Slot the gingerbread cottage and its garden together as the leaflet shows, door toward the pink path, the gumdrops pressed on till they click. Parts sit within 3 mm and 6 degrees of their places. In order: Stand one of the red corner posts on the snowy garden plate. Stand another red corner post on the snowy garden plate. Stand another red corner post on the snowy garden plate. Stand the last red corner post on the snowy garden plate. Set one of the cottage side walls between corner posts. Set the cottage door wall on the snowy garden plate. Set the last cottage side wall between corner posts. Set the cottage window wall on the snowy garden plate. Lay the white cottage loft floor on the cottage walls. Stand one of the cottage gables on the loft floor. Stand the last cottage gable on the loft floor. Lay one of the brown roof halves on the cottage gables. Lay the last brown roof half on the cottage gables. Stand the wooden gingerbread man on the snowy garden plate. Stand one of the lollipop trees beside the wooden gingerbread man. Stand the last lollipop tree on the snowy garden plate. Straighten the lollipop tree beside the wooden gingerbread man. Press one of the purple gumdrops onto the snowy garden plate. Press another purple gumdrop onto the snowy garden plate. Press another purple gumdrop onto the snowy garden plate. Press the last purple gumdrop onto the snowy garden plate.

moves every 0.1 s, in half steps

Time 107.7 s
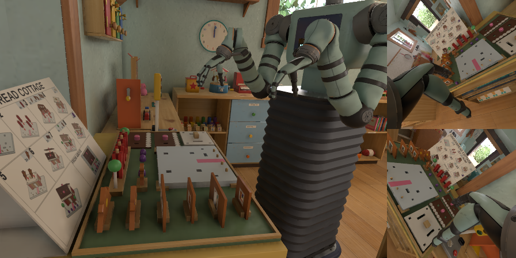C517 R520530491500600500411500454081t513490603i518589604m503590605e581537533 L571527432500600500588500547081t513510603i518411604m503410605e636541444

R501498502 L503498501
Re491500509
R503496501e480502523 L501496502
Re475502527
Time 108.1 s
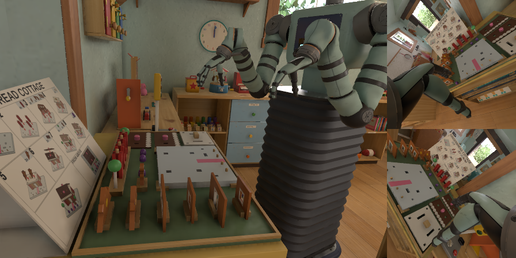C517 R520530491500600501411500454081t513490603i518589604m503590605e579537536 L571527432500600500589500547081t513510603i518411604m503410605e636541444

hold
hold
hold
hold
B503504497
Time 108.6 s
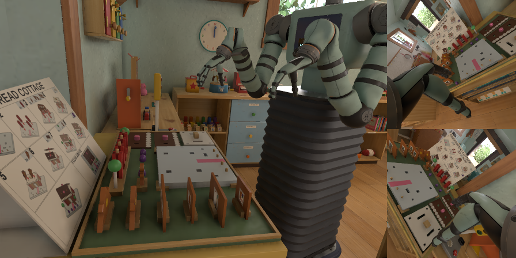C517 R520530491500600500411500454081t513490603i518589604m503590605e577537538 L571527433500600500589500547081t513510603i518411604m503410605e636541444

B510512490
B518521482
B525529475
B531536470
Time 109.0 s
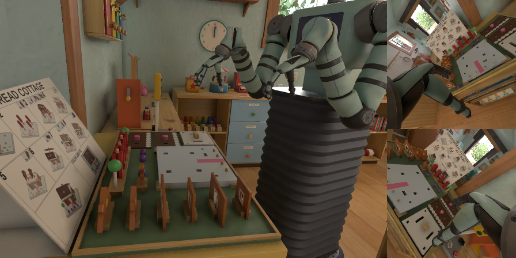C517 R517529487500600500409500458081t513490603i518589604m503590605e576537530 L565527426500600500591500542081t513510603i518411604m503410605e630541433

B537542465
B541546461
B542547459
B541547459
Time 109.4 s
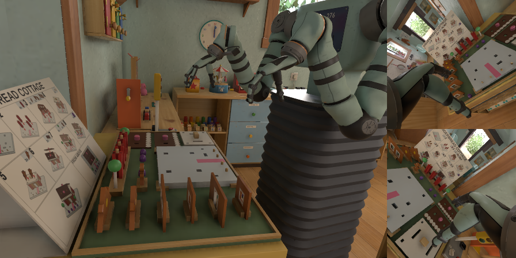C517 R508530474500600500405500469081t513490603i518589604m503590605e572537511 L548528408500600500595500531081t513510603i518411604m503410605e614541409

B539545462
B536541465
B531535470
B524528476
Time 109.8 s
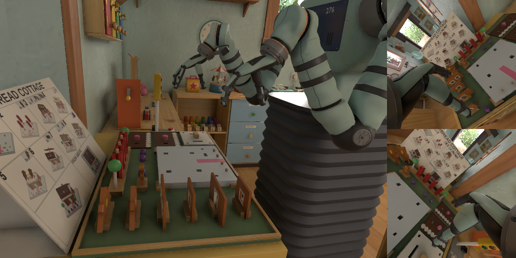C517 R498530464500600501402500479081t513490603i518589604m503590605e567537495 L531528395500600500598500521081t513510603i518411604m503410605e598541389

B517519484
B509510492
hold
hold
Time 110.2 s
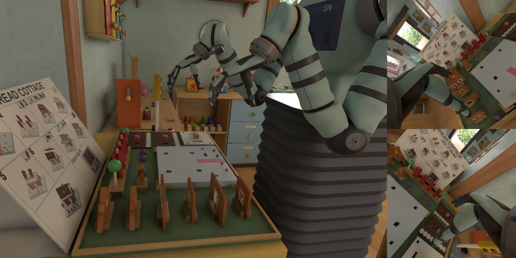C517 R495530462500600500402500482081t513490603i518589604m503590605e565537490 L526528392500600500598500518081t513510603i518411604m503410605e592541384

hold
hold
hold
hold
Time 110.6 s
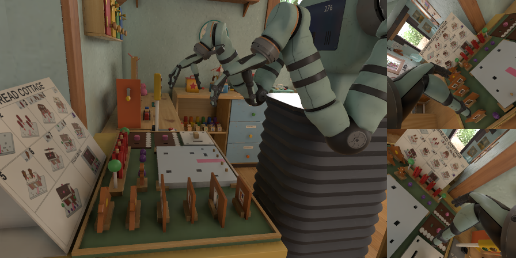C517 R495530463500600500402500482081t513490603i518589604m503590605e564537490 L526527392500600500598500518081t513510603i518411604m503410605e592541383

hold
hold
hold
hold
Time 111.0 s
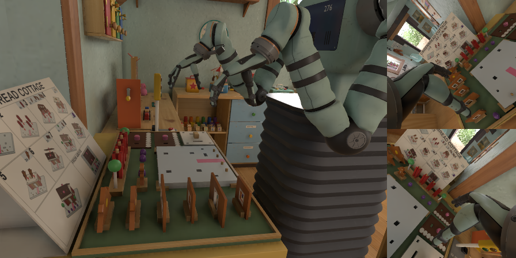C517 R495529463500600500402500482081t513490603i518589604m503590605e564537490 L526527392500600500598500518081t513510603i518411604m503410605e592541383

R500504500e490506520 L500504500e499506498
R500520500e474520552 L500520500e498522501
R500536500e461532571 L502536499e497540504
R501544502e454534577 L501544502e497548504
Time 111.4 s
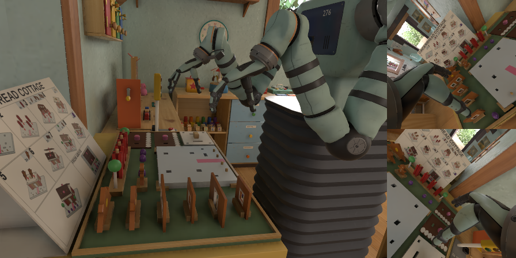C517 R495535463500600501402500482081t513490603i518589604m503590605e559541500 L526532392500600500598500518081t513510603i518411604m503410605e592546383

R501544502e458530570 L501544502500500500500e496548502
R503536501e471534538 L503538501e493546510
R504522500e485536500 L504524498e488538526
R504504498 L504504498
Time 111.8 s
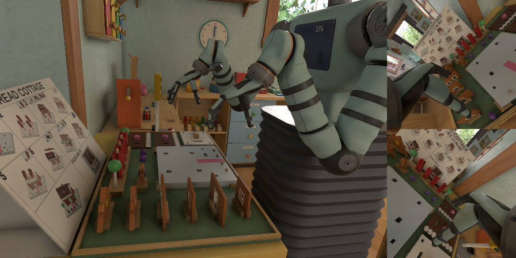C517 R495543463500600501402500482081t513490603i518589604m503590605e553549509 L526541392501600500598499518081t513510603i518411604m503410605e591556386

hold
R503494501
hold
hold
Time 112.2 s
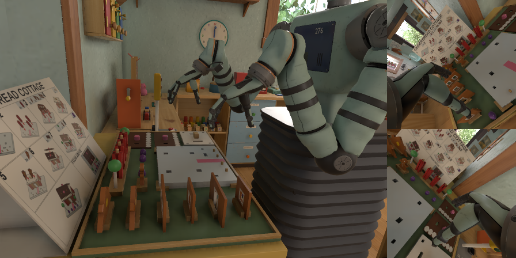C517 R495543463500600500402500482081t513490603i518589604m503590605e553549508 L526541392500600500598500518081t513510603i518411604m503410605e591556387

R478504490t500503501i500497501m500497500 L490504487500518500500e495496432
R451510476t500509501i500491501m500491500 L478506473500536500500e493484366
R430516464t500512501i500489501m500488500 L472508460500546500500e498472359
R419518458t500512500i500488500m500488500 L473508455502552499500
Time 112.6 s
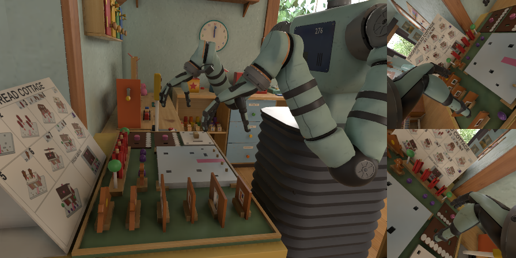C517 R486546459501600501402501483070t513498605i518580606m503582605e546545508 L522542387501600499600499495081t513510603i518411604m503410605e590553366

R414520458t500511500i500490500m500488500 L473508455503554501500
R411520460t500504500i500498500m500498500 L470506459502554504500
R409520461t501517499i500490499m500494499 L470506459501554502500e488482470
R411518460t500503500i500497500m500497500 L470510459501552502500e481484478
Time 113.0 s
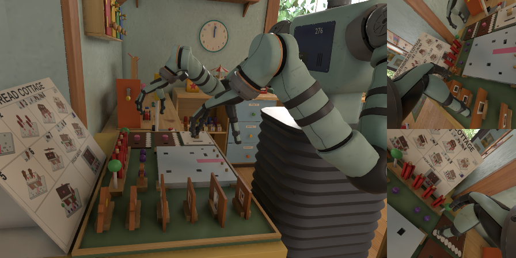C517 R466551449501600501402501483051t513509605i518571606m503573605e534535504 L515545378501600500589499455081t513510603i518411604m503410605e589548354

R413518459t500513499i500492500m500494500 L476518467501540502500e484490490
R418520461t499495500i500502500m500499500 L485522478500528500500e491498500
R441522472 L495514489498516501500
R465524486t500493500
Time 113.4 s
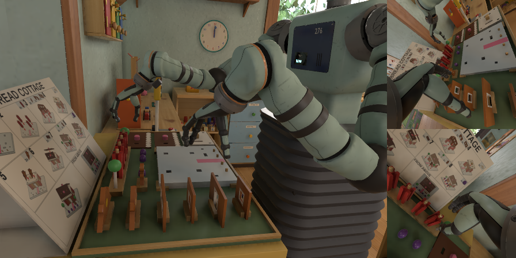C517 R448556441501600501402502483044t512512605i518568605m503569605e525524495 L511549372500600500577500436081t513510603i518411604m503410605e587547353

R486514493
R497502499
hold
R503498501
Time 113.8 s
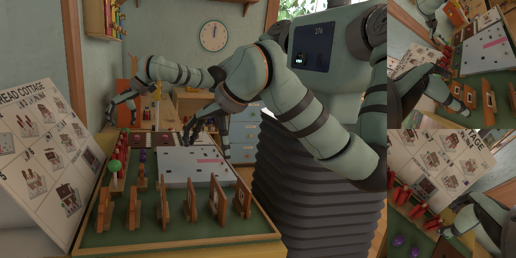C517 R446558440500600500402500482048t513509604i518570605m503569605e525523494 L511549372500600500577500436081t513510603i518411604m503410605e587547353

hold
hold
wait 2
R504496503 L504494503
R504494503
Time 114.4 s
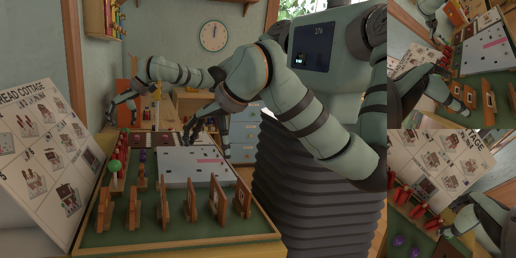C517 R446558440500600500402500482048t513509604i518570605m503569605e525523494 L511549372500600500577500436081t513510603i518411604m503410605e587547353

hold
R503496501
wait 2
R502520504t500506500i500495500m500495500
R502544504
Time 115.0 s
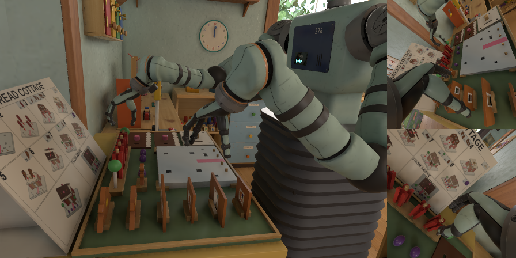C517 R446560440500600500402500483046t513510604i518569605m503568605e525524494 L511549372500600500577500436081t513510603i518411604m503410605e587547353

R501550502498500501500i500495500
R501542502t500504500i500495500m500495500
R504524503t500504500i500495500
Rt500504500i500495500m500496500
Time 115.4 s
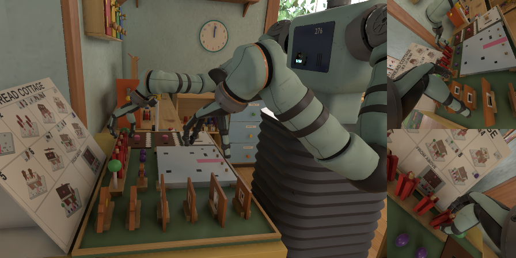C517 R446569440500600500402500482033t513516604i518562605m504562605e526525493 L511549372500600500577500436081t513510603i518411604m503410605e587547353

Rt500504500i500495500m500496500
Rt500504500i500495500m500496500
Rt500504500i500495500m500496500
Rt500504500i500495500m500496500
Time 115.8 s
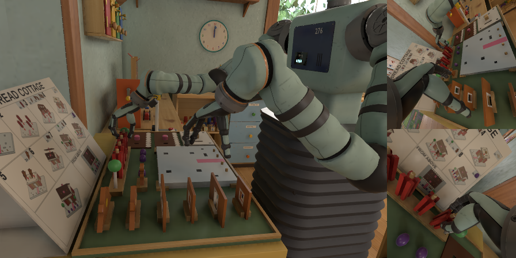C517 R446570441500600500402500482023t513521605i518556605m504557605e526525493 L511549372500600500577500436081t513510603i518411604m503410605e587547353

Rt500504500i500495500m500496500
Rt500499500i500500499m500496500
Ri500501500m500495501
Rt500506499i500496499m500500499
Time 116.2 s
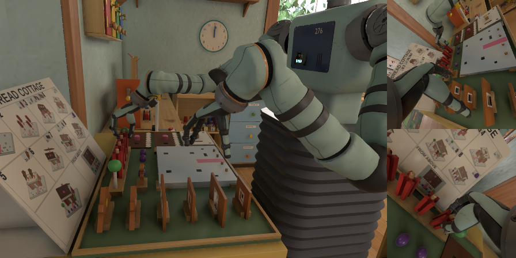C517 R446569441500600500402500482022t513520605i518555605m504553606e526525493 L511549372500600500577500436081t513510603i518411604m503410605e587547353

Rt501513497i500492498m500500499
Rt501516496i500490497m500498498
hold
Rm500496498
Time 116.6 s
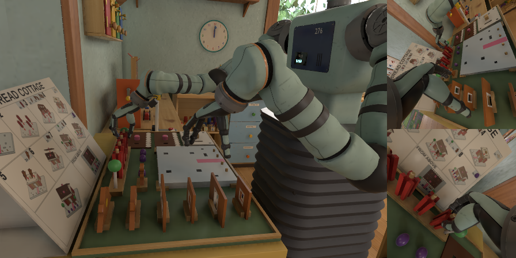C517 R446570441500600500402500483018t512523604i518554605m503554605e526525493 L511549372500600500577500436081t513510603i518411604m503410605e587547353

Ri499490497
R501494502
R501484502
R503474501
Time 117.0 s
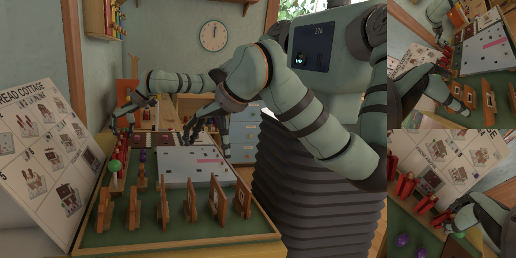C517 R446568441500600500402500482018t512523604i518553605m503554605e526525493 L511549372500600500577500436081t513510603i518411604m503410605e587547353

R505468502
R511466504
R537472505
R567480506e527540529
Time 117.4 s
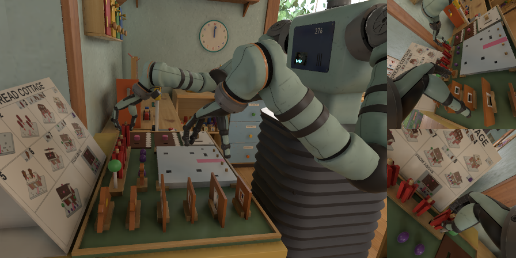C517 R450562441500600500402500483018t512523604i518553605m503554604e528527496 L511549372500600500577500436081t513510603i518411604m503410605e587547353

R589488511e540550534
R601494513e551556529
R604496511e557554522
R606496510e559552517
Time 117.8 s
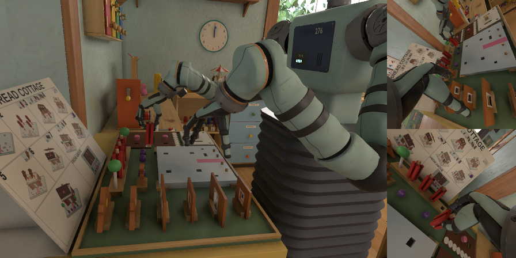C517 R470561443499600499402499483018t512523604i518553605m503554604e539540503 L511549372500600500577500436081t513510603i518411604m503410605e587547353

R606496510e562546511 L501496502
R604498511e554536517
R602496510e546528523
R597500510t503513496m500497499e549528515
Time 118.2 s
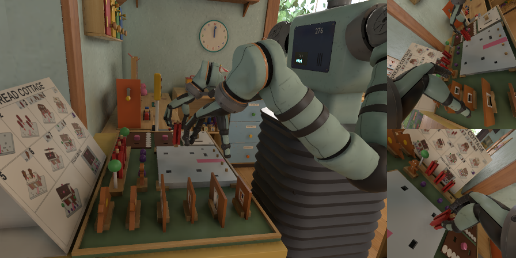C517 R493560445499600499402499482018t512523604i518553605m503554604e551548507 L511549372500600500577500436081t513510603i518411604m503410605e587547353

R572510508e544522508
R546518505e530514508
R523512502
R507502501
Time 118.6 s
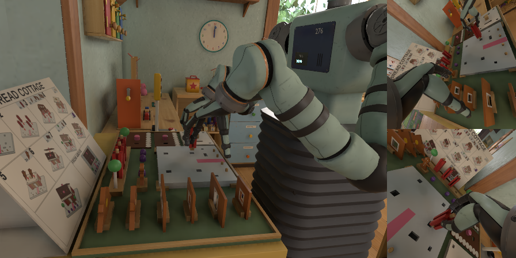C517 R504563446499600500402499482018t513523604i518553605m503554604e558552510 L511549372500600500577500436081t513510603i518411604m503410605e586547353

R503498501501500497500
hold
hold
R502498499498498501500
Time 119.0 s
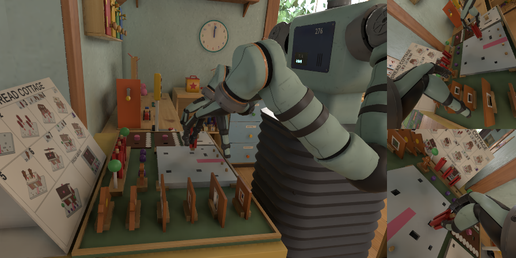C517 R504563446500600500402500482018t513523604i518553605m503554604e559552509 L511549372500600500577500436081t513510603i518411604m503410605e587547353

R500500500496496500500
R499500503495494498500
R499504503
R501506502497498499500
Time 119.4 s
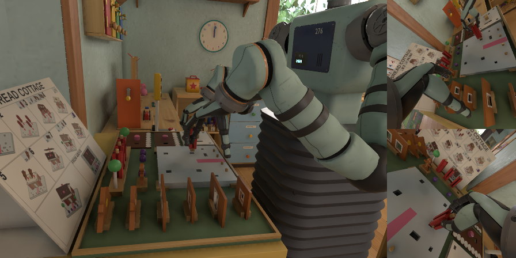C517 R504564446501600497402501479018t513523604i518553605m503554604e558552512 L511549372500600500577500436081t513510603i518411604m503410605e587547353

R503508501
R503510501
R501510502
R501508502
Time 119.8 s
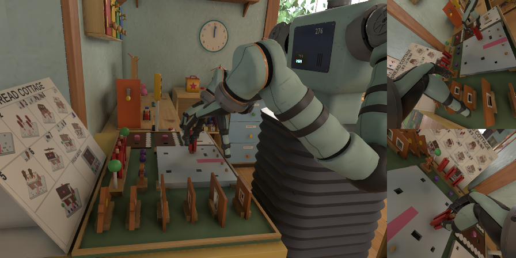C517 R504567446502600497402501479018t513523604i518553605m503554604e558552513 L511549372500600500577500436081t513510603i518411604m503410605e587547353

R502508499
R502508499
R503506501
Rt501513497
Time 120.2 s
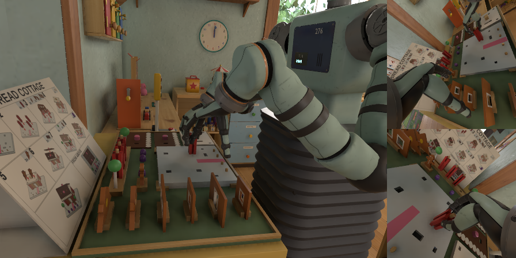C517 R504569446501600497402501479018t513523604i518553605m503554604e559552514 L511549372500600500577500436081t513510603i518411604m503410605e587547353

hold
R501500502
hold
Rt501508498i499493498m500498500
R501498502t500502500i500498500m500499500
Rt500499500i500501500m500501500
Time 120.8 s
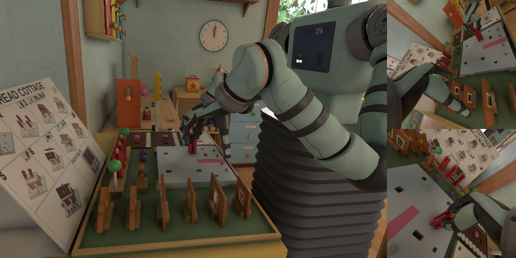C517 R504569446502600497402501479019t513522605i518554606m503554605e559552514 L511549372500600500577500436081t513510603i518411604m503410605e587547353

Rt500499500i500501500m500502500
R503498501t500498500i500502500m500502500
Rt500498500i500503500m500503500
Rt500493500i500508500m500507500
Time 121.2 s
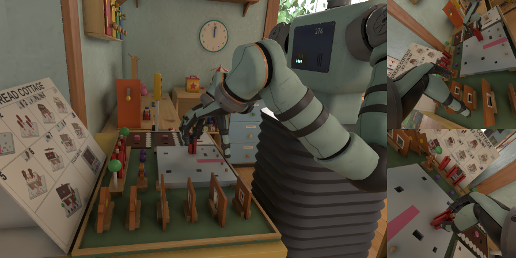C517 R504569446502600497402501479025t513520605i518557606m503557605e559552514 L511549372500600500577500436081t513510603i518411604m503410605e586547353

R501496502t500489500i500513500m500512500
R501490502m500511501
R501470502
R498450501m500503500e488496479
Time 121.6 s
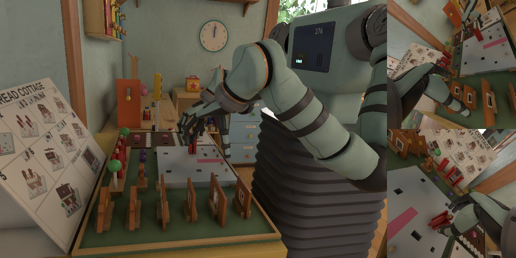C517 R504565446502600496402501479046t513510605i518569606m503569606e559552513 L511549372500600500577500436081t513510603i518411604m503410605e587547353

R488440499e478492471
R472444491503500501500e467486462
R445462482e450476464
R423482472501502502500e438464472
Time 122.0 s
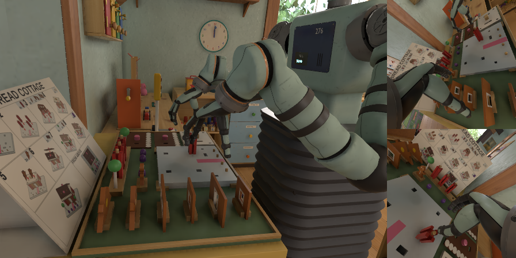C517 R494556443502600498402501479047t513509605i518569606m503569605e551549505 L511549372500600500577500436081t513510603i518411604m503410605e587547353

R413492470
R410496469501502502500
R410496469
R412496468e437442479
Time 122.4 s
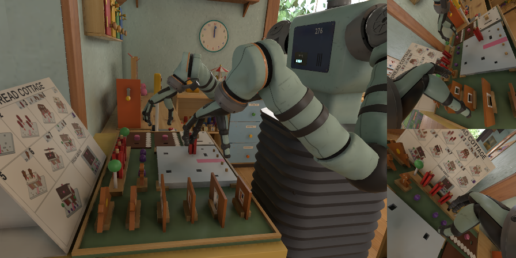C517 R474555435502600499402502480047t513509605i518569606m503569605e538539499 L511549372500600500577500436081t513510603i518411604m503410605e587547353

R412498468500502504500e432428483
R409498472e441428472
R412496473499502503500e456432457
R425500476
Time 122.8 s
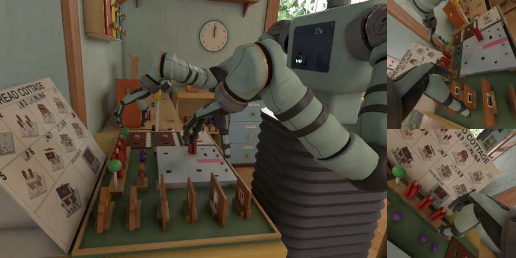C517 R455555428501600500402501482047t513509605i518569606m503569605e525523492 L511549372500600500577500436081t513510603i518411604m503410605e587547353

R446510483
R470516492500500504500
R488508499
hold
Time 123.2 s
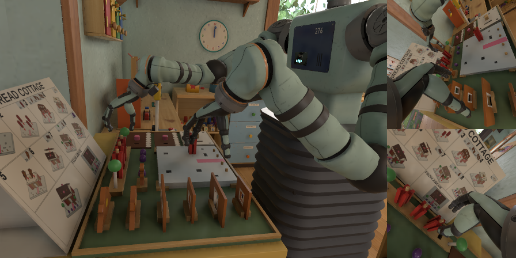C517 R449558426500600500402500482047t513509605i518569606m503569605e523517486 L511549372500600500577500436081t513510603i518411604m503410605e587547353

R502498504
hold
R501504502t500505500i500496500m500496500
R500526504t500506500i500495500m500495500
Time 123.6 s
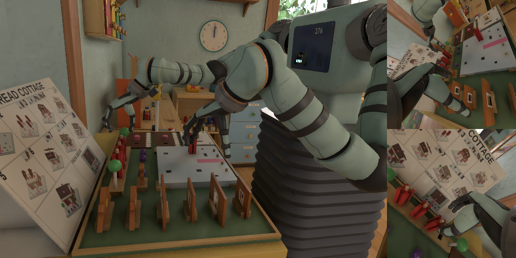C517 R448560426500600500402500482043t513511605i518567606m503568605e523517486 L511549372500600500577500436081t513510603i518411604m503410605e587547353

R501544506i500495500m500495500
R501548506t500504500i500494500m500495500
R503540505t500504500i500494500m500495500
R504518503t500504500i500494500m500495500
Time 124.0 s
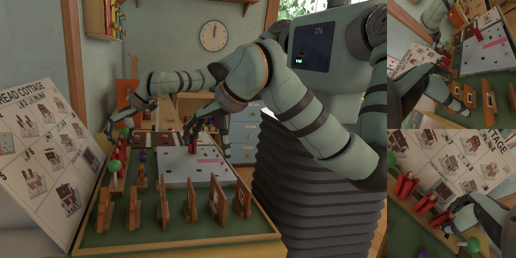C517 R448570427500600500402500482031t513517605i518560606m503561605e524519484 L511549372500600500577500436081t513510603i518411604m503410605e587547353

Rt500504500i500493500m500495500
Rt500504500i500493500m500495500
Rt499505500i500493500m500495500
R502498504t499505500i500493500m500495500
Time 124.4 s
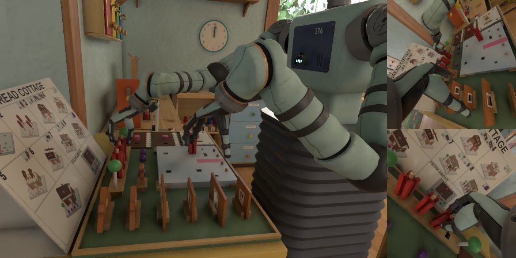C517 R448570427500600500402500482021t513520605i518553606m503555605e525519484 L511549372500600500577500436081t513510603i518411604m503410605e587547353

Rt500500499i500498499m500495500
Rm500495500
Rt501506499i499494499m500500499
Rt501513498i499491498m500500499
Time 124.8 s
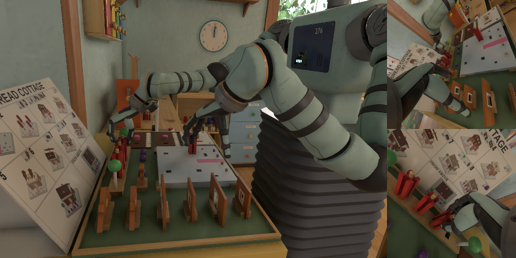C517 R448570427500600500402500482020t513520605i518552606m503553605e525519484 L511549372500600500577500436081t513510603i518411604m503410605e587547353

Rt501517496i499489497m500498498
Ri499488496
Rm500496499
hold
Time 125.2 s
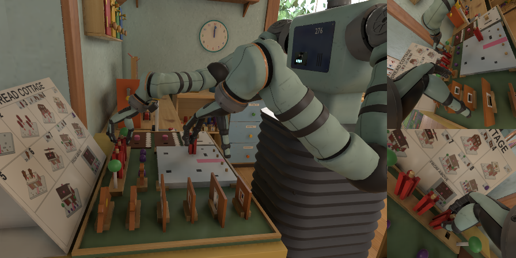C517 R448570427500600500402500482018t512522604i517552606m503553605e525519484 L511549372500600500577500436081t513510603i518411604m503410605e587547353

hold
R503484501
R503472501
R504464505
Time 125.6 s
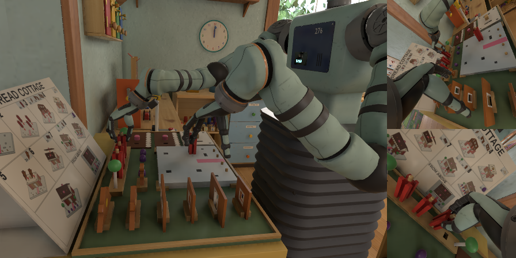C517 R448566427500600500402500482018t512522604i517552606m503553605e524519485 L511549372500600500577500436081t513510603i518411604m503410605e587547353

R512464507
R537472518499502498500
R566482529e519548555
R585488540
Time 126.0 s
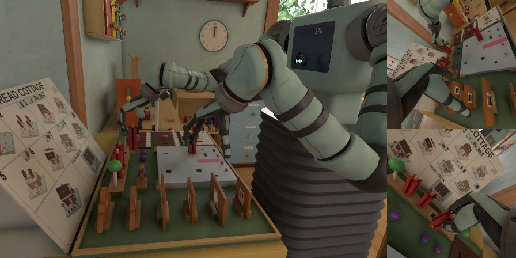C517 R458561431500600499402500482018t512522604i517552606m503553605e526525493 L511549372500600500577500436081t513510603i518411604m503410605e587547353

R594492545
R596494546
R592498541
R569510530
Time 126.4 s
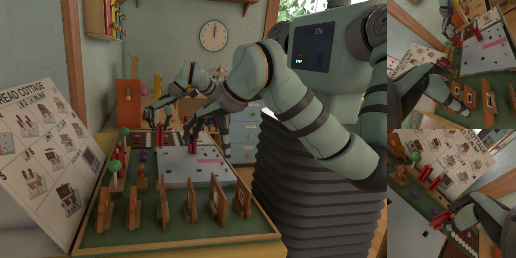C517 R478561440499600499402499482018t512522604i517552606m503553605e537539505 L511549372500600500577500436081t513510603i518411604m503410605e587547353

R544518519
R522514510
hold
hold
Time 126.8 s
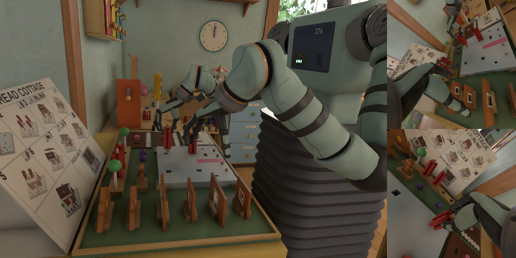C517 R482564442500600499402500482018t512522604i517552606m503553605e542542508 L511549372500600500577500436081t513510603i518411604m503410605e587547353

Rt500514497i500488496
hold
R501498502502502504500
R500500500501502506500
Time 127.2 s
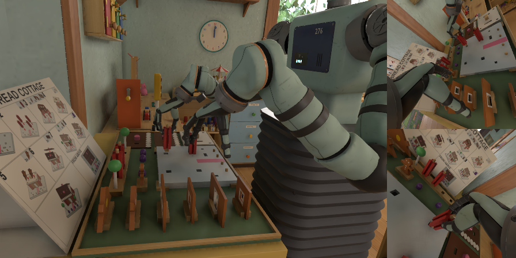C517 R482564442499600500401499483018t511522605i518551606m503553605e542542507 L511549372500600500577500436081t513510603i518411604m503410605e587547353

R500502500
R501504502
R501506502
R503508501
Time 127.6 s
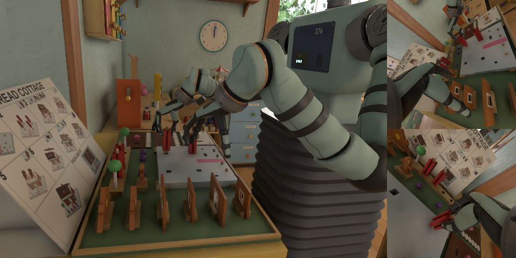C517 R481566442498600500401498483018t511522605i518551606m503553605e542542508 L511549372500600500577500436081t513510603i518411604m503410605e587547353

R503508501t503515496
R501508502e496496506
R501508502
R501508502
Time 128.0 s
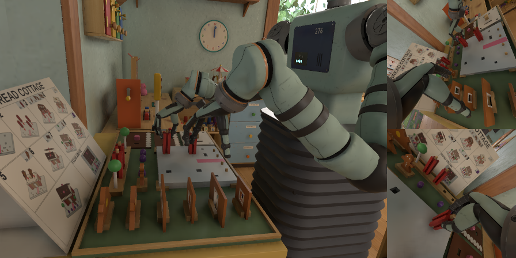C517 R481568442498600500401498483018t511522605i518551606m503553605e542542509 L511549372500600500577500436081t513510603i518411604m503410605e587547353

R503506501
R503502501
hold
hold
Rt502509498i499493498m500497499 L479500512500490500500t500497501i500503501m500504500
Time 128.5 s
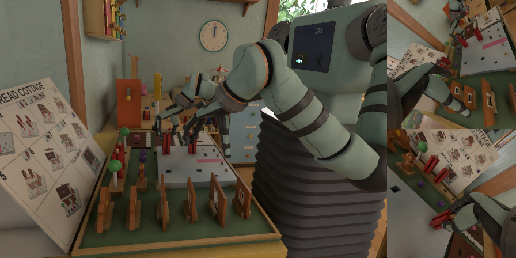C517 R481569442498600500401498483018t511522605i518551606m503553605e542542509 L511549372500600500577500436081t513510603i518411604m503410605e587547353

R503498501t500502500i500498500m500499500 L454502524500478500500t500491501i500509501m500509500
Rt500499500i500501500m500501500 L432504534500470500500t500488501i500511501m500512500
R501498502t500499500i500501500m500502500 L418506543500464500500t500488500i500512500m500512500e443498558
Rt500498500i500502500m500502500 L413506545499462503500t500489500i500510500m500512500e441492563
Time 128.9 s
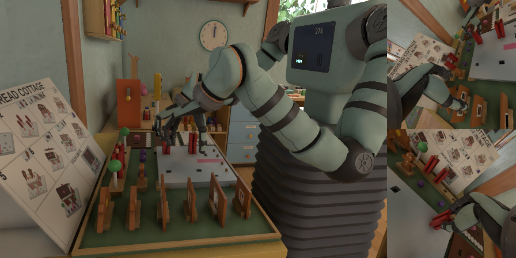C517 R481569442498600500401498483021t511520605i518553607m503554605e542542509 L497551379501600500588499453063t513499605i518423606m503423605e577546362

Rt500498500i500502500m500503500 L411504546499460503500t500496500i500502500m500502500e442484551
R503496501t501494500i500509499m500506500 L413504545499460503500t501483499i500511499m500506499e442472527
R503490501t501493500i500512499m500509500 L413506545499460503500t500497500i500503500m500503500e441462510
R503470501t501496500i500509499 L412506543499460503500t500488499i500507500m500506500e437452512
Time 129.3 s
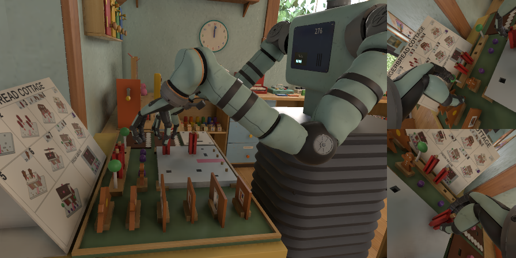C517 R481568442498600500401498483033t512515605i518561606m503560605e542542509 L478553389501600500598499481042t513486604i518433605m503430605e564540369

R504448505500498500500 L412506543499460503500t499505500i500498500m500500501e432444516
R509442529500484500500m501502500 L415506544499462503500i500498500m500499500e431438521
R515448559500466500500 L420508542499464503500e434432524
R519456584502454499500 L441512530500474504500t500503500e449442519
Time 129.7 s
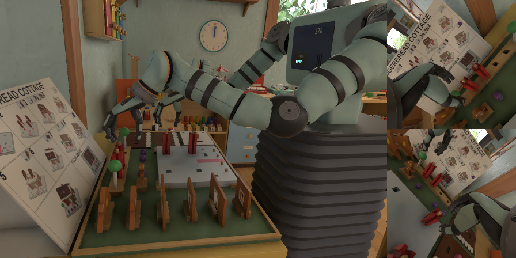C517 R483558448497600499404497471039t512513605i518565605m504565605e541541516 L459555398502600500599498510046t512490605i518431605m503430605e549527374

R521464596501448497500 L466516516500484504500e473464517
R522468598501444497500 L486512507499492503500e488484512
R522470595501442497500
R522470594501444497500
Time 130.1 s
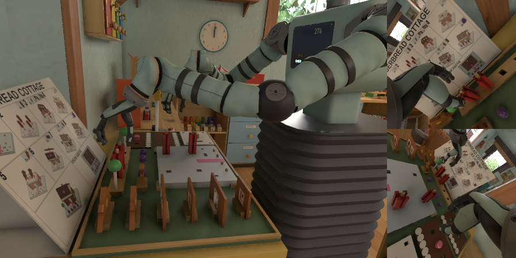C517 R487551469499600500424499435039t512513605i518565605m504565605e545532541 L453558400501600499598499517047t512491604i518431605m503430605e545522376

R520472590501446497500e530454579 L504496498501500502500
R516486572501458497500e528472551
R511502548501472497500
R507506523499486498500
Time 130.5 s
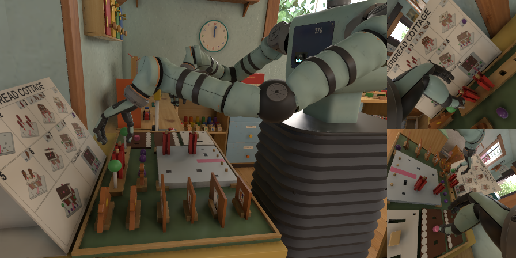C517 R491548485500600500448500414039t512513605i518565605m504565605e551526554 L454558400500600500598500517047t512491604i518431605m503430605e545522376

R501500506500496500500
R502498499
hold
L502496499
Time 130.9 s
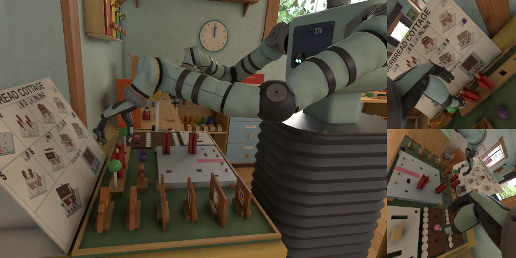C517 R491549485500600500450500413039t512513605i518565605m504565605e552526554 L453558400500600500598500517047t512491604i518431605m503430605e545522376

hold
hold
hold
hold
L503520496t500495500i500505500m500505500
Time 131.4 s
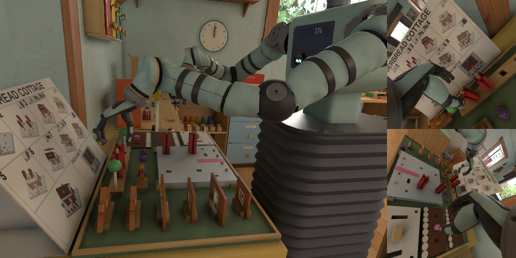C517 R491549486500600500450500413039t512513605i518565605m504565605e552526554 L453558400500600500598500517047t512491604i518431605m503430605e545522376

L505544496
L505550496503500501500t500495500i500505500m500505500
L503542496t500496500i500505500m500505500
L504522498t500496500i500505500m500505500
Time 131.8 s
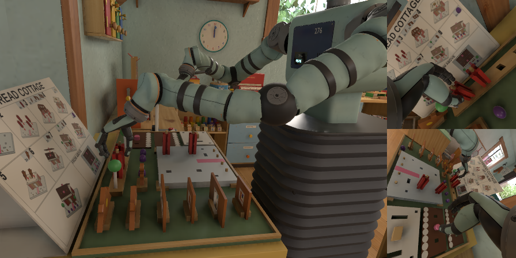C517 R491549485500600500450500413039t512513605i518565605m504565605e552526554 L453569400500600501599500517036t513485605i518437606m504436605e547524377

Lt500496500i500506500m500505500
L502498499t500496500i500506500m500505500
Lt500496500i500506500m500505500
Lt500495500i500506500m500505500
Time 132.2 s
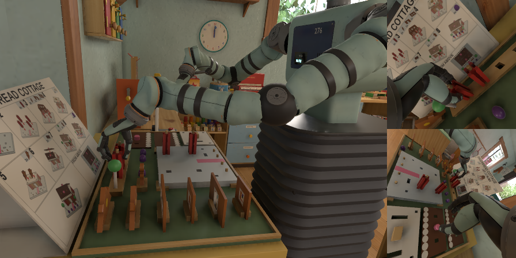C517 R491549486500600500450500413039t512513605i518565605m504565605e552526554 L453570400500600501599500517025t513481605i518444606m504442605e547524377

L504496498t500495500i500506500m500505500
Lt500498500i500502500m500505500
Lt500500499m500503500
Lt500494498i500505498m500501499
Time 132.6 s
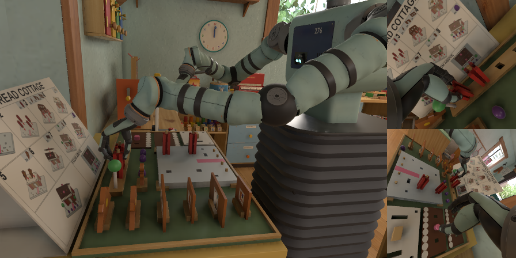C517 R491549485500600500450500413039t512513605i518565605m504565605e552526554 L454570400500600501599500517021t513480605i518447606m504447606e547525377

Lt501488497i500508497
L503496496t501484496i499510497m500502498
Lm500503499
L503496496t502486497m500504499
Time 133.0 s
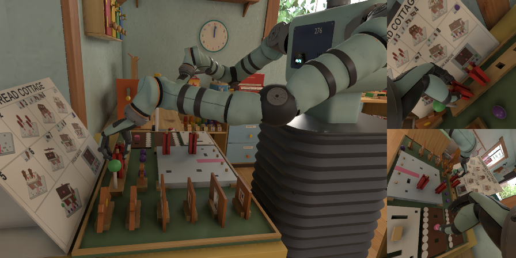C517 R491549485500600500450500413039t512513605i518565605m504565605e552526554 L454570400500600501599500517018t512478604i517447606m503446605e547525377

Lt502487497i500510497
hold
hold
L504484498
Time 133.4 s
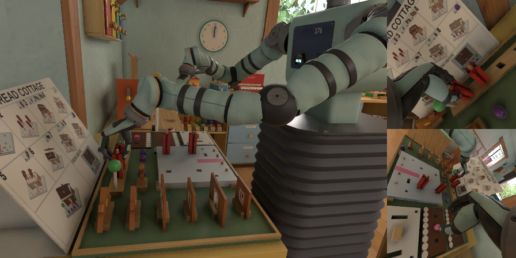C517 R491549485500600500450500413039t512513605i518565605m504565605e552526554 L453570399500600501598500517018t513478604i518447606m503447605e547525377

L504472498
L504464498
L509460500
L530460508
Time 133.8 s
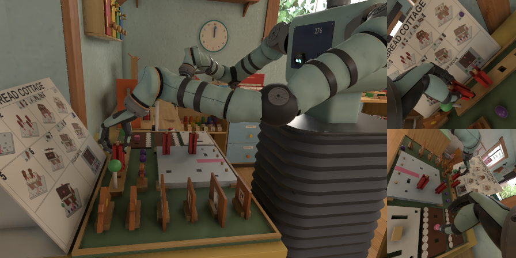C517 R491549485500600500450500413039t512513605i518565605m504565605e552526554 L454563399500600501598500517018t513478604i518448606m503447605e547524376

L557464513
L584478518
L599494522e555558485
L604502524e555550481
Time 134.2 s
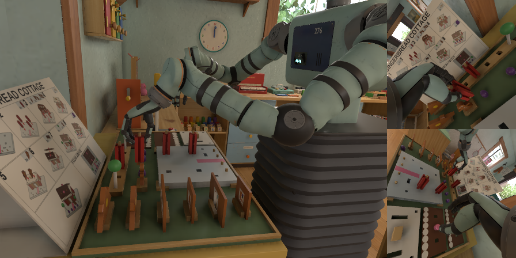C517 R491549486500600500450500413039t512513605i518565605m504565605e552526554 L470558404499600501598501517018t512478604i518448606m503447605e557535373

L606504523499500498500e556544483
L607506525e559544494
L607506525498500496500e563544508
L605504526e563540512
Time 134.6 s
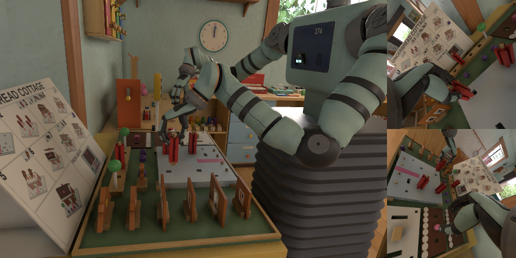C517 R491549485500600500450500413039t512513605i518565605m504565605e552526554 L493560409499600500598501517018t513478604i518448606m503447605e571546371

L598506525e558532506
L575516518e547524500
L547522511e532516498
L524514504
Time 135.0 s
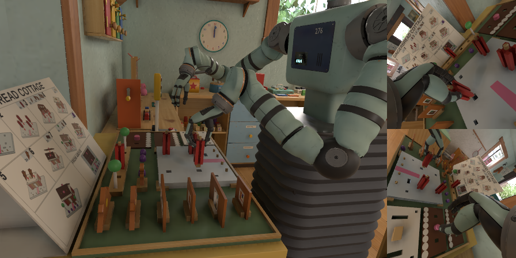C517 R491549485500600500450500413039t512513605i518565605m504565605e552526554 L509563413499600500598501517018t513478604i518448606m503447605e581551371

L509504500
hold
hold
hold
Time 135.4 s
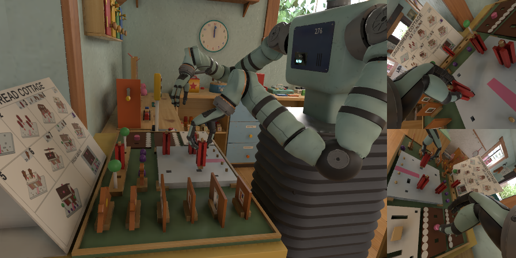C517 R491549485500600500450500413039t512513605i518565605m504565605e552526554 L510564413500600500598500517018t513478604i518448606m503447605e582551371

L500498500500498500500
L496500502502496499500
L498502501
L502504499
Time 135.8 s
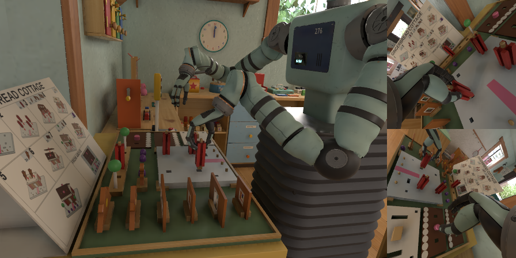C517 R491549486500600500450500413039t512513605i518565605m504565605e552526554 L509565414501600500598499519018t513478604i518448606m503447605e582552372

L503508496
L501508497
L502508499501500502500
L502508499
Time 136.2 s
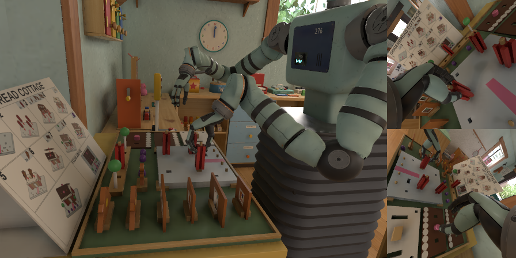C517 R491549485500600500450500413039t512513605i518565605m504565605e552526554 L509567414500600501598500519018t513478604i518448606m503447605e582552371

L502508499
L504508498
L504508498
hold
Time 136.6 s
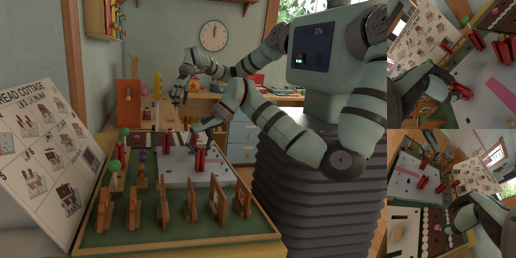C517 R491549485500600500450500413039t512513605i518565605m504565605e552526554 L509569414500600501598500519018t512478604i518448606m503447605e583552369

hold
Lt501492498i499507498m500503499
L502498499t500498500i500502500m500501500
Lt500501500i500499500m500499500
L502498499t500501500i500499500m500498500
Lt500502500i500498500m500498500
Lt500502500i500497500m500497500
L502496499t500506500i500491500m500493500
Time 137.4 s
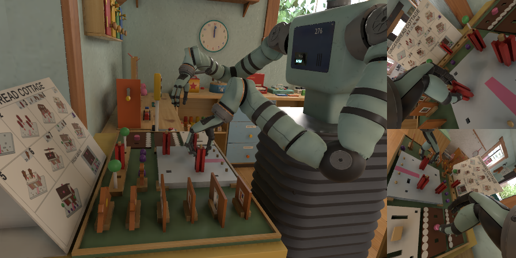C517 R491549485500600500450500413039t512513605i518565605m504565605e552526554 L509569414500600501598500519025t512481605i518444606m503443605e583552370

L502492499t501511500i500487499m500488500
L502474499i500488499m500488500
L501454497t500506500e484496512
L490442498t500502500e464484504
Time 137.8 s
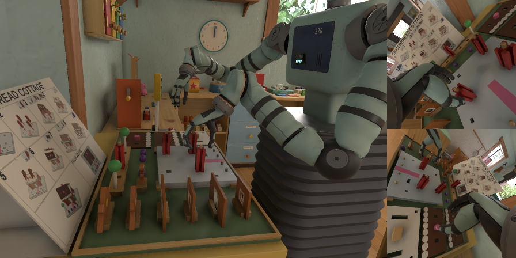C517 R491549485500600500450500413039t512513605i518565605m504565605e552526554 L509562414500600501598500519047t513491605i518431605m503431605e582551371

L475440498e450476506
L446456499e441470506
L421480497e432462501
L408492497
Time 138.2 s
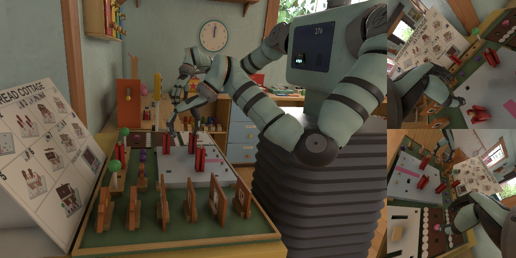C517 R491549485500600500450500413039t512513605i518565605m504565605e552526554 L495555414501600500598499519048t513491605i518430605m503430605e569545372

L405496496498502501500
L406496497
L406496497
L405498496
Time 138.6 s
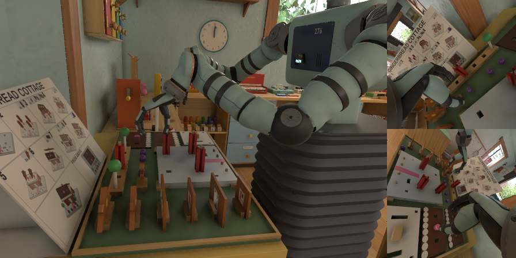C517 R491549485500600500450500413039t512513605i518565605m504565605e552526554 L474555414501600499598499518048t513491605i518430605m503430605e555534374

L406498497e439428506
L408498497502502504500e438420509
L415500493e448426526
L438508494
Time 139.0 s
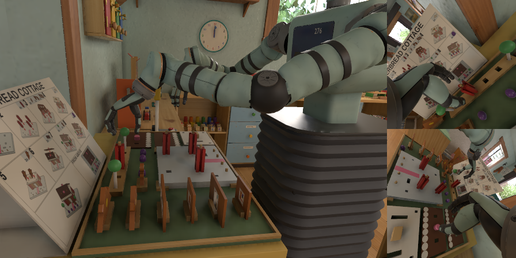C517 R491549485500600500450500413039t512513605i518565605m504565605e552526554 L454556413501600500598499518048t513491605i518430605m503430605e542518378

L463514495
L485510496
hold
hold
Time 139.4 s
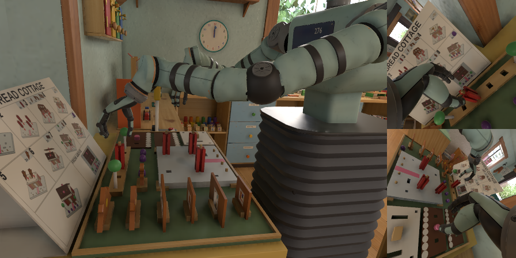C517 R491549485500600500450500413039t512513605i518565605m504565605e552526554 L451558413500600500598500518048t513491605i518430605m503430605e540514382

hold
L504522500t500496500i500503500m500503500
L506544499t500494500i500505500m500505500
L506548499i500505500m500505500
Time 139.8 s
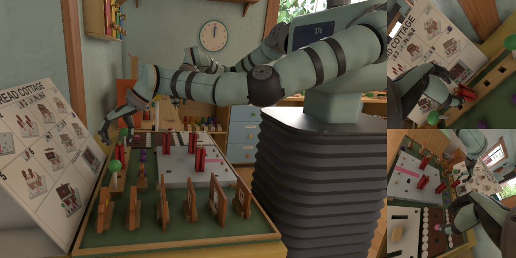C517 R491549486500600500450500413039t512513605i518565605m504565605e552526554 L451565413500600500598500517041t513487605i518434605m503434605e541516383

L504542498501500502500t500495500i500505500m500505500
L504524498t500496500i500505500m500505500
Lt500496500i500504500m500505500
Lt500496500i500504500m500505500
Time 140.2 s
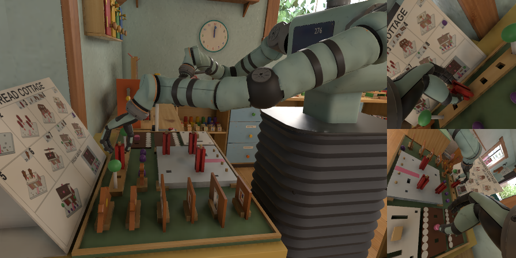C517 R491549485500600500450500413039t512513605i518565605m504565605e552526554 L451570413500600500598500517031t513483605i518439605m503440605e541517384

Lt500496500i500504500m500505500
Lt500495500i500504500m500505500
Lt500495500i500504500m500505500
Lt500495500i500504500m500505500
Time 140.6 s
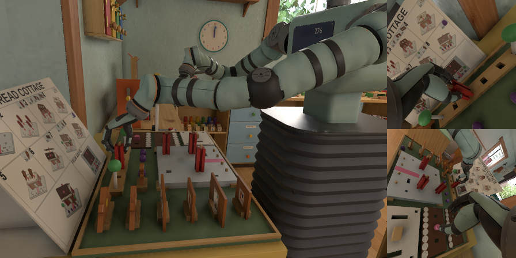C517 R491549486500600500450500413039t512513605i518565605m504565605e552526554 L451570413500600500598500517021t513478605i518444605m503445606e541517384

Lt499500500i500504500m500501500
Lt500498499i499500500m500502499
Lt500492498i500502499m500503499
L504498498t501487496i500505498m500504498
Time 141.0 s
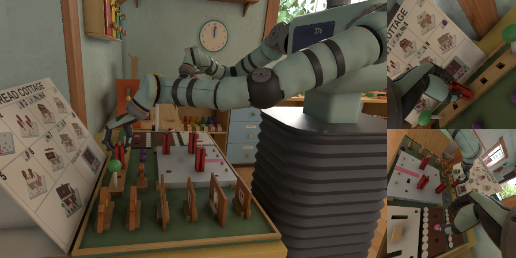C517 R491549485500600500450500413039t512513605i518565605m504565605e552526554 L451570413500600500598500518020t513477605i518445605m503446606e541517384

Lt501485496i500508498m500505498
hold
Lm500506498
hold
L504494498
L504484498
L504474498
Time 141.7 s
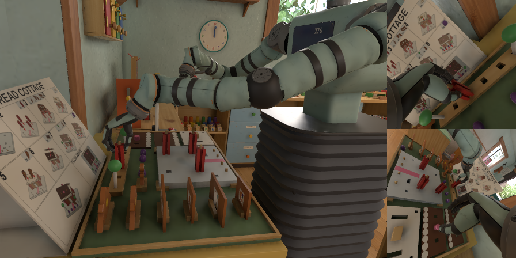C517 R491549485500600500450500413039t512513605i518565605m504565605e552526554 L451569413500600500598500518018t513476604i518446605m503446605e541517384

L505466497
L514464498
L542472496
L572480493
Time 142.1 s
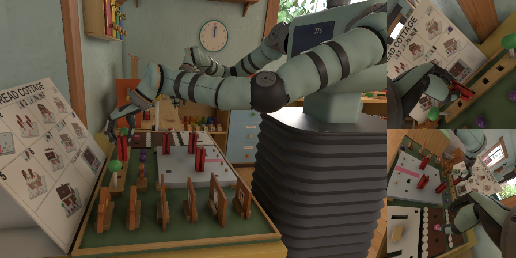C517 R491549486500600500450500413039t512513605i518565605m504565605e552526554 L455563413499600500598501517018t513476604i518446605m503446605e544520379

L592488488e549556444
L602494488499500498500e555554448
L605496488
L600498491
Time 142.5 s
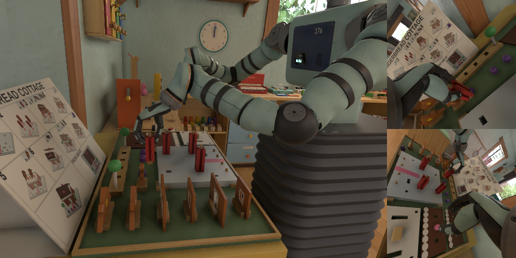C517 R491549485500600500450500413039t512513605i518565605m504565605e552526554 L476561411499600500598501517018t513476604i518446605m503446605e556533367

L576508493
L548518495
L523514498
hold
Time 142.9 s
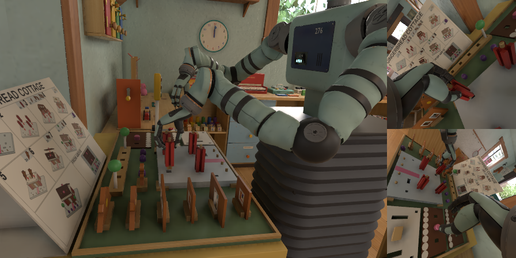C517 R491549485500600500450500413039t512513605i518565605m504565605e552526554 L487564410499600500598501517018t513476604i518446605m503446605e564539364

L502498499499500498500
hold
L504496498500502500500
L504498498502504504500
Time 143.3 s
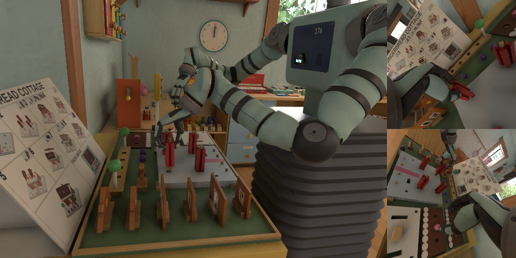C517 R491549485500600500450500413039t512513605i518565605m504565605e552526554 L487564410500600500599500517018t513476604i518446605m503446605e564539364

L504500498503508505500
L504502498t500488496m501505498
L502504499501502502500
L502506499
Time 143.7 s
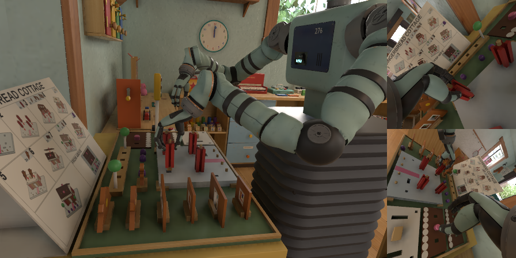C517 R491549485500600500450500413039t512513605i518565605m504565605e552526554 L487565410497600501599502513018t513476604i518446605m503446605e565539362

L502508499
L502508499
L504508498
L504508498
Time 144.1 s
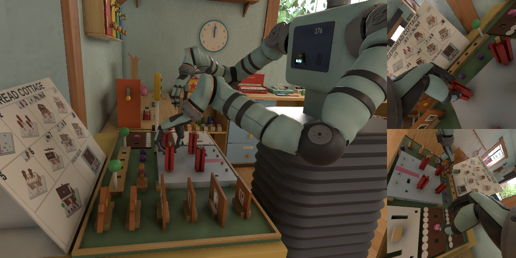C517 R491549485500600500450500413039t512513605i518565605m504565605e552526554 L487567410497600501599503513018t513476604i518446605m504446605e566539362

L502508499
L502508499
hold
hold
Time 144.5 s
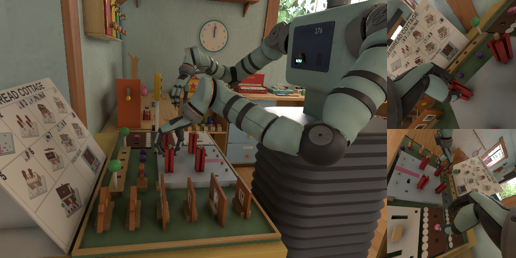C517 R491549485500600500450500413039t512513605i518565605m504565605e552526554 L487569410497600501599503513018t513477604i518446605m504446605e566540362

Lt500489498
L502496499t500495499i500503499m500502499
Lt500501500i500499500m500499500
hold
Lt500501500i500498500m500498500
Lt500502500i500498500m500498500
Lt500504500i500496500m500496500
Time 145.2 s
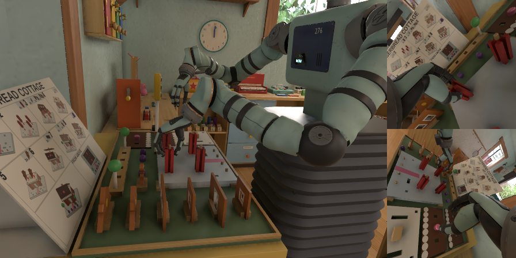C517 R491549485500600500450500413039t512513605i518565605m504565605e552526554 L487569410497600501599502513023t513479604i518443605m503443605e566540362

L504492498t500508500i500492500m500492500
L504470498t500506500e491492495
L506450493
L524452471504500500500
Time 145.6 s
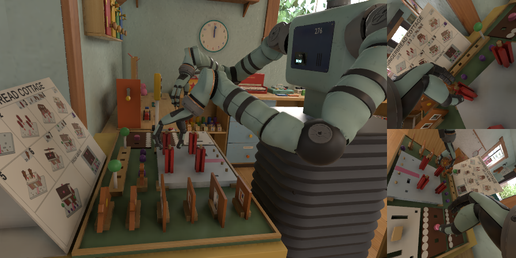C517 R491549486500600500450500413039t512513605i518565605m504565605e552526554 L488562409497600501599503513037t513485604i518436605m503436605e565539362

L545468446509498500500
L559484428512498501500
L568496420512498501500
L577504420513498499500
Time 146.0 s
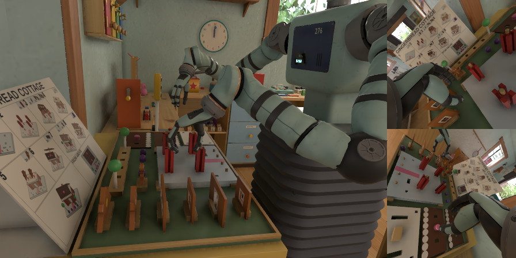C517 R491549485500600500450500413039t512513605i518565605m504565605e552526554 L502560393496599510599503515038t513486604i518435605m503436605e578540349

L583506426513498499500e599490427
L589506436513498499500
L595506444513498499500
L597506452513498500500
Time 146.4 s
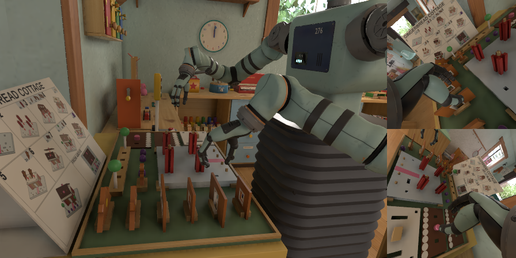C517 R491549485500600500450500413039t512513605i518565605m504565605e552526554 L521561380496598519599501517038t513486604i518435605m503436605e602538335

L594506460513498499500
L572514471508498498500
L544522482504500500500
R500498500 L523516492
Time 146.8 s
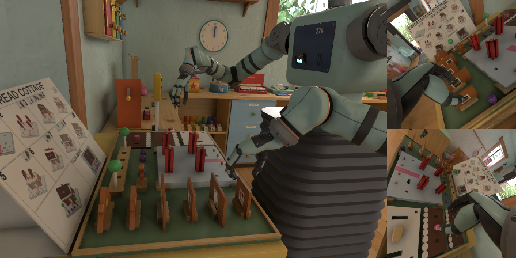C517 R491549485500600500450500413039t512513605i518565605m504565605e552526554 L534565375495597525599500517038t513486604i518435605m503436605e622532330

L507504497502500499500
hold
hold
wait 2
L503498501
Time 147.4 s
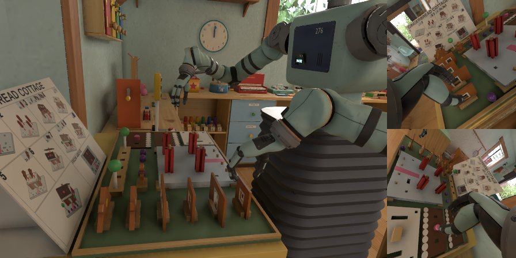C517 R491549485500600500450500413039t512513605i518565605m504565605e552526554 L534565374496597526599500517038t513486604i518435605m503436605e623532330

L501498502
L501498502
hold
hold
L503516501500498500500t500495500i500505500m500505500
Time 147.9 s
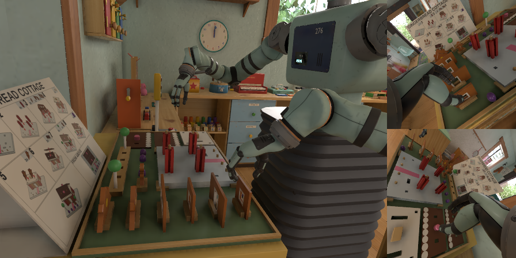C517 R491549485500600500450500413039t512513605i518565605m504565605e552526554 L534565375496597525599500517038t513486604i518435605m503436605e623532330

L501534502
L500536500t500495500i500505500m500505500
L502532499t500496500i500505500m500505500
L503518501t500496500i500505500m500505500
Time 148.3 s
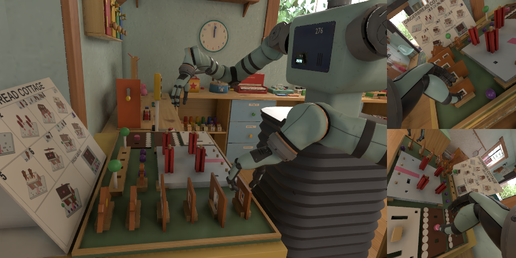C517 R491549485500600500450500413039t512513605i518565605m504565605e552526554 L534573375496597526598499518026t513480604i518441605m503442605e625535333

Li500505500m500505500
L502498499t500496500i500505500m500505500
Lt500496500i500505500m500505500
Lt500496500i500505500m500505500
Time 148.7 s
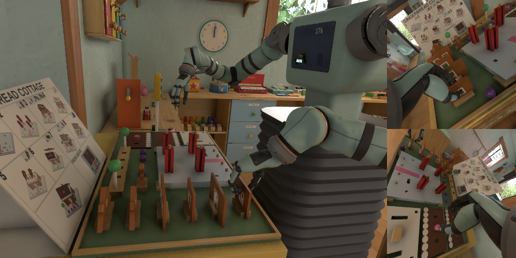C517 R491549485500600500450500413039t512513605i518565605m504565605e552526554 L534574375496597525598500518016t513476604i518448605m504448605e625535333

Lt500496500i500505500m500505500
Lt500496500i500505500m500506500
Lt500496500i500505500m500506500
Lt500496500i500506500m500506500
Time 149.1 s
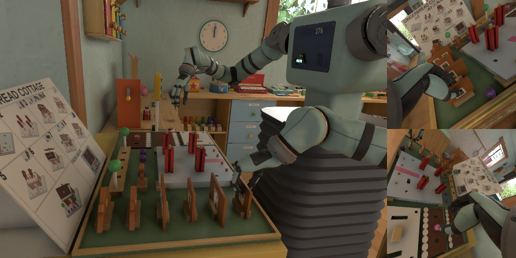C517 R491549485500600500450500413039t512513605i518565605m504565605e552526554 L534574375496597525598500518005t513472605i518453606m503454606e625535333

Lm500502500
Lt500492498i499505498m500503498
Lt501484494i499509495m500505496
Lt502478490i499512493m501507495
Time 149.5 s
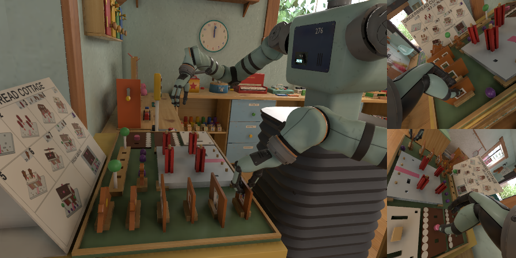C517 R491549485500600500450500413039t512513605i518565605m504565605e552526554 L534574375496597525598500518002t513470605i518456605m503456605e625535333

hold
Lt503479491i497513494m501509496
Li495510495
Li495510496
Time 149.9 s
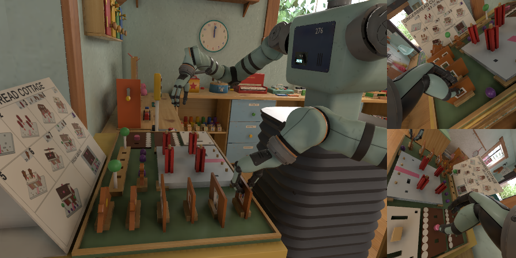C517 R491549485500600500450500413039t512513605i518565605m504565605e552526554 L534574375496597525598500518001t514470604i521457605m505456605e625535333

Lt501478491m499508496
Lt501479491
hold
hold
hold
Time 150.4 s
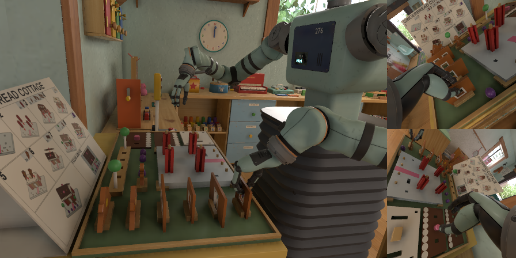C517 R491549485500600500450500413039t512513605i518565605m504565605e552526554 L534574375496597525598500518001t513469604i521456605m503456606e625535333

hold
hold
L503486501
L503472501
L501466502
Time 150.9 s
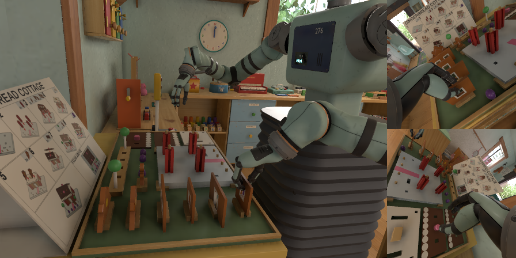C517 R491549485500600500450500413039t512513605i518565605m504565605e552526554 L534570375496597525598500518000t513469604i521456605m503456606e625535333

L500464509500504500500
L501466535502518499500
L499468564504532498500
L496470586504542498500
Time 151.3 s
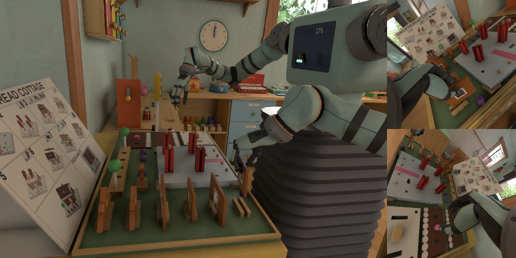C517 R491549485500600500450500413039t512513605i518565605m504565605e552526554 L534563385501596527600499501000t513469604i521456605m503456606e618533330

L497472598504548498500
L497472603505548497500
L495472602505550496500e406512522
L487470601505552496500
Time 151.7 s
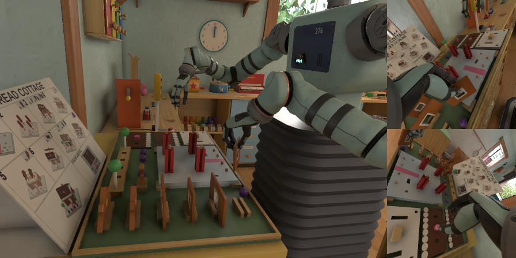C517 R491549485500600500450500413039t512513605i518565605m504565605e552526554 L533558407513596526594497465000t513469604i521456605m503456606e600535333

L477470597505554497500
L457470588505554497500
L442470578505554497500e381480551
L428470569507554497500e386474562
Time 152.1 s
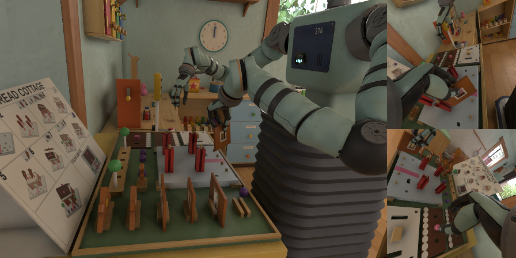C517 R491549485500600500450500413039t512513605i518565605m504565605e552526554 L523553425525594521572496431000t513469604i521456605m503456606e574533342

L419470562507554497500e390466571
L412470557506552499500e396458580
L412470552504550500500e404452591
L413470550504548500500
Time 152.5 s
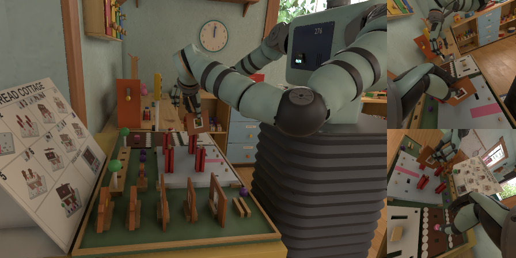C517 R491549485500600500450500414039t512513605i518565605m504565605e552526554 L504547437535593513540498408000t513469604i521456605m503456606e552524359

L417474545504544500500
L437490536504534500500
L463506524503522501500
L485506509
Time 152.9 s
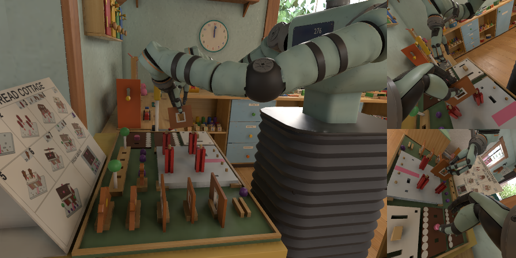C517 R491549486500600500450500413039t512513605i518565605m504565605e552526554 L492546444538592507518500402000t513469604i521456605m503456606e539512379

L496500502
hold
hold
L504498498501500502500
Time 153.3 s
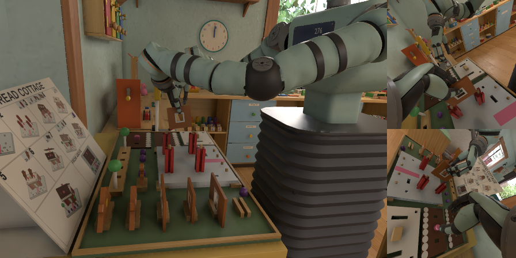C517 R491549485500600500450500413039t512513605i518565605m504565605e552526554 L491546444537592507518500402000t513469604i521456605m503456606e539512380

L504498498504498503500
L504498498506496504500
L505498496509496505500
L505498496509496505500
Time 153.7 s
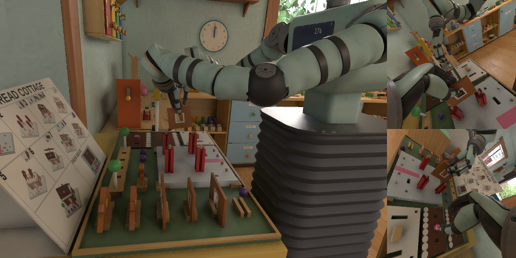C517 R491549485500600500450500413039t512513605i518565605m504565605e552526554 L491547444534593512520505402000t513469604i521456605m503456606e540514378

L504502498
L504506498
L502508499
L502508499
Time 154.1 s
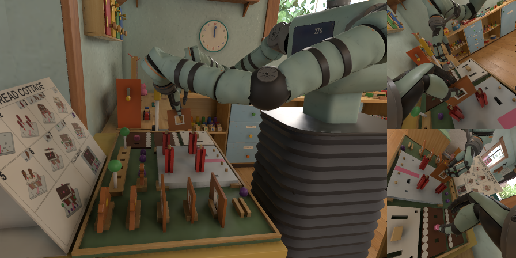C517 R491549485500600500450500413039t512513605i518565605m504565605e552526554 L491549444534593514521507402000t513469604i521456605m503456606e541516377

L504508498
L504508498
L504508498
L501506497
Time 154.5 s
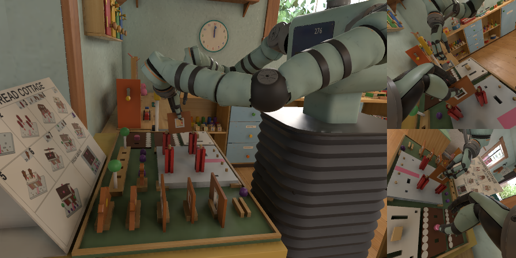C517 R491549485500600500450500413039t512513605i518565605m504565605e552526554 L491551444534593514521507402000t513469604i521456605m503456606e542517378

L498506496501500502500
L501506497500500504500
L506506499499500507500
L511504499498500510500
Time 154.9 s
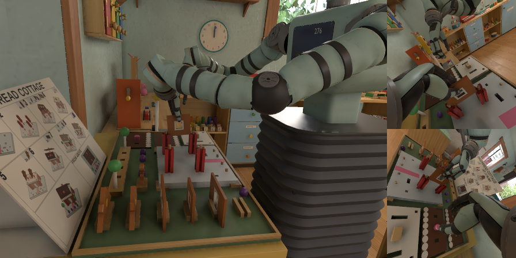C517 R491549485500600500450500413039t512513605i518565605m504565605e552526554 L491553444530594513521507402000t513469604i521456605m503456606e543518378

L511502499499500512500
L512502501499500512500
L512502501499500512500
L509500500499500507500
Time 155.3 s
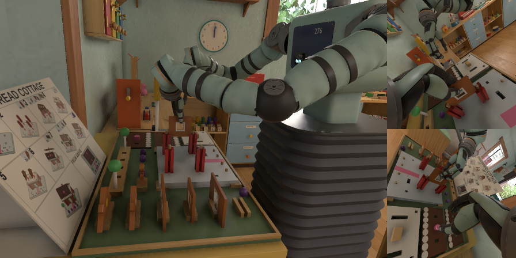C517 R491549485500600500450500413039t512513605i518565605m504565605e552526554 L493554444522597512520508402000t513469604i521456605m503456606e545522375

L504498498499500503500
hold
hold
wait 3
L503498496
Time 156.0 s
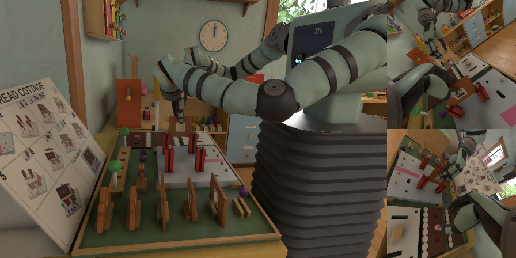C517 R491549485500600500450500413039t512513605i518565605m504565605e552526554 L493554444522597512520507402000t513469604i521456605m503456606e545522375

hold
L503496496
hold
hold
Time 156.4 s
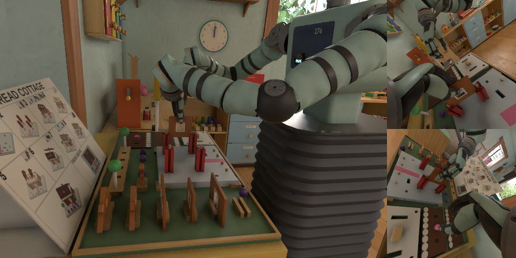C517 R491549485500600500450500413039t512513605i518565605m504565605e552526554 L493554444522597512520507402000t513469604i521456605m503456606e545522374

L504512498
L502526499500498500500
L502536499
L504540498
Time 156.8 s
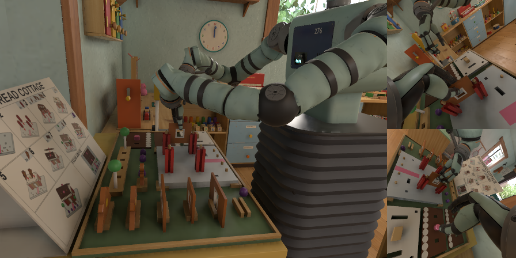C517 R491549485500600500450500413039t512513605i518565605m504565605e552526554 L493561444522597512521507402000t513469604i521456605m503456606e547524375

L504540500
L502536499
L502526499
L504516498
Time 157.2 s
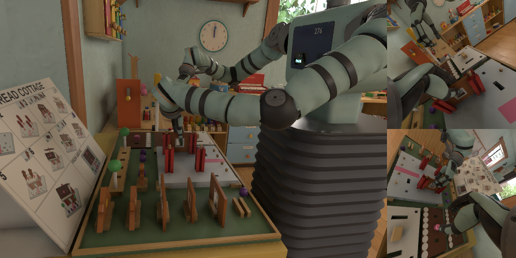C517 R491549485500600500450500413039t512513605i518565605m504565605e552526554 L493569444522597512521507402000t513469604i521456605m503456606e548527378

hold
L502498499
hold
L502496499501500502500
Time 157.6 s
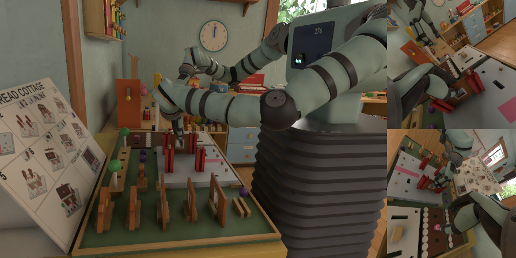C517 R491549485500600500450500413039t512513605i518565605m504565605e552526554 L493569444522597512521507402000t513469604i521456605m503456606e548527378

hold
Lt502484494i498508497m501506497
Lt501495498i499503499m500502499
L503496496t500501500i500499500m500499500
Lt500501500i500499500
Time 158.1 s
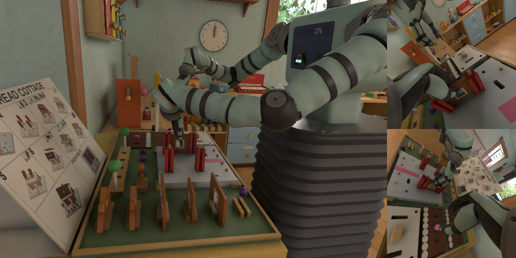C517 R491549485500600500450500413039t512513605i518565605m504565605e552526554 L493569444521597512521508402003t513470604i521455606m503455606e549527378

L502494499t500501500i500498500m500498500
Lt500502500i500498500m500498500
Lt500505500i501493500m500493500
Lt500511500i500488499m500488499
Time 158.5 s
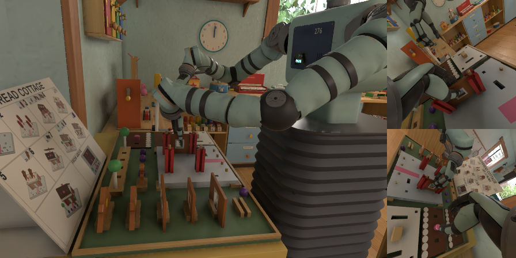C517 R491549485500600500450500413039t512513605i518565605m504565605e552526554 L493569444521597512521508402009t513473604i521452606m503451606e548527378

L501494497i499487500m500488499
L497474495t500506500
L495454489500498500500i497496500
L499446474498490501500
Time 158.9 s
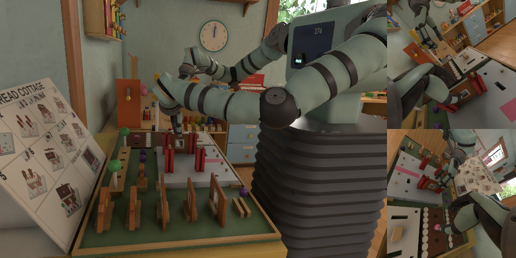C517 R491549485500600500450500413039t512513605i518565605m504565605e552526554 L492564443521597512521508403029t513482604i520440606m503440605e547525376

L508448456496478502500
L521468437494464501500
L532490423492454502500
L536502417492450502500
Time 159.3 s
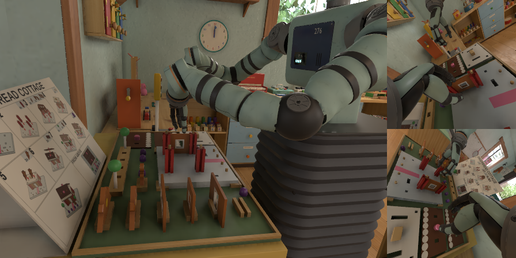C517 R491549485500600500450500413039t512513605i518565605m504565605e552526554 L495557430516598512545504411030t513482604i518440605m503440605e554527360

L536504417492450502500e567522427
L535504420492450502500e568520437
L536506421492450502500e568514442
L535506420492450502500e567508449
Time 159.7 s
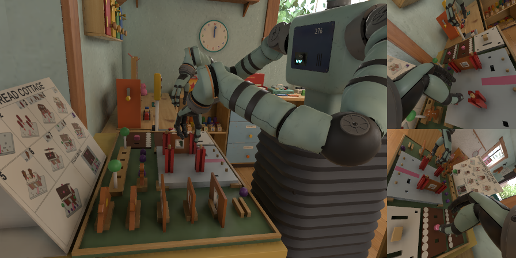C517 R491549485500600500450500413039t512513605i518565605m504565605e552526554 L503559412509599511576500435030t513482604i518440605m503440605e569531344

L537506419492448502500e566506456
L537504419492448502500e565506463
L535506420491450500500e561504469
L533506420489450501500e559502475
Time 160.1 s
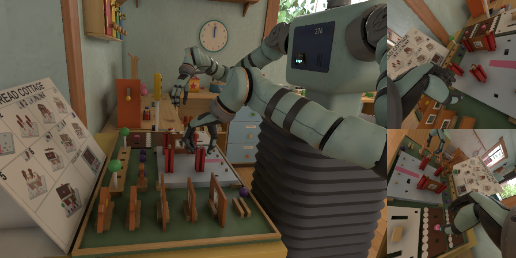C517 R491549485500600500450500413039t512513605i518565605m504565605e552526554 L510560394504600508595499469030t513482604i518440605m503440605e585533335

L535506420490450502500e558504482
L535506420490450502500
L533508425489452501500
L524516442491462500500
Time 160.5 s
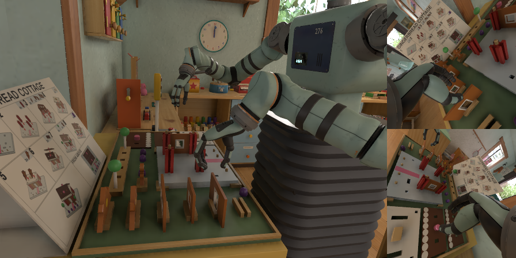C517 R491549485500600500450500413039t512513605i518565605m504565605e552526554 L517562377500600503600500506030t513482604i518440605m503440605e598533331

L515522462496476500500
L508516483497490499500
hold
hold
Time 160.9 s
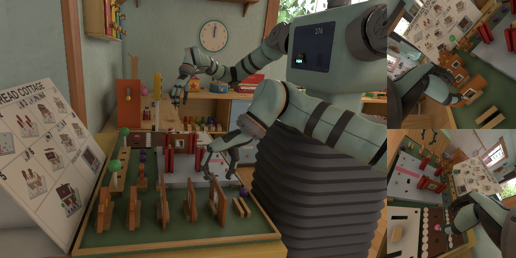C517 R491549485500600500450500413039t512513605i518565605m504565605e552526554 L519565372500600500599500517030t513482604i518440605m503440605e601534332

hold
hold
hold
L501498502
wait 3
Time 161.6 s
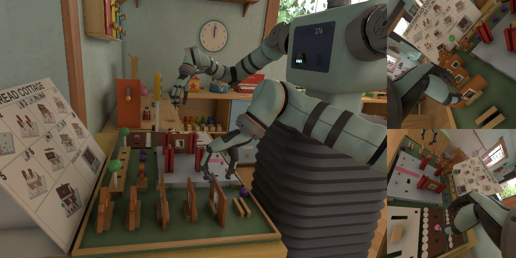C517 R491549485500600500450500413039t512513605i518565605m504565605e552526554 L519565372500600500599500517030t513482604i518440605m503440605e601535332

L503514501500498500500t500495500i500505500m500505500
L503530501
L502534504i500505500m500505500
L503532501t499496500i500505500m500505500
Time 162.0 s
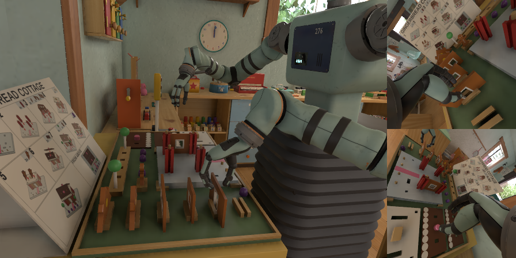C517 R491549485500600500450500413039t512513605i518565605m504565605e552526554 L519571372500600500598500518021t513478604i518444605m503444605e602536333

L503518501499500503500t499496500i500505500m500505500
Li500505500m500505500
Lt500496500i500505500m500505500
Lt500496500i500505500m500505500
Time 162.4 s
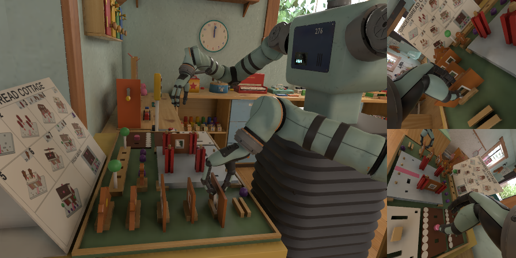C517 R491549485500600500450500413039t512513605i518565605m504565605e552526554 L519574372499600500598501518011t512474604i518450605m503450605e603537334

L502498499t500496500i500505500m500505500
Lt500496500i500506500m500505500
Lt500496500i500505500m500505500
Lt500496498i499503498m500501499
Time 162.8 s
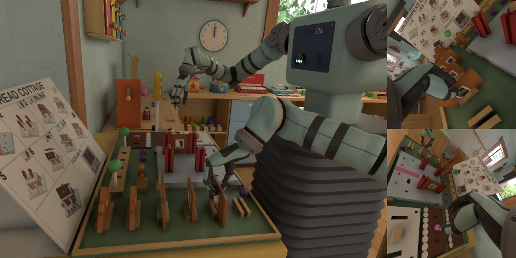C517 R491549485500600500450500413039t512513605i518565605m504565605e552526554 L519574372499600500598501518003t513471605i518455606m503455606e603537334

Lt501487495i499507496m501503498
Lt502479491i499511494m501505496
Lt503479491i499513494m501506496
Lm500507497
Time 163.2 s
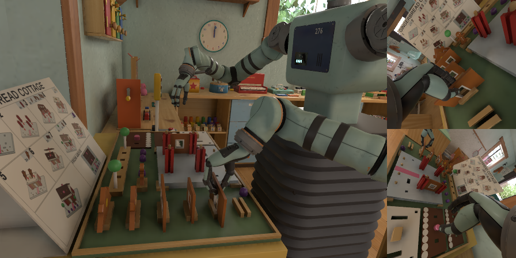C517 R491549485500600500450500413039t512513605i518565605m504565605e552526554 L519574372499600500598501518001t513469604i520456605m504455605e603537334

Lm500507497
hold
hold
Li496510496
hold
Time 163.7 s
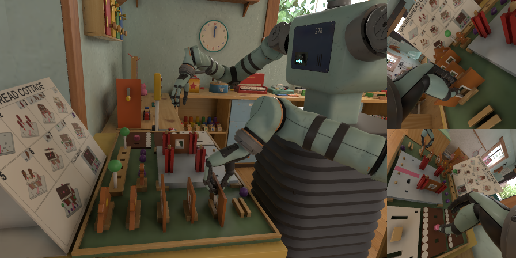C517 R491549485500600500450500413039t512513605i518565605m504565605e552526554 L519574372499600500598501518001t513469604i520456605m504455605e603537334

Lt502481492
Li498511495
Lt502481492
hold
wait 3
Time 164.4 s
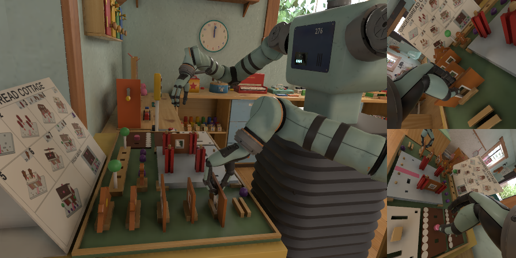C517 R491549485500600500450500413039t512513605i518565605m504565605e552526554 L519574372499600500598501518001t513469604i520456605m504455605e603537334

L502484499
L502472499
L503468501
L503466507
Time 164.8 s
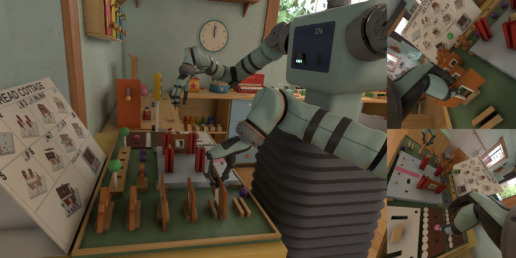C517 R491549485500600500450500413039t512513605i518565605m504565605e552526554 L519569373499600500598501518001t513469604i520456605m504455605e603536333

L509464529502500499500
L516462552
L521462574502500499500
L524462588504500500500
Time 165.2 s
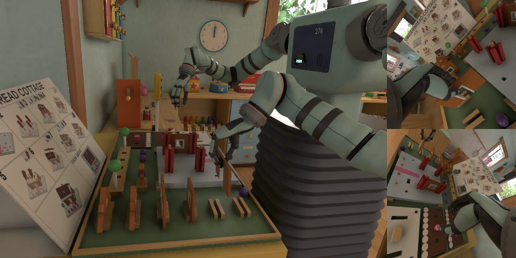C517 R491549485500600500450500413039t512513605i518565605m504565605e552526554 L522561385499600502598500518001t513469604i520456605m504455605e598540338

L519464593504500500500
L510464592504502500500e449534575
L496462590e440526583
L480462589504500500500e436520594
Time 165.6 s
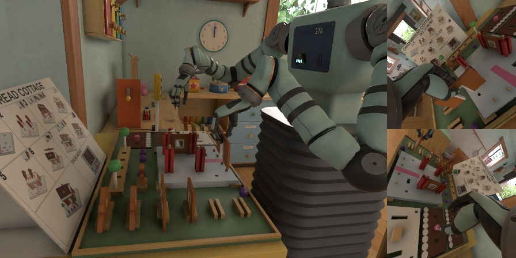C517 R491549485500600500450500413039t512513605i518565605m504565605e552526554 L523553406499600504598500518001t513469604i520456605m504455605e587548355

L464462583504500500500e431508594
L452464577504500500500e431496583
L448464573e424476560
L449468566503502501500e417456526
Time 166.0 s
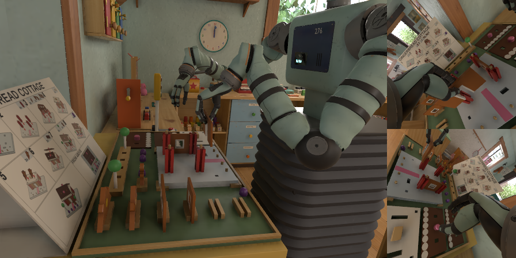C517 R491549485500600500450500413039t512513605i518565605m504565605e552526554 L512546423500600507598499517001t513469604i520456605m504455605e572547373

L461486549504502503500e434454496
L476502529e462470489
L490504511503500501500e485486492
hold
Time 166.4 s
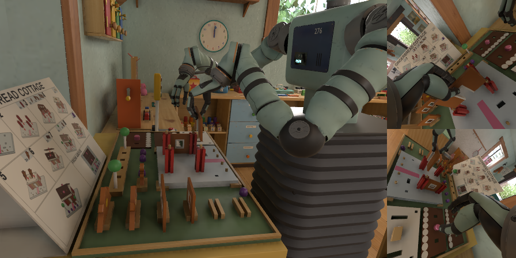C517 R491549485500600500450500413039t512513605i518565605m504565605e552526554 L507546429499600508599500517001t513469604i520456605m504455605e562540373

L503498496
hold
hold
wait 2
L503496496
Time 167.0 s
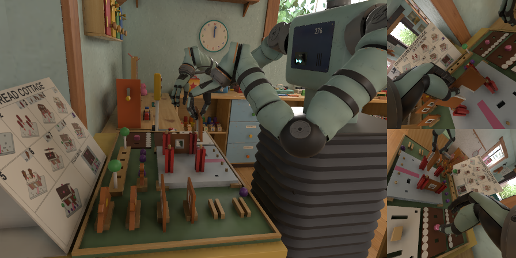C517 R491549485500600500450500413039t512513605i518565605m504565605e552526554 L507546429499600508599500517001t513469604i520456605m504455605e562540373

hold
hold
hold
L504498498499498503500
L504498498499496507500
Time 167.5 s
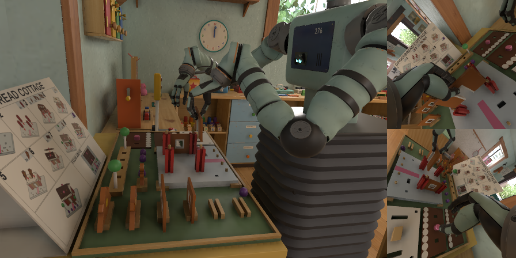C517 R491549485500600500450500413039t512513605i518565605m504565605e552526554 L507546429498600508598501518001t513469604i520456605m504455605e562540373

L504498500498496510500
L504498498496496511500
L504500498494496507500
L504504498497498504500
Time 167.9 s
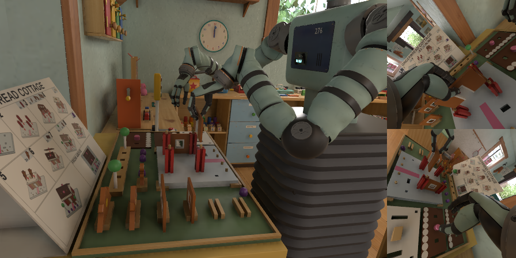C517 R491549485500600500450500413039t512513605i518565605m504565605e552526554 L507547429491599505598508521001t513469604i520456605m504455605e563541373

L504508498
L501510497
L501508497
L504508498
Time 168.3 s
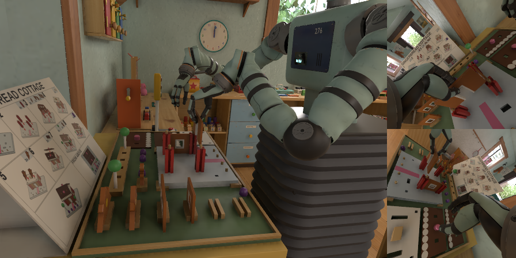C517 R491549485500600500450500413039t512513605i518565605m504565605e552526554 L507549429491599505598508521001t513469604i520456605m504455605e564541371

L504508498
L502508499
L503506496
L503504496
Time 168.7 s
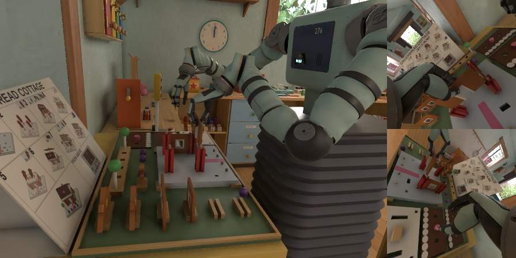C517 R491549485500600500450500413039t512513605i518565605m504565605e552526554 L507551429491599505598508521001t513468604i520456605m504455605e564541370

L502506499497500499500
L501508502493500499500
L503506505490500498500
L501504506490500498500e489496514
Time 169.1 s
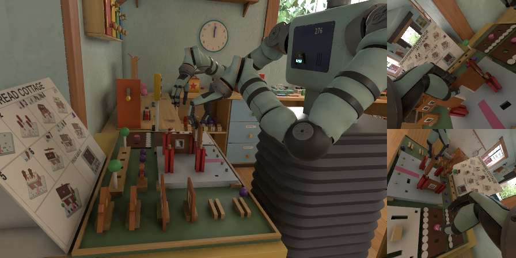C517 R491549485500600500450500413039t512513605i518565605m504565605e552526554 L507554429492600500598508520001t513468604i520456605m504455605e564541372

L501502506493500499500
hold
hold
L504500498
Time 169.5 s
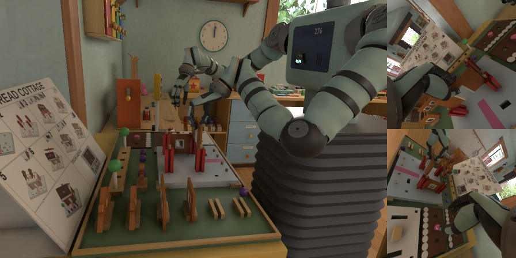C517 R491549485500600500450500413039t512513605i518565605m504565605e552526554 L507554430493600497598508520001t513468604i520456605m504455605e563541373

L503512496
L503526496499500503500
L501536497
L502540499500500500500
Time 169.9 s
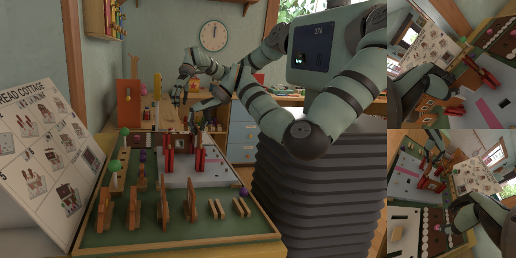C517 R491549485500600500450500413039t512513605i518565605m504565605e552526554 L507560430492600496598509520001t513468604i520456605m504455605e564541371

L502540499e500496487
L503538496e498494486
L504528498
L502516499
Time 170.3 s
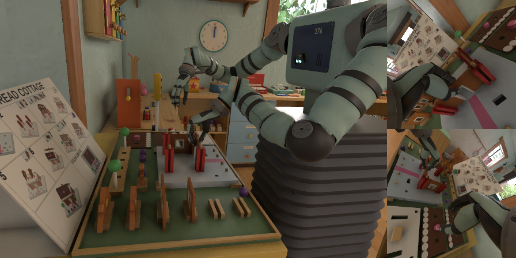C517 R491549485500600500450500413039t512513605i518565605m504565605e552526554 L507569430492600496598509520001t513468604i520456605m504455605e564540368

L502506499
hold
hold
hold
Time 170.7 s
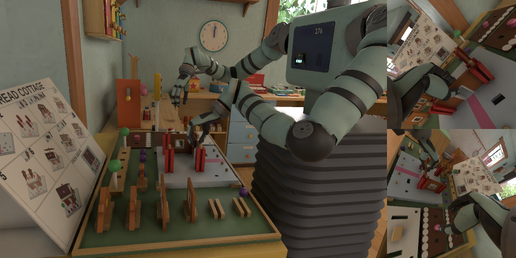C517 R491549485500600500450500413039t512513605i518565605m504565605e552526554 L507569430492600496598509520001t513468604i520456605m504455605e564540368

L501498497t502486495i498508497m500505498
Lt501495498i499503499m500502499
L504496498t500501500i500499500m500499500
Lt500501500i500499500m500499500
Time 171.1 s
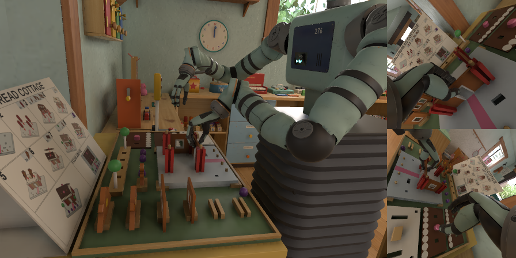C517 R491549485500600500450500413039t512513605i518565605m504565605e552526554 L507569430492600496598509520003t513470604i520455606m504454606e564540368

Lt500502500i500498500m500498500
Lt500502500i500498500m500498500
Lt500506500i501493500m500493500
L502492499t500511501i500488500m500488500
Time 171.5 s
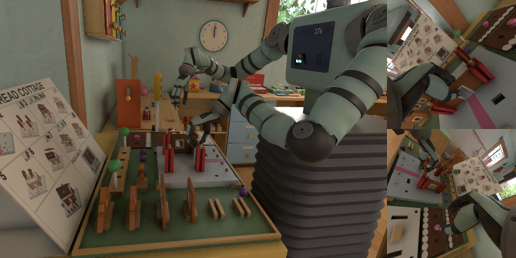C517 R491549485500600500450500413039t512513605i518565605m504565605e552526554 L507569430492600496598509520012t513474604i520450606m504449606e564540368

L502474499i499488500m500489500
L505454497i498492500
L506446484t500502500e499498498
L505448463e500494480
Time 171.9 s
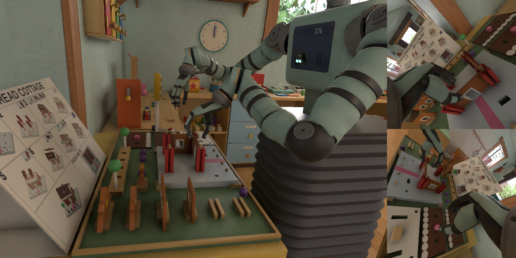C517 R491549486500600500450500413039t512513605i518565605m504565605e552526554 L507560427492600497598509520029t513482605i518440606m504440606e564541369

L500468434501500497500e509488449
L496492411502502495500e518482425
L495502403e524474414
L496506401501500497500e531470415
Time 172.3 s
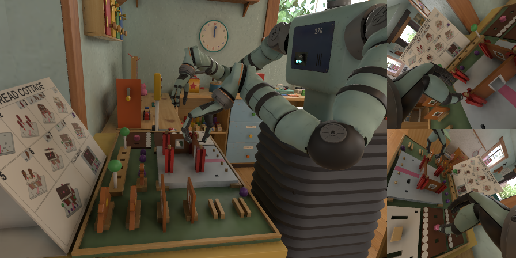C517 R491549485500600500450500413039t512513605i518565605m504565605e552526554 L506559408494600498598506519029t513481605i518439606m504440606e568537354

L496506402501500497500e534466418
L496506402500502496500
L495506403502502495500
L495506403
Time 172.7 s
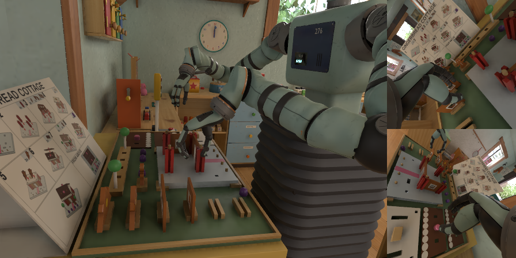C517 R491549485500600500450500413039t512513605i518565605m504565605e552526554 L505560387498600499598503518029t513481605i518439606m504440606e576529337

L495508405501500497500
L496508411501500497500
L498514435501500497500
L499520461
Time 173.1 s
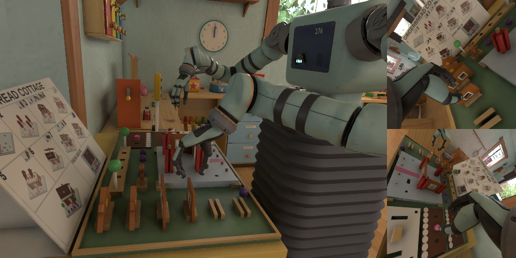C517 R491549485500600500450500413039t512513605i518565605m504565605e552526554 L504564370500600500598500518029t513481605i518439606m504440606e585523327

L500514482
hold
hold
hold
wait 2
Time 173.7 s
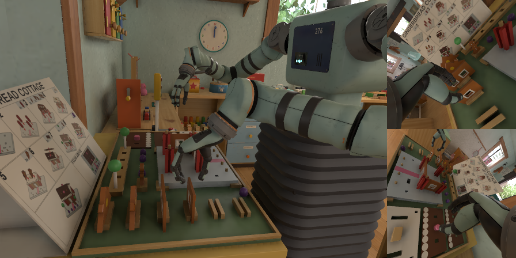C517 R491549485500600500450500413039t512513605i518565605m504565605e552526554 L504565369500600500598500518029t513481605i518439606m504440606e586523327

L502498504
hold
hold
hold
L501514502t500494500i500506500m500506500
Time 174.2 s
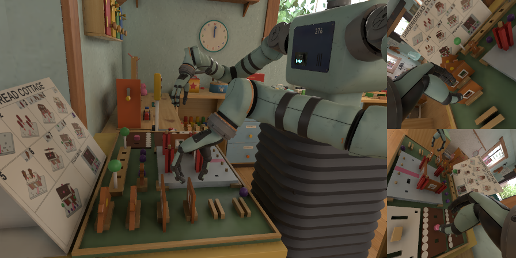C517 R491549485500600500450500413039t512513605i518565605m504565605e552526554 L504565370500600500598500518029t513481605i518439606m504440606e586523327

L501530502
L503536501499500498500t500494500i500507500m500506500
L503530501t500495500i500507500m500506500
L503516501t500496500i500507500m500506500
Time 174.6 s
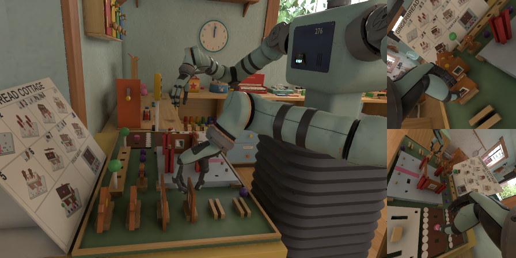C517 R491549485500600500450500413039t512513605i518565605m504565605e552526554 L504573370501600500598499518015t513475605i518447606m504447606e586526329

Lt500496500i500507500m500506500
L502498499t500495500i500507500m500506500
Lt499495500i500507499m500506499
Lt499495500m500506499
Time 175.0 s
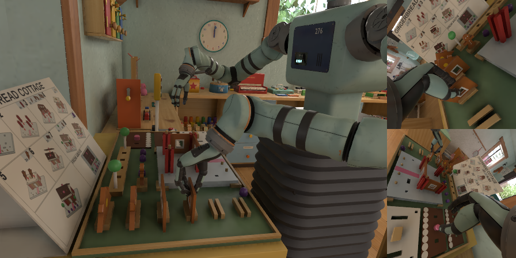C517 R491549485500600500450500413039t512513605i518565605m504565605e552526554 L504573370501600500598500518004t513471605i518455606m504454606e587526329

Lt500495498i499505498m500502499
Lt502486495i498509497m500503498
Lt503478490i498514494m500505496
Lt503478490i498516493m500507496
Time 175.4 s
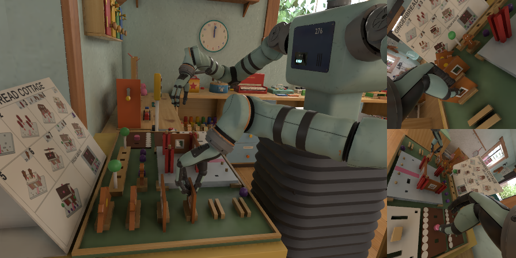C517 R491549485500600500450500413039t512513605i518565605m504565605e552526554 L504573370501600500598500518001t513469604i517456606m504455605e587526329

Lt503478490i499517492m500508496
hold
Lt503478491i498511495
Lm501507497
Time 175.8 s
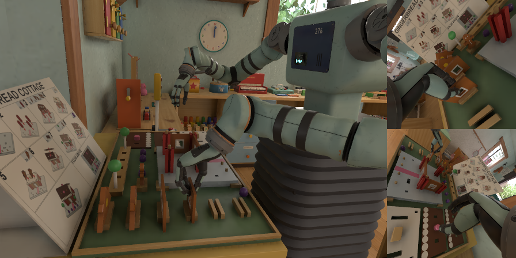C517 R491549485500600500450500413039t512513605i518565605m504565605e552526554 L504573370500600500598500518001t513469604i518456606m503456605e587526329

hold
Li497512495
Lt502479491i497513495
hold
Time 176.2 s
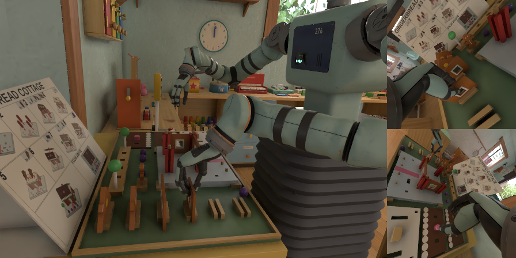C517 R491549485500600500450500413039t512513605i518565605m504565605e552526554 L504573370500600500598500518001t514468604i519455606m503455606e587526329

hold
hold
hold
L503486501
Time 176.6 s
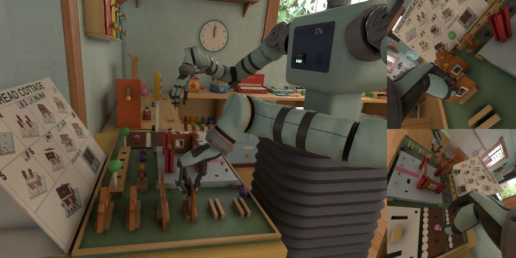C517 R491549485500600500450500413039t512513605i518565605m504565605e552526554 L504573370500600500598500518000t514468604i521456606m503455606e587526329

L503472501
L501464502502502499500
L501462506502508499500
L498460523502524499500
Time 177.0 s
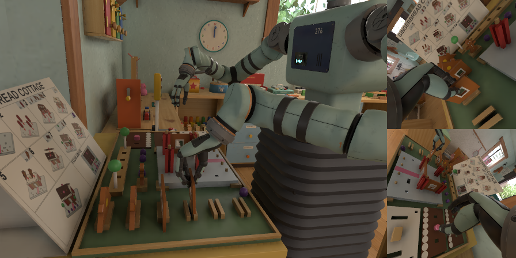C517 R491549485500600500450500413039t512513605i518565605m504565605e552526554 L504567370501600500599499515000t514468604i521456606m503455606e586524328

L494462540504542498500
L493466545505552497500
L493468547505554497500
L494468549505554497500
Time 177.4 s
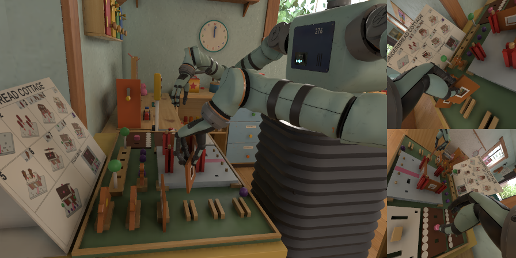C517 R491549485500600500450500413039t512513605i518565605m504565605e552526554 L502560380503600502598498480000t514468604i521456606m503455606e580518326

L494470549505556497500
L492470550505556497500
L493468552505554497500
L493468552505554497500
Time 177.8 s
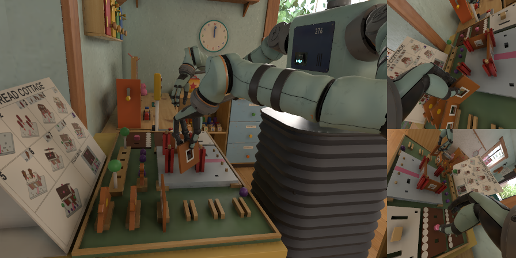C517 R491549485500600500450500413039t512513605i518565605m504565605e552526554 L500554391506600503581497441000t514468604i521456606m503455606e572514328

L492470550505554497500
L494470549505554497500
L495470551505556497500
L495470551505554497500
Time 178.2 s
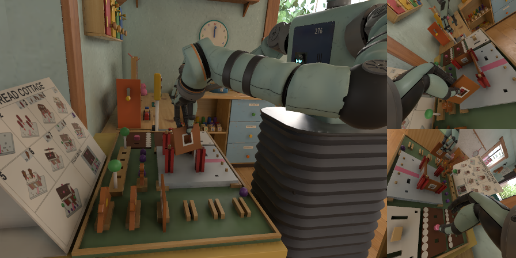C517 R491549485500600500450500413039t512513605i518565605m504565605e552526554 L499548402510599504550498413000t514468604i521456606m503455606e561511335

L493474547505552497500
L496488539504542498500
L497500528502530499500
L500502513502516499500
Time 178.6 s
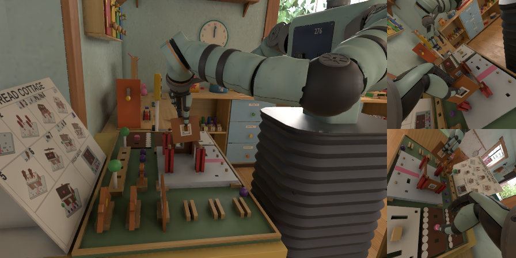C517 R491549485500600500450500413039t512513605i518565605m504565605e552526554 L497546411513599503519500402000t514468604i521456606m503455606e552510344

L502500504
hold
hold
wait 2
L501496497
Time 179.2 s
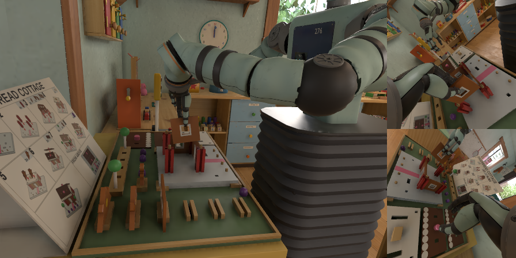C517 R491549485500600500450500413039t512513605i518565605m504565605e552526554 L497546412513599503517501402000t514468604i521456606m503455606e552510345

hold
hold
L504498498
hold
hold
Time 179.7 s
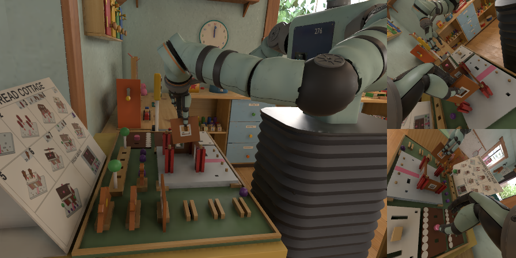C517 R491549485500600500450500413039t512513605i518565605m504565605e552526554 L497546411513599503517501402000t514468604i521456606m503455606e552510344

L504498498504498503500
L504498498507494506500
L504498498509492505500
L506498499509492505500
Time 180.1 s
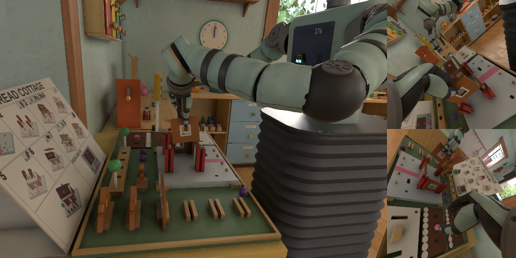C517 R491549485500600500450500413039t512513605i518565605m504565605e552526554 L498546411510599508522506403000t514468604i521456606m503455606e554512343

L504504498506496504500
L502506499
L503508501
L503510501
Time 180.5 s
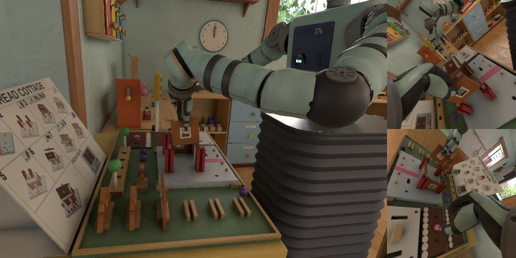C517 R491549485500600500450500413039t512513605i518565605m504565605e552526554 L498548412508599510523508403000t514468604i521456606m503455606e556514342

L502510499
L504508498
L502506499
L500506500
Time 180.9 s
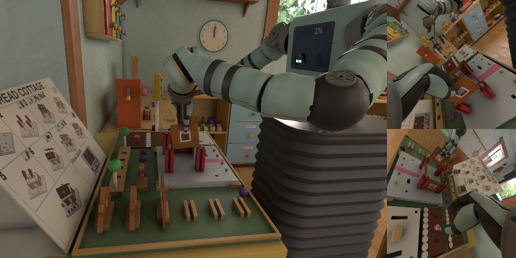C517 R491549485500600500450500413039t512513605i518565605m504565605e552526554 L498551411508599510522508403000t514468604i521456606m503455606e556515343

L500506500
L502506499500500504500
L506506499499500507500
L509504500498500510500
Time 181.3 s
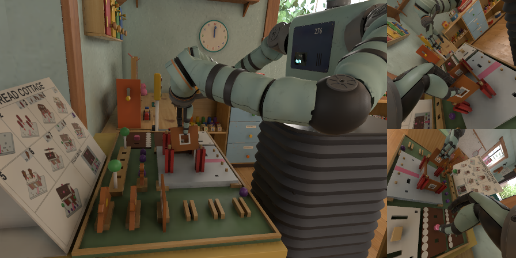C517 R491549485500600500450500413039t512513605i518565605m504565605e552526554 L498553411505599510522508403000t514468604i521456606m503455606e557517343

L512502501499500512500
L512504501499500512500
L510504502499500512500
L507500501499500507500
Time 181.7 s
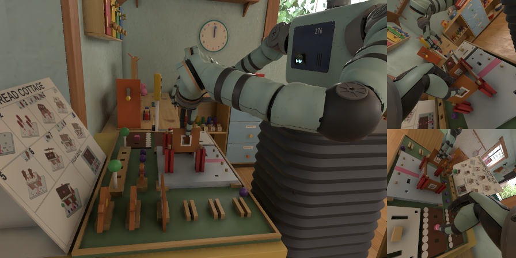C517 R491549485500600500450500413039t512513605i518565605m504565605e552526554 L499554412496600509522509403000t514468604i521456606m503455606e561519341

L504498498499500503500
hold
hold
L502512499500498500500
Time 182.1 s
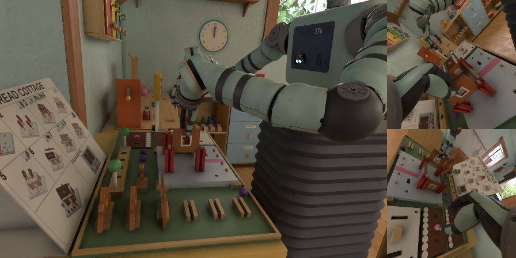C517 R491549485500600500450500413039t512513605i518565605m504565605e552526554 L499554412496600508522509403000t514468604i521456606m503455606e561519341

L502528499
L502538499
L503542501
L503540501
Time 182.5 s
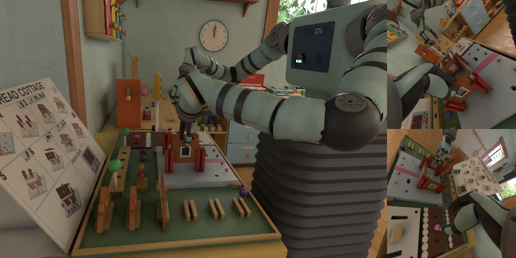C517 R491549485500600500450500413039t512513605i518565605m504565605e552526554 L499563412496600508522509403000t514468604i521456606m503455606e563523343

L502538499
L502528499
L502516499
hold
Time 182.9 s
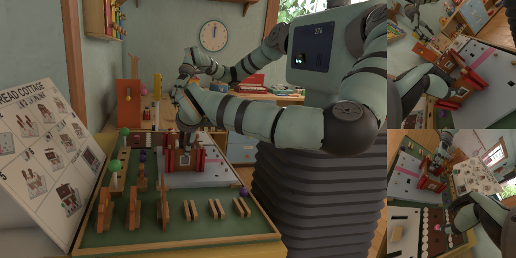C517 R491549485500600500450500413039t512513605i518565605m504565605e552526554 L499569412496600508522509403000t514468604i521456606m503455606e564527345

hold
Lt502484494i497510496m500506497
Lt501495498i499503499m500502499
L502496499t500501500i500499500m500499500
Lt500501500i500499500m500499500
Lt500501500i500498501m500498500
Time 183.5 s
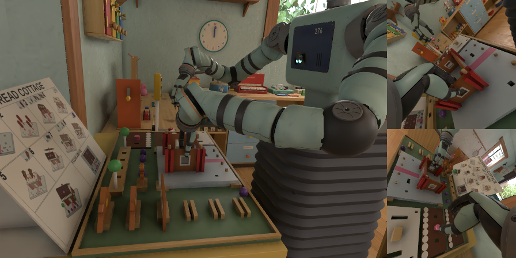C517 R491549485500600500450500413039t512513605i518565605m504565605e552526554 L499569412496600508522509403004t514471605i521454606m503453606e564526345

Lt500502500i500498501m500498500
Lt500505500i499494500m500495500
L504492498t500510499i499487499m500490499
L504472498t499512500i499490498m500488499
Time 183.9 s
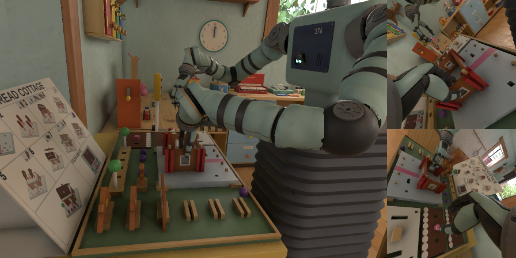C517 R491549485500600500450500413039t512513605i518565605m504565605e552526554 L499568412496600508522509403018t514477604i520447607m503446606e564526344

L503454492500496500500t499508500i499488499
L499456474500478500500t499503500i498494499
L493470457499460498500
L492486449498452496500i498500499
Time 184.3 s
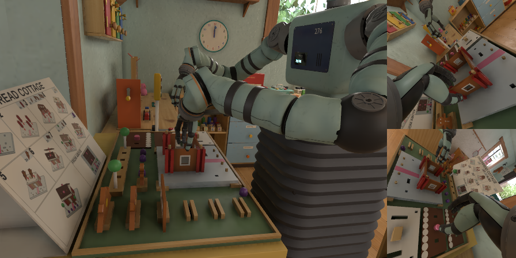C517 R491549485500600500450500413039t512513605i518565605m504565605e552526554 L498560405495600507542508410031t513482604i518439606m503439605e566522338

L490496445498448496500e531502477
L488500446499446498500
L489500448499446498500
L489500448498446496500
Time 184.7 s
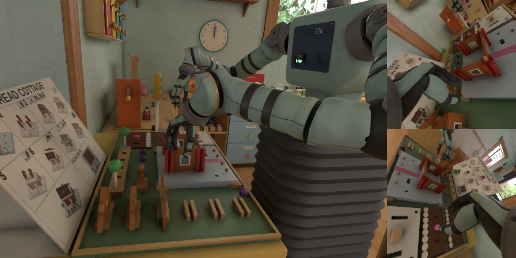C517 R491549485500600500450500413039t512513605i518565605m504565605e552526554 L495561393496600504575506434031t512482604i518439605m503439605e573522333

L488500446498446496500
L488500446499448498500
L488500446499448498500
L489500448498446496500
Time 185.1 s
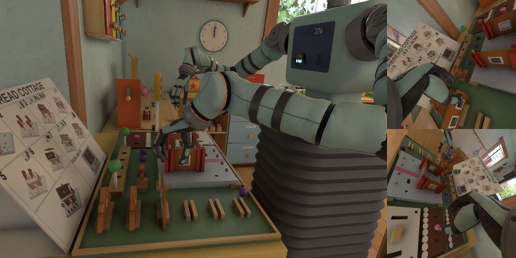C517 R491549485500600500450500413039t512513605i518565605m504565605e552526554 L492561381497600502595504469031t512482604i518439605m503439605e576523331

L489502448498446496500
L489502448496446497500
L489502448496448497500
L491512458498458496500
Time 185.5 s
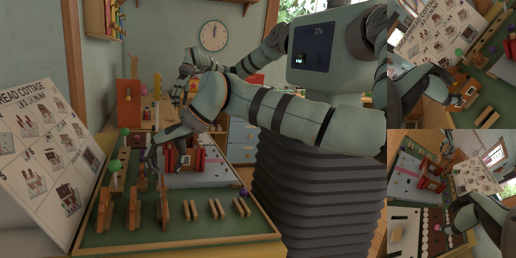C517 R491549485500600500450500413039t512513605i518565605m504565605e552526554 L489563369499600501600501508031t512482604i518439605m503439605e577524332

L495520471499472498500
L498512486497486499500
hold
L503498501500498500500
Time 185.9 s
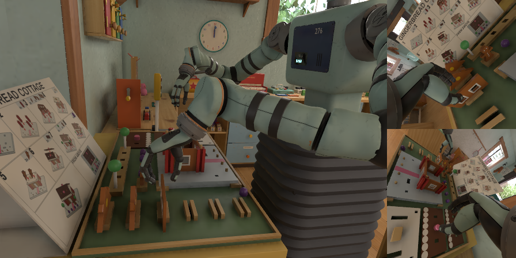C517 R491549485500600500450500413039t512513605i518565605m504565605e552526554 L488565367500600500598500518031t512482604i518439605m503439605e577526334

hold
hold
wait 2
L502514499500502500500t500496500i500505500m500505500
L500532500
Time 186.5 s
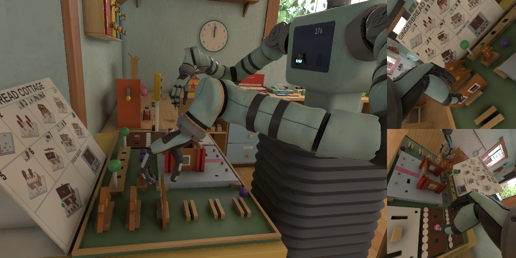C517 R491549485500600500450500413039t512513605i518565605m504565605e552526554 L489567367500600500598500517029t513482604i518440605m503440605e577527334

L501536502t500496500i500505500m500505500
L503530501t500496500i500505500m500505500
L502516499i500505500m500505500
Lt500496500i500505500m500505500
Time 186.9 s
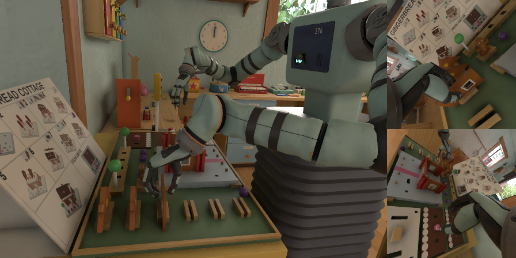C517 R491549485500600500450500413039t512513605i518565605m504565605e552526554 L488574367500600500599500517017t513477604i518447605m503447605e578529336

Li500505500m500505500
Lt500496500i500505500m500505500
Lt500496500i500505500m500505500
Lt500496500i500506500m500505500
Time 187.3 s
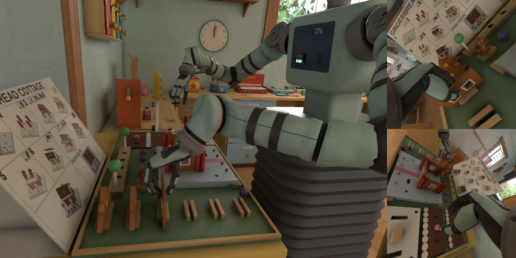C517 R491549485500600500450500413039t512513605i518565605m504565605e552526554 L488574367500600500599500517007t513473604i518453606m503453605e578529336

Lt500496500i500506500m500505500
hold
Lt501492497i500505497m501502498
Lt502484494i499509495m501504497
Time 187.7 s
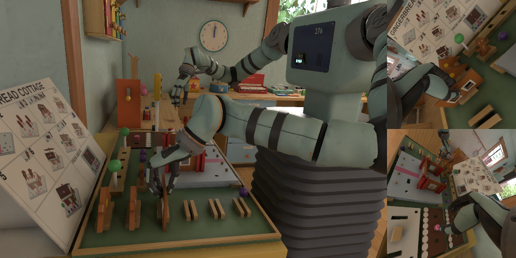C517 R491549485500600500450500413039t512513605i518565605m504565605e552526554 L488573367500600500599500517003t513472605i518456606m503456606e578529336

Lt502478490i499513493m501506496
Lt502480492
Li499514494m500507497
hold
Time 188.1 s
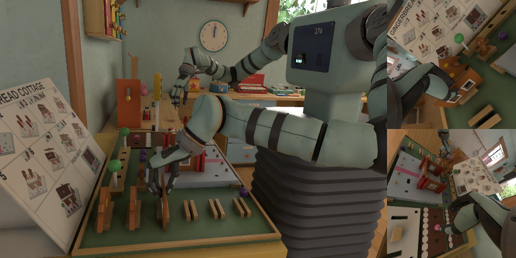C517 R491549485500600500450500413039t512513605i518565605m504565605e552526554 L488574367500600500599500517001t513469604i517456605m504456605e578529336

hold
L503496501
hold
Lt501479491
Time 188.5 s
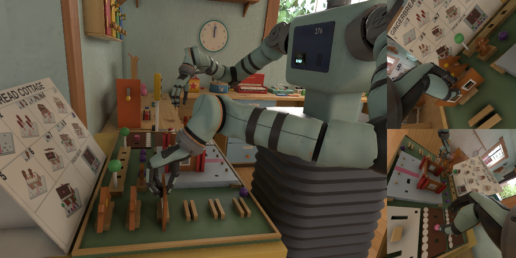C517 R491549485500600500450500413039t512513605i518565605m504565605e552526554 L488574367500600500598500517001t514470604i522457605m504456605e578529336

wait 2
Lt502479491i495508496
Lt501479491
hold
Lt501480492m500507496
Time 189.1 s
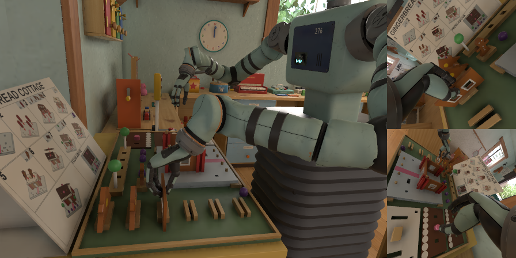C517 R491549485500600500450500413039t512513605i518565605m504565605e552526554 L488574367500600500599500517001t513469604i520456605m504456605e578529336

Lt501481492
Li498510496
hold
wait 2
L503486501
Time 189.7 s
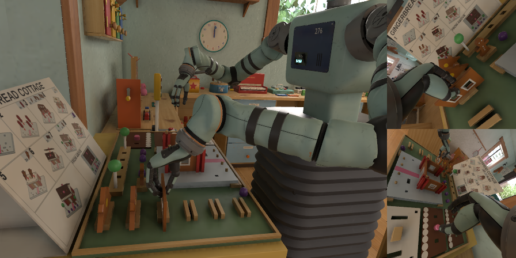C517 R491549485500600500450500413039t512513605i518565605m504565605e552526554 L488573367500600500599500517001t513469604i520456606m503456605e578529336

L503474501
L502466499
L501462502
L496456515
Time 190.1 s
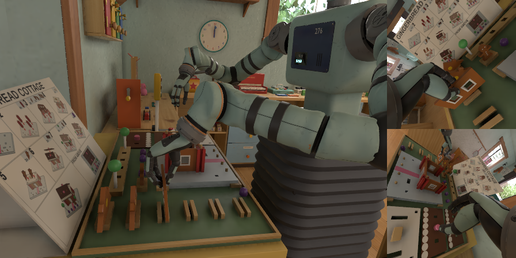C517 R491549485500600500450500413039t512513605i518565605m504565605e552526554 L488566368500600500599500517001t513469604i520456606m503456605e577527335

L491448533
L485452558503500501500
L477460579504500500500
L475464589504500500500
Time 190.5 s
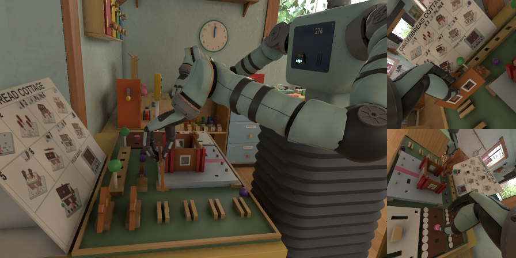C517 R491549485500600500450500413039t512513605i518565605m504565605e552526554 L484557381500600502598500517001t513469604i520456606m503456605e569526340

L479466592
L486466593504500503500
L495468593505500502500
L506468594505500502500
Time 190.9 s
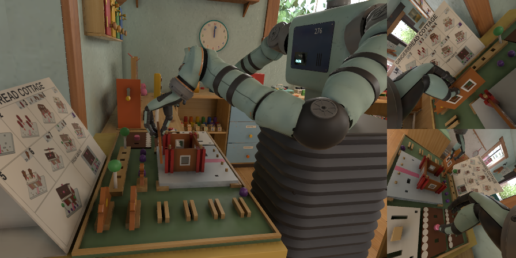C517 R491549485500600500450500413039t512513605i518565605m504565605e552526554 L481551402499600505598500517001t513469604i520456606m503456605e558527353

L513466593
L516468592504500500500
L517472585504500500500
L515488561e483498539
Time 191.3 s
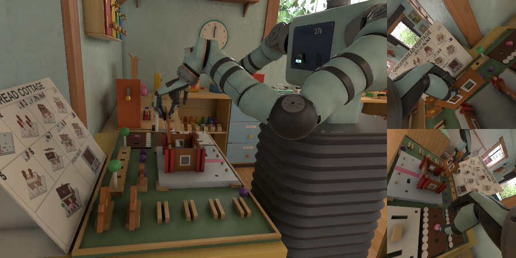C517 R491549485500600500450500413039t512513605i518565605m504565605e552526554 L484545422499600508598500518001t513469604i520456606m503456605e552528366

L511504539503500501500
L506504517
L504500503
hold
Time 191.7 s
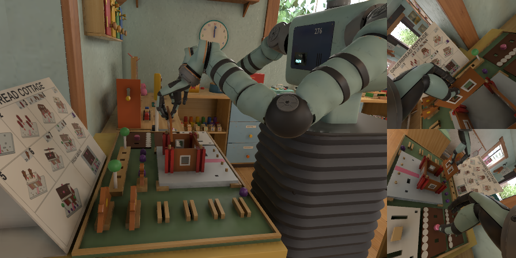C517 R491549485500600500450500413039t512513605i518565605m504565605e552526554 L485546425498600509598500518001t513469604i520456606m503456605e551528369

hold
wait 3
L503496496
hold
hold
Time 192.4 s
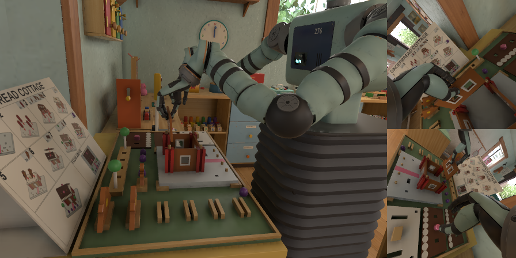C517 R491549485500600500450500413039t512513605i518565605m504565605e552526554 L485546425498600509598500518001t513469604i520456606m503456605e551528369

hold
L504498498499500503500
L504498498499500507500
L503498496498500510500
L503498496498502510500
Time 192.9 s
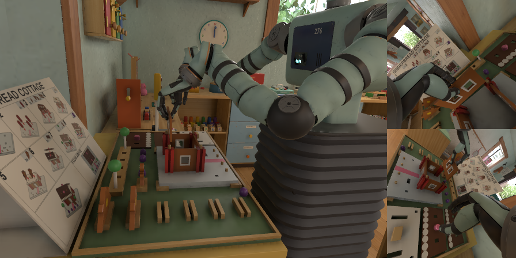C517 R491549485500600500450500413039t512513605i518565605m504565605e552526554 L485546425494600507598505517001t513469604i520456606m503456605e552528368

L504500498500502509500
L504506498
L504508498
L501508497
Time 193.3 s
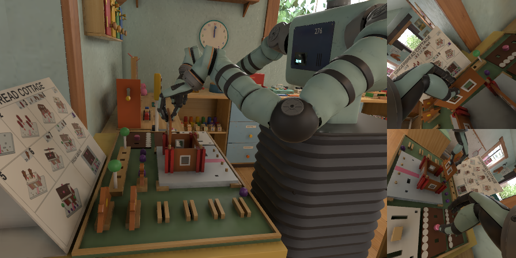C517 R491549485500600500450500413039t512513605i518565605m504565605e552526554 L485548425490599507598508517001t513469604i520456606m503456605e553529367

L501508497
L504508498
L504508498
L503506496
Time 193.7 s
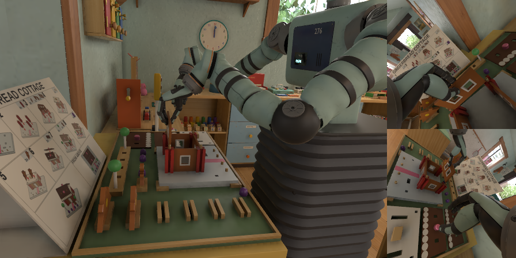C517 R491549485500600500450500413039t512513605i518565605m504565605e552526554 L485550425490599507598508517001t513469604i520456606m503456605e554530366

L502506495
L503506496497500499500
L503506501495500498500
L501506506491500500500
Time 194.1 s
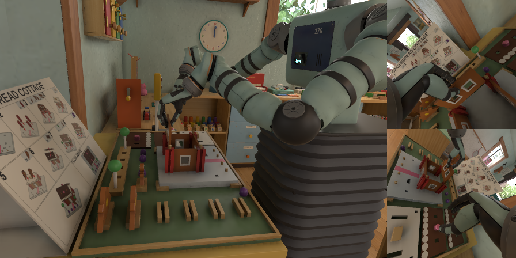C517 R491549485500600500450500413039t512513605i518565605m504565605e552526554 L485553424491599505598508516001t513469604i520456606m503456605e554530367

L501506506490500498500
L501504506490500498500
hold
hold
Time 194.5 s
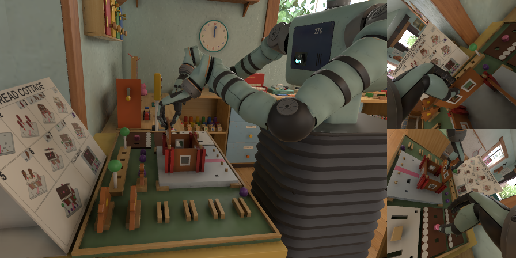C517 R491549485500600500450500413039t512513605i518565605m504565605e552526554 L485554426492600499598508516001t513469604i520456606m503456605e553530370

L504510498
L503526501499498503500
L503536501
L502542499e505504496
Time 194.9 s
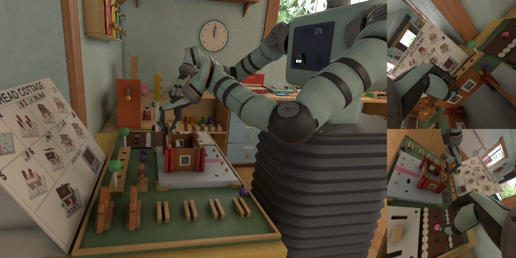C517 R491549485500600500450500413039t512513605i518565605m504565605e552526554 L485560426491600498598509517001t513469604i520456606m503456605e554532370

L502542499e505502496
L504538498e506504499
L504528498
L501516497
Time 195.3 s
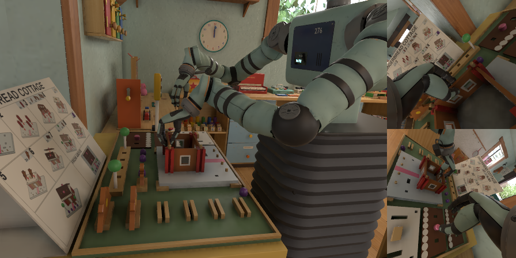C517 R491549485500600500450500413039t512513605i518565605m504565605e552526554 L485568426491600498598509517001t513469604i520456606m503456605e555533369

hold
L504498498
hold
hold
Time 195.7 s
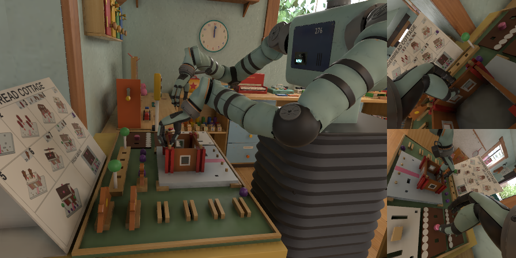C517 R491549485500600500450500413039t512513605i518565605m504565605e552526554 L485569426491600498598509517001t513469604i520456606m503456605e555533369

R514512502500518500500t501499500i500502500m500502500 Lt502486495i498508497m501506497
R528528507502536499500 L502496499t501495498i499503499m500502499
R536536507500546500500 Lt500501500i500499500m500499500
R539542508500552500500e556540496 Lt500501500i500499500m500499500
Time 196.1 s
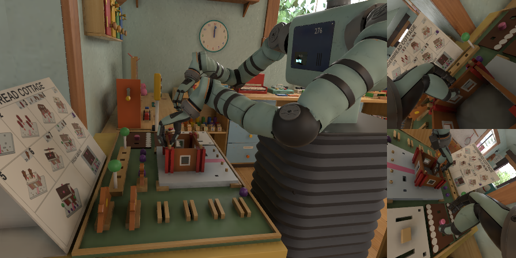C517 R495555487500600500432500427041t513513605i518567605m504567606e559530556 L485569426491600498598509517003t513470604i520455606m503455606e555533369

R539544508500554500500e558546488 Lt500501500i500498500m500498500
R540544510502554499500e561548480 Lt500502500i500498500m500498500
R540544510503552501500 Lt500506500i500493500m500493500
R539544508501550502500 L504492498t500508500i499491499m500491499
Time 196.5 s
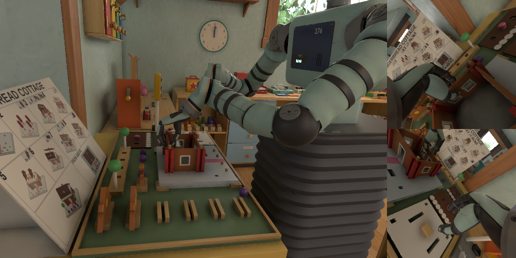C517 R504565489500600500408500460042t513513605i518567605m504567606e573540552 L485569426491600498598509517009t513473604i520451606m503451606e555533369

R531544505500542500500 L506470499t500505500
R521540503502528499500 L508450494500502500500t500501500i498496500
R512524501503514501500 L520446467499516498500m501499500
L534454436498530496500e519476409
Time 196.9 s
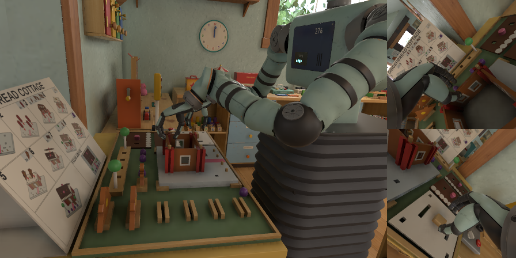C517 R508573491500600500402500482042t513513605i518567605m504567606e582546546 L487561423491600498599509512020t513477604i518444605m503444605e556532365

L543464413500538496500
L546470404499542494500
L547472403499544494500
L547474403499544494500
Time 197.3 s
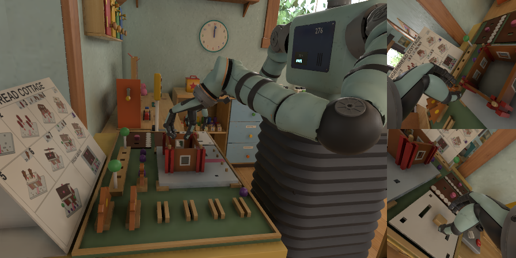C517 R508574490500600500402500482042t513513605i518567605m504567606e582546546 L496554403494600500598506481020t513477604i518444606m504444605e566524340

L547474403499544494500
L546472406499544494500
L546474406499544494500
L544476409500542496500
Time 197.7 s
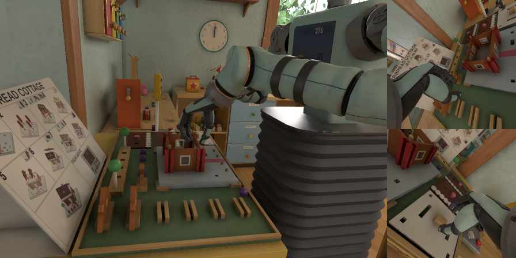C517 R508574490500600500402500482042t513513605i518567605m504567606e582546546 L506549383498600500587502450020t513477604i518444606m504444605e582509321

L532490432501532497500
L521504455501520497500
R501498502 L511506477
L504502494499502498500
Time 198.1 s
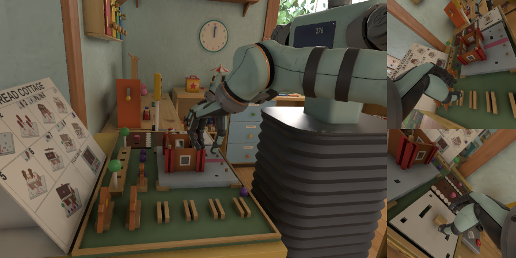C517 R508573490500600500402500482042t513513605i518567605m504567606e582546546 L511549372499600501577501436020t513477604i518444606m504444605e590503316

hold
hold
L503496501
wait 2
L504498503
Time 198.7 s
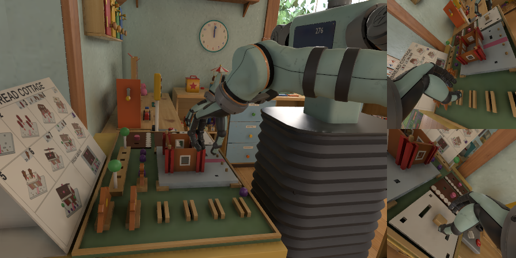C517 R508573490500600500402500482042t513513605i518567605m504567606e582546546 L511549372500600500577500436020t513477604i518444606m504444605e590503316

hold
L501496502
hold
hold
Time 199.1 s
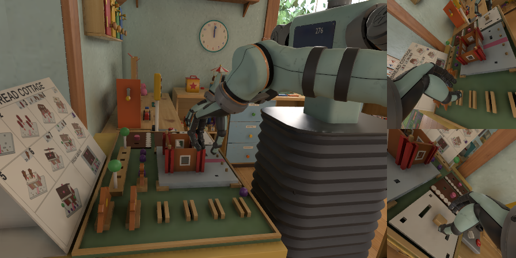C517 R508573490500600500402500482042t513513605i518567605m504567606e582546546 L511549372500600500577500436020t513477604i518444606m504444605e589503316

R501516502t500506500i500495500m500495500 L503498501
R499534503499500498500
R499538503t500506500i500495500m500495500
R501532502t500505500i500495500m500494500
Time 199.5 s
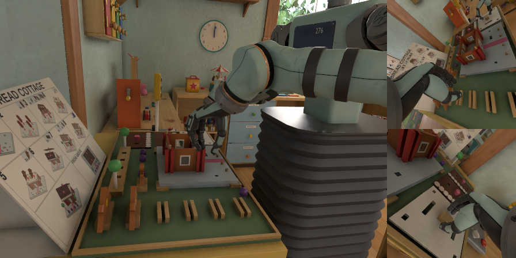C517 R508581490501600500402501482031t513518605i518562605m504562606e584546546 L511549372500600500577500436020t513477604i518444606m504444605e590503316

R503516501t500505500i500495500m500494500
Rt500505500i500495500m500494500
R501498502t499506500i500495500m500494500
Rt499505500i500495500m500494500
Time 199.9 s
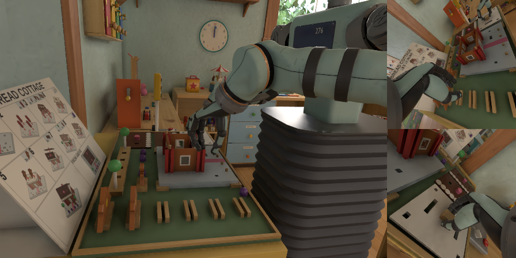C517 R508582491501600500402501482018t513524605i518555605m504555606e584546546 L511549372500600500577500436020t513477604i518444606m504444605e590503316

Rt500506500i500494500m500499500
Rt500503499i500498500m500498499
Rt501512496i499494498m500495498
Rt502522491i499487495m500491496
Rt503528488i499483493m500489496
Rm500489495
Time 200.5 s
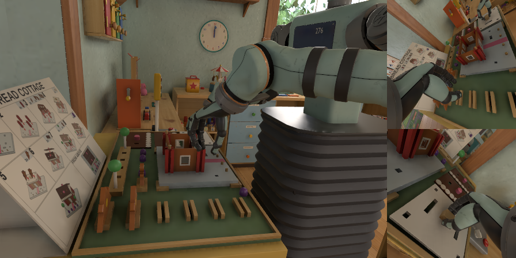C517 R508582491501600500402501482014t513526605i518553605m504554606e584546546 L511549372500600500577500436020t513477604i518444606m504444605e590503316

Ri499483493
R501496502
hold
hold
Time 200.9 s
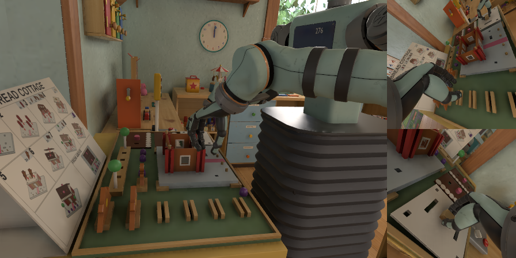C517 R508582491501600500402501482014t513526605i516553605m503553605e584546546 L511549372500600500577500436020t513477604i518444606m504444605e590503316

hold
R502480499
R502460499
R500438500
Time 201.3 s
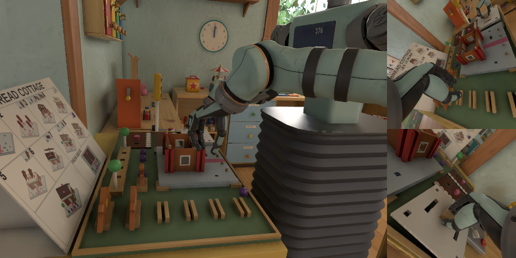C517 R508578491501600500402501482014t513526605i516553605m503553605e583546546 L511549372500600500577500436020t513477604i518444606m504444605e590503316

R500420496
R499414478
R495418460
R489430439
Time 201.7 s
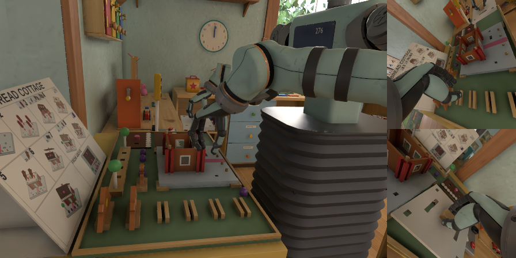C517 R507561486500600500402500482014t513526605i516553605m503553605e575547541 L511549372500600500577500436020t513477604i518444606m504444605e590503316

R486446423500500500500t502527488m501490496
R485460410e431514413
R486472403
R484482399
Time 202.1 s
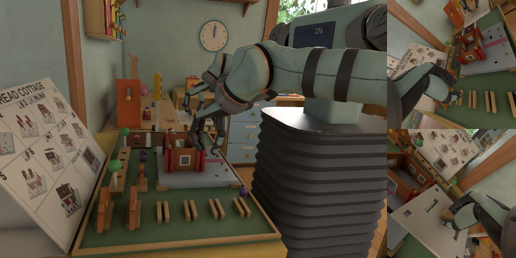C517 R503553467501600500402501483014t513527605i516553605m504553605e560551522 L511549372500600500577500436020t513477604i518444606m504444605e589503316

R483490398
R484494399e456486425
R484494399e440470446
R485494401e424454460
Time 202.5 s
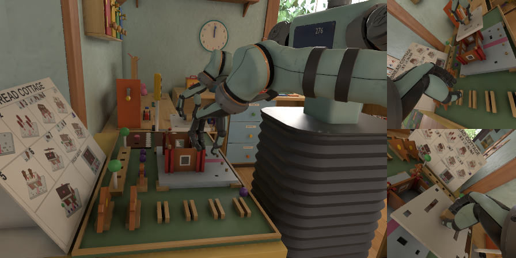C517 R499552444500600501402501483014t513527605i516553605m504553605e549547505 L511549372500600500577500436020t513477604i518444606m504444605e590503316

R484496408e425448467
R487506433496500502500e451460475
R492516460t501527488e478480486
R499510483
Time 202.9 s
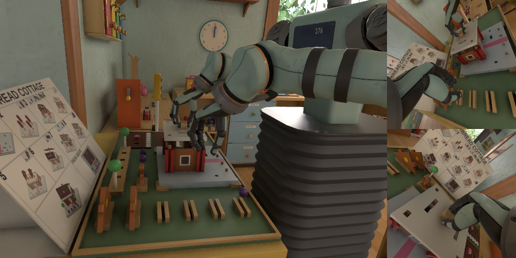C517 R496554428500600500401500483014t513527605i516553605m504553605e539539498 L511549372500600500577500436020t513477604i518444606m504444605e590503316

hold
R502498504
hold
hold
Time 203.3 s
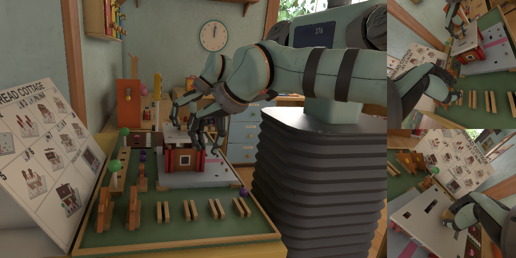C517 R496555427500600499402500483014t512527604i516553605m504553606e539539499 L511549372500600500577500436020t513477604i518444606m504444605e590503316

R501498502
R501500502501498502500
R502502504
R502506504
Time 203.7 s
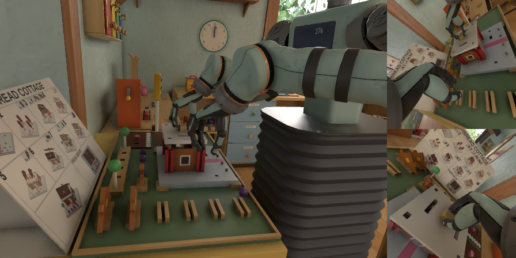C517 R496555428499600500402499482014t512527604i516553605m504553606e538539499 L511549372500600500577500436020t513477604i518444606m504444605e590503316

R503508501
R503508501
R501506502
R502506504
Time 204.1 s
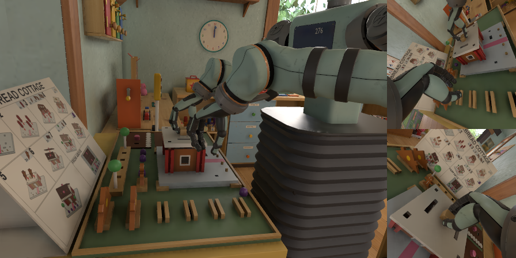C517 R496558427499600500402499482014t512527604i516553605m504553606e539539500 L511549372500600500577500436020t513477604i518444606m504444605e590503316

R502508504
R503508501
R503504501
R502500504
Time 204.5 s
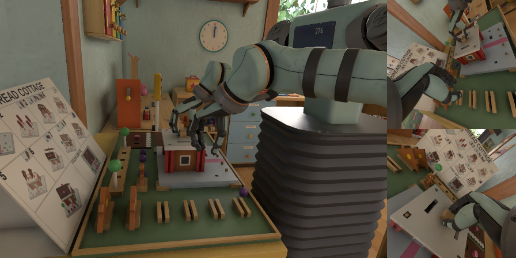C517 R496560427499600500402499482014t512527604i516553605m504553606e539540500 L511549372500600500577500436020t513477604i518444606m504444605e590503316

hold
R501496502
hold
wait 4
Rt501520492i501487495m500492497 L476504496500484500500t500504501i500497500m500497501
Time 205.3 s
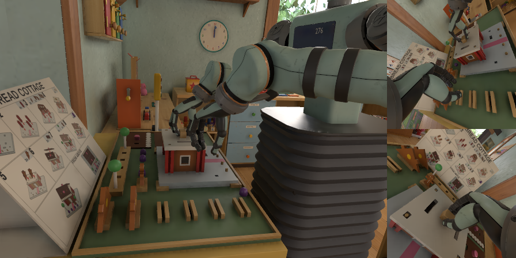C517 R496560427499600500402499482014t512527604i516553605m504553606e539540500 L511549372500600500578500438020t513477604i518444606m504444605e590503316

Rt500507498i500495499m500497499 L447512491500464500500t500508501i500493500m500493501
R501496502t500499500i500501500m500501500 L429518489500454500500t500507500
Rt500499500i499502500 L419520487498448501500m500496500
R502496504t500499500i499502500m500502500 L415520484498444501500
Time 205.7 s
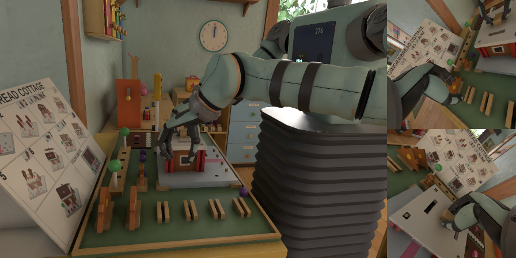C517 R496560427499600500402499482018t512524605i516555605m504555606e539540500 L494554369501600501595499469033t513484604i518437606m504438606e581508321

Rt500499500i499502500m500503500 L415522484499442503500
Rt500494500i500505500m500505500 L415522484499442503500
R503492501t501491500i501507500m500506500 L419522487497446504500
R502472504500498500500t501494500i501505500 L438526491496458502500
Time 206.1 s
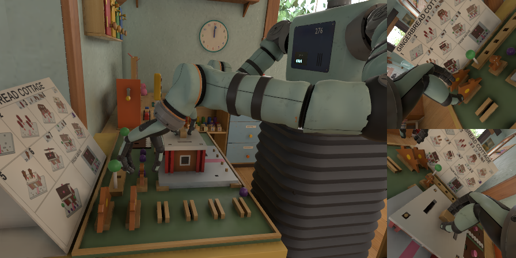C517 R496559428499600500402499482030t512518605i516561605m504561606e539540500 L476560365501600501600499509034t513484604i518437606m504438606e568515332

R502454514500494500500i501502500 L462526494498472501500
R499458545500482500500 L483516497499486503500
R494470578500468500500i501500500
R493480598500460500500 L502496504
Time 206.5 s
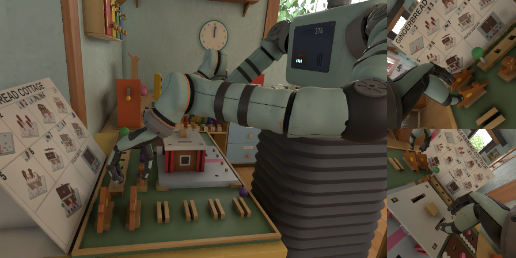C517 R495551439499600500406499465033t513516605i518562605m504562606e538539509 L473564364500600501598500518034t513484604i518437606m504438606e564517337

R491486604499458498500t500501500
R491488604501456497500 L501496502498500501500
R491486604502456499500
R492486601500458500500
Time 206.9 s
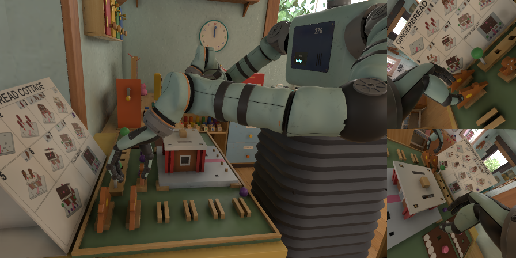C517 R493549461499600500423500436032t513517605i518562605m504562606e541532535 L473564364500600500598500518034t513484604i518437606m504438606e564517337

R492486601499458498500
R491486599501458497500
R492490592500460500500
R493502570500470500500e528484536
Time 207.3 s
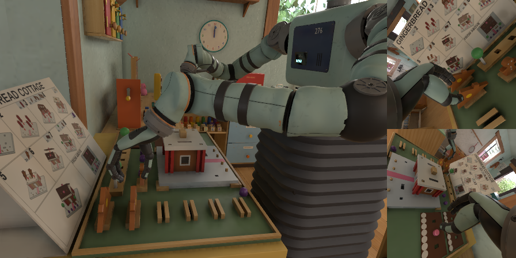C517 R491547482500600500445500416032t513517605i518562605m504562606e548523554 L473564364500600500598500518034t513484604i518437606m504438606e564517337

R496512544500482500500
R500510520
hold
R502498499502500499500
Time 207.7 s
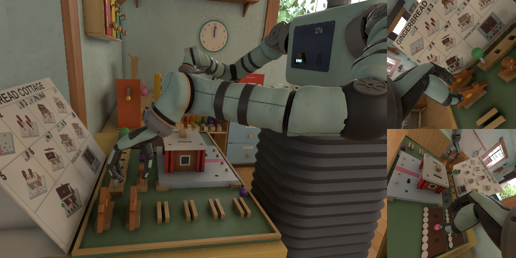C517 R491549486500600500450500413032t513517605i518562605m504562606e552523556 L473564364500600500598500518034t513484604i518437606m504438606e564517337

hold
L502500499t500497501i500504500m500503500
L500518500t500495501i500506500m500506500
L499538498t500495500i500506500
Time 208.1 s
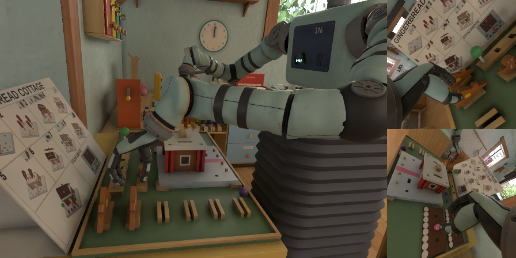C517 R491549486500600500450500413032t513517605i518562605m504562606e551523556 L472567364500600500598500518027t513481605i518441606m504441606e564518338

L501544497t500494500i500506500m500506500
L503540501t500494500i500506500m500506500
L503522501500500500500i500506500m500506500
Lt500494500i500506500m500506500
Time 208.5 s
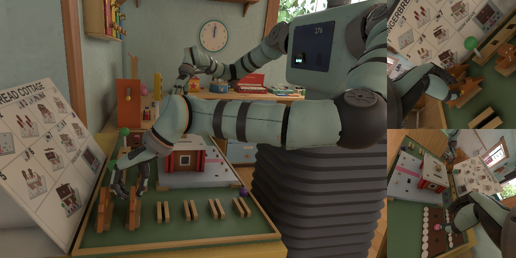C517 R491549486500600500450500413032t513517605i518562605m504562606e551523556 L472574364500600500598500518014t513475605i518448606m504448606e564521340

Lt499494500i500506500m500506500
Lt499494500i500507500m500506500
Lt500497499i500507499m500506499
Lt501493497i499504498m500502498
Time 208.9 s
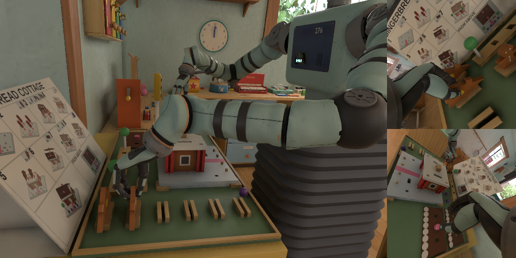C517 R491549486500600500450500413032t513517605i518562605m504562606e551523556 L472574364500600500598500518007t513473606i518454606m504454606e564521340

L502498499t502484494i499508496m500503497
Lt503475490i499512494m500505497
Li499514494m500507497
Lt502478491
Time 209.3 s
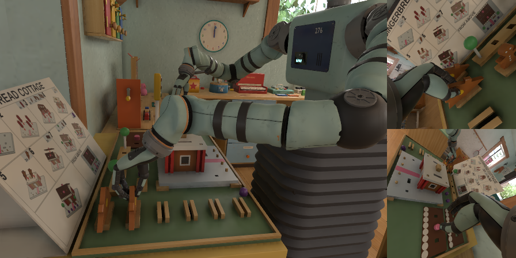C517 R491549486500600500450500413032t513517605i518562605m504562606e551523556 L472574364500600500598500518005t513470604i518453606m503453605e564521340

Lt503478491
Li499512495
hold
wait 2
Lm501508496
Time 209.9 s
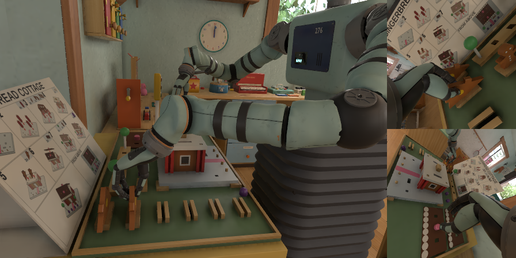C517 R491549486500600500450500413032t513517605i518562605m504562606e551523556 L472574364500600500598500518005t513470605i519453606m504453605e564521340

hold
hold
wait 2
L502484499
L502472499
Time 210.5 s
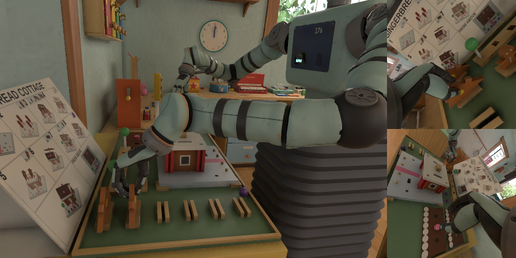C517 R491549486500600500450500413032t513517605i518562605m504562606e551523556 L472572364500600500598500518004t513470605i519453606m504453605e564521340

L503466501
L503460501
L503444507500504500500
L506430517500512500500
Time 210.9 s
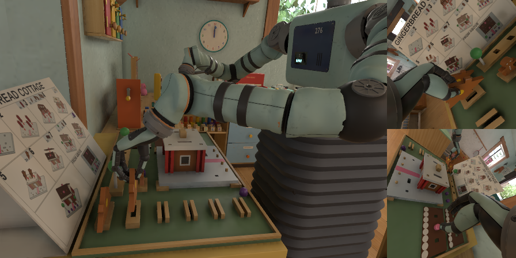C517 R491549485500600500450500413032t513517605i518562605m504562606e551523556 L472562365500600500599500515004t513470605i519453606m504453605e564518337

L513430538500524500500
L520438561500536500500
L525452577502546499500
L528464584501552497500
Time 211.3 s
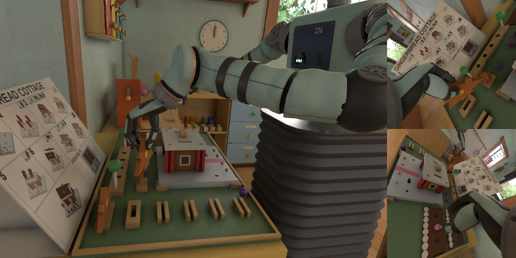C517 R491549486500600500450500413032t513517605i518562605m504562606e551523556 L477551379500600500599500487004t513470605i519453606m504453605e562513335

L527472587500552500500
L527476587500552500500
L527478587502554499500
L528478588502554499500
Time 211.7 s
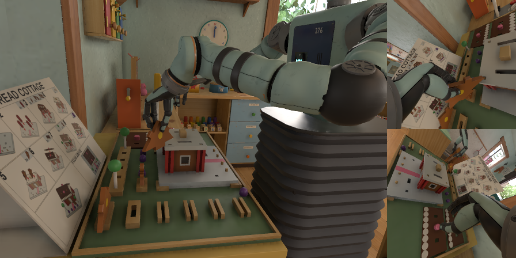C517 R491549486500600500450500413032t513517605i518562605m504562606e551523556 L482546398500600500586500449004t513470605i519453606m504453605e559512338

L528476588502554499500
L528476588502554499500
L526478589502552499500
L525478587500552500500
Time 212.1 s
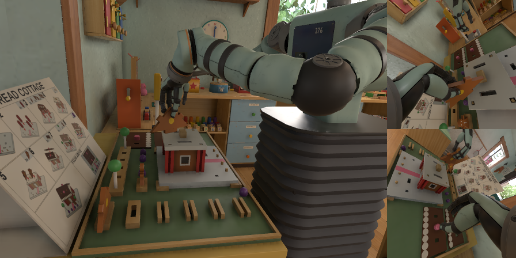C517 R491549486500600500450500413032t513517605i518562605m504562606e551523556 L488542417500600500560500420004t513470605i519453606m504453605e552510345

L527478587500554500500
L529482586502552499500
L526496580502548499500
R502496499 L523516569500542500500
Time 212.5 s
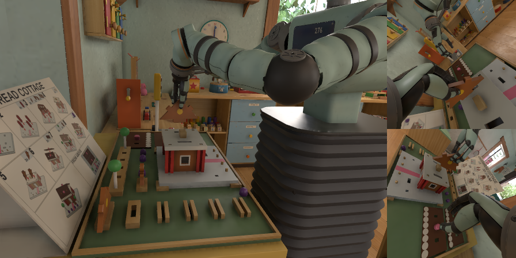C517 R491549486500600500450500413032t513517605i518562605m504562606e551523556 L493540436500600500525500403004t513470605i519453606m504453605e544509357

L515532542500526500500
L507538514
L504524500
L503506496503500501500
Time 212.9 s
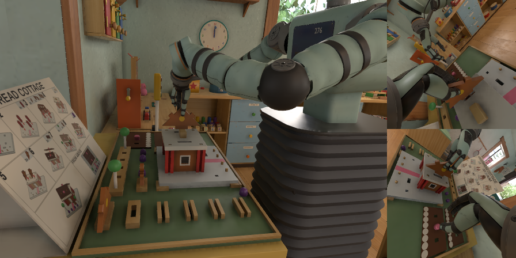C517 R491549486500600500450500413032t513517605i518562605m504562606e551523556 L494547440500600500517500402004t513470605i519453606m504453605e544513362

L503498496
hold
hold
L500498496504498503500
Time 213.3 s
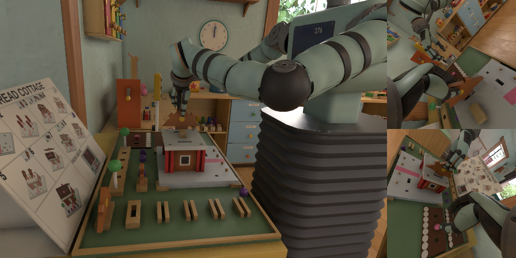C517 R491549486500600500450500413032t513517605i518562605m504562606e551523556 L494547440500600501517501402004t513470605i519453606m504453605e544513362

L501500493508498503500
L502502495
L503504496503500501500
L504508498
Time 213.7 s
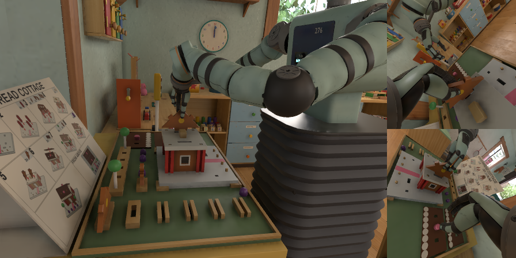C517 R491549486500600500450500413032t513517605i518562605m504562606e551523556 L494548439499600504518504402004t513470605i519453606m504453605e546515361

L503508501
L502508499
L504508498
L504508498
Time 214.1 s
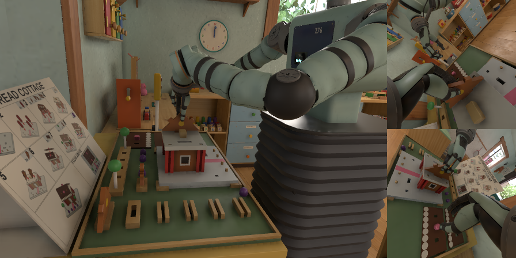C517 R491549486500600500450500413032t513517605i518562605m504562606e551523556 L494551439499600504518504402004t513470605i519453606m504453605e546517361

L502508499
L501506497
L503502496
hold
hold
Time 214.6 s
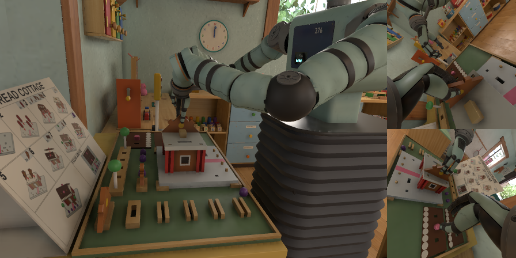C517 R491549486500600500450500413032t513517605i518562605m504562606e551523556 L494552439499600504518505402004t513470605i519453606m504453605e547517361

L502498499t502485495i499508497m500505498
Lt500497499i500502499m500501499
Lt500501500i500499500m500499500
L504496498t500501500i500499500m500499500
Lt500502500i500498500m500498500
Lt500502500i500498500m500497500
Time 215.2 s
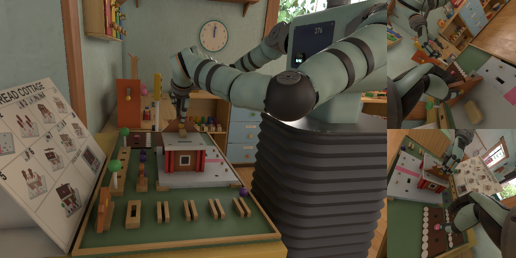C517 R491549486500600500450500413032t513517605i518562605m504562606e551523556 L494552439499600504518504402009t513472605i519451606m504451606e547517361

Lt500506500i500492500m500494500
L501492497t500511500i499488500m500489500
L503470496i499489500m500489500
L502446495500498500500
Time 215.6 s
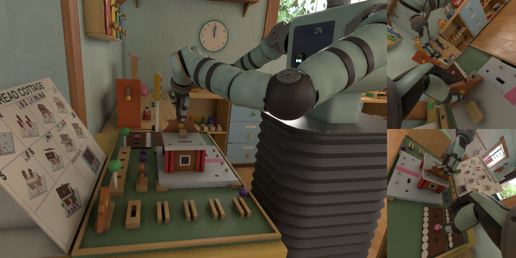C517 R491549486500600500450500413032t513517605i518562605m504562606e551523556 L494550439499600504518504402028t513481605i519440606m504441606e546516361

L497436484500486500500m499497500e492474484
L493440470500472500500
L489468457500458500500
L483496449499448498500
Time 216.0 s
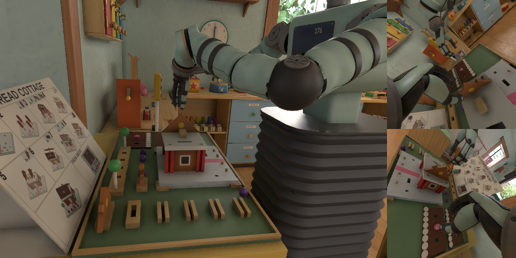C517 R491549486500600500450500413032t513517605i518562605m504562606e551523556 L492539433498600503538504407034t513484605i518438606m503438606e546511355

L481514445499446498500
L478522439499446498500
L472524431499446498500
L467524425500444500500
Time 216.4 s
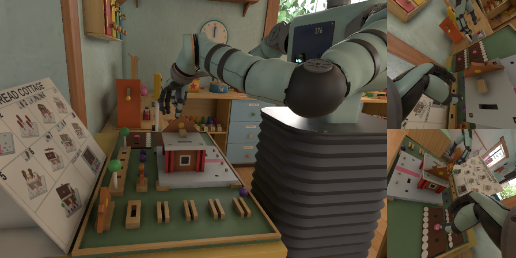C517 R491549486500600500450500413032t513517605i518562605m504562606e551523556 L486544420499600502572503431034t513484605i518438606m503438606e551512347

L463522416500446500500
L460520409497450499500
L458520405497454499500
L456518406498458501500
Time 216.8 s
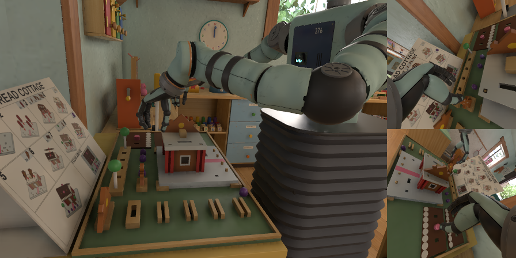C517 R491549486500600500450500413032t513517605i518562605m504562606e551523556 L477549400499600501593501463034t513484605i518438606m503438606e555513343

L454516407498460501500
L453516405497462499500
L456516406497462499500
L456516406498462501500
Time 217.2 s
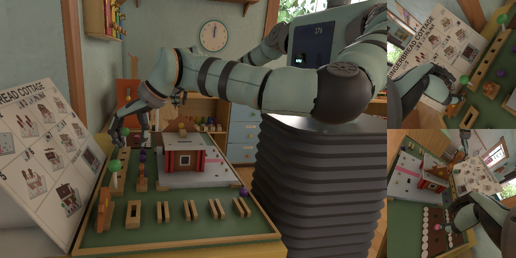C517 R491549486500600500450500413032t513517605i518562605m504562606e551523556 L467553379500600501600500492034t513484605i518438606m503438606e556512342

L455520408498464501500
L459526417497466499500
L475536446498476501500
L490540474498490501500
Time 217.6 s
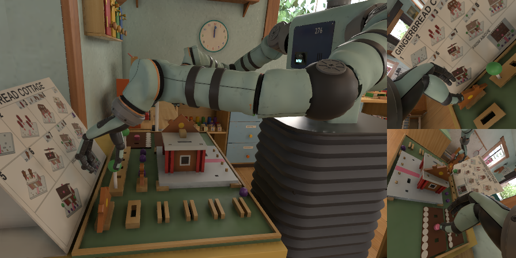C517 R491549486500600500450500413032t513517605i518562605m504562606e551523556 L458560363500600500599500516034t513484605i518438606m503438606e553512345

L498526492498498501500
hold
hold
hold
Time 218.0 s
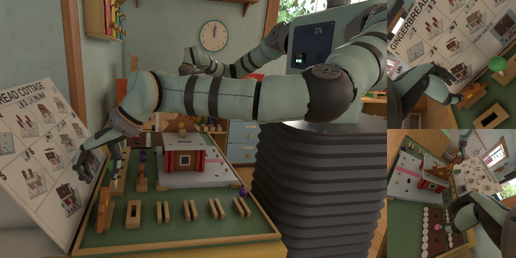C517 R491549486500600500450500413032t513517605i518562605m504562606e551523556 L458563362500600500599500517034t513484605i518438606m503438606e553513346

L502520499500498500500t500496500i499505500m500504500
L502542499t500493500i499507500m500506500
L503546501i500508500m500506500
L503538501t499494500i500508500m500506500
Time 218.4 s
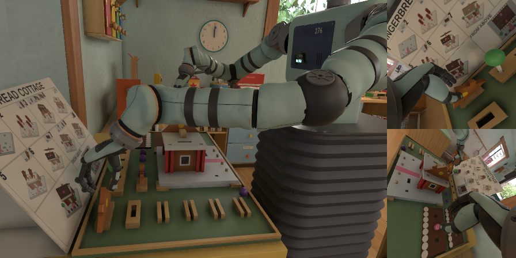C517 R491549486500600500450500413032t513517605i518562605m504562606e551523556 L457571361500600500598500518023t513478605i518444606m503443606e552516349

L503522501t499495500i500508500m500506500
Lt500495499i500508499m500506499
Lt500495499i500508499m500506499
Lt500495500i500507500m500506500
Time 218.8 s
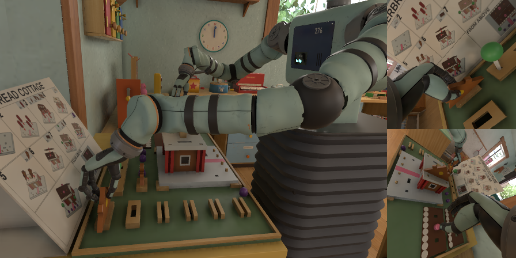C517 R491549486500600500450500413032t513517605i518562605m504562606e551523556 L457574361500600500598500518009t513473604i518453606m503450605e552517350

Lt500501500i500501499
Li500500499m500505500
Lt500494498i500505498m500501499
Lt501485496i499510497m500502498
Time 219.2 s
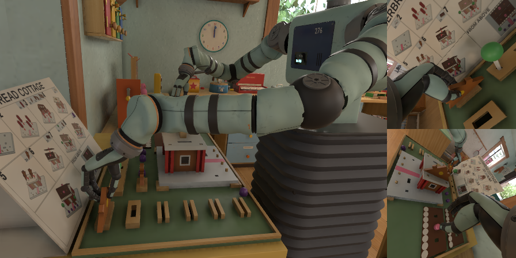C517 R491549486500600500450500413032t513517605i518562605m504562606e551523556 L457574361500600500598500518008t513474605i518454605m503454606e552517350

Lt502477492i498515495m501504497
L503496501t503476491i498516493m501507497
Lt504478492i500517493
Lt505479492i501513495
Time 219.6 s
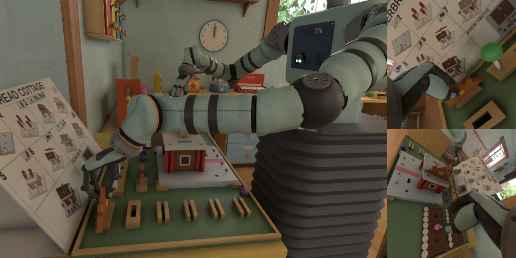C517 R491549486500600500450500413032t513517605i518562605m504562606e551523556 L457574362500600500598500518005t512471604i517455606m504454605e552517350

hold
hold
hold
hold
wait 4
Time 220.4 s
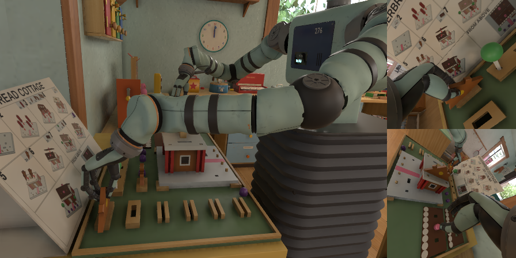C517 R491549486500600500450500413032t513517605i518562605m504562606e551523556 L457574362500600500598500518005t513471605i515454606m504454605e552517350

L502484499
L503472501
L506462504500502500500
L513458509500508500500
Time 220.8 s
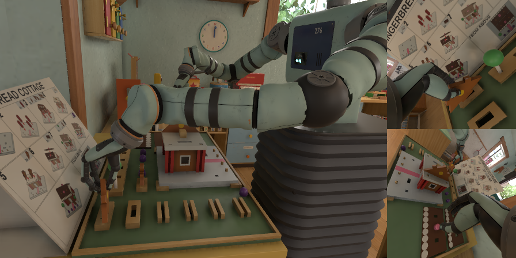C517 R491549486500600500450500413032t513517605i518562605m504562606e551523556 L458568362500600500599500516004t514471605i515454606m504455605e553516348

L532460527500526500500
L553462543500544500500
L564462552502552499500
L568464556502556499500
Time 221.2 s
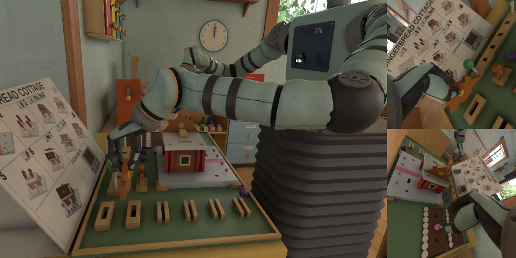C517 R491549486500600500450500413032t513517605i518562605m504562606e551523556 L469560372499600499599501484004t515471605i515454606m504455605e559515340

L566466560502558499500
L563466563501558497500
L558464568501558497500
L555464569501558497500
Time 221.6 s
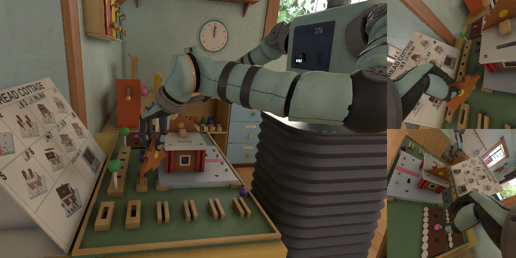C517 R491549486500600500450500413032t513517605i518562605m504562606e551523556 L482553386499600499583500444004t515471605i515453606m504455605e564513334

L549464572501558497500
L546464576502558499500
L544466579504556498500
L538464582503556496500
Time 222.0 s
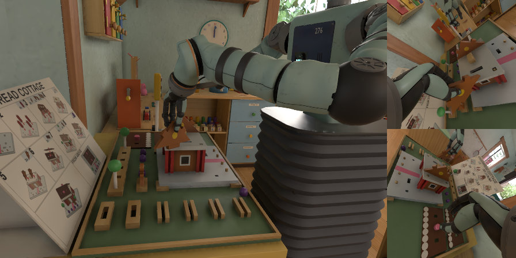C517 R491549486500600500450500413032t513517605i518562605m504562606e551523556 L492546402500600500552500415004t515471604i515453606m504455605e560511336

L536468582501558497500
L536476578502556499500
L526502556502540499500
L514524531500522500500
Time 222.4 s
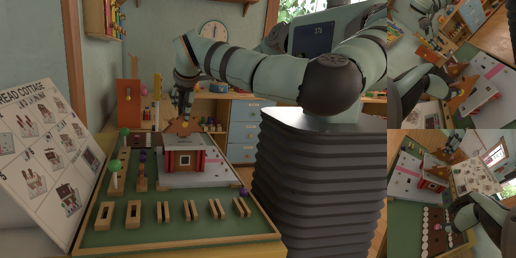C517 R491549486500600500450500413032t513517605i518562605m504562606e551523556 L498545417500600500520500402004t515471604i515453606m504455605e553510343

L508520512500510500500
L505506502
hold
hold
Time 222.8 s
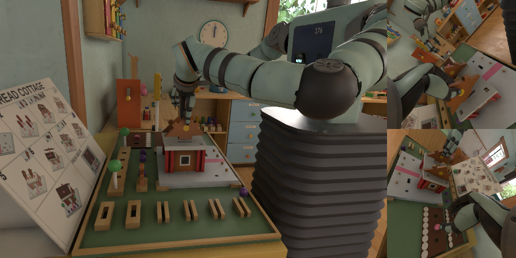C517 R491549486500600500450500413032t513517605i518562605m504562606e551523556 L498547417500600500517500402004t515471604i515453606m504455605e553512345

L501496497506512499500
L501496497510526498500
L501496497510532498500
L501496497510528498500
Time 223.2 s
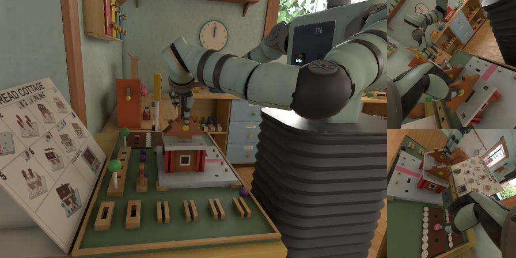C517 R491549486500600500450500413032t513517605i518562605m504562606e551523556 L498547417502600506499506400004t515471604i515453606m504455605e552512347

L503498496506516499500
L504498498503506501500
hold
hold
hold
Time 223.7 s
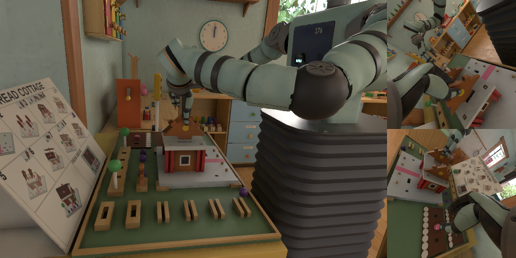C517 R491549486500600500450500413032t513517605i518562605m504562606e551523556 L498547417503600508494508401004t515471604i515453606m504455605e551513348

hold
hold
L502498499
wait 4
L502498499497502499500
L504500498
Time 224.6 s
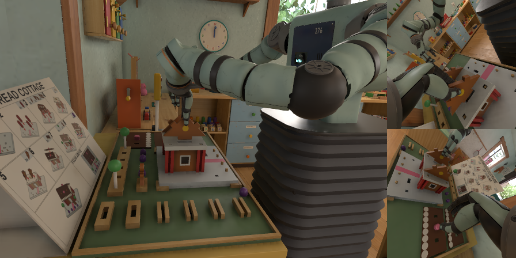C517 R491549486500600500450500413032t513517605i518562605m504562606e551523556 L498547417503600507493507400004t515471604i515453606m504455605e551512348

L504502498
L502504499
L502506499
L504508498
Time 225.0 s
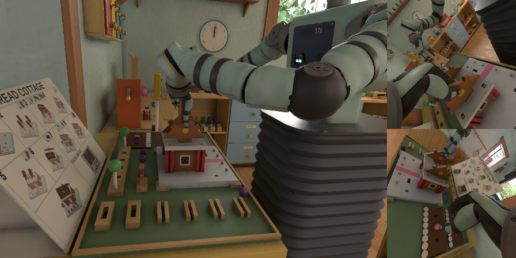C517 R491549486500600500450500413032t513517605i518562605m504562606e551523556 L498549417503600507493507400004t515471604i515453606m504455605e551513348

L504508498
L502508499
L502508499
L502508499
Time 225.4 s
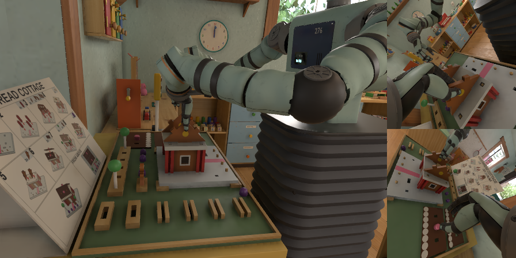C517 R491549486500600500450500413032t513517605i518562605m504562606e551523556 L498552417503600507493507400004t515471604i515453606m504455605e551514349

L502504499
L502500499
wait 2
Lt501486495i501509497m500503498
Lt500497499i500502499m500501499
L504496498t500501500i500499500m500499500
Lt500502500i499499500m500499500
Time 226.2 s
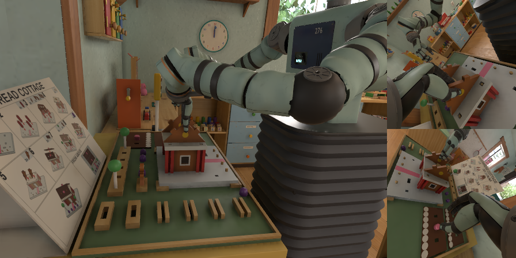C517 R491549486500600500450500413032t513517605i518562605m504562606e551523556 L498552417503600507493507400006t515472605i515452607m504454605e552515349

Lt500502500i499499500m500498500
Lt500502500i499498500m500497500
Lt499506500i500490500m500492500
L502492499t499507500i501490499m500490500
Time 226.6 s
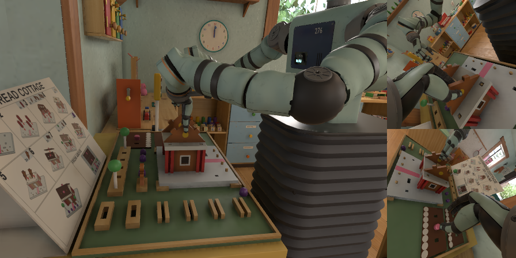C517 R491549486500600500450500413032t513517605i518562605m504562606e551523556 L498552417503600507493507400017t515476605i514446607m504448605e552515349

L501474497t498504500
L501452493i501497499
L504440480500492500500i502500500
L510442464499480498500i502501500
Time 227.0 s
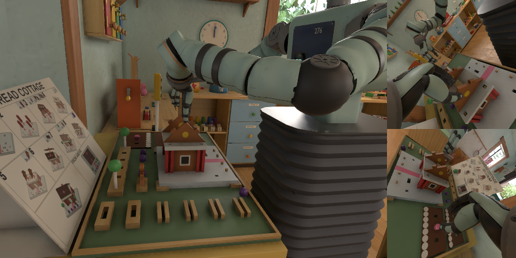C517 R491549486500600500450500413032t513517605i518562605m504562606e551523556 L498542414503600507498507400024t513479605i516442606m504443605e551510346

L519460442497466499500
L526480424496454500500
L526490415496450500500
L528494414496450500500
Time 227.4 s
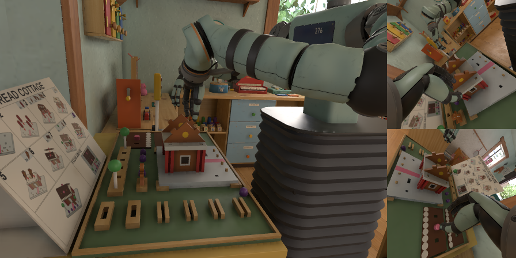C517 R491549486500600500450500413032t513517605i518562605m504562606e551523556 L503538397501600504532504405024t513479605i517442606m504443605e563506331

L527496417497450499500
L526496419497450499500
L526496419495450498500e573476457
L525498422495452498500
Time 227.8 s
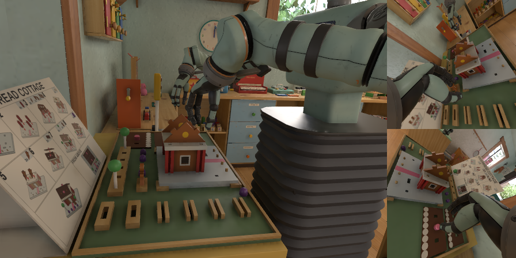C517 R491549486500600500450500413032t513517605i518562605m504562606e551523556 L509538379500600501566501425024t513479605i517442606m504443605e580501319

L520508440496464500500
L514516463497476499500
L507512481
L503502496498498501500
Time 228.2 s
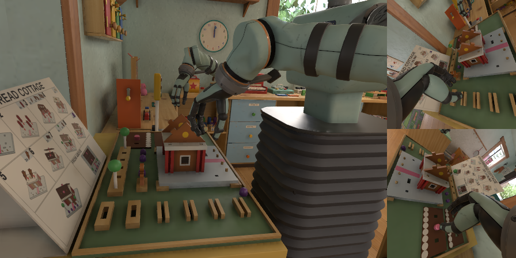C517 R491549485500600500450500413032t513517605i518562605m504562606e551523556 L511540372500600500576500436024t513479605i517442606m504443605e588498315

hold
hold
hold
hold
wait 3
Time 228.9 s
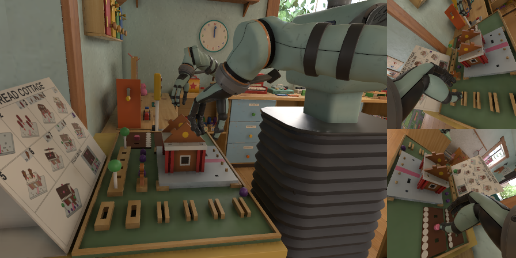C517 R491549485500600500450500413032t513517605i518562605m504562606e551523556 L511540372500600500576500435024t513479605i517442606m504443605e589498315

R503504501e493488510 L503504501e496502500
R502518499e482468528 L503518501e494506496
R500534500e477466535 L501534502501500497500e490514493
R501540502e476474529 L500540500e489520492
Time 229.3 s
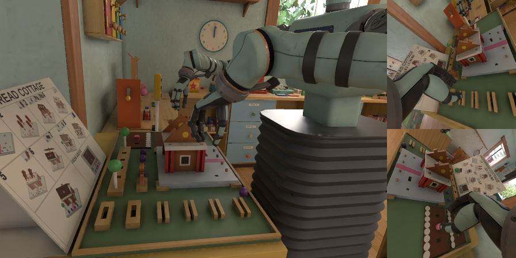C517 R491554485500600501450501413032t513517605i518562605m504562606e548518560 L511545372501600500576499435024t513479605i517442606m504443605e587500315

R501534502e478480524 L500534500500500500500e492520493
R503518501e483476517 L503518501e495510494
Re489472510 L504502500e498498496
L504494500501500502500
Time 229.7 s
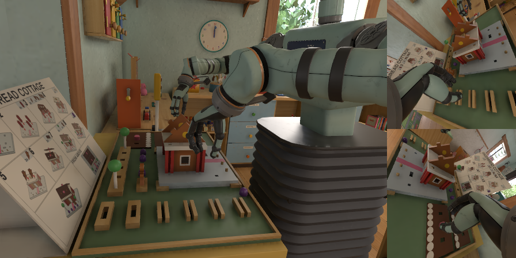C517 R490559485500600500450500413032t513517605i518562605m504562606e545513565 L511550372501600500576499435024t513479605i517442606m504443605e587501313

hold
hold
R500498500
R499492498500496500500t500497500i500503500m500503500
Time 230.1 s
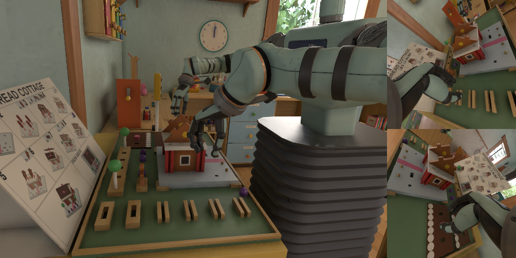C517 R491559485500600500450500413032t513517605i518562605m504562606e545512565 L511550372500600500576500435024t513479605i517442606m504443605e587501313

R498476496500484500500t500495500i500505500m500505500
R497468493500470500500
R495480489500458500500
R493496486500450500500
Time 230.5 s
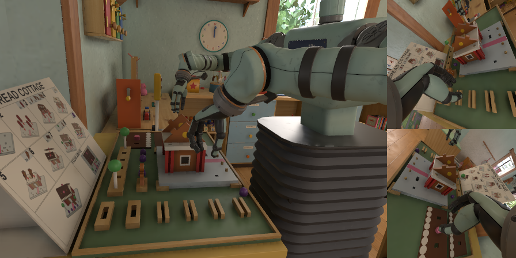C517 R490555484500600500469500405041t513513605i518566605m504567606e541511562 L511550372500600500576500435024t513479605i517442606m504443605e587501313

R492506484498446501500
R493512486498446501500
R493514486500446500500
R491514486500448500500
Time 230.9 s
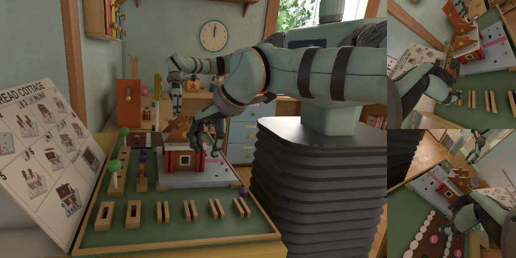C517 R488557481500600500510500401042t513513605i518566605m504567606e534516555 L511550372500600500576500435024t513479605i517442606m504443605e587501313

R490514489501448502500
R492516493501448502500
R493516494500446500500
R490514498500446500500
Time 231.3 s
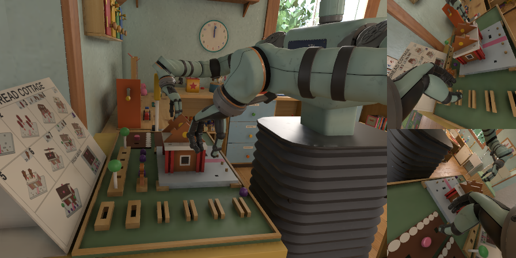C517 R485561479500600499549499413042t513513605i518566605m504567606e526518545 L511550372500600500576500435024t513479605i517442606m504443605e587501313

R489514501501448502500
R490516502503448501500
R489516505503448501500
R488514508501448502500
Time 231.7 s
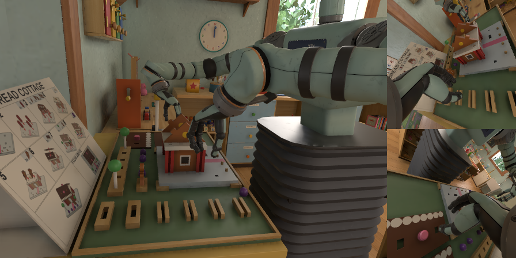C517 R482565479500600499580499440042t513513605i518566605m504567606e520518534 L511550372500600500576500435024t513479605i517442606m504443605e587501313

R489514510501448502500
R488514512501448502500
R489514514500446500500
R489514514503446501500
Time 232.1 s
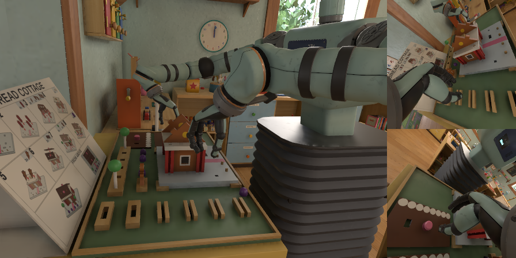C517 R479569481501600499597499477042t513513605i518566605m504567606e515516524 L511550372500600500576500435024t513479605i517442606m504443605e587501313

R489516514503448501500
R491518513501452502500e488494459
R492524511501462502500e491496467
R495524509501474502500e494502472
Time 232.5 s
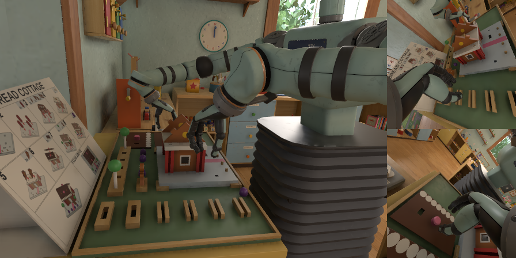C517 R477574484501600499599499512042t513513605i518566605m504567606e513515516 L511550372500600500576500435024t513479605i517442606m504443605e587501313

R500512504501486502500
hold
R503498501
hold
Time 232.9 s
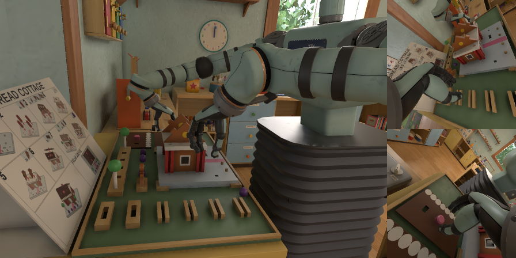C517 R476576484500600500598500518042t513513605i518566605m504567606e513516514 L511550372500600500576500435024t513479605i517442606m504443605e587501313

hold
R503516505500502500500t500506500i500496500m500495500
R503532507501502502500t500507500i500495500m500494500
R504534503t500507500i500495500m500494500
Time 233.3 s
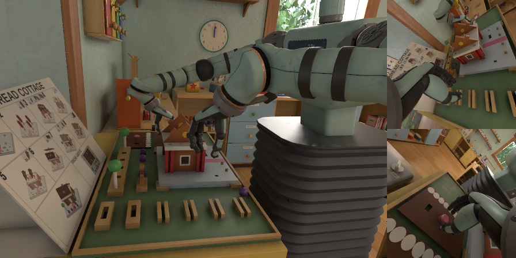C517 R476581485500600500598500517032t513518605i518563605m504562606e513518513 L511550372500600500576500435024t513479605i517442606m504443605e587501313

R504530503t500506500i500495500m500494500
R504518500500500500500t500505500i500495500m500494500
Rt500505500i500495500m500494500
Rt500505500i500494500m500494500
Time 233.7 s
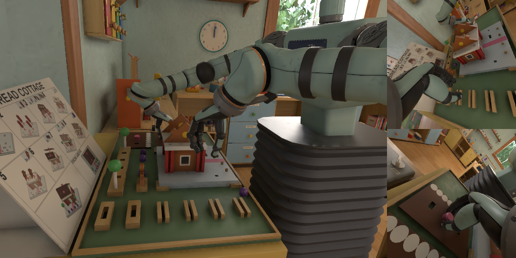C517 R476584485500600500599500517021t513522605i518557605m504555606e514521511 L511550372500600500576500435024t513479605i517442606m504443605e587501313

Rt500505500i500494500m500494500
Rt500501499i500494500m500494499
Rm500499499
Rt500509498i500496499m500497499
Rt501516496i499494497m500496498
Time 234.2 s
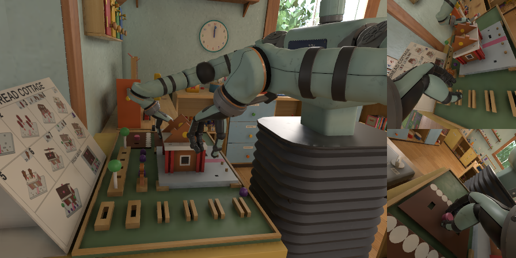C517 R476584485500600500599500517016t513523605i518552606m504552606e514521511 L511550372500600500576500435024t513479605i517442606m504443605e587501313

Rt501520495i499491497m500494498
Rt501518495
Ri500491497
Rm500494497
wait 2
R504482503
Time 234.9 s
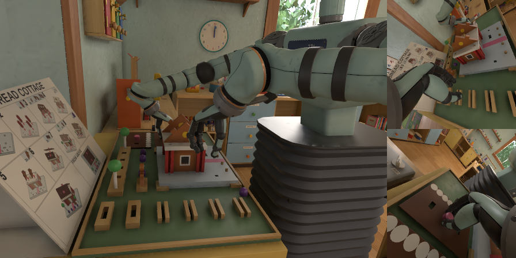C517 R476584485500600500599500517014t513525605i518552605m503552605e514521511 L511550372500600500576500435024t513479605i517442606m504443605e587501313

R503462501
R499438498501504502500t501512497i499494498m501495499
R495424494501510502500
R485422483504526505500t501513496i499493497m500494498
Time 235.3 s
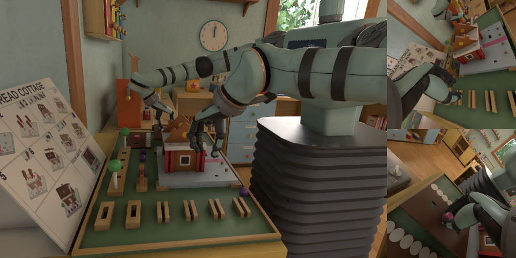C517 R475573484499600501599501514015t513525605i518552605m504553606e512514516 L511550372500600500576500435024t513479605i517442606m504443605e587501313

R477430469506542508500t501515495i499491497
R470446463507548510500t501516495m500493497
R466460461508550512500
R466472461508552512500i500490497
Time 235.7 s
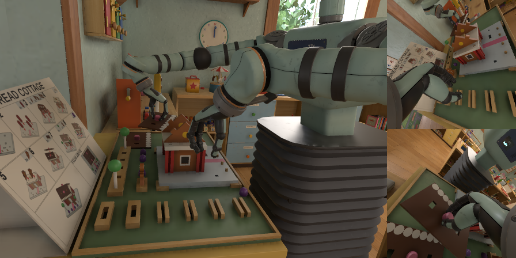C517 R468561476493599508597509480015t513525605i518553605m503552606e510506511 L511550372500600500576500435024t513479605i517442606m504443605e587501313

R469478462508552512500
R469484462509550514500
R466486461509550514500
R466488461509552514500
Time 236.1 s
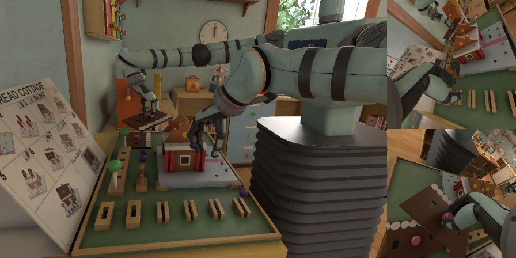C517 R460558468489598519581519445014t513525605i518552605m503552606e508503502 L511550372500600500576500435024t513479605i517442606m504443605e587501313

R468488460507552514500
R471490461509552514500
R473490462508552512500
R480490463510550511500
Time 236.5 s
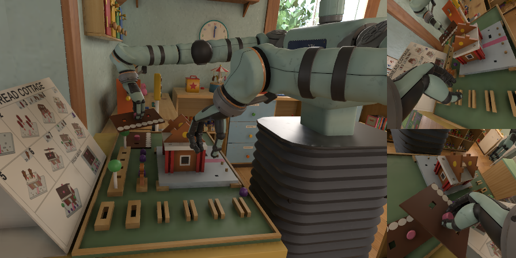C517 R453556459491595529551530419014t513525605i519552605m503552606e509500493 L511550372500600500576500435024t513479605i517442606m504443605e587501313

R489490463511550508500
R496488464511552506500
R504488467512552503500
R512490468512552501500
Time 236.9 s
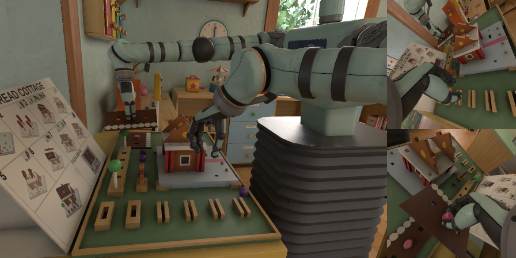C517 R451554451501592540516539409014t513525605i519552605m503552606e510498486 L511550372500600500576500435024t513479605i517442606m504443605e587501313

R516490468512552501500
R523490469513550499500
R526488470512552497500e500486491
R530488470511552495500e499484489
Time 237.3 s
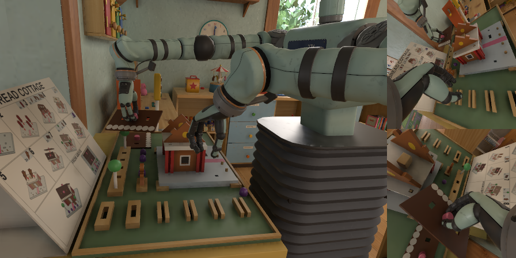C517 R456553443519587545481548415014t513525605i519552605m503552606e509496485 L511550372500600500576500435024t513479605i517442606m504443605e587501313

R534490473511552495500e501488488
R536488472511552495500e503490488
R540490472512552492500e504490485
R541490474511552490500
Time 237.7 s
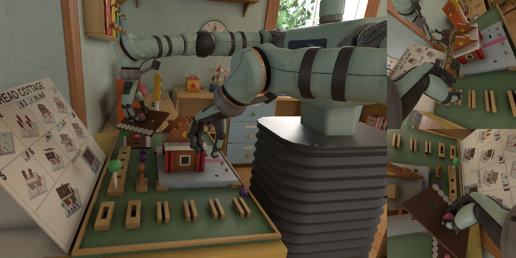C517 R464551436540582541452557433013t513526605i518550605m503553606e510493484 L511550372500600500576500435024t513479605i517442606m504443605e587501313

R539488475511552490500i499493497m501491496
R541490474512552492500
R542490476512550492500
R542490476511552490500
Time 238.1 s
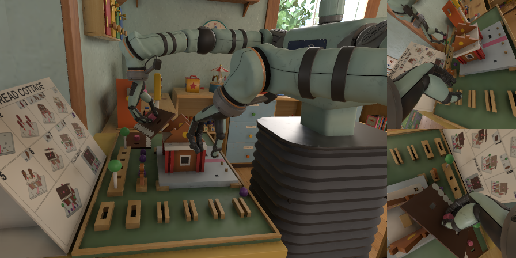C517 R472549430559576528435565461013t513526605i518550604m503553606e510490482 L511550372500600500576500435024t513479605i517442606m504443605e587501313

R543492478509550491500
R543498482508540494500
R537506489506528495500
R521504497504514498500
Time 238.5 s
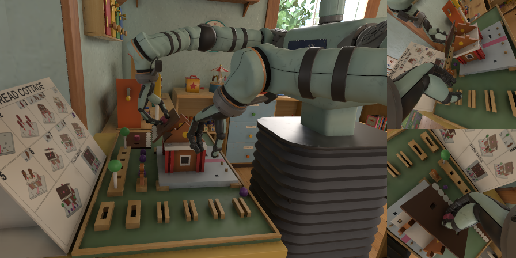C517 R481550425569571513431571486013t513526605i518549604m503553606e510488483 L511550372500600500576500435024t513479605i517442606m504443605e587501313

R508498503
R504496503
hold
hold
R504496503504498498500
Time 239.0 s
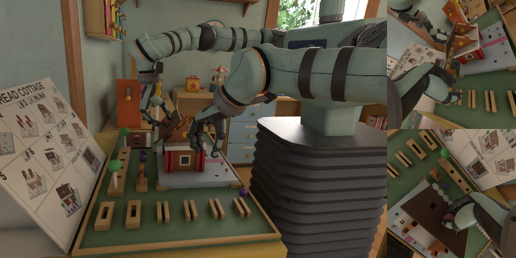C517 R482550425569571513430571488013t513526605i518549604m503553606e510487483 L511550372500600500576500435024t513479605i517442606m504443605e587501313

R504496500505496497500t500516495i499495498
R506498499506494499500
R506498499507494501500
R505498502504496500500
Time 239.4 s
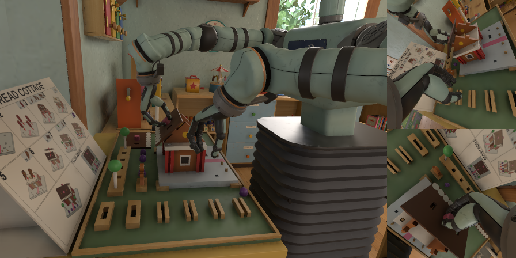C517 R483550424570569519431572489013t513526605i518550604m503553606e511488479 L511550372500600500576500435024t513479605i517442606m504443605e587501313

R506500504
R509504505
R509504505
R511504504
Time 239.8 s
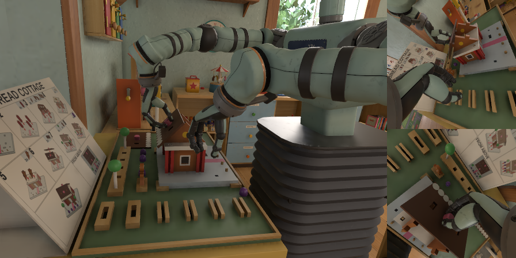C517 R484551425570569520432572489013t513526605i518550604m503553606e511488480 L511550372500600500576500435024t513479605i517442606m504443605e587501313

R511504504
R509504505
hold
hold
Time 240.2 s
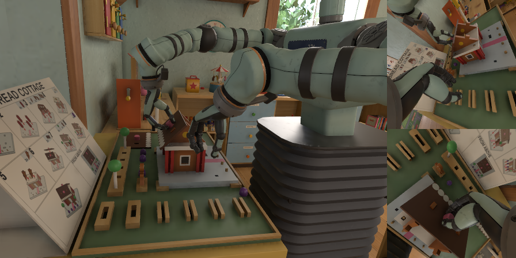C517 R485553425570569520432572489013t513526605i518550604m503553606e510489481 L511550372500600500576500435024t513479605i517442606m504443605e587501313

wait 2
R504498505
hold
R504498505
Rt499515495i499495499m501490496
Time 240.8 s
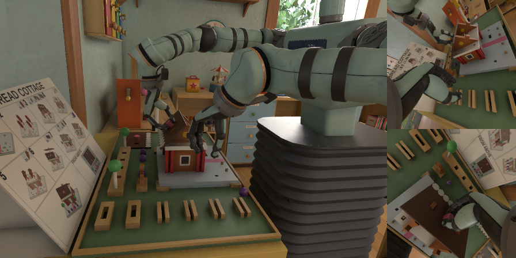C517 R485553425570569520432572489013t513526605i518550604m503553606e510488481 L511550372500600500576500435024t513479605i517442606m504443605e587501313

hold
hold
Rt499510497i500496499m501494497
R502496504t500502499i500499499m500498499
Rt500499500i500501500m500501500
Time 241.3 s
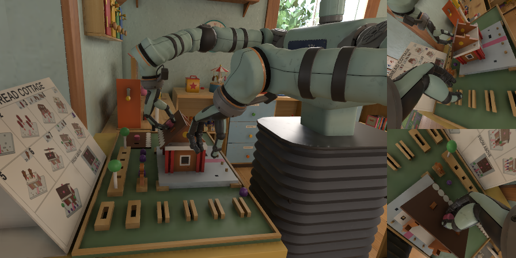C517 R485553425570569520432572489015t513525605i518550604m503554606e510488481 L511550372500600500576500435024t513479605i517442606m504443605e587501313

Rt500499500i500502500m500501500
Rt500499500i500503500m500502500
Rt500498500i500503500m500502500
Rt500493500i500508501m500507500
R499494503t500489500i500513501m500513499
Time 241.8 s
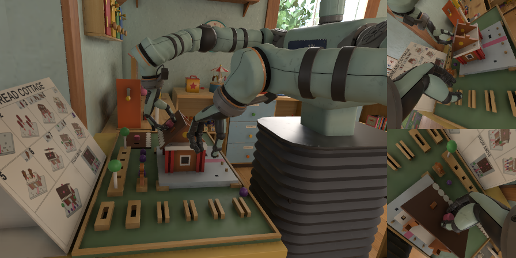C517 R485552425570569520432572489022t513521605i518555605m503558606e510488481 L511550372500600500576500435024t513479605i517442606m504443605e587501313

R485482500
R469472504500502504500i500507500m500505500
R460488532499506516500e494484520
R457512564496510529500m500499500
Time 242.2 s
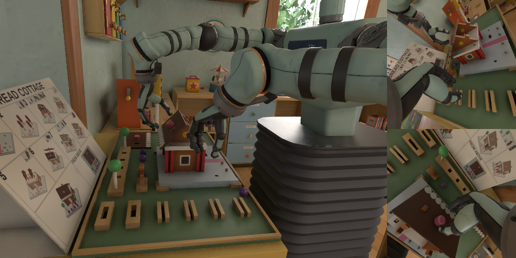C517 R479550427566573518428568490041t513513605i518566606m503567606e510486481 L511551371500600500576500435024t513479605i517442606m504443605e587501313

R457526582495510531500
R458530586496510533500
R460532585496512533500
R461532582494512534500
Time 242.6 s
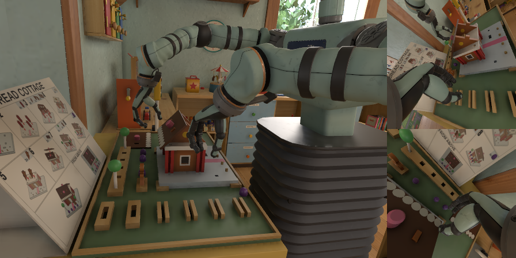C517 R468557445548587510413548495042t513512605i518566605m503567605e507484501 L511550372500600500576500435024t513479605i517442606m504443605e587501313

R461532582494510534500
R461532582496510533500
R462534584496512533500
R461534582496512535500e512512554
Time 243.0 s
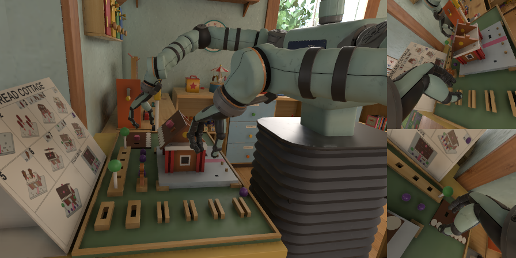C517 R459565463525597504403525501042t513512605i518566605m503567605e509485517 L511550372500600500576500435024t513479605i517442606m504443605e587501313

R463534581496512533500e511516548
R466534573497510530500
R474534554498506523500
R485530534498504514500
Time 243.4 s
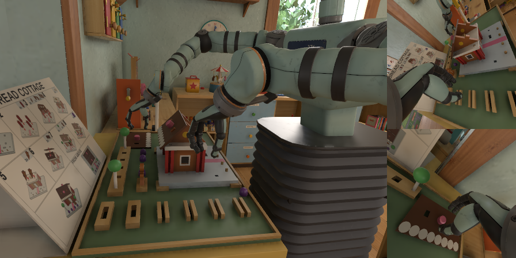C517 R450574478504600500400504508042t513512605i518566605m503567605e511490527 L511550372500600500576500435024t513479605i517442606m504443605e587501313

R494518516
hold
R503496501501500502500
hold
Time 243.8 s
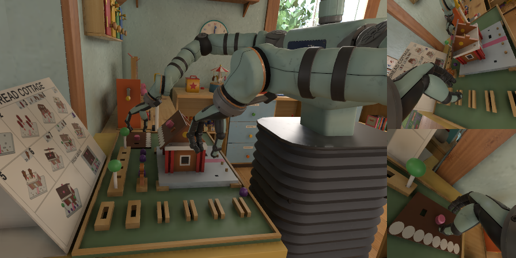C517 R449576479501600500400501509042t513512605i518566605m503567605e512492528 L511550372500600500576500435024t513479605i517442606m504443605e587501313

hold
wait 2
R502496499
R501496497
hold
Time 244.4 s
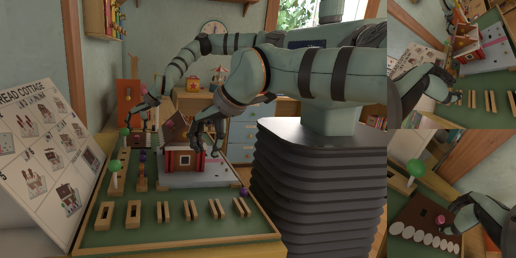C517 R449576479500600500400500509042t513512605i518566605m503567605e512492527 L511550372500600500576500435024t513479605i517442606m504443605e587501313

hold
hold
R500514500t500505500i500495500m500495500
R498532501
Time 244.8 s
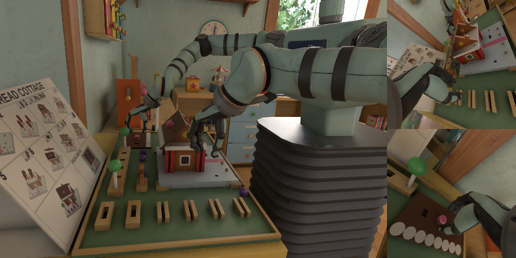C517 R449579479501600500400501509038t513514605i518564606m503564605e511493527 L511550372500600500576500435024t513479605i517442606m504443605e587501313

R498536501t500506500i500495500m500495500
R501530502t500505500i500494500m500495500
R503516501t500505500i500494500m500495500
Rt500505500i500494500m500495500
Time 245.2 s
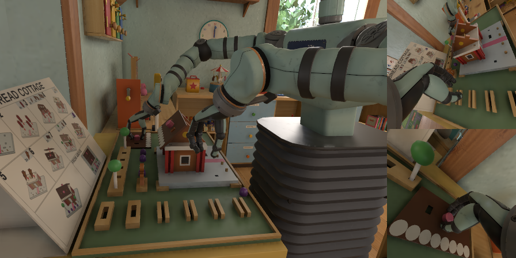C517 R449584479501600500400501509025t513520605i518557606m503558605e511498525 L511550372500600500576500435024t513479605i517442606m504443605e587501313

Rt499505500i500494500m500495500
Rt499505500i500494500m500495500
Rt500505500i500494500m500495500
Rt500501500i500499500m500495500
Rt500505499i500496499m500499500
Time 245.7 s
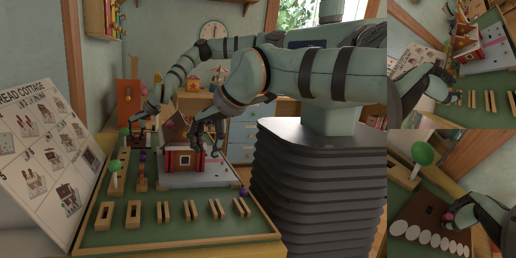C517 R449584479500600500400500509017t513523605i518553606m503553606e511498525 L511550372500600500576500435024t513479605i517442606m504443605e587501313

Rt501511497i499493498m500498499
Rt501517495i499489497m501497498
Rt501518494i499489496m501495497
Ri499488496m500494498
Rm500494498
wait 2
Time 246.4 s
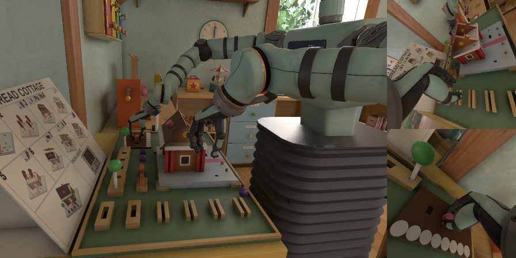C517 R449584479500600500400500509014t513525605i518552606m503553605e511498525 L511550372500600500576500435024t513479605i517442606m504443605e587501313

R503498501e504514503
Re512540516
R503498501e520560524
Re524568524
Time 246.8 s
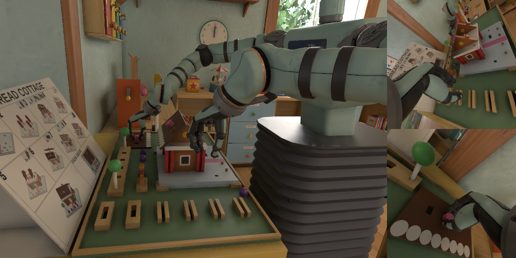C517 R449584479501600500400501509014t513525605i518552606m503553605e514505529 L511550372500600500576500435024t513479605i517442606m504443605e587501313

Re526572519
Re529574511
Re530574503
R502498499499500503500e532574494
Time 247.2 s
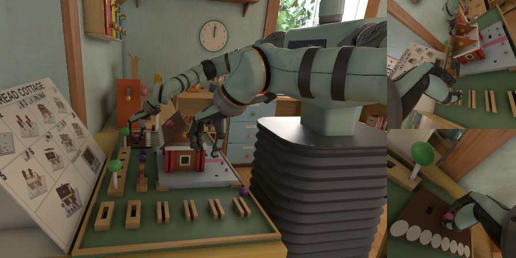C517 R449584479501600500400501509014t512525605i518552606m503553605e520521532 L511550372500600500576500435024t513479605i517442606m504443605e587501313

Re535574486
Re536574477
R503498501e536572468
Re536568459
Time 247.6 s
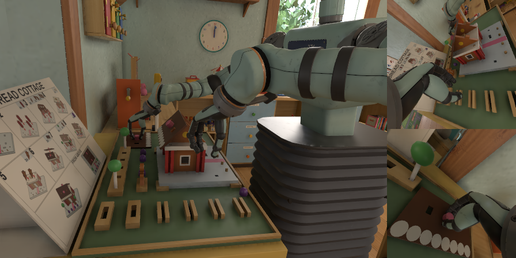C517 R449584479500600499400500509014t512525605i518552606m503553605e528536528 L511550372500600500576500435024t513479605i517442606m504443605e587501313

Re535562448
Re534558440
Re533550434
R502494499e528538436
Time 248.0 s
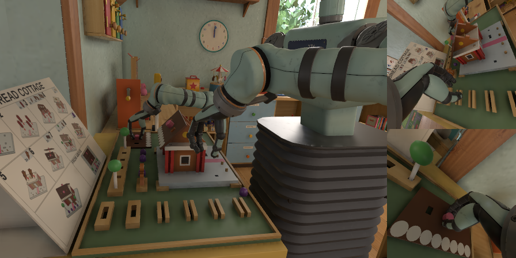C517 R449584479500600499400500509014t512525605i518552606m503553605e536549516 L511550372500600500576500435024t513479605i517442606m504443605e587501313

R502480499e512518459
R508460498
R524438500500500504500
R547428502498500510500
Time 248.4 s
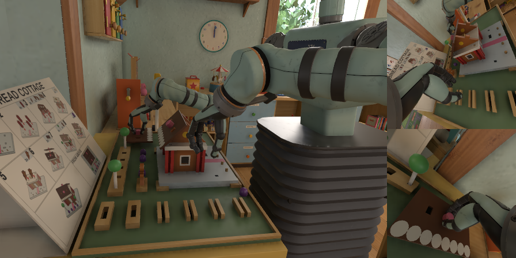C517 R451577479499600499400499509014t512525605i518552606m503553605e539552511 L511550372500600500576500435024t513479605i517442606m504443605e587501313

R574438503498500514500
R592450503498500519500
R601458504497500521500
R605464504496500520500e585536522
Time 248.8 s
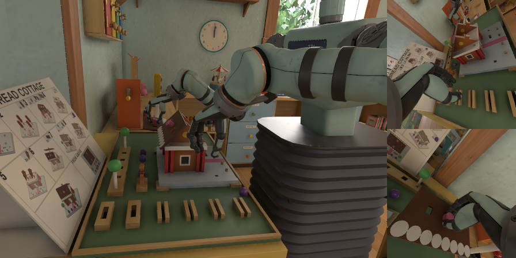C517 R469565480485599497402485509014t512525605i518552606m503553605e554561514 L511550372500600500576500435024t513479605i517442606m504443605e587501313

R605466504496500520500e586528524
R605464502496500520500e587522521
R602462492497500521500e583518517
R594464480497500521500e573512510
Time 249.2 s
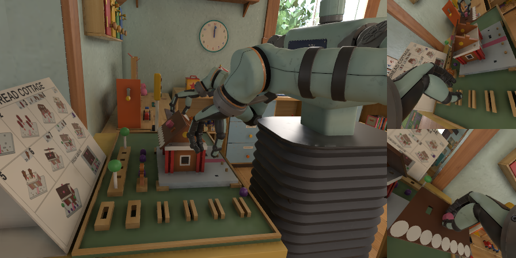C517 R491558480469595495405469510014t512525605i518552606m503553605e573567519 L511550372500600500576500435024t513479605i517442606m504443605e587501313

R566470471497500517500
R540476468497498512500
R530482466496498511500
R531482461494498511500e568514415
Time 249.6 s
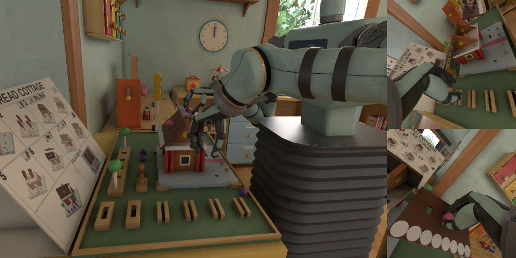C517 R501552473458591493409459510014t512525605i518552606m503553605e581568518 L511550372500600500576500435024t513479605i517442606m504443605e587502313

R531476453497498512500e594512375
R535466433498500519500e539502431
R535462413498500523500e479500488
R528466408495500522500e466500483
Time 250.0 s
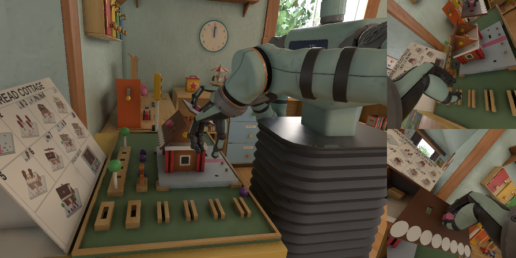C517 R508546458447584491415448511014t512525605i518552606m503553605e590569502 L511550371500600500576500435024t513479605i517442606m504443605e587502313

R524468405495500522500e471496465
R523470403495500522500e455496466
R519486409496498520500e440494480
R508514423497498517500e452496492
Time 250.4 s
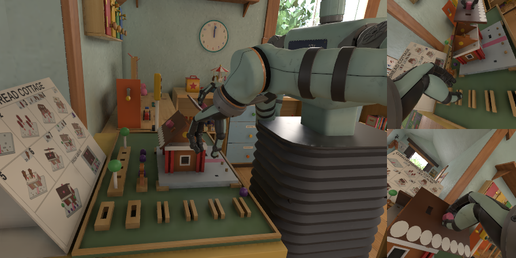C517 R512541437434574489425435513014t512525605i518552606m503553605e580568495 L511550372500600500576500435024t513479605i517442606m504443605e587502313

R496536449496498511500e474498501
R488546479e489500514
R489538496498498501500e494502516
R496516502
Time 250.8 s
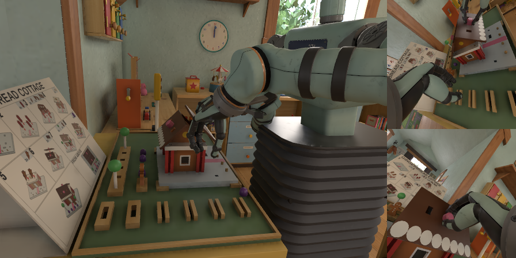C517 R510549430430570488429431514014t512525605i518552606m503553605e577568496 L511550372500600500576500435024t513479605i517442606m504443605e587502313

R501502502
hold
hold
hold
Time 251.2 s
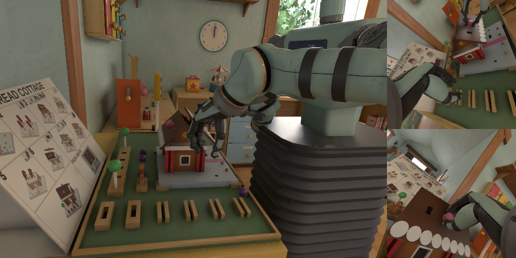C517 R510550430430570487428431514014t512525605i518552606m503553605e577569497 L511550372500600500576500435024t513479605i517442606m504443605e587502313

R498496501496502502500
R497498499
R498500501499502503500
R496502502
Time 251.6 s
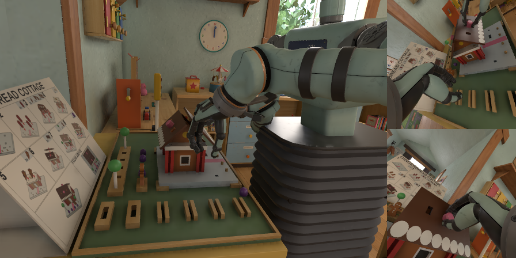C517 R509550429429569487430431515014t512525605i518552606m503553605e577568496 L511550372500600500576500435024t513479605i517442606m504443605e587502313

R494504501
R494504501
R494504501
R495506503
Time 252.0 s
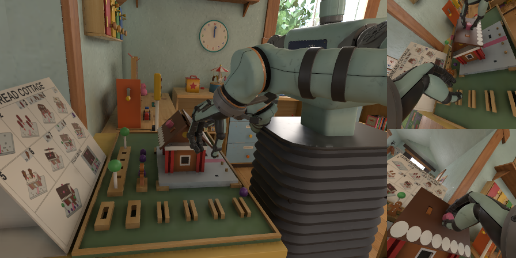C517 R507552429429569487430431516014t512525605i518551606m503553605e576568496 L511550372500600500576500435024t513479605i517442606m504443605e587502313

R496504502
hold
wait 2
Lt499502500i500497500m500501500
Lt499509501i499489501m500510493
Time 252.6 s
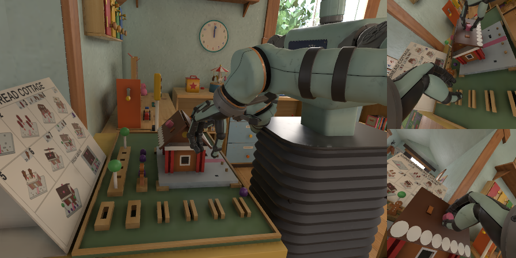C517 R507552429429569487430431516014t512525605i518552606m503553605e576568497 L511550372500600500576500435025t513479605i517442606m504443605e587502313

Lt499520501i497478501m500518479
Lt500527499i496475499m501517467
Lt501523498i497481497m501511470
Rt503516495m500493497 Li498490497m500502481
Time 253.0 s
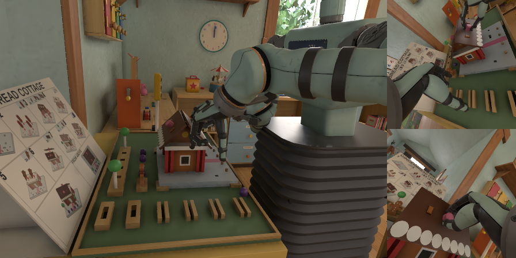C517 R507552429429569487430431516014t512525605i518552606m503553605e576568497 L511550372500600500576500435053t513505605i514415605m504463573e587502313

Lm501502493
Lm500500495
hold
hold
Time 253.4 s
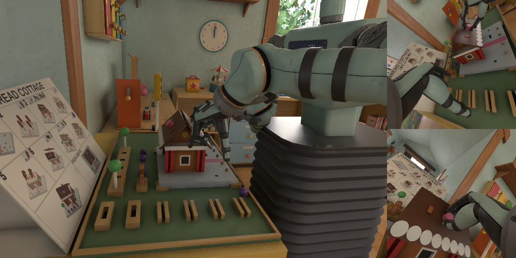C517 R507552429429569487430431515014t512525605i518551606m502553605e576568497 L511550372500600500576500435060t513510603i513413604m505463563e587502313

hold
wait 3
Rt501511497i500492497m501496498 L479504516494512507500t500491502i500504501
R504496503t500502500i500498500m500499500 L453510531492524515500t500485502i500509501
Rt500499500i500501500m500501500 L432516543488534521500t500484501i500512500
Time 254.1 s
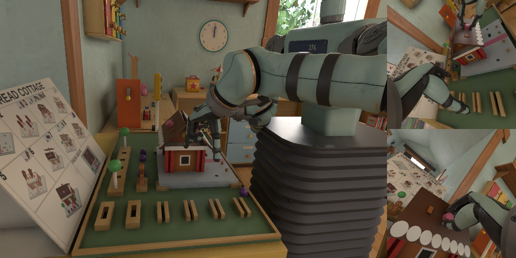C517 R507552429429569487430431515015t512524605i518552606m503553605e576568497 L506552375495600497570502429050t513503605i513419606m505463563e581506315

Rt500499500i499502500m500501500 L420520551485542525500t499488500
Rt500499500i500502500m500502500 L413522554486546526500t500491499i500504498
Rt500498500i500503500m500503500 L414522556484546527500t500495500i500506499
Rt500494499i500508499m500506499 L414522553484544527500t500497500
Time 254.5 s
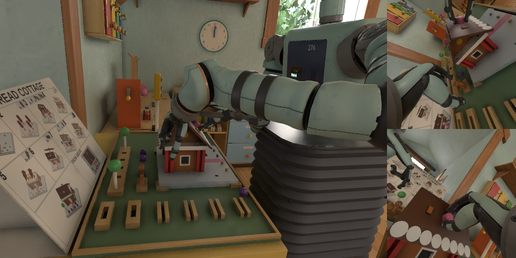C517 R507552429429569487430431516020t512522605i518554606m502555606e576568497 L486557385475597492542503409032t513490604i513428605m505463563e565516326

R504494505t501493499i500508499m500507499 L420524551486542526500t500499500i500502500
R518480509501498497500t501496500m501505500 L441526539490532520500t500493500i500506500m500500499
R527468520504492494500i500502500 L464526523493520514500t500499500i500502500
R510472546510478489500e488500550 L485516511t500495500i500507500
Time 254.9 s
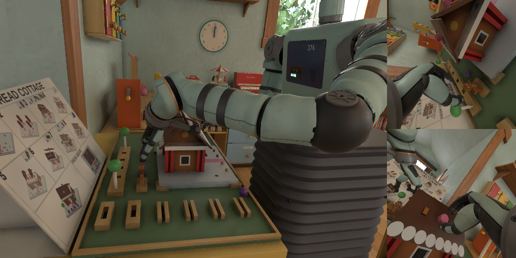C517 R510549431431571486428432513033t513517605i518562605m503562605e578569498 L472564393460591493519500402025t513486605i513434605m505463562e555522338

R484486569518464481500e466496584 L498504505498502505500t500503500i500499500
R471492580522458476500e459488592 Lm500500501
R469494581524458476500e455480592 L501496502500500500500
R469496576524458476500e447468595
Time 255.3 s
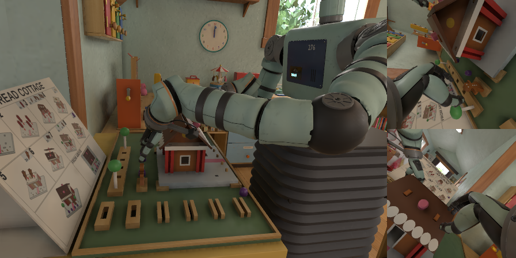C517 R505548447449584481419446480032t513517605i518562605m503562605e569566517 L472564394459591492518500402027t513488605i513434605m505463562e555523338

R470496573522456476500e441454600
R471496575521456475500e439438606
R471498575523456474500
R469496576523458474500
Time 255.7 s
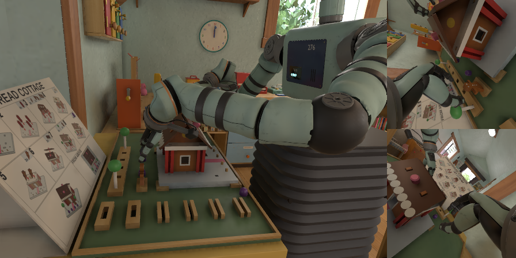C517 R499548464471594484423467445032t513517605i518562605m503562605e557553541 L472564394459591493518500402028t513489605i513433605m505463563e555523338

R468496574523458474500
R470498573523458474500e462412566
R471500571521460475500e468426544
R477508555517468479500
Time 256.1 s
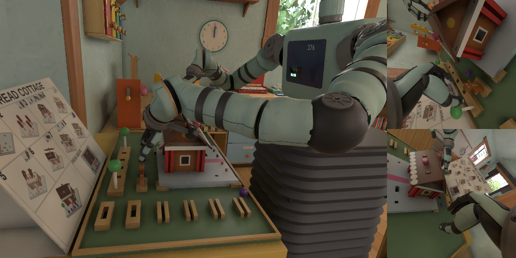C517 R493548480493600495441492419032t513517605i518562605m503562605e549534556 L472564394459591492518500402028t513489605i513433605m505463563e555523338

R484516536511478486500
R493512519506488493500
hold
hold
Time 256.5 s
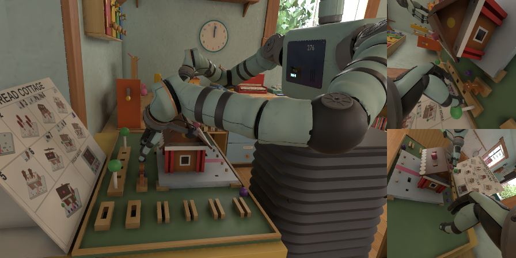C517 R491551486500600500450500413032t513517605i518562605m503562605e548531558 L472564394459591492518500402028t513489605i513433605m505463563e555523338

hold
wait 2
R502500499
R504500498
hold
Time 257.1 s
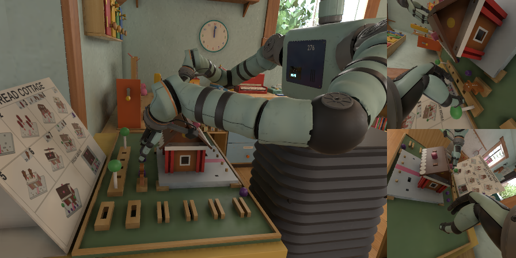C517 R491551486500600500450500413032t513517605i518562605m503562605e548531557 L472564394459591492518500402028t513489605i513433605m505463563e555523338

hold
hold
L501518502t500494500i500505500
L501538502
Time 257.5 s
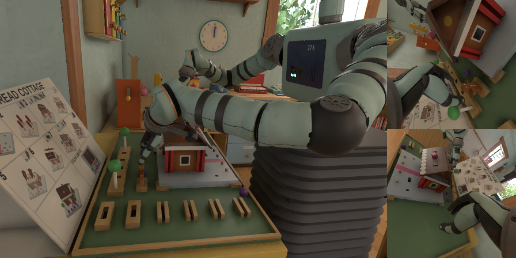C517 R491551486500600500450500413032t513517605i518562605m503562605e548531557 L471567394459591493518500402024t513486605i513436605m505463563e555524339

L503540501
L503536501t500496500i500505500
L502520499t500496500
Lt500496500i500504500
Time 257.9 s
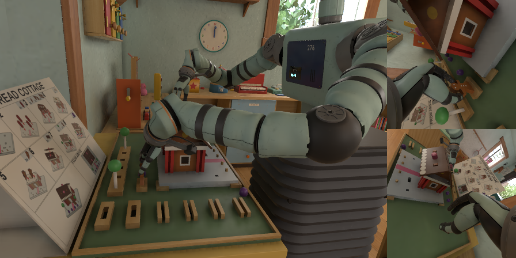C517 R491551485500600500450500413032t513517605i518562605m503562605e548531557 L471574394459591493518500402016t513481605i513441605m505463563e556528341

Lt500496500i500504500
Lt500495500i500504500
Lt500495500i500504500
Lt500497499i500503499
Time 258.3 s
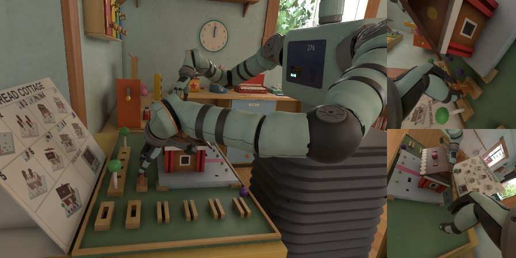C517 R491551486500600500450500413032t513517605i518562605m503562605e548531557 L471574394459591492518500402013t513478605i513443606m505463563e556528341

Lt501492498i501508498m500500498
L503498501t501486496i501514496m500500497
Lt501485495i502515495
Lm500500497
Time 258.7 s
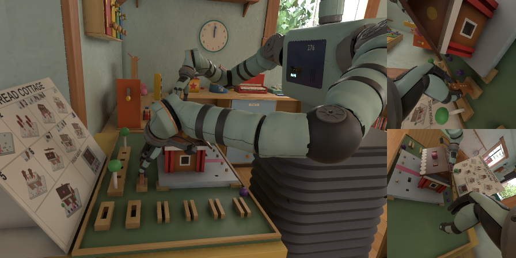C517 R491551485500600500450500413032t513517605i518562605m503562605e548531557 L471574394459591492518500402010t513477604i513447604m505463560e556528341

L502494499t502485496i502513496m500500497
L502484499i501511497
L503474501m500500497
L503466501t501492498i501507498
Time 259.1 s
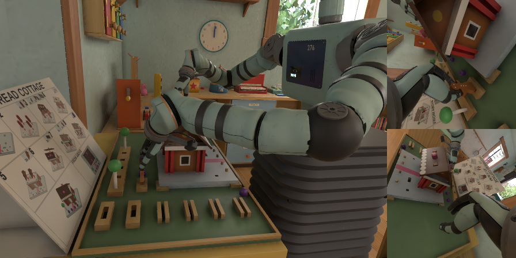C517 R491551485500600500450500413032t513517605i518562605m503562605e548531557 L472571395459591492518500402007t513475604i513447605m505463556e556527340

L504458498t500496499i500504499m500500498
L512442497m500500498
L525430497
L553438495t500495499i501506499
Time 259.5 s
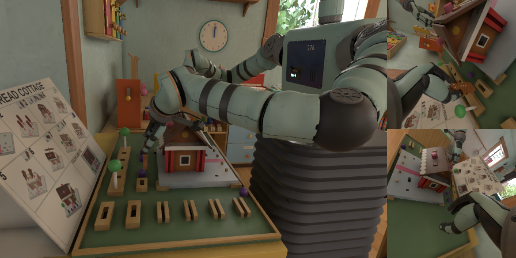C517 R491551486500600500450500413032t513517605i518562605m503562605e548531557 L475558394458591492518500402008t513475604i513447605m505463554e556521336

L581456493t500493498i501507498m500499499
L597476490499500498500t501492498i502509497
L605492488t501490498i502510497
L606500490t502488497i502511497m500500499
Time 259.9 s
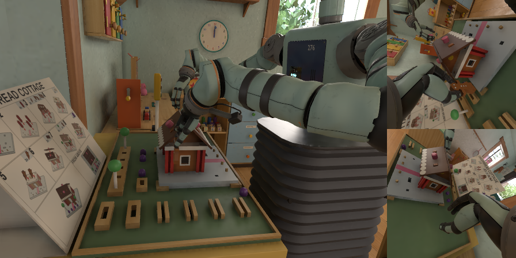C517 R491551485500600500450500413032t513517605i518562605m503562605e548531557 L496554392458590491518499402008t512475604i514448605m505462553e568517324

L606502490t501487496i501512496
L606502495
L603504507t501486496i502514495
L582504539
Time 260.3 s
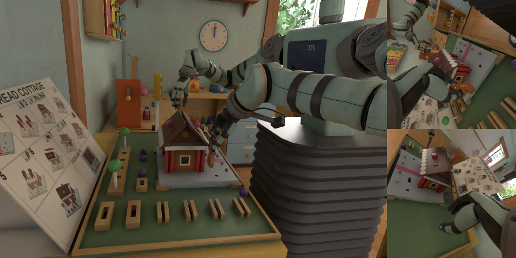C517 R491551485500600500450500413032t513517605i518562605m503562605e548531557 L518555393458590491518499402007t512475604i513448605m505462553e583513316

L556504573
L524504595e444564546
L502504603
L489502604
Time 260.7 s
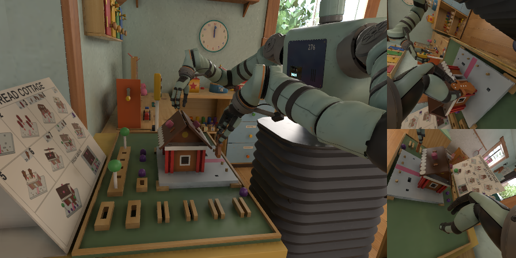C517 R491551485500600500450500413032t513517605i518562605m503562605e548531557 L522557413459591491518499402007t512475604i513448605m505462553e573525326

L485500604
L482500603
L483504601
L484518589
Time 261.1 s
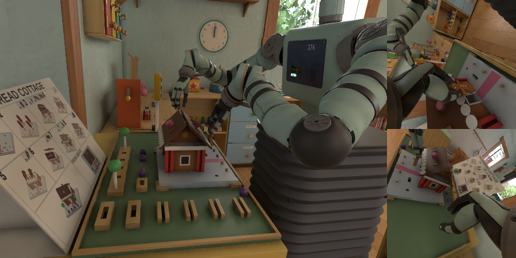C517 R491551486500600500450500413032t513517605i518562605m503562605e548531557 L518558436459591491518499402007t512475604i513448605m505462553e556533345

L488534574
L494544545e505540544
L500544513
L504528498
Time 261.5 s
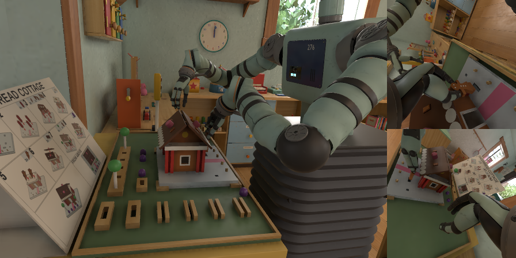C517 R491551486500600500450500413032t513517605i518562605m503562605e548531557 L516567444459591491518499402007t512475604i513448605m505462553e555540356

L503508496t502488497i502512496
L501500497501500502500t501493498i501507498
Lt501494499i500506499
Lm500500501
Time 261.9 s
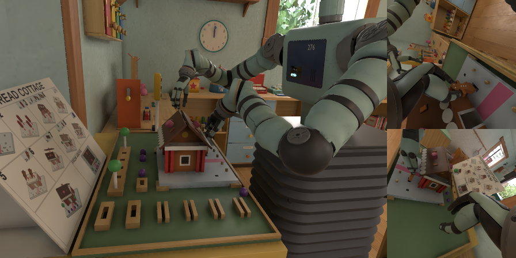C517 R491551486500600500450500413032t513517605i518562605m503562605e548531557 L516568444459591492518499402008t512475604i513447605m505462553e556541355

hold
Li501507498
L503496496
hold
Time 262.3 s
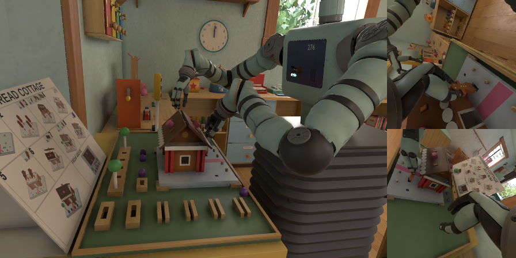C517 R491551486500600500450500413032t513517605i518562605m503562605e548531557 L516568444459591492518499402008t512476605i513447605m505462553e556541355

L501496497
hold
hold
hold
L502498499501502497500
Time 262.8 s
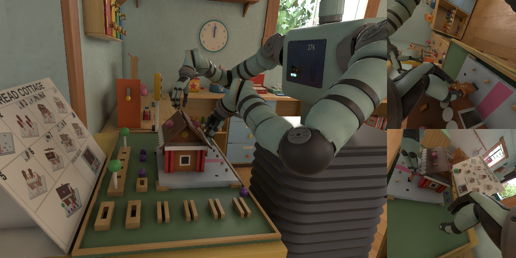C517 R491551486500600500450500413032t513517605i518562605m503562605e548531557 L516568443459591492518499402008t512476605i513447605m505462553e556541355

L502498499504502494500
L501500497504500494500
L502504499
L502506499
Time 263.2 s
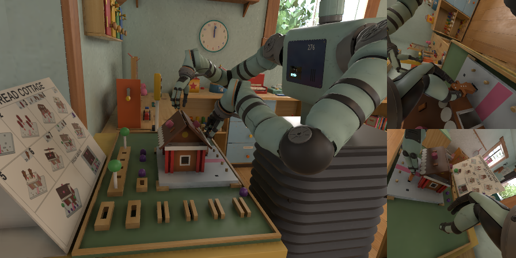C517 R491551486500600500450500413032t513517605i518562605m503562605e548531557 L516569444462592494517501402008t512476605i513447605m505462553e556540354

L502504499
L502504499
L504502498
L504502498
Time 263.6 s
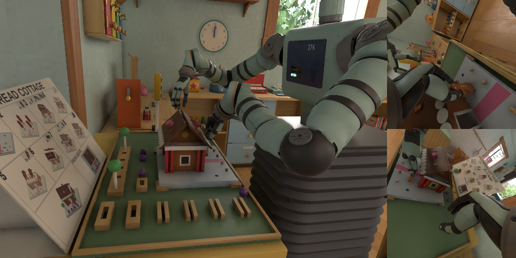C517 R491551486500600500450500413032t513517605i518562605m503562605e548531557 L516570444462592494517500402008t512476605i513447605m505462553e557541354

L502502499
L502504499
L502506499
L502508499
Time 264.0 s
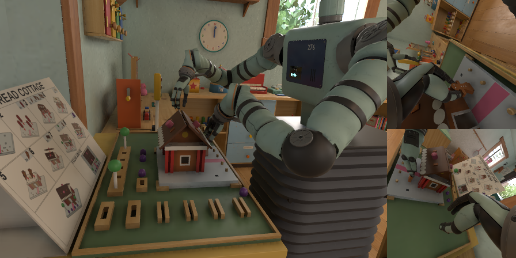C517 R491551486500600500450500413032t513517605i518562605m503562605e548531557 L516572444462592494517501402008t512476605i513447605m505462553e557542355

L502508499
hold
hold
L501500497500502500500t501492498i501508497
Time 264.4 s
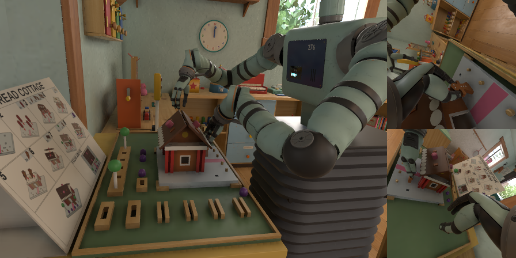C517 R491551486500600500450500413032t513517605i518562605m503562605e548531557 L516573444462592494517501402008t512476605i513447605m505462553e558542355

Lt501491498i502510497
Lt501489497i502511496
Lt501488496i502512496
Rt500497500i500505501m500495498 Lm500500499
Rt500488501i498514502m500483487 L504500498t502488497
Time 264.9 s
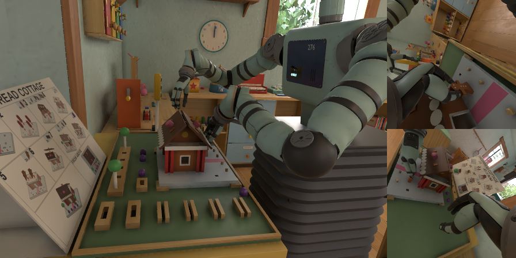C517 R491551486500600500450500413033t513516605i518563606m503561605e548531557 L516573444462592494517500401008t512475604i513447605m505462553e558542355

Rt500479500i496522500m501478473
Rt500477498i496521497m502481463
Rt500483497m501491474
Rt500491498i498506498
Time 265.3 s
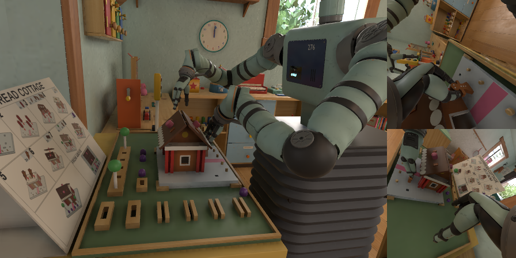C517 R491551486500600500450500413055t513493604i514585605m505537568e548531557 L516573444462592494517500401007t512475604i513447605m505462552e558542354

Rm500499495
Rm500500496
hold
R497498495500498500500t500503501i500497501 Lt502491497i502509497
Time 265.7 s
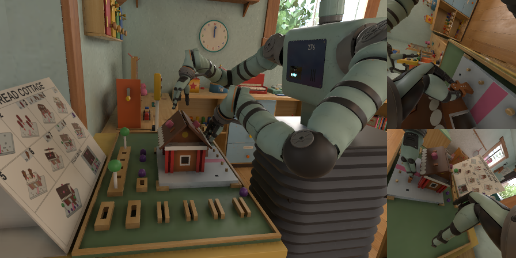C517 R491551486500600500450500413061t513489603i513589604m505536563e548531557 L516573444462592494517500401007t512475604i513447605m505462552e558542355

R477500480503490505500t500509501i500491501 L502498499t500497499i500503499
R456500463502480510500t500511501i500489501 Lt500501500i500499500
R436502448502472514500t500512500i500488500 Lt500501500i500498500
R425506438502466519500t500502500i500497500e439518422 Lt500502500i500498500
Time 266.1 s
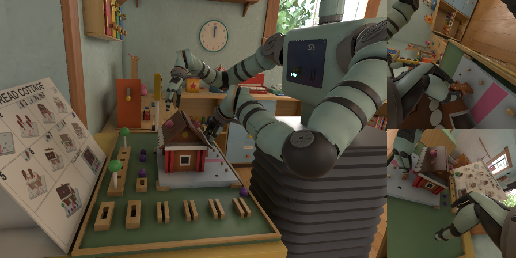C517 R481552479494600501462498407043t513501605i513577605m505536562e539532549 L516573444462592494517500401010t511476604i513446605m505462552e558542355

R421506435503464521500t500508501i500491501m500500499e440514413 L504496498t500502500i500498500
R421504435503464521500t500502500i500498500m501500500e443504412 Lt501507500i500493500m500501502
R421504435503464521500t500508500i500493500m500500499 Lt501507500i500492500m500500505
R419506436504464522500t500511499i500490499m500500498 L504492498t501505500i500495500m500500506
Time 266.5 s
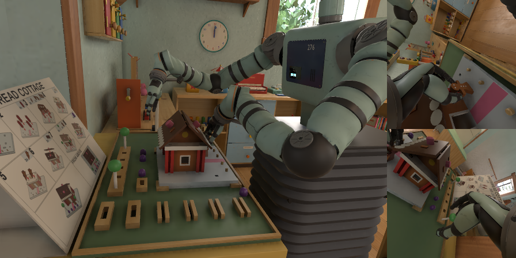C517 R463554465480598499490497401035t513506605i513571605m505536562e526533530 L516573444462592494517500401018t512482604i513440605m505463554e558542355

R419506436504464522500t500498500i500501500m500500501 L514470498500498500500m500500505
R426508440503466521500t500497500i500505500 L521452488501496497500m500500505
R448516456500476515500 L517454452504486494500m500501504
R470520474501486511500 L514462416506478489500
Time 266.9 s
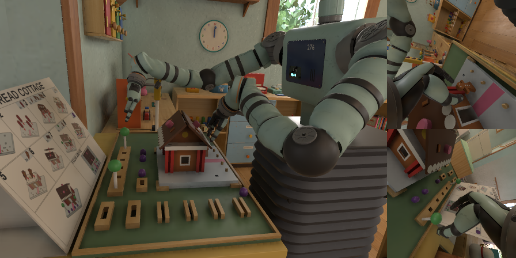C517 R446558453469595495514499401035t513507605i513572605m505536563e517527512 L519565439464593493522501402021t512484604i513438605m505463561e558539350

R488510488 L513466401508474485500m500500501
L511470396508472485500
R504496498501500502500 L504472395508470485500
R503498501 L497472395508470485500e559454428
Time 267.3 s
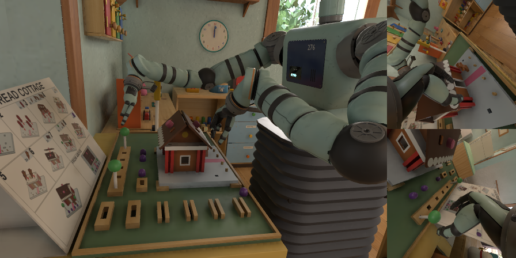C517 R445559451467594494517500401035t513507605i513572605m505536563e517526509 L521559416476597494542504409021t512484604i513438605m505463562e569531332

L488474395507470486500
L482474396506472484500
L476472396508472483500
R503496501 L470472399508472485500
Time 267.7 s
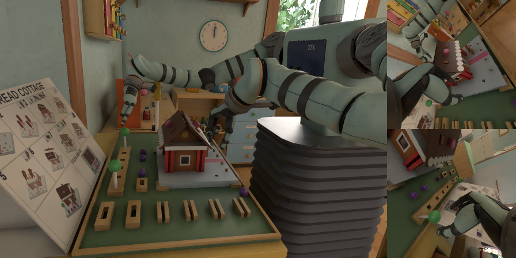C517 R444559451467594494517500401035t513507605i513572605m505536563e517526509 L518554393489599496561503421021t512484604i513438605m505463562e581518319

L470472402507472486500
L471478410506474489500
L478494433505480491500
L487506458501486493500
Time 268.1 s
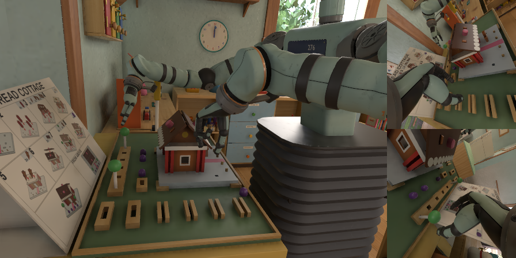C517 R445559451467594494517500401035t513507605i513572605m505536563e517526509 L512550374499600500575501433021t512484604i513438605m505463562e587508314

L495506480
L500500496500498500500
hold
hold
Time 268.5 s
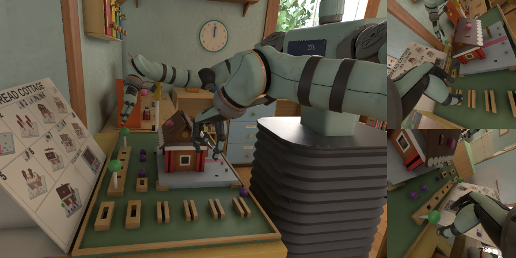C517 R445559451467594495517500401035t513507605i513572605m505536563e517526509 L511551372500600501577500436021t512484604i513438605m505463562e588508314

hold
hold
R504496503 L500498504
L501498506
R502496504
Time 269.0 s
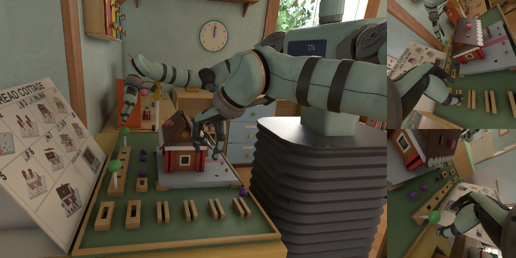C517 R445559451467594495517500401035t513507605i513572605m505536563e517527509 L511551372500600501577500436021t512484604i513438605m505463562e588508314

hold
hold
R503500501i500499500
R504518500t500504500i500495500
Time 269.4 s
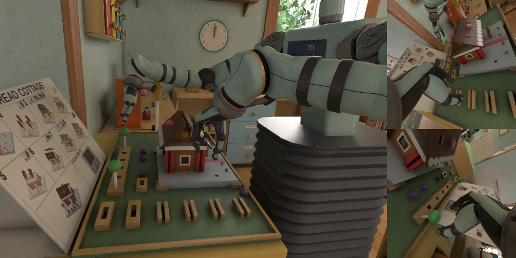C517 R445560451467594495517500401035t513507605i513572605m505536563e517527509 L511551372500600501577500436021t512484604i513438605m505463562e588508314

R506536499499498503500
R504542500i500495500
R503538501t500504500i500495500
R504522500i500495500
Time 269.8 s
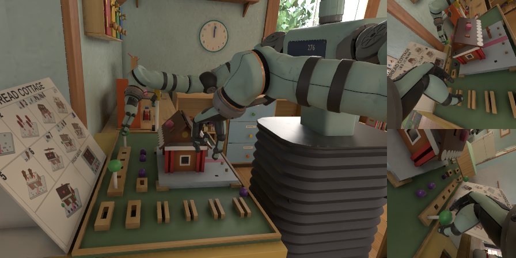C517 R445569451466594494518500402027t513511605i513565605m505536563e518530508 L511551372500600501577500436021t512484604i513438605m505463562e588509314

R503506501t500504500i500495500
Rt500504500i500495500
Rt500504500i500495500
Rt500505500i500495500
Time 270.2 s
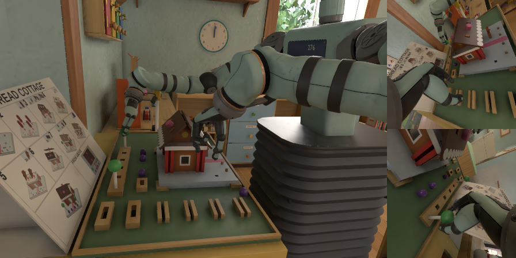C517 R445570451466594494518500402020t513516605i513559605m505536563e519530507 L511551372500600501577500436021t512484604i513438605m505463562e588508314

Rt500505500i500495500
Rt500501500i500499500
Rt500504499i501495499m500500499
Rt500507498i501492498m500500497
Ri501493498
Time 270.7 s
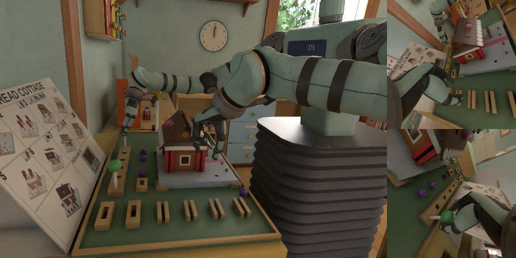C517 R445570451466594494518500402017t513517605i513558605m505536562e519530508 L511551372500600501577500436021t512484604i513438605m505463562e588509314

Rt500508498i500492498m500500497
Rt500508499m500500497
R503494501i501493499
R503484501m500500497
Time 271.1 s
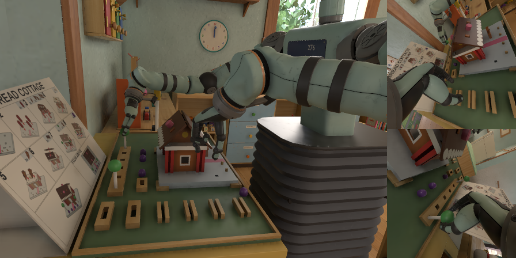C517 R445569451466594494518500402017t513517604i512557605m505536558e519530508 L511551372500600501577500436021t512484604i513438605m505463562e588509314

R504472503
R504468503
R506468504i501492498m500501498
R526468514499498498500
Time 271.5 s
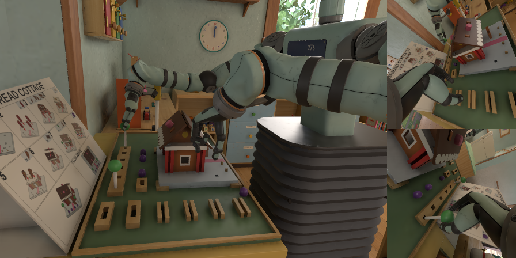C517 R445564451465594494518500402017t513518604i513558606m505537555e518529509 L511551372500600501577500436021t512484604i513438605m505463562e588508314

R548470526499494498500
R571476539500492500500
R588482547500490500500
R595486548499488498500
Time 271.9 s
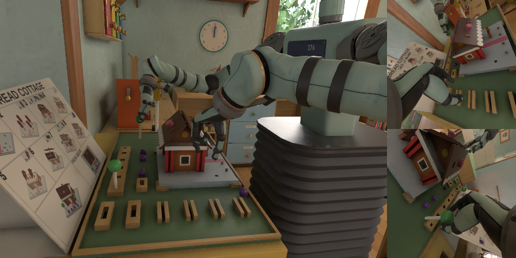C517 R460559458465593493523501403017t513517605i513557605m505537554e525534524 L511551372500600501577500436021t512484604i513438605m505463562e588509314

R596488546498488496500
R600488530498488496500e548518559
R604486515499488498500e544514548 Le497510504
R604486500501488497500e536510539
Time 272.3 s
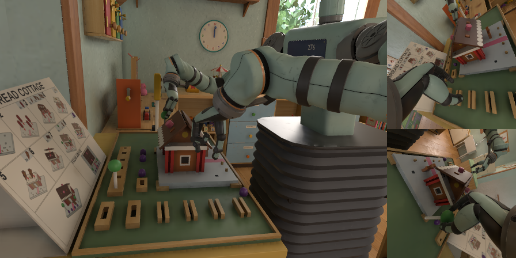C517 R481556465466593489531500405017t513517605i513557605m505537554e536538538 L511551372500600501577500436021t512484604i513438605m505463562e588509314

R603486485500488496500
R603488474498488496500
R599490471499490498500t502508499
R592506470499490498500e520520500
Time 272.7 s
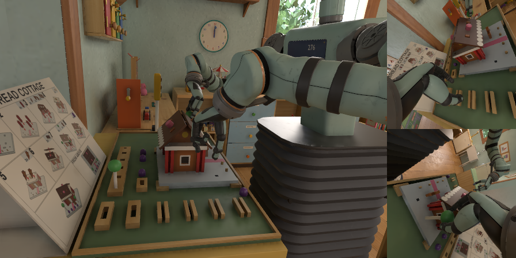C517 R503554460468594487538500407017t513517605i513557605m505537554e541540543 L511551372500600501577500436021t512484604i513438605m505463562e588510314

R580522474499490498500e526530490
R550536483e531532490
R520542495e529528491
R505528502e517518494
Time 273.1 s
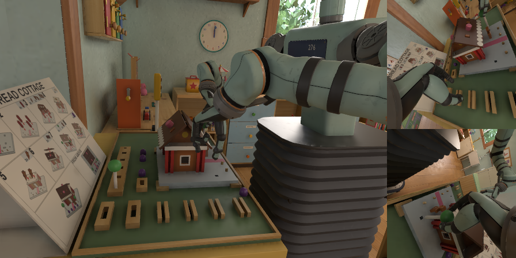C517 R514561456469594485542500409017t514517605i513557605m505537554e547547542 L511551372500600501577500436021t512484604i513438605m505463562e588510314

R503508501e505504497
Re499498498
hold
hold
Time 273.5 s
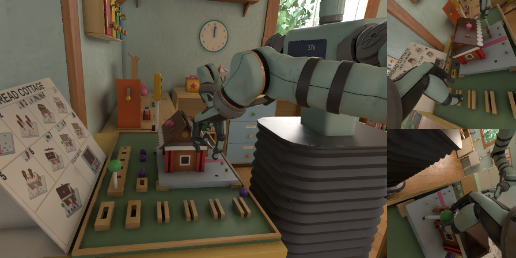C517 R514563456469594485542500409017t514517605i513557605m505537554e548547542 L511551372500600501577500436021t512484604i513438605m505463562e588510314

R501498502499498503500
R499502503498498505500
R501504502497500504500
R501506502
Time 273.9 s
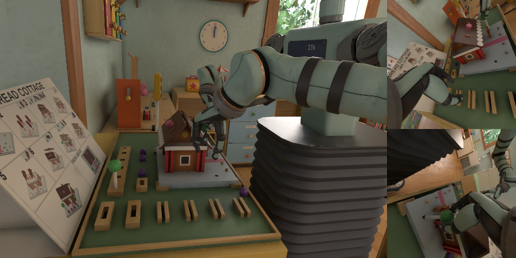C517 R514564456467593484543499410017t514517605i513557605m505537554e550548542 L511551372500600501577500436021t512484604i513438605m505463562e588510314

R501506502
R503506501
R503504501
R500502500
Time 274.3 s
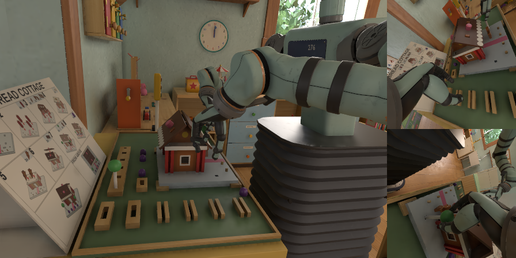C517 R514566456467593484543499410017t514517605i513557605m505537554e551549542 L511551372500600501577500436021t512484604i513438605m505463562e588510314

R500502500t499508498
R503502501
R503502501
hold
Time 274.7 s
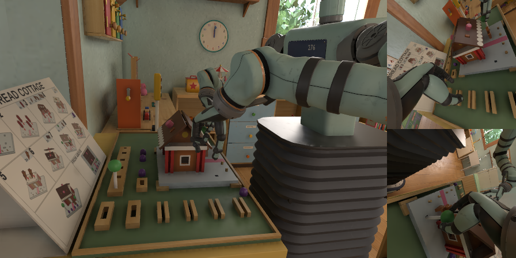C517 R514567456467593484543499410017t513517604i513557605m505537554e551549541 L511551372500600501577500436021t512484604i513438605m505463562e588510314

hold
hold
R503500501
R503504501
R501508502499500498500
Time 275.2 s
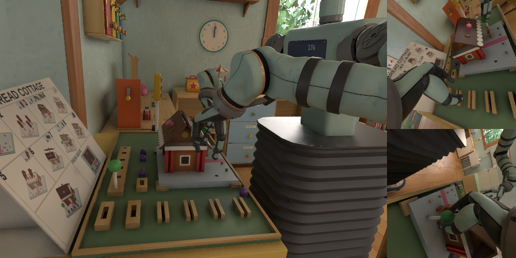C517 R514568456467593484543499410017t513517604i513557605m505537554e552550541 L511551372500600501577500436021t512484604i513438605m505463562e588510314

R501510502
R503506501501500497500
Rt502508499
R501500502
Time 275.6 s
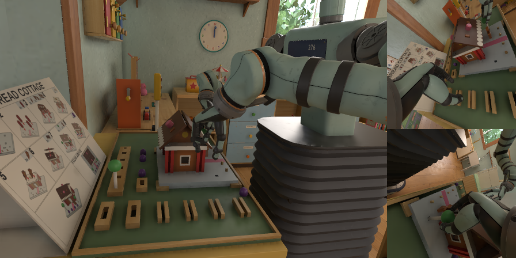C517 R514569456469594484543499410017t512517604i513557605m505537554e552550541 L511551372500600501577500436021t512484604i513438605m505463562e588510314

hold
hold
Rt499505499
R501492502t499502500
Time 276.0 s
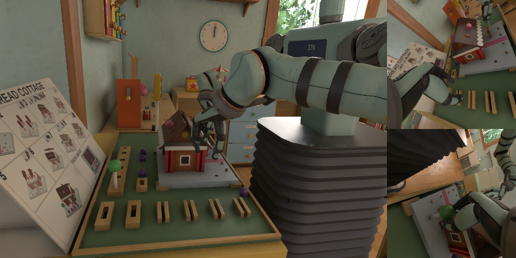C517 R514569456469594484543499410007t514525603i514551604m505537554e552550541 L511551372500600501577500436021t512484604i513438605m505463562e588510314

R503470501t500499500i499500500e487492500
R502444499t501498500i500501500e472480502
R497424495499504498500t501497500i500502500e454466501
R490416489498510496500t500493501i500509501m500500502e443460496
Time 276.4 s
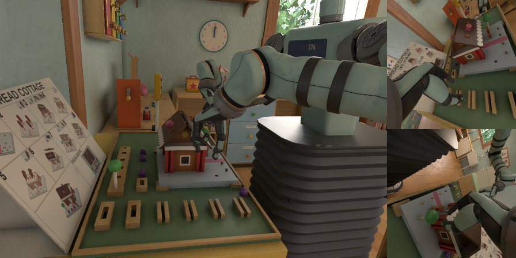C517 R513556455469594485540498408010t514522604i514552604m505537554e546546541 L511551372500600501577500436021t512484604i513438605m505463562e588509314

R479418474496520491500t499487501i499515501m500501503
R465426459491530486500t499485501i499518501m500500505
R455442446491538485500m500500505
R449458438490544483500m500499504
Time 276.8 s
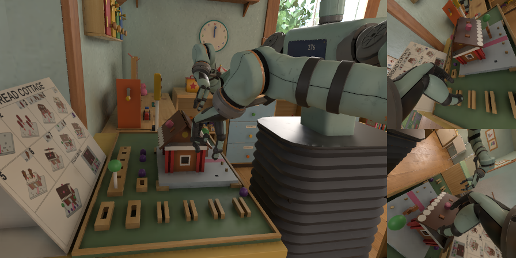C517 R505543445476596487516490402034t513507605i513571605m505537560e533538535 L511551372500600501577500436021t512484604i513438605m505463562e588510314

R445470433489548481500m500499503e462496432 L503496501
R445480433489548481500i500501500e471502428
R445490433489550481500i500501500e477504427
R445496433489550481500e483504426
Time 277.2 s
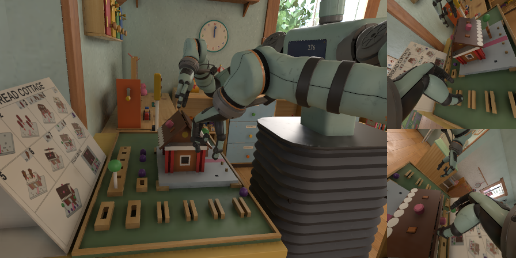C517 R492539430486598486477484404036t513506605i513572605m505536562e525536520 L511551372500600501577500436021t512484604i513438605m505463562e588510314

R445500433489550481500
R445502433490550483500
R445506433490550483500
R445506435488550484500
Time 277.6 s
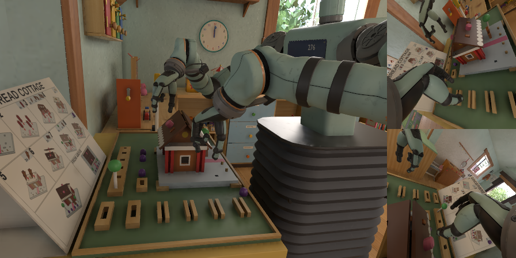C517 R480540415496598483441484421036t513506605i513572605m505536562e522535504 L511551372500600501577500436021t512484604i513438605m505463562e588509314

R445506435487550482500
R445506435489550481500e491472425
R447508434492550482500e481448436
R445510435490550483500e477430440
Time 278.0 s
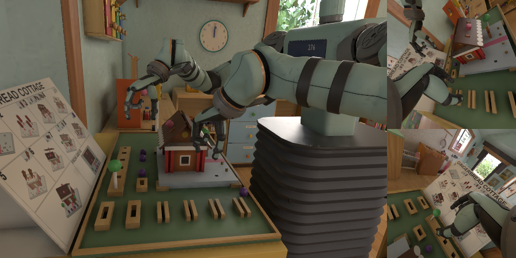C517 R468542400504597475415490449036t513506605i513572605m505536562e519528488 L511551372500600501577500436021t512484604i513438605m505463562e588509314

R444514436490550483500e489432428
R445522439490548483500e507442411
R458542453491538486500
R474560468494526492500
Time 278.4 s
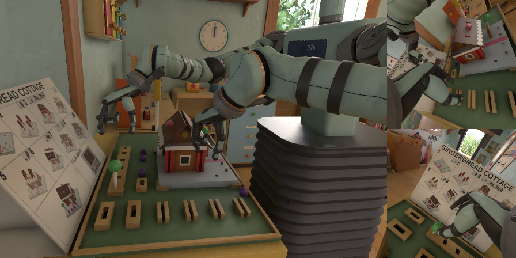C517 R457549387507594467402500478036t513506605i513572605m505536562e519515470 L511551372500600501577500436021t512484604i513438605m505463562e588509314

R489562485496514497500
R498552501e511498482
R503532505e504498494
hold
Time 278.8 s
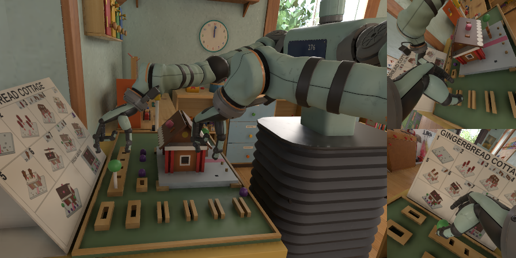C517 R456559386507594466402500482036t513506605i513572605m505536562e521514465 L511551372500600501577500436021t512484604i513438605m505463562e588509314

hold
hold
hold
hold
R503496507
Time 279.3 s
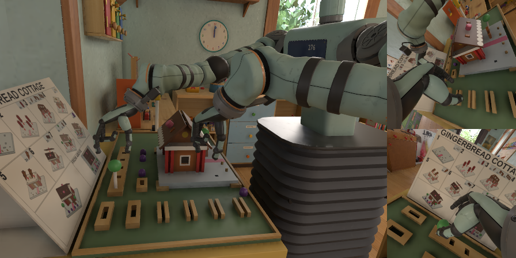C517 R456559386506594466402500482036t513506605i513572605m505536562e521514465 L511551372500600501577500436021t512484604i513438605m505463562e588509314

hold
hold
R504496503
hold
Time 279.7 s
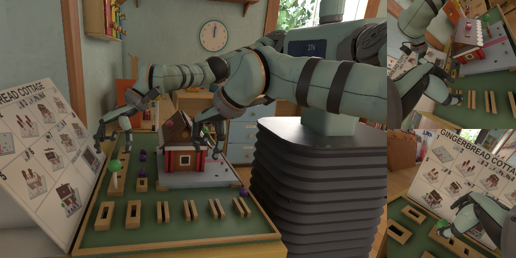C517 R456559386506594466402500482036t513506605i513572605m505536562e521514465 L511551372500600501577500436021t512484604i513438605m505463562e588509314

R504500503t500501500i500497500
R503518505501500502500t500504500i500494500
R503536507e507500488
R504544505i500495500e509496482
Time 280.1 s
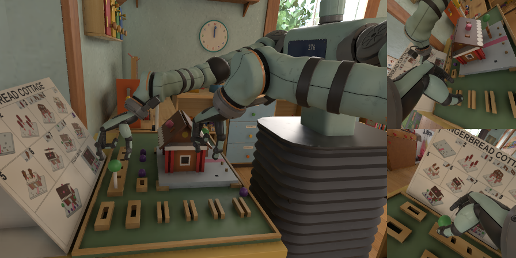C517 R456565387506594467402500482030t513509605i513567605m505536562e522515464 L511551372500600501577500436021t512484604i513438605m505463562e588509314

R503538505500502500500t500503500i500495500e513496476
R503520505t500503500i500495500
Rt500504500i500495500
Rt500504500i500495500
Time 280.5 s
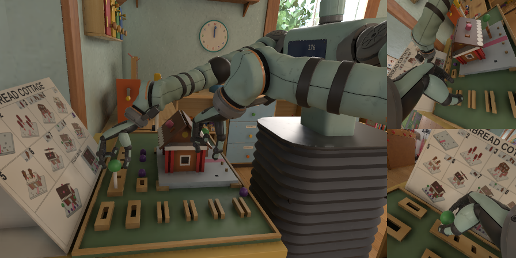C517 R455569387506594467401500483024t513512605i513561605m505536562e524514462 L511551372500600501577500436021t512484604i513438605m505463562e588509314

Rt500505500i500495500
R504496505t500505500i500495500
Rt500505500i500495500
Rt500502500i500499500
Rt500505499i501495499m500500499
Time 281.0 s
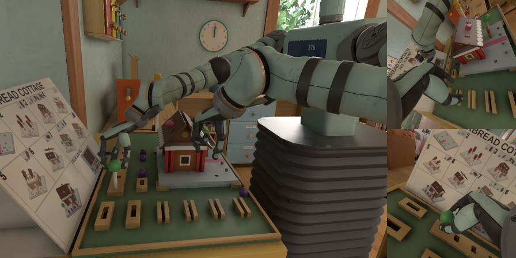C517 R455569387506594467401500483018t513516605i513558606m505536562e524514462 L511551372500600501577500436021t512484604i513438605m505463562e588509314

Rt500506498i501494498m500500497
Rt500508498i501492498
Rt500508499m500500497
Rm500500497
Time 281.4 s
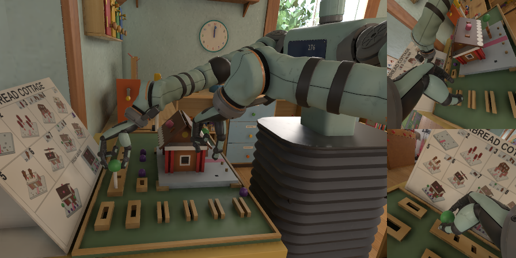C517 R455569387506594467401500483017t513517604i513557605m506537559e524514462 L511551372500600501577500436021t512484604i513438605m505463562e588509314

hold
Rm500500497
R504496503e509506491
Re513512490
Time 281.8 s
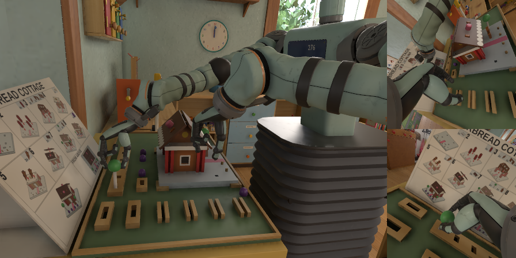C517 R455569387506594467401500483017t513517605i513557605m506537555e524515461 L511551372500600501577500436021t512484604i513438605m505463562e588510314

hold
R506494504e511506490
R504486505m500501499e507508497
R505476506e500506504
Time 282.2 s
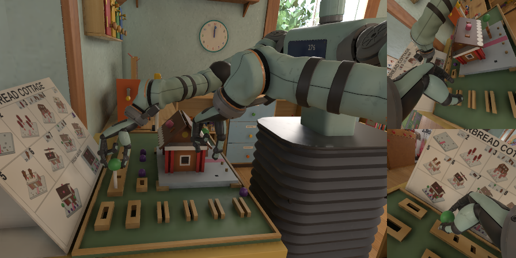C517 R455568387506594467401500483017t513517605i513557605m506537555e526517460 L511551372500600501577500436021t512484604i513438605m505463562e588509314

R504468505e495502509
R503466507
R502466523500502500500
R500464547500504500500
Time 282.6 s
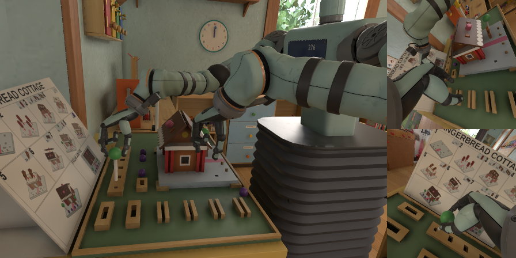C517 R455561390505594467401500484017t513517605i513557605m506538554e524520465 L511551372500600501577500436021t512484604i513438605m505463562e588509314

R497468574500508500500
R494474596500510500500
R493476603500512500500
R493478603500512500500
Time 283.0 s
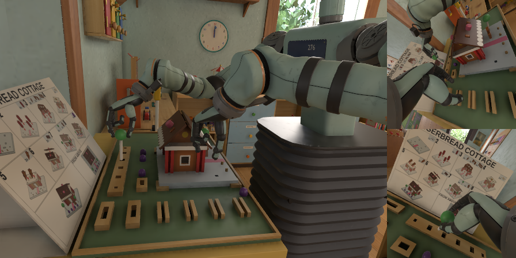C517 R454556410502594466400499492017t513517605i513557605m506538554e523531481 L511551372500600501577500436021t512484604i513438605m505463562e588509314

R493478603499512498500
R493478603499512498500e499522569
R493478603500512500500
R495478604502512499500
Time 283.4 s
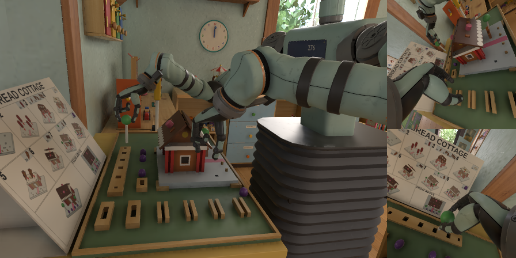C517 R452551432499594466400499501017t513517605i513557605m506538554e524538496 L511551372500600501577500436021t512484604i513438605m505463562e588510314

R511474599501512497500
R532472591500514500500t502508499
R558472572500514500500
R582474552501514497500
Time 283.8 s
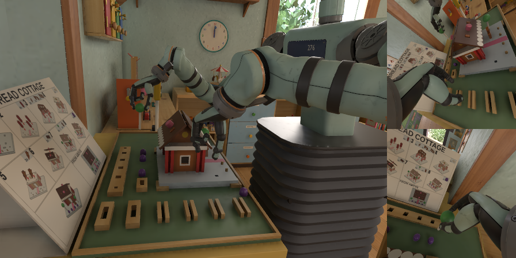C517 R461546449495594466401499512017t514517605i513557605m506538554e529544507 L511551372500600501577500436021t512484604i513438605m505463562e588509314

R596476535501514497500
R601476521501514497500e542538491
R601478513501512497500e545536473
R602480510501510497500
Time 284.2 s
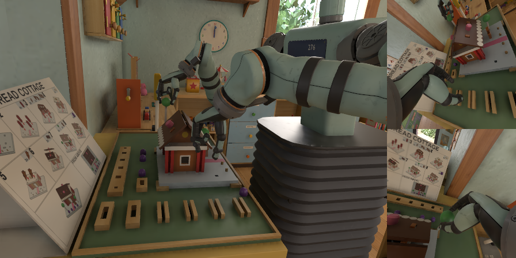C517 R482541454491594466402499522017t514517605i513557605m506538554e539553506 L511551372500600501577500436021t512484604i513438605m505463562e588509314

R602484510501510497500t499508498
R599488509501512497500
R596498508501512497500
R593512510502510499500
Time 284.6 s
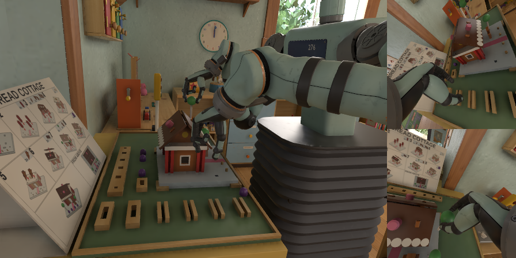C517 R503540456488593466405499530016t513518604i513556605m506538554e557562490 L511551372500600501577500436021t512484604i513438605m505463562e588510314

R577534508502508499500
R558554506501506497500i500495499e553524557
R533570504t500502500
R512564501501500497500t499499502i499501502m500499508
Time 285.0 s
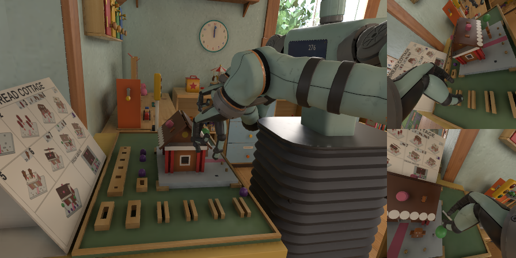C517 R514552457487594468406499534006t513525603i513549604m506537554e568567503 L511551372500600501577500436021t512484604i513438605m505463562e587510314

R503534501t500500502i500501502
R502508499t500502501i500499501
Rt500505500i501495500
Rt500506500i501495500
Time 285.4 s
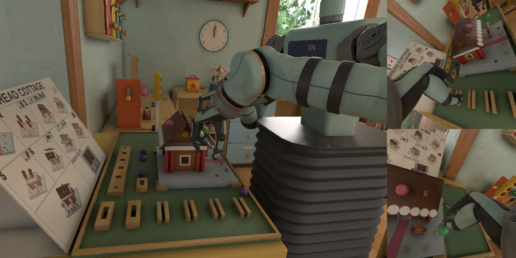C517 R514555457488594468406499534002t513527605i514548606m506536562e568567509 L511551372500600501577500436021t512484604i513438605m505463562e588510314

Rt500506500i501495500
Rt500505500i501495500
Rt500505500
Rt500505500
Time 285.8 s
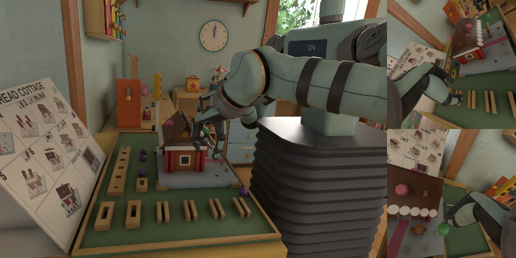C517 R514555457488594468406500534000t513533605i515543606m506536562e568567509 L511551372500600501577500436021t512484604i513438605m505463562e588510314

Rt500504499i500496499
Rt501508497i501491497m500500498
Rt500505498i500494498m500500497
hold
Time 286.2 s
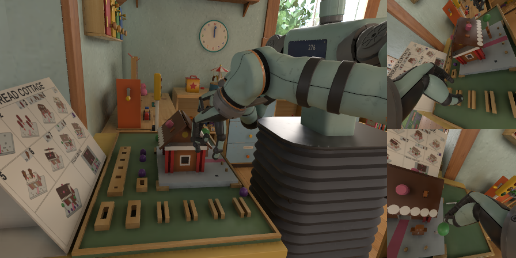C517 R514555457488594468406500534000t513534605i514542605m506537560e568567509 L511551372500600501577500436021t512484604i513438605m505463562e588510314

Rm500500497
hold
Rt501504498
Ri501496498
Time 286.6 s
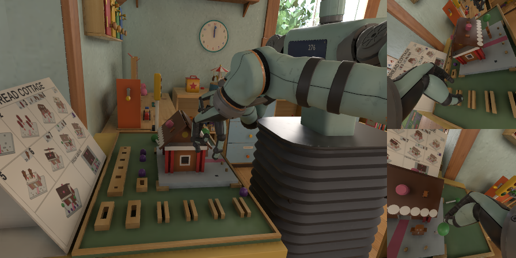C517 R514555457488594468406500534000t513533605i514542605m506537558e568567509 L511551372500600501577500436021t512484604i513438605m505463562e588510314

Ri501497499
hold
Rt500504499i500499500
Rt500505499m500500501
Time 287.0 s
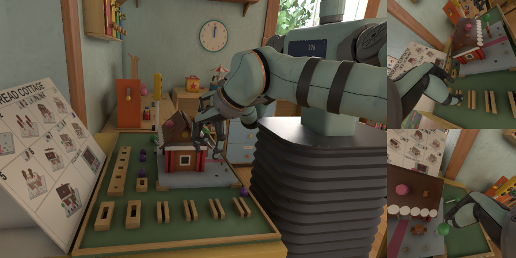C517 R514555457488594468406500534000t513532604i515541605m506537558e568567509 L511551372500600501577500436021t512484604i513438605m505463562e588510314

Rt500505498
hold
Rt500502499i500501500
Rt500491502i500514503m499499510
Rt500475503i499527503m498509531
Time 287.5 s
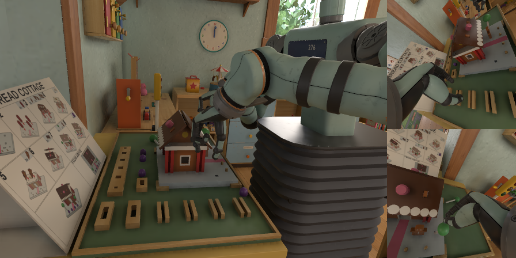C517 R514555457488594468406500534001t512529605i514550607m505535564e568567509 L511551372500600501577500436021t512484604i513438605m505463562e588510314

Rt500461500i503539499m498533544
Rt501466498i504534496m499552535
Rt501478497m500544516
Rt500489497
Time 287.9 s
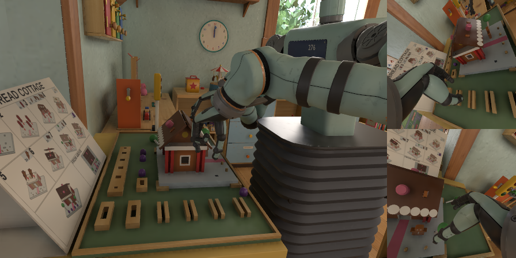C517 R514555457488594468406500534081t513492604i517587605m504584606e568567509 L511551372500600501577500436021t512484604i513438605m505463562e588510314

Rm500509499
Rt500501500i500499500m500502499
R486502509503492501500t500510501i500493501m500494499
R464508517507480501500t500516501i500488501m500489500
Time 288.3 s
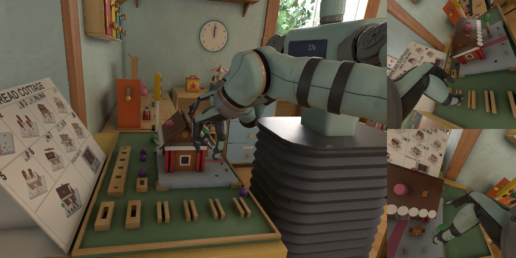C517 R511556458489595469404499529075t513496604i517583606m504585605e566566511 L511551372500600501577500436021t512484604i513438605m505463562e588510314

R439516526512466501500t500514501i500491500m500488500
R421522535516456501500t500505500i500494499m500489500
R412524539517452503500t500503500i500495499m500495500
R409522540517450503500t500502500i500498500m500497500
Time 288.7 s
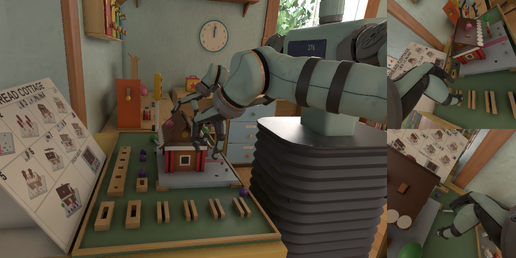C517 R494562465497598480400496496055t513505605i517573606m504573605e552555532 L511551372500600501577500436021t512484604i513438605m505463562e588510314

R409522540517448503500t500501500i500502500
R410522540517450503500t500506500i500499500m500498500
R410522538517450503500t500501500m500499500
R411522537515452504500t500503500i500499500m500499500
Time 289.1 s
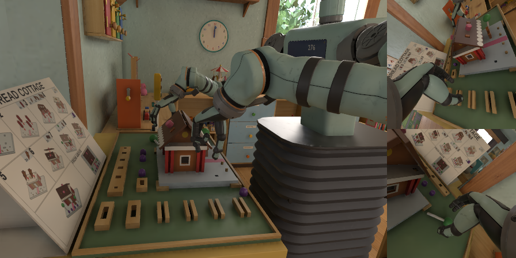C517 R474568474501600493409498459051t513509605i517573606m504572605e542542542 L511551372500600501577500436021t512484604i513438605m505463562e588510314

R428526531512460503500t500498500i500499500
R455530521508474503500
R478522510504486503500
hold
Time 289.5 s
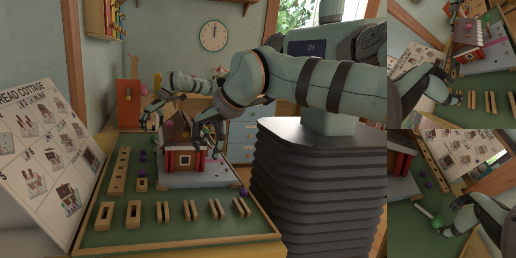C517 R465573478501600499417500444052t513507605i517572606m504571605e538538541 L511551372500600501577500436021t512484604i513438605m505463562e588510314

hold
hold
hold
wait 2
R499498498
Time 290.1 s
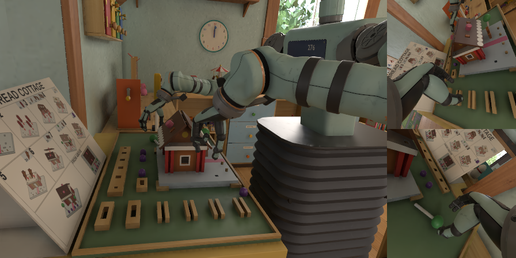C517 R465573478501600499417500444052t513507605i517572606m504571605e538538541 L511551372500600501577500436021t512484604i513438605m505463562e588510314

hold
hold
R503500501
R504514500500502500500
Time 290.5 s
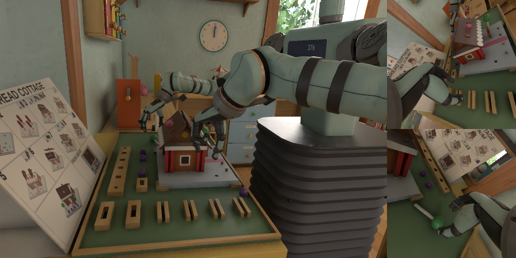C517 R465574477501600499417500444052t513507605i517572606m504571605e537539541 L511551372500600501577500436021t512484604i513438605m505463562e588510314

R507528501
R507530501500502500500
R504526500
R503524501
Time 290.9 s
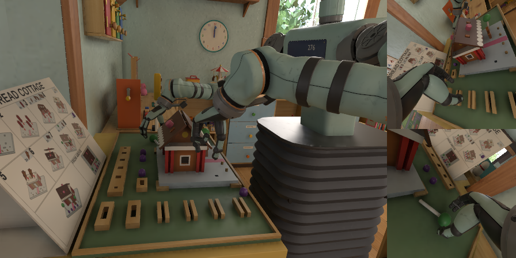C517 R465581477501600498416500445052t513507605i517572606m504571605e539541540 L511551372500600501577500436021t512484604i513438605m505463562e588510314

R503522501
R503512501
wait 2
Rt500502500i500498500m500497500
Rt500505500i500496500m500495500
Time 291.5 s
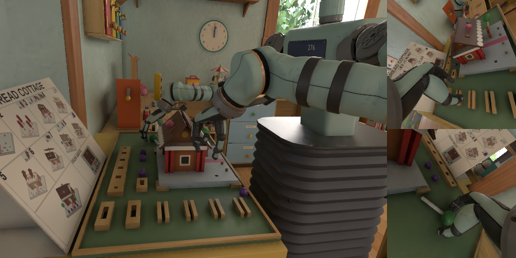C517 R466584477501600499416500445051t513507605i517572606m504571605e540543539 L511551372500600501577500436021t512484604i513438605m505463562e588510314

Rm500495500
Rt500504500i500496500m500495500
Rt500504500i500495500m500495500
Rt500504500i500495500m500495500
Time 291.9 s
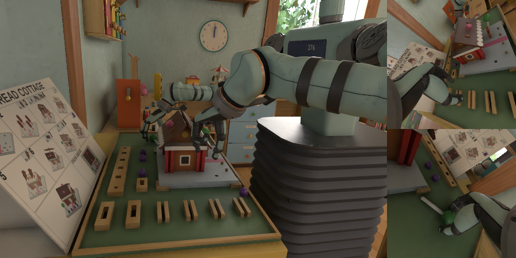C517 R466584477501600499416500445040t513513605i517566606m504564605e540543539 L511551372500600501577500436021t512484604i513438605m505463562e588510314

Rt500504500i500495500m500495500
Rt500504500i500494500m500495500
Rt500504500i500494500m500495500
Rt500504500i500494500m500495500
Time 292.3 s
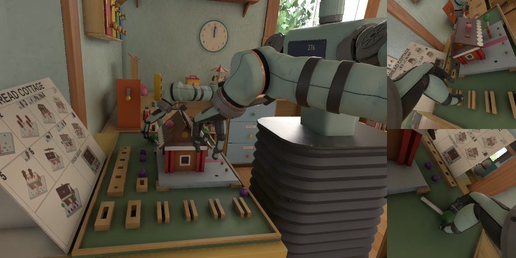C517 R466584477501600499416500445029t513517605i517560606m504558605e540543539 L511551372500600501577500436021t512484604i513438605m505463562e588510314

Rt500505500i500494500m500495500
Rt500502499i500498499m500499499
Rt500506499i500496499m500499499
Rt500511498i500494498m500498499
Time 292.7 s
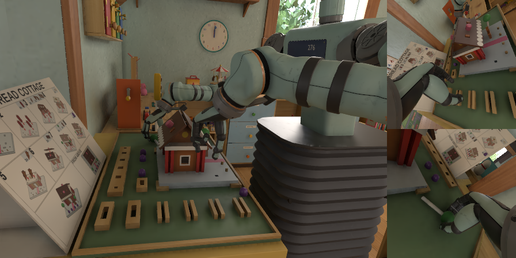C517 R466584477501600499416500445027t513518605i517557606m504557605e540543539 L511551372500600501577500436021t512484604i513438605m505463562e588510314

hold
Rt500511498i500493498m500496499
hold
Rt501510498
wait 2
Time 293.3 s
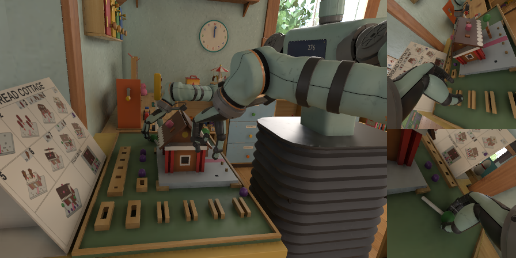C517 R466584477501600499416500445025t513519605i518557605m504556605e540543539 L511551372500600501577500436021t512484604i513438605m505463562e588510314

R500496500e511528473
Re526554446
Re530560433
Re531554424
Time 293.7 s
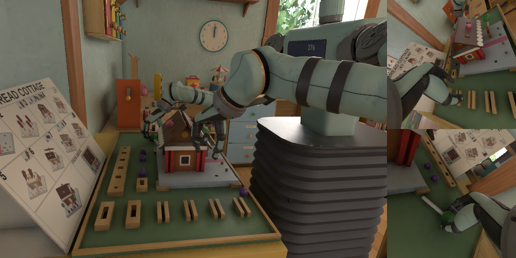C517 R465583477501600498417500445025t513519605i518557605m504556605e545552530 L511551372500600501577500436021t512484604i513438605m505463562e588510314

Re527546417
Re525538411
R503492501e514524431
R503480501e499504474
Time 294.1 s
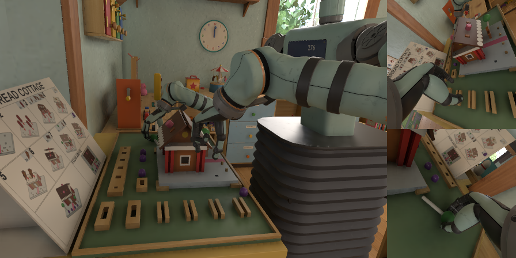C517 R465583477501600498416500445025t513519605i518557605m504556605e550560514 L511551372500600501577500436021t512484604i513438605m505463562e588510314

R503466501503500501500e489494501
R501454502
R501440502
R503424501
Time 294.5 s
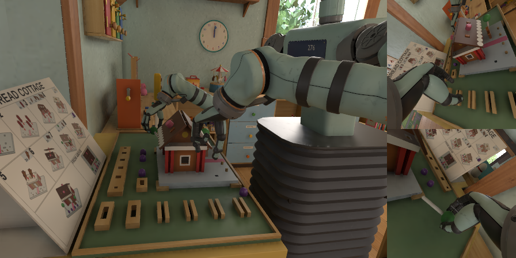C517 R465574478501600499416500445025t513519605i518557605m504556605e547558514 L511551372500600501577500436021t512484604i513438605m505463562e588510314

R504414498
R507410497503500501500
R517410494504500505500
R528412489508498507500
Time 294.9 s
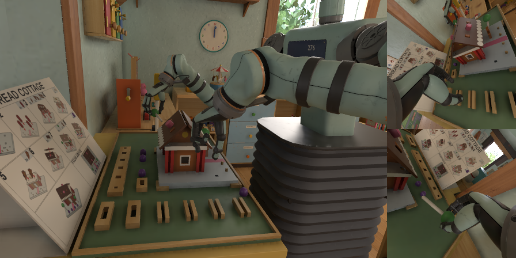C517 R467555477498600501416499445025t513519605i518557605m504556605e541554514 L511551372500600501577500436021t512484604i513438605m505463562e588510314

R543420482512496512500e482488484
R561432474518494516500
R579452465523492520500
R591478460527492525500
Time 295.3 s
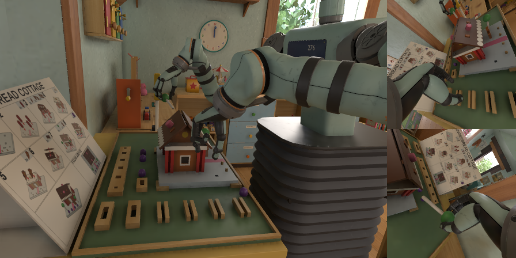C517 R479541471485598513419496441025t513519605i518557605m504556605e539553511 L511551372500600501577500436021t512484604i513438605m505463562e588510314

R597498457530490526500
R599510456530490526500e547532478
R597518452530490526500
R594520445531490528500
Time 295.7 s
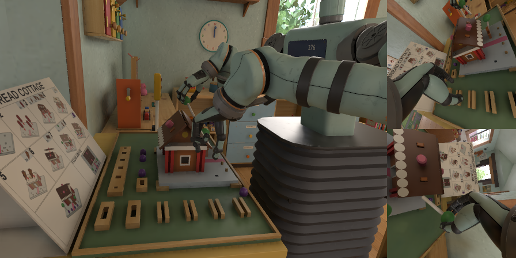C517 R499542462464587533424493435025t513519605i518557605m504556605e548559508 L511551372500600501577500436021t512484604i513438605m505463562e588510314

R583522432531490528500
R571524420531490529500
R558524411531490529500e486492451
R545522406531490528500
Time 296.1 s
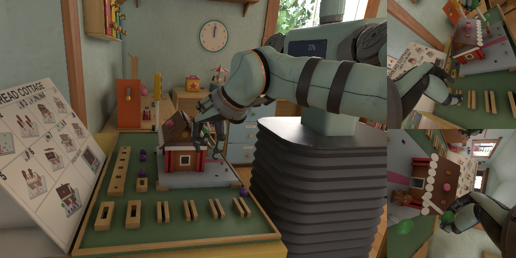C517 R514546445443566549431493428025t513519605i518557605m504556605e549560500 L511551372500600501577500436021t512484604i513438605m505463562e587510314

R534522402531488528500
R529522401530488526500
R527522401528490527500
R525522402528490527500
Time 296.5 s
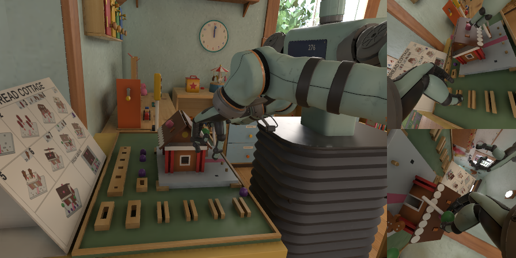C517 R520551424428540557437496422025t513519605i518557605m504556605e547556483 L511551372500600501577500436021t512484604i513438605m505463562e587510314

R522530410524490524500
R519544423523490520500
R515552447515492513500e501476455
R507554477507494506500e502490481
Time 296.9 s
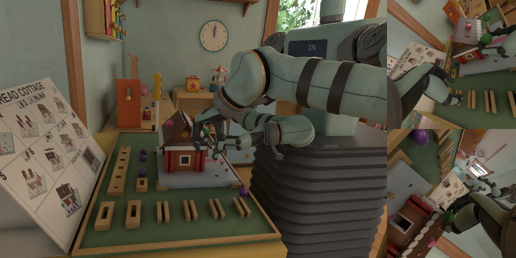C517 R523559407420517558441500419025t513519605i518557605m504556605e548550469 L511551372500600501577500436021t512484604i513438605m505463562e587510314

R501540497e505502497
R501516502
R501502502
hold
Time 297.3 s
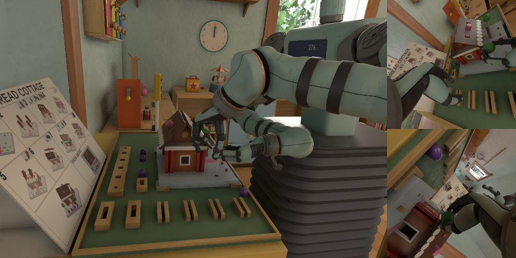C517 R523565406419516557443501418025t513519605i518557605m504556605e549550469 L511551372500600501577500436021t512484604i513438605m505463562e587510314

R501498502499500498500
L502498504495496503500
L504500505484486508500
L504502505475480514500
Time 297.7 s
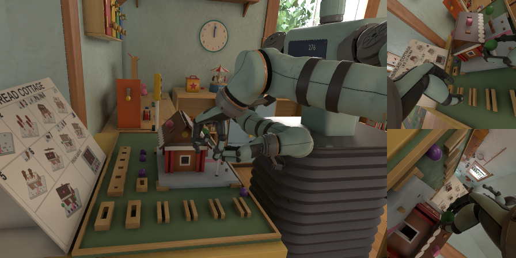C517 R523565406419517557443501418025t513519605i518557605m504556605e549550469 L511552372497600492581498441021t512484604i513438605m505463562e587509314

L505504506470476516500
L503504507469472519500
L503506507469472519500
L503510505472476515500
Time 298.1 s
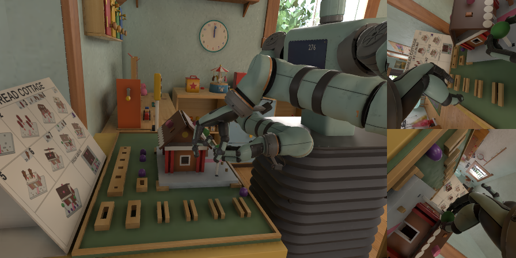C517 R523565406419517557443501418025t513519605i518557605m504556605e549550469 L511554372487594469591499459021t512484604i513438605m505463562e583514317

L501516506479482512500
L503516505486488509500
hold
hold
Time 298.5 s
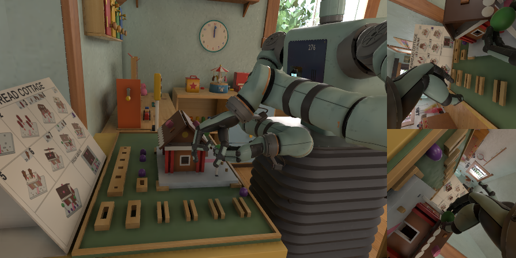C517 R523565406419517557443501418025t513519605i518557605m504556605e549550469 L511556372485591461594500466021t512484604i513438605m505463562e580520320

hold
hold
R504496503503500496500
R504498505506500493500
R502500504
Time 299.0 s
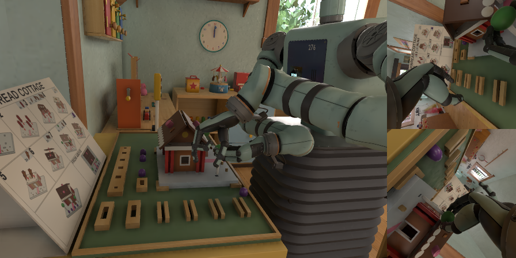C517 R524565406420518557443504418025t513519605i518557605m504556605e550551469 L511556372485591461594500466021t512484604i513438605m505463562e580519320

R501504502t501511498
R501504502
R501504502
R501502502
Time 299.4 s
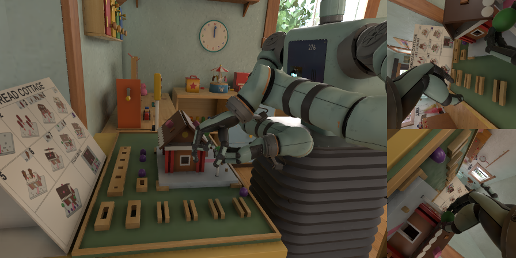C517 R523566406420518557443505418025t513519605i518557605m504556605e550551469 L511556372485591461594500466021t512484604i513438605m505463562e580519320

R504502503
R504502503
R501502502
R501500502
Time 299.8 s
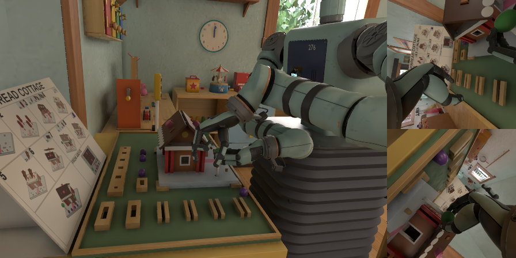C517 R524567406420518557443505418025t513519605i518557605m504556605e550551469 L511556372485591461594500466021t512484604i513438605m505463562e580519320

hold
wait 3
R502496504
hold
hold
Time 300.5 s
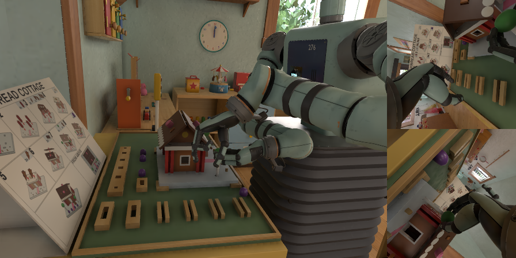C517 R524567406420518557443505418025t513519605i518557605m504556605e550551470 L511556372485591461594500466021t512484604i513438605m505463562e580519320

hold
R501502502502502499500
R501506502501502497500
R501508502500500496500
R502506504
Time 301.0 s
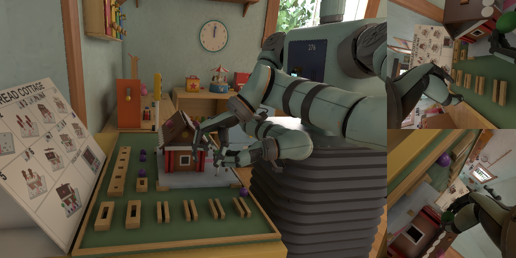C517 R523569406421519558442506419025t513519605i518557605m504556605e550551469 L511556372485591461594500466021t512484604i513438605m505463562e580519320

R502502504
hold
hold
hold
Re483486492
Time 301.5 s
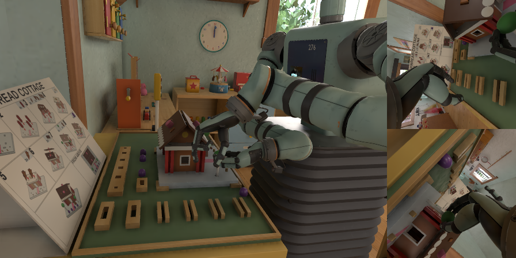C517 R523569406421519558442507419025t513519605i518557605m503556605e550551470 L511556372485591461594500466021t512484604i513438605m505463562e580519320

Re473476489
Rt501510498i499494499e474476488
R501498502t501504499i500498499m500498499
R503498501t500499500i500501500m500501500
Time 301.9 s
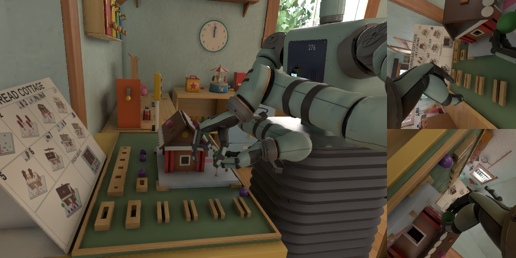C517 R523570406421519558443507418026t513518605i517557605m503556605e546547468 L511557372485591461594500466021t512484604i513438605m505463562e580520320

hold
R503496501t500499500i500502500m500502500
Rt500498500i500502500m500502500
Rt501496500i500504500m500504500
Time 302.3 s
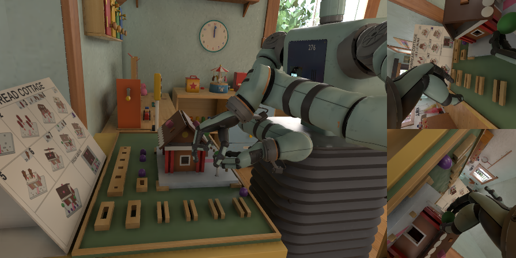C517 R524570406421519558442507419030t512516605i518559605m503558605e546547467 L511556372485591461594500466021t512484604i513438605m505463562e580519320

Rt500494500i500508500m500508500
R503496501t500496500
R514488493
R532474483499500498500e512492474
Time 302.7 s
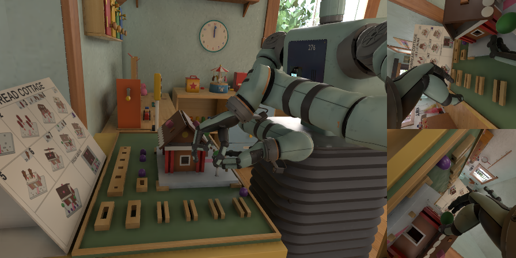C517 R525569405421520558442507419042t513512605i518566605m503566605e547547467 L511556372485591461594500466021t512484604i513438605m505463562e580519320

R535458499493500490500e506500493
R525444530485500478500e499520531
R502444565480500472500
R480450589479500470500
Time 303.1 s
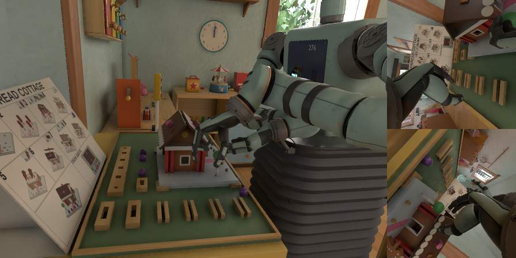C517 R530559410424537554444507417042t512511605i518567605m503566605e547551472 L511556372485591461594500466021t512484604i513438605m505463562e580520320

R471456598477500469500e477522588
R469458598477502469500e482516588
R468460597478502468500e491514586
R465460596478502468500e499514582
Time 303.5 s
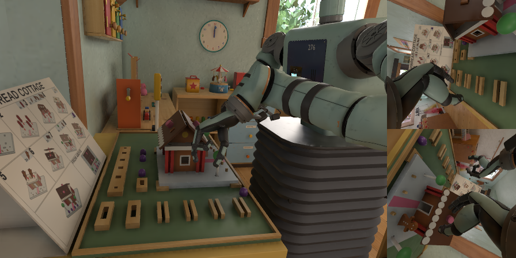C517 R523551431437563544447506416042t512511605i518567605m503566605e543555492 L511556372485591461594500466021t512484604i513438605m505463562e580519320

R461460596478502468500e501510577
R456460595478500468500
R449460594478500468500
R445462590478502468500e484482574
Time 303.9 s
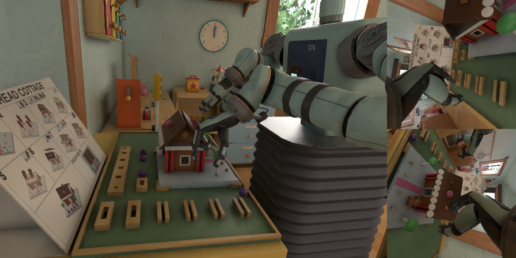C517 R514544451455584531449505414042t512511605i518567605m503566605e544557508 L511556372485591461594500466021t512484604i513438605m505463562e580519320

R444464588478500468500e457450606
R441462587478500468500e458432623
R441464587478502468500e484444602
R442468584478502468500e504468569
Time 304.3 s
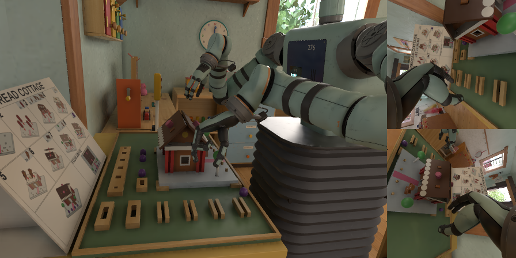C517 R502537469478596516449503414042t513511605i518567605m503566605e537545531 L511556372485591461594500466021t512484604i513438605m505463562e580519320

R447484580478500471500e514492540
R449504575478500473500e520504524
R462534555486500480500e527522501
R480562529493500490500e538542478
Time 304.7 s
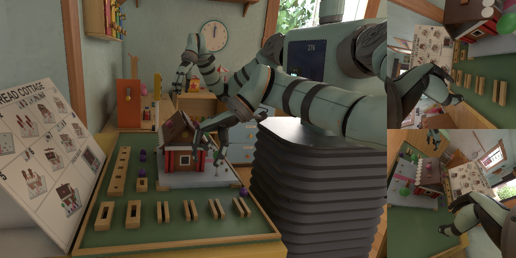C517 R491538484499600501450500413042t513511605i518567605m503566605e542545537 L511556372485591460594500466021t512484604i513438605m505463562e580519320

R494568511498500496500e540548468
R501558502e535542466
R504536498e521526475
R504512498
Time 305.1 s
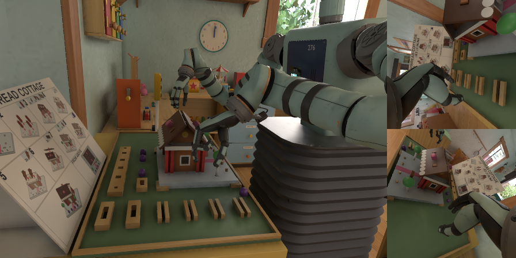C517 R491551485501600499451500413042t513511605i518567605m503566605e549554531 L511556372485591460594500466021t512484604i513438605m505463562e580519320

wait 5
R502496499
hold
hold
hold
Rt500499500i500502501m500499499
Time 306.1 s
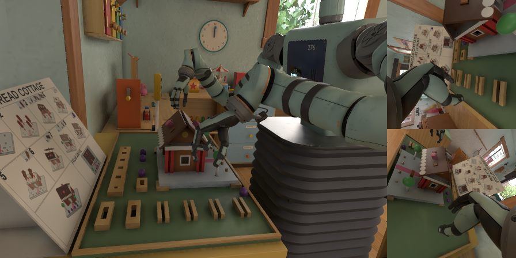C517 R491551485500600500450500413042t513511605i518567605m503566605e549554531 L511556372485591460594500466021t512484604i513438605m505463562e580519320

Rt500494500i499508501m500487493
Rt500486500i497516500m501478481
Rt500481499i495518498m502474469
Rt500484498i496514497m501483466
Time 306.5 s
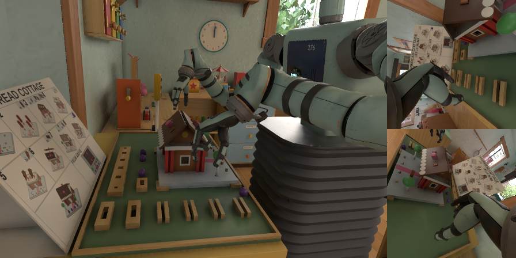C517 R491551485500600500450500413054t512496605i514585605m504540580e549554531 L511556372485591460594500466021t512484604i513438605m505463562e580519320

Ri498507498
Rm500499490
Rm500500496
hold
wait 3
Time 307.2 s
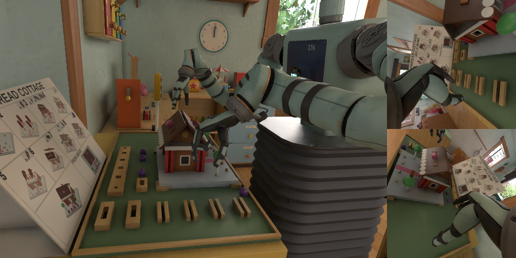C517 R491551485500600500450500413060t512490603i513589604m505537562e549554531 L511556372485591460594500466021t512484604i513438605m505463562e580519320

R516500486500486504500t500508502i499491502
R532502470498470510500t500514502i499486502
R540502459498460514500t500506502i500494502
R545502455497454517500t500507501i500495501m500500499e516518473
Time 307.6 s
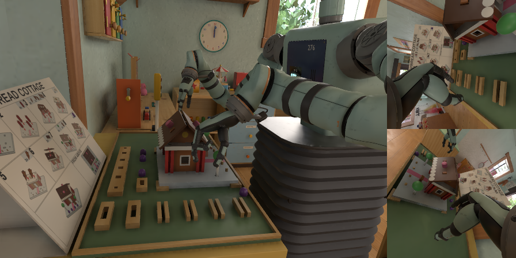C517 R496552479494600499468497405046t512499605i512579606m505537562e551556529 L511556372485591460594500466021t512484604i513438605m505463562e580519320

R548504456496452515500t500502499i500498499m501500500e515518471
R548504456496452515500t500507499i500493499e512516474
R547506454496452515500t500499500i500501500e511514477
R545506455496452515500t501506500i501494500m500500498e510510478
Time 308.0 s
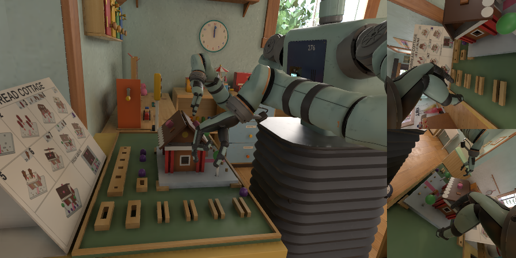C517 R506554469483598492505493400039t512504605i512575606m506537562e555560523 L511556372485591460594500466021t512484604i513438605m505463562e580520320

R546504456496452515500t500502500i500498500m499500500e509508476
R544506457498456514500i500498500e509510476
R535514466499466512500t500506500i500494500m500500499e513512476
R523520478499476507500t500497500i500502500m500500501
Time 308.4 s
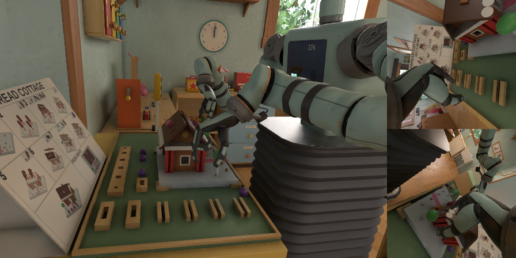C517 R514556459476596484537494407034t513507605i513571606m505537561e557562518 L511556372485591460594500466021t512484604i513438605m505463562e580519320

R513514490499488503500t500501500i500498500m500500501
R506502499498496501500t500498499i500503499
hold
hold
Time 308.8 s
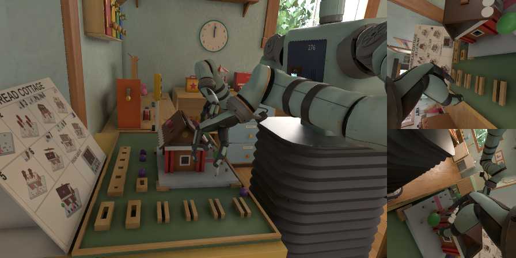C517 R516558458476595482542493410035t513507604i513572605m505537562e559563517 L511556372485591460594500466021t512484604i513438605m505463562e580519320

Ri500501500
hold
R501498502
hold
R501498502
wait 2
R503518501t500506500i500494500
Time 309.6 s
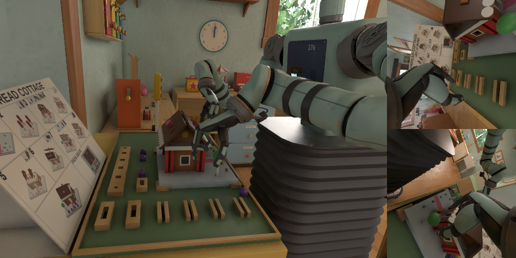C517 R515559458476595482542493410035t513507604i513572605m505537562e559563517 L511556372485591460594500466021t512484604i513438605m505463562e580519320

R504540503
R502546504t500506500i500495500e533512496
R502538504t500504500i500495500
R501522502501500502500t500504500i500495500
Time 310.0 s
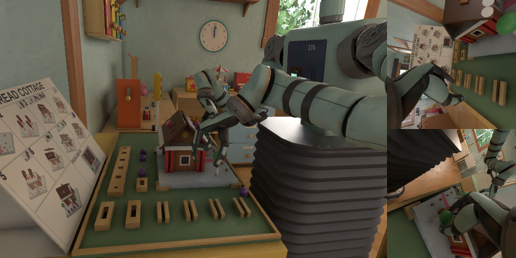C517 R516568459476595482542493410025t513513604i513565605m505537562e566566515 L511556372485591460594500466021t512484604i513438605m505463562e580519320

Ri500495500
Rt500504500i500495500
R503496501i500495500
Rt500504500i500495500
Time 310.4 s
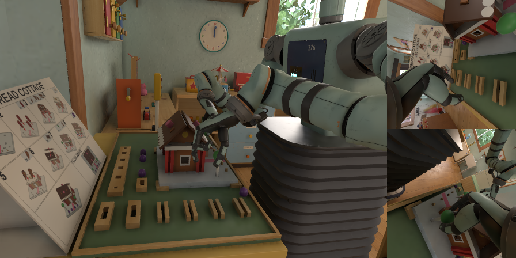C517 R516568458475595482543494410019t513517604i513560605m505537562e567566515 L511556372485591460594500466021t512484604i513438605m505463562e580519320

Ri500495500
Rt500501500i500498500
Rt500507499i501493498m500500499
Rt501513497i502488496m500500497
Rt501515497i502486496
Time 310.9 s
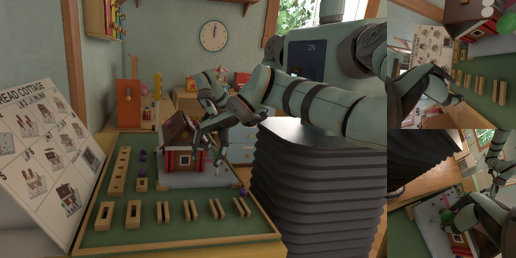C517 R516568458475595482542494410016t513518604i513557605m505537561e567566515 L511556372485591460594500466021t512484604i513438605m505463562e580519320

Rt501515496i502486496m500500497
Rt501515497m500500497
hold
Rm500500497
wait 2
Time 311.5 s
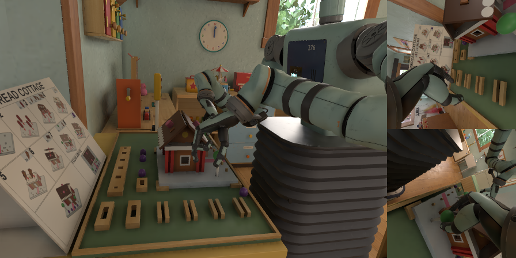C517 R516568458475595482542494410016t513519604i513557605m505537556e567566515 L511556372485591460594500466021t512484604i513438605m505463562e580519320

R499498498505500496500m500500498
R496496495508500494500
R495496494509500491500
R495496494509500491500m500501498
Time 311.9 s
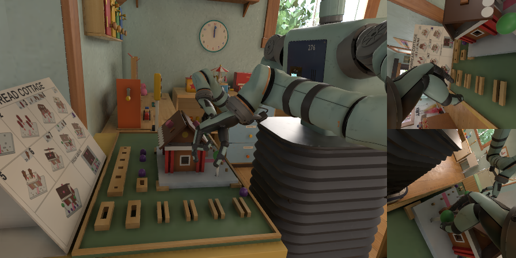C517 R515568457480597487542497409016t513519604i514557605m505537554e562564516 L511556372485591460594500466021t512484604i513438605m505463562e580519320

R495498494510500493500
R497498495508500494500
R498496496505500496500
hold
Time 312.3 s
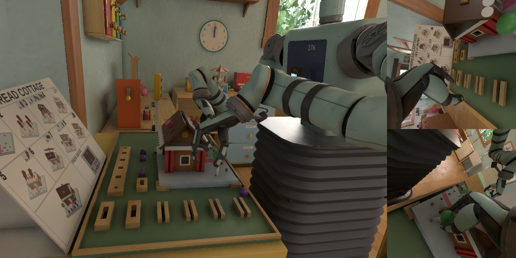C517 R514568456484598493542500409016t513519604i514557605m505538552e557562517 L511556372485591460594500466021t512484604i513438605m505463562e580519320

hold
hold
Rt501507499i500493499
R503496501t500499500i500499500
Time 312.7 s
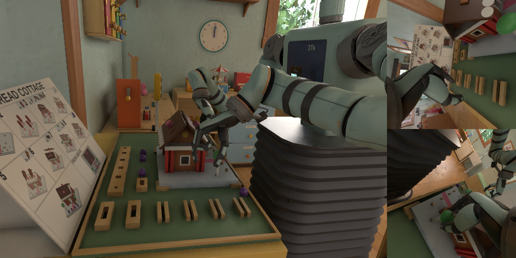C517 R514568456484598493542500409017t513518604i513558605m505538552e556562517 L511556372485591460594500466021t512484604i513438605m505463562e580519320

Ri500501500
R501496502t500499500i501501500
R501496502t500499500i500502500
Rt500497500i500503500
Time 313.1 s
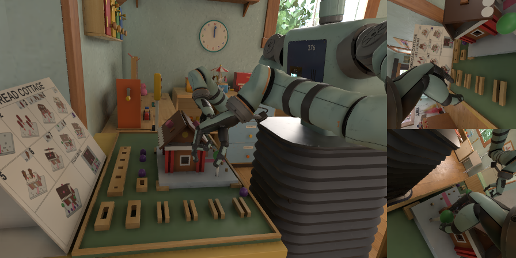C517 R514568456484598493542500409020t513516605i513560605m505538552e556562517 L511556372485591460594500466021t512484604i513438605m505463562e580519320

Rt500494500i500507500m500499504
R503494501m500498506
R506476504i499505500m500498506
R506458508500502500500t500499500m500500505e473484517
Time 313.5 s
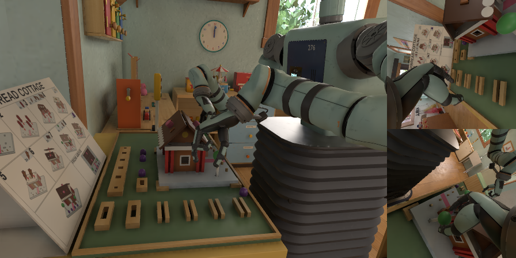C517 R514565457484598493542500409027t512511605i513567605m505536558e555561518 L511556372485591461594500466021t512484604i513438605m505463562e580519320

R492452521500516496500m500501504e473480523
R477454535499532494500m500501503e479480530
R468466544498540492500e488484530
R461476549500546491500e495488527
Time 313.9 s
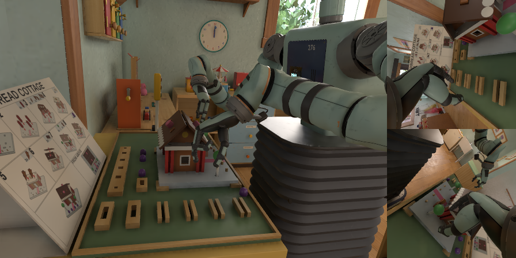C517 R509556464488599496518498402028t512511605i512567605m505537562e551557525 L511556372485591460594500466021t512484604i513438605m505463562e580519320

R459478550500548491500e496488524
R458478548500548491500e496488524
R458478548500548491500e493488523
R459478550501548493500e492486521
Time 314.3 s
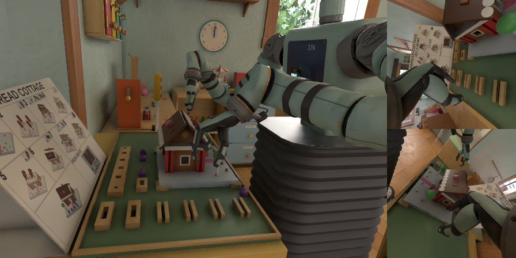C517 R499552475494600500481498402028t512511605i512567605m505537562e550554530 L511556372485591460594500466021t512484604i513438605m505463562e580519320

R459480550499546494500e492486521
R460482547498544492500e493486519
R469494537501536493500e497494508
R481506525501524497500
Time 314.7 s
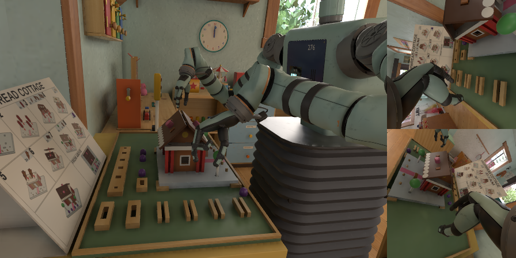C517 R491550484500600500453500412028t512511605i512567605m505537562e548552534 L511556372485591460594500466021t512484604i513438605m505463562e580519320

R493508512500512500500
hold
hold
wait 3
Rt500498501i501504501m500500504
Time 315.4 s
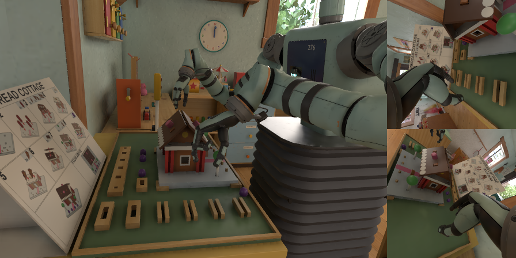C517 R491551485500600500450500413028t512511605i512567605m505537562e550553534 L511556372485591460594500466021t512484604i513438605m505463562e580519320

Rt500491501i502511501m499501518
Rt500484500i504517500m498519536
Rt500482498i504516498m499546537
Rt500487498i503511498m499545524
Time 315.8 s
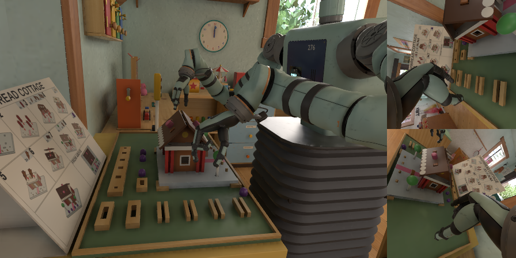C517 R491551485500600500450500413060t512496605i516585606m504554598e550553534 L511556372485591460594500466021t512484604i513438605m505463562e580519320

Rm500533507
Rm500517500
hold
R499498498t500502501i500497501m500497500
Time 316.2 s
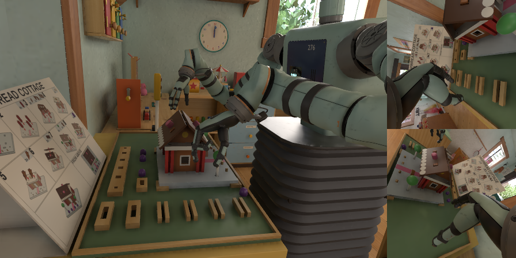C517 R491551485500600500450500413081t512490603i517588605m503589606e550553534 L511556372485591460594500466021t512484604i513438605m505463562e580519320

R487508482500494500500t500508501i500491501m500489500
R474520464500488500500t500513501i500488500m500489500
R459530446500482500500m500489500
R452536434500480500500t501509500m500488499e465504426
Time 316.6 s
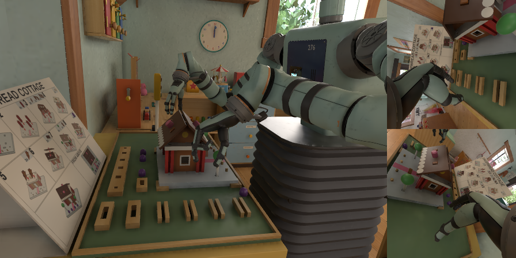C517 R485556478501600500458500409063t512500606i517575606m503577606e545553527 L511556372485591460594500466021t512484604i513438605m505463562e580519320

R449540429501478502500i501494499m500490500e465500419
R448540427501476502500t500503498i501495500m500495500e464490422
R448540427499476503500i500494500m500498500
R448540427499476503500t500505500i500496500m500499500
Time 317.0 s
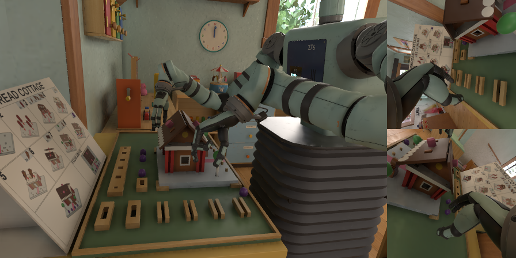C517 R473566462501600500475501403050t513506604i518570605m503568605e537551510 L511556372485591460594500466021t512484604i513438605m505463562e580519320

R449540429499478503500t500505500
R453540433499480503500i500498500m500498500
R466536452500484504500t500508500i500495500m500497500e466464470
R481532474502492504500t500501500i500499500m500499500e479476488
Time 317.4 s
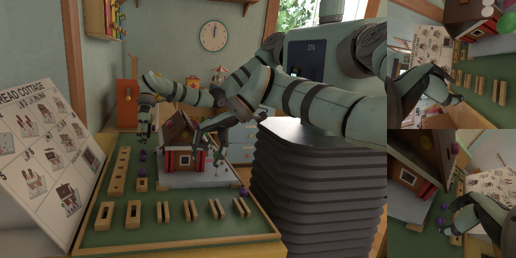C517 R463575448501600500490501400041t513512604i518566605m504566605e528543499 L511557372485591460594500466021t512484604i513438605m505463562e580519320

R492518493i500501500m500501500
R500502500499500503500t500498500
hold
hold
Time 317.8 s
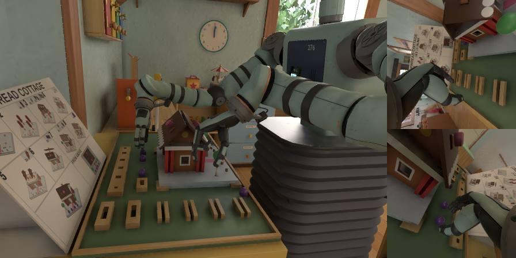C517 R462578447500600501491501400042t513512604i518566605m503566605e527542499 L511556372485591460594500466021t512484604i513438605m505463562e580519320

hold
R500514500498500501500t500505500i500495500m500495500
R500532500
R500534500t500505500i500495500m500495500e496496506
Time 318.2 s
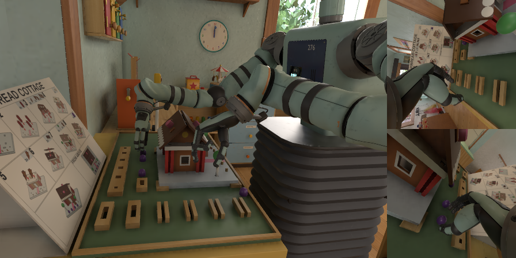C517 R461582447500600500491500400035t513515604i518563605m504563605e528543498 L511556372485591460594500466021t512484604i513438605m505463562e580519320

R503530501t500504500i500495500m500495500
R504516503t500504500i500495500m500495500
Rt500504500i500495500m500495500
R501498502t500504500i500495500m500495500
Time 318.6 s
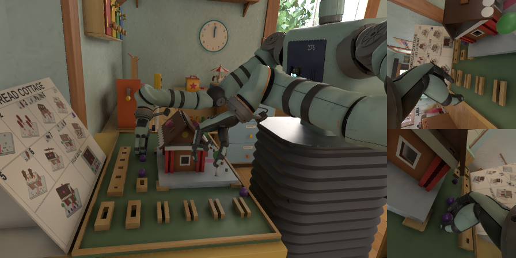C517 R461586447500600500491500400025t513519605i518557605m504557605e528543499 L511556372485591460594500466021t512484604i513438605m505463562e580519320

Rt500504500i500495500m500495500
R503498501t500505500i500495500m500495500
Rt500505500i500495500m500495500
Rt500501500m500495500
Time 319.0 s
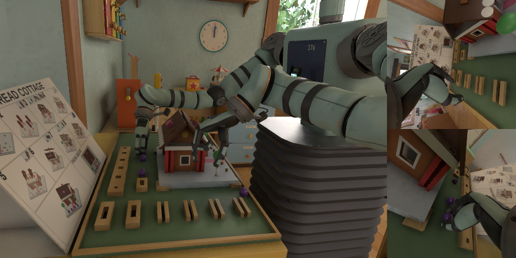C517 R461586447500600500491500400017t513522605i518552606m504551605e527542499 L511556372485591460594500466021t512484604i513438605m505463562e580519320

Ri500500499m500495500
Rt500505499i500497499m500499499
Rt500510498i500495499m500499499
R502496504t500511498
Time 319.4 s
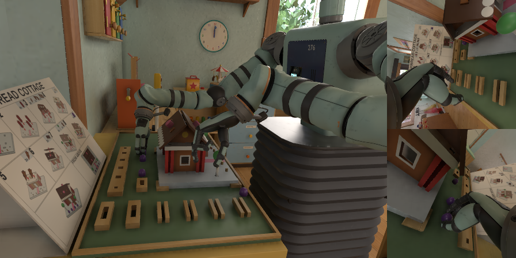C517 R461586447500600500491500400016t513522605i518551605m503550605e527542499 L511556372485591461594500466021t512484604i513438605m505463562e580519320

R501480502m500498499
R503460501t501509498i499494498
R507436506t501508498m500497498
R512420512497498499500
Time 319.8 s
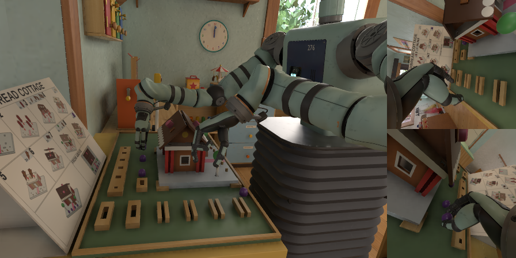C517 R462578447500600500491500400015t513523605i518551606m503550605e527542501 L511556372485591461594500466021t512484604i513438605m505463562e580519320

R526420523497496499500
R543428540500494500500
R558446554502492499500
R569462563499490498500
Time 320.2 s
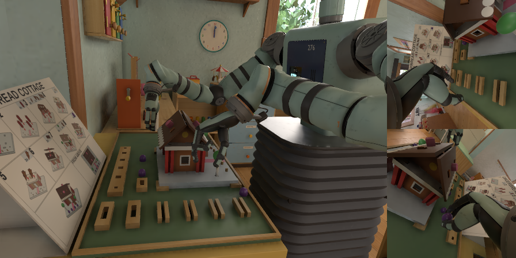C517 R470563455499600500495500400015t513523605i518551606m503550605e529544511 L511556372485591461594500466021t512484604i513438605m505463562e580519320

R577476566498490496500
R582484563500490496500
R593486543501488497500e544516561
R600486520499486498500e544516546
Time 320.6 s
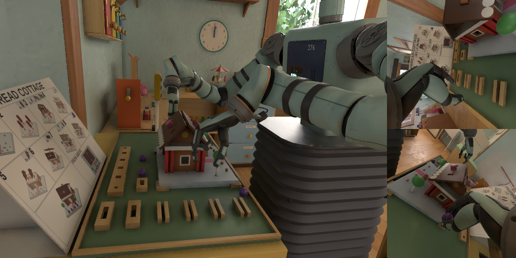C517 R488559467499600500503500400015t513523605i518551606m503550605e538548527 L511556372485591460594500466021t512484604i513438605m505463562e580519320

R600486493498486496500e534514530
R598488470500488496500e522512514
R594492456501490497500e515512500 L500498500
R589498450501490497500e516516486
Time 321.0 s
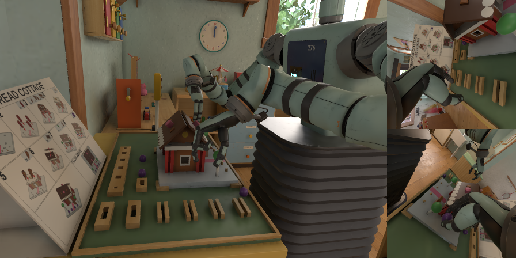C517 R509557462499600500511500401015t513523605i518551606m503550605e545551531 L511556372485591460594500466021t512484604i513438605m505463562e580520320

R579514452499490498500e524526476
R569534459499492498500e537536471
R545556473499494498500e554540473
R523568487e561538476
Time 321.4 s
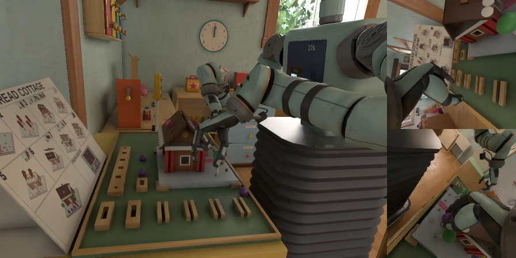C517 R523565453500600500517500401015t513523605i518551606m503550605e553558525 L511556372485591460594500466021t512484604i513438605m505463562e580520320

R509566496e557530480
R504554500e543522484
R503528501
R501506502m500498500
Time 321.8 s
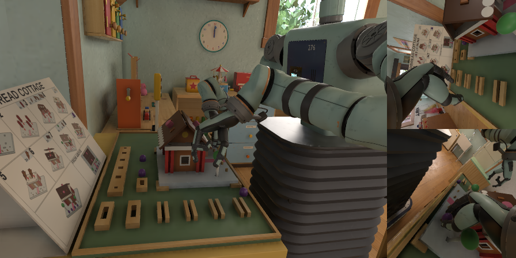C517 R524577452500600500517500402015t513523605i518551606m503550605e563563522 L511557372485591460594500466021t512484604i513438605m505463562e580520320

R501498502
hold
Rt501510497i500493498
R501498502t502516495i499490496m501496498
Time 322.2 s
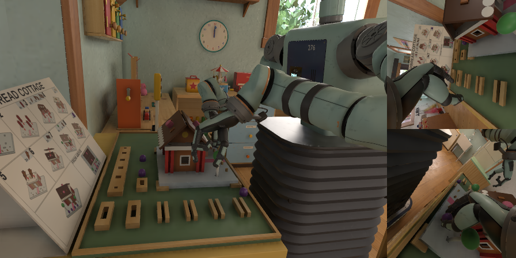C517 R524577452500600500517500402015t513523605i518551606m503550606e563563522 L511557372485591460594500466021t512484604i513438605m505463562e580520320

R500500500t502518495i499488496m501495498
R500502500t502518494i499487495m501494497
R502502499m500494498
R503506501
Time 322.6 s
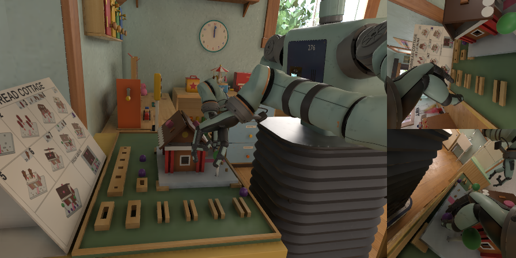C517 R524578452500600500517500402014t513524605i518551606m504550605e563564522 L511557372485591460594500466021t512484604i513438605m505463562e580520320

R503508501
R501508502
R501508502
R501510502
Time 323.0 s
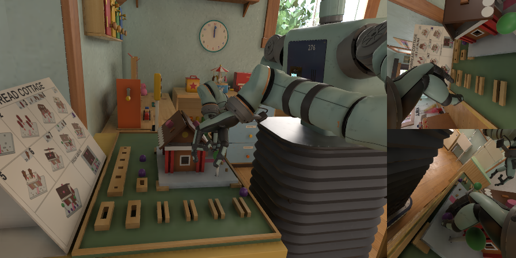C517 R524580452500600500517500402013t513525604i518551606m503550606e565564522 L511556372485591460594500466021t512484604i513438605m505463562e580520320

R501510502
R502508504
hold
hold
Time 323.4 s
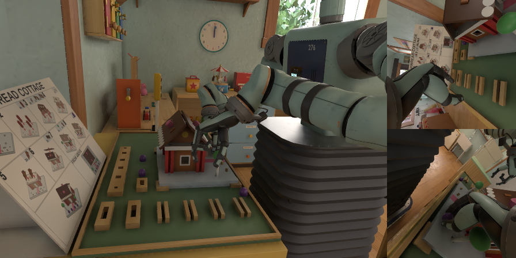C517 R524582452500600500517500402013t513525604i518551605m503550606e566564521 L511556372485591461594500466021t512484604i513438605m505463562e580520320

R501502502t501512497i499491497m501496498
Rt500504499i500498499m500499499
R502500504t500499500i500501500m500501500
Rt500499500i500501500m500501500
Rt500498500i500502500m500502500
Rt500497500i500502500m500502500
Rt500493500i500507500m500509500
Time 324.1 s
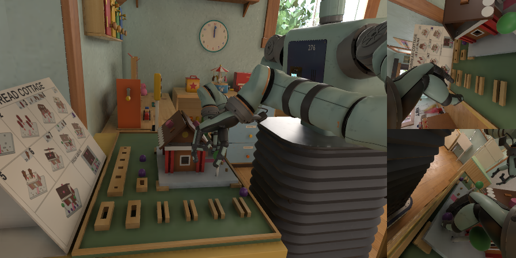C517 R524582452500600500517500402018t513523604i518554605m503552605e565564521 L511557372485591461594500466021t512484604i513438605m505463562e580520320

R503496501t500487500i500514500m500516500
R501474502t500484499i500517499m501518499e485494500
R501446502t500490499i500511499m501510499e466486507
R497428504t500499500i500502500m500501500e446476516
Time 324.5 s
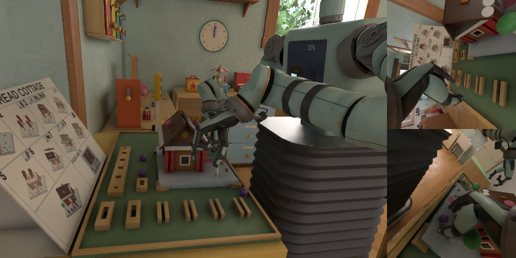C517 R524576452500600500517500402048t513509604i518569605m504569605e562563522 L511556372485591460594500466021t512484604i513438605m505463562e580520320

R491418509t500503501i500498501e432466521
R474422519499502498500i500497501e431458523
R453434531499504498500i500498500e437456525
R435452541500506500500t500501500e450460526
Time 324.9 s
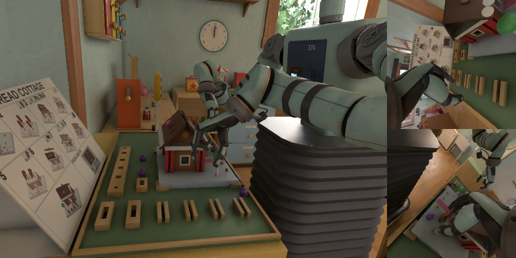C517 R518560456500600500516500401043t513511605i518567606m503567605e548555528 L511557372485591460594500466021t512484604i513438605m505463562e580520320

R424470549500508500500e464466521
R416484552500508500500e474472515
R415492551500508500500e475478507
R411496537501510502500e470480492
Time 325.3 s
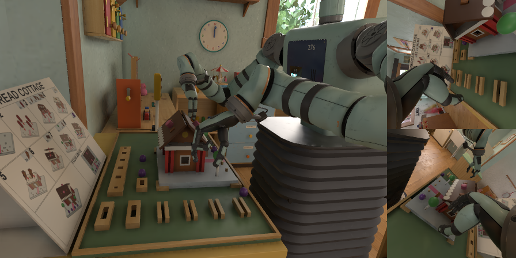C517 R500556467501600499510499400042t513512605i518567605m503567605e541548531 L511556372485591460594500466021t512484604i513438605m505463562e580520320

R406500517501512502500e463480473
R412498482501512502500e457482450
R423498448501510502500e454484429
R437498426501510502500e457484418
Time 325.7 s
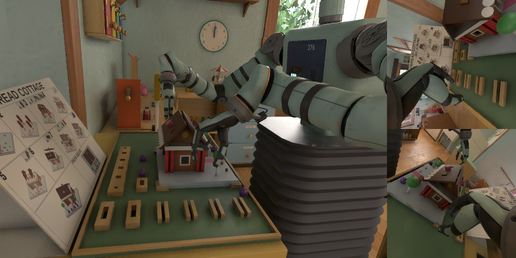C517 R480556464502600499502499400042t513512605i518567605m503567605e531544522 L511557372486591460594500466021t512484604i513438605m505463562e580520320

R449498414502510504500e465484415
R456502410500510504500
R461510412499508503500
R465526421499508503500
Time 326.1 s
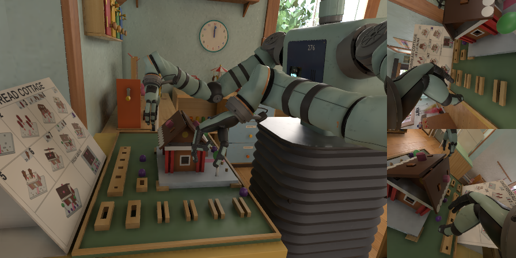C517 R469557445502600499495499400042t513512605i518567605m503567605e524539504 L511557372485591460594500466021t512484604i513438605m505463562e580520320

R471544434502506504500
R483560455502504504500
R493570477e507506486
R501568493e509510500
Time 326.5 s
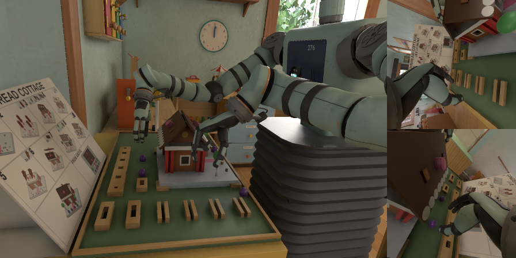C517 R464570435501600500492500400042t513512605i518567605m503567605e524538496 L511557372485591461594500466021t512484604i513438605m505463562e580520320

R504554500
R504530500
R503508501
hold
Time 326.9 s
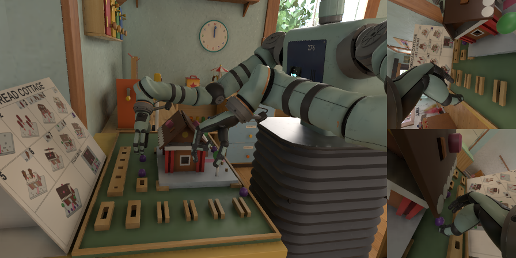C517 R464578435501600500492500400042t513512605i518567605m503567605e525539495 L511557372485591460594500466021t512484604i513438605m505463562e580520320

hold
R504514503t500505500i500495500m500495500
R502532504499502503500e503502501
R501536502i500495500m500495500e500498504
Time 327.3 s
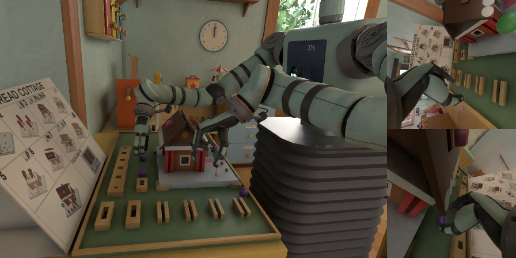C517 R464581435500600500491500400036t513515605i518563605m503564605e526540496 L511557372485591461594500466021t512484604i513438605m505463562e580519320

R504532503t500504500i500495500m500495500e497498499
R504518503t500504500i500495500m500495500e498500496
Rt500504500i500495500m500495500
Rt500505500i500495500m500495500
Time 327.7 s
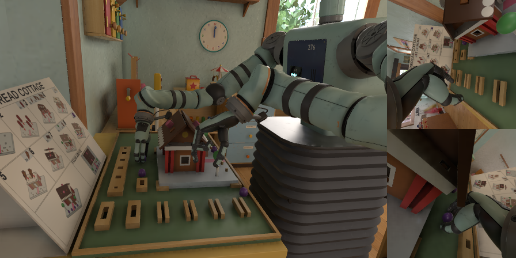C517 R464586435499600500491500400027t513518605i518557605m503558605e526540496 L511557372485591461594500466021t512484604i513438605m505463562e580519320

Rt500505500i500495500m500495500
Rt500506500i500495500m500495500
Rt500506500i500495500m500495500
Rt500506500i500495500m500495500
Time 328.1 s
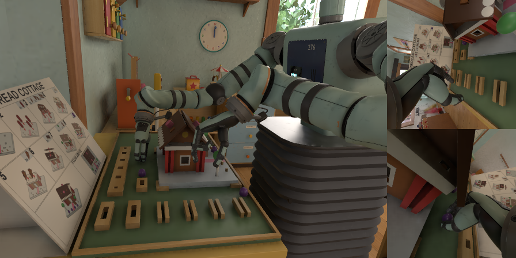C517 R464586435499600500491500400017t513522605i518552606m503552605e526540496 L511557372485591460594500466021t512484604i513438605m505463562e580519320

Rt500503499i500499500m500499500
Rt500507498i500497499m500499499
Rt500510497i500496498m500498498
R503496501
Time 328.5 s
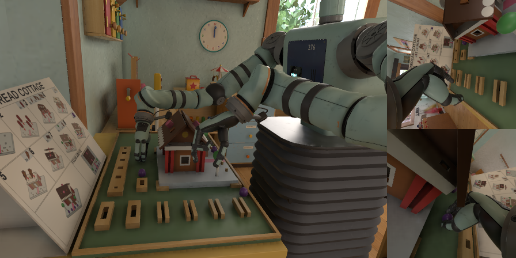C517 R464586435499600500491500400015t513523605i518551605m503551605e526540496 L511557372485591461594500466021t512484604i513438605m505463562e580519320

R503478501i499495498m500497499
R501456502t501506499i499496499
R501434502
R501416502m501497499
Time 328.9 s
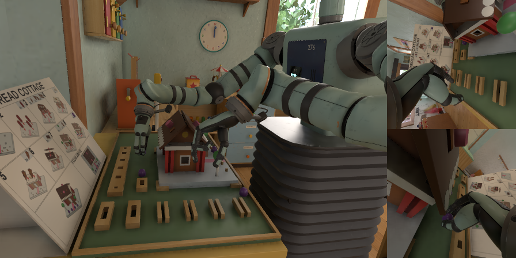C517 R464578435499600500491500400015t513523605i517551605m503551605e525539498 L511557372485591461594500466021t512484604i513438605m505463562e580519320

R505406502t500507498
R508404503t500508498i500495499
R514406507t500509498
R520404510i500495498m500497499
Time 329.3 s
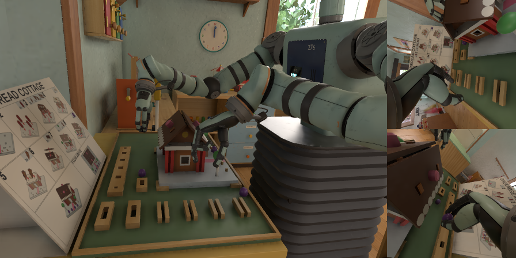C517 R465558435499600500491500400015t513523605i518551606m504551605e521534501 L511557372485591461594500466021t512484604i513438605m505463562e580519320

R537410514
R556422520
R579448527m500496499
R596474530501498497500e520522552
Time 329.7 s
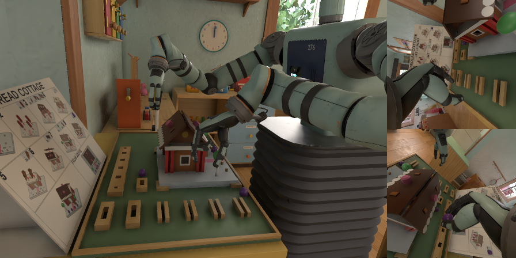C517 R477542439498600500490500400015t513524605i518551605m503552606e520532511 L511557372485591461594500466021t512484604i513438605m505463562e580519320

R604490529500498496500e526528550
R607496521e526524547
R611500510e524520537
R611502501e522518527
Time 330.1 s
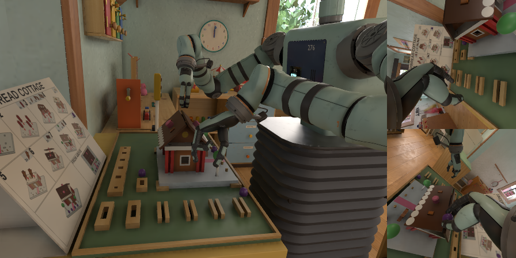C517 R500541443499600500491500400015t513523605i518550605m503551606e526538521 L511556372485591461594500466021t512484604i513438605m505463562e580519320

R607508492e520520515
R601518488e524524504
R583542490e539540499
R563564493e556556498
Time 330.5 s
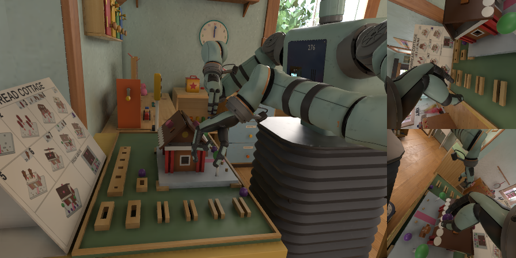C517 R521546441499600500491500400015t513523605i518550605m503551606e532544523 L511556372485591461594500466021t512484604i513438605m505463562e580519320

R540576495e568560499
R521582497t502508498e571556500
R509582500t502507498i500496499e571548500
R504580503t502508498e566540500
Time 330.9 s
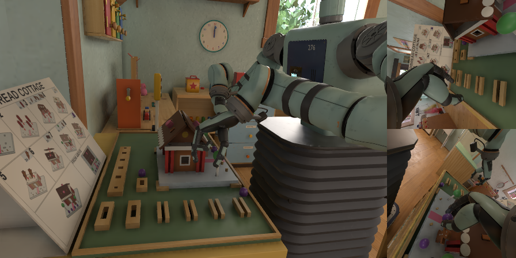C517 R526564440500600500491500400015t513523605i518550605m503551606e548556523 L511557372485591461594500466021t512484604i513438605m505463562e580520320

R503570501e555528501
R503556501t500509498i499495498e541520498
R501530502
Rt500507498i499496499
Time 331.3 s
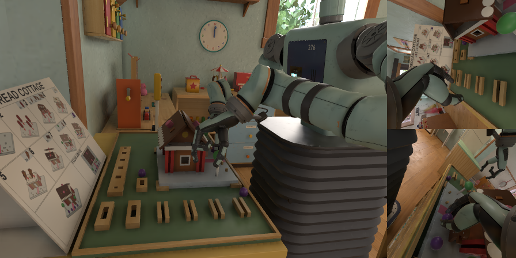C517 R526577440500600500492500400015t514523605i518551605m503551606e557561523 L511557372485591461594500466021t512484604i513438605m505463562e580520320

Rt500506499
hold
R503498501t500508498
R504498500t500513497i500493498m500496498
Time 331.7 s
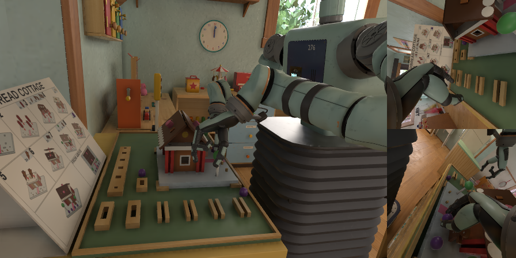C517 R526577440500600500491500400015t514523605i518551605m503551606e557561523 L511557372485591460594500466021t512484604i513438605m505463562e580520320

R504500498t500514496m500495497
R502502499i500492497
R503502501
R503506501m501495498
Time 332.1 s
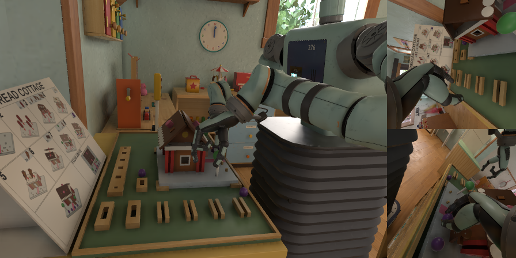C517 R527578440500600500492500400014t513524605i518550605m503551605e558561523 L511557372485591460594500466021t512484604i513438605m505463562e580520320

R503508501
R501508502
R501508502
R501508502
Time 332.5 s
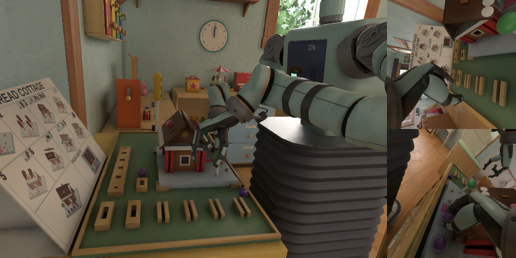C517 R527580440500600500492500400014t513524605i518550605m503551605e559562523 L511557372485591460594500466021t512484604i513438605m505463562e580520320

R503508501
R503508501
hold
Rt502515496m500494498
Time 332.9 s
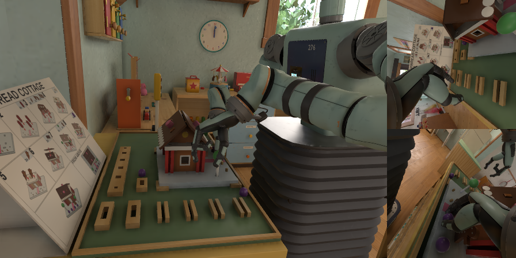C517 R527582440500600500492500400014t512524605i518550605m503551605e560562523 L511556372485591460594500466021t512484604i513438605m505463562e580520320

Rt503516495i499491497
Rt503518495i499490497m501493497
R501504502m501493497
R500506504
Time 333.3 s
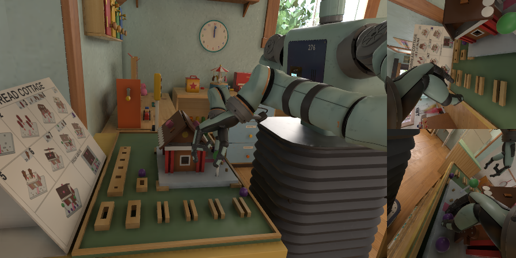C517 R527582440500600500492500400013t513524605i519549605m504551605e560562523 L511557372485591460594500466021t512484604i513438605m505463562e580520320

R502510504
R502510504
Rt501517494m500494498
hold
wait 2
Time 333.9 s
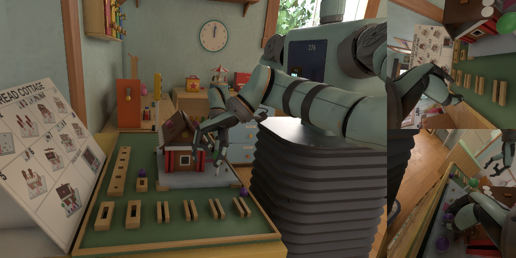C517 R527582440500600500492500400013t513525604i519550605m503551605e560562523 L511557372485591461594500466021t512484604i513438605m505463562e580520320

Lt500503501i500495502m500500505
Lt500511502i501487502m499498519
Lt500520500i503480500m498473538
Lt500522498i504480498m498451536
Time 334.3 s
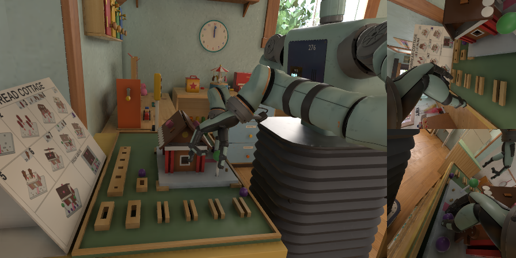C517 R527582440500600500492500400013t513525604i519550605m503551605e560562523 L511557372485591461594500466049t512498606i515421606m504452593e580520320

Lt500516497i503486497m499451521
Li502493498m500474505
Lm500488500
hold
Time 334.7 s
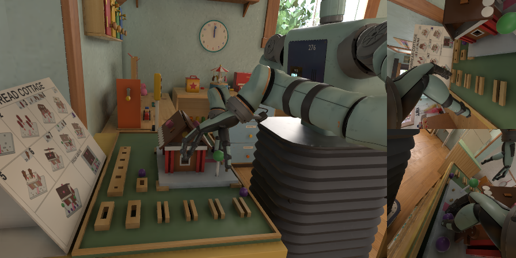C517 R527582440500600499492500400013t513525604i519550605m503551605e560562523 L511556372485591461594500466081t512510603i517414605m503413605e580520320

Li501497499
hold
hold
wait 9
R502508504t501510498i499494498m500496499 L481504511503508496500t500490502i500505501m500505500
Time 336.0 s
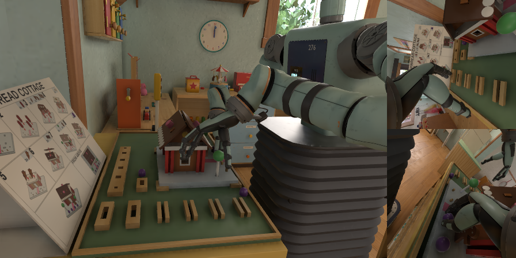C517 R527582440500600500492500400013t513525604i519550605m503551605e560562523 L511557373485591461594500465081t512510603i518413605m503411605e580520320

Rt500501500i500499500m500499500 L457512522507518492500t500485502i500510501m500510500
Rt500499500i500501500m500501500 L439518531511526490500t500485501i500510500m500512500
Rt500498500i500502500m500502500 L427522538515532489500t500489500i500506499m500512500
R502506504t500498500i500503500m500503500 L422522545516536488500t500491500i500507499m500512500
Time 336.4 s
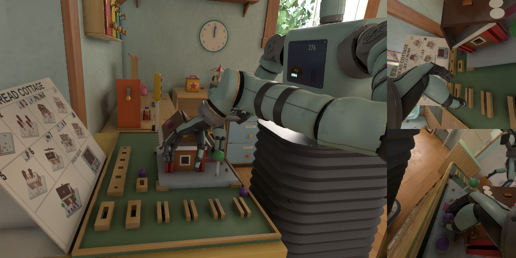C517 R527582440500600500492500400015t513524604i519551605m503553605e560562523 L496562380487595472584496446056t512493605i518425606m503425605e572521324

Rt500497500i500503500m500503500 L422522550516536488500t500496500i500509500m500510500
Rt500491500i500512500m500510500 L426524554516536488500t500496500i500504500m500505500
R502500504t500489500i500514500m501511500 L431524561516536488500i500504500m500503500
R502478504t500488501i499514500m501511500 L439524568516536488500i500501500
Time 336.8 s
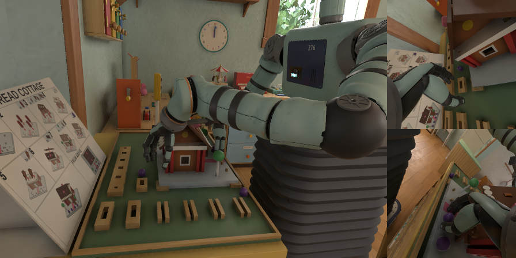C517 R527581440500600500491500400033t513516604i519562605m503562605e560562524 L480568392492599486566495425044t512489605i518432606m503432605e558523335

R499452503t500491500i499510500e474490497 L443524573516536488500t501493499i500505499m500503499
R498428510500502500500t500501500i499500500m500499500e460482499 L448524573515534489500t500499500i500501500m500501500
R494420520500504500500t500504500i500496500e450472512 L454524568513530490500t500501500
R483426543500510500500t500505500i500495500m500496500e458466533 L469526552510522493500i500499500
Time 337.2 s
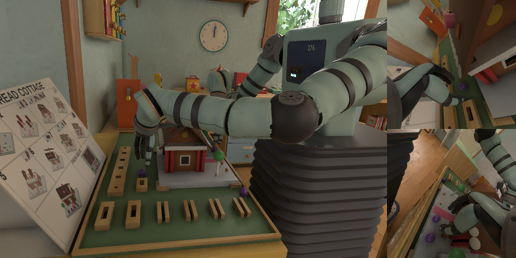C517 R525566444500600500489500401036t513515604i518564605m504563605e552558525 L470574407499600498546498411041t513487605i518433606m503434605e545525353

R473438565502516499500e473464550 L484526532507514497500
R467454580502518499500e491466562 L496516515
R460466585500520500500e506468565 L500502504
R451472585500522500500e509470562
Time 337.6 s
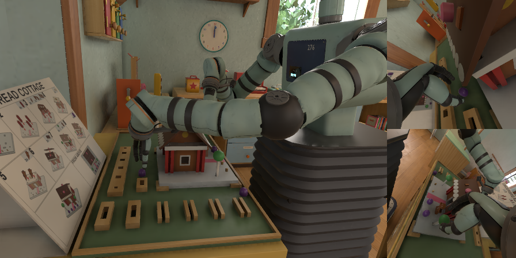C517 R517557461500600500475500403033t513517604i518562605m504562605e550551538 L468578410500600500542500409042t513488605i518433605m503434605e542526360

R443474582500522500500e507470552
R434474575502522499500e499470540
R428474569503522501500e491470528
R427474561501520502500e487474519
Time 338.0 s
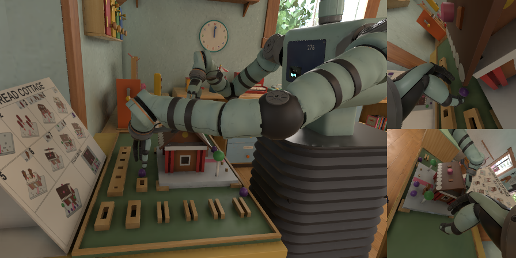C517 R502552477500600500459500409032t513517604i518562605m504562605e550544547 L468578410500600500543500410042t513488605i518433605m503434605e542526360

R431478555501520502500e485478511
R446492541501516502500e490490502
R466506527501510502500e498502496
R485508511e500506496
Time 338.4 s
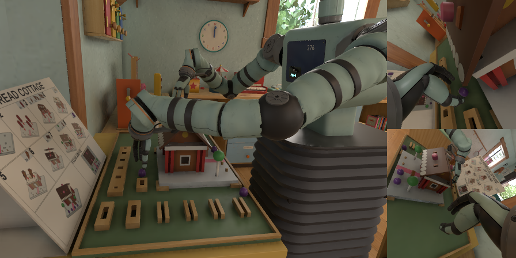C517 R491551486500600500450500413032t513517604i518562605m504562605e549542549 L468578410500600500543500410042t513488605i518433605m503434605e542526360

Re500502496
hold
hold
hold
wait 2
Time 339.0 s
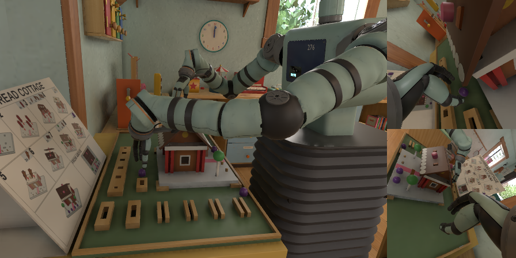C517 R491552486500600500450500413032t513517604i518562605m504562605e549542549 L468578410500600500543500410042t513488605i518433605m503434605e542526360

L503496496
R503496496
L504498498
hold
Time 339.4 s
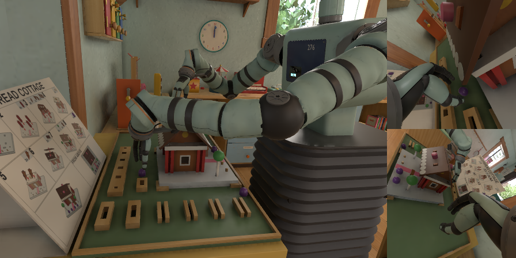C517 R491551485499600500450500413032t513517604i518562605m504562605e549542549 L468578410500600500543500410042t513488605i518433605m503434605e542526360

hold
L504514500t500495500i500505500m500505500
L504530500
L503534501t500495500i500505500m500505500
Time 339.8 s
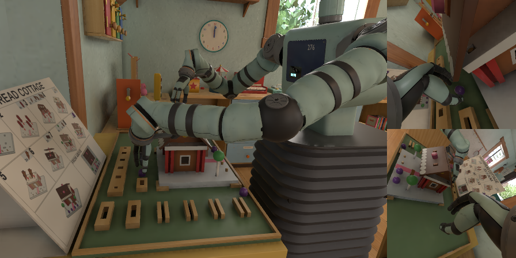C517 R491551485500600500450500413032t513517604i518562605m504562605e549542549 L468582410500600500543500409034t513484605i518437605m503438605e543527361

L503530501t500495500i500505500m500505500
L504516498t500495500i500505500m500505500
Lt500495500i500505500m500505500
L502498499t500495500i500505500m500505500
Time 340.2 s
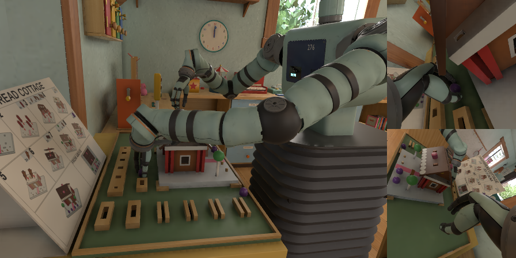C517 R491551485499600500450500413032t513517604i518562605m504562605e549542549 L468586410500600500543500410023t513479605i518443605m503444605e543529363

Lt500495500i500505500m500505500
Lt500494500i500505500m500506500
Lt500494500i500505500m500506500
Lt500498499i500502500m500504500
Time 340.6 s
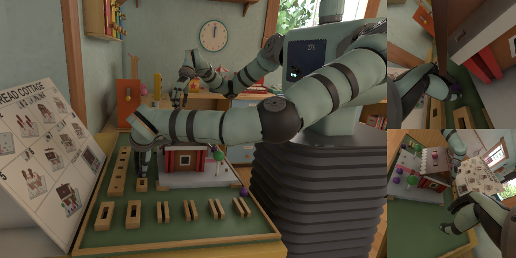C517 R491551485499600500450500413032t513517604i518562605m504562605e549542549 L468586410500600500543500410016t513477606i518448606m503449606e543529363

Lt500493498i500502499m500501499
Lt500490497i500504498m500501498
hold
L504494500t500490498i500505499m501503499
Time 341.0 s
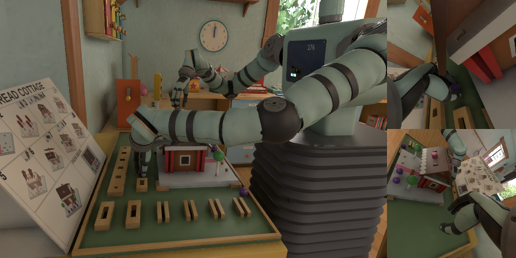C517 R491551485500600500450500413032t513517604i518562605m504562605e549542549 L468586410500600500543500410015t513476605i518448605m503448605e543529363

L504478500
L502458499
L503434496
L508416494
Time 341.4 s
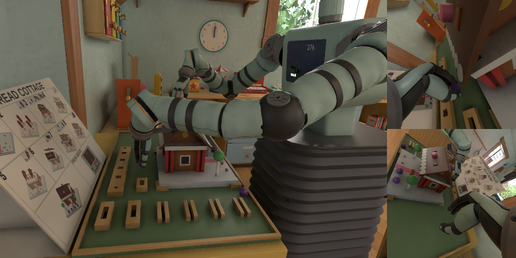C517 R491552485500600500450500413032t513517604i518562605m504562605e549542549 L468575410500600500543500410015t513475605i518448606m504448606e543526359

L520412482
L532416470502502499500
L550432455
L563448442
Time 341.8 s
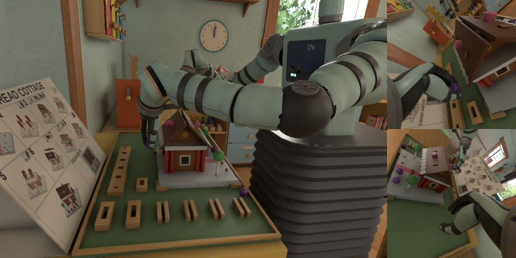C517 R491552485500600500450500413032t513517604i518562605m504562605e549542549 L477559402499600500542500409015t513475605i518448606m504448606e547520347

L572468433t502492498m500504498
L580484430
L585492432
L591496444
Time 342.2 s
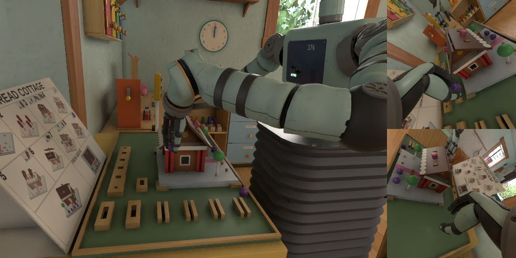C517 R491551485500600500450500413032t513517604i518562605m504562605e549542549 L494556388499600500542501409015t514476605i518448606m504449605e561518330

L596498479
L597498519
L590496551
L581498570
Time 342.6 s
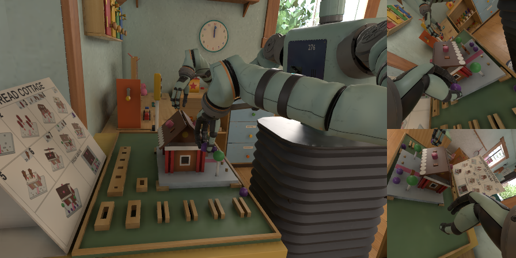C517 R491551485499600500450500413032t513517604i518562605m504562605e549542549 L514556394499600500542500409015t514476605i518448606m504449605e574516321

R501498502 L572502579
L568508579
L561520573e489544525
L554538563e496556529
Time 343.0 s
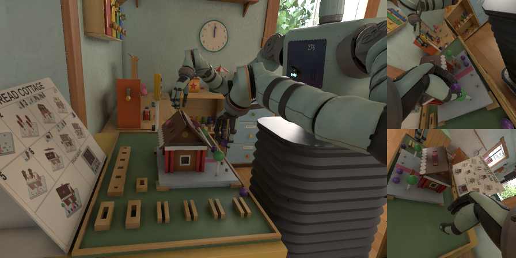C517 R491551485500600500450500413032t513517604i518562605m504562605e549542549 L527560410500600500542500409015t514476605i518448606m504449605e572522325

L536556543
L519570522
L508568507
L504556500
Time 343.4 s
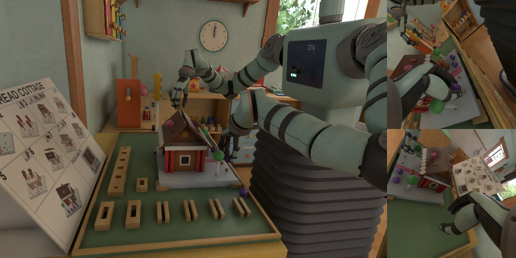C517 R491551485500600500450500413032t513517604i518562605m504562605e549542549 L531575415500600500542500409015t514476605i518448606m504449605e575533329

L504530498501500502500t499492498i499506498m500503499
hold
hold
hold
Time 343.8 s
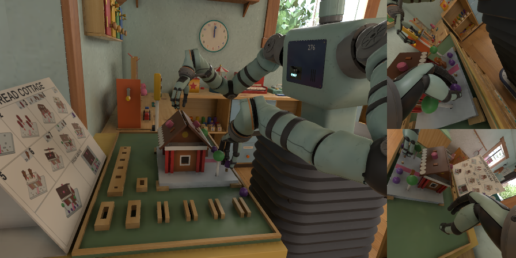C517 R491551485499600500450500413032t513517604i518562605m504562605e549542549 L531577414500600501542501409015t513476605i518448605m503449605e577535330

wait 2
L501498502t501487496i499508497m500504498
L500500504t502482494i499511496m500506498
L497500504
L499502503
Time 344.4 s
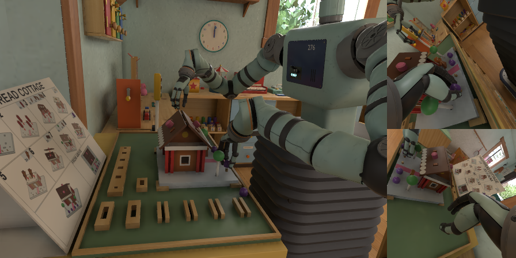C517 R491551485500600500450500413032t513517604i518562605m504562605e549542549 L531577415500600501542501409014t513475605i517448605m503449605e577536331

L503504501i500512496
L504506498
L502508499
L502508499
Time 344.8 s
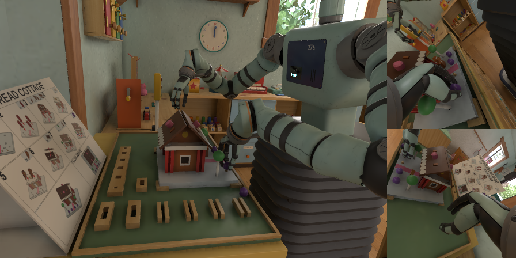C517 R491551485499600500450500413032t513517604i518562605m504562605e549542549 L531579415500600501542501409014t513475605i518448605m503449605e577537331

L502508499
L502510499499498498500
L503510501
L503506501
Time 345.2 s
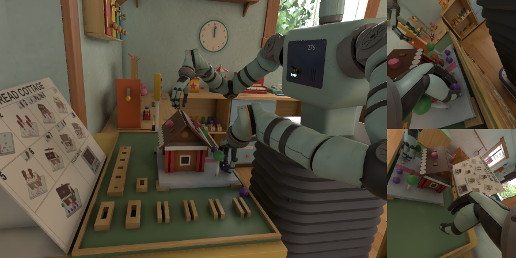C517 R491551485499600500450500413032t513517604i518562605m504562605e549542549 L531581415500600500543500410014t513475605i518448605m503449605e578538332

hold
L502498499
hold
hold
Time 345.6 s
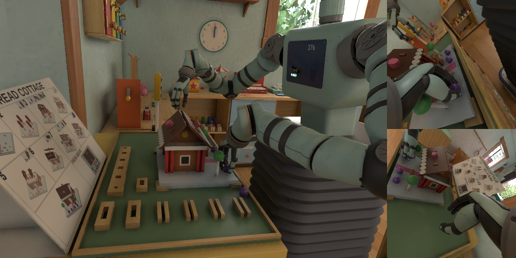C517 R491552485500600500450500413032t513517604i518562605m504562605e549542549 L530581415501600500543500410014t513475605i519448605m503449605e578538332

L503498501
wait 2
L503496501t501491498i499506498m500503499
Lt500501500i500501500m500501500
Li500499500m500499500
L502496499t500501500i500498500m500498500
Lt500501500i500498500m500497500
Lt500502500i500497500m500497500
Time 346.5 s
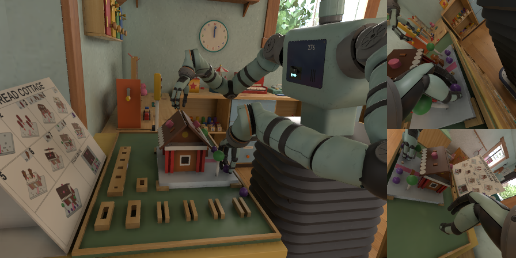C517 R491551485499600500450500413032t513517604i518562605m504562605e549542549 L531581415501600500543500410019t513478605i518446606m503447606e578537331

Lt500507500i500492500m500491500
L503494501i500492500m500491500
L503482501
L502472499
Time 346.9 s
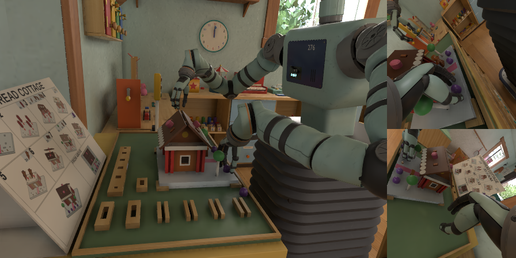C517 R491552485500600500450500413032t513517604i518562605m504562605e549542549 L531580415500600500543500410033t513484605i518438606m503438606e577537331

L502470499i499499500
L502472499m501500500
L502482499
hold
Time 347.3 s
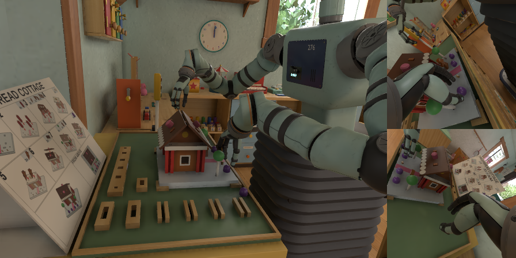C517 R491551485500600500450500413032t513517604i518562605m504562605e549542549 L531575415501600500543500410035t513484605i518437606m503437606e575534330

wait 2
Li500499500m500501499
Lt500506500i499492501m500508496
Lt500515501i498483501m500519483
Lt500522499i496480499m501524467
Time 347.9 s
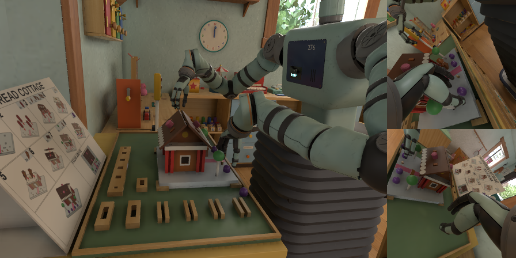C517 R491551485500600500450500413032t513517604i518562605m504562605e549542549 L531575415501600500543500410043t513494606i516425607m504452594e575534330

Lt500520498i496482497m502517463
Lm501506476
hold
Lm500500497
hold
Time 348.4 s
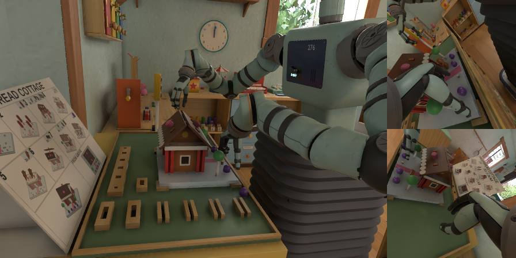C517 R491551485500600500450500413032t513517604i518562605m504562605e549542549 L531575415501600500543500410060t513510603i513411604m505463564e575534330

L510496493500504500500t500491501i500505501
L527496478501510502500t500489501i500511501
L540498459501516502500t500487501i500511501
L547498440500522500500t500489500i500512500
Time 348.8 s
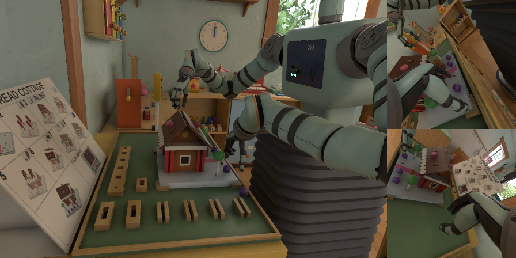C517 R491552485500600500450500413032t513517604i518562605m504562605e549542549 L535575410500600501536501407045t513499605i513421605m505463563e580531325

L537498428499524498500t500489500i500513500
L516500420497524499500t500489500i500513500
L499506432500520500500t500489500i500512500
L494516454500512500500t500491500i500505500
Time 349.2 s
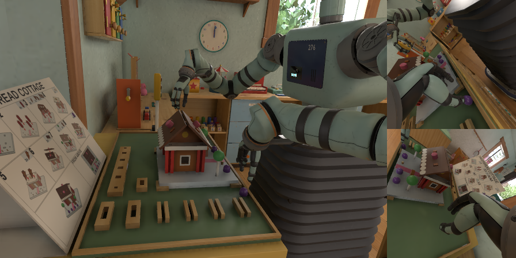C517 R491551485499600500450500413032t513517604i518562605m504562605e549542549 L540575395499600500520500402024t513486605i513436605m505463563e589519317

L497516475500506500500t500497500i500505500
L500506491t500499499i500506499m500500499
Lt500499500i500502500
Lt500496499i500503499
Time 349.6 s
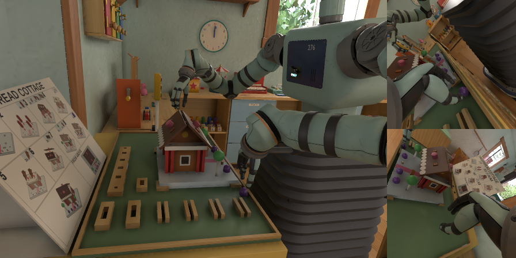C517 R491551485499600500450500413032t513517604i518562605m504562605e549542549 L539578391499600501517501401017t513482604i513442605m505463562e590519317

Lt501489498i501508498m500500498
Lt500498500i500501500m500500501
Lt500502501i500497501m500500501
hold
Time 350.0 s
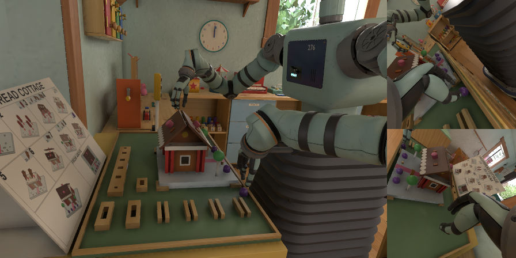C517 R491551485500600500450500413032t513517604i518562605m504562605e549542549 L539578391500600500517500401011t513478604i513444605m505463562e590519317

hold
hold
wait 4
L500514500
L500532500497500499500
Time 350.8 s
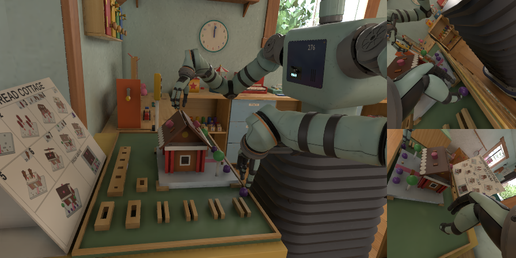C517 R491551485499600500450500413032t513517604i518562605m504562605e549542549 L539579391500600500517500401015t513480605i513442605m505463562e590520317

L501536502
L501530502
L503518501
hold
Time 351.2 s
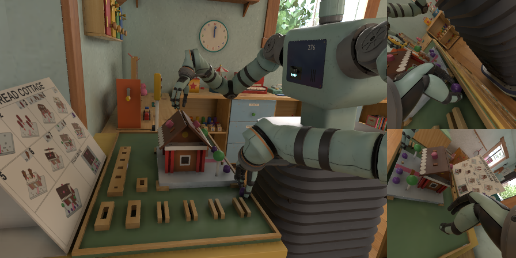C517 R491551485500600500450500413032t513517604i518562605m504562605e549542549 L539586391500600499517499401015t513480605i513442605m505463562e590524319

hold
Li499499500
Lt500496499i499502500
Lt500494500i500504500
Li500504500
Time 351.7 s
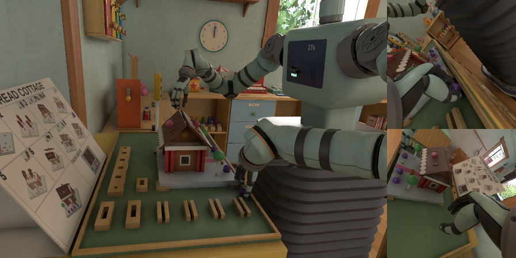C517 R491551485500600500450500413032t513517604i518562605m504562605e549542549 L539586392500600499517499401010t513476605i513443605m505463562e590524319

Lt500496500i500505500
Lt500500499i500501500
Lt500496499i501504499m500500499
Lt500493498i501507498m500500497
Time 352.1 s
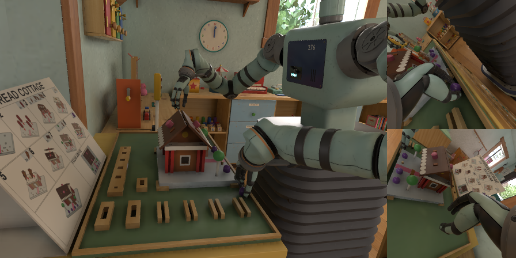C517 R491551485500600500450500413032t513517604i518562605m504562605e549542549 L539586391500600499517499401009t513475604i513445605m505463562e590524319

hold
Lm500500497
Lm500500497
hold
Lm500500497
hold
L500498500
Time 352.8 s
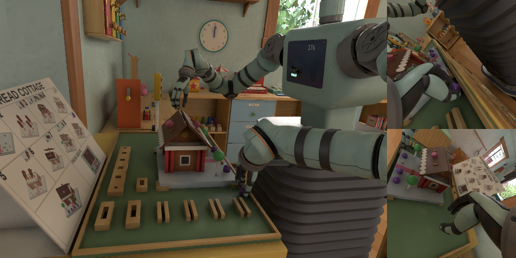C517 R491551485499600500450500413032t513517604i518562605m504562605e549542549 L539586391500600499517499401008t513474604i513445605m505463555e590524319

hold
hold
L501482502t501494499m500499499
L500466504e496492497
L495458522
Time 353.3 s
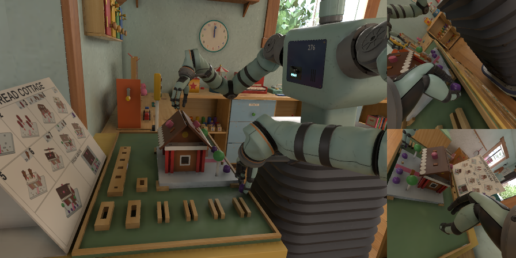C517 R491551485500600500450500413032t513517604i518562605m504562605e549542549 L539583392500600499517499401008t513474604i513445605m505462555e590523318

L489456543
L482462566
L476472582
L475476589502500499500
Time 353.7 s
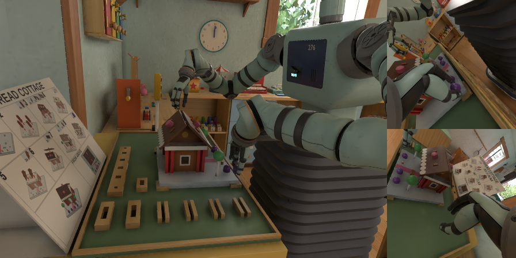C517 R491551485499600500450500413032t513517604i518562605m504562605e549542549 L534575405500600499517499401008t513474605i513445605m505462554e578526323

L475478589
L477484583
L480494576
L488514550
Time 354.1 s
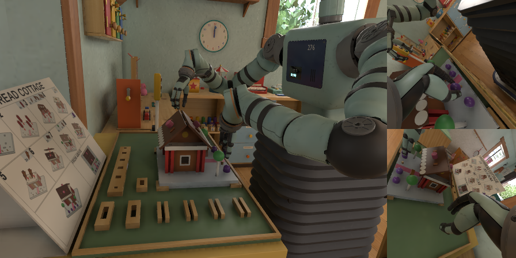C517 R491552485500600500450500413032t513517604i518562605m504562605e549542549 L529573424501600499517499401008t513474605i513445605m505462554e564531336

L497528521
L501520506
L503506501
L502498499501498502500
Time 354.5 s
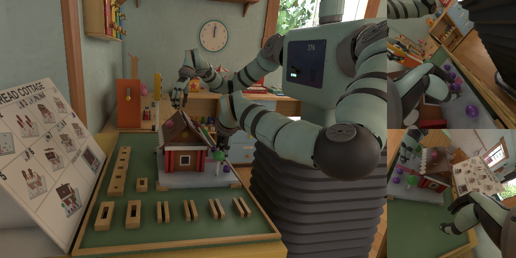C517 R491551485499600500450500413032t513517604i518562605m504562605e549542549 L528577427501600500517500401008t513474605i513445605m505462554e563534339

hold
L502498499501500502500
hold
hold
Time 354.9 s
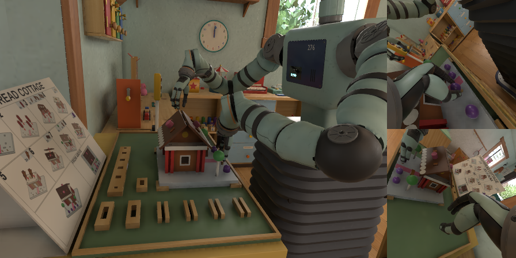C517 R491552485500600500450500413032t513517604i518562605m504562605e549542549 L528577427500600500518500402008t513474605i513445605m505462554e564535339

Lt500492498i501508498
L503498496t501487496i502513496
L503500496t501485495i502515495m500500499
L504502498t501484495i502516495
L504504498m500500499
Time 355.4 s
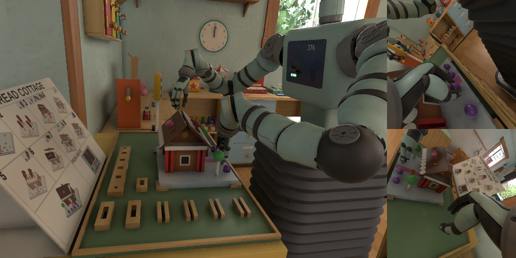C517 R491552485500600500450500413032t513517604i518562605m504562605e549542549 L528578426500600500518500402007t513474604i513446605m505462554e564535338

L502506499m500500499
L502508499
L502508499500502500500
L502508499
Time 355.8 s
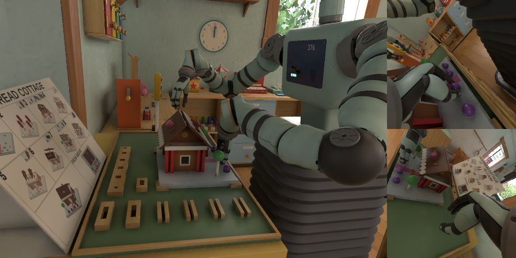C517 R491552485500600500450500413032t513517604i518562605m504562605e549542549 L528580426500600500517500401007t513474604i513446605m505462553e565536339

L502508499
L503508501e505512506
L503508501
L502506499
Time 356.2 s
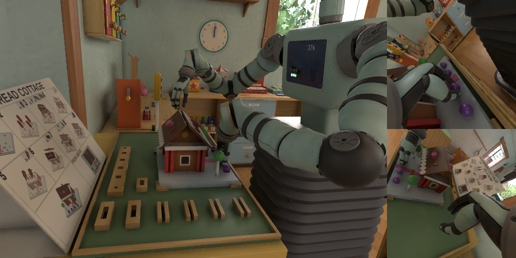C517 R491551485499600500450500413032t513517604i518562605m504562605e549542549 L528582426500600500517500401007t513474604i513446605m505462553e566537339

L502498499
hold
hold
hold
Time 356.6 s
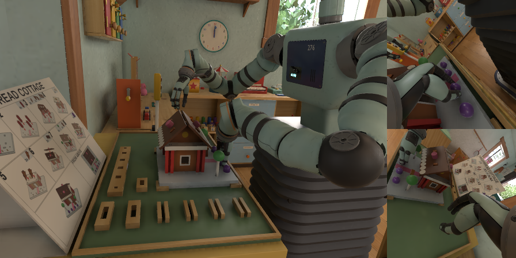C517 R491552485500600500450500413032t513517604i518562605m504562605e549542549 L528581426500600500517500401007t513474604i513446605m505462553e566537339

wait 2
L502496499t501486496i502513496
Lt500494499i501506499
Lt500501500i500499500
L502496499t500501500
Lt500502500i500499500
Lt500502500i500498500
Lt500505500i500496500
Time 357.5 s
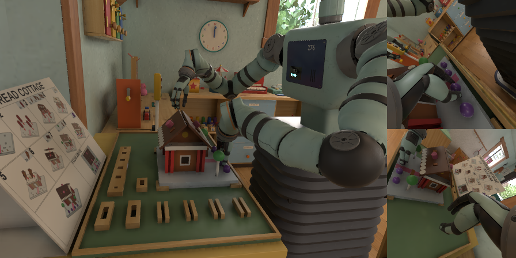C517 R491551485500600500450500413032t513517604i518562605m504562605e549542549 L528581426500600500517500401012t513477605i512443605m505462553e566537339

L502492499t500510500i500490500m500501504
L502472499t500515500i500486500m500502506
L503450496500498500500t500517500i500484500m500501506
L501436484499494498500i500490500m500500505
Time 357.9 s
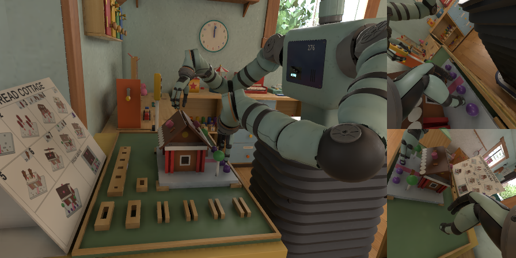C517 R491552485500600500450500413032t513517604i518562605m504562605e549542549 L528574425500600500518500402035t512493605i512427606m505464559e564534338

L499430465499488498500m500500504
L499438441500480500500m500500503
L499452421500474500500
L496462411500470500500
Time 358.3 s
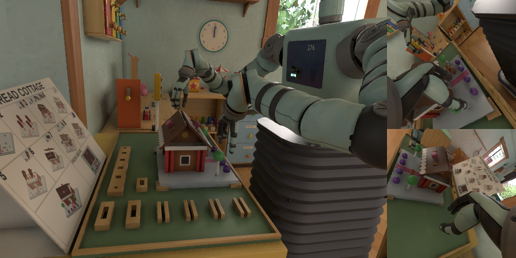C517 R491552485500600500450500413032t513517604i518562605m504562605e549542549 L528562411500600500534500406041t513498605i512424606m505464562e568523327

L490468408500468500500
L482470409500468500500e558456458
L475468413499466498500
L467468414499466498500
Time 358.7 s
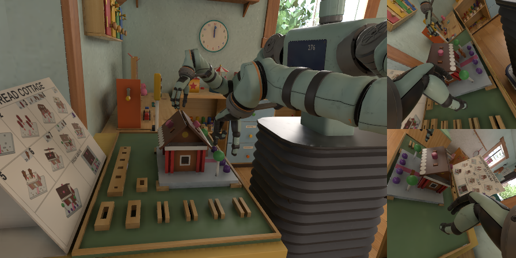C517 R491551485499600500450500413032t513517604i518562605m504562605e549542549 L523555391500600500557500418041t513498605i512424606m505464562e581512317

L459470417500468500500
L455470422498468501500
L458474429498470501500
L468490446498478501500
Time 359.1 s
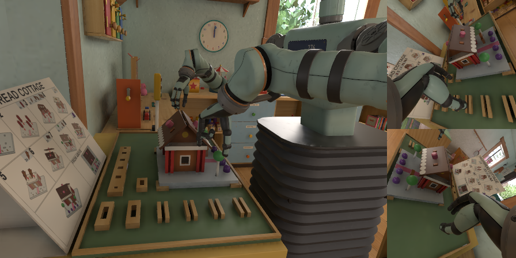C517 R491551485500600500450500413032t513517604i518562605m504562605e549542549 L513550375500600500574500433041t513498605i512424606m505464562e586504313

L479504465498486501500
L491506485
hold
L503498501500500500500
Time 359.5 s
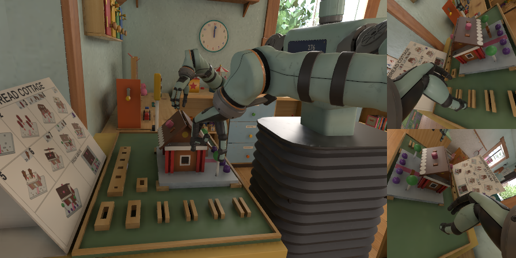C517 R491551485500600500450500413032t513517604i518562605m504562605e549542549 L511551372500600500577500436041t513498605i512424606m505464562e587504313

hold
hold
hold
hold
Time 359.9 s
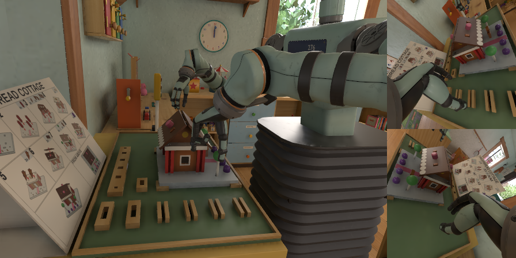C517 R491551485499600500450500413032t513517604i518562605m504562605e549542549 L511551372501600500577500436041t513498605i512424606m505464562e587504313

hold
hold
hold
hold
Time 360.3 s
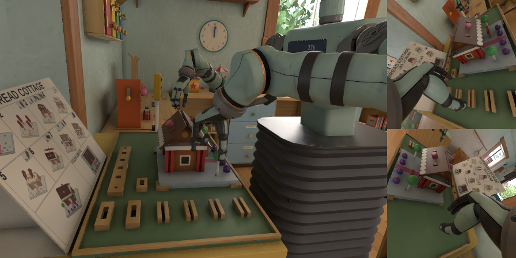C517 R491551485500600500450500413032t513517604i518562605m504562605e549542549 L511551372501600500577500436041t513498605i512424606m505464562e587504313

done
